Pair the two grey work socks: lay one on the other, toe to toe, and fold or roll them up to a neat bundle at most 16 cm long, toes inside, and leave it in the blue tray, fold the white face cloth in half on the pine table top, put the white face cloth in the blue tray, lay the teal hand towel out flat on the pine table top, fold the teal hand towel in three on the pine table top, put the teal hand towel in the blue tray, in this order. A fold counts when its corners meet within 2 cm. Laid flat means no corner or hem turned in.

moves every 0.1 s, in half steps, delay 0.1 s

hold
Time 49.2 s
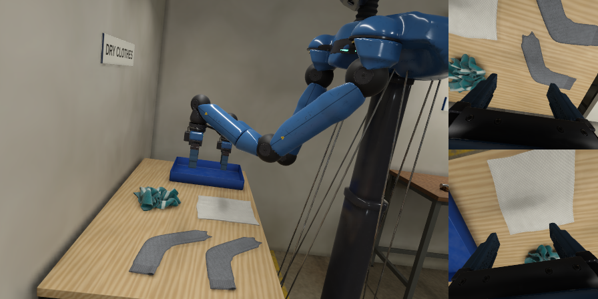C513 R513610644500600500502500400094e579576605 L480588560500600500502500400094e545553520

E507492
E521475
E534460
E534460
hold
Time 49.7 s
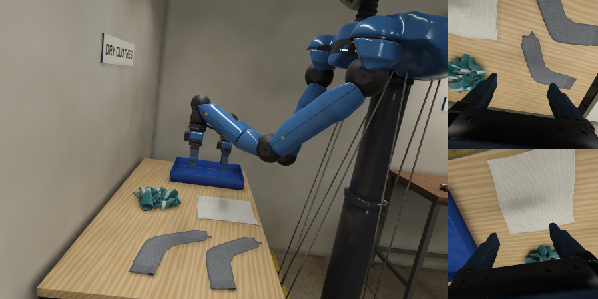C513 R513611644500600500502500400094e579576605 L480588560500600500502500400094e545553520

hold
hold
hold
hold
hold
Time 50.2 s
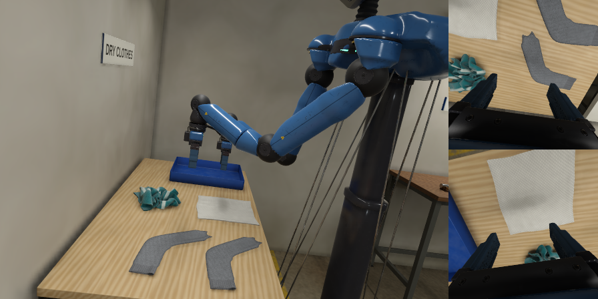C513 R513610644500600500503500400094e579576605 L480588560500600500502500400094e545553520

hold
R497490466504512512472 L489498467508502511470
R492480430507524521460 L478498435513502522460
R490476406503532518460 L477502413509502517460
R488478397496534511460 L474506405503504506460
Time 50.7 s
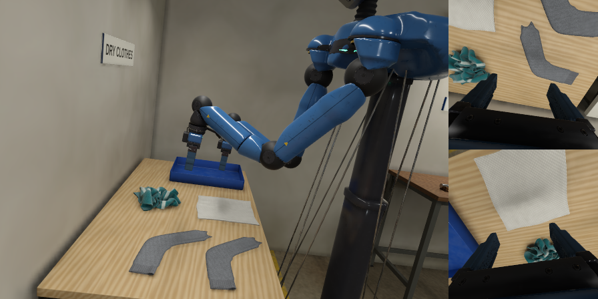C513 R512608635491600504490503401094e584577601 L477588551491599506501506400093e548558514

R486486397491536507460 L470512407500504498460
R485494399488536504473 L469518414497502496469
R485496401488534502500 L469520418497502492500
R487496403488534502500 L471520417497502490500
R487496401488536502500 L473518413497502490500
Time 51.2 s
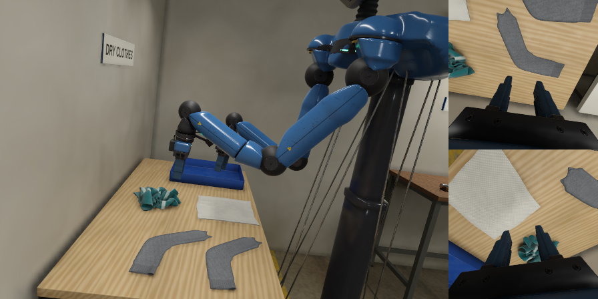C513 R508605606486599500458494409046e589577596 L469592526494600506498505400042e546560503

R488494397488536502500 L474518411499504490500
R488494395488536502500 L472518411
R486496397488536500500 L471520413500502498500
R484500397490536498500 L470524411502502500500
R484502397489536496500 L470528409502504500500
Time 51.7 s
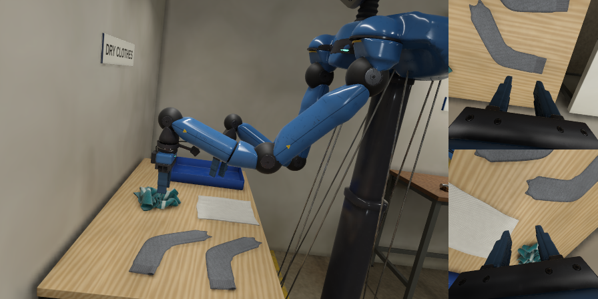C513 R505603578484599496430486430046e587577594 L461598502500600505496505400042e539556493

R487510401493534491500 L470536411
R489516413495530491500 L474538419500502502500
R492510447497518494500 L484524450
R497502482 L496506484
L501498504500500500500
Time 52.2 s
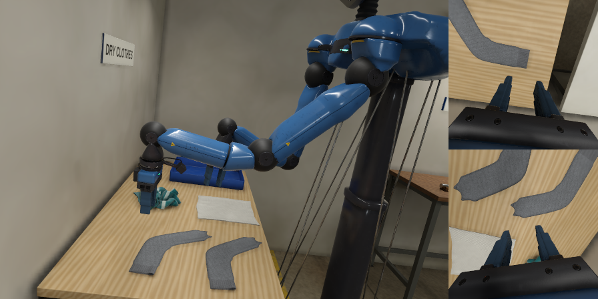C513 R502606557489599495414488450046e578576589 L455606482500600507494507400042e534552484

hold
hold
hold
hold
L499500496
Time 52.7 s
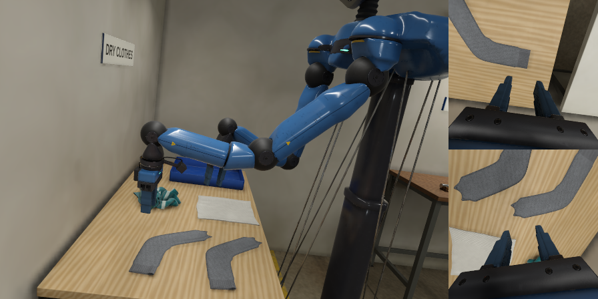C513 R502606558489599494414487450046e578576588 L455606483501600507494507400042e534552484

R500500498
hold
hold
L500500500
hold
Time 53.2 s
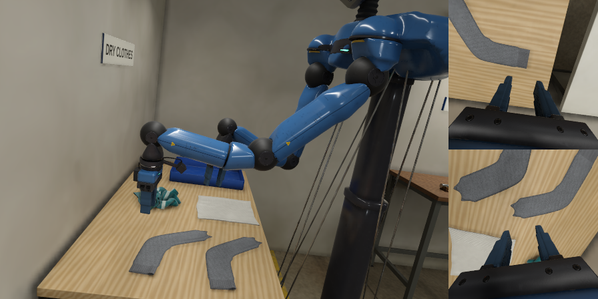C513 R502606557489599494414488450046e578576588 L455606483501600507494507400042e534552484

R498502500 L500502500
R500510500e500510500 L500510500e502512500
R500522500e500524500 L500522500e502526500
R500534500e500536500 L502534500e500538500
R500542500e500540500 L500542500e500542500
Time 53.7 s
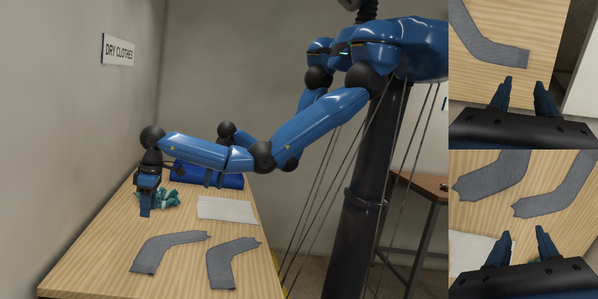C513 R502610557489599494414488450046e578578588 L455610483500600507494507400042e534554484

R500552500e504542501 L500552500e502544500
R500550500e504542501 L500550500e500542500
R502542500e502542500 L500542500e500542500
R502542500e502542500 L500540500e500542500
R500540500e500542500 L500538500e502542500
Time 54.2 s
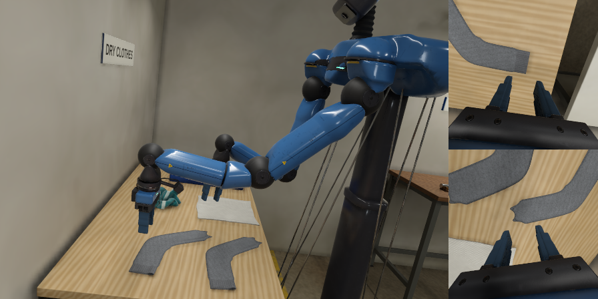C513 R502623557489599495414488450046e578590589 L455623483501600507494507400042e534566484

R500538500e500542500 L500540500e502542500
R500538500e500542500 L500540500e500542500
R500544500e502542500 L500544500e502542500
R500542500e500542500 L500542500e502542500
R500538500e500542500 L500538500e500542500
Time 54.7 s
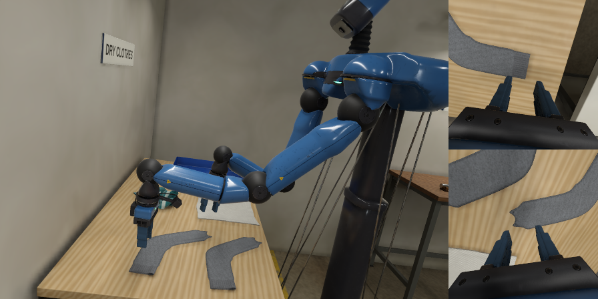C513 R502635557489599495414488450046e578601589 L455635483501600507494507400042e534577484

R500540500e500542500 L500540502e500542500
R502540500e500542500 L500540502e502542500
R502540502e500542500 L502540500e502542500
R500538500e500540500 L500538500e502542500
R500532500e498540498 L500532500e500540500
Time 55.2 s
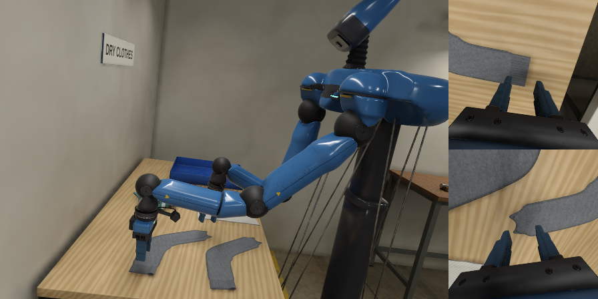C513 R502646557489599495414488450046e578613589 L455646483501600507494507400042e534589484

R500520500e496532499 L500520500e500532500
R500508500
hold
hold
hold
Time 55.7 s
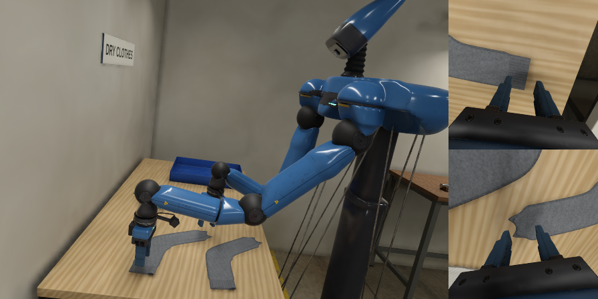C513 R502649557489599494414488450046e578619588 L455649483501600507494507400042e534595484

hold
R504528499501500496500 L502530502
R506554499503500491500 L503554504
R506552499503500491500 L501552504
R502536500 L500536502
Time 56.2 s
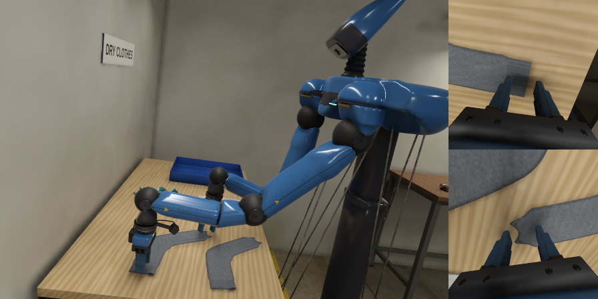C513 R502657557493600496414492450046e578619588 L455657483501600507494507400042e534595484

R502518500 L500518500
hold
hold
hold
R502510500 L500508500
R502514500 L500512500
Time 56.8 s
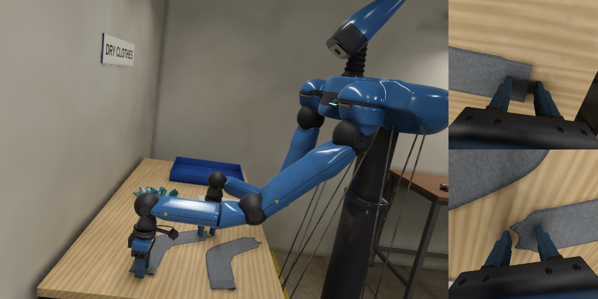C513 R502660557494600496414493450046e578619588 L455660483501600507494507400041e534595484

hold
hold
R502510500 L500508500
R502506500500500500460 L500504500502502500460
R502504500500500500460 L500502500502502500460
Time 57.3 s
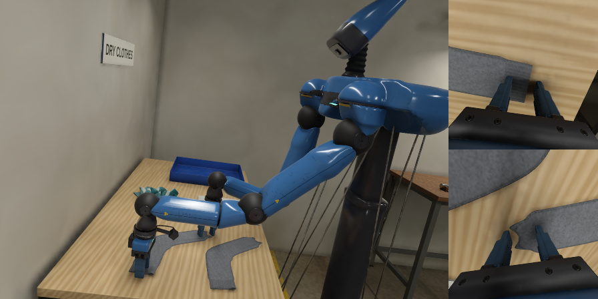C513 R502660557494600497414493450046e578619588 L455660483500600506494506400041e534595484

R502504500500500500460 L500502500502500500460
R498504498498500502460
L500502500500500500469
hold
hold
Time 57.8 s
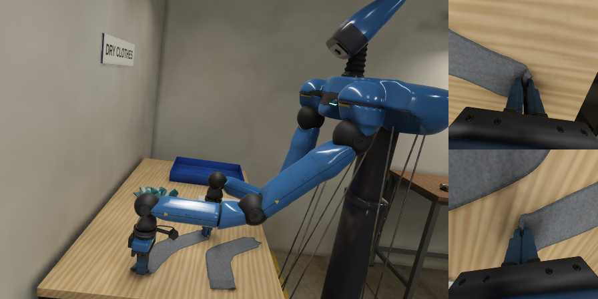C513 R502660557493600496414493450005e578619588 L455660483500600507493507400004e534595484

hold
hold
hold
hold
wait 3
R496462499497500505500 L501460504
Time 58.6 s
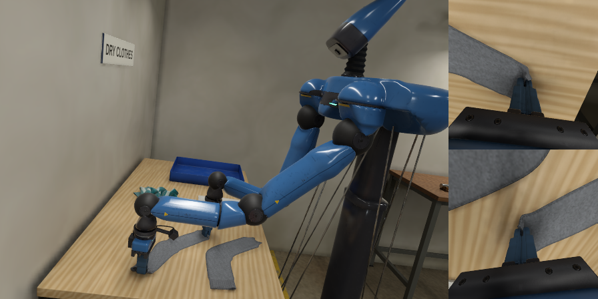C513 R502660557493600496414492450004e578619589 L455660483500600507493507400002e534595484

R491418495494500513500 L501418510
R489398494493500519500 L502398514
R491406495493500521500 L504404514
R495442497494500515500 L501440508
R498480498 L501480504
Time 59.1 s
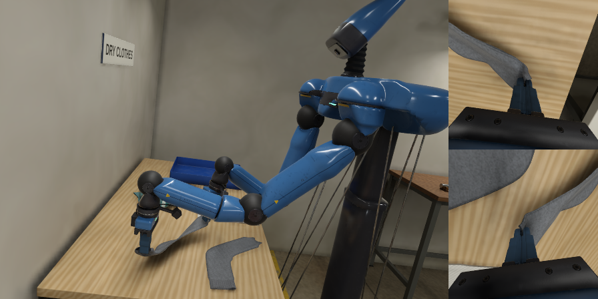C513 R500641556480598491416479450004e578619588 L455641486500600507493507400002e534595485

hold
hold
hold
hold
R502498502 L502496500
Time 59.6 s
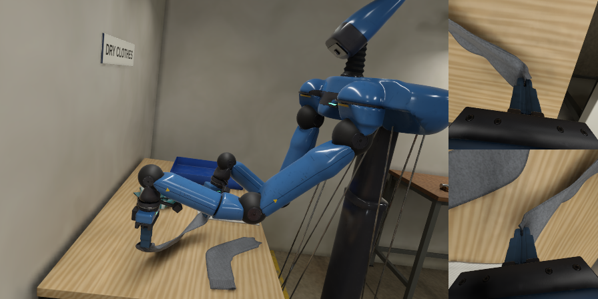C513 R500639556478597490416476451004e578619588 L455639486501600507493507400002e534595485

R502498502 L500496502
hold
L500500500
hold
hold
R521498503499498504500 L526498500501498508500
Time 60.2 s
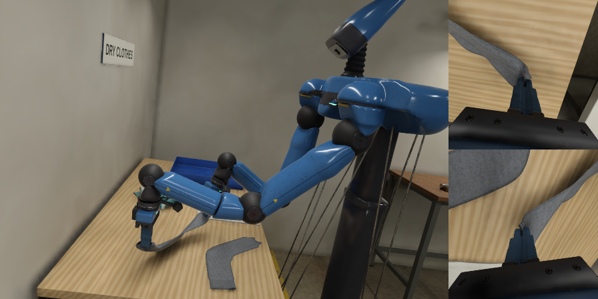C513 R500638556478597490416476451004e578619588 L455638487501600507493507400002e534595485

R541496504497494507500 L555496500501494518500
R555496506497492507500 L577496501501492520500
R562494507499492504500 L589494501503492520500
R568494506499492504500 L597496500503492518500
R572496507498490502500 L603498499503490518500
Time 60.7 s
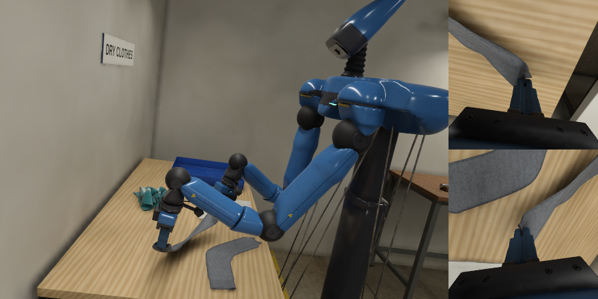C513 R511637557475596487420472447004e589621593 L470637487485599508497508400002e553609485

R576496509500490500500 L611498499504490516500
R580496508500490498500 L615498501506490511500
R574506507501490496500 L605506498505492505500
R563520505505492491500 L589520497502492498500
R546540499506496487500 L562540493500496490500
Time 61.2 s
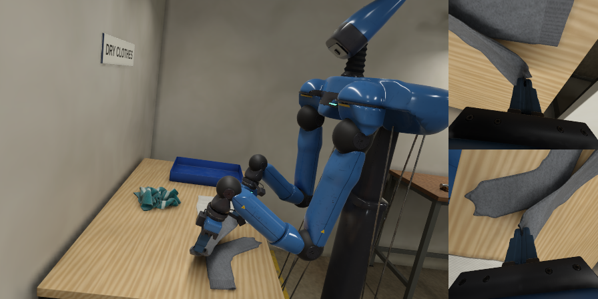C513 R532637559476596485426471440004e607620602 L499637486472595510504511401002e585620486

R532554495508498485500 L537556488502498484500
R531554493509498482500 L530556483501498482500
R537546490510500484500 L534546481500500484500
R543538489506500489500 L539538480498500486500
R543534489 L539534480498500488500
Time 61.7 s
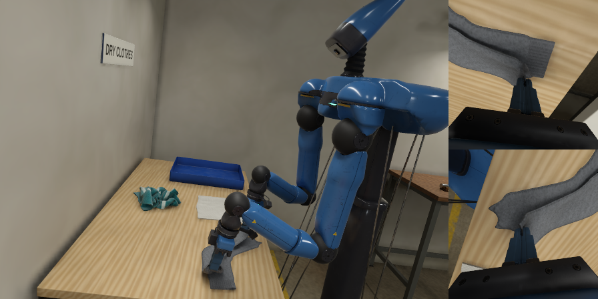C513 R543650558489599492424487437004e610619606 L512650483484598510508511401002e595621487

R539532490500500498500 L534532483500500490500
R529528492500500498523 L528528486501500492523
R516518496 L515518492499500494500
hold
hold
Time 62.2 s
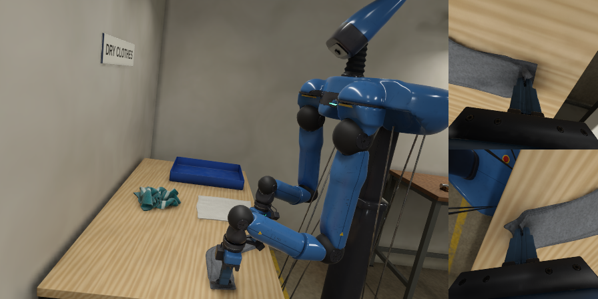C513 R552658556492599493424490436004e613618612 L520657479493599510509510401002e599621488

hold
hold
hold
hold
hold
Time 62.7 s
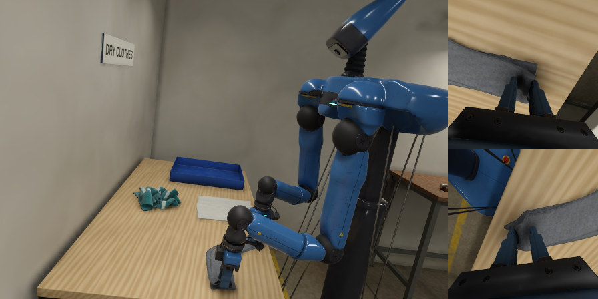C513 R552658556492599493424490436027e613618612 L520658479493599509509510401025e599621488

hold
L500500498
hold
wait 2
R516490512 L501490480499500504500
R526476524498502502508 L503474463498498510500
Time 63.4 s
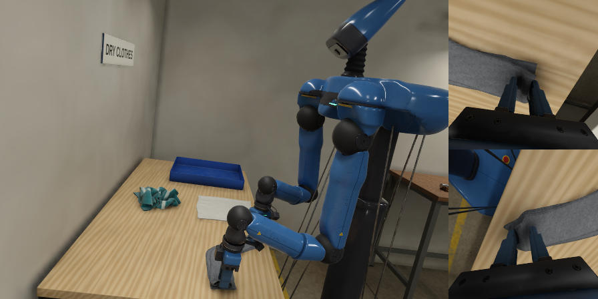C513 R552657556492599493424490436027e613618612 L520657478493599509509510401025e599621488

R503458518495518505500 L495438468493498521500
R468446503491536505524 L483402484486498530500
R434448492490554503500 L471382494479496536500
R419458488490560501500 L463386497477496536500
R444476492494540499500 L474428500485498522500
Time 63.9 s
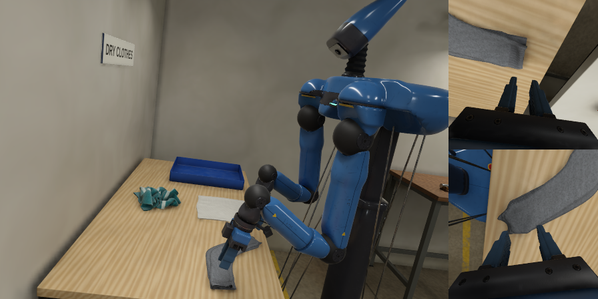C513 R545645558486598490408483464051e613618609 L516634472468595497510500400025e601621488

R482492499 L490476501
hold
L502498500
hold
hold
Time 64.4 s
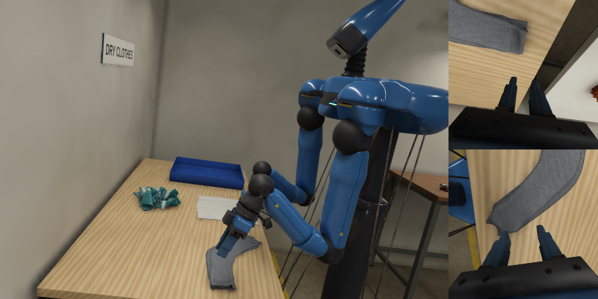C513 R540643557485598490405483475051e608620604 L513628472462592493510496401025e599621488

R498500498
R498502498
hold
hold
hold
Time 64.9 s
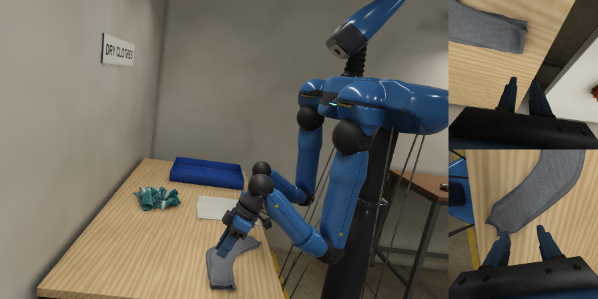C513 R540644557485598490405483475051e608620604 L513628472462592493510497401025e599621488

B499498504
B497494515
B493487530
B490480545
B488474556
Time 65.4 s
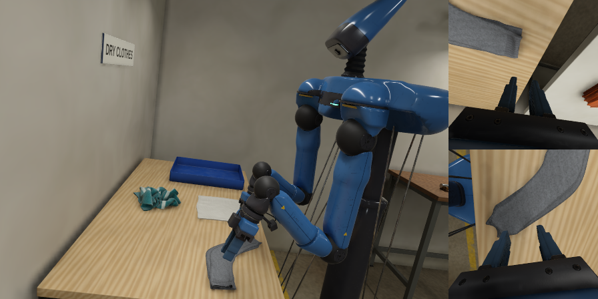C513 R541644555486598489406484469051e606620607 L520629469463592491517497401025e603621490

B487471564
B486470568
B486470568
B487472564
B489475556
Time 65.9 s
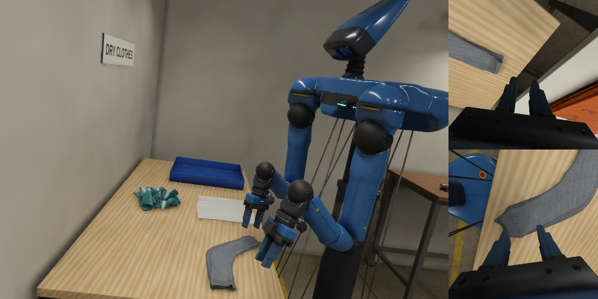C513 R546644554489598486417483447051e597620618 L547628465466592481541497409025e622621504

B491481544
B494487530
B497494514
hold
hold
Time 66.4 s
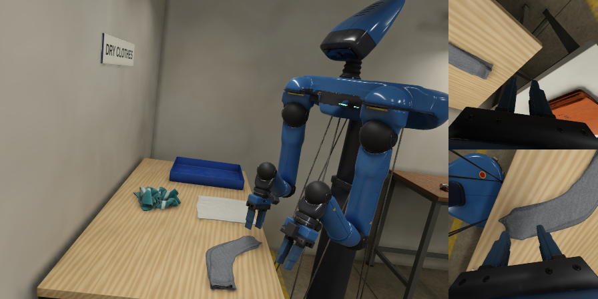C513 R548644553491598484424483437051e590620624 L560628465468592477551496414025e631621515

hold
hold
hold
R498526501507500496500 L498498501
R498546499512500493500 L498498501502500499500
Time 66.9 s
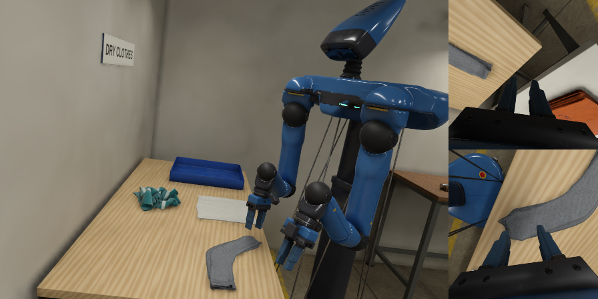C513 R548644553491599485424484437051e590620624 L560628465468592477551496414025e631621515

R498534499 L498498499
R498510499502500499500
hold
hold
R501500502
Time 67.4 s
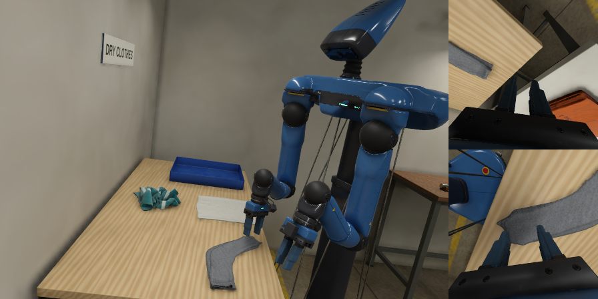C513 R548650553494599490424489436051e589620622 L559628465469593479551497414025e630621514

hold
R500514500505498497500
R501538498515498492500
R501548498515498490500
R498540499510498495500
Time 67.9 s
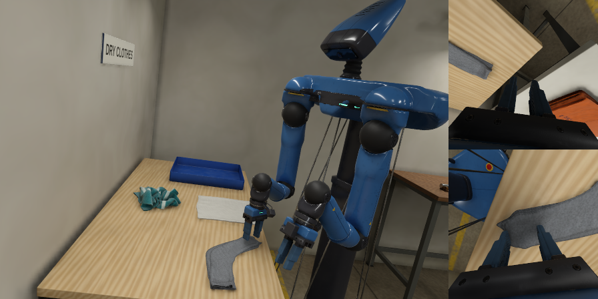C513 R548656553498600497424497435051e588620621 L559628465469593478551497414025e630621514

R500524500
R500510500
R500506500500500500490
R500506500501500498490
R500506500501500498490
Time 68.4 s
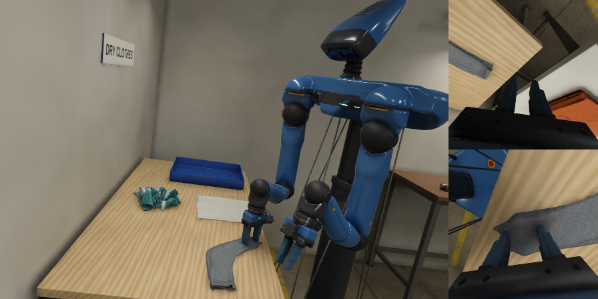C513 R548659553500600500424500435050e587621619 L559628465469593478551497414025e630621514

hold
hold
R501506502500500500490
R501506502500500500490
R501506502501500498490
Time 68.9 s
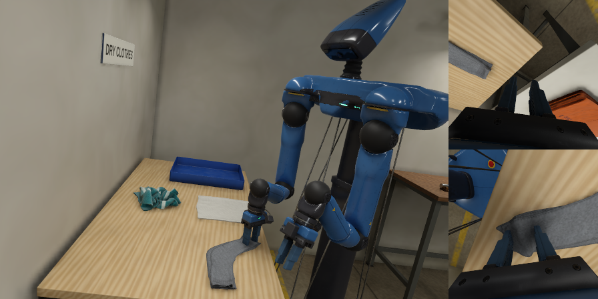C513 R548659553500600499424499435041e587621619 L559628465469593478551497414025e630621514

hold
R499506502502500501490
R501506502502500501490
R502506501500500500490
R501506502501500498490
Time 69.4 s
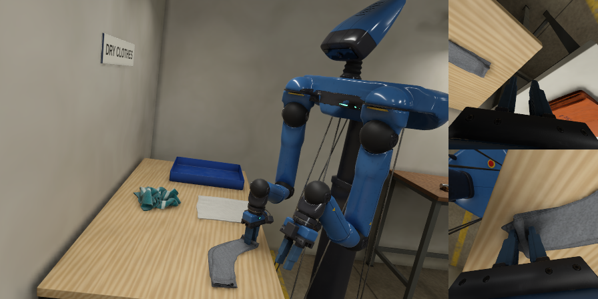C513 R548659553500600500424499435016e587621619 L559628465469593478551497414025e630621514

R501506502501500498493
R501506502500500500493
hold
hold
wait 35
R492474483487492509500
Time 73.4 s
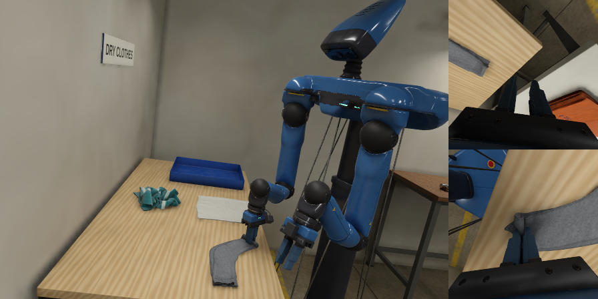C513 R548659553499600499424499435008e588621620 L559628465469593478551497414025e630621514

R482442461475484520500
R479424452477480522500
R476422447484478520500
R472428440488476519500
R468438430492472519500
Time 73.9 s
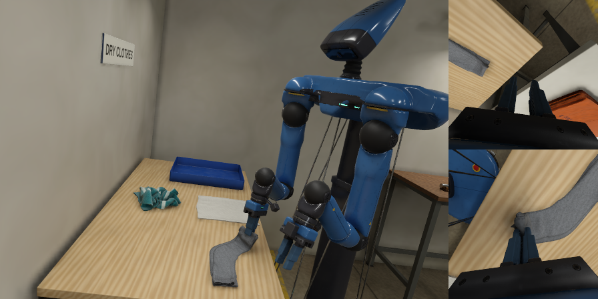C513 R543645543486597483436478426007e586621617 L559628465469593478551497414025e630621514

R466448423499470518500
R465458425504472516500
R480476455504482509500
R494490486
R500498500
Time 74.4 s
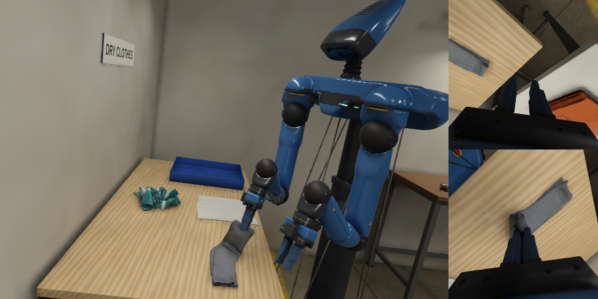C513 R535632525477595477459469414007e577620599 L559628464469593479551497414025e630621514

hold
hold
hold
hold
hold
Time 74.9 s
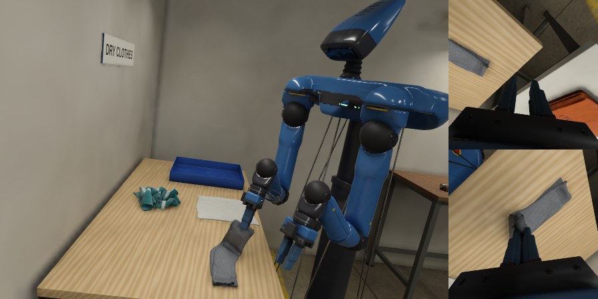C513 R535632525477594477459469414007e577620599 L559628465469593478551497414025e630621514

hold
R491510481501490504500
R481520457504478509500 L500500500
R476526445515474506500
R474528440527472502500
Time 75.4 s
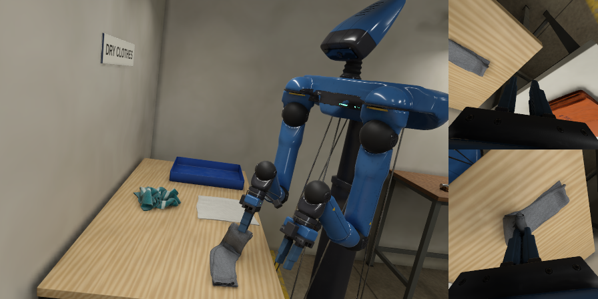C513 R533634521475594476467469411007e576620597 L559628465469593478551497414025e630621514

R472530438536472498500
R474534440538472497500
R475536443535474496500
R478536448531476492500
R480536455530480490500
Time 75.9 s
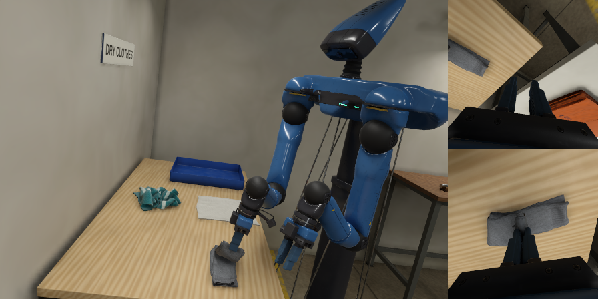C513 R525644504481598501492500400007e566612573 L559628464469593478551497414025e630621514

R482534461528482489500
R486534469524486488500
R492530479522490490529
R496518491
R501504498502498499500
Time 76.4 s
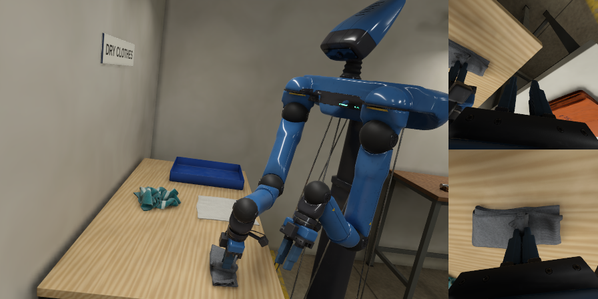C513 R521653494489596525508525404007e558597554 L559628464469593478551497414025e630621514

R501500502
hold
hold
hold
hold
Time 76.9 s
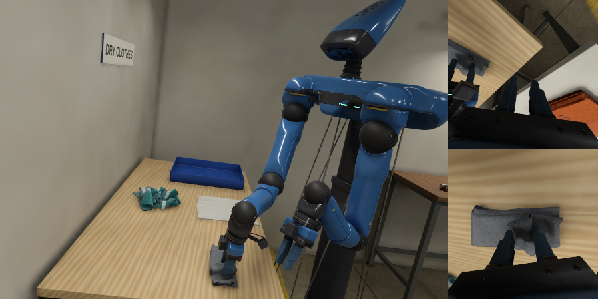C513 R521654494489596526509527404036e558596553 L559628465469593478551497414025e630621514

R501466498493502502500
R500436500486504504503
R496446515478512504500
R492470535468522501505
R490488557463532498500
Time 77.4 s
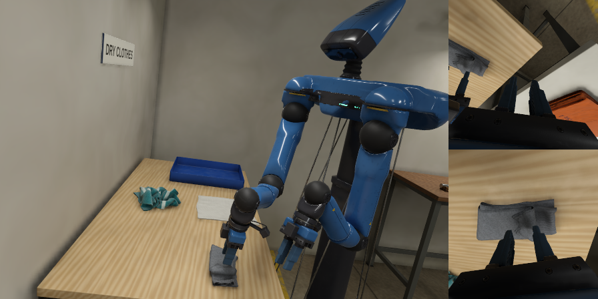C513 R521645495488598516504517402036e559600558 L559628464469593479551497414025e630621514

R487500573462540493508
R485508581467540490500
R484514583472536490500
R484524583481524492500
R486528577492510498500
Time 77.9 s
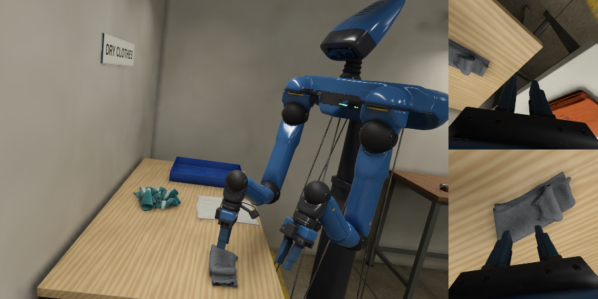C513 R517644512493599489474488404044e563615583 L559628465469593479551497414025e630621514

R490520547
hold
hold
hold
hold
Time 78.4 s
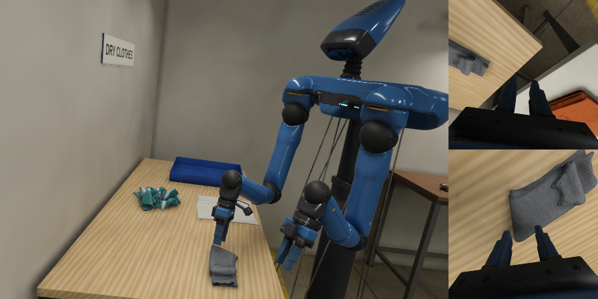C513 R515648525494598483467482407044e567618592 L559628465469593478551497414025e630621514

hold
R514526502500506500500
R526552503500512500500
R524554505
R512540501500504500500
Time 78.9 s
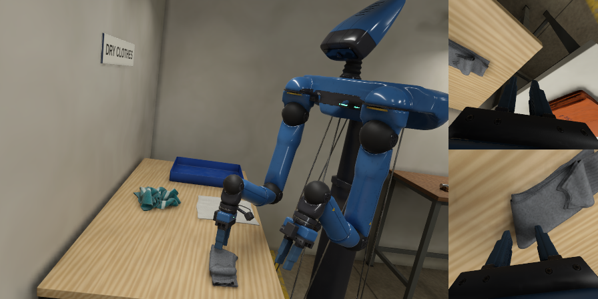C513 R518654525494598484463483409044e569619594 L559628465469593479551497414025e630621514

R504520501
R502506501
R502504501500500500460
R502504501500500500460
R500504500500500500460
hold
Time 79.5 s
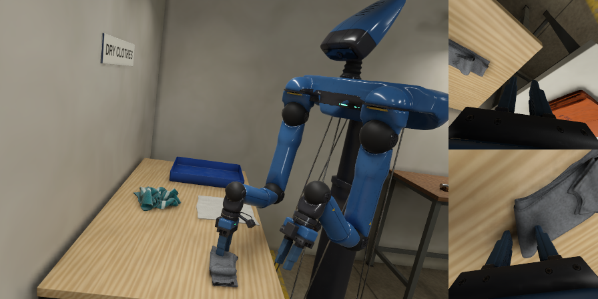C513 R519659525493598484461482410044e571619596 L559628465469593478551497414025e630621514

hold
R501504502501500498490
R501506502501500498492
R501506502502500501490
R501504502502500501490
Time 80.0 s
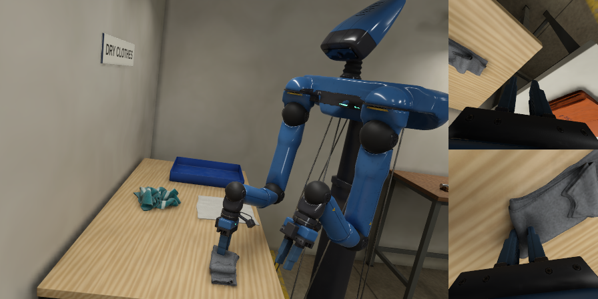C513 R519659525493598483461482410020e571619596 L559628465469593478551497414025e630621514

R501506502502500499492
hold
R501506502
hold
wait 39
R500474485506492500500
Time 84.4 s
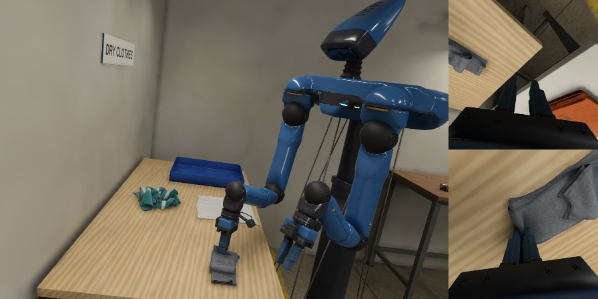C513 R519659525493598484461482410008e571619596 L559628465469593478551497414025e630621514

R499440468510484503500
R498426456508480507500
R498430449506478508500
R499442439508472509500
R498456435512470510500
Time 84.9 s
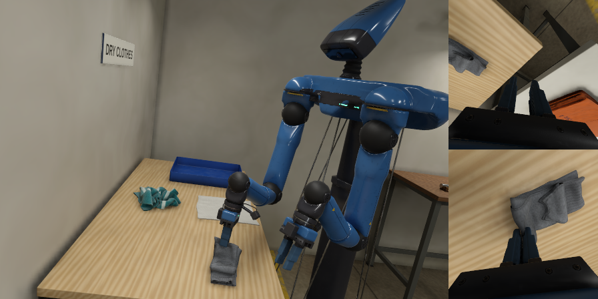C513 R519645516490599488475486404008e565616585 L559628464469593478551497414025e630621514

R498474456509482505500
R498492485504494501500
R500500500
hold
hold
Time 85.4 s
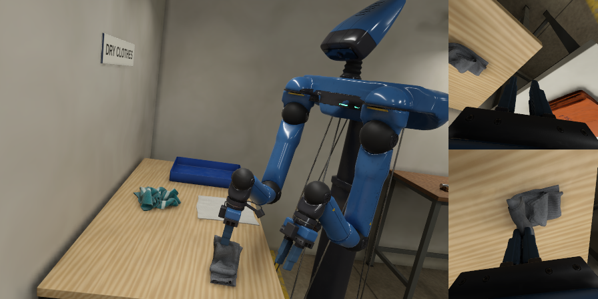C513 R518639507488599493489492401008e562611575 L559628464469593479551497414025e630621514

hold
hold
hold
R499510475511492497500
R497520447523482494500
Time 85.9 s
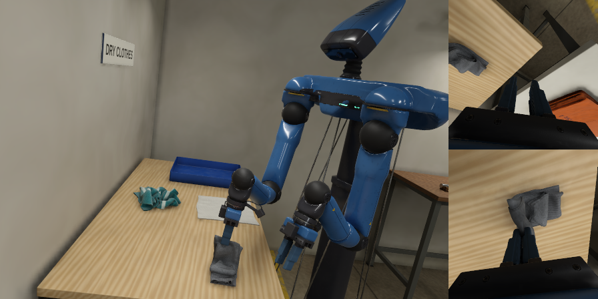C513 R519639507488599493489492401008e562612575 L559628464469593479551497414025e630621514

R498522441528482491500
R498520449528484489500
R498516458526484489500
R500516465524486490500
R501518469519488493500
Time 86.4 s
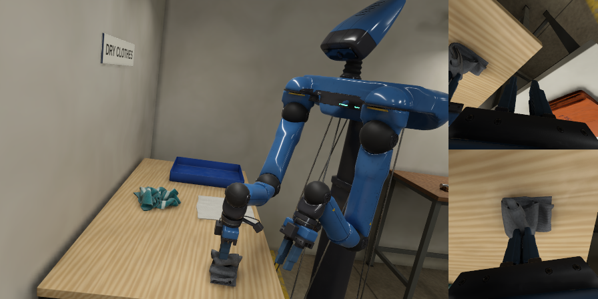C513 R518645493496599516505516401008e555597555 L559628464469593479551497414025e630621514

R500520471512488493500
R498528477507490496500
R499532481502492499528
R501522490
hold
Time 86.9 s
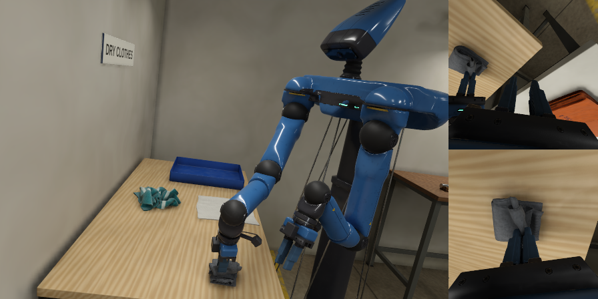C513 R518652486498596528516527405008e551580542 L559628464469593478551497414025e630621514

hold
hold
hold
hold
hold
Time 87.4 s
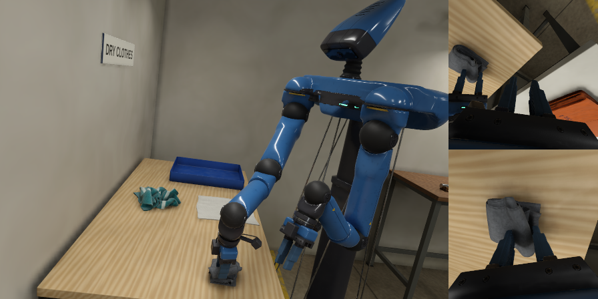C513 R518652486498596527516527405036e551580541 L559628465469593478551497414025e630621514

R501498498499500502500
R501490484495500503500
R500476471491500504500
R500454473495498503500
R501442484501494498508
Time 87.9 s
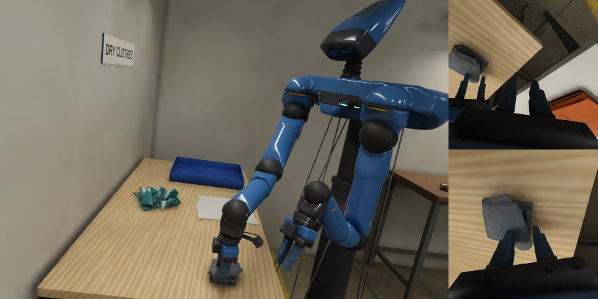C513 R518649482496597523516523404036e551579541 L559628465469593478551497414025e630621514

R501450496502478494500
R504470509500460492518
R503488518496446491500
R503498520494440492520
R505504520492438491500
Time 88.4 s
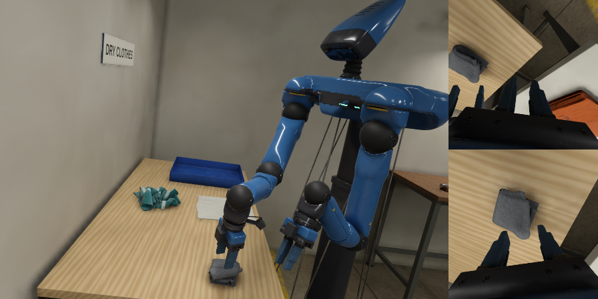C513 R518639482495598520548520415060e553583543 L559628464469593479551497414025e630621514

R505504520492438491510
R504502522493438490500
R505502520491438489510
R503504520490438491500
R503504520492438491510
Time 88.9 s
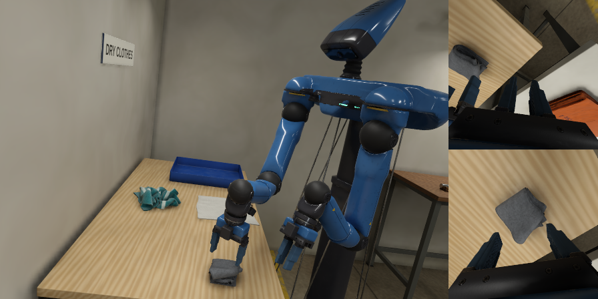C513 R519640488495600508589508456084e556595553 L559628464469593479551497414025e630621514

R503502520492436491500
R505502518492440491500
R503500511495464494500
hold
hold
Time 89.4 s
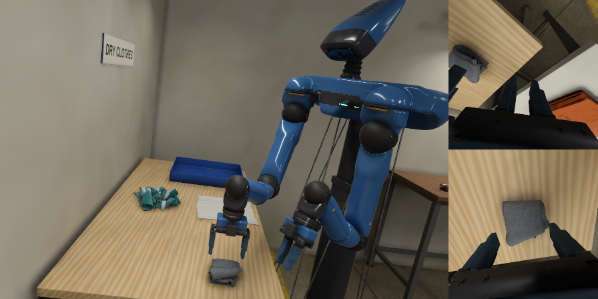C513 R520641492500600500600500501094e556601561 L559628465469593478551497414025e630621514

R502500501500500500500
hold
hold
R504530493500506500500
R506558487500512500500
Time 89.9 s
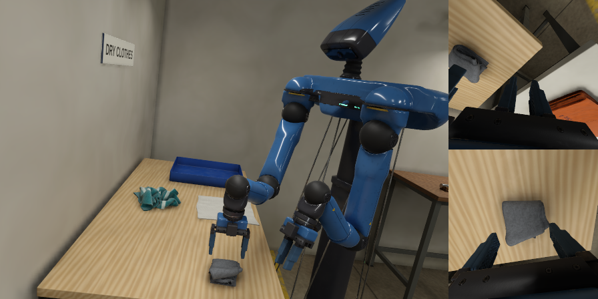C513 R520641492500600500600500500094e556602561 L559628465469593478551497414025e630621514

R505562491500510500500
R501556496
R501554498
R502548501
R502528501
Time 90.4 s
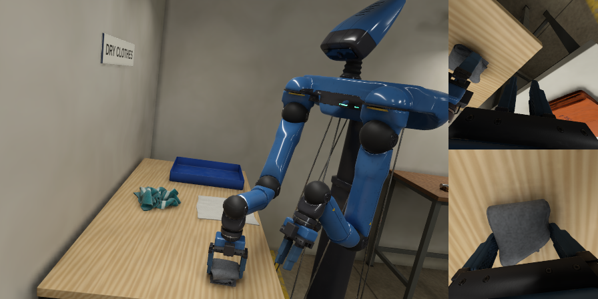C513 R521658490500600500600500495094e557602561 L559628464469593478551497414025e630621514

hold
hold
R500504500501500498490
R500504500501500498490
R499504502501500498490
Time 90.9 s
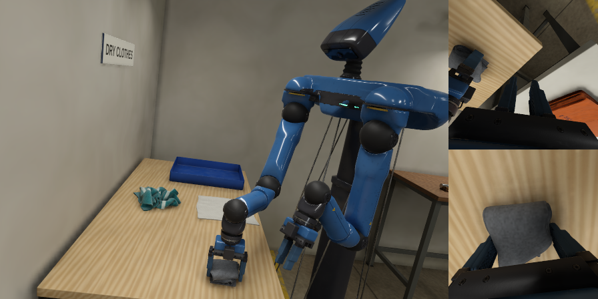C513 R521660490499600500600501495094e557602561 L559628465469593478551497414025e630621514

R501504502501500498490
R502504501501500498490
R502504501501500498490
R502504501501500498490
R501504502501500498490
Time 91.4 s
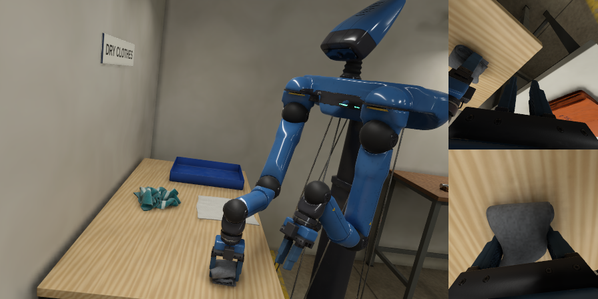C513 R521660490499600500600501494068e557602561 L559628465469593478551497414025e630621514

R503504503501500498490
R504504501501500498490
R502504501501500498490
R502504501501500498490
R501504502501500498490
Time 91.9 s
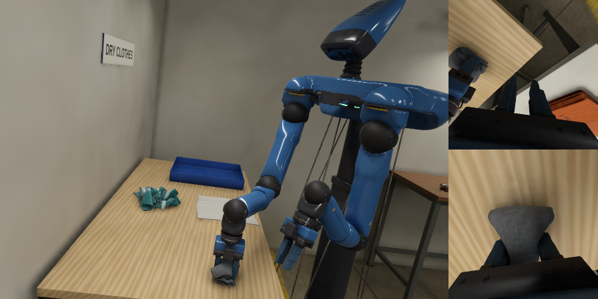C513 R521660490499600500600501494046e557602561 L559628465469593478551497414025e630621514

R501504502501500498490
R502504501501500498490
hold
hold
hold
R501462502
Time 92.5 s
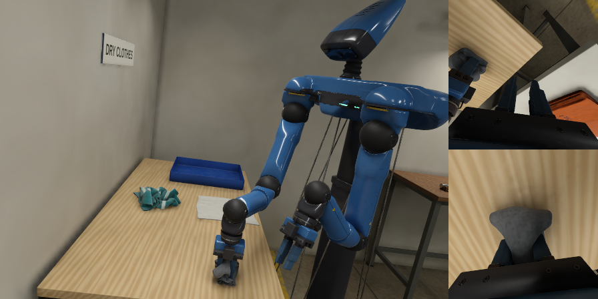C513 R521660490499600500600501494031e557602561 L559628465469593478551497414025e630621514

R501420502501498498496
R500398500501500498490
R500406500500500500500
R500446500500500500504
R500484500
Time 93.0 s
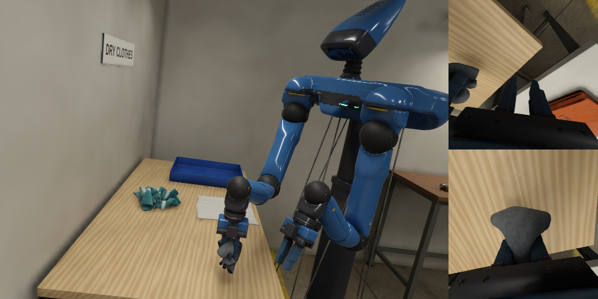C513 R521640490500600499600500494026e556601560 L559628465469593479551497414025e630621514

hold
R500500500
hold
hold
hold
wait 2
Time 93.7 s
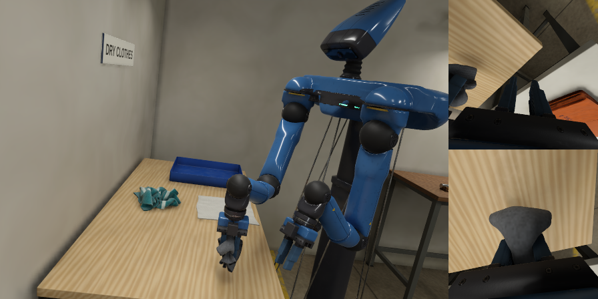C513 R521639490500600500600500494031e556600559 L559628464469593479551497414025e630621514

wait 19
R500490515483500508494
R501476534468500516500
R503462561468500518500
R501452582474500517500
R492456600480498517500
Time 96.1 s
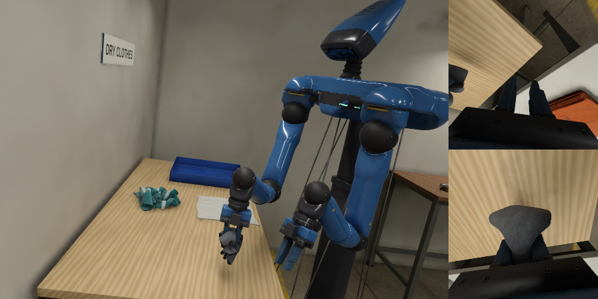C513 R521636495493599485600507494028e561610572 L559628464469593479551497414025e630621514

R480468613485500516500
R465484619494500515500
R453494620500500515500
R439500616504502514500
R428500612507502512500
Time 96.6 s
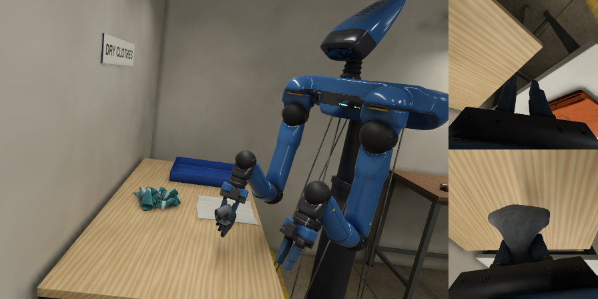C513 R514627527477593471597522493028e569619595 L559628465469593479551497414025e630621514

R421500608509502513500
R421500608511502512500
R428500612514502510500
R439500618516502509500
R452502623517504507500
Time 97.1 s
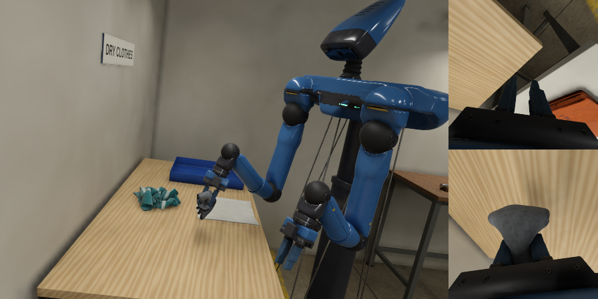C513 R495627557467592478594533494028e569620603 L559628464469593479551497414025e630621514

R461500626515504506500
R466500630515504506500
R472500633517504505500
R474500632518502503500
R478500631516502501500
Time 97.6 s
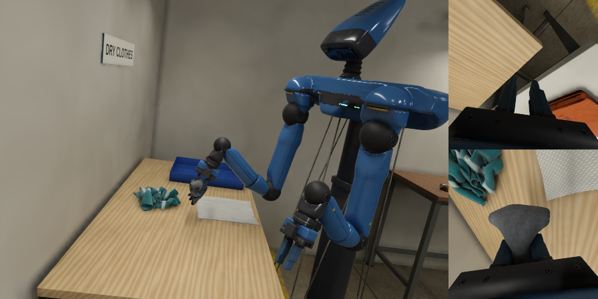C513 R484627592462592492592538496028e570620608 L559628465469593479551497414025e630621514

R486500633516504501500
R497500632516504501500
R510500630517502499500
R523498628517502499500
R536498627518504497500
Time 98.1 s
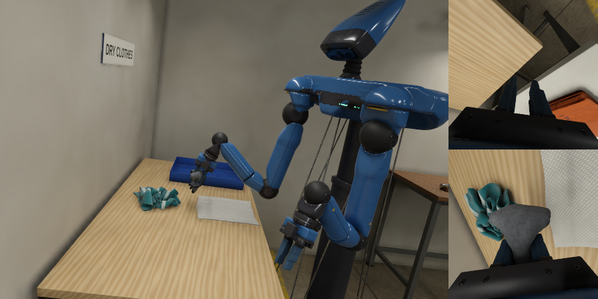C513 R482627627462592505592538500028e568620613 L559628465469593479551497414025e630621514

R545500626516504494500
R551500625516502494500
R553500626516502494500
R558500623515504492500
R564500617513504491500
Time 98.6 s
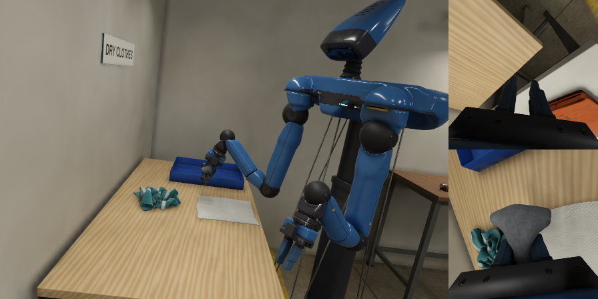C513 R494627661466592518594534503028e570620618 L559628465469593479551497414025e630621514

R574500609514502489500
R584500604514502489500
R590500599512502489500
R590498599508502486500
R578498604504502485500
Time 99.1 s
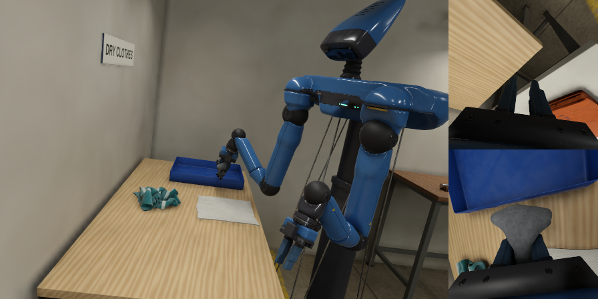C513 R515627690474592529597526505027e572620623 L559628465469593479551497414025e630621514

R561500612502502486500
R545502624498502485500
R533500628492500485500
R522500625487500486500
R516504617483500487500
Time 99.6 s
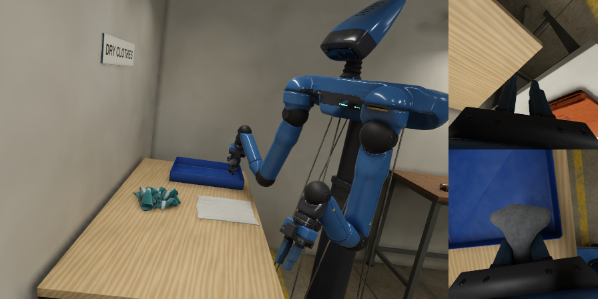C513 R531627721486595527599513504027e567614644 L559628465469593479551497414025e630621514

R509514596479500488500
R506526573476500489500
R504550545476500489500
R502570521479500492500
R500576506487500494500
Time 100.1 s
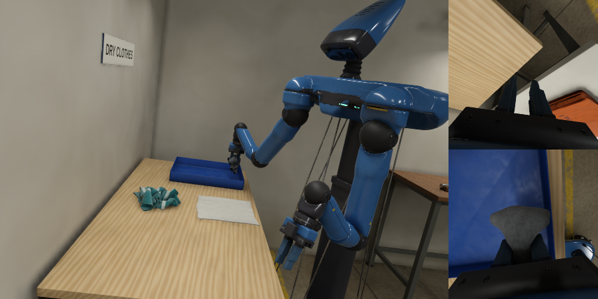C513 R533634744497600507600503502027e561598668 L559628465469593479551497414025e630621514

R499572502495500496500
R497564503
R494552507500500500500
R491544508
R491536508500500500540
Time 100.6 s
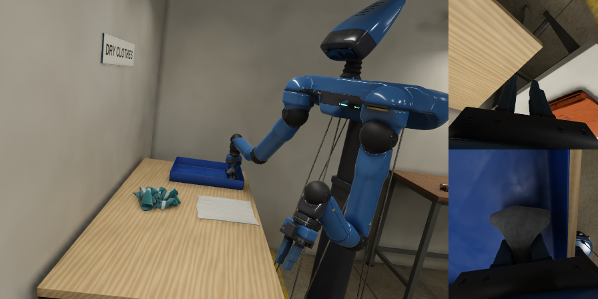C513 R532653746500600500600500502027e560595671 L559628465469593479551497414025e630621514

R495520503500500500540
R498506501502500501540
R500502500502498501540
R500500500500498500535
hold
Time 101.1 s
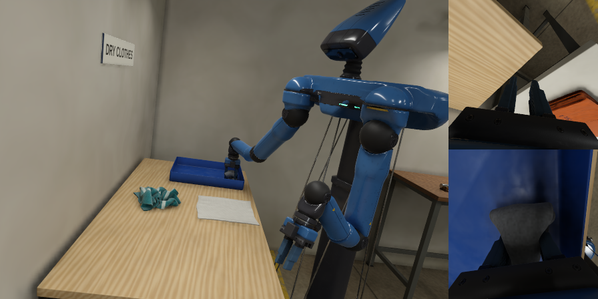C513 R531658747500600500600500503057e559593672 L559628465469593479551497414025e630621514

hold
hold
hold
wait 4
R500456500
R498414499504500501500
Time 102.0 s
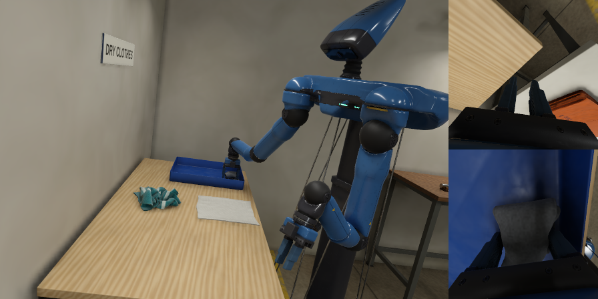C513 R531657747500600500600500503078e559593672 L559628465469593478551497414025e630621514

R497400495511500505500
R496408484515500506496 L498500499500502500500
R494424465519498508500 L494500498500508500500
R490442441521496508491 L492500500498512499503
R487456417522496509500 L488502499496516499500
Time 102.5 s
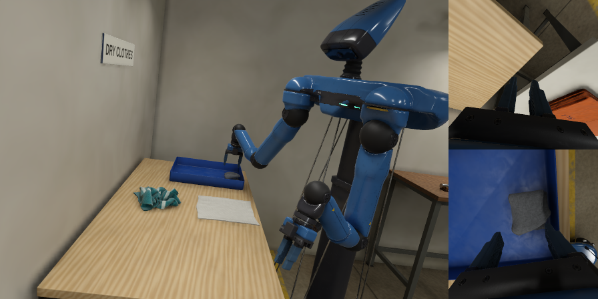C513 R530633741494599514600505504078e561600665 L558628465468593479548497412025e630621514

R484468397522494511486 L486502498496520501500
R483482380518494509500 L484502497496522499500
R480492369516492511493 L482502499495524496500
R475500366509490511500 L480502498495528496500
R468502368505490510492 L478502498495528496500
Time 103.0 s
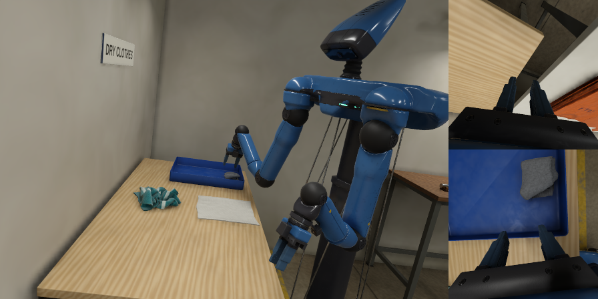C513 R525627711484594531598513512056e567615638 L554629464466592482529492405028e627621512

R457502369502490509500 L478502498495528496500
R448502372495490509494 L477500500495528496500
R441500374493490510500 L480500498495528496500
R438500376495490511494 L480502498495528496500
R436502375493488510500 L482502499493526496500
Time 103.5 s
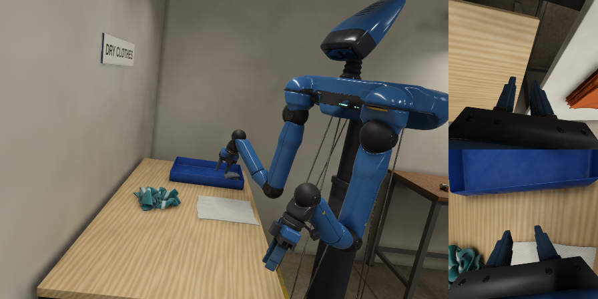C513 R511627676473592529595522521037e575621618 L548629464465593487501486401028e622621509

R436500375489488509494 L484502499492524498500
R438500376485490508500 L482500499494522498500
R443502375485490508500 L482500499494522498500
R451502373484488506500 L484502499495522496500
R463500368484488504500 L484502499495520496500
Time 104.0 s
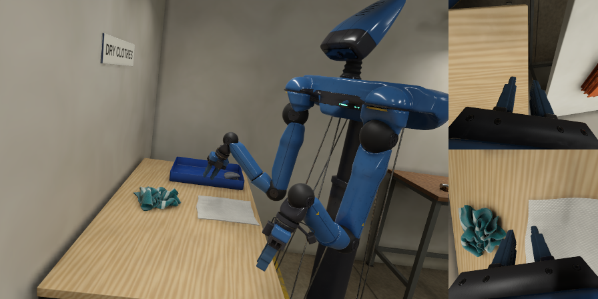C513 R495627642463592517591531527030e577621613 L543630463465593489479481404028e619620507

R475498366484490504500 L484500499495520496500
R484500362483490501497 L486500498493520496500
R492500362484490499500 L486500498493520496500
R500500363484490499500 L484502499495520496500
R513500362481488501500 L484502499493522496500
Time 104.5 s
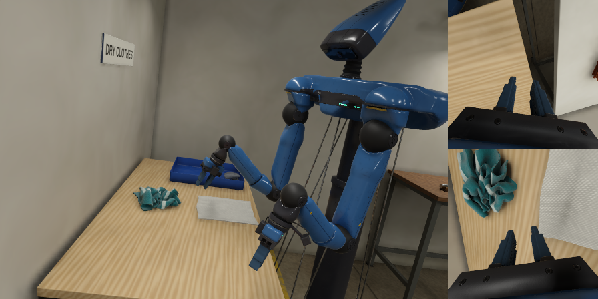C513 R490627605461592501588537531030e576621610 L538630463467594490460477412028e615619504

R523500365480488503500 L484500499493522496500
R534500368482488499500 L482500499493524496500
R541500368485488496500 L482502499491524495500
R537500367486488492500 L480502498491524495500
R527500366488486490500 L480500498492526493500
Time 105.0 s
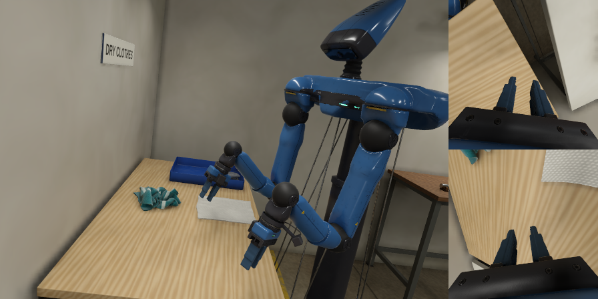C513 R497627569463592483585540534027e576621608 L533631463469595490440473425028e610618502

R510500365491486489500 L480502498492526493500
R499500362496488486500 L478502498489524495500
R490504364500490485500 L480502498492524493500
R486508371503490484500 L482502499492522491500
R487518382507492483500 L484500499494520492500
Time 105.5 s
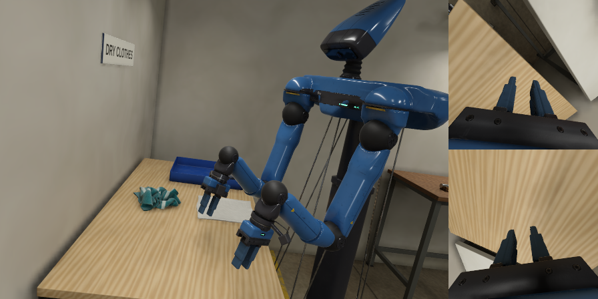C513 R498628532477594477585531542027e562617593 L528631462473596489422472444028e605617501

R487526396511494484500 L485500500494518492500
R493518438507496490500 L492500498497510495500
L498500499499504498500
hold
hold
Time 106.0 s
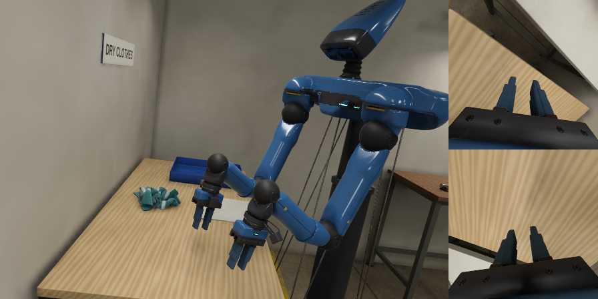C513 R496632515487597482586520547027e552610578 L525632462477597489415474454028e601615499

R500500500
L500500500
B500498499
B498493495
B495486489
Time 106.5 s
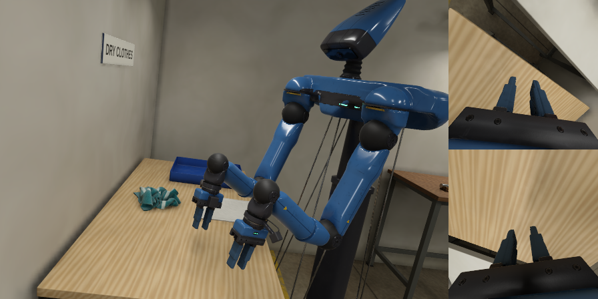C513 R495632515486597482586521546027e552610579 L525632462476597489415474454028e600615500

B492478482
B490470477
B488464472
B486459468
B485455465
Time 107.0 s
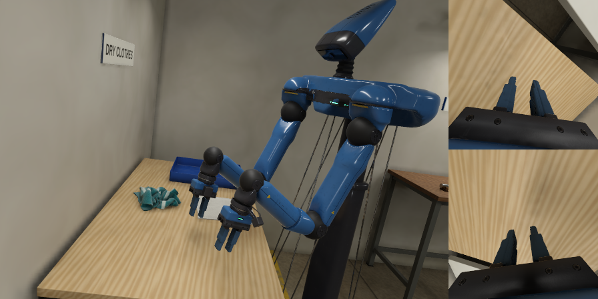C513 R489632543485597483590521539027e551610598 L514632488476597491412474461028e594615516

B484451462
B482449460
B481448459
B481447458
B482447459
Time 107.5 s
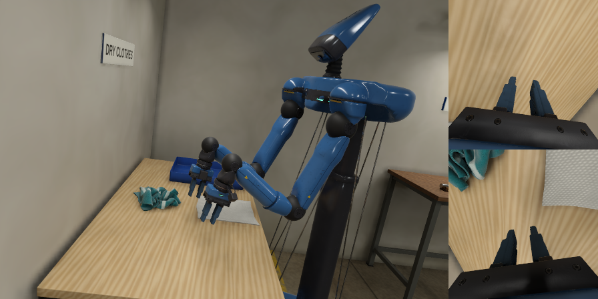C513 R484632593483597485595521525027e554610637 L500632534475597494407474475028e583615549

B483450461
B484454463
B485458466
B487462471
B490468476
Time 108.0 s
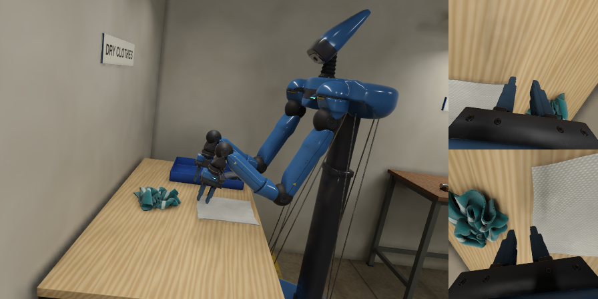C513 R486632636481597487597521512027e562610675 L494632576474597498404474487028e578615584

B492475480
B494483486
B497490492
hold
hold
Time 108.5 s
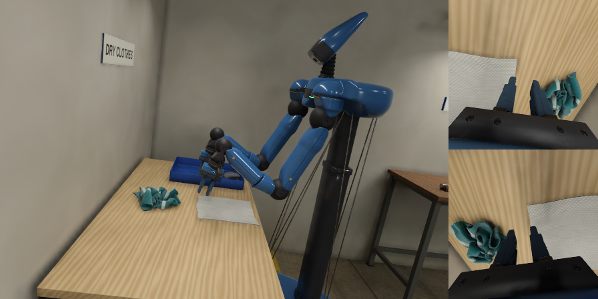C513 R489632658480597489598521506027e567610691 L493631598474597499404474494028e578615599

hold
hold
hold
R503538504505500483500 L503538504500500486500
R503576504513500468500 L502578502500500474500
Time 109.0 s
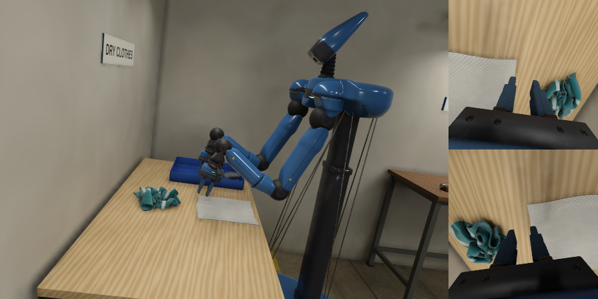C513 R489633658482598490598519506027e567610691 L493633597475597500403475494028e577615599

R500586502517500465500 L498586498501500467500
R500572500514500470500 L500572498501500469500
R502540500507500483500 L502542500501500482500
R502510502
L502496502500500500500
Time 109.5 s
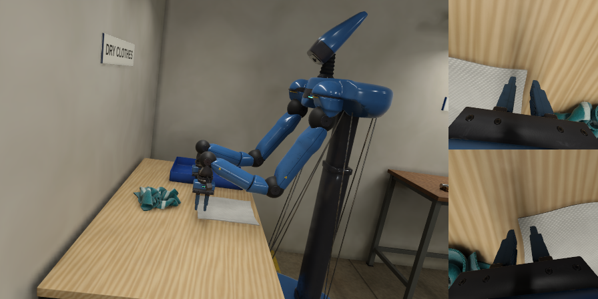C513 R489651658507600500600493507027e558604688 L493651597499600500400499494028e571613599

hold
hold
hold
L500500500
hold
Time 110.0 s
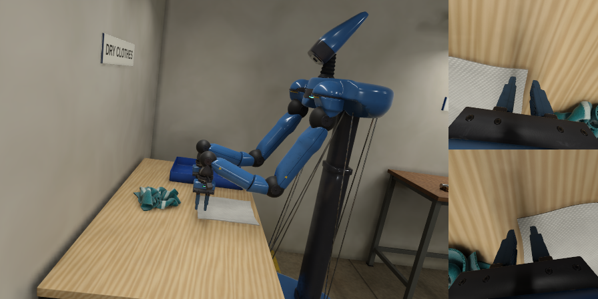C513 R489650658506600500600493507027e559604688 L493650597499600500400499494028e571612599

R500498500
hold
hold
hold
R498526502 L498526502499500492500
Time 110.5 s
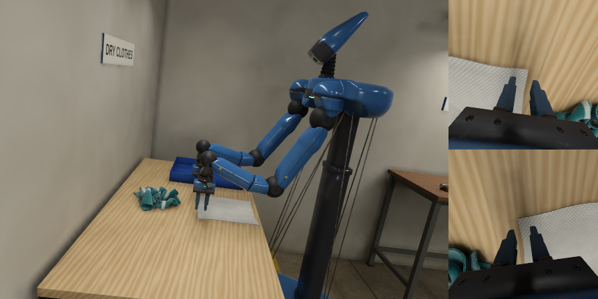C513 R489650658506600500600494507027e558604688 L494650598499600500400499494028e571612599

R497548507 L497548505500500486500
R497548507 L497546505500498488500
R496534503 L498534502
R500516500 L500518500500500498500
L502504500
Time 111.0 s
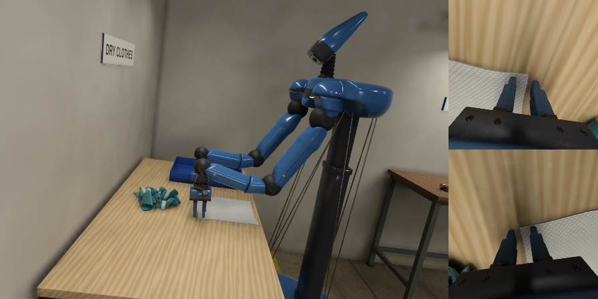C513 R488660659507600500600493507028e559604689 L493660598507600500400507493028e568611600

hold
R500504500500500500473 L500502500500500500471
hold
hold
R500502500
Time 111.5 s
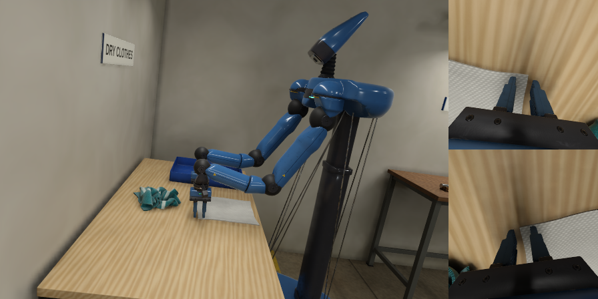C513 R488660659507600500600493507027e559604689 L493660598507600500401507493028e568611600

hold
hold
hold
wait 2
R500508502
hold
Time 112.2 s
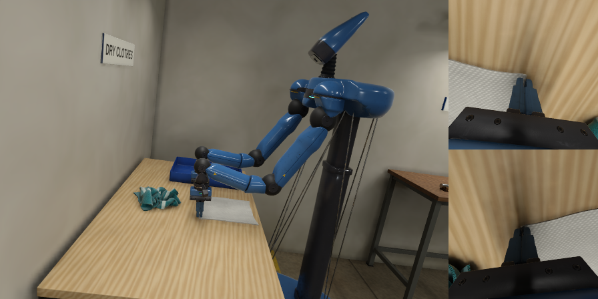C513 R488659659506600500600494507005e558604688 L493659598507600500400507493004e568611600

hold
R523482503501500504500 L522482501502500510500
R545456505500500510500 L545456501501500518500
R555444506496500517500 L555442502498500527500
R559436503495500523500 L555436504499502531500
R563436502494502527500 L559436503499502535500
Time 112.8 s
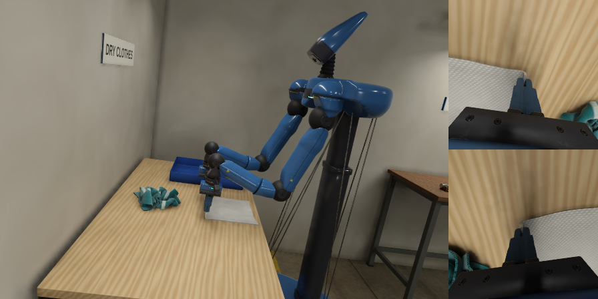C513 R497650660496600498600504507003e568611691 L502650599491600500401491493002e580616600

R563438504490502530500 L561436503498500539500
R568436506490502530500 L565436504498500543500
R576434505492502528500 L571436503499502545500
R580450504495502523500 L575450503499502545500
R580470504496502517500 L575468503498500543500
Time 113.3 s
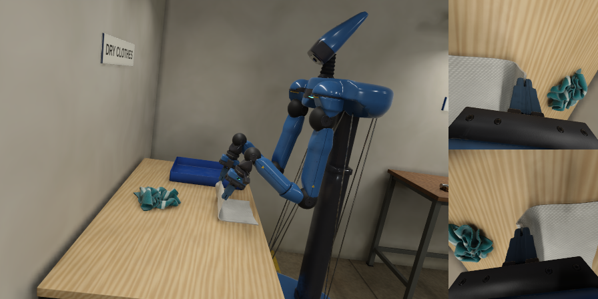C513 R516633661470595491595531504003e590619699 L520633600455589499411455495002e611621600

R569488504500502510500 L567486504498500539500
R559502505503502506500 L557500503499500533500
R551512504 L551510502500500528500
R549518503504500499500 L549518501500500524500
R553528504508502499500 L553528502499500520500
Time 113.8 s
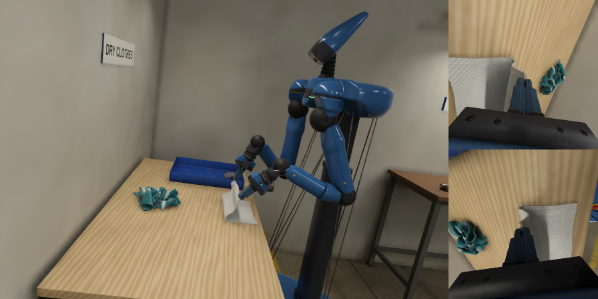C513 R533632662463592492593538503003e606621707 L537632600430571499429430495002e652611599

R559540503508502499500 L557538503498502514500
R563554502506500501500 L561552503499502504500
R557560503503500506500 L557558501500500498500
R535540503 L533538503
L510514500500500498500
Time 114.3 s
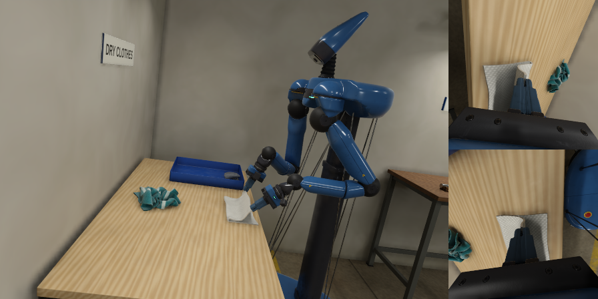C513 R549645662461592498592539504003e618620720 L552644601425566499434425496002e674595594

hold
R498500500
hold
hold
hold
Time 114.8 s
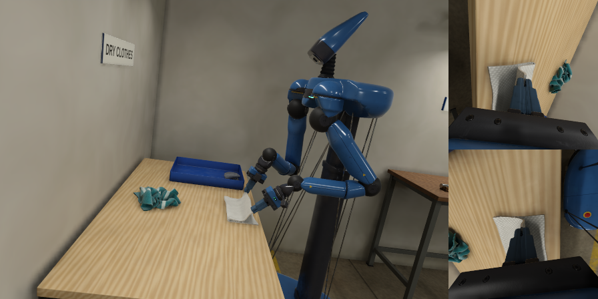C513 R549645663461592498592539504003e619619722 L552645601426567499433426496002e674594594

R502498500
hold
hold
R500500502
hold
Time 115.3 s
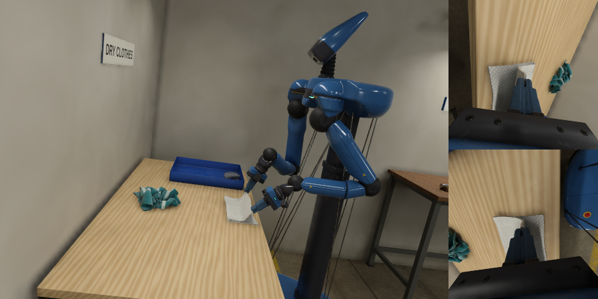C513 R549645662461592498592539504003e619619722 L552645601426567499433426496002e674594594

R504506501502500502500 L504506501500498490500
R508520501500498502500 L512520500500498472500
R512530502501496504500 L518530501500498460500
R515532504 L521532503501496453500
R514536502499498504500 L523534503500496460500
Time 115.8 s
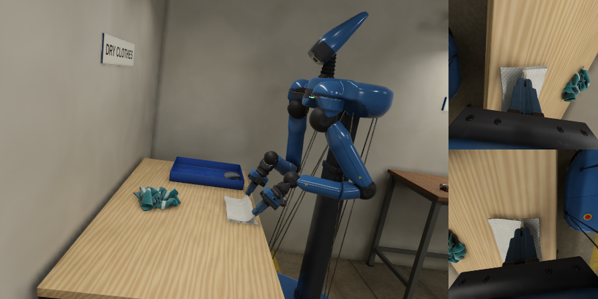C513 R552650663459591498591541506003e621619725 L555650601442582498419442495002e670599594

R514542502 L520540501500498472500
R510534500500498502527 L514534500500500484527
L506518499
R502502500
hold
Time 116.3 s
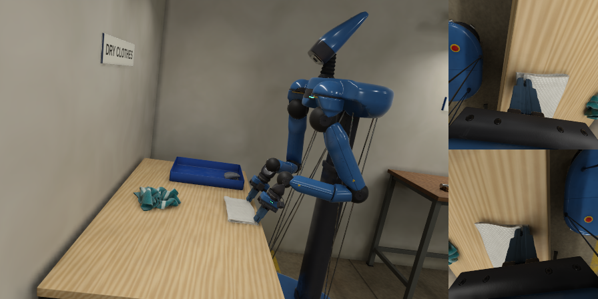C513 R554657663457590497590543507003e622617730 L558657602458591497410458494004e663604594

L500500500
R500500500
hold
hold
R500488500 L500488500
R500468500500500498500 L500468500500500498500
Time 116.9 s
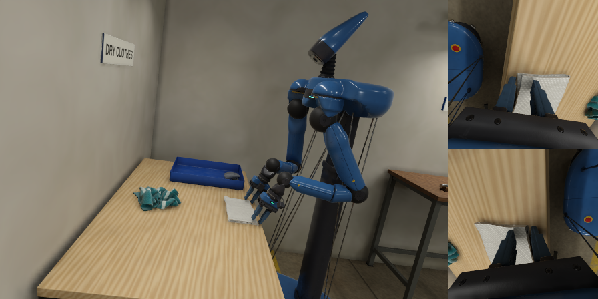C513 R554657663458591497590542507030e623617731 L559657602458591497409458494029e663604594

R500460500500500490504 L500462500501500492504
R498468500501500482500 L500470500501500482500
R498480500502500475508 L498480500502500475508
R500488498502500471500 L498486502502500471500
R500492498503500477500 L498492500502500475500
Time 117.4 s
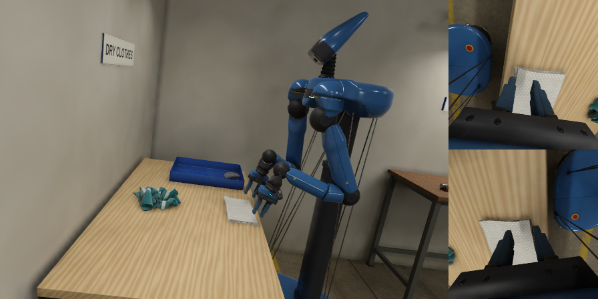C513 R554649663472596498596528507038e620619723 L559649602471596498405471493036e655609597

L500496500
hold
hold
hold
hold
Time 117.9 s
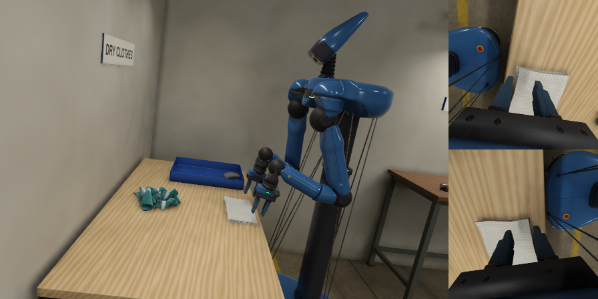C513 R554649663479598499597521507038e617620718 L559648602479598499402479493037e648613598

hold
hold
hold
R498528498500498500500 L500528500500498500500
R494554499 L500554498500496500500
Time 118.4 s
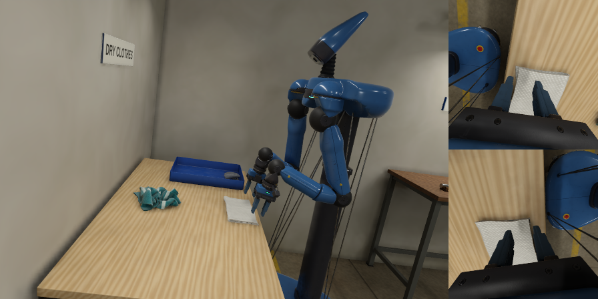C513 R554649663479598499597521507038e617620718 L558649602479598499403479493037e647613598

R494552499500498500500 L502554498
R498536498 L502538500
R500520500 L500520500
hold
R500508500500500500463 L500506500500500500463
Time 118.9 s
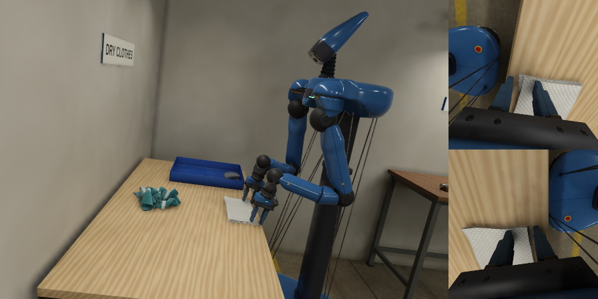C513 R553659663479598498597521509037e619620720 L559659602479598498403479491037e650612598

hold
hold
hold
hold
hold
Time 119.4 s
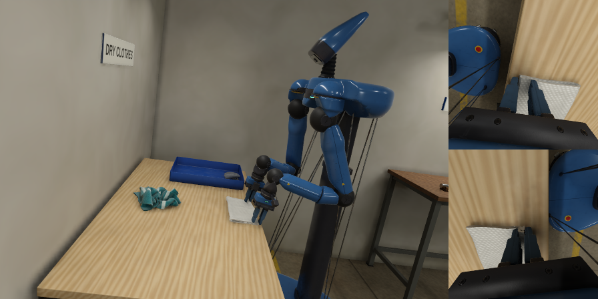C513 R553659662479598498597522509011e619620720 L559660602479598498403479491016e650612598

R500504502
hold
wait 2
R486464500 L486468498
R476430500 L473432498
R480446499 L479448497
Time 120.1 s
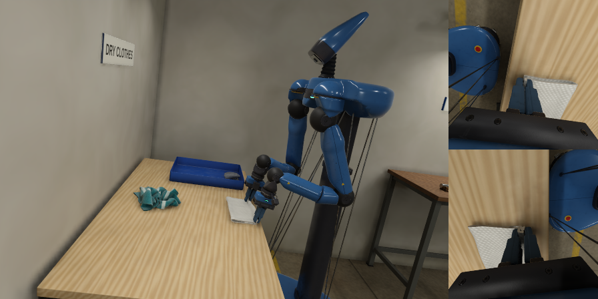C513 R552656663478598498597522509011e618620719 L558656602479598498403479491004e649613598

R494482499 L494482499
R502496500 L500496500
hold
hold
hold
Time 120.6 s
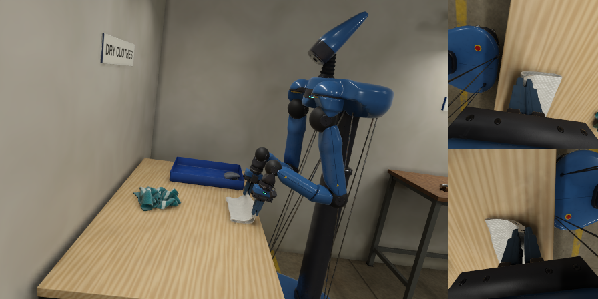C513 R550649662479598498597521509011e615621716 L555649601479598498403479492004e644615599

R496500501
hold
R500500500
hold
R500500500
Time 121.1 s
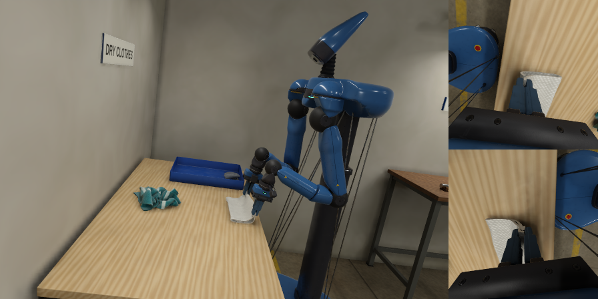C513 R549649662479598498597521509011e615621715 L555649601479598498403479491004e644615599

hold
R496494499493500509500 L496492501500500512500
R492480499482500527500 L492480499499500535500
R490470500475500538500 L490470500499500547500
R492468499474500540500 L490466500500500551500
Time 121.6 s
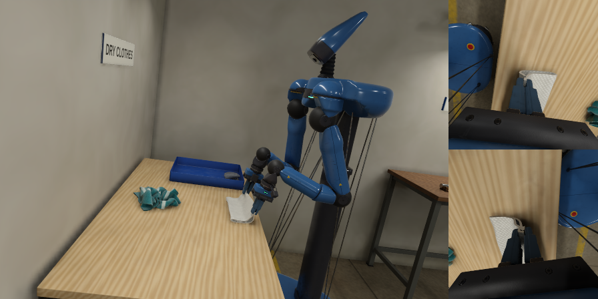C513 R548648662470595492595530507011e619620719 L554648601468595498406468491004e650612598

R490470500475500538500 L490468500499500549500
R488470498477502536500 L490472500499498547500
R486468498482502531500 L486468498499498547500
R483460496488502526500 L481460497499500547500
R477442497487504532500 L477442497497500549500
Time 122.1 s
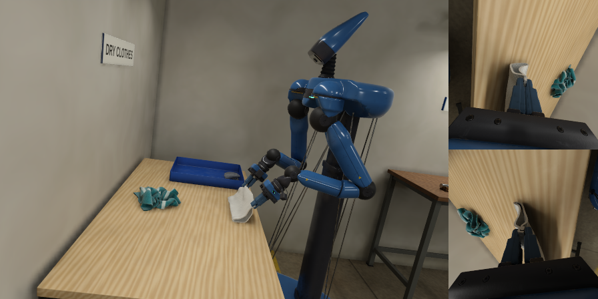C513 R545639662440576475579561497011e631614735 L551639601431572497428431491003e671598593

R467416497482506543500 L467416497496498555500
R461402496483508549500 L461400498498500555500
R461398494485508547500 L459398498498500551500
R469422497489506534500 L469422499498498539500
R486464498495504517500 L484462500499500520500
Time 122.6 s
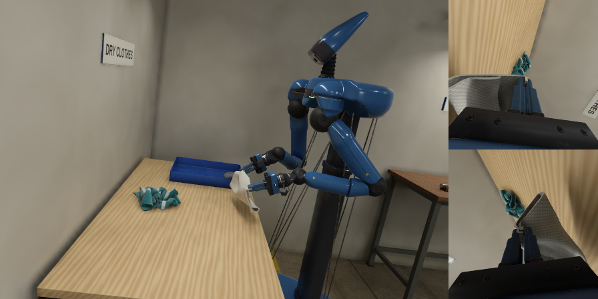C513 R537617661416544470551585483011e631612741 L542617601405532496468406492003e676592587

R496492499
R500500500
hold
hold
L500500498
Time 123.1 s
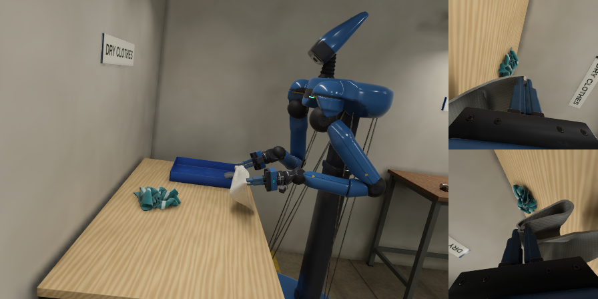C513 R535612660412537471544588480011e630612740 L540612601403524496477403493003e675592587

hold
hold
hold
hold
hold
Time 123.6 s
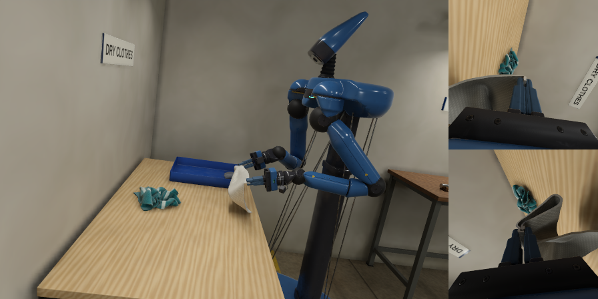C513 R535612660412537471544588480011e630612740 L540612601403524496476403493003e675592587

hold
hold
hold
hold
hold
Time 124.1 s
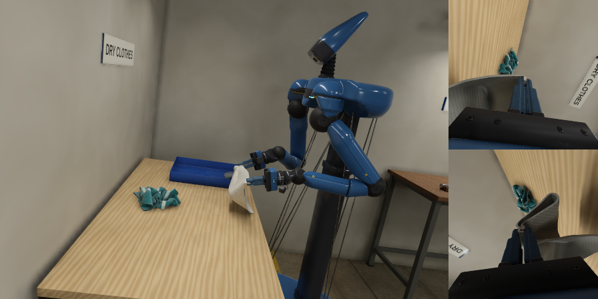C513 R535612660412537471544588480011e630612740 L540612601403524496476403493003e675592587

hold
hold
hold
hold
hold
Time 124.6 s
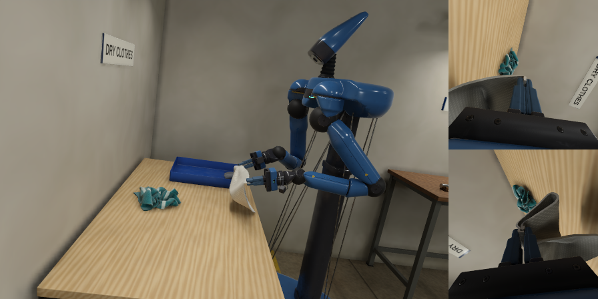C513 R535612660412537471544588480011e630612740 L540612601403524496476403493003e675592587

hold
hold
hold
hold
hold
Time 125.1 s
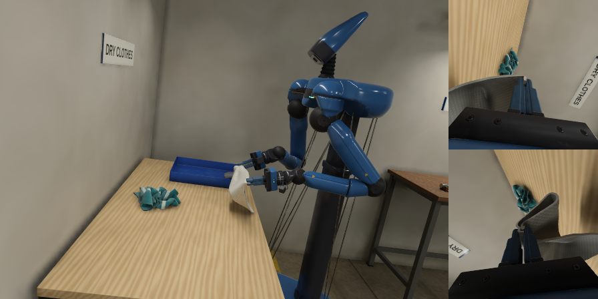C513 R535612660412537471544588480011e630612740 L540612601403524496476403493003e675592587

hold
hold
hold
hold
hold
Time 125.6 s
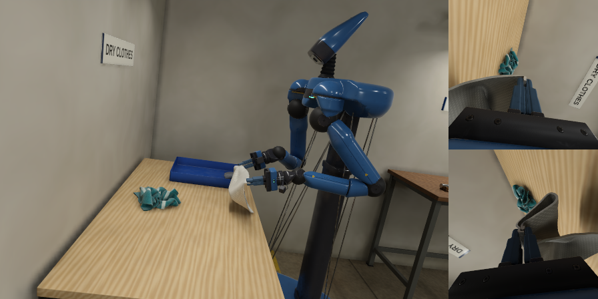C513 R535612660412537471544588480011e630612740 L540612601403524496476403493003e675592587

hold
hold
hold
R494502499496498503500 L493500497501498508500
R488504500495498505500 L490502498500498516500
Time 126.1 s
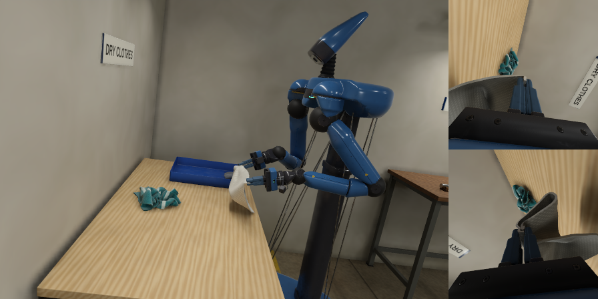C513 R534612660412537470544588480011e630612740 L540612600403523496477403493003e675592587

R488504500498498502500 L490504500500498516500
R490502500501498496500 L492504501502498514500
R490502500503498493500 L492502499502500512500
R492502499503498493500 L492502499500500512500
R494502499503498493500 L494502499500500512500
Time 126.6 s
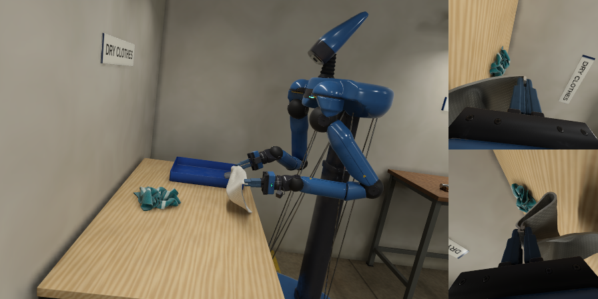C513 R531613660413538468545587480011e632613737 L537613600401510495490401491003e673594587

R492502499503498493500 L494502499502500512500
R492502499503500493500 L494502499502500510500
R492502501505500493500 L492500501502500510500
R492502499505498493500 L492500501501500508500
R490502500505498491500 L492502501
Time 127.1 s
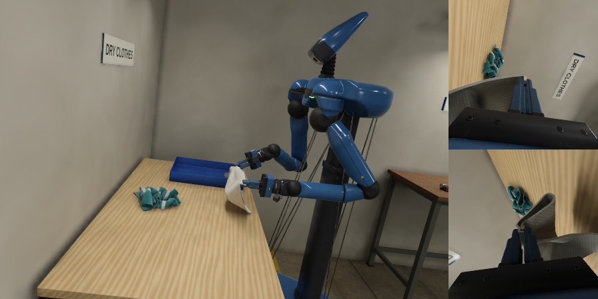C513 R529614660416544469551585483011e631615732 L536614600400501495499400491003e671596589

R492502501505500491500 L494502499500498498500
R494502499503500493500 L496502499501500492500
R496502499503498493500 L496502501501500492500
R496500501503498493500 L496500501501500492500
R494500501503500493500 L496500501501500492500
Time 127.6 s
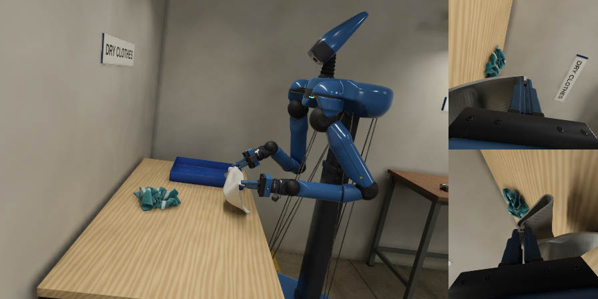C513 R527614660420552469557581488011e628617727 L534615600400505495496401490003e670598590

R494502499505500493500 L496500499501500492500
R494502499505498493500 L494502499501500492500
R494502499505498491500 L494502499501500492500
R492502499506500489500 L494502499500500490500
R488504500510500484500 L492502499502500488500
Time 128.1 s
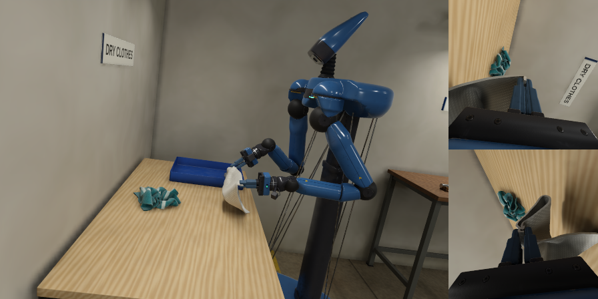C513 R525615660424559471563577492011e625618722 L533615600401513495488401489003e669599591

R484504498513498478500 L488504500502498486500
R482506499516496471500 L484508500501500482500
R473510498519496465500 L478510501502500475500
R467510497521496462500 L476512502504500471500
R465512497518494469500 L474514502505502467500
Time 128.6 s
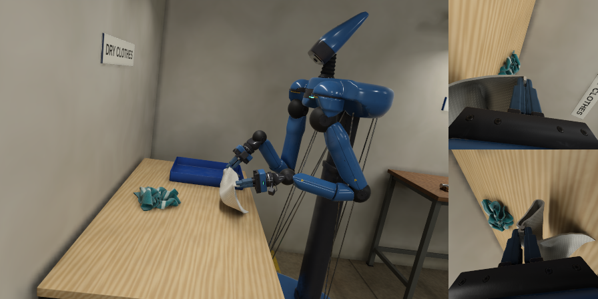C513 R520617659443579479581559503011e608621708 L528617600405530494471405487003e664603594

R467514499512494476500 L474516502505502465500
R470516501507496483500 L476518504504500463500
R471518498506496489500 L478520501504500461500
R469524499506496489500 L476524500504500461500
R461530498508494485500 L471532498505498457500
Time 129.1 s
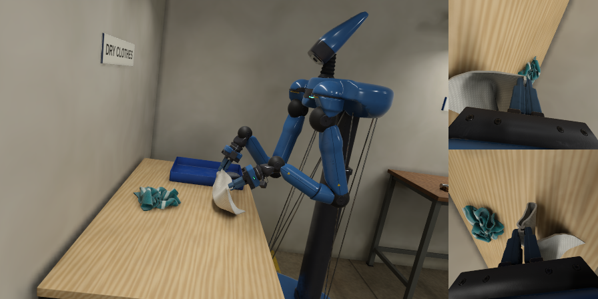C513 R511622659460590485590542513011e590619698 L521622600420560497441421484003e645614599

R449544498509492480500 L464546500507496450500
R439556497511492476500 L456558501508496446500
R437562498512492470500 L456564501510494446500
R441564497513490466500 L460564500510494448500
R451562495513492466500 L467560499507494454500
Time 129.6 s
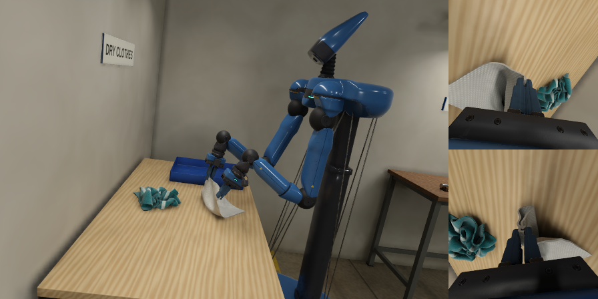C513 R496636658484598493596517523011e574613693 L510636600456590500413457476003e610621600

R461556496514492470500 L476556500506494461500
R467552497512492472500 L482554501504494463500
R471550498511494476500 L484550502505496465500
R478546499506496485500 L488546502503496469500
R484542498503496493525 L492542501502496475500
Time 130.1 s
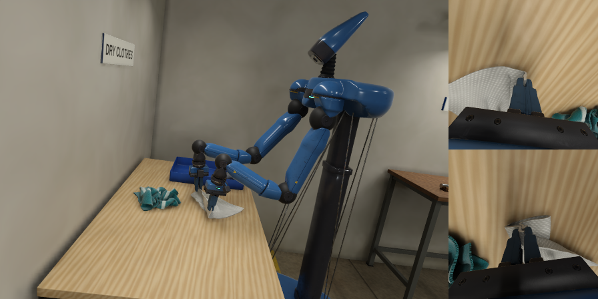C513 R486652657512599504595488530011e554600686 L504652601492600504405493471003e586618600

R492524499 L496524501
hold
R502500500 L502498500500500500500
hold
L500500500
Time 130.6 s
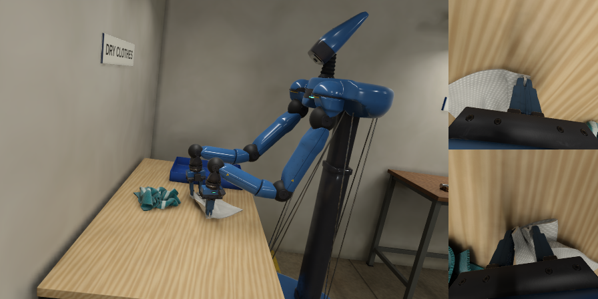C513 R484656657513599505594486531036e550597685 L503656601500600504405501469003e581616600

R500496500
R498472500
R496446499498500502500
R496432499497500505500
R498436498497500507500
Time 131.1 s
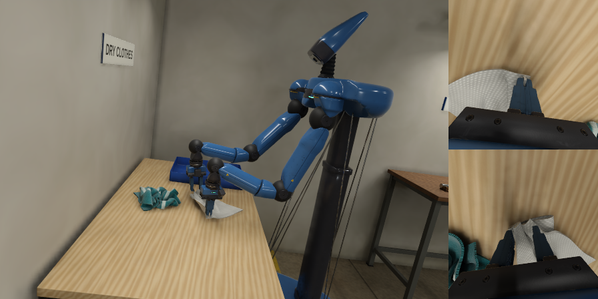C513 R484648657512599504594488531036e550597685 L503656601500600504405501469003e581616600

R498460500
hold
hold
hold
hold
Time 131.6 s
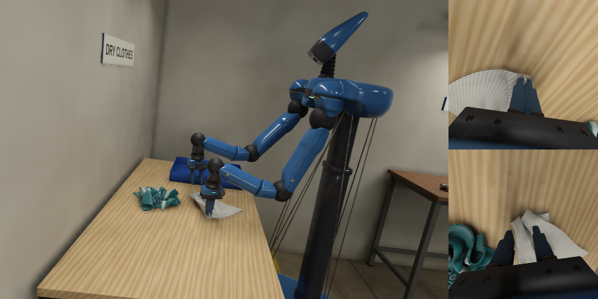C513 R483641657509600503595490531036e551597685 L503656601500600504405501469003e581616600

R523496488494510515497
R549494476488522528493
R578496466488534526500
R597498457487544518500
R602506454489546510500
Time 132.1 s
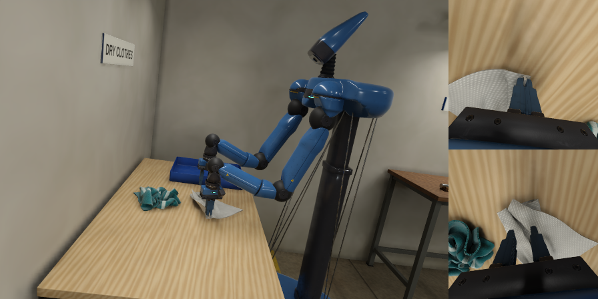C513 R495640651492600495599508512029e564607687 L503656601500600504405501469003e581616600

R600512454490546503500
R598516455492546499500
R597516457493546497500
R597518457495544497500
R595522457497542496500
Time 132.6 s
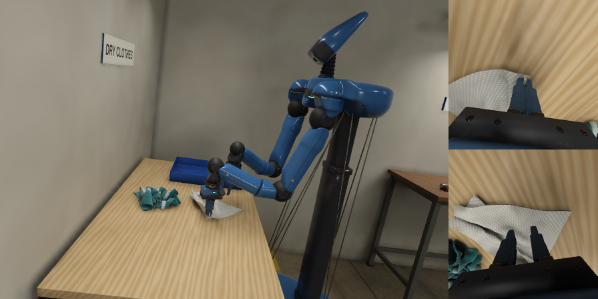C513 R522644639486599493594511468029e585617690 L503656601500600504405501469003e581616600

R589530460499540496500
R579534464501536494500
R549522478501522496500
R515508494
hold
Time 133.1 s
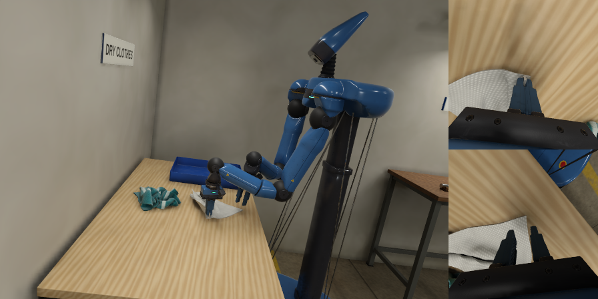C513 R541650630487599497581509442029e595619692 L503656601500600504405501469003e581616600

hold
R503524504507504493500
R503548506512506488500
R503546506511504490500
R501532504505502495500
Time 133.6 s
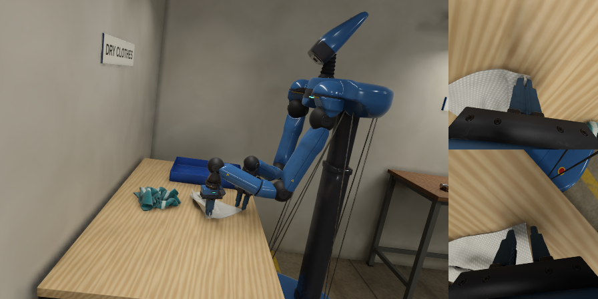C513 R542657631493600503580507440029e594618691 L503656601500600504405501469003e581616600

R500518502
hold
hold
R500502500500500500471
hold
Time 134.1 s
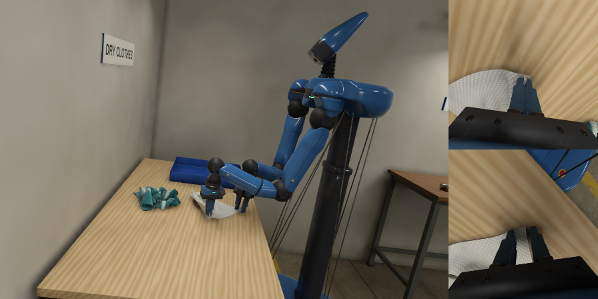C513 R542660631494600504580507440029e593618690 L503656601500600504405501469003e581616600

hold
hold
hold
hold
hold
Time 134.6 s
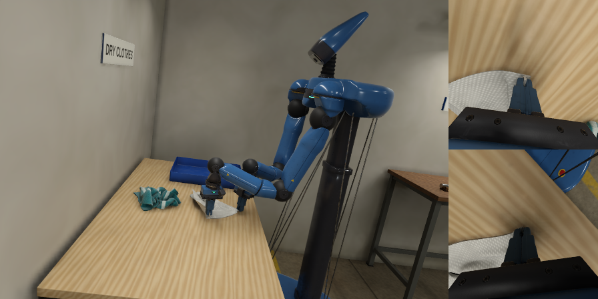C513 R542659631494600504580508440005e593618690 L503656601500600504405501469003e581616600

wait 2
R502496500500500500510
R502486502500500500513
R500488500
R500492500500500500527
R500492500498500500500
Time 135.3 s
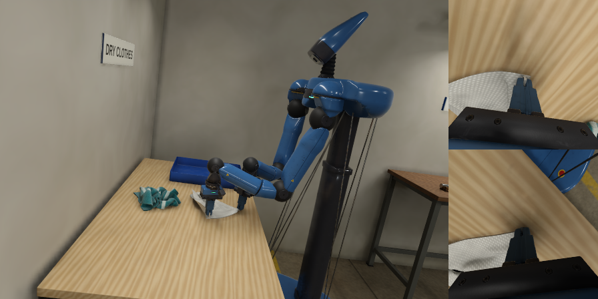C513 R542657632494600504580507440005e593618690 L503656601500600504405501469003e581616600

R500490500496500501513
R500478500495500505500
R502468500491500507500
R502476500493500505500
R500490500498500502500
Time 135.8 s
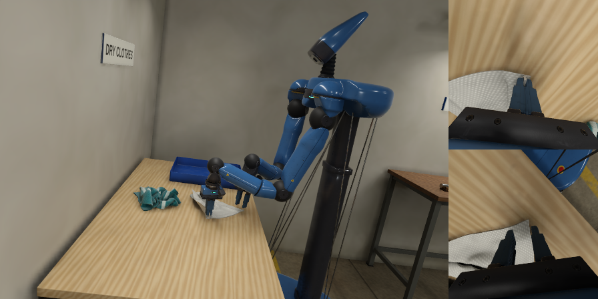C513 R542652631491600500579507440032e594619691 L503656601500600504405501469003e581616600

hold
R500500500
R500504500502500500503
R500522500508500499500
R502540500512500498500
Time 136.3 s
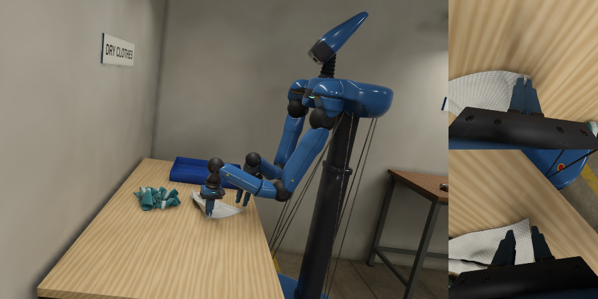C513 R542652632490599499579508439032e595619691 L503656601500600504405501469003e581616600

R502540500510500498500
R502530500
R500516500
R500504500
hold
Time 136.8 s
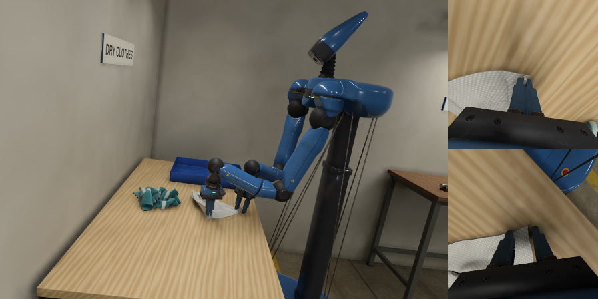C513 R542660631491599506579511440035e594618690 L503656601500600504405501469003e581616600

R500502500500500500465
hold
hold
hold
hold
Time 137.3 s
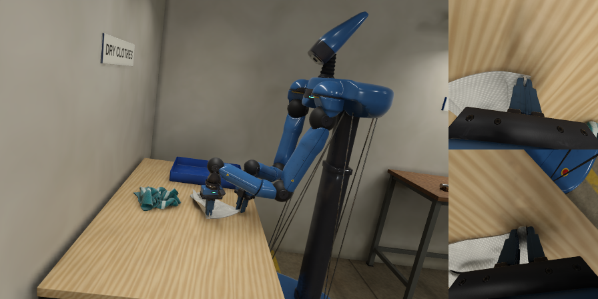C513 R542660631491599506579511440019e594618690 L503656601500600504405501469003e581616600

hold
hold
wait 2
R487466510497490505500 L499470494499484508500
R473432520492482513500 L496442486499466518500
R465418524489480520500 L496432486499462520500
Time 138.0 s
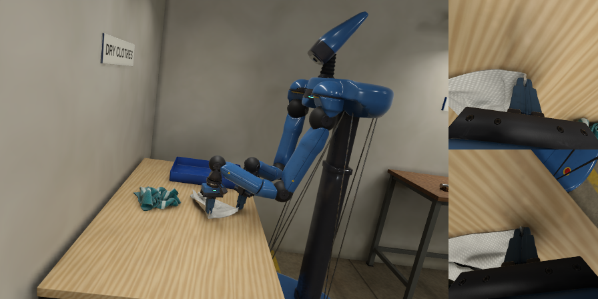C513 R540655633488599503582512444005e594619691 L503652600495600504408496461003e582617600

R463418524489480524500 L496432488501462520500
R455422525495480523500 L492432489503460522500
R449428524503480522500 L488436490507460521500
R443432523508482523500 L484438490511462521500
R439434522510482525500 L482436491514462522500
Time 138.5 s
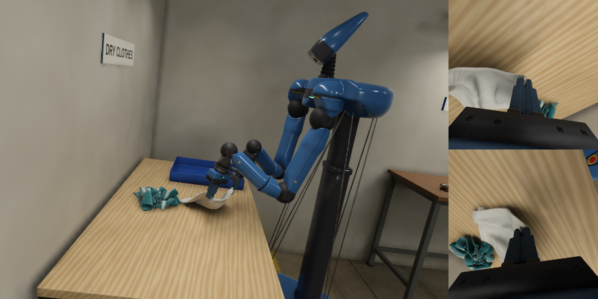C513 R528634640468595495587527459005e594619693 L501633597474596501431482430003e584617599

R437436522510482525500 L483436493514462524500
R437436522512482524500 L483436495514462524500
R437436524513482520500 L481436497515464522500
R437436522513484518500 L477438497517468522500
R434438520513486516500 L473440498517472522500
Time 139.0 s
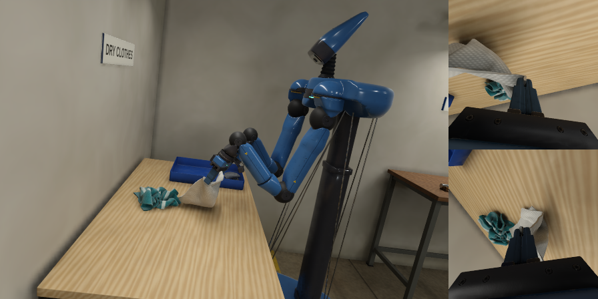C513 R510616646450586497585549478005e587617689 L495616595453588502463482409003e583617598

R432440520513486516500 L470440501519474519500
R432440519511488519500 L468440503521478519500
R432440519509490521500 L466440503521482519500
R432440519507490521500 L464440503523484519500
R432440519507490521500 L460440506523484521500
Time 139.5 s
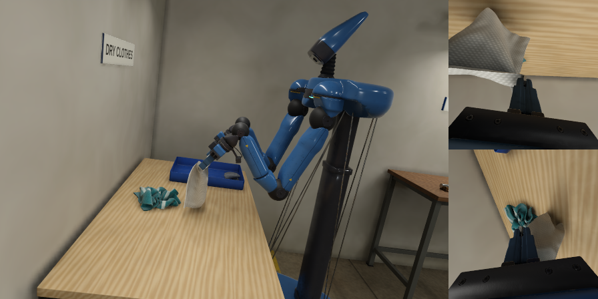C513 R491599651436577499577564493005e575612684 L487599595437577506486496401003e576615597

R432440517507492521500 L460442506523486521500
R436444516507492519500 L464446505521488517500
R461466510504494512500 L478466501512492510500
R488488504501498506500 L494488501505496505500
hold
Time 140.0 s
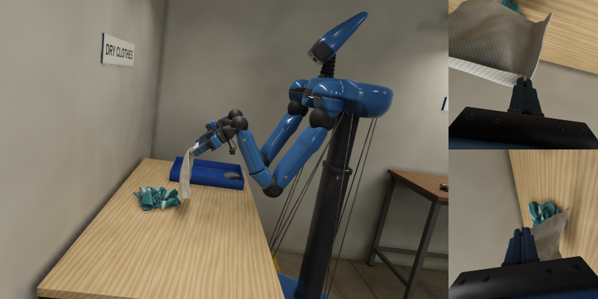C513 R476587655426567498567574501005e566607683 L478587596426566511496512401003e569611596

hold
hold
hold
hold
hold
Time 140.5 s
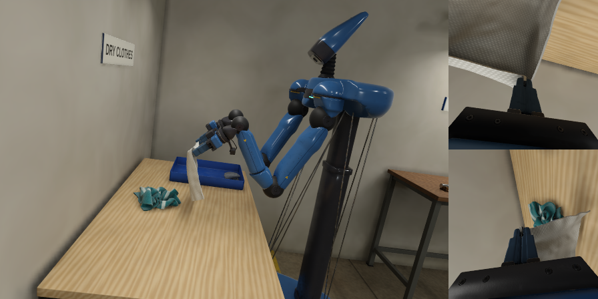C513 R477587655426567498567575501005e566607683 L478587597425566511497512401003e570612596

L500500500
hold
hold
hold
hold
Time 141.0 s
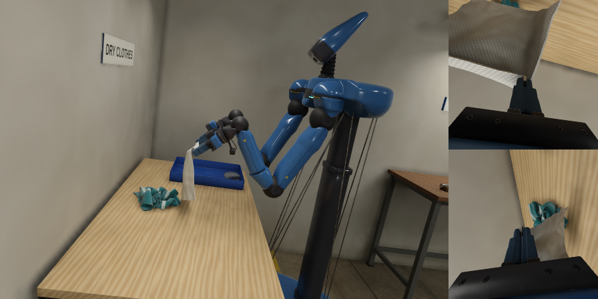C513 R477587655426567498567574501005e566607683 L478587597426566511497512401003e570612596

hold
hold
hold
hold
hold
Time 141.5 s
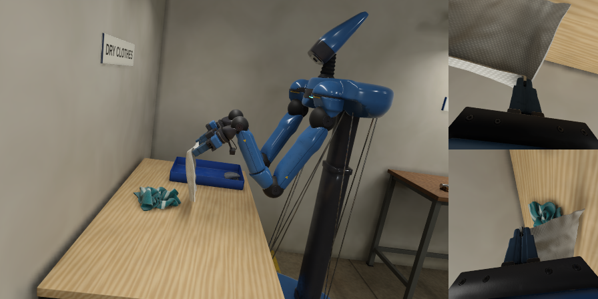C513 R477587655426567498567574501005e566607683 L478587597426566511497512401003e570612596

hold
hold
hold
hold
hold
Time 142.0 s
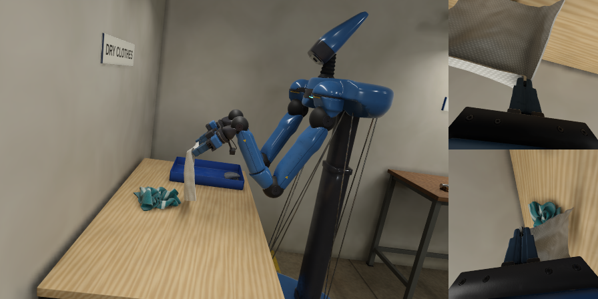C513 R477587655426567498567574501005e566607683 L478587597426566511497512401003e570612596

hold
hold
hold
hold
hold
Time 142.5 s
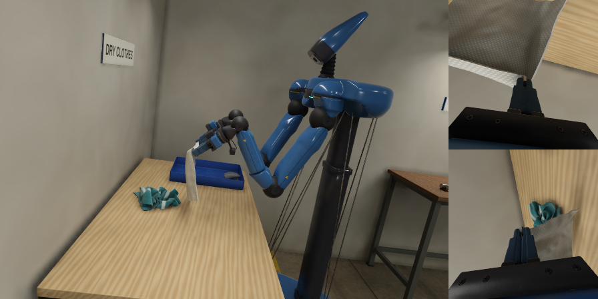C513 R477587655426567498567574501005e566607683 L478587597426566511497512401003e570612596

hold
hold
hold
hold
hold
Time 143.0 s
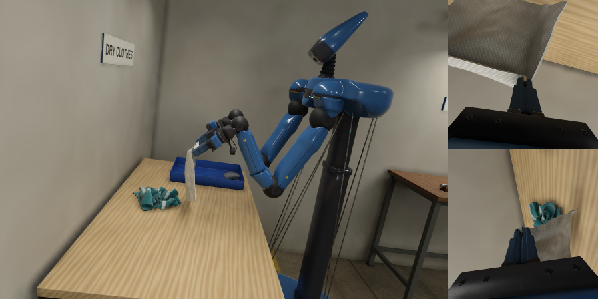C513 R477587655426567498567574501005e566607683 L478587597426566511497512401003e570612596

hold
hold
hold
hold
hold
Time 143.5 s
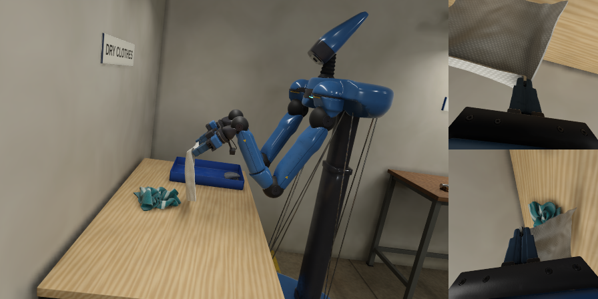C513 R477587655426567498567574501005e566607683 L478587597426566511497512401003e570612596

hold
hold
hold
hold
hold
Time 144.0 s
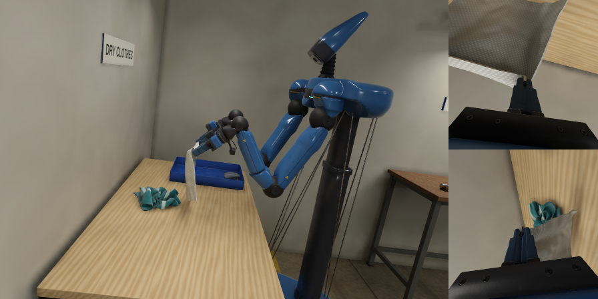C513 R477587655426567498567574501005e566607683 L478587597426566511497512401003e570612596

hold
hold
hold
hold
hold
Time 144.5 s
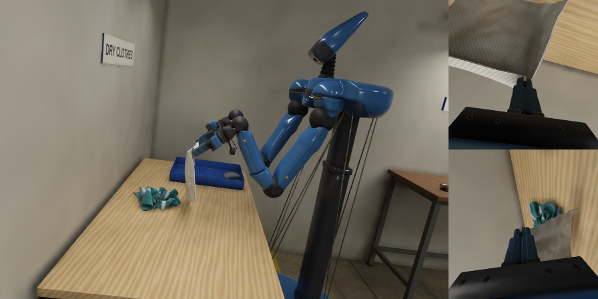C513 R477587655426567498567574501005e566607683 L478587597426566511497512401003e570612596

hold
hold
R502530502501500496500 L504530499499500494500
R506560501500500490500 L508560499500500488500
R519572503500500488500 L518572499500500488500
R531570505500500490500 L530570499500502488500
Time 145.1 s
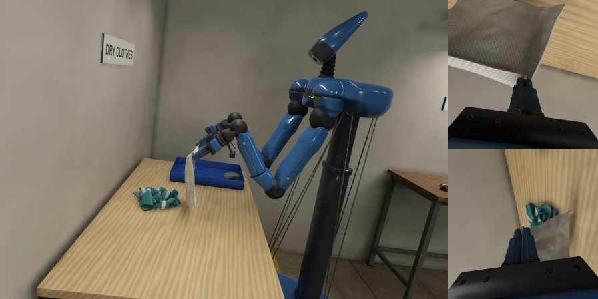C513 R477593655428570498570572502005e568609685 L479593596429569511497512401003e573613596

R547568505500500490500 L547568503500502486500
R560566507500500490500 L559564503500500484500
R570566507500500488500 L569566504502500484500
R574568507500500486500 L576568505501500482500
R578570506502500486500 L580570506499500482500
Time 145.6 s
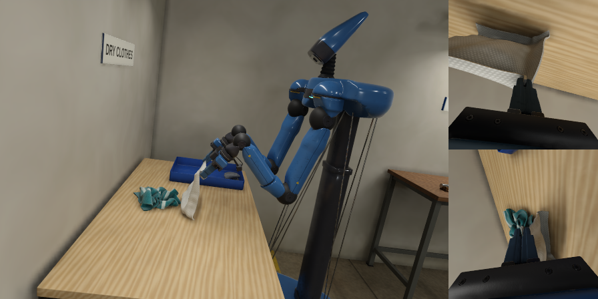C513 R491612656435576499576565501005e582616692 L492612597439578512497513401003e588618598

R582568506502500486500 L580568506499502482500
R582568508500500486500 L582566506501502480500
R582566508500500484500 L582564506501500478500
R582564506500500484500 L582564506499500478500
R580562506502500484500 L580564506501502478500
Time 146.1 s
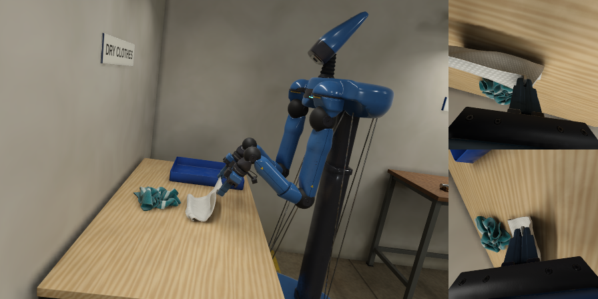C513 R513631658446584499584554502005e600621702 L515631599454588513499514401003e609621600

R580562506502498484500 L580560506500502476500
R578558506500498484500 L578558504500502474500
R574552507500500484500 L574552505500502476500
R570548507500500486500 L569548504501500478500
R566542506500500488500 L565542502499500478500
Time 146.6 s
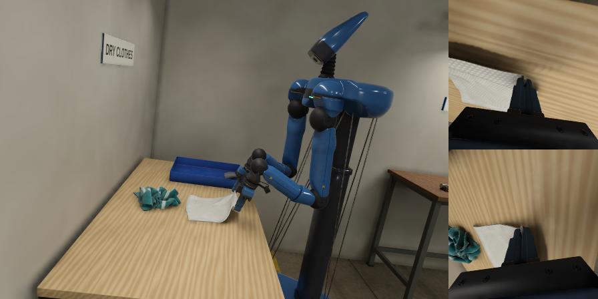C513 R535648660458591499591542502005e613621713 L536648600475596513500514401003e625620602

R559534505500500490500 L559534501499502480500
R551528504500500490500 L551528502501502482500
R543522504500500490500 L543522502502500484500
R524512500501500492500 L526512500498500490500
hold
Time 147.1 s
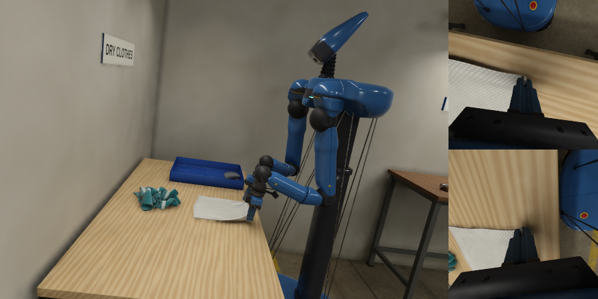C513 R550657661467594499594533502005e619619722 L552657601493599514502514401003e632618603

R500500500
L498500498500500500500
hold
hold
R498500500500500500527 L500498498500500500529
hold
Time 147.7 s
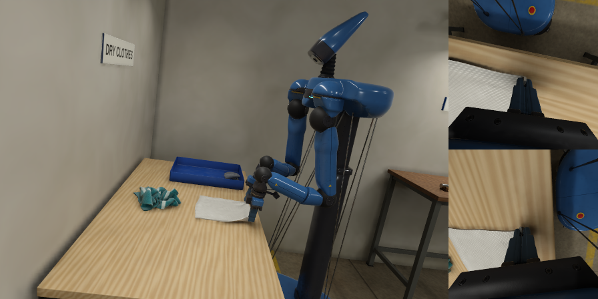C513 R551657661468595499595532502005e619619722 L553657601494599514501514401003e633618603

hold
L500500500
hold
hold
R502494500 L500494500
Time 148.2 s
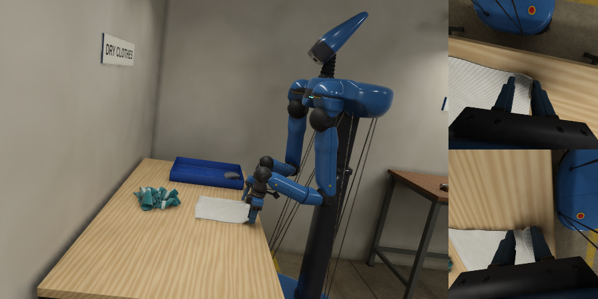C513 R551658661469595499595531502032e619619722 L553657601494599514501514401032e633618603

R502476500 L500476498501500506500
R502456500 L499458496500500510500
R502448500 L501450496500500510500
R504454499 L502454498499500508500
R502474500 L502474498
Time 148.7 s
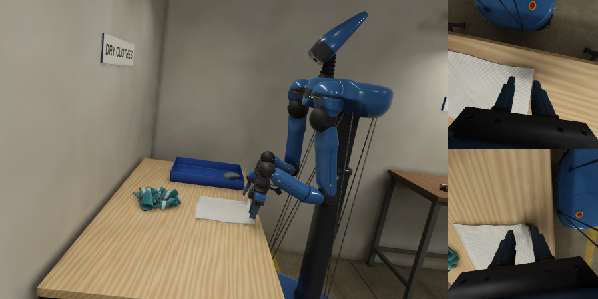C513 R551649661468595499595532502032e617620720 L553649600489598514501514401032e634618604

L500492500500500502500
hold
L500500500
R492498499500500498497 L492498499498506502497
R457492498499500492500 L457492498496532511500
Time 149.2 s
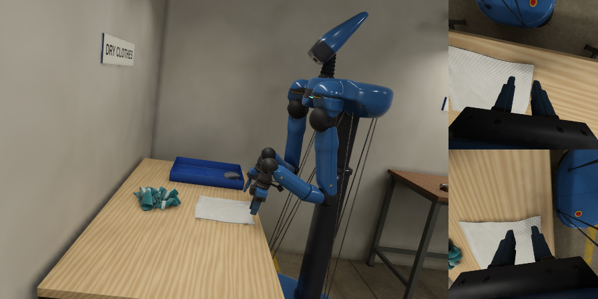C513 R552646661469595499595531502032e617620719 L553646600486598514500514401032e634618604

R423488498498502488500 L423488498491556520500
R404490496498502488500 L404490496487568520500
R400494495497502490500 L398494495482572515500
R402498497497502490500 L398500497481572509500
R405502498497500490500 L401504499480570503500
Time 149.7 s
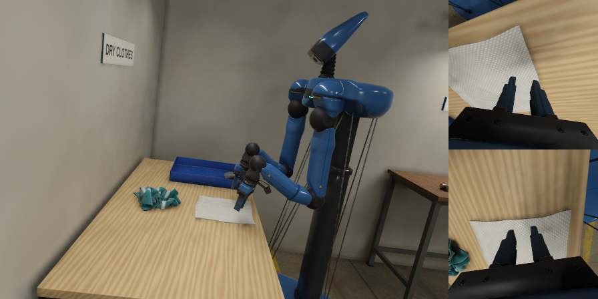C513 R535644660477597498597523501029e603621705 L536644599479597513457503410029e616621601

R407504498498500490500 L403504499478570501500
R407506498500502486500 L402504497480570499500
R406510496501502482500 L402510497481570495500
R408516496503500479500 L404516496480568491500
R415522497505500477500 L413522497484562486500
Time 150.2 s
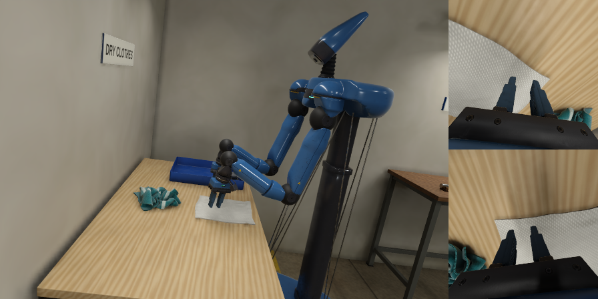C513 R506646660491600496600509499029e578615694 L505646599487599506407490464029e587618599

R429522497505502479500 L429520497488552486500
R461512498502502488500 L462512500493530491500
hold
R504498499500500502500
hold
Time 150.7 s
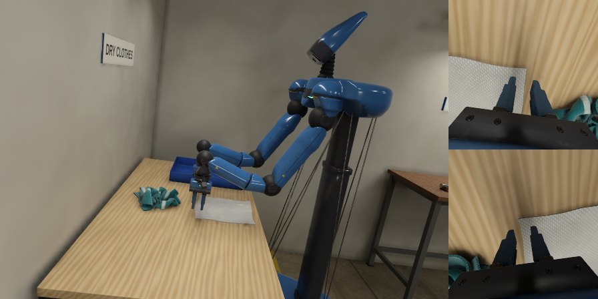C513 R490650659507600499600493499029e560605689 L490650598498600499400498502029e568611600

hold
hold
L498502498
L498502498
R502500500
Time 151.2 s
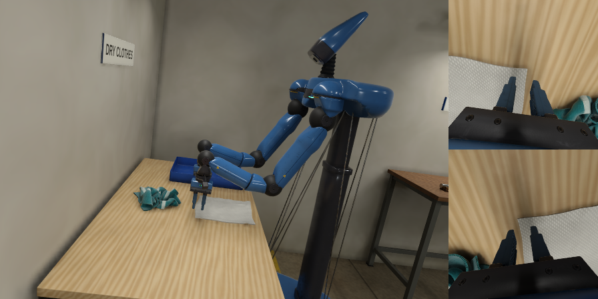C513 R491650659506600499600494499029e560605689 L490650598498600499400498501029e569611600

hold
hold
R498504500 L500504500500500498500
R498526502 L500524502501500492500
R497546507502498498500 L499546504500500486500
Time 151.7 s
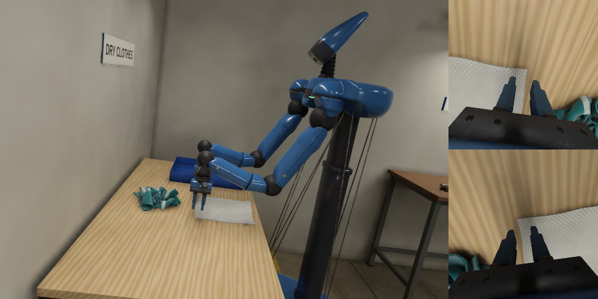C513 R491651659506600499600494499029e560605689 L490651598498600499400498501029e569611600

R499546506 L498546502500500486500
R498532502 L498532500
R500516500 L500516500
L504504501500500500500
hold
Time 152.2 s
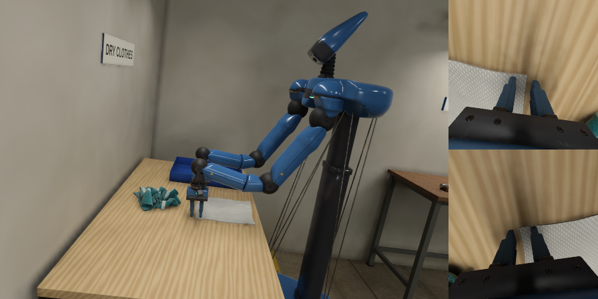C513 R490660660507600500600493500029e560605689 L490660599507600500400507501029e565609600

R500504500500500500472 L500504500500500500471
hold
hold
hold
hold
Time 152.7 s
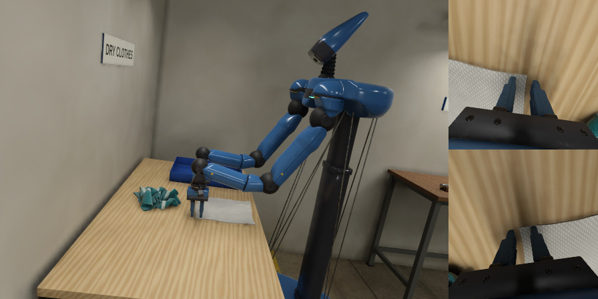C513 R490660660507600500600493500024e560605689 L490660599507600500400507501024e565609600

hold
hold
hold
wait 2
R525480502499500506500 L522478501501500508500
R549454503500502514500 L547450501501500518500
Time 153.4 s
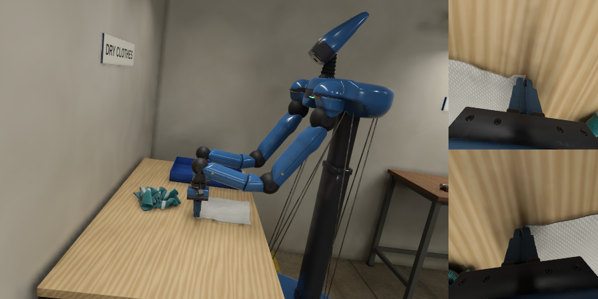C513 R491659660506600500600494500004e560605689 L490659599506600500400506501003e565609600

R559440503497502521500 L559436501500500526500
R563432502496500525500 L563432500499500531500
R567430504492500529500 L567430500499500533500
R571432503491500532500 L569432502501500532500
R577434502493502531500 L575434501500500528500
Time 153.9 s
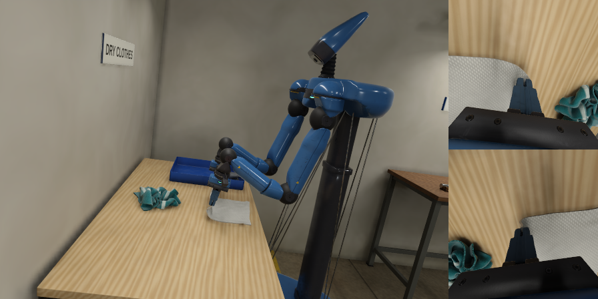C513 R507641660483598494598517498003e580616695 L507641599479598500402479501003e588618600

R585440503494502527500 L583438501499500522500
R598462503499502520500 L595462502500502516500
R606492504502502516500 L603492500
R604522504507502509500 L603522500
R596544504512502502500 L595544502
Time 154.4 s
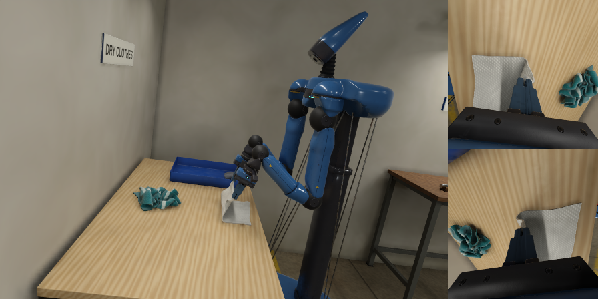C513 R532633661462592493593538496003e604621706 L532632599464593501407464502003e616621600

R583562503510502500500 L581560502501500504500
R567566504507502503500 L565564500499500508500
R539542504505500503500 L538542500
R514514502
hold
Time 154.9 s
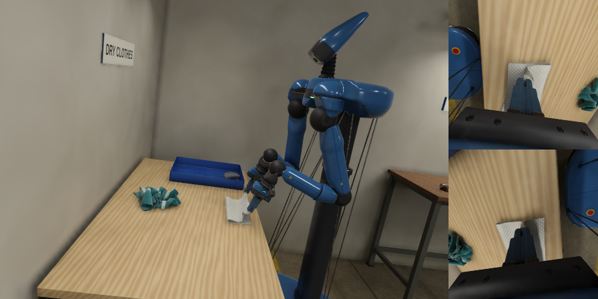C513 R550645661460592500592540498003e617620721 L549645600461592500408461502003e648613601

L498500498
hold
hold
R512528498500502502500 L505528495501502504500
R519556495501504506500 L509556493501504506500
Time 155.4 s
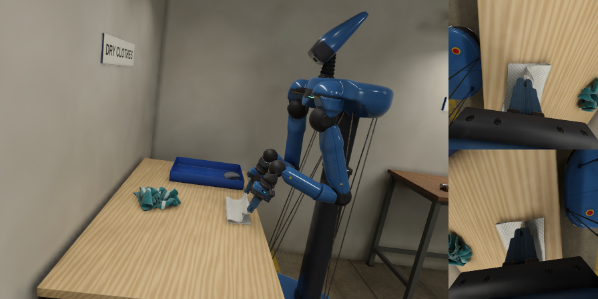C513 R550646661460592500592540498003e617620721 L548646600461592501408461502003e648613601

R519556495501504506500 L511556494499504506500
R514544498 L510542497499502504500
R506526501 L506524497
L502508498500500502500
R502502502500500500500
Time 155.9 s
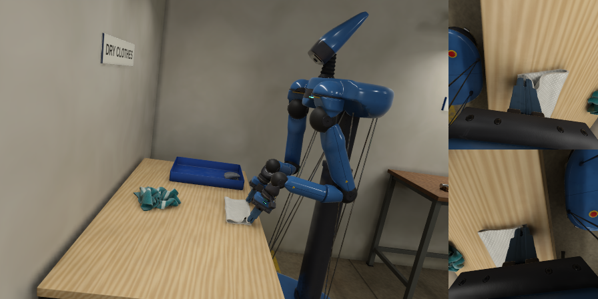C513 R553657660458591502590542496003e619619726 L551657599458591502409458504003e655609604

hold
R500502502500500500527 L500500500500500500527
hold
hold
hold
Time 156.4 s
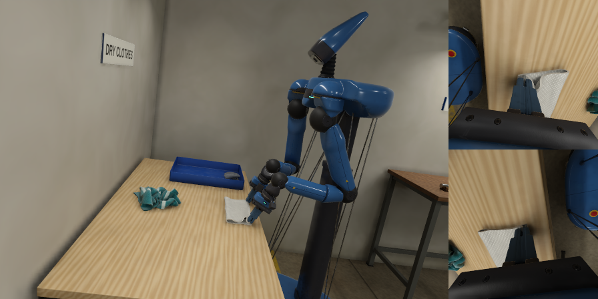C513 R553657660457590501590543496003e619618727 L551657599458591502410457504007e655609604

hold
hold
hold
hold
R500496498 L500496500
R500478498 L500478500
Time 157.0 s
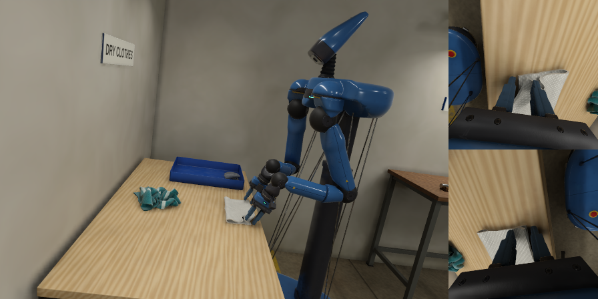C513 R553658660457591501590543496030e619618727 L551657599458591502410457504030e655609604

R500460500499500496504 L500460500499500496504
R500462500500502488500 L498462500498500488500
R500474498501502480508 L496474503499500478508
R499486496500502472500 L496486503500502472500
R497492496499502470500 L494492503499502470500
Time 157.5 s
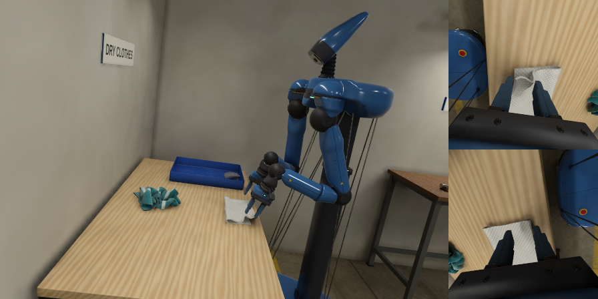C513 R553650660468595501595532495038e617620721 L551649599468595501405468505038e649613603

R498496498499500482500 L496496501499500480500
R500498500
hold
hold
hold
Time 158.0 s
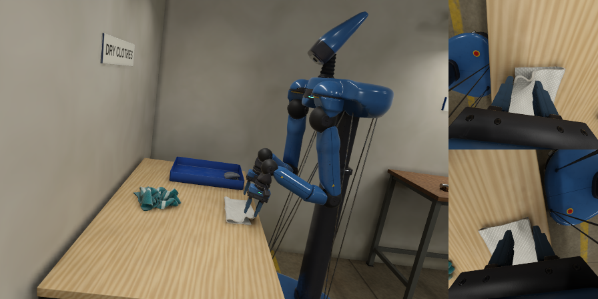C513 R553649660479598501598521495038e614621716 L550649599479598501402479505038e638617601

hold
hold
R500498500
hold
hold
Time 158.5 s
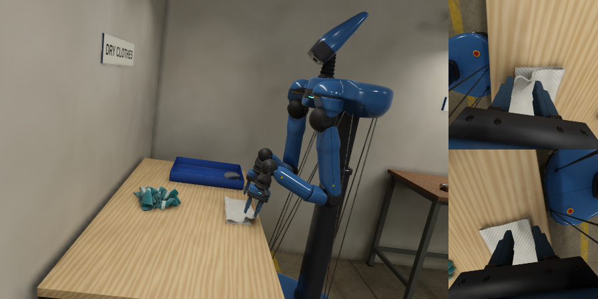C513 R553649660479598501598521495038e614621716 L550649599479598501402479505038e638617601

hold
hold
R500500500497492494495 L516496502501492492495
R502502498493484491490 L535490505500486486490
R502502498492482489500 L539486506500482488500
R502500498496482488500 L537488504501482494500
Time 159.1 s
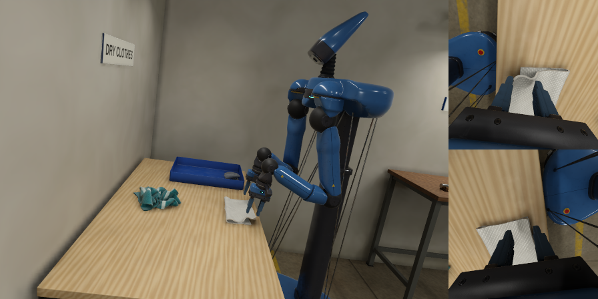C513 R553649659482598497598518500038e614621715 L554648599484599500401484500038e638617601

R500500498499488492500 L523494503502490498500
hold
hold
hold
hold
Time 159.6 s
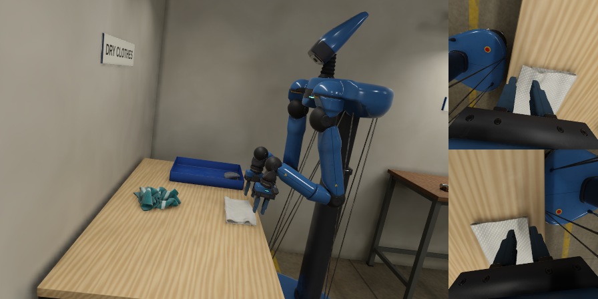C513 R553649659488599494599512509028e614621714 L559646600487599500401487492028e641616600

hold
hold
hold
R502500502 L502498500
hold
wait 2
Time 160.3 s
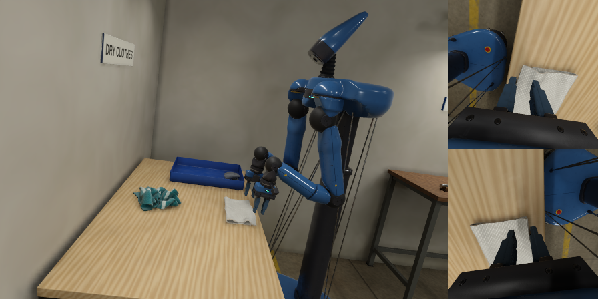C513 R554649659488599494599512508028e614621714 L559646600487599500401487492028e641616600

R502514500503504495500 L498522500499508496500
R502530500507508491500 L496546499499516494500
R500536500506508489500 L495552497499518496500
R500534500505506491500 L496548499499516496500
R502530500503504493500 L498538500500510498500
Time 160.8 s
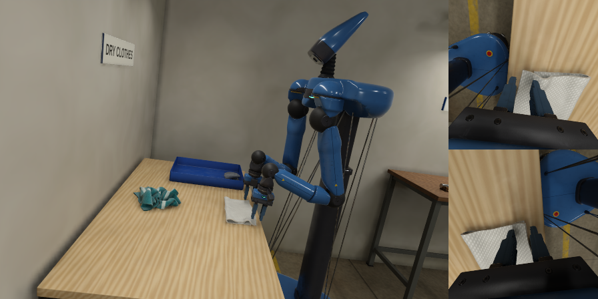C513 R554655659494600499600506504028e613621713 L558655600491600500400491503028e641616601

R502522502 L500524500500504500500
R500512502 L502512500500502500500
hold
hold
R500504500502500500472 L500504500500500500472
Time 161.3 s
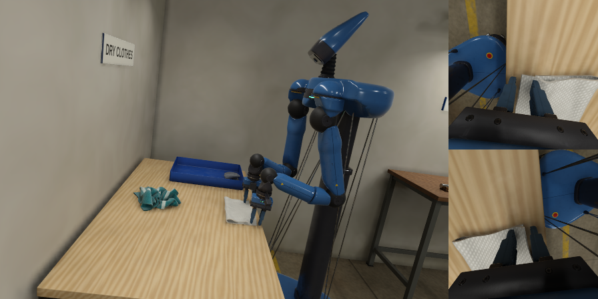C513 R554659659496600499600504503028e612621713 L558660600491600500401491506028e642615601

hold
L502502500500500498500
hold
hold
R502504502500500498500
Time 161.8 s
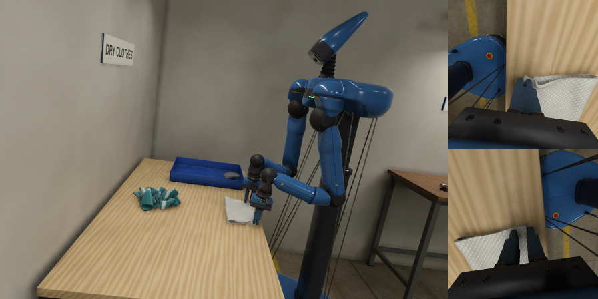C513 R554659659495600500600505503012e612621713 L558660600491600500401491507002e642615601

R502504502
hold
hold
hold
R488480502497500505500 L486478500500500500500
R474456502494502511500 L470454501500498502500
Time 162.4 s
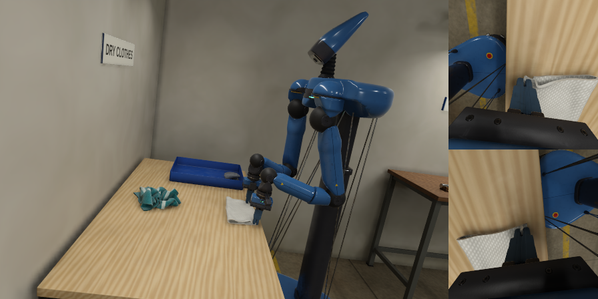C513 R554658659495600499600505503003e612621713 L558659600491600500401491506002e642615601

R464446503495506519500 L450444502502498510500
R458446504498508525500 L438444501500498516500
R452446505500508526500 L430444503501496518500
R448446506500506524500 L426444503501498518500
R440446503495504519500 L426446503501500518500
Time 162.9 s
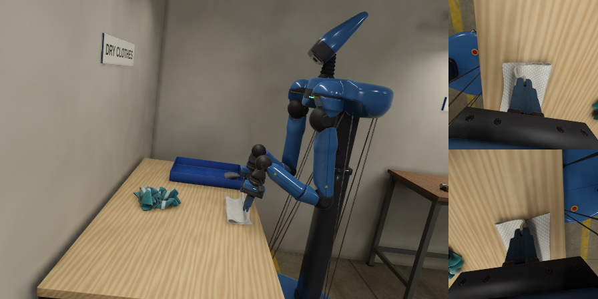C513 R543644661476597497597524497003e611621711 L542644600479598501402479504002e629619601

R430448503492502515500 L424448504501498518500
R424456504494500511500 L421454502500498516500
R422464504495500507500 L421464502500500514500
R419474502496500503500 L422474504
R425484501498500500500 L426484503499500504500
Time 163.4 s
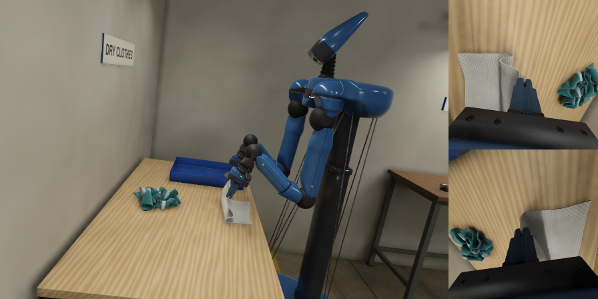C513 R523632662466594492594533494003e600621703 L521632601466594501406466504002e609621600

R454492503 L454492501
R486496502 L484496500
hold
hold
R502500500
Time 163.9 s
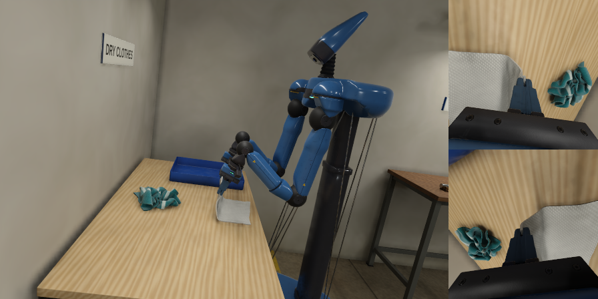C513 R514630662466594491594533494003e592619699 L512630601465594500406465504002e598620600

hold
R496502499 L498502500
hold
R500500500 L500500500
hold
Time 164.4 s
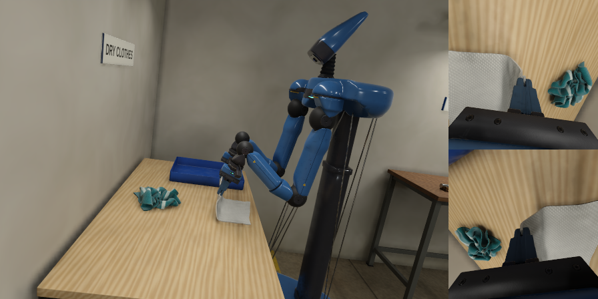C513 R514631662466594491594533494003e592619699 L512631601465594500406465504002e599620600

hold
hold
hold
R537494492498504502500 L527496492500504500500
R576492484499508506500 L556492483498508500500
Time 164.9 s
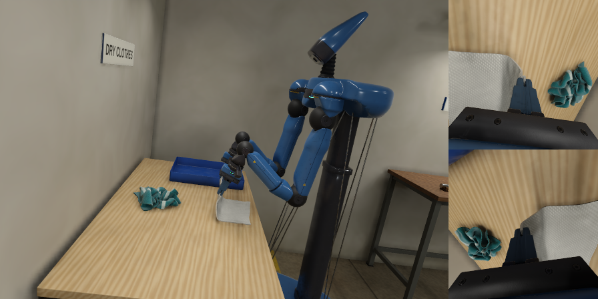C513 R515631662466594491594533493003e592619699 L513630601465594500406465504002e599620600

R595500489503508508500 L579498488500508502500
R597512497505504507500 L590512496501504504500
R589530502509502503500 L589530502500500502500
R582548504512502498500 L581546502502500498500
R571562503512500498500 L571562501502500502500
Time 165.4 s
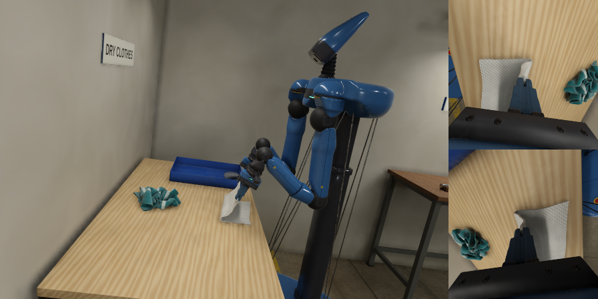C513 R540634660461592498592539491003e609621709 L535634599464593502407464508002e622620601

R561564501508500501500 L559566501501500508500
R536542500504500501500 L536540500
L514512500
R500502500
hold
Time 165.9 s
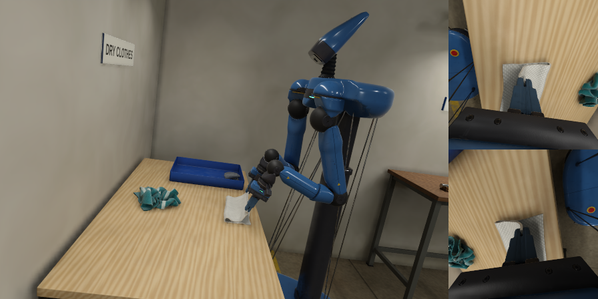C513 R551645660461592503592540493003e616620720 L546645599461592503408461508002e644614603

hold
hold
R502498502 L502498502
R502496502
hold
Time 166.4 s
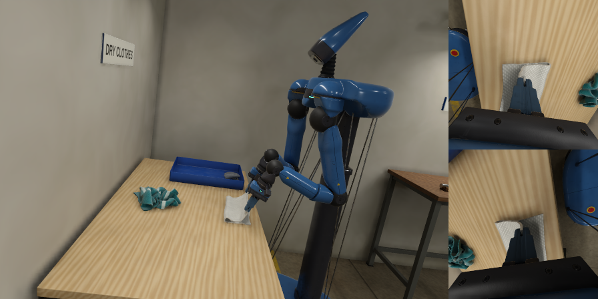C513 R551645660461592503592539493003e616620720 L546645600461592503408461508002e644614602

hold
hold
R512528500501500504500 L512528500501500504500
R522556499501500506500 L524554498501500506500
R520556499501500506500 L524556500501500506500
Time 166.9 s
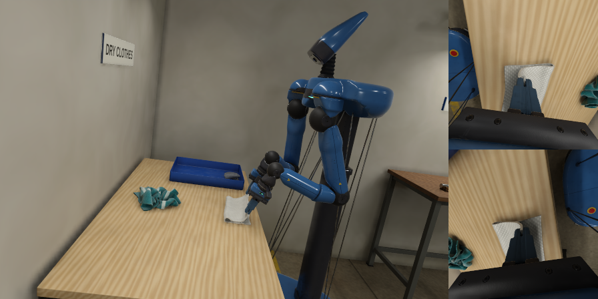C513 R551647660460592503591540493003e616620721 L546647600461592503408460508002e647613603

R512544500498500502531 L516544502499500504531
R506524501 L508524499
R500508500500500500500 L502508500
hold
hold
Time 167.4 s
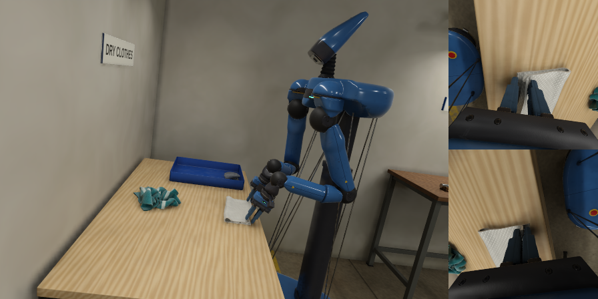C513 R554657660458591503590542493014e618619726 L550657600458591503410458508028e654610604

hold
hold
hold
R500496500 L500496500
R502480500 L504480499
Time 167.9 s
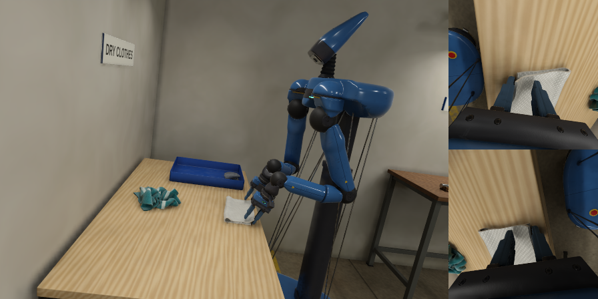C513 R554657660458591503590542493034e618619726 L550657600458591503410458508033e654610603

R504464499500500498503 L510464500502500498503
R502462502500500488500 L510464500500500488500
R500470502499500478504 L508470501499500478504
R498478502498500472500 L504478499498500472500
R498484502498500472500 L500484500497500470500
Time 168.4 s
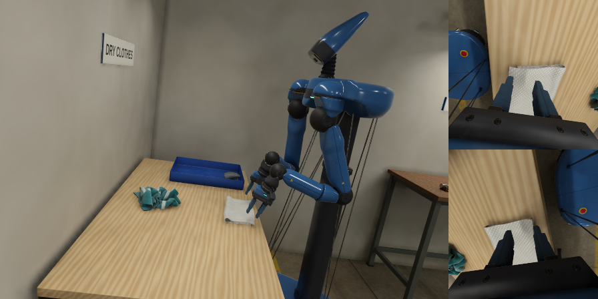C513 R555649660468595502594532492038e617620722 L552649600468595503406468508037e650612603

R498490500499500482500 L500492500499500480500
hold
hold
L502498502
hold
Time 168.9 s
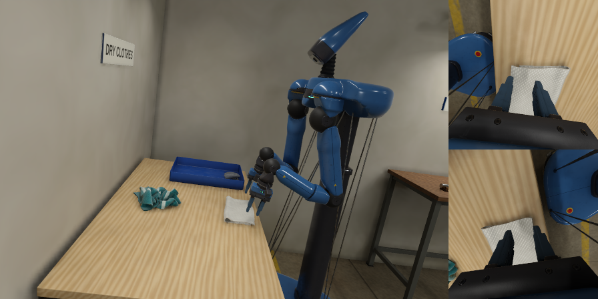C513 R555647661479598502597521492038e614621716 L552647600479598502403479508037e640616602

hold
hold
hold
R500532500500500498500 L506530499499494496500
R500560500499498496500 L510558498499488492500
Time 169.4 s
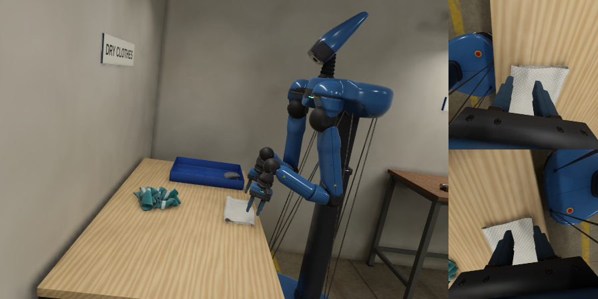C513 R555648660479598501597521492038e614621716 L552648600479598502402479507037e640616601

R500560500 L508558501499488494500
R500542500 L502542500500494498500
R500522500 L494522499
L486506500
R500506500 L480502499
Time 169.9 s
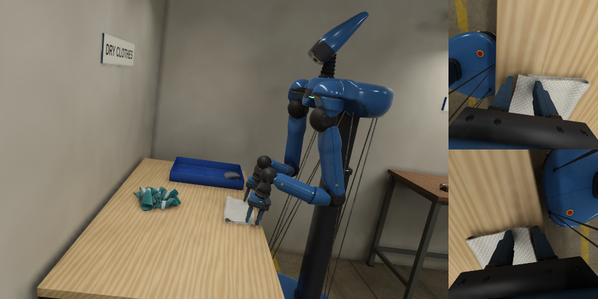C513 R555659660480598501598520493037e617620719 L553659600483599500401483501037e642615601

L478502499
L478502499
L478502499
hold
L494502499
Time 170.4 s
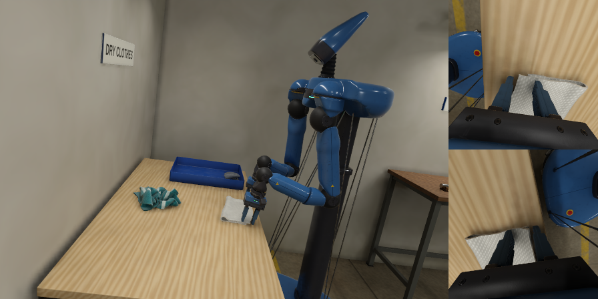C513 R555659660480598501598520493037e617620719 L548659600483599500401483501038e636617601

hold
hold
R502494500500498498500 L498490500500500498500
R502486500499498494495 L500482500499502496494
R502486498500500490500 L504486499499508494500
R506492497500502486490 L508494501498512490490
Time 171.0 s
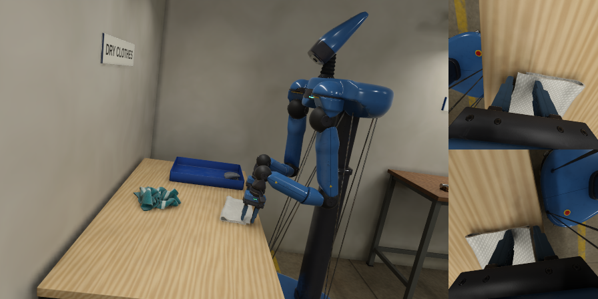C513 R555657660484599501598516494038e616620718 L548657600485599500401485503037e634618601

R507498495500500484500 L508500501500514488500
R506502497500500484500 L506504501500514488500
R504510497498500490500 L504512501499508492500
R502516500499500494500 L502516502499504496500
R502512502 L502510500
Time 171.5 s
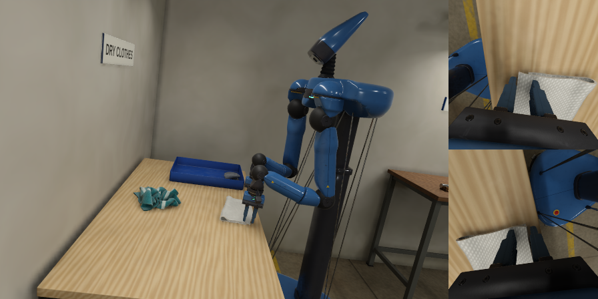C513 R556659659496600500600504494028e613621714 L550659600494600500401494513027e631619601

L502504500
hold
R500504500500500500472 L502504500500500500490
L502504500500500498490
L502502500500500498490
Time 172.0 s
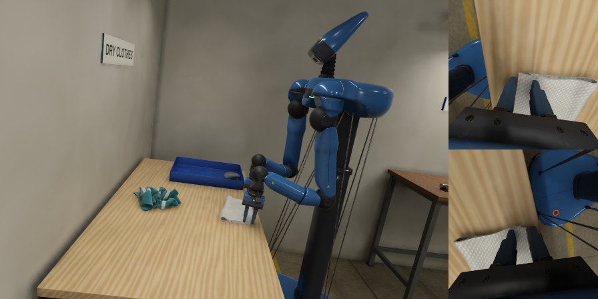C513 R556659659496600500600504493028e613621714 L550659600494600501401494514028e631619601

hold
L500504500500500500491
L500504500500500500491
L502504500500500498491
L502504500500500498492
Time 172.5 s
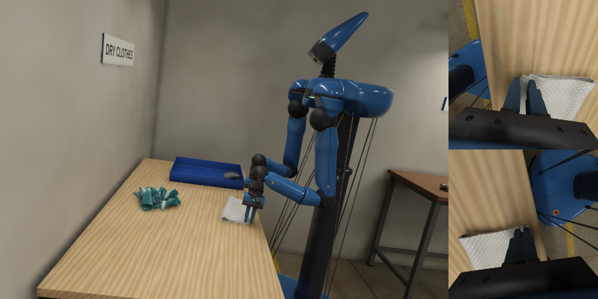C513 R556659659496600500600504493004e613621714 L550659600494600501401494514010e631619601

L500504500500498498495
hold
L502504498500500500500
hold
hold
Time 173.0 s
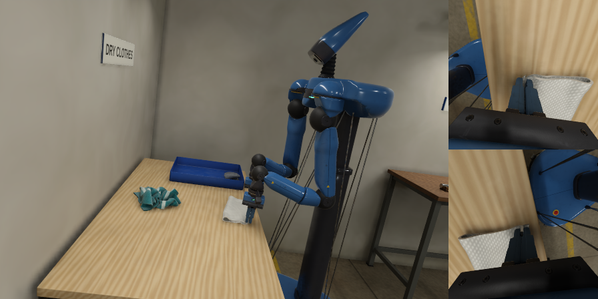C513 R556659659496600500600504494004e613621714 L550659600494600501401494514005e631619601

L500506500500500498490
hold
hold
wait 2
R484504502
R468504505
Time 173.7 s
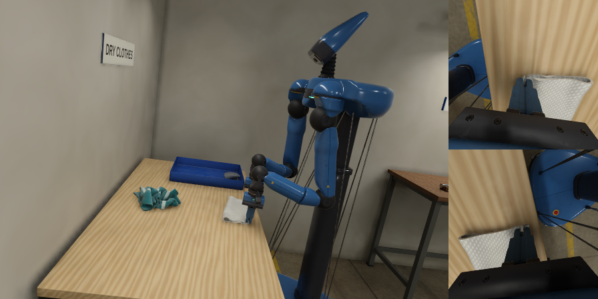C513 R556659659496600500600504494004e613621714 L550659600495600500401495514004e631619601

R458504504
R458500504 L498502498
R470486505497500505500 L494488499500500500500
R480472503495500509500 L490472500501500504500
R484466502496500511500 L486462500499500506500
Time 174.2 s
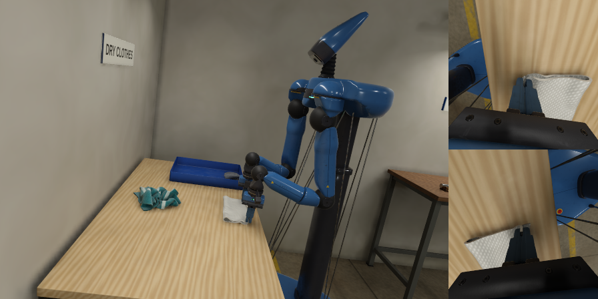C513 R548657660496600498600504494003e609621710 L549658600495600501401495514004e630619601

R488464500495500509500 L488462498499500506500
R494476499 L494476499
hold
R498500500
hold
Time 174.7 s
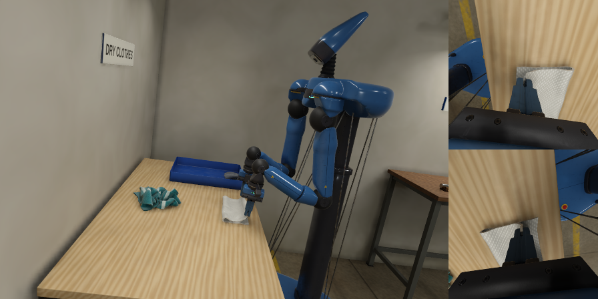C513 R545651660490599495599510493003e609621709 L547651600491600501401491514004e627619601

hold
hold
R486478498500500512500 L471480498502494510500
R469458495500498524500 L445460496501488518500
R459452494500498526500 L437452496501488520500
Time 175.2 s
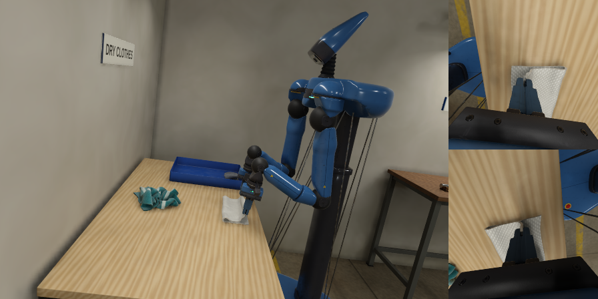C513 R543647660484599495599516494003e609621709 L543648600486599501402486511004e626620601

R453452497499500522500 L435454496501492520500
R445452498498500516500 L435456496501494520500
R439456497496500511500 L437456498500496516500
R435462498495500509500 L437462500500498512500
R433468498497500507500 L435470500500500510500
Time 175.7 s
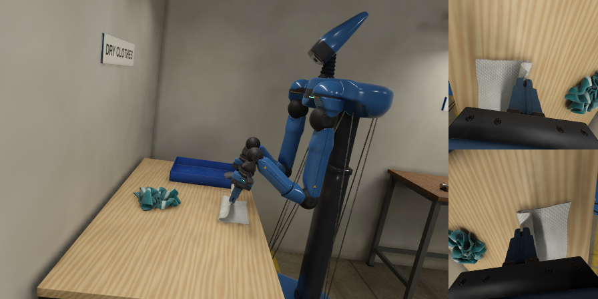C513 R528635659468595493595531494003e603621704 L525635599470595500405470504004e613621600

R431476498496500503500 L433478498
R435484500 L437484498500500500500
R460490500 L461492498
R488496500 L488496500
hold
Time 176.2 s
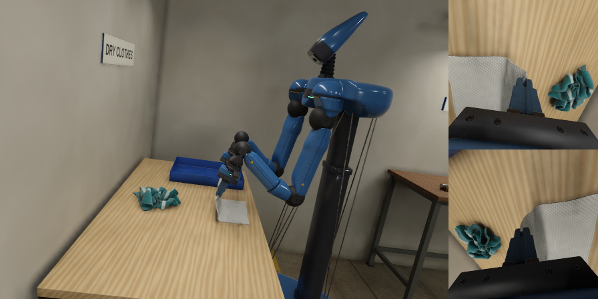C513 R513630659467594491594532493003e590619698 L510631598468595500405468505004e596620600

hold
hold
hold
R498502500 L498502498
R498502500
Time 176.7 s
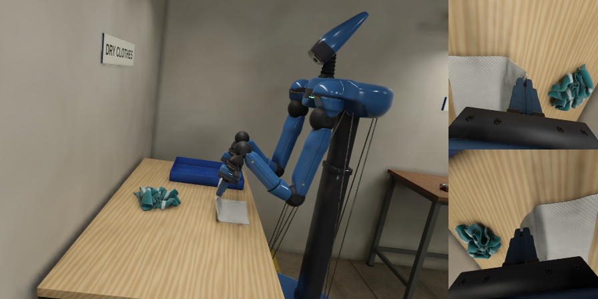C513 R514630659467594491594533493003e590619698 L511631599467594500406467505004e596620600

L500500500
hold
hold
hold
hold
R506500501 L508500501
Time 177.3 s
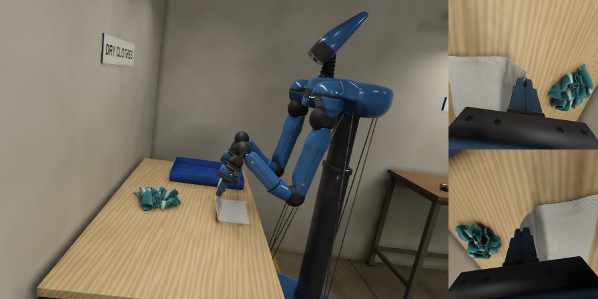C513 R513630659467594491594533493003e590619698 L511631598467595500406467505004e596620600

R541504502504500501500 L543502502500498502500
R575508503509498505500 L579508502
R592518504511498504500 L596518504500498502500
R594532504511500504500 L594530504
R583550501509500505500 L581546502501500504500
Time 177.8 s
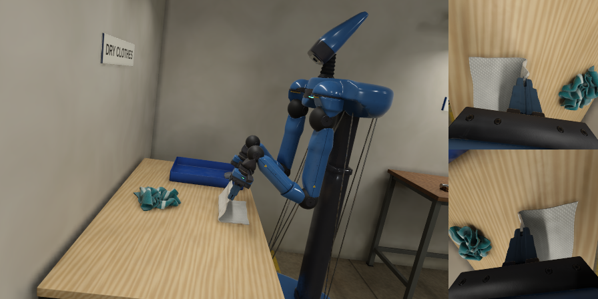C513 R529634659464593497593536496003e601621703 L527634599466594500406466503004e612621600

R571564501507500505500 L569562502501500508500
R559570503505500505500 L557568501502500512500
R549572503501500508500 L547568501500500512500
R535564501499500506500 L535562501499500508500
R520552501499500504500 L522552501501500504500
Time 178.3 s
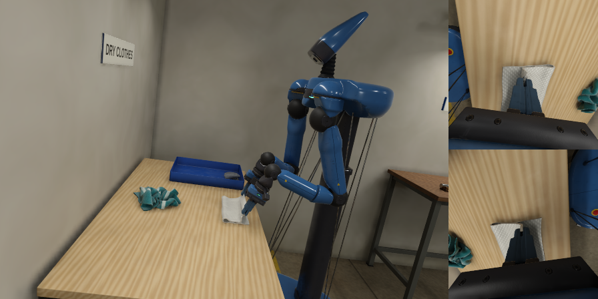C513 R546651660458591501591542497003e616620719 L544651599459591501409459503004e644614602

R508530501 L510528498
R502510500 L502508498
hold
L500500500
hold
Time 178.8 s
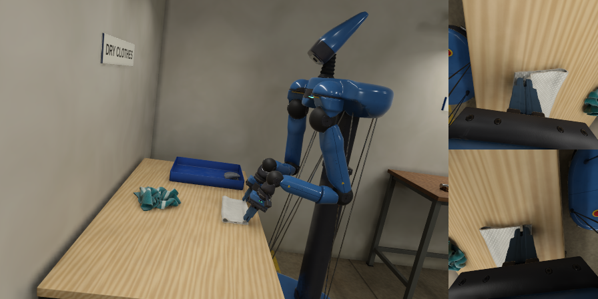C513 R548657660457591501590543497003e618619723 L546657599458591501409458503004e650612602

hold
R500498500
hold
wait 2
R474476500501500494500 L467478499499498496500
R449454500500500488500 L437460500500498488500
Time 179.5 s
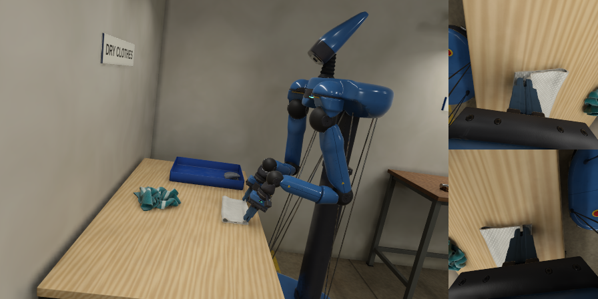C513 R548657660457591501590543497003e618619723 L546657599458591501409458503004e650612602

R437446498500500486500 L425452497500500484500
R435446498500500486500 L427452497500500484500
R435444498498500490500 L433448498500500486500
R437444500495500495500 L439448499498500488500
R435450500492500499500 L439454499
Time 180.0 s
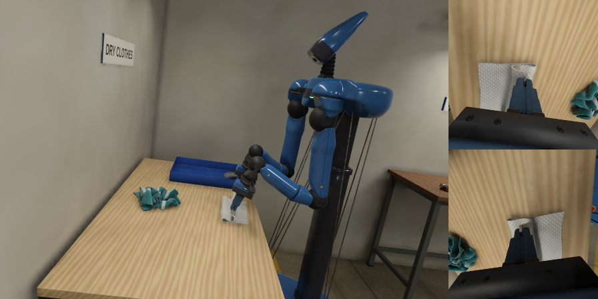C513 R532643659468595500595532497003e606621706 L528644599470595501405470502004e619621601

R431460498492500501500 L435462500500500502500
R427470499494500499500 L433472498
R435480498 L441482497498500502500
R496490499501500504500 L496492499498500502500
R563500502503500508500 L557500501501500504500
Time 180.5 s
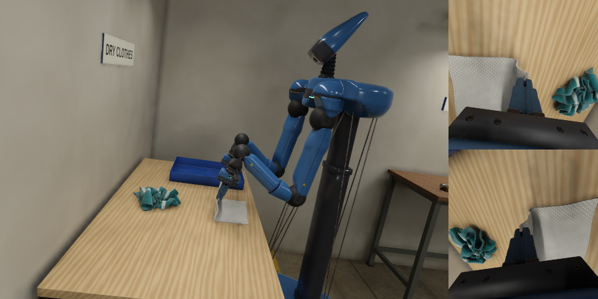C513 R514633659470595494595530496003e590619697 L511635599471596500404471503003e596620600

R596512504505500509500 L587510503
R596524504509502505500 L589522502501500504500
R583544503509502505500 L577540502501500508500
R569562502507500505500 L563556500500500512500
R557568501503500508500 L553562500500500512500
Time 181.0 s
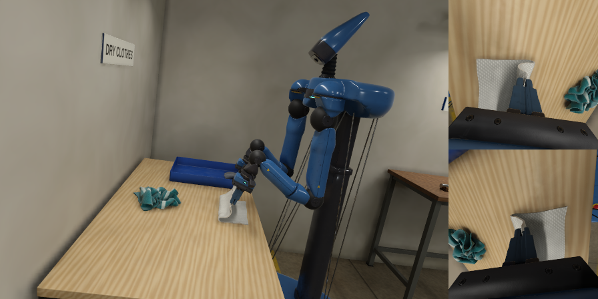C513 R535638659464593500593536497003e607621707 L530640599466594501406466503003e621621601

R551568500502500510500 L547560501500500512500
R538562500499498508500 L535554501500500510500
R525550502 L522544501
R510530502 L510526500500500502500
R502510500500500500500
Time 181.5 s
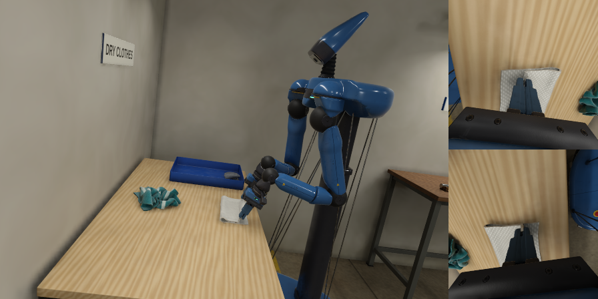C513 R547655660457590501590543498003e618620722 L541655599458591501409458503003e644615602

hold
hold
hold
R500498500500500500527 L500500500500500500526
hold
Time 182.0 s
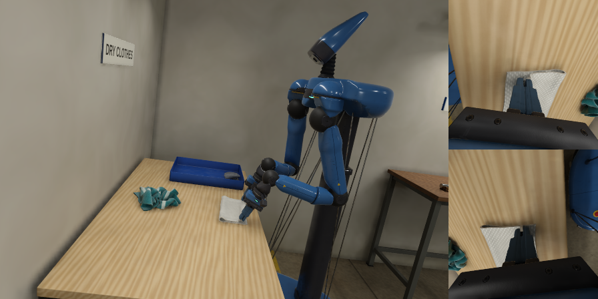C513 R547656660458591501591542498003e618619722 L541656599458591501409458503003e645614602

hold
hold
hold
hold
hold
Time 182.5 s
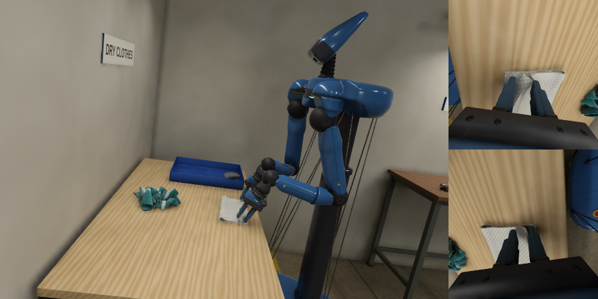C513 R547656659458591501591542498029e618620722 L541657599458591501409458503029e645614602

hold
R502496502 L504494499
R506482501 L512480500
R510468500500500498504 L518468501500500498504
R510466500500502488500 L522468501500500488500
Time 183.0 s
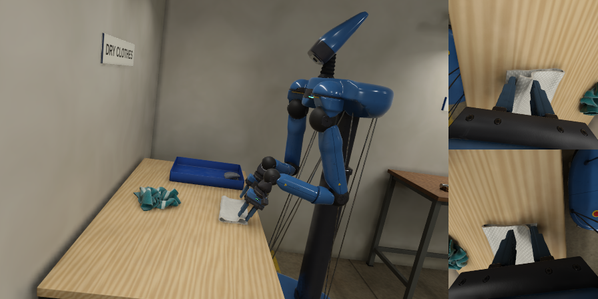C513 R548654660458591501591542498030e618619722 L543654599458591501409458503029e646614602

R508472501499504478508 L520474499499502478508
R504480499499504470500 L514480498499504470500
R502486500499502470500 L510486498499504470500
R500494500499502482500 L506492499499502482500
hold
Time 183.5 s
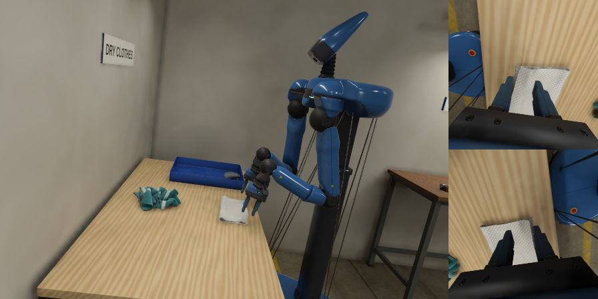C513 R549648660478598501597522495038e613621714 L547648599478598501403478505037e636617601

R502498502
hold
hold
hold
hold
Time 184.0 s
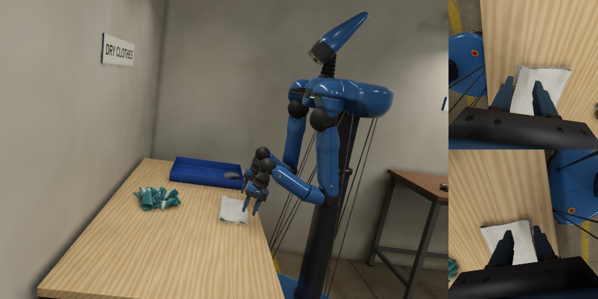C513 R550648660479598501598521495038e612621713 L548648599479598501402479505037e635618601

hold
R492518499500500488496 L488518502498502488496
R484536498499502478492 L476538504498502476492
R477542497498504476500 L470542505498502476500
R479540497499502480500 L474538502499502480500
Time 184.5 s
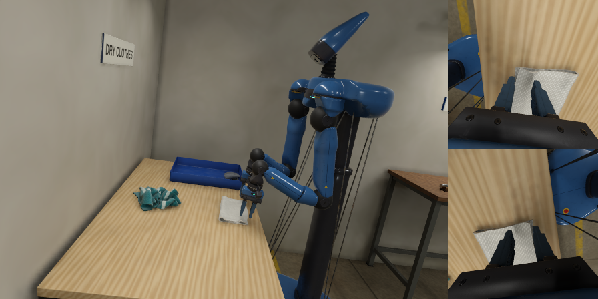C513 R547653660490599501599510493030e610621710 L544653600490599500401490507029e627619601

R490532500498502488500 L486530502500502488500
R500522500499502494500 L498522500
R504510501 L502512502500500498500
hold
R500506500
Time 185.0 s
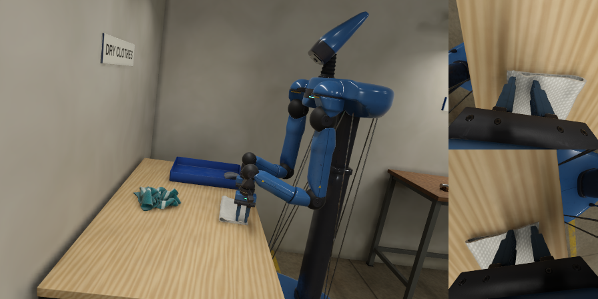C513 R545659659498600500600502492030e606621707 L541659600498600500400498508029e620621600

R500506500500500500490 L500506500500500500490
R500504500500500500490 L502506500500500500490
R500504500500500500490 L502504500500500500490
hold
L500506500500500500490
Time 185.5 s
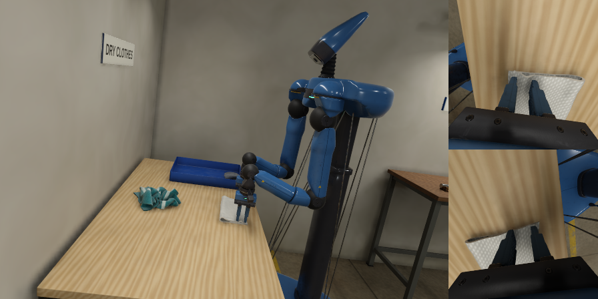C513 R545659659498600499600502492024e607621707 L542659600498600500400498508020e620621600

R500504500502500500490 L500506500500500500490
R500504500502500500490 L500506500500500500490
R498504500500500500494 L500506500502500500490
R498504500500500500494
R500504500500500500494 L500504500500500500494
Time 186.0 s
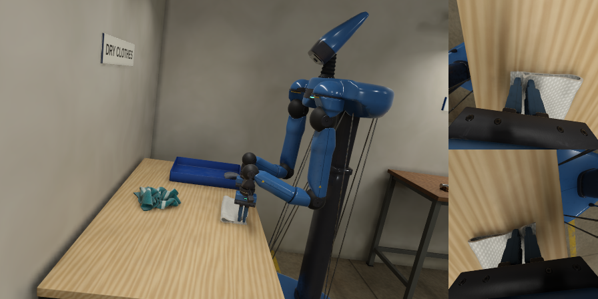C513 R545659659498600500600502492012e606621707 L542659600498600500400498508011e620621600

L500506500500500500494
L500506500500500500494
hold
L498506498500500500495
hold
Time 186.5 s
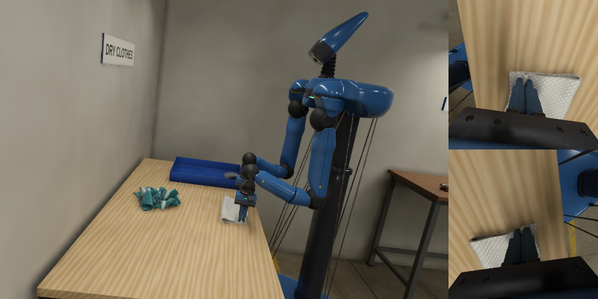C513 R545659659498600500600502492005e607621707 L542659600498600500400498508005e620621600

R500504500502500500490
hold
L500504500500500500490
hold
hold
hold
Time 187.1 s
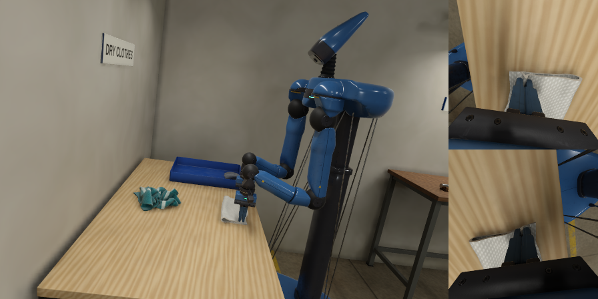C513 R545659659498600500600502492005e606621707 L542659600498600500400498508004e620621600

hold
R500500500 L500500500
hold
hold
hold
R500500500 L500500500
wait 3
R500500500 L500500500
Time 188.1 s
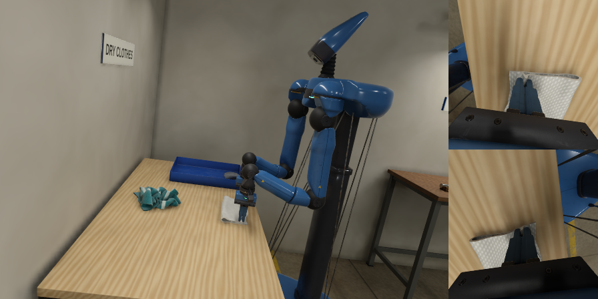C513 R545658659498600500600502492005e606621707 L542658600498600500400498508004e620621600

hold
hold
hold
R500500500500500500527 L500500500500500500527
hold
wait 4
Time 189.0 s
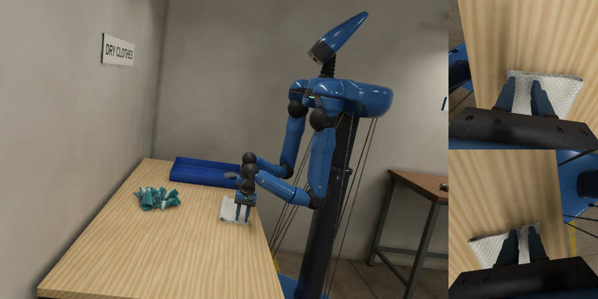C513 R545658659498600500600502492029e606621707 L542658600498600500400498508031e620621600

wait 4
R500500500 L500500500
R502486500497500507500 L502488500501500504500
R506472501496498515507 L508472497501498508507
R519468503500496524500 L520466497501498520500
R527470504505496530500 L530468495501496532500
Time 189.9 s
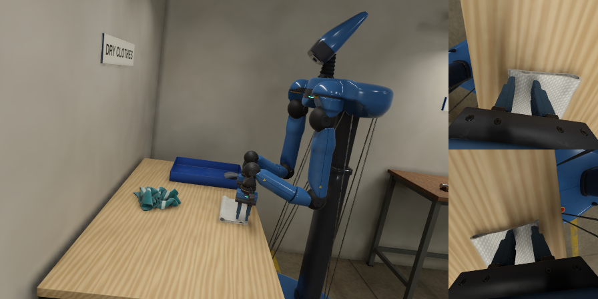C513 R546655659493600499599507493032e608621709 L542656600495600500400495507031e621620600

R521480503505498519500 L524480496502496526500
R508492501501500508500 L510492498
hold
hold
hold
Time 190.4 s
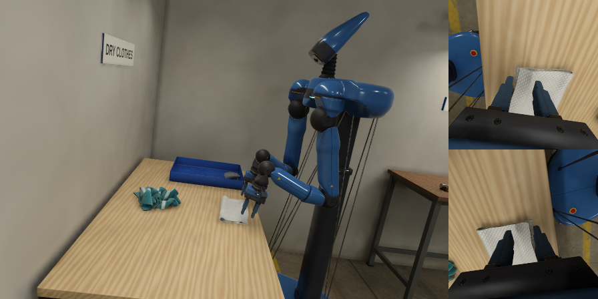C513 R550651660478598501597522495038e614621714 L547651599479598501402479505038e635618601

hold
hold
hold
R500522500500510500500 L498522500500496500500
R500544500502520498500 L498544502500492500500
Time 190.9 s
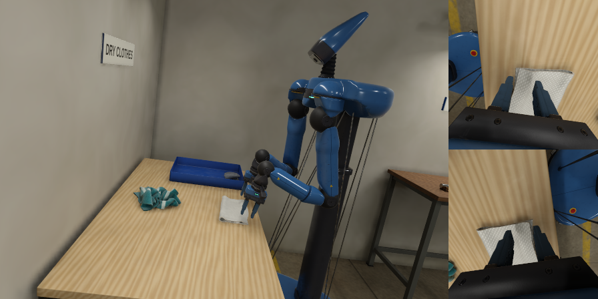C513 R550651660478598501597522495038e613621714 L547651599479598501402479505038e635618601

R502542500502516498500 L500542502500494500500
R502528500500508500500 L500528500
R502514500 L500514500500498500500
R500506500
R500506500500500500463 L500506502500500500462
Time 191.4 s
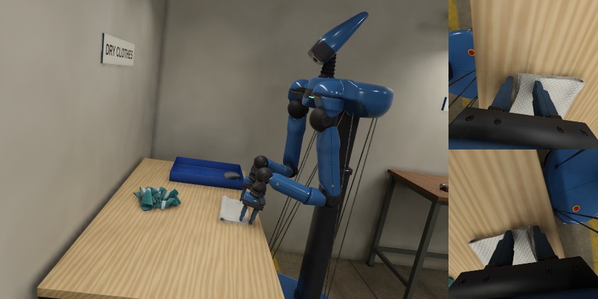C513 R550659660479598504596521484037e614621715 L546659599479598500402479501037e637617601

hold
hold
hold
hold
hold
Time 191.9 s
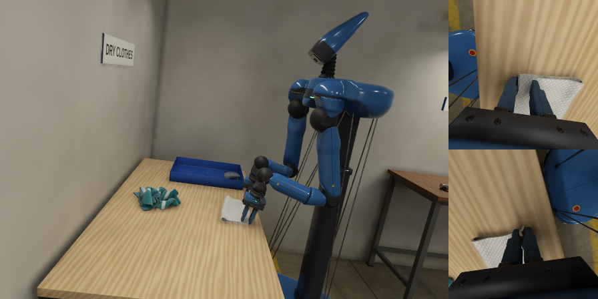C513 R550659660479598503596521484010e614621715 L547659599480598500402480501027e637617601

hold
hold
hold
hold
R492480501 L494482499
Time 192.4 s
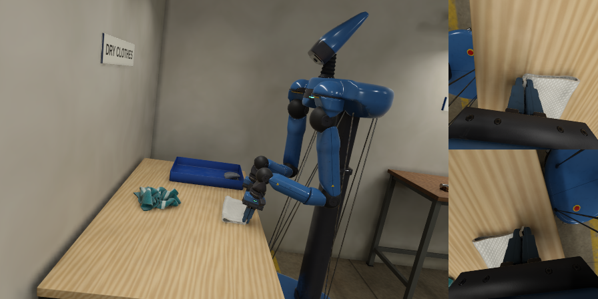C513 R550659660479598503596521484007e614621715 L546659600478598500402478501006e637617601

R484458500 L486458500
R480446499 L482448501
R482450501 L484450500
R490468502 L490468500
L496490501
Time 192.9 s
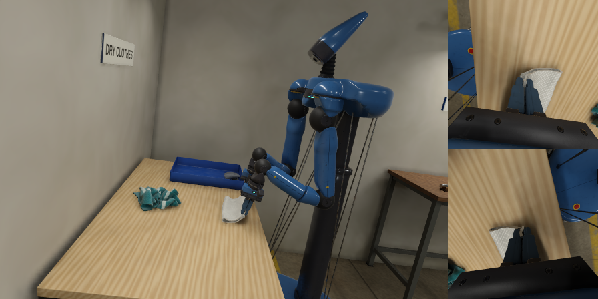C513 R546648660479598503596521484007e610621711 L542648600479598500402479501006e630619601

hold
hold
hold
hold
R492486499497498507500 L492488501500500524500
R484474500496498513500 L484474500499502547500
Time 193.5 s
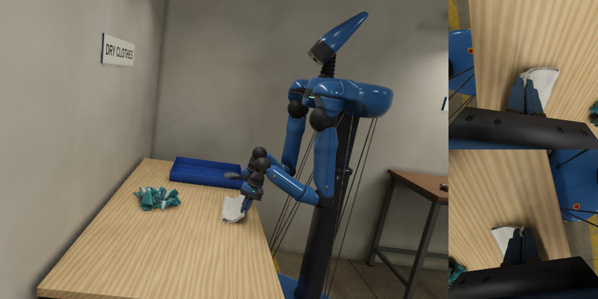C513 R546648660479598504596521484007e610621710 L542648600479598500402479501006e629619601

R482470501498498514500 L484468500500502553500
R482468501500498514500 L482466503500502551500
R472454500498496516500 L470454503500502551500
R460440502499494522500 L458436502500502555500
R450426502500494526500 L450422504501502557500
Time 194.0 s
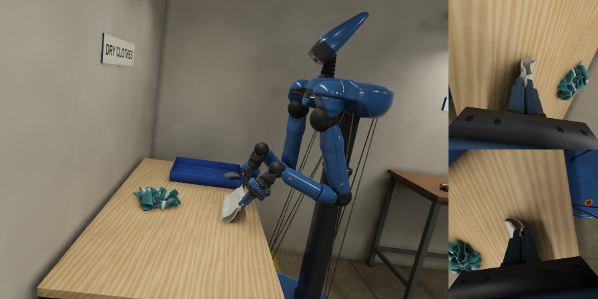C513 R540639660467594500593533486007e609621710 L537639600439580501420439502006e649612601

R446414502502494528500 L446412504499504557500
R446410502504494528500 L446410504498504553500
R450418502504494526500 L448416504499504549500
R468450501502496516500 L468446503501502530500
R488484500 L490482502
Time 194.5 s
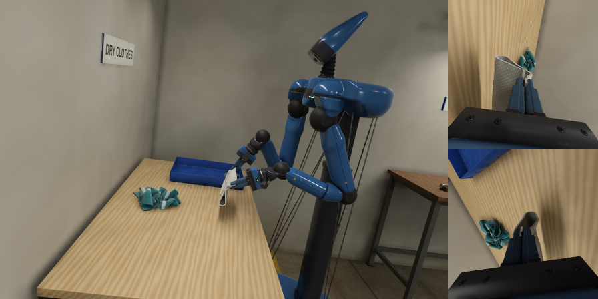C513 R526616661445584499583555492007e601621702 L522617601409542503459409505006e654610601

hold
hold
hold
hold
hold
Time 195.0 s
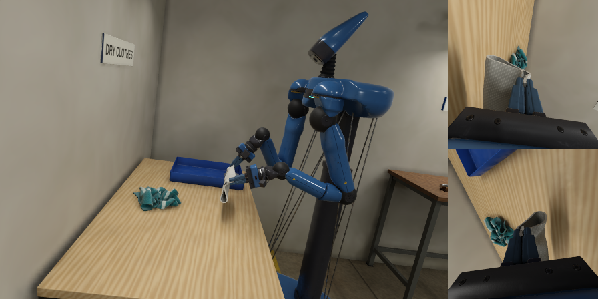C513 R525614661443582499582557493007e600621701 L521615602407538503463407504006e653610601

R480498529 L480500529499500496500
R461496561 L461498563499500492500
R444498585500498500500 L446496585500500490500
R433498601502498500500 L438496599502498486500
R430496608502498500500 L435496607502498484500
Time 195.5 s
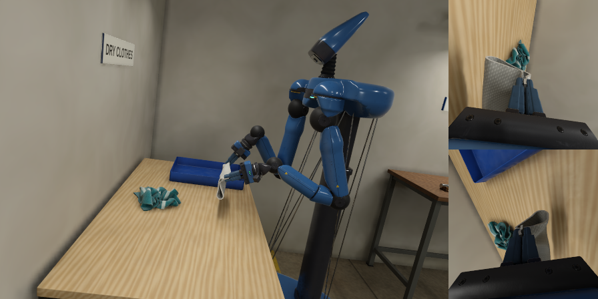C513 R517614672444583499583556493007e599621703 L514614613409542503458409504006e640616593

R429496606 L436496609502498484500
R431496606502498502500 L435496607502498484500
R432496608 L437496607499500482500
R431496608502498500500 L437496605499500482500
R431496606504498499500 L437496605502498484500
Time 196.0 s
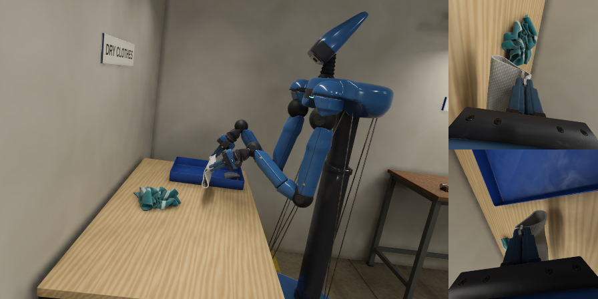C513 R498613702444583498583556495007e589619707 L496614642417556501444417503006e603621605

R429496606 L435496605502498486500
R429496606502498500500 L435496607504500487500
R431494606502498500500 L437496605507500493500
R431494606502498500500 L437496605512500500500
R431494606 L437496605517500507500
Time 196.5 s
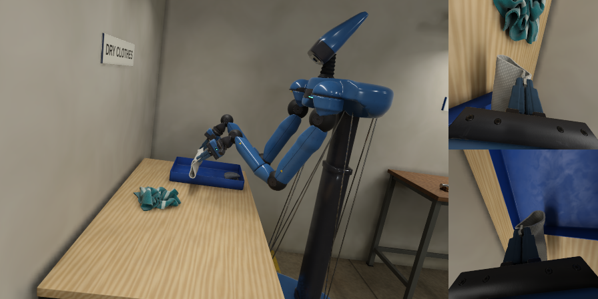C513 R479613731446584498584554498006e571613717 L478613672424565501435424500005e578611627

R431494606502498500500 L437496607520500509500
R429496604504498501500 L437496605520502509500
R429496604504498501500 L437496605522502511500
R433496601502498500500 L437498601522502511500
R436498595502498500500 L440502596522504511500
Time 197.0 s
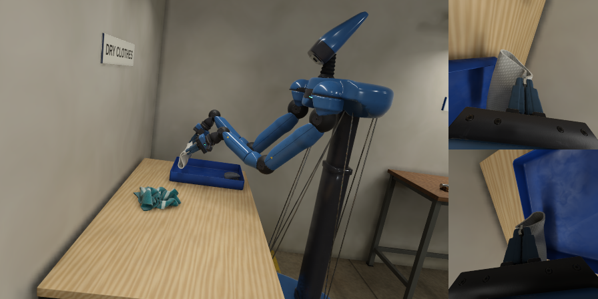C513 R460612760446584499584554500006e555601732 L461612701420558511441421487005e565597642

R445512579502498500500 L450514583522506511500
R459528561504498497500 L463532562522504511500
R473548536503500493500 L477552536520504513500
R488564514501500492500 L490568514518506513500
R500572502501500494500 L502574502513506508500
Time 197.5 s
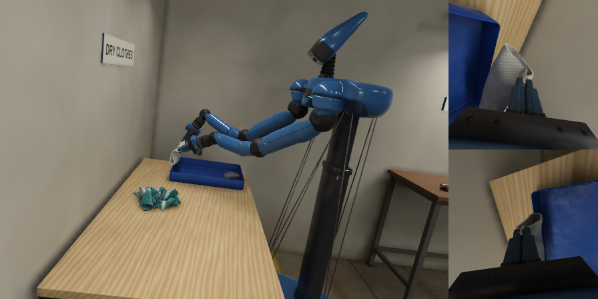C513 R447618781449586498586551502006e545586743 L448618721415547523448419474005e556581653

R514570496501500496500 L516574500509504503500
R532564497501500496500 L534566499503502493500
R551556500501500496500 L551558500496502486500
R563550500501498494500 L563554500491502479500
R567550500501498494500 L569552500488502472500
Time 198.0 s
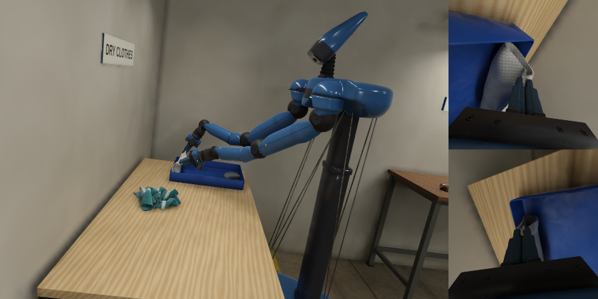C513 R451635781453588499588547502006e550592742 L453635722415546528447420471005e558584652

R567556500499500494500 L569556502485504470500
R563560500499500494500 L563560500483504470500
R553556502 L553558502484502474500
R543548502 L543548502487500482500
R524528500 L524526500495500491500
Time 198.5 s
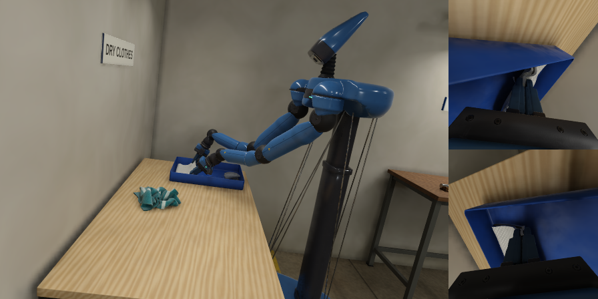C513 R470652781457590499590543502006e562603738 L472652722432570521427434483005e563588653

hold
R500498500502500498500 L500502498500500498500
R500500498
L500500500
hold
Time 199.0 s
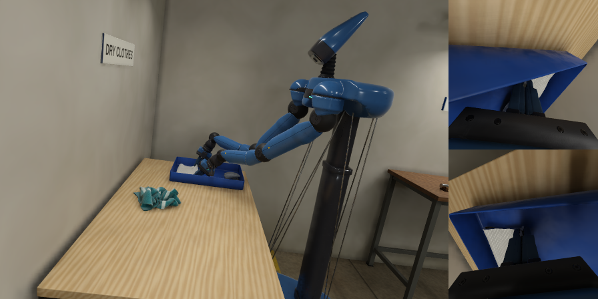C513 R473655781458591499591542502006e564605737 L475656722434573519424436485005e563587654

R500498500500500500526 L502500500500500500527
hold
hold
hold
hold
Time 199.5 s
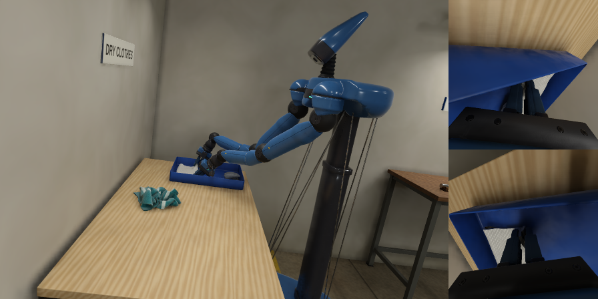C513 R473655781457590499590543502020e564605737 L475656722434573519425436484017e563587654

hold
R502496502 L502502498
R508468501 L508476499
R514436500 L514442500
R516412500 L518408501
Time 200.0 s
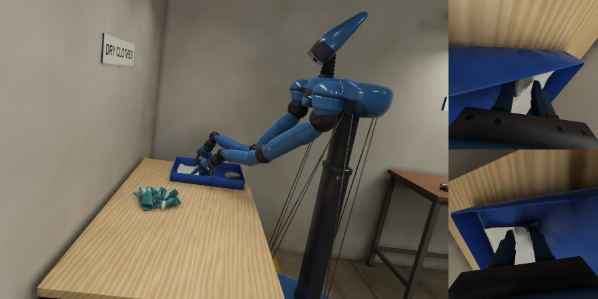C513 R474652782458591499591542502032e565605737 L475653722435573519424436485032e565590652

R516406500 L518404499
R510438500 L510438498
R502480500 L500480500
hold
hold
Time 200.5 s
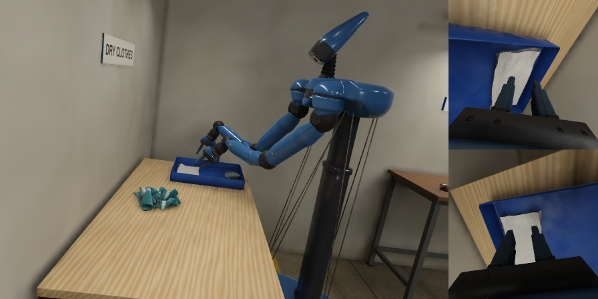C513 R477635782457591500590543502032e565605738 L479636722435573520424436485032e569594650

hold
hold
R502496500
L502498500
L500498500
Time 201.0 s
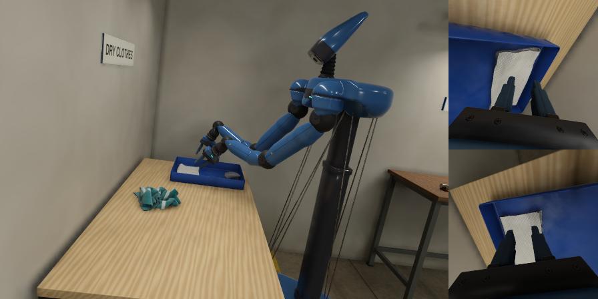C513 R477635781458591499591542502032e565604738 L479636722435573519424436485032e568594650

hold
hold
hold
R492484447500500498535 L490484447497500492535
R479470392499500494538 L479470392494502485538
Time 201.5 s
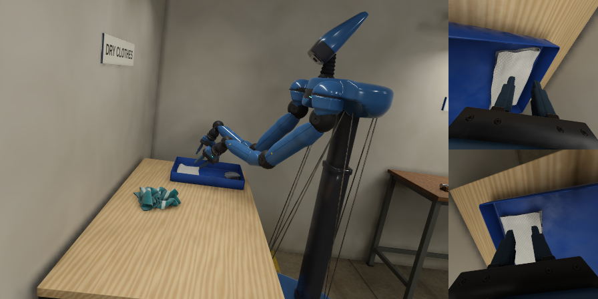C513 R477635782458591499591542502032e565604738 L479636722435573519424436485032e568594650

R476474368501500492500 L474474370493502483500
R476482366501500492500 L474484368494502485500
R474490370501500492500 L474490370492500485500
R475494374499500492500 L475492374491500483500
R477494374499500492500 L475492374491502483500
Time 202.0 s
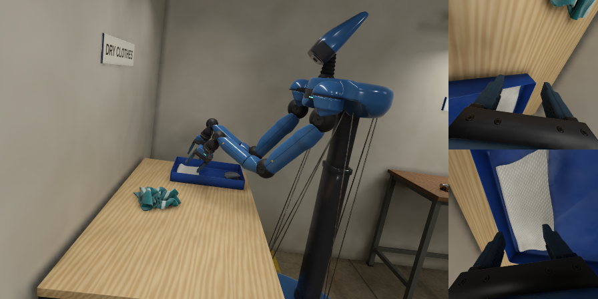C513 R470629745464593500593536502070e561607725 L471630686447584515415448489070e565602634

R476492372499498492500 L474492372491502483500
R474492368499498492500 L474494370491500483500
R474492370501500492500 L474492372493500483500
R476492372501500492500 L474492372494500485500
R476492372499500492500 L474492372492500485500
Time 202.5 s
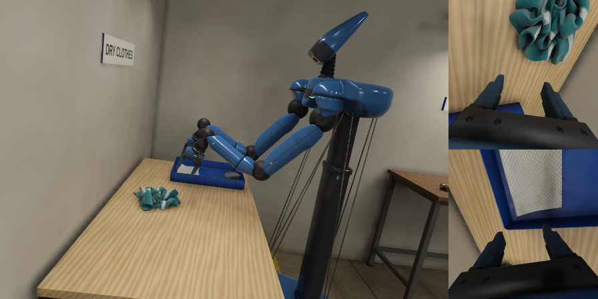C513 R463628710472596500596528502070e554603710 L464628652461592509408462494070e558602621

R476492372499500492500 L477494374491500483500
R476492372499500492500 L475492376491500483500
R477496376499500492500 L475496378492500485500
R476500380499500494500 L476500382494500485500
R479508392499500494500 L479508392494502487500
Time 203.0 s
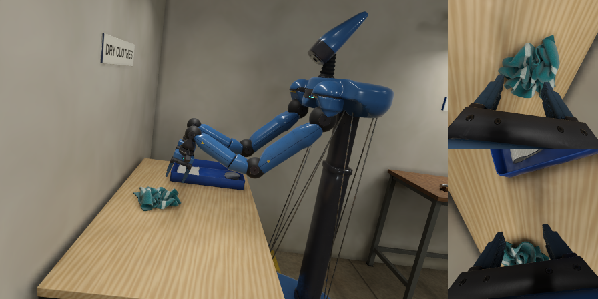C513 R456627675480598500598520502070e543593694 L457627617476597503403476497070e548596609

R484514409499500496500 L484514409494502489500
R490510449500498498500 L492510449495500493500
R498502484 L498502484
hold
hold
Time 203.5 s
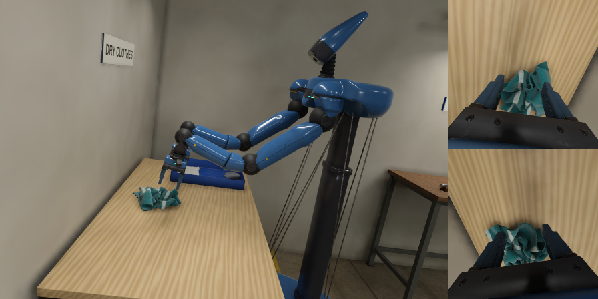C513 R453629658483598500598517503070e538583684 L454629601483599500401483498070e542590601

hold
hold
R498502498 L498502500
R498502500 L498502500
hold
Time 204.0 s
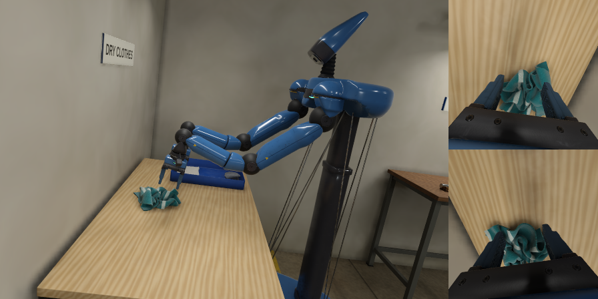C513 R453629659482598500598518503070e538584684 L454629602483598499402483498070e542590601

hold
hold
hold
R522520474494488501483 L505518509508522501487
R544540447488476502467 L511538519514544502474
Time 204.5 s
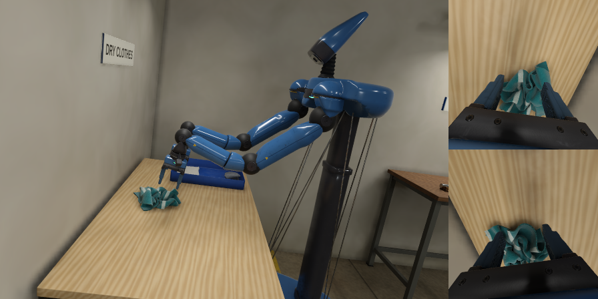C513 R453629658482598499598518504070e538583684 L454630602482598500402482500070e542590601

R555550437486472502500 L514548522516550502500
R552544441486474504500 L511542521516548502500
R533526465490484502500 L506524513510530502500
R511508490496494501500
L500500502
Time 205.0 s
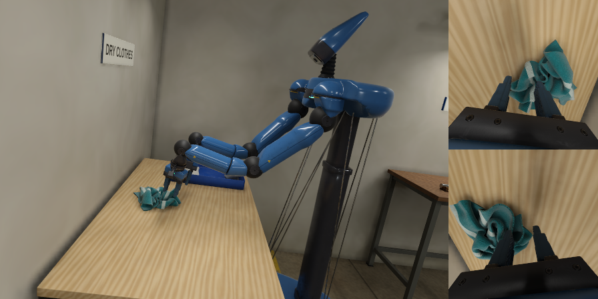C513 R464640645482597485595521521037e548595684 L456639606485597519408479534044e544593598

hold
hold
hold
hold
hold
hold
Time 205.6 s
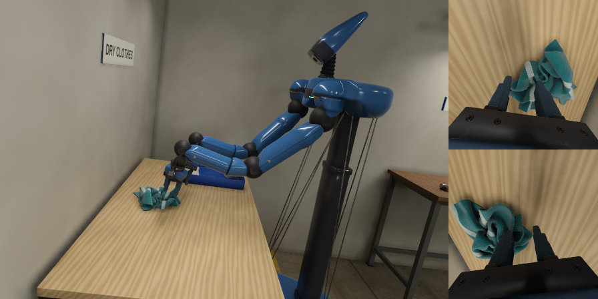C513 R464640645482597485595521522037e548595684 L456640607485597519408479533044e545593598

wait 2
R495522495 L497522507
R491546491 L494546511
R489556492 L492554511
R489552492 L491552509
R491546493 L493546507
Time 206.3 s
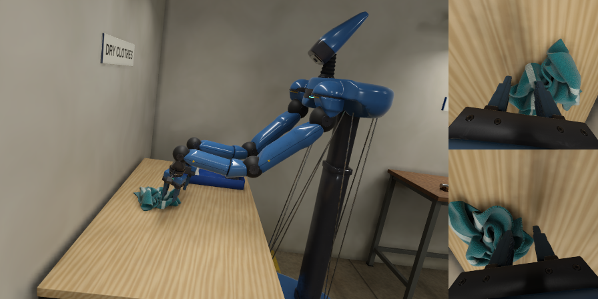C513 R463648644482597485595521522037e547593683 L455648608485597519408479533044e544593599

R493540493 L495538507
R495532495 L495532507
R495526495 L497526505
L498514502
R500504500
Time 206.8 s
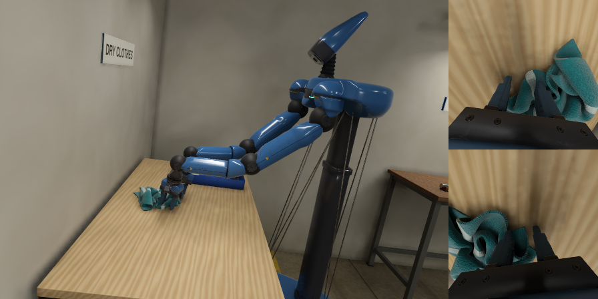C513 R460659642482597485595521522037e544589682 L453658610485597519408479533044e542590600

hold
R500504500500500500463 L500502500500500500460
L500502500500500500460
L500502500500500500460
L498502500500500500461
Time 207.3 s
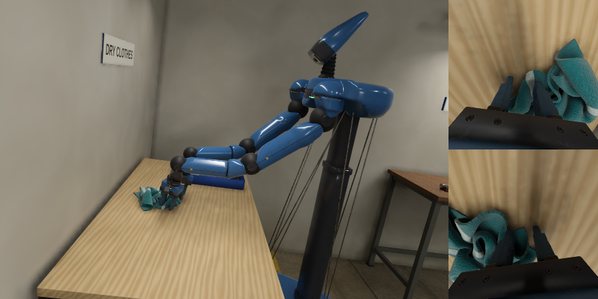C513 R460659642482597485595521522037e544589681 L454659610485597519408479533031e542590600

L498500500
hold
hold
hold
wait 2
R495456507507504503500 L500460500490494503500
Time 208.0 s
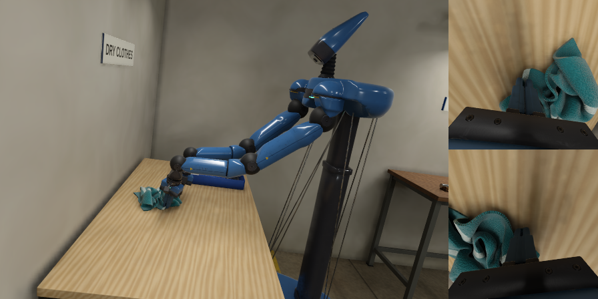C513 R460659642482597485595521522003e544589681 L453658611484597519408479533005e541590600

R490406514513508506500 L496412503483488509500
R487380520516508512500 L493384507482486513500
R484374525513510516500 L493376507482484517500
R480374527508510523500 L490374512489482524500
R475374532505510530500 L486376514497484531500
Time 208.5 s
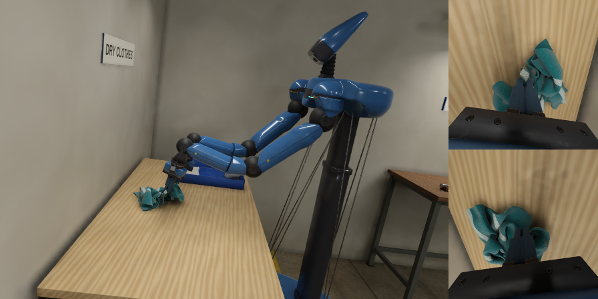C513 R457636646473596495594528518003e546591681 L452636611474596504407474527004e545594604

R469378537499510535500 L482378517501486536500
R468378539496508539500 L479378519504486540500
R468378541494508541500 L477378522506486542500
R466378542494508541500 L477380524509486543500
R464380544496506541500 L475382524508488541500
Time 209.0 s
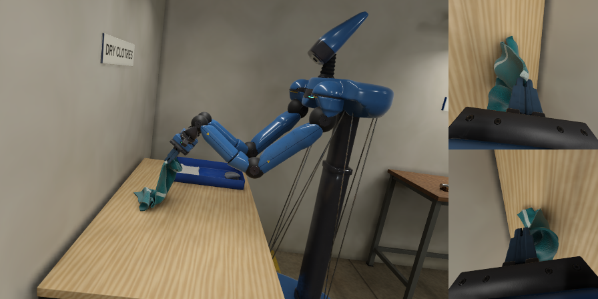C513 R450603656443582498582557510003e547594684 L447603616443582500418444514004e548596608

R463382546496506541500 L474384526506492540500
R461386547494504539500 L472386529506494540500
R459386549494504539500 L470386531506494540500
R461384548496504539500 L468386531506494540500
R465394546496502537500 L472392529506494538500
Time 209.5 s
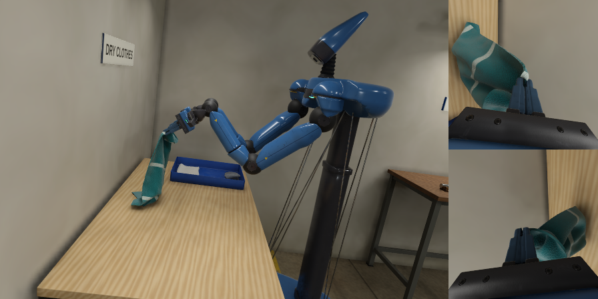C513 R440574667419559498559581504003e544592688 L440574623419559499441419504004e545593613

R478434528497502523500 L484434517504496524500
hold
R500498498500500502500 L500498498
hold
hold
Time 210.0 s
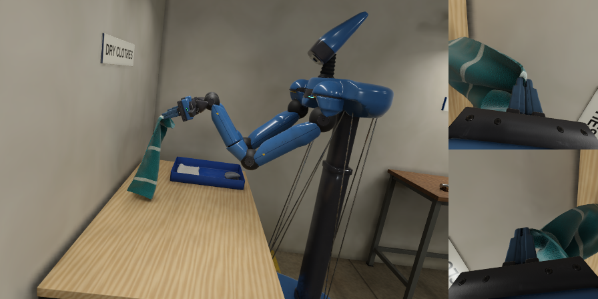C513 R434556675409540498540591501003e541590690 L435556628409541497459409500004e543589617

hold
R502500502
R504500501
hold
hold
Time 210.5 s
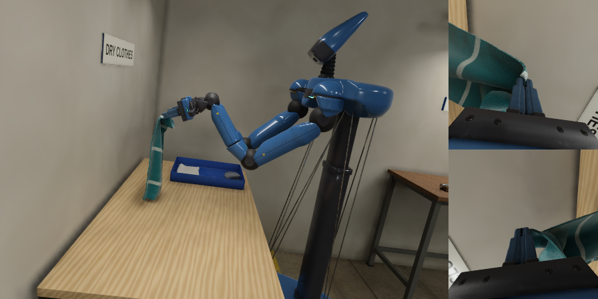C513 R434556675409540498540591501003e541590690 L435556628409541498459409500004e543589616

hold
hold
R500492502 L500494502
R500478502e500482500 L502480500e500482500
R502464500e500464500 L502462500e502466498
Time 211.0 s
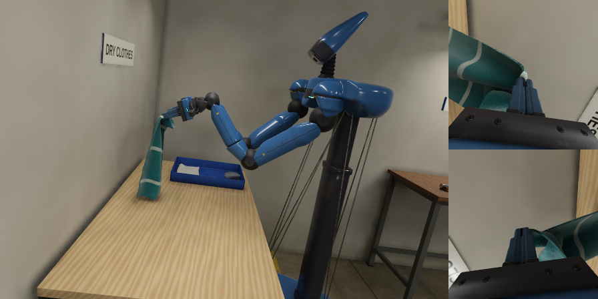C513 R434555675409540498540591501003e541590690 L435556628409541498459409500004e543589616

R502452500e500454500 L502450500e498456498
R502448500e496454499 L502448500e496454501
R502452500e498456498 L502452500e498458500
R500458500e500460500 L500458500e500460498
R500462500e502462500 L500462500e502462498
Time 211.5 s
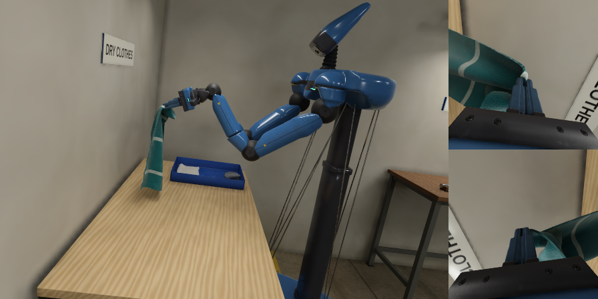C513 R434543675409541498540591501003e540578690 L435543628409541498459409500004e542578617

R500466500e504464501 L500466500e504466497
R502480500e506474501 L502478500e508476497
hold
hold
hold
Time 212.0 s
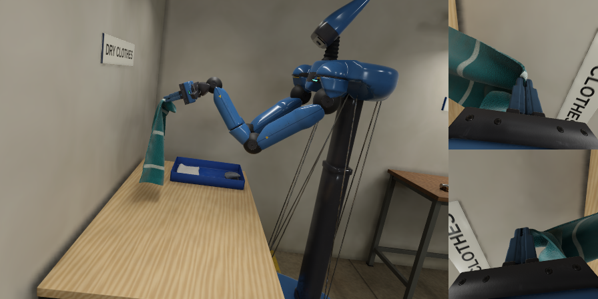C513 R434537675409541498541591501003e541570690 L435537628409541498459409500004e543570616

hold
hold
hold
hold
hold
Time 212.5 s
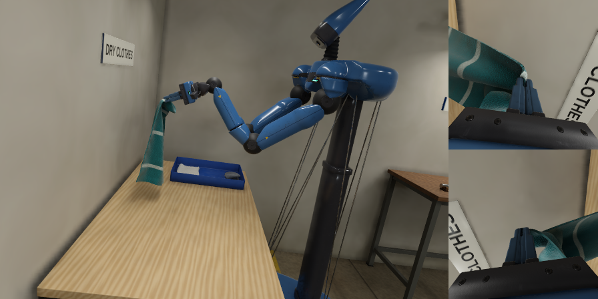C513 R434537675409541498541591501003e541571690 L435537628409541498459409500004e543570616

hold
hold
hold
hold
hold
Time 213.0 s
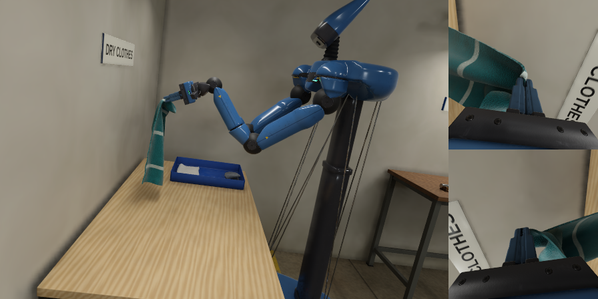C513 R434537675409541498541591501003e541571690 L435537628409541498459409500004e543570616

hold
hold
hold
hold
hold
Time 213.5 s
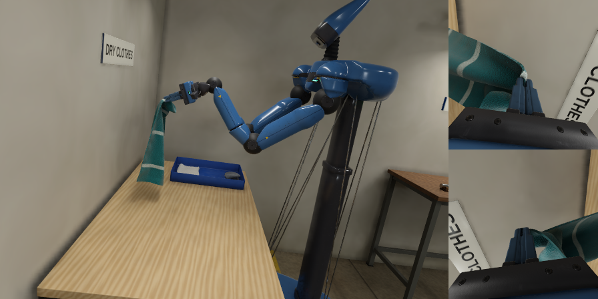C513 R434537675409541498541591501003e541571690 L435537628409541498459409500004e543570616

hold
hold
hold
hold
hold
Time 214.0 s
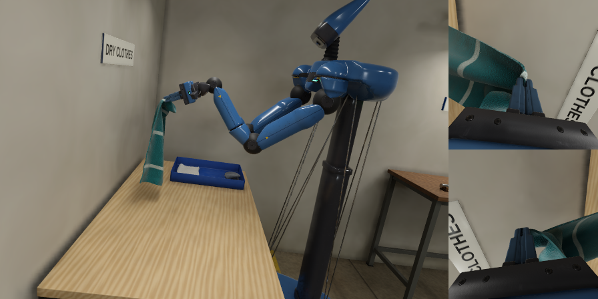C513 R434537675409541498541591501003e541571690 L435537628409541498459409500004e543570616

hold
hold
hold
hold
hold
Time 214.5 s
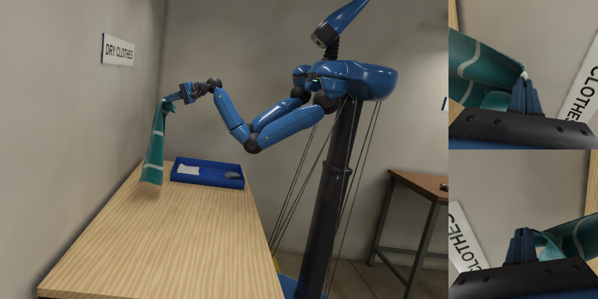C513 R434537675409541498541591501003e541571690 L435537628409541498459409500004e543570616

hold
hold
hold
hold
hold
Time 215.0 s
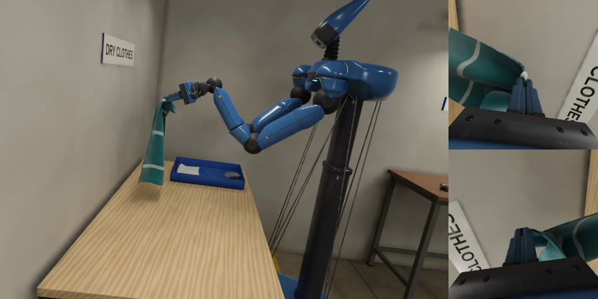C513 R434537675409541498541591501003e541571690 L435537628409541498459409500004e543570616

hold
hold
hold
hold
hold
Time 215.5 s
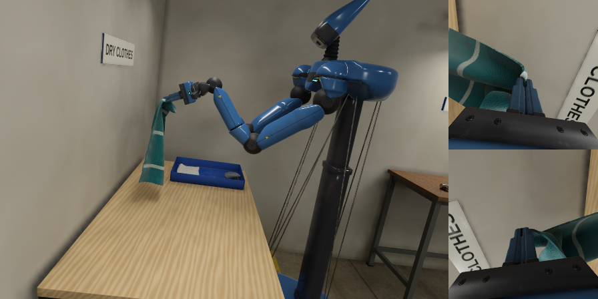C513 R434537675409541498541591501003e541571690 L435537628409541498459409500004e543570616

hold
hold
hold
hold
hold
hold
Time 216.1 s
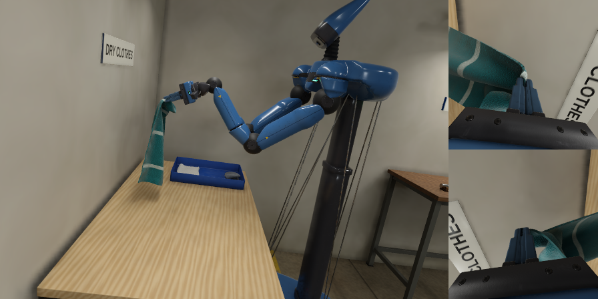C513 R434537675409541498541591501003e541571690 L435537628409541498459409500004e543570616

hold
R542508510500500500500 L539534490502500500500
R582520522500500498500 L576570482502500498500
R600528521499500496500 L592580480502500498500
R602532519499500496500 L594574482501500494500
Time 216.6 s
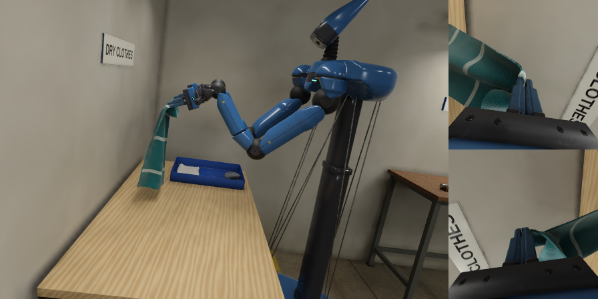C513 R442539677409541498541591501003e546576692 L443545626409542498458409499004e550578614

R601544515498500500500 L595572487500500490500
R601556509497500505500 L594570496500500488500
R602562505495500509500 L593568500500500486500
R604566504494500513500 L593566502500500486500
R608566504494500515500 L596564504500500486500
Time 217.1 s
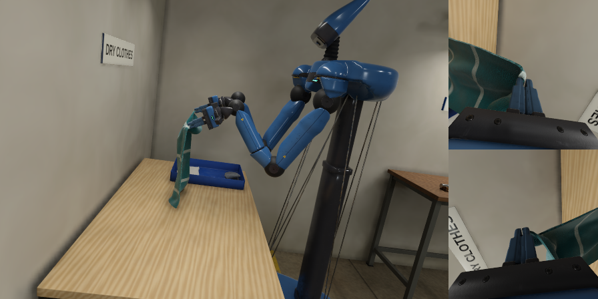C513 R470552680408539497539592499003e570593697 L469564623413550499450413499004e572593610

R608566504493500517500 L598562503500500484500
R606566502493498517500 L598562503502500484500
R606568502492498515500 L597564501502500484500
R602568503492498511500 L593566502500500484500
R598570503491498505500 L589568502499500482500
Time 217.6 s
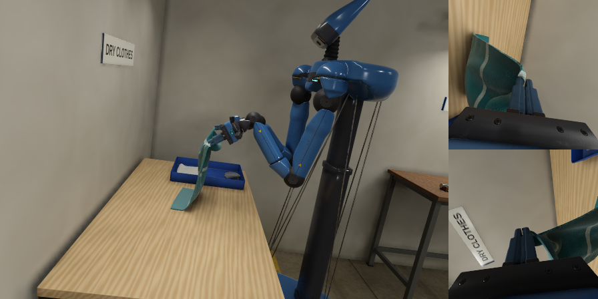C513 R500571681403525494526596493003e616601712 L495581624421561499439421498004e596601605

R589576502493496495500 L581570502501500480500
R581580502498496484500 L573574501501500478500
R571588501500496474500 L565578502500500476500
R561594501502496463500 L557582501500500476500
R553600500505496453500 L549588501500500474500
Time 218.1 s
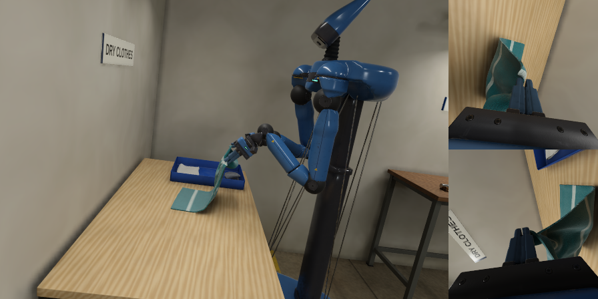C513 R524592682406533490534593489003e643591732 L517601624433574499426433498004e616602598

R549604501508496444500 L545590501502500471500
R545602501510498444500 L538588500502500473500
R540600500512498446500 L536586500500500476500
R534596499512498448500 L533580501501500478500
R526588500511498452500 L531574501501500482500
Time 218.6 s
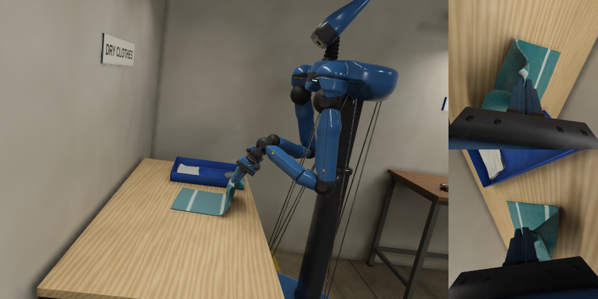C513 R536617682429570491570571495003e642592731 L527623624451587499413451498004e625600594

R520584501510498458500 L526570500500500488500
R518580499509500466500 L522568501500502490500
R516578500506500475500 L520566501501502492500
R512572500504500483500 L518558501501500494500
R508544501 L512534502
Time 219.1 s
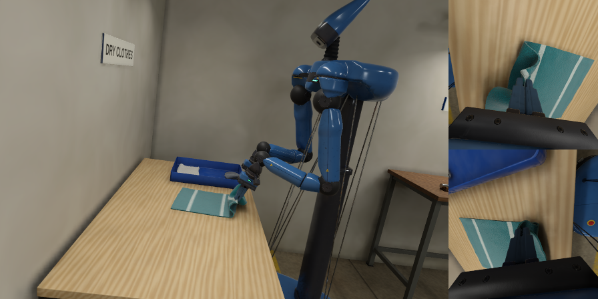C513 R543644682462593498593538502003e633597723 L535645625463593500407463498004e629599592

L506512501500500498500
L502500500
L500498500500500498500
hold
hold
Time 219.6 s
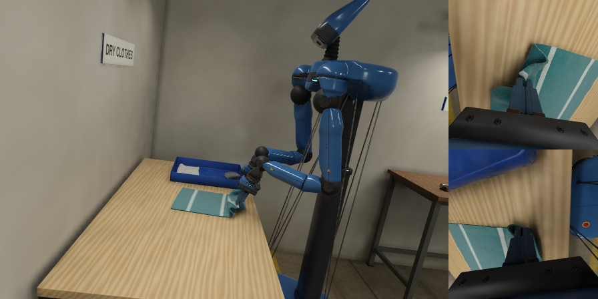C513 R544649682465594499594535502003e633597723 L537650625465594500406465498004e630599591

hold
hold
hold
R498500500
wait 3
R500498500500500498540 L500500500500500500540
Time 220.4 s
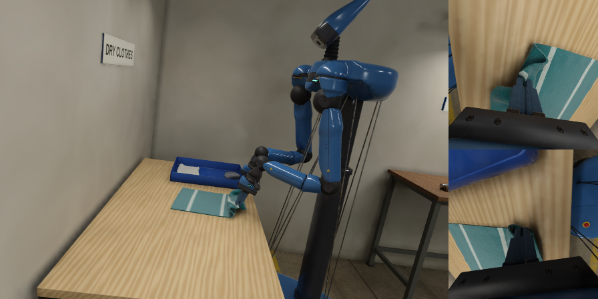C513 R544649682465594499594535502003e633597723 L537650625465594500406465498004e629599591

R500498500500500498540
R500500498500500500540
R500500498500500500540
R500500500500500500535
hold
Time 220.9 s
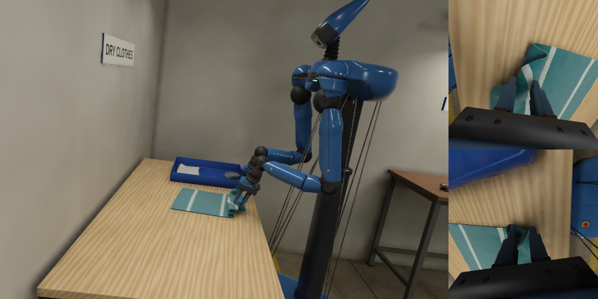C513 R543649682466594499594534502031e633597723 L537650625465594500406465498035e630599591

hold
hold
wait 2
R502492500 L500492500
R506460501 L506460499
R506428501500500498494 L506428499500500498494
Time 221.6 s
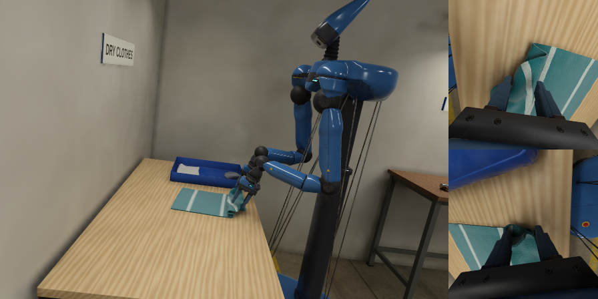C513 R544649682466594499594534502045e633597723 L537649625465594500406465498044e629599591

R476426500501502494500 L477426493499502492500
R435442498500504486490 L437442487500504486490
R398464495499504480500 L398464483499504480500
R374482495500504476500 L376482481498504476500
R366492496500506476500 L369492480498504476500
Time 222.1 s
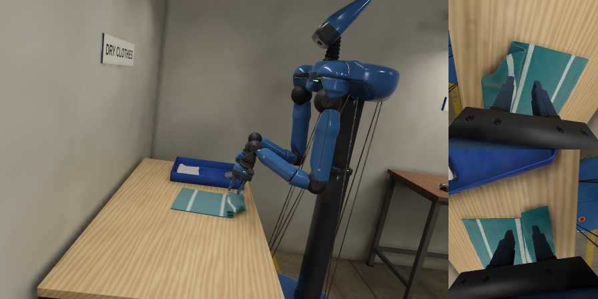C513 R532633682474597499597526500035e617601712 L526633622474597500403474500034e613602600

R368496496500506476500 L373496479498506476500
R380498496501504478500 L384496479499506478500
R390498497499504480500 L392498482499504480500
R400502497499504482500 L403504485500504484500
R411508498500504486500 L413510485500504486500
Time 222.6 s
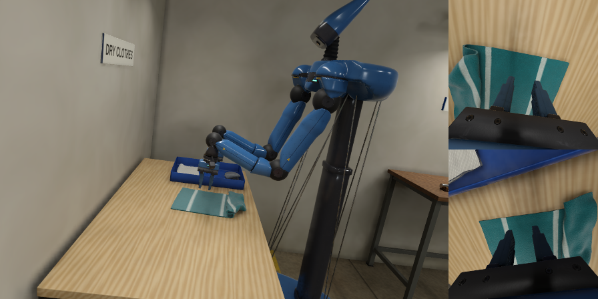C513 R497632681497600499600503495035e574595700 L492632617497600500400497505034e570593606

R423516498500504488500 L423516487500502488500
R437518498500504490500 L436516492500502490500
R463510498 L465510495499502494500
R490504500500500500500
hold
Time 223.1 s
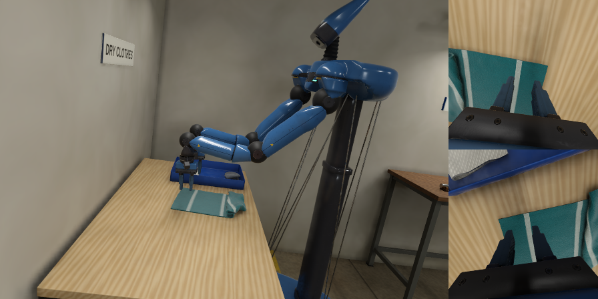C513 R478635680509600499599491492035e551581697 L473636614509600500401509508034e548577606

hold
hold
L498502500
R498502498
hold
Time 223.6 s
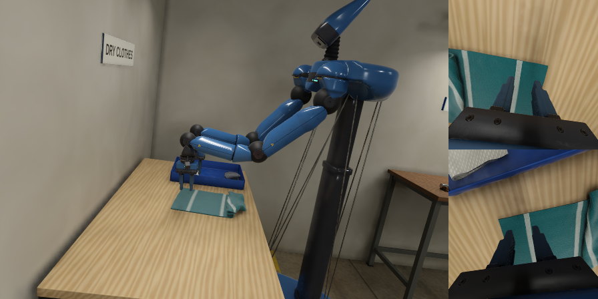C513 R479636680509600499599491493035e552581697 L473636614508600500401508508034e548577606

hold
hold
hold
B504500500
B511500500
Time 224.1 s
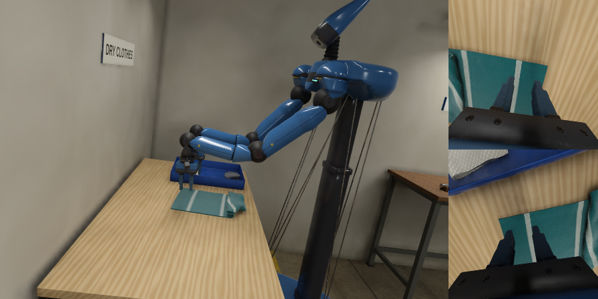C513 R478636680509600499599491493035e551581697 L473636614508600500401508508034e548577606

B518500500
B521500500
B522500500
B520500500
B514500500
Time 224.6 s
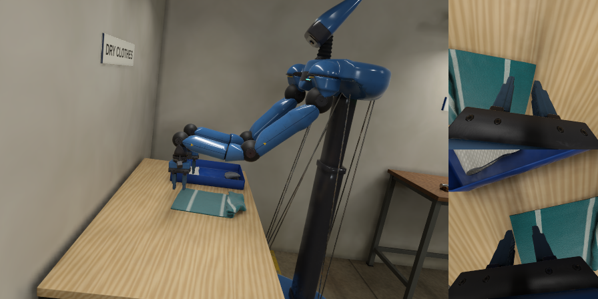C513 R469636680509600499599491493035e542581696 L464636614509600500401509508034e539577606

B507500500
hold
hold
hold
hold
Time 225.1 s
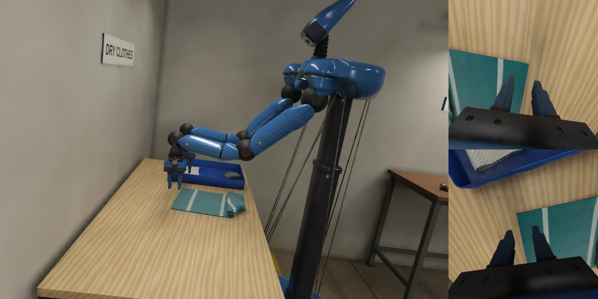C513 R465636680509600499599491493035e538581696 L460636614508600500401508508034e535577606

hold
R498558500 L498558498
R500604502 L500604498
R502578502 L502576498500498498500
R500524500 L500524498
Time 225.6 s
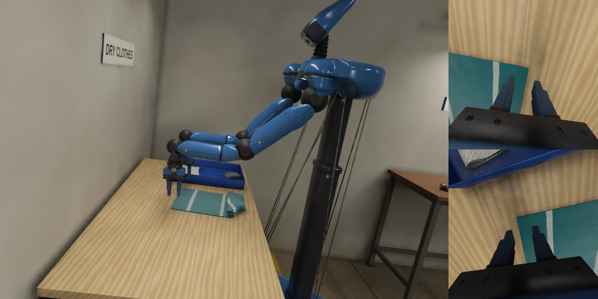C513 R465647680509600500599491493035e538581696 L460648614509600500401509508034e533576606

R500502500
hold
hold
hold
hold
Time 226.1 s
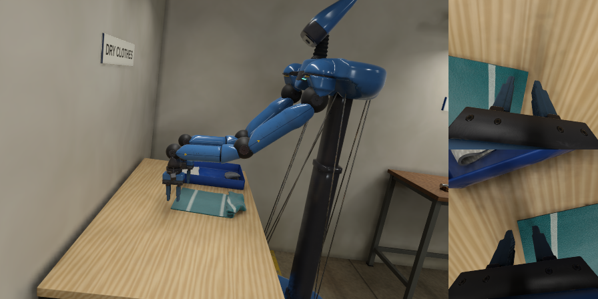C513 R465650680509600499599491493035e538581696 L460651613509600500401509507034e532575606

R502498502
R502498502
hold
hold
R498524500 L501524504
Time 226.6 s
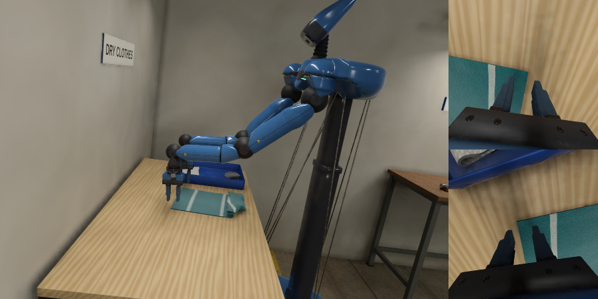C513 R465650680509600499599491493035e538581696 L460651613509600500401509507034e532575606

R496548503 L499548506
R498548502 L499546506
R498534500 L498532502
R500516500 L500516500
hold
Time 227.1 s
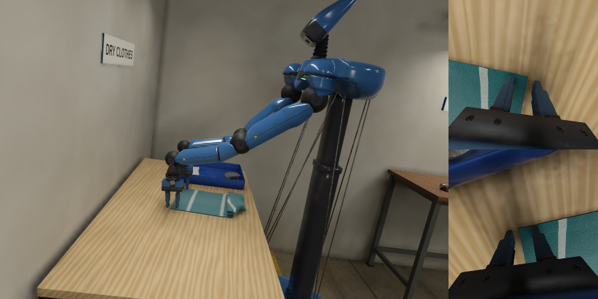C513 R465660681509600499599491493035e535578696 L460660614510600500401510507034e527569607

R502504500500498500465 L500504500500498502466
L500504500
L500502500500500500500
hold
hold
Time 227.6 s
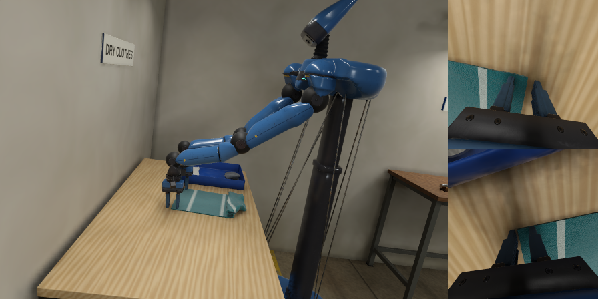C513 R465660681509600499599491493018e535578696 L460660614509600500401509507029e528569607

R502506502
hold
hold
hold
hold
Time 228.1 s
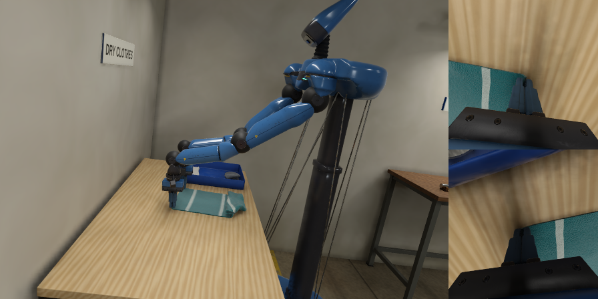C513 R465659681508600499599492493005e534578696 L460659614508600500401508507005e527569607

R496494501501500506500 L498494500499500504500
R492474501500500512500 L494474501500500512500
R490454500500500516500 L492454501501498518500
R486434500501498522500 L488434500499498522500
R484414498501498530500 L486412502498498529500
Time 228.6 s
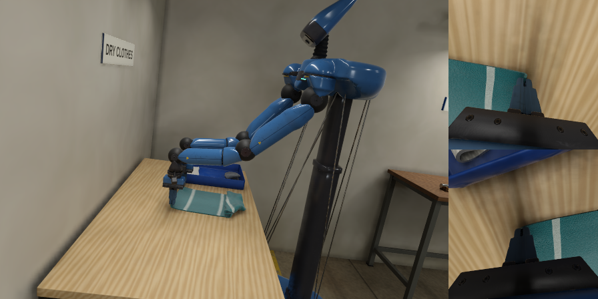C513 R463654681501600499600499493003e540583697 L459654615501600500400501506002e536578607

R478398499499498535500 L484396502499498535500
R467384499500498538500 L474382504500498540500
R455376499502496542500 L462374504500498542500
R445372498502496542500 L452372505500498542500
R439374499500498540500 L448376506500496540500
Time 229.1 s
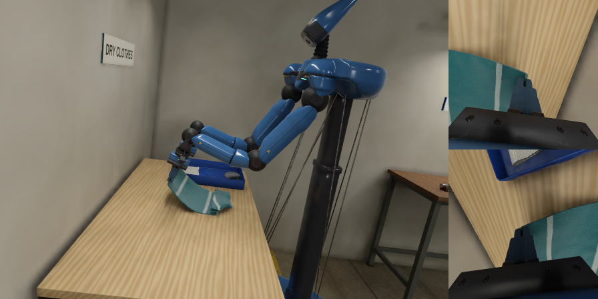C513 R455625681468595500595532496003e549589698 L452625616468595499405468504002e548587606

R435376500500498540500 L444374507500496540500
R433376500500496542500 L442374505500498542500
R432376502502496542500 L440376505502498542500
R432380502502498540500 L438380503502498540500
R428382503500498538500 L432382502500498538500
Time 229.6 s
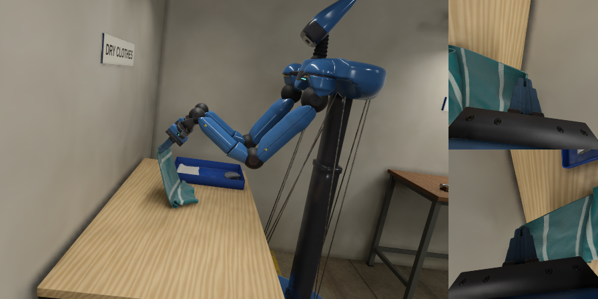C513 R437591681435576499576565499003e544585696 L437591617435576499424435501002e544585608

R424384504500498538500 L430384503500498538500
R422388504501500536500 L426386503501498536500
R422388506501500536500 L426388503501498536500
R420386506500498536500 L425386501501500536500
R426396505499498535500 L430394503499500535500
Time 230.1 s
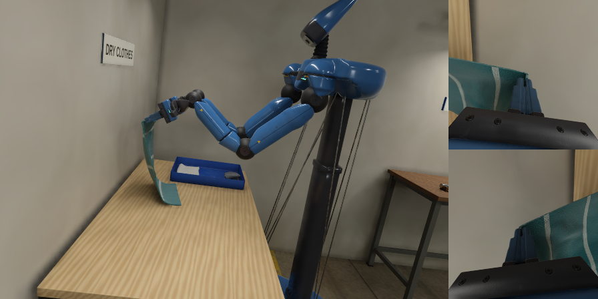C513 R416559682413549499549587500003e532576695 L417559618413549498451413500002e533575610

R456436503501500522500 L458434500499500522500
R486478500 L488480500
hold
hold
hold
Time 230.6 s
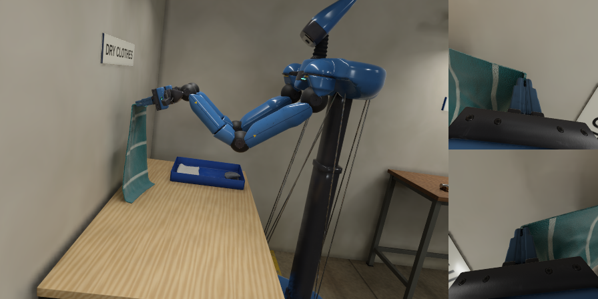C513 R405545683406535498535594501003e526569695 L407545618406535498465406500002e528569610

hold
hold
R500494500e502494502 L500492500e500494500
R502478500e502480502 L502476500e500478500
R502462500e500466502 L502462500e500464500
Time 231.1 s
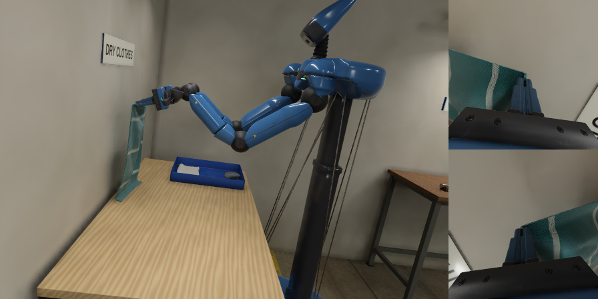C513 R406544683406535498535594501003e526569695 L407544618406535498465406500002e528568610

R504456499e500460500 L502456500e500460500
R504460499e502462502 L502460500e502462500
R502474500e502474502 L502476500e502474500
hold
hold
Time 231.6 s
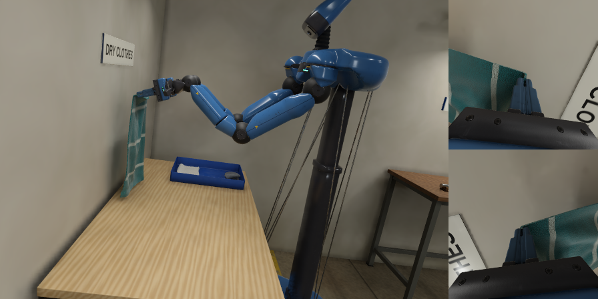C513 R406534682406535498535594501003e526559695 L407535618406535498465406500002e528559610

hold
hold
hold
hold
hold
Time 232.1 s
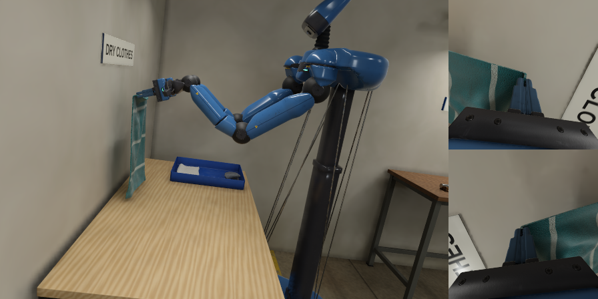C513 R406535682406535498535594501003e526559695 L407535618406535498465406500002e528559610

hold
L500498500
hold
hold
hold
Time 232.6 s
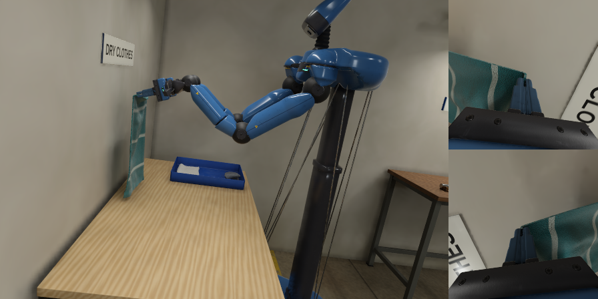C513 R406535682406535498535594501003e526559695 L407535618406535498465406500002e528559610

hold
hold
hold
hold
hold
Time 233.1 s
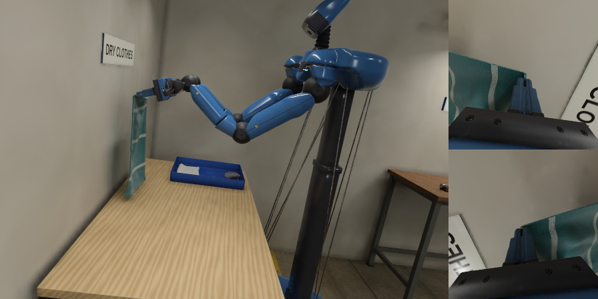C513 R406535682406535498535594501003e526559695 L407535618406535498465406500002e528559610

hold
hold
hold
R543524502499500496500 L545522501501498496500
R583548503499500492500 L587548501501498492500
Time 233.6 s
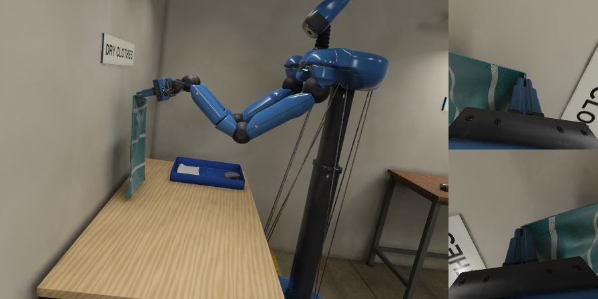C513 R406535682406535498535594501003e526559695 L407535618406535498465406500002e528559610

R602558505498500490500 L604556502500500490500
R604556504500500488500 L604554504500500488500
R600562503500498486500 L602560503500500486500
R596568504500498484500 L595568502502500486500
R591576502502500484500 L591574502502500484500
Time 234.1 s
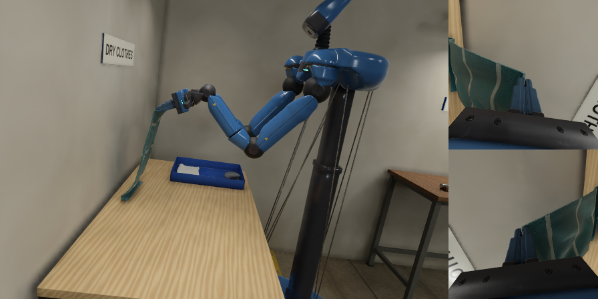C513 R431550683410544497544590501003e544575697 L433549619410544498456410499002e545575609

R589580502502500484500 L592580504499500482500
R589582502499500482500 L592582504499500482500
R591584502499500480500 L591584502501500482500
R591588502501500480500 L591586502501500482500
R591588502501500482500 L590588504501500480500
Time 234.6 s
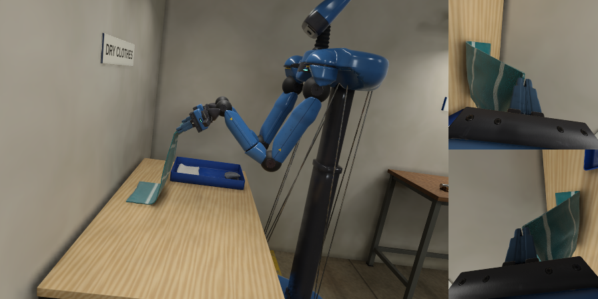C513 R456571684418557497557582501003e565587701 L457571619418557498443418499002e567586607

R589588502501500482500 L587588503501500480500
R587588501501500480500 L587588503501500480500
R585586501501500480500 L585586503501500482500
R585584501501500482500 L585584503499500482500
R585584501499500482500 L585582503501500482500
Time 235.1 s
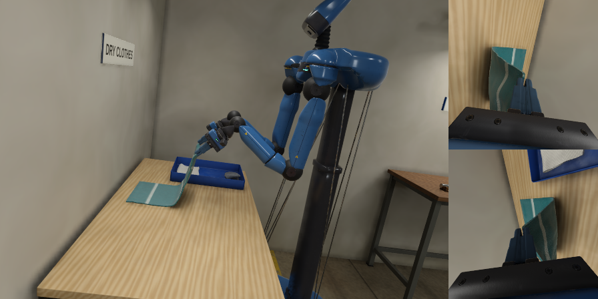C513 R480595685429571498571571502003e589591706 L482595620429571498429429498002e591591602

R583582501499500480500 L583582503501500482500
R581582502501500480500 L581582502501500480500
R581582502501500482500 L581584502501500480500
R579582502499500482500 L579582502501500482500
R579580502499500482500 L580580504499500482500
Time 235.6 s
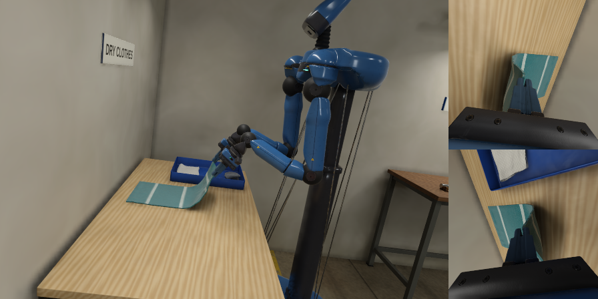C513 R503618685442582498582558502003e609590713 L505618621443582499418443497002e611590595

R579578502501500482500 L580578504499500482500
R579576502501498482500 L577576502502500484500
R573568503500500484500 L573568501502500486500
R569562502500500488500 L569560502502500486500
R567554500500500490500 L565554502500502488500
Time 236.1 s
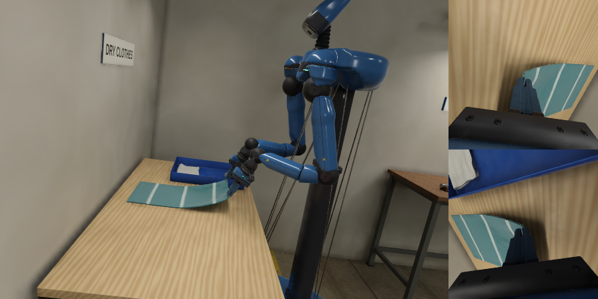C513 R525639685456590499590544502003e622586721 L526639621456590499410456497002e624587587

R563546500500500490500 L563548502500502490500
R559540503499500492500 L561540503501500492500
R557536501499500492500 L557536501501500494500
R553532500 L551532502501500496500
R547526501 L547526501499500496500
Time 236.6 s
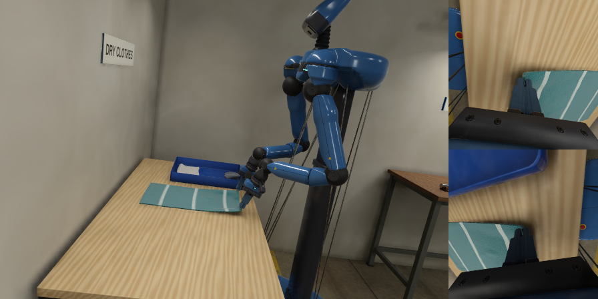C513 R542652686464593499593536502003e628582731 L543652622463593499407463498002e629583578

R543520502500498498500 L545520501
R539516502500500498527 L539516502502500498527
R524510500500500498500 L524510500
hold
hold
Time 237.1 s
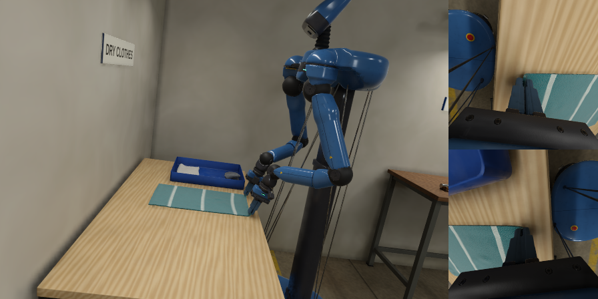C513 R552657686465594499594535502006e628579740 L554657622465594499406465497012e629580568

hold
hold
hold
hold
R506502501501500482500 L506502499499500482500
R515506504500500464500 L514506498500500464500
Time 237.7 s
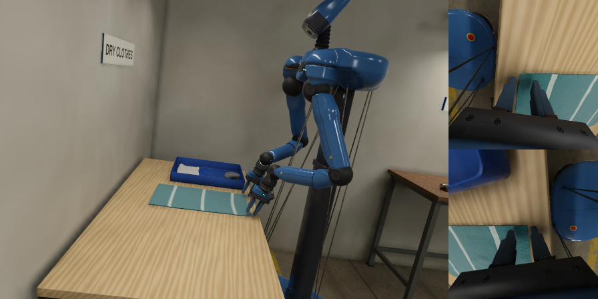C513 R552658686465594499594535502030e628579740 L554657622465594500406465497029e629580569

R521504503500500464500 L520504499502500463500
R524500500501500469500 L524500500502500471500
R514486500501500482500 L514486502499500482500
R502470498501500492503 L500470502498500490503
R490456498 L488456502
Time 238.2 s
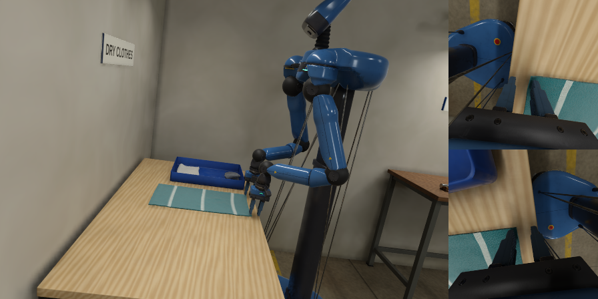C513 R557657687492600499600508502030e628583729 L559657622492600500400492497029e629583579

R481450497500500500500 L482450503500500500500
R486468498 L486468502500500502500
hold
hold
hold
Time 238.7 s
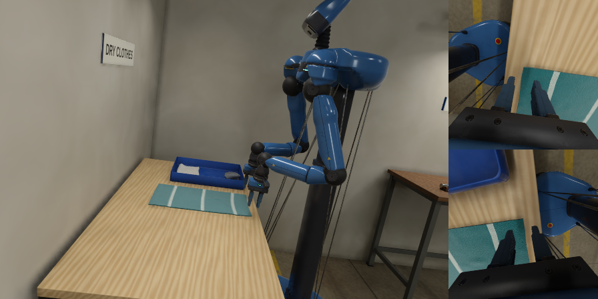C513 R554648686493600499600507502033e627584727 L556648622493600500400493497032e628584581

hold
hold
R494520499 L494520501
R488540498 L488540504
R488546498 L487544506
R490540498 L488540504
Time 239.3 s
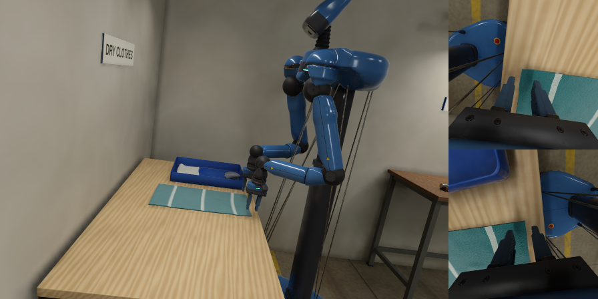C513 R553654686493600500600507502033e626584726 L554654623493600500400493497032e627585582

R494532499 L494532503
R498522498 L500524500
R500512500 L500512500
hold
R500506500500500500468 L500504500500500500467
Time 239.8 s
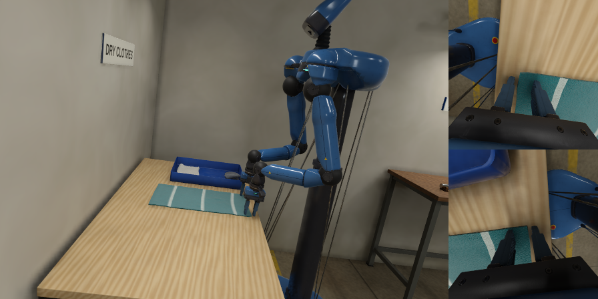C513 R551660685492600500600508502033e624585724 L553660623492600500400492497032e625586584

hold
hold
hold
hold
hold
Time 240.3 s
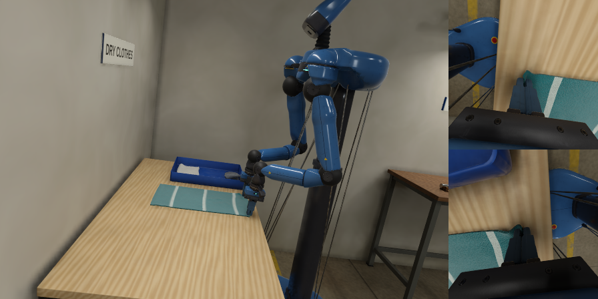C513 R551660685492600499600508502004e624585724 L553660624492600500400492497003e625586584

hold
hold
R505466503 L502462498
R505424503 L502420498
R502402500 L502402500
R502400500 L502400500
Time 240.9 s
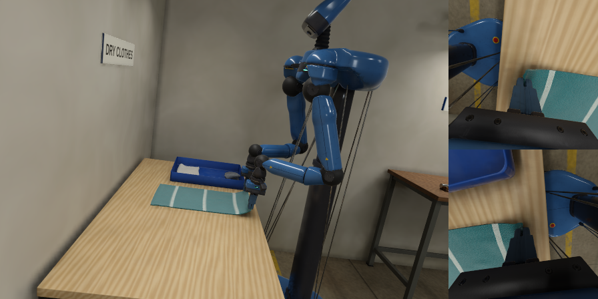C513 R551649685492600499600508502003e625585725 L553649623492600500400492497003e626585583

R496408501 L496408499500500498500
R486420502499500496500 L484420498499500496500
R468440501 L467440499501500496500
R449460500497500496500 L451460497503500495500
R431484498497498496500 L431484496503500495500
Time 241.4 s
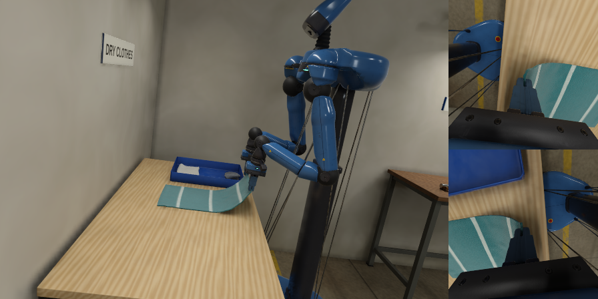C513 R547628685494600498600506502003e622587721 L548628623494600502400494497003e622587587

R417502497495498497500 L416502495504500497500
R406512496497500494500 L408512496503500495500
R411516498499500492500 L412516495503500493500
R443510499 L445510496501500494500
R482502501 L482502499
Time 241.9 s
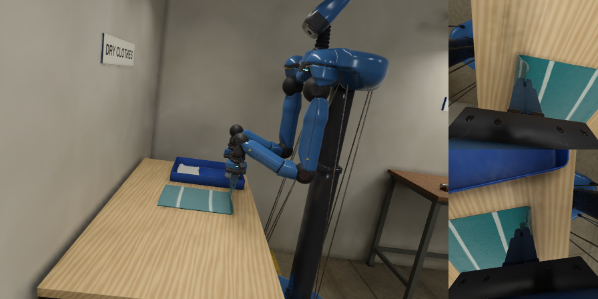C513 R524629685500600495600500503003e600591709 L526629622500600505400500497003e602592599

L502498500
R506498501500500500500
hold
R500500500
L496502499500500500500
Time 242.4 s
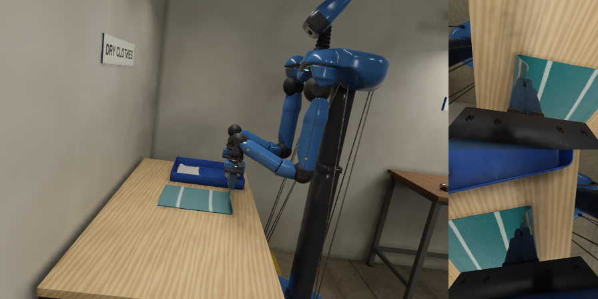C513 R524629685500600495600501503003e598592709 L526629622500600505400500497003e600592599

hold
L502500500
hold
hold
hold
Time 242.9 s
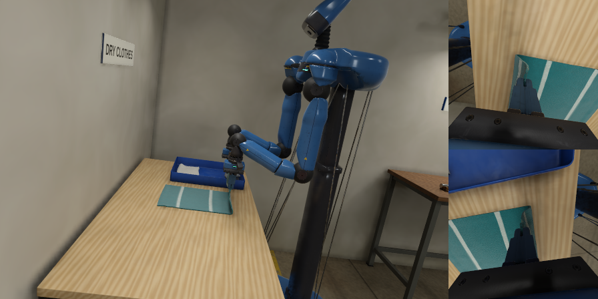C513 R523629685500600495600500503003e598592709 L525629622499600505400500497003e600592599

hold
R455522499501500492500 L455522499501500492500
R415542497502500484500 L417542497500500484500
R404548496502498475500 L404546494498502476500
R413546497504498473500 L412546495498502472500
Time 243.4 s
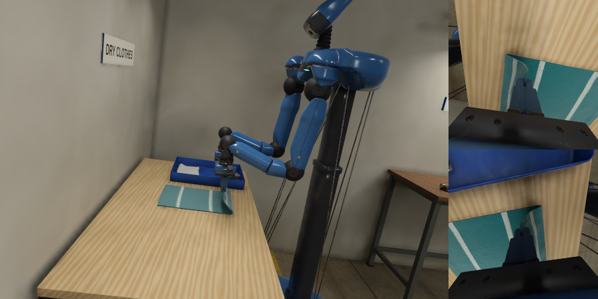C513 R512635684508600496600492503003e587591706 L514635622508600505400508497003e589591602

R431540498506500473500 L431540496496500472500
R447536498506500473500 L447536498496500472500
R457534498505500477500 L457534496496500476500
R459534498503500481500 L459534496497500482500
R460536500502500486500 L461536498498500486500
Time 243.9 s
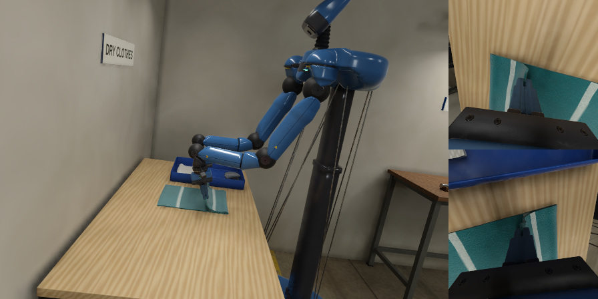C513 R495647684533594500594467503003e556583700 L497646621533594502406533497003e558583607

R462536500500500490500 L461538498498500490500
R467538499 L467538497
R476536500500500502500 L475534498
R488520502 L488520500502500502500
hold
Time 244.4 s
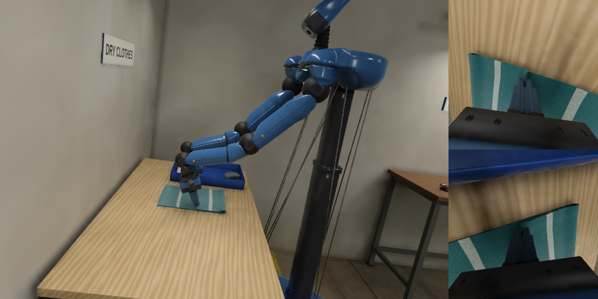C513 R486657683539592500592461503003e536569697 L488656621539592502408539497003e538570609

hold
R504500499
hold
L500502498
R500500500500500500527 L500500498498500500527
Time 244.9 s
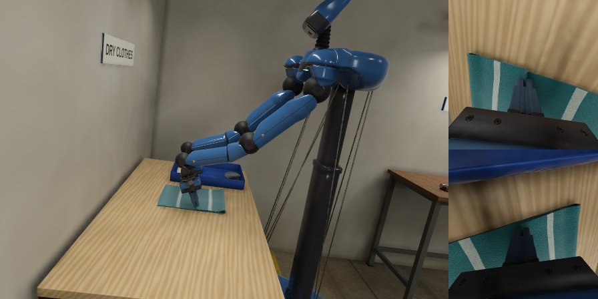C513 R486657683538592500592462503003e535569697 L488657621538592503408539498003e537569609

hold
L502498500500500500500
hold
hold
hold
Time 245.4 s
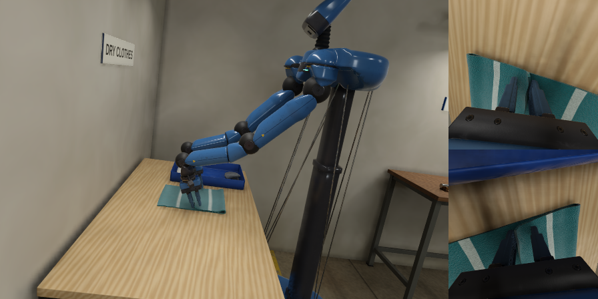C513 R486657683538593500592462503030e535569697 L488657620538592502408538497030e538569609

hold
hold
R484486500 L484486500
R467468499 L467468499
R458444500498500502500 L459444498500500502500
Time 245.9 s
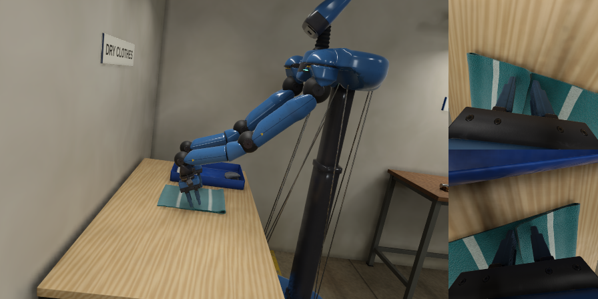C513 R484655683538593500593462503030e534567696 L486654621538592502408538497030e536568609

R456426501499500506503 L457426496499500506503
R443412501500500512500 L443412497498500514503
R431404500501500518500 L431406496499500518503
R421404500501500520500 L422406496499500520500
R417412499501500520500 L416410495499500520500
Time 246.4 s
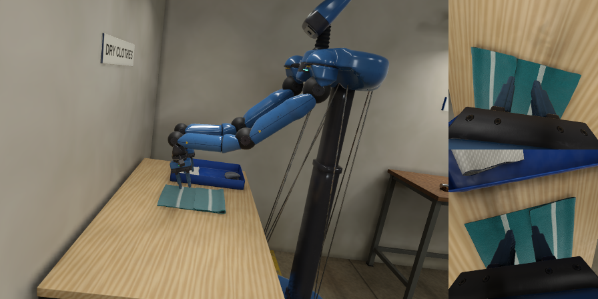C513 R468632683527596500596473503033e530564697 L470632620527596502404527497033e532564609

R413416499499500522500 L414416493499500520500
R415422501499500522500 L414422495499500520500
R421432500499500520500 L420432496499500520500
R429444501501500518500 L428442495499500520500
R460468500500500512500 L459468496
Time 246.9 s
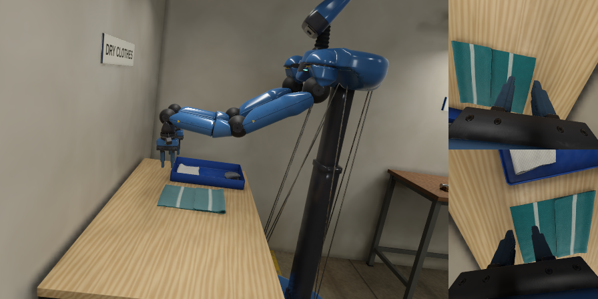C513 R445612683508600499600492503033e520552696 L447611618508600501400508497033e522552609

R488488500 L488490498499500504500
hold
hold
hold
hold
R500502500 L502502500
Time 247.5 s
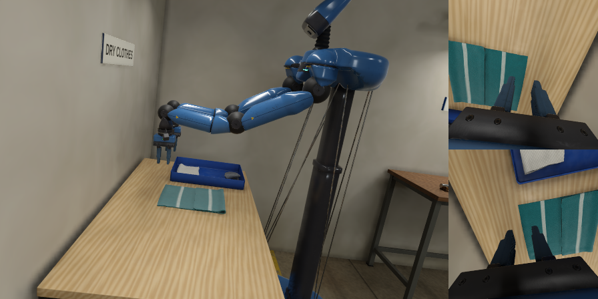C513 R441609683504600499600496503033e518548696 L443609618505600500400505497033e520548609

R500512500e498510498 L502510500e502514500
R500522500e498524498 L500524500e500526500
R502534500e500536500 L500536500e500538500
R500544500e500538500 L500542500e500540500
R500550500e498536500 L500550500e500538500
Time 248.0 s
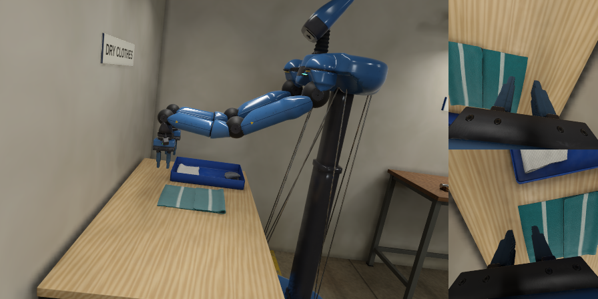C513 R442615683505600499600495503033e518553696 L443615618505600500400505497033e520553609

R500544500e498536498 L500546500e500538500
R502538500e500538500 L500538500e500540500
R502534500e500538500 L500534500e500540500
R500536500e500538500 L500536502e500540500
R500540500e498538500 L500538502e500542500
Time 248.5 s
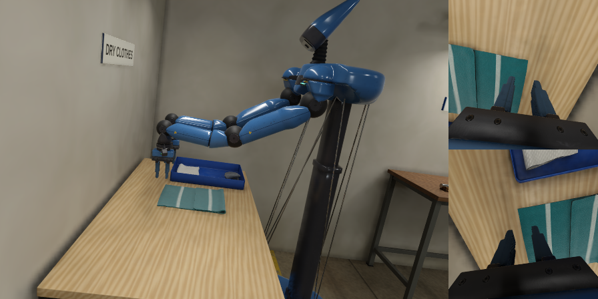C513 R441627683505600499600496503033e518563696 L443627618505600500400505497033e520564609

R500540500e500540500 L500540500e500542500
R500540500e500540500 L500540500e500542498
R502538500e500540500 L500538500e500542500
R502536500e500540500 L502536500e500540500
R502538500e500538500 L502538500e500540500
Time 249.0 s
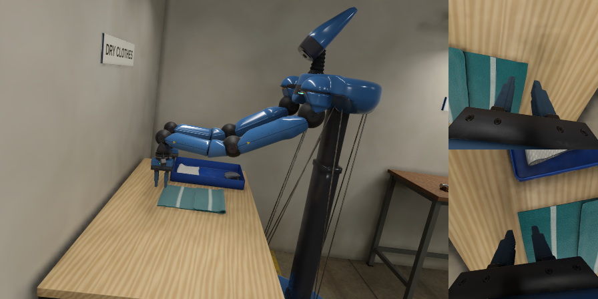C513 R441638683505600499600495503033e518575696 L443638618505600500400505497033e520575609

R500538500e498536500 L500538500e500538500
R500538500e498538500 L500538500e500540500
R500536500e500540500 L500536500e500540500
R502528502e500540500 L500530500e500540500
R502516502e500530500 L500516500e500532500
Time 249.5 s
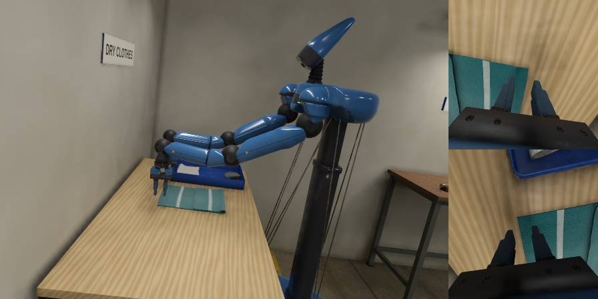C513 R441649683505600499600495503033e518585696 L443649618505600500400505497033e520586609

R500506500e498512500 L502504500e500514500
L502500500
hold
hold
hold
R501526504502500498500 L502526502
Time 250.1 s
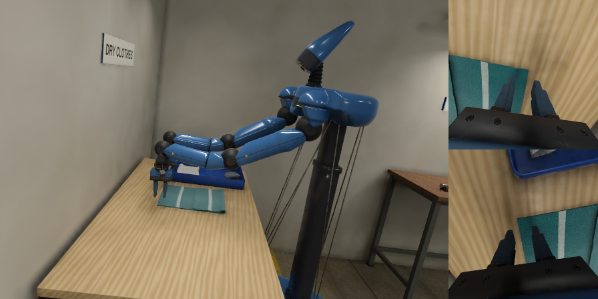C513 R441650683504600499600496503033e518589696 L443650618505600500400505497033e520590609

R501550506 L503552504
R501548504 L503550504
R500534502500498500500 L500534502
R502516502 L500518500500498500500
hold
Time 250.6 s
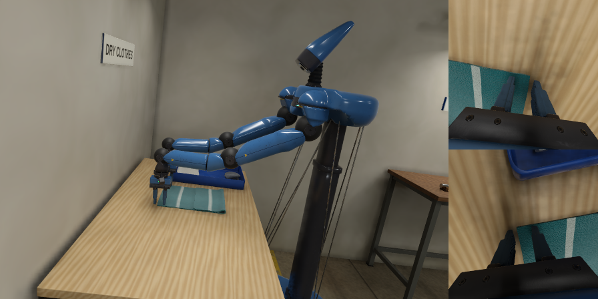C513 R441660684506600500600494504033e516586696 L444660618505600500400505497033e519589609

hold
R500504500500500500467 L500504500500500500467
R500504500
R500504500
hold
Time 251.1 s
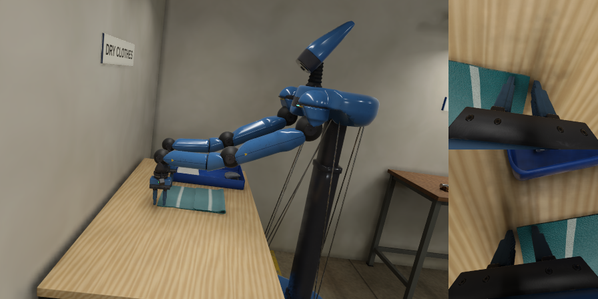C513 R442660684506600500600494504033e516586696 L444660618505600500400505496033e519588609

hold
hold
hold
hold
hold
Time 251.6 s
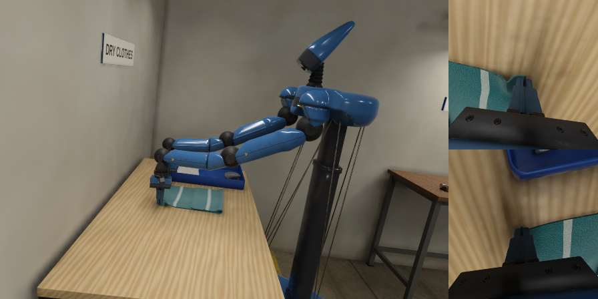C513 R442659684505600500600495504003e516586696 L444659619505600500400505496003e519588609

hold
R508492499500500502500 L508496499500500502500
R518478499501500504500 L518480499501500504500
R528462500501500506500 L528466500501500506500
R535448501499500508500 L535450501499500508500
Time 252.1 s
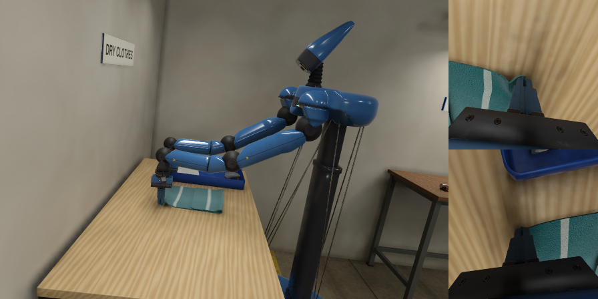C513 R443658684504600500600496504003e520593696 L445657618503600500400503496003e523594609

R541444502498500512500 L540442500500500512500
R543442502499502518500 L542442500501500518500
R547444501497502523500 L544444499502500524500
R551446500496500527500 L551446500502500526500
R561448501496500529500 L561448501503500530500
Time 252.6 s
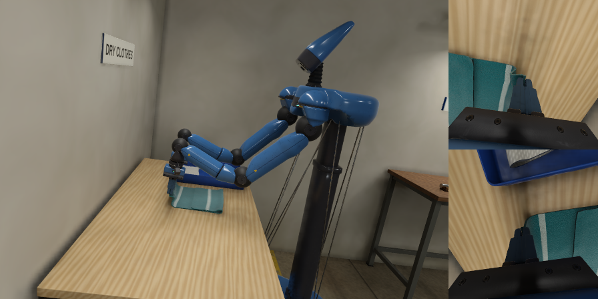C513 R454643684488599499599512503003e535610698 L455643619488599501401488496003e537610608

R571450501497500531500 L571450499501500532500
R585452501495500533500 L585452499501500534500
R589456502497500531500 L587456499503500532500
R559472503499500518500 L559474499501500518500
R522490501499500506500 L522492499
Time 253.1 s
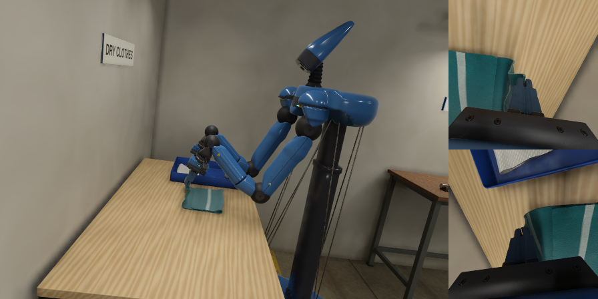C513 R473630685460591495591540502003e558625700 L475630619459591504409459495003e561625606

L500502500500500500500
R496504501
hold
hold
R506496501 L506496497
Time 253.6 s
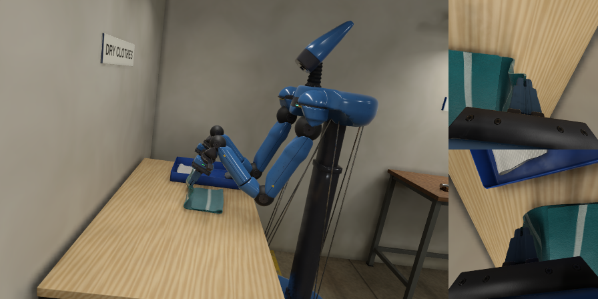C513 R475629685458590494590543502003e561626701 L477629619457590504410457495003e564627606

L504496497
hold
hold
hold
hold
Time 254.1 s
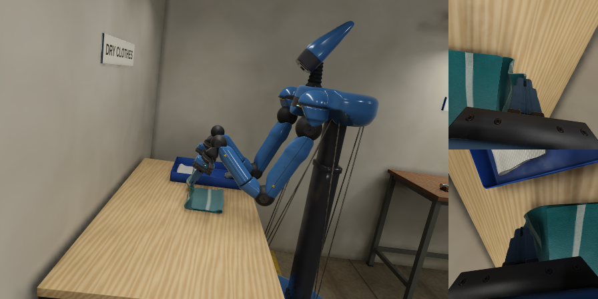C513 R476628685457590494590543502003e561626701 L478628619457590504410457495003e564627606

R510502500 L508502501
R549514501502502502500 L545514501498500500500
R589528502502504502500 L583528501496502501500
R606536504502506498500 L599538501496504499500
R606540502503504493500 L599542501497504494500
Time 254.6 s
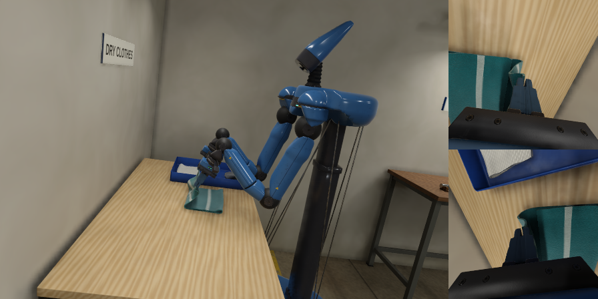C513 R486632685457590496590543501003e571630702 L487632619457590503410457497003e573630605

R596550504505504491500 L589550501497502490500
R583560503505504491500 L577560500495502491500
R573564503504502497500 L569566502495502497500
R565564502503500504500 L563562500499502504500
R553554502501500506500 L551552500499500506500
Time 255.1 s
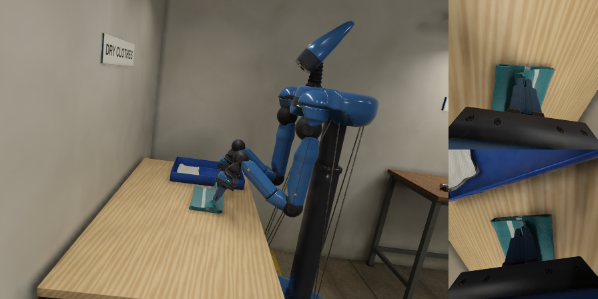C513 R511646685462592500592538500003e598633709 L511647619462592501408462500003e599633599

R536542500499502506500 L536542500499500506500
R518524501 L516524500
hold
R498502500 L498502498
hold
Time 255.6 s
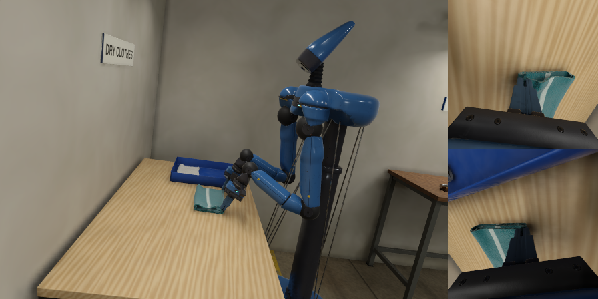C513 R520655686458591500591542499003e612631716 L519655619458591500409458501003e614631594

hold
hold
L500500500
hold
hold
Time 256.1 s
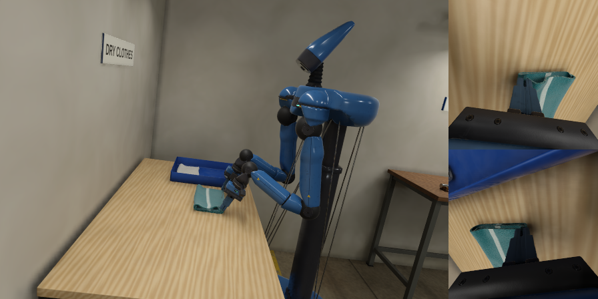C513 R520655685458591500591542499003e612631716 L519656619458591500409458501003e614631594

hold
R478462499500500498500 L480460501502500498500
R456422501499498496500 L458422500
R443410501498500500500 L443412501502500502500
R437416500495500509500 L439418499503500508500
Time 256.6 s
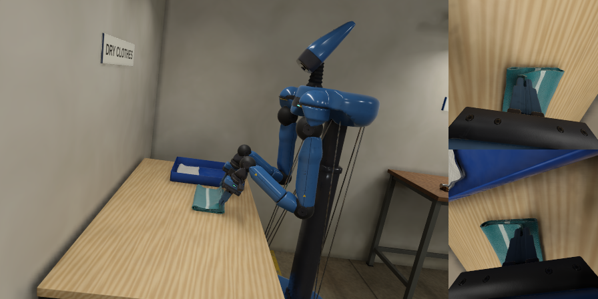C513 R515647685459591499591541499003e603632711 L515647619459591501409459500003e605633598

R431422500494500513500 L433422498504500512500
R427430501494500515500 L427428499504500514500
R417444501496500513500 L417442501504500512500
R409456500 L409456500501500508500
R401472501500500500500 L401472501500500502500
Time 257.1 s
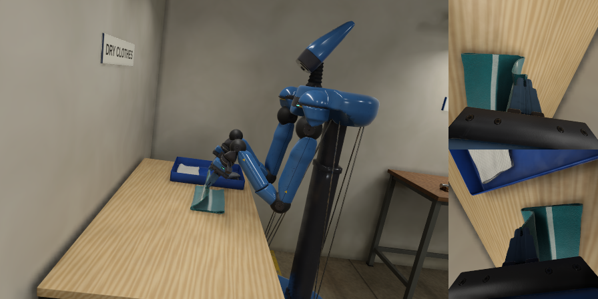C513 R496627685451587495587549498003e580632704 L495627619451587505413451499003e580631604

R405486502501500496500 L405484500499500496500
R441492501 L441492499499500496500
R482496501500500500500
hold
hold
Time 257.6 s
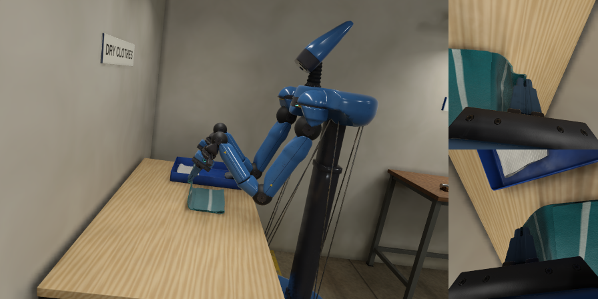C513 R476623686453588495588547498003e561626701 L476623619452588505412452499003e562626606

L502500500
hold
hold
hold
hold
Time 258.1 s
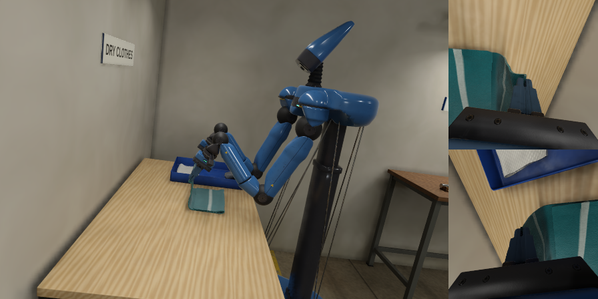C513 R477623686452588495588547498003e562626701 L476623619452588505412452499003e562626606

hold
hold
hold
hold
hold
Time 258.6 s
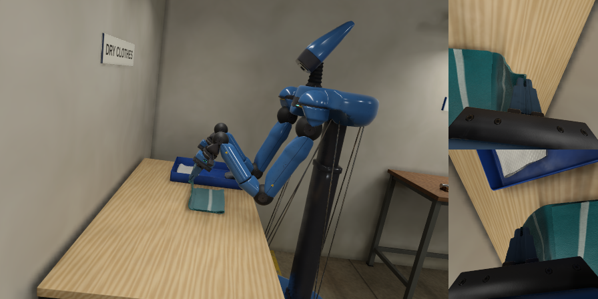C513 R477623686452588495588548498003e562626701 L477623619452588505412452499003e562626606

hold
R532502499499500506500 L534502499501498508500
R564508498498500512500 L568508498502498512500
R583510499499500506500 L587512497501498506500
R585514501502498498500 L589516499499498496500
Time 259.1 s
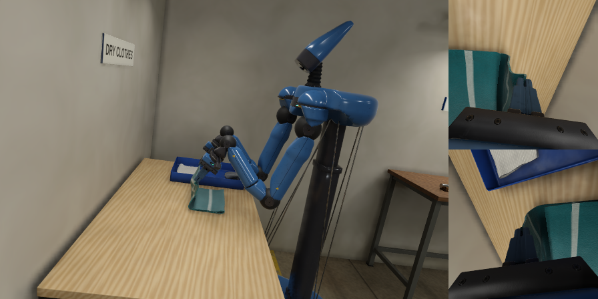C513 R486625685448585494585552498003e570629702 L486625619448585505415448498003e571629605

R579530500503500493500 L581530500497498492500
R573546501505500491500 L573544499497500490500
R569556502504500487500 L569554500496500488500
R565560502506500485500 L565560500496500486500
R557562501506500487500 L557562499496500486500
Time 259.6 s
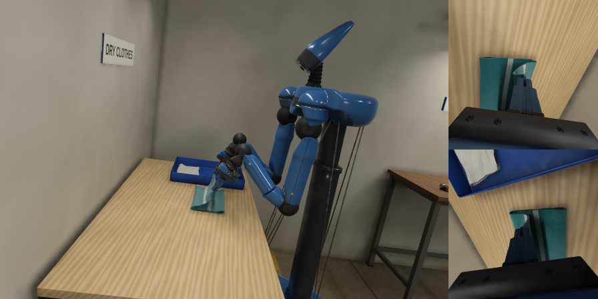C513 R507635685455589496589545499003e591633707 L507635619454589502411454498003e592633601

R547562501504500489500 L547564501496500488500
R535560501503502495500 L535560501497500494500
R526556500502500502500 L526556500498500500500
R520548501501500504500 L520548499499500504500
R516538502 L514540500
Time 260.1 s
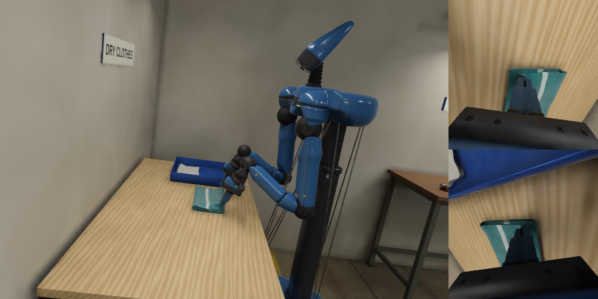C513 R517651685459591500591541501003e607632713 L518652619459591500409459499002e609632596

R508522501500500502500 L508524501500500502500
hold
R498502500
hold
hold
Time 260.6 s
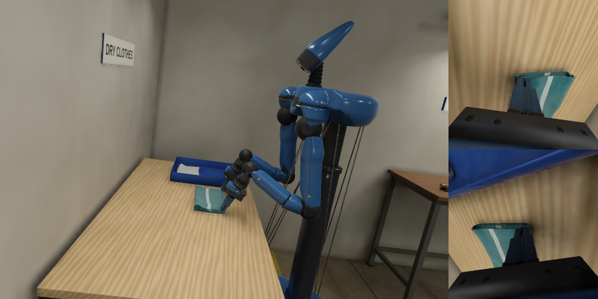C513 R519655685458591500591542501003e612631715 L519656619458591500409458499003e614631594

R498500500 L491500497
R496500501 L483500496
R494500501 L479498497
R492500501 L481500497
L490500498
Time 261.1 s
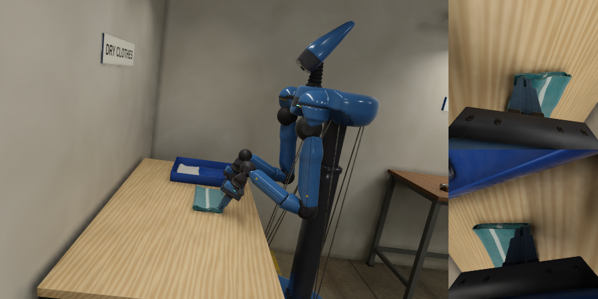C513 R518655685458591500591542501003e611631715 L516655619458591500409458499003e612632595

hold
hold
hold
L508500499
R502502502 L518502499
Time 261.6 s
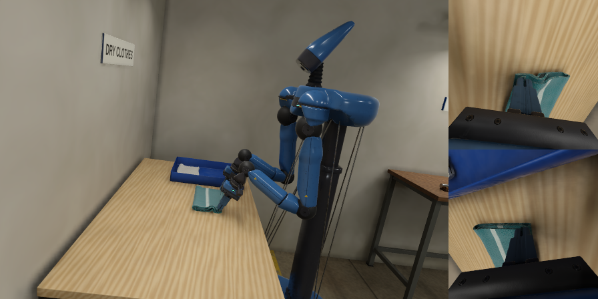C513 R518655685458591500591542501003e611631715 L515655619458591500409458499003e610632596

R504500501 L522502499
R504498499 L520500499
R502494500 L510490498
R500488502 L498480498
R496490501 L484482498
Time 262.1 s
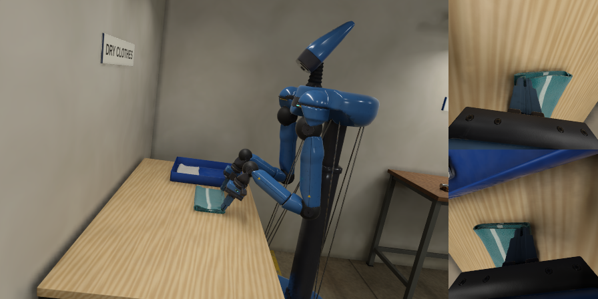C513 R518654685458591500591542501003e611631715 L519654619458591500409458499003e614631594

R494494501 L476488500
L484496498
R498498500
hold
hold
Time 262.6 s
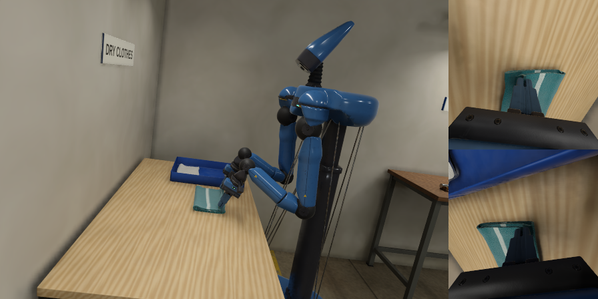C513 R517653685458591500591542501003e610631714 L516652619458591500409458499003e609632596

R480462501499500496500 L482466499499498496500
R457424498499498496500 L461436498501498494500
R441414499496498503500 L447426498502498500500
R433420498496498511500 L441430497503498508500
R427428499496500513500 L435436498504500512500
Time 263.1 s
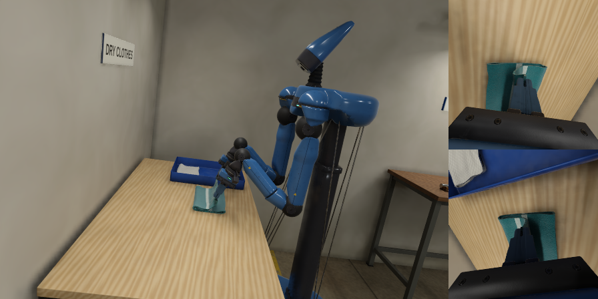C513 R508638685457590497590543501003e596633708 L507639619458591501409458497003e596633600

R419438498496500513500 L427444497504500512500
R411450499497500509500 L418454496503500508500
R417464499499500504500 L425468497501500504500
R478492499 L480494499
R547520503 L543518502
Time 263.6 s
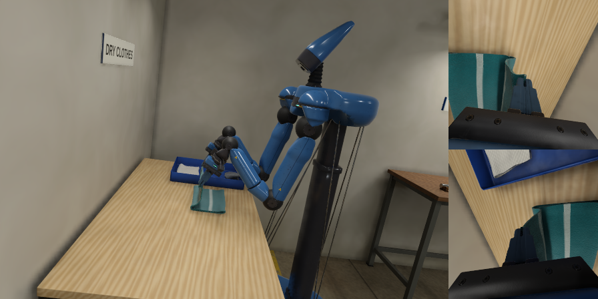C513 R486625684451587494587549500003e572630702 L488627618453588503412453497002e574630605

R583532503502500498500 L575530503497500496500
R585538503505500491500 L579534500497500490500
R571550501506502487500 L567544500496498488500
R557560501506502485500 L553554500496498488500
R547562503504500487500 L543558502497500490500
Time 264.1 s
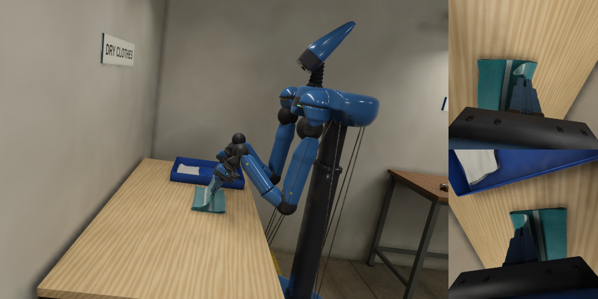C513 R505634685455589497589545501003e589633706 L504635618457590502410457497002e589633602

R543560502503500491500 L540554500
R539556502504500497500 L536550500498500500500
R533552501503500504500 L530546499499500504500
R524548500 L522542499499500504500
R516542502501500504500 L514536500499500504500
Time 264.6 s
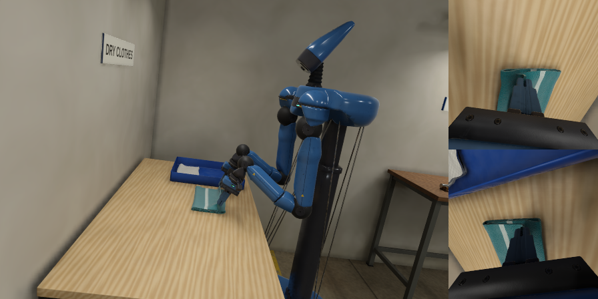C513 R516651685459591499591541502003e605632712 L515651619459591500409459498002e606633597

R508526501 L506522501
hold
R502502502
hold
R500500500500500500527 L500500498500500500527
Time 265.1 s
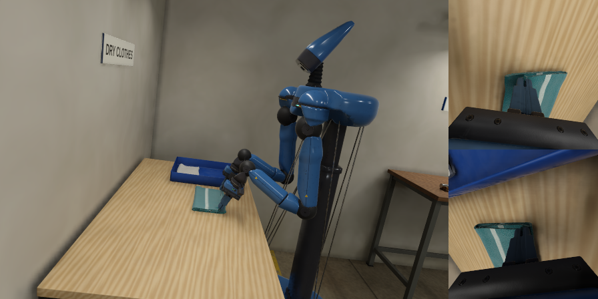C513 R517655685458591499591542502003e610631715 L516655619458591499409458498003e611632595

R500500500
hold
hold
hold
hold
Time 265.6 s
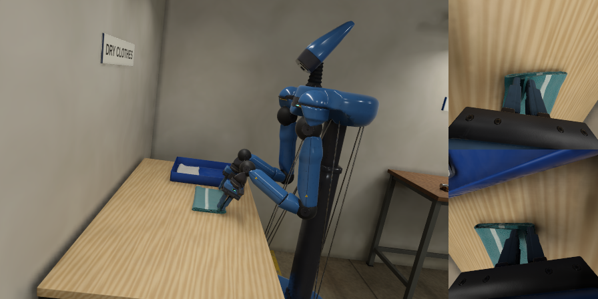C513 R517655685458591499591542502024e610631715 L516655618458591499409458498021e611632595

hold
hold
R502498500500500498500 L502500502499500496500
R506498501500498486500 L510502500501498482500
R510496500500498474500 L518504501503496467500
R514494500500498474500 L525504502504498471500
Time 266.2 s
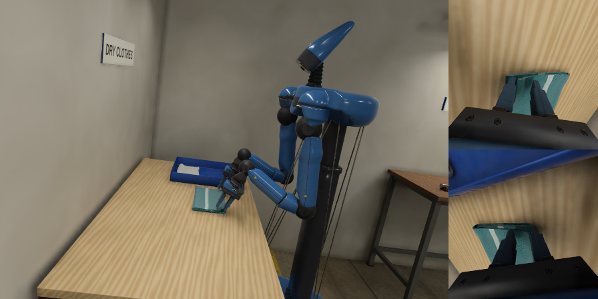C513 R518655685462593499592538502030e609632714 L517655619463593499407463497030e608632596

R518494499499498480500 L530502499505500481500
R522490501498498490500 L534494499507500491500
R518482501496500499508 L531482501504500499508
R498470498495500509500 L505464503500500512500
R475462498498500516500 L479454505499500520500
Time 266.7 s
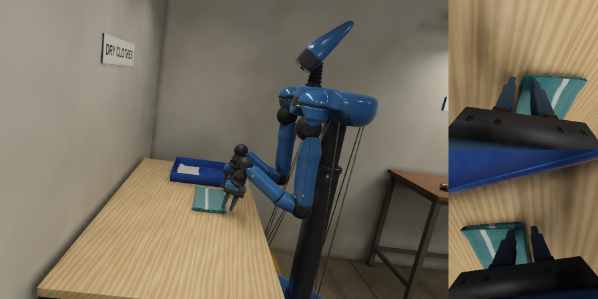C513 R523652685476597497597524503030e604632711 L525654619477597503403477495030e607632597

R478474499 L479470505498500516500
L490490502
hold
hold
hold
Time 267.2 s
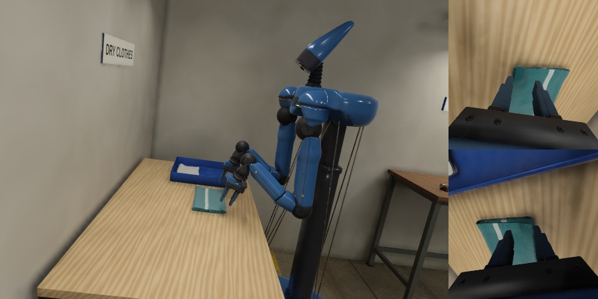C513 R519647685469595496595531503038e602633711 L521647619467594502406467496038e606632597

R500500500
hold
hold
hold
hold
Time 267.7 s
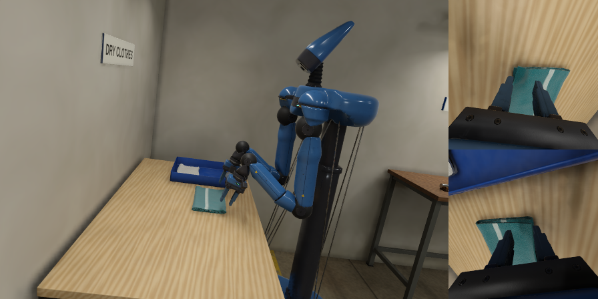C513 R519647685469595496595531503038e602633711 L522647619467594502406467496038e606632597

R498500498 L498502500
R496502499
hold
hold
hold
R500530500503500491500 L499530504498500488500
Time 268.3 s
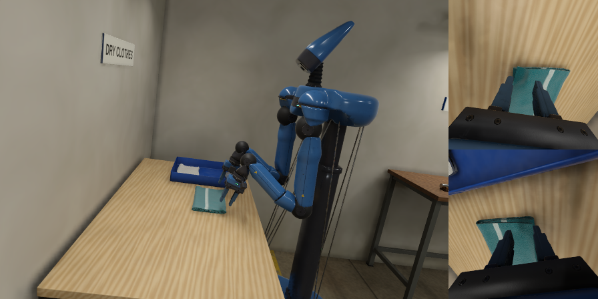C513 R519648685469595496595531503038e602633710 L521648620467594502406467496038e606632597

R496560501505500481500 L495560507495500479500
R494558501504500483500 L494560503495498483500
R498542500503500491500 L498544500498500490500
R502522500 L500522500499500496500
hold
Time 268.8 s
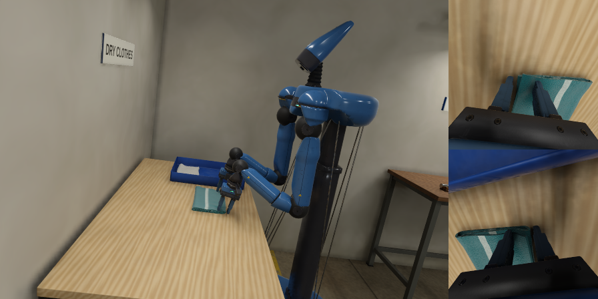C513 R518659685479598499598521504038e600633710 L520659620479598500402479496037e603633598

R502508500500500498463 L502508502500500500463
hold
hold
hold
hold
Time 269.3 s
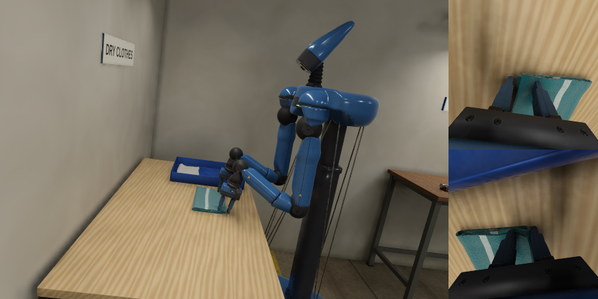C513 R518659685479598499598521504023e600633710 L521659620479598499402479496030e603633598

hold
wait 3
R500512500
hold
hold
R486472500499500506500 L486470498501500506500
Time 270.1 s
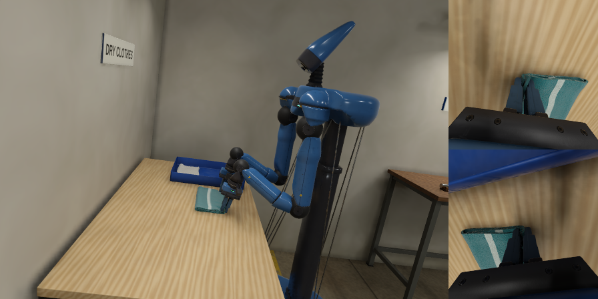C513 R518658685478598499598522504009e600633710 L521659621478598500403478496010e603633598

R475438498496500513500 L473436498504500512500
R480448499 L477450497503500510500
L494480499
R500496500500500502500
hold
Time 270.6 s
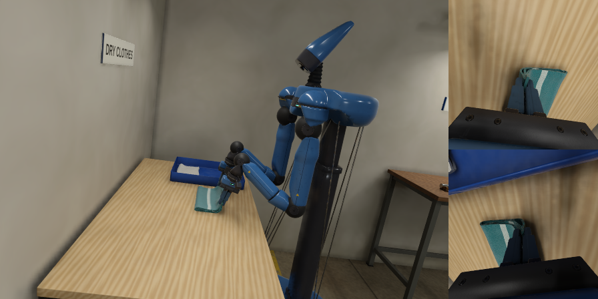C513 R515650685473596497596527503007e596633708 L517650620472596501404472495007e599633599

hold
R500500500
hold
R498494500499500508500 L498494498501500508500
R492476499493500531500 L492476499505500532500
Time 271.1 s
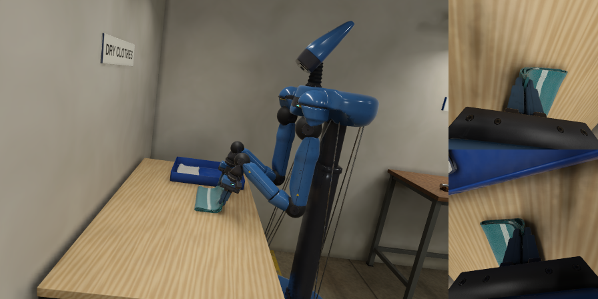C513 R515649685473596497596527503007e596633708 L517650620472596501404472495007e600633599

R488460498488500550500 L486460500510500553500
R488456500486500557500 L488454500511500557500
R488458500488500554500 L488456500510500553500
R486460498487500550500 L486462500510498551500
R484462498489502546500 L486464500510498549500
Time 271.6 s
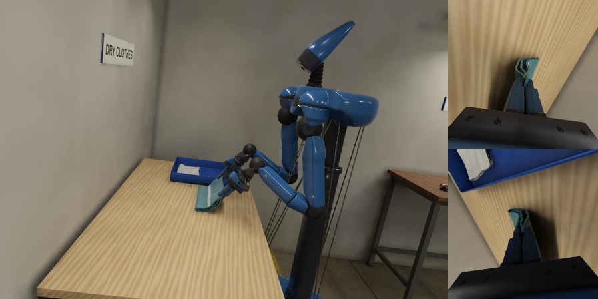C513 R511639685434574488575566498007e616630715 L514639620434574508425434491007e619630593

R486466500489502546500 L486464500507498547500
R488462500489500546500 L486460500507498545500
R486448498491502544500 L484448500507498545500
R477432497493504544500 L478432499507498547500
R465412499493504546500 L468410501507496545500
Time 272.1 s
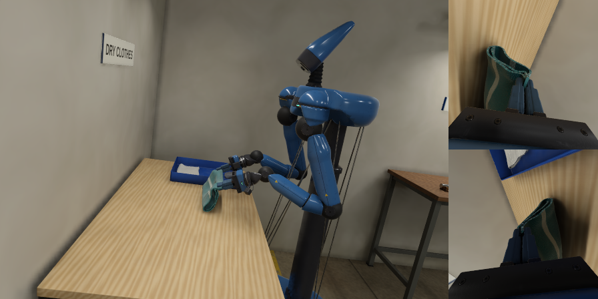C513 R507627684410540484542590490007e631624723 L509627620409539511460410484006e634624585

R456402503496502541500 L460402506506494538500
R445418512506502527500 L458418515508494523500
R437444522514500514500 L457444523510492511500
R434470528518498501500 L458470531512492498500
R429488535521496491500 L457488539512492486500
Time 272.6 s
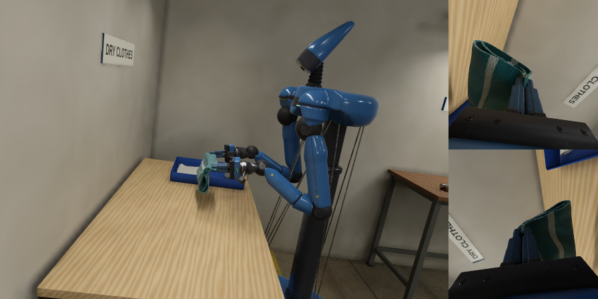C513 R493607687402517486518598494007e623628716 L498607624402516507482405476006e624628587

R418496543524494484500 L455496547513492478500
R406498549527490480500 L448496557514490472500
R397498554529488475500 L441498562513488466500
R393498555526486472500 L439498566511486464500
R391498555522484470500 L438498570509484464500
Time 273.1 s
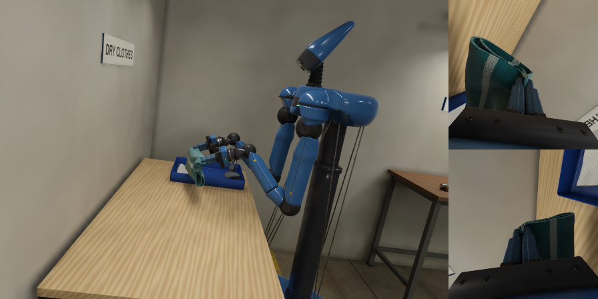C513 R468606700409537483534592519007e589633708 L484606639408539501463415462006e594633602

R391496555520482473500 L438498570507482467500
R393496553518482473500 L440496572505482469500
R408496546513484478500 L447494563504484473500
R449496526506492489500 L471496535502490486500
R487498506504498497500
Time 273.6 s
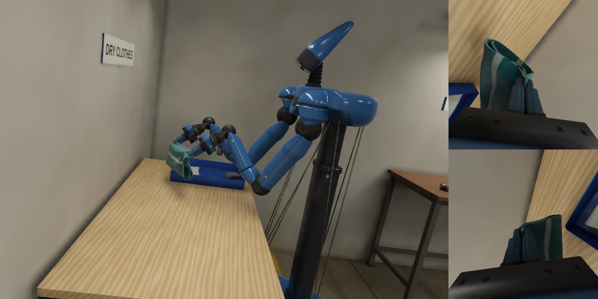C513 R440605714423560477549578539007e549620716 L468605657423563489449429451006e562622626

hold
hold
hold
hold
R496502503 L496502503
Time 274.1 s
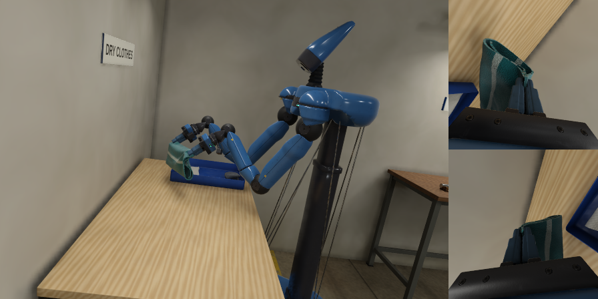C513 R440605714423560477549578539007e547619716 L468605657423563489449429451006e561621628

R498502500 L498500500
L500498498502500500500
hold
L502498500
hold
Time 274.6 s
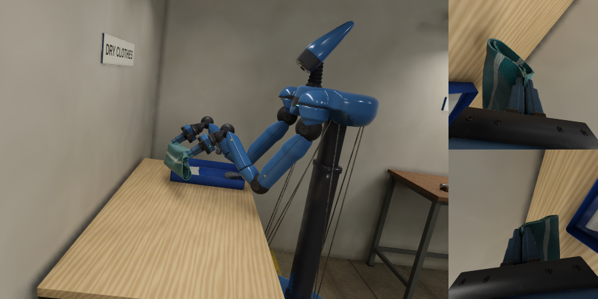C513 R439605714423560477549578539007e547619716 L468605657423563489449430451006e560621627

hold
hold
hold
hold
hold
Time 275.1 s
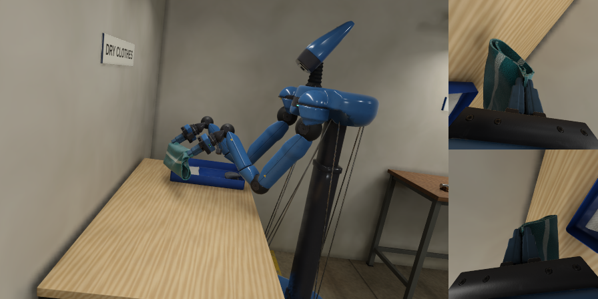C513 R439605714423560477549578539007e547619716 L468605657423563489449430451006e561621628

hold
hold
hold
hold
hold
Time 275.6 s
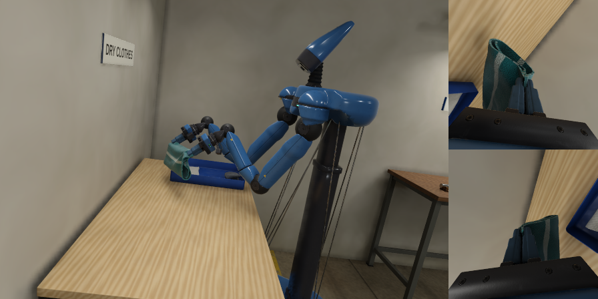C513 R439605714423560477549578539007e547619716 L468605657423563489449430451006e561621628

R500498500502500498500
hold
R500500500
R502500500500500500500
R502500500
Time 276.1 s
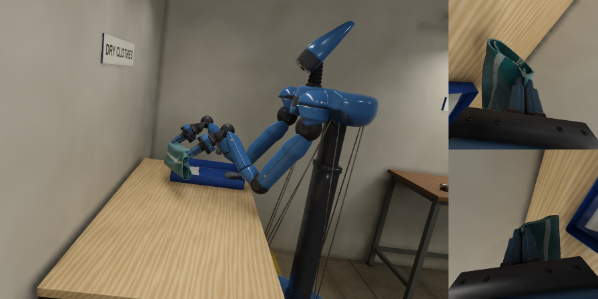C513 R439605714424561478550577540007e546619716 L468605657423563489449430451006e561621628

hold
hold
hold
hold
hold
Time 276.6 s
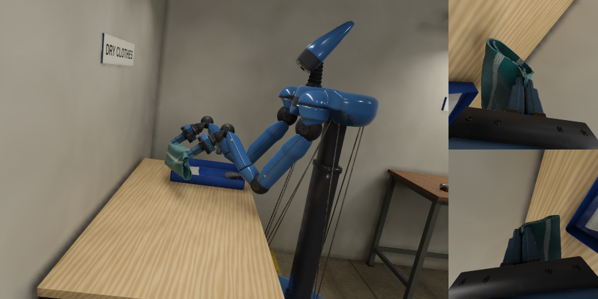C513 R439605714424561477550577539007e546619716 L468605657423563489449430451006e561621628

hold
hold
hold
B500500499
B500500491
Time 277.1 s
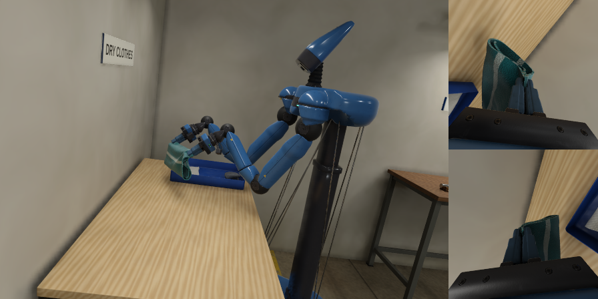C513 R439605714424561477550577539007e546619716 L468605657423563489449430451006e561621628

B500500476
B500500461
L501500504500500498500 B500500449
B500500440
L502498499 B500500433
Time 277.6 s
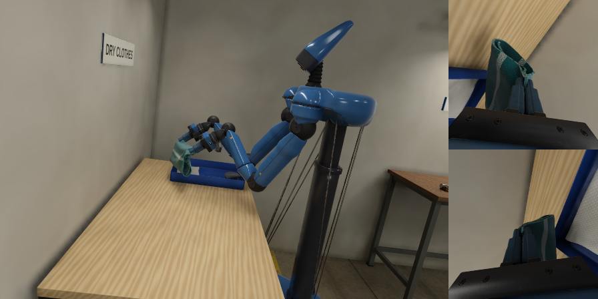C513 R449605737421561488554577533007e554619724 L469605677423564499442430458006e558621634

B500500431
B500500433
B500500438
B500500447
B500500459
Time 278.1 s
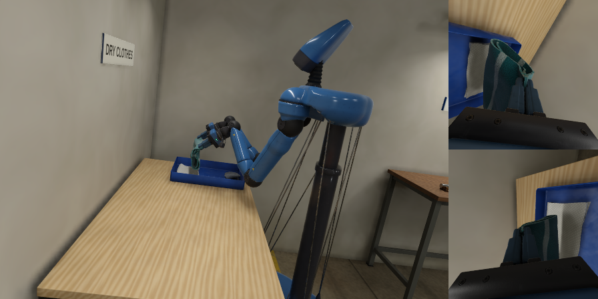C513 R475605776421561508561577518007e573619737 L480605712425564518434430474006e554621649

B500500474
B500500489
hold
hold
hold
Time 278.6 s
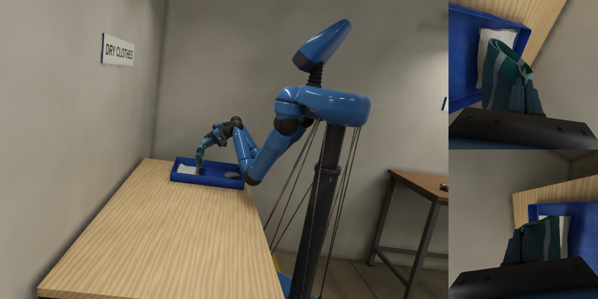C513 R483605785422561513562577514007e580619740 L484605721427564523432430478006e554621654

hold
hold
hold
hold
hold
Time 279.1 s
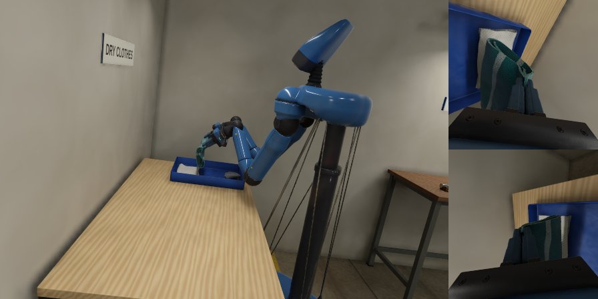C513 R483605785422561513562577514007e580619740 L484605721427564523432430478006e554621654

hold
R503536498487500475500 L506536498481500479500
R508574494478502450500 L512574497462502458500
R514584495476502444500 L517586496457502455500
R522580497479500451500 L524582496463502460500
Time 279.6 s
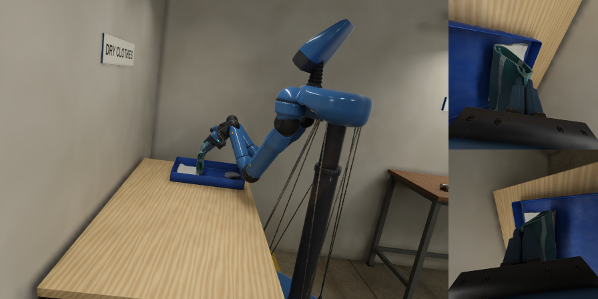C513 R484616784438578506578562507007e576615742 L485615720440580510420441490006e551618658

R540570499487500470500 L539572497479502476500
R558562499497502488500 L558562499493500490500
R568558500499500496500 L568558500498500494500
R569556499501500494500 L569556501501502494500
R566558501500500493500 L567560502501502494500
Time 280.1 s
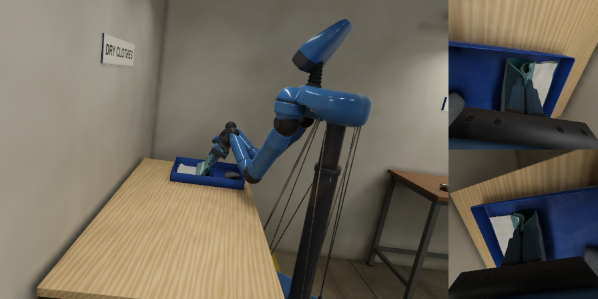C513 R497634784454589499589546502007e579618742 L499634720454589499411454498006e554619658

R562560501 L564562502501500494500
R558560504499500496500 L559560501499500496500
R556558503 L554558502499500496500
R547554502501500497500 L546552500
R536546500 L536544500
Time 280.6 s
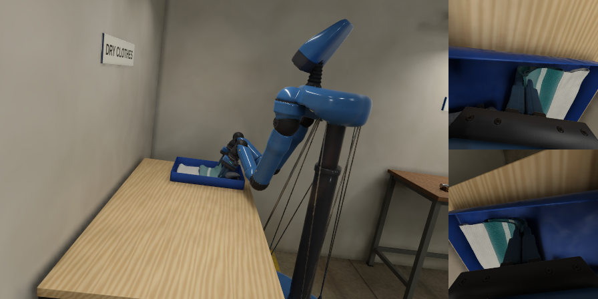C513 R514651784457590499590543502007e593626736 L515651721457590499410457498006e563624650

R519526499 L520526501
hold
hold
hold
hold
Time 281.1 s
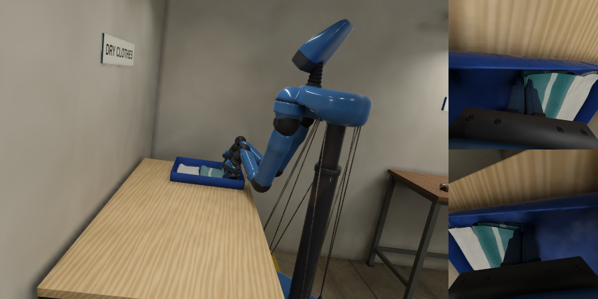C513 R517655784458591499590543502007e597628733 L519656721458591499409458498006e565626648

hold
hold
L500498500
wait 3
R500500500500500500527 L500500500500500500528
hold
hold
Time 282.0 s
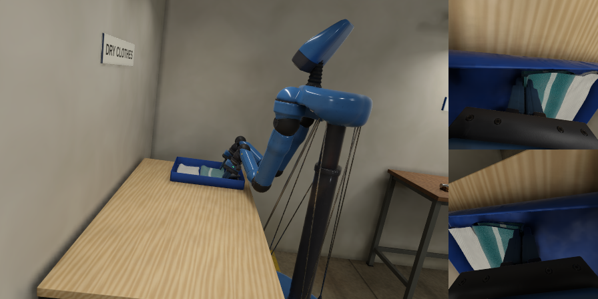C513 R517655784457590499590543502007e597628733 L519655721457590499410457498006e565626648

hold
hold
R500500500
hold
hold
R504490499 L504492499
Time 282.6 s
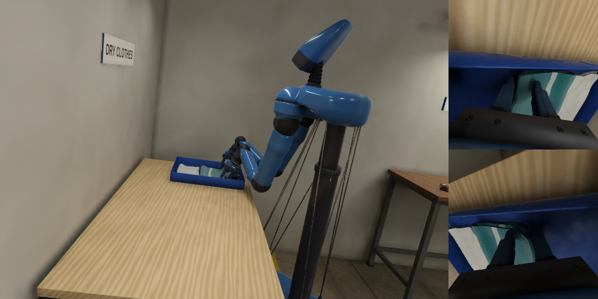C513 R517656784458591499590542502034e597628733 L519655721458591499409458498034e565626648

R512476499 L512476499
R514460500 L516458501504500502500
R514446500 L516444501511500505500
R510430500 L512432499515500507500
R506418501 L506420498516500509500
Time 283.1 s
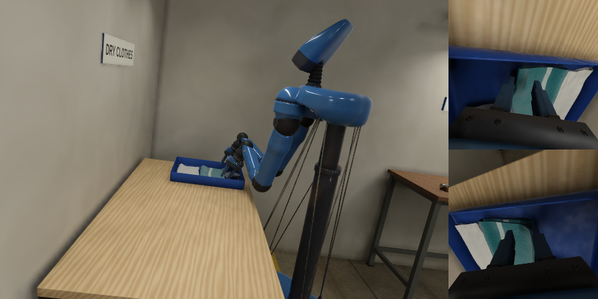C513 R520647784457590499590543502034e597627734 L521647721456590503410456496034e566626648

R503432501 L502432499513500505500
R502468499 L500468500
hold
hold
L500500500
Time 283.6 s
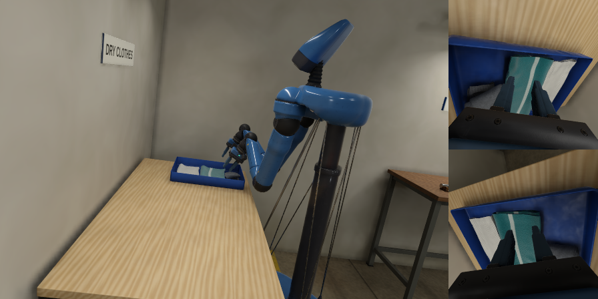C513 R521634784458591499590542502034e593625738 L522634721453587511412453492034e566625649

hold
R500498500
R502496499
hold
hold
hold
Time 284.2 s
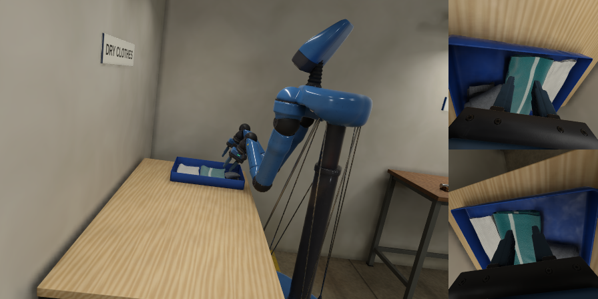C513 R521634784458591499591542502034e593625738 L522634721453587510412453492034e566625649

L486524497493500497500
L472550495484500494500
L469554494483500492500
L476550497487500492500
L486542497492500496500
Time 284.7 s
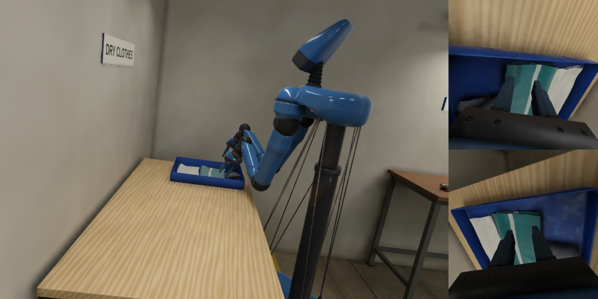C513 R521634784458591499591542502034e593625738 L517644720457590501410457497034e564625650

L493532497
L496530498
L497528499
L500518500
hold
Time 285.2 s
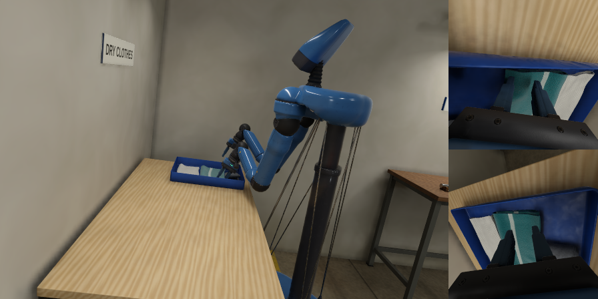C513 R521634784458591499590542502034e593625738 L515653719458591499409458498034e564625648

hold
hold
R500496500 L503466501507500503500
R498492501501500502516 L506430501512500507516
R492474503505500507500 L507410500520500511500
R486456505510500510536 L506400501525500515536
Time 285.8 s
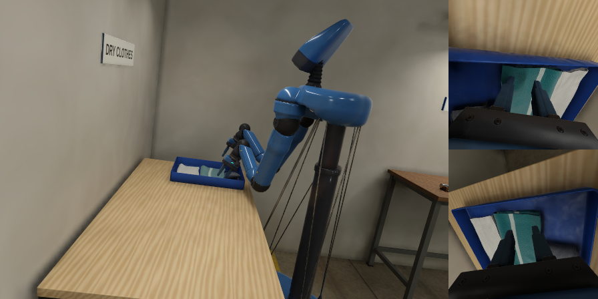C513 R521633784457590499590543502034e593625738 L516646720456590503410456496034e564625648

R481442508510500510500 L506392501525500515500
R480438509507500510500 L504396502522500511500
R487460506 L502434503515500507500
R494488502501500502500
R498498501501500502500
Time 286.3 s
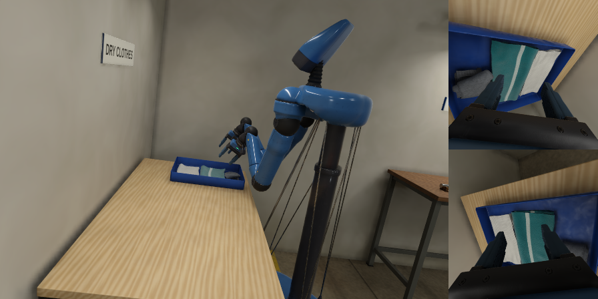C513 R516620786450586505587550505070e589622742 L517621720446582521416448486070e565625650

L500500500
hold
hold
R501538494497500495486
R502576489494500492473
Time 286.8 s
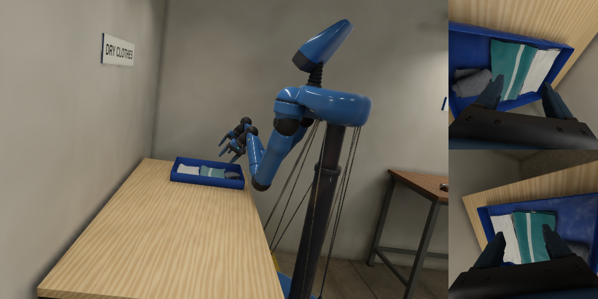C513 R516620786449586505586550506070e589622741 L517621720446582521416448486070e565625650

R504588488493500490500
R505582489494500492472
R503574491495500493500
R500562493497500495500
R498548497498500497500
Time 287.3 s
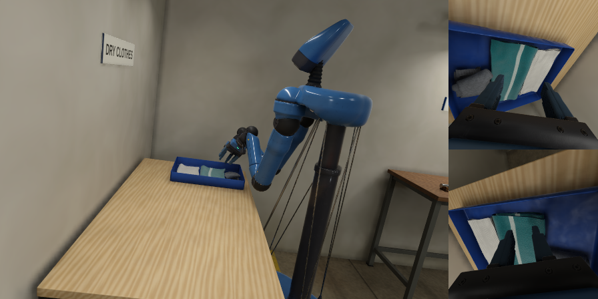C513 R517642783456590500590544503034e594626735 L517621720446582521416448486070e565625650

R499540498
R498532501
R497526502
R498516501
hold
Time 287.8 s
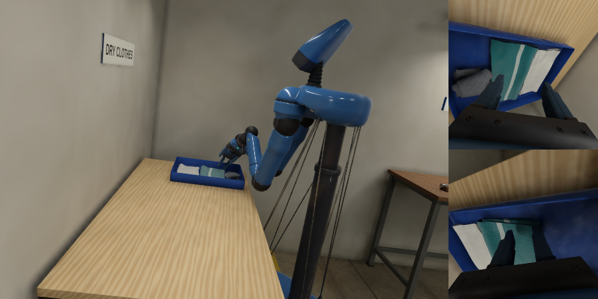C513 R516653783458591499591542503034e596627733 L517621720446582521416448486070e565625650

hold
hold
R503464501
R503428501500500500516
R502408503501500502500
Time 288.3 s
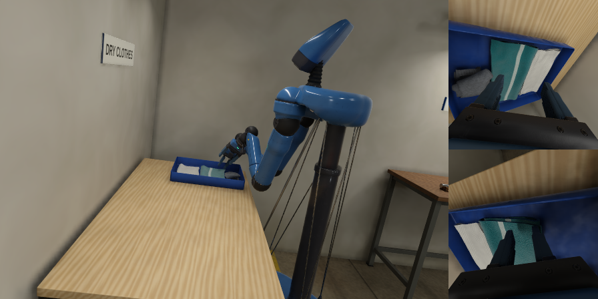C513 R516648783457591500590543503034e596627734 L517621720446582521416448486070e565625650

R501400509503500505536
R499392513507500510500
R496394512510500515500
R498434508
hold
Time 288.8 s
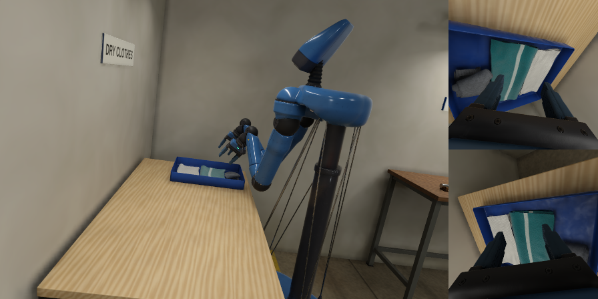C513 R516621786450586505587550505070e590623741 L517621720446582521416448486070e565625650

hold
hold
hold
hold
hold
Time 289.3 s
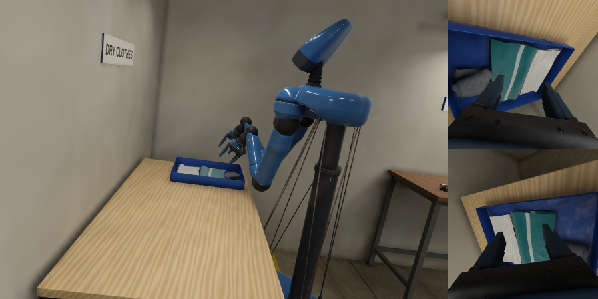C513 R516620786450587505587550505070e589622742 L517621720446582521416448486070e565625650

hold
hold
hold
hold
hold
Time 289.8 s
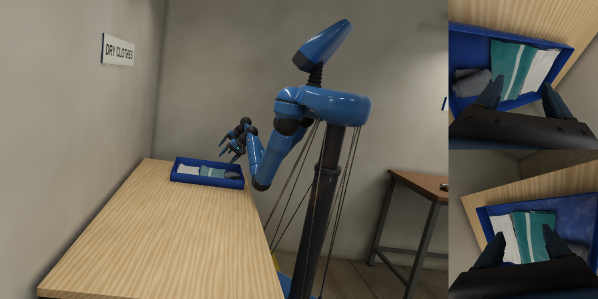C513 R516620786450587505587550505070e589622742 L517621720446582521416448486070e565625650

done
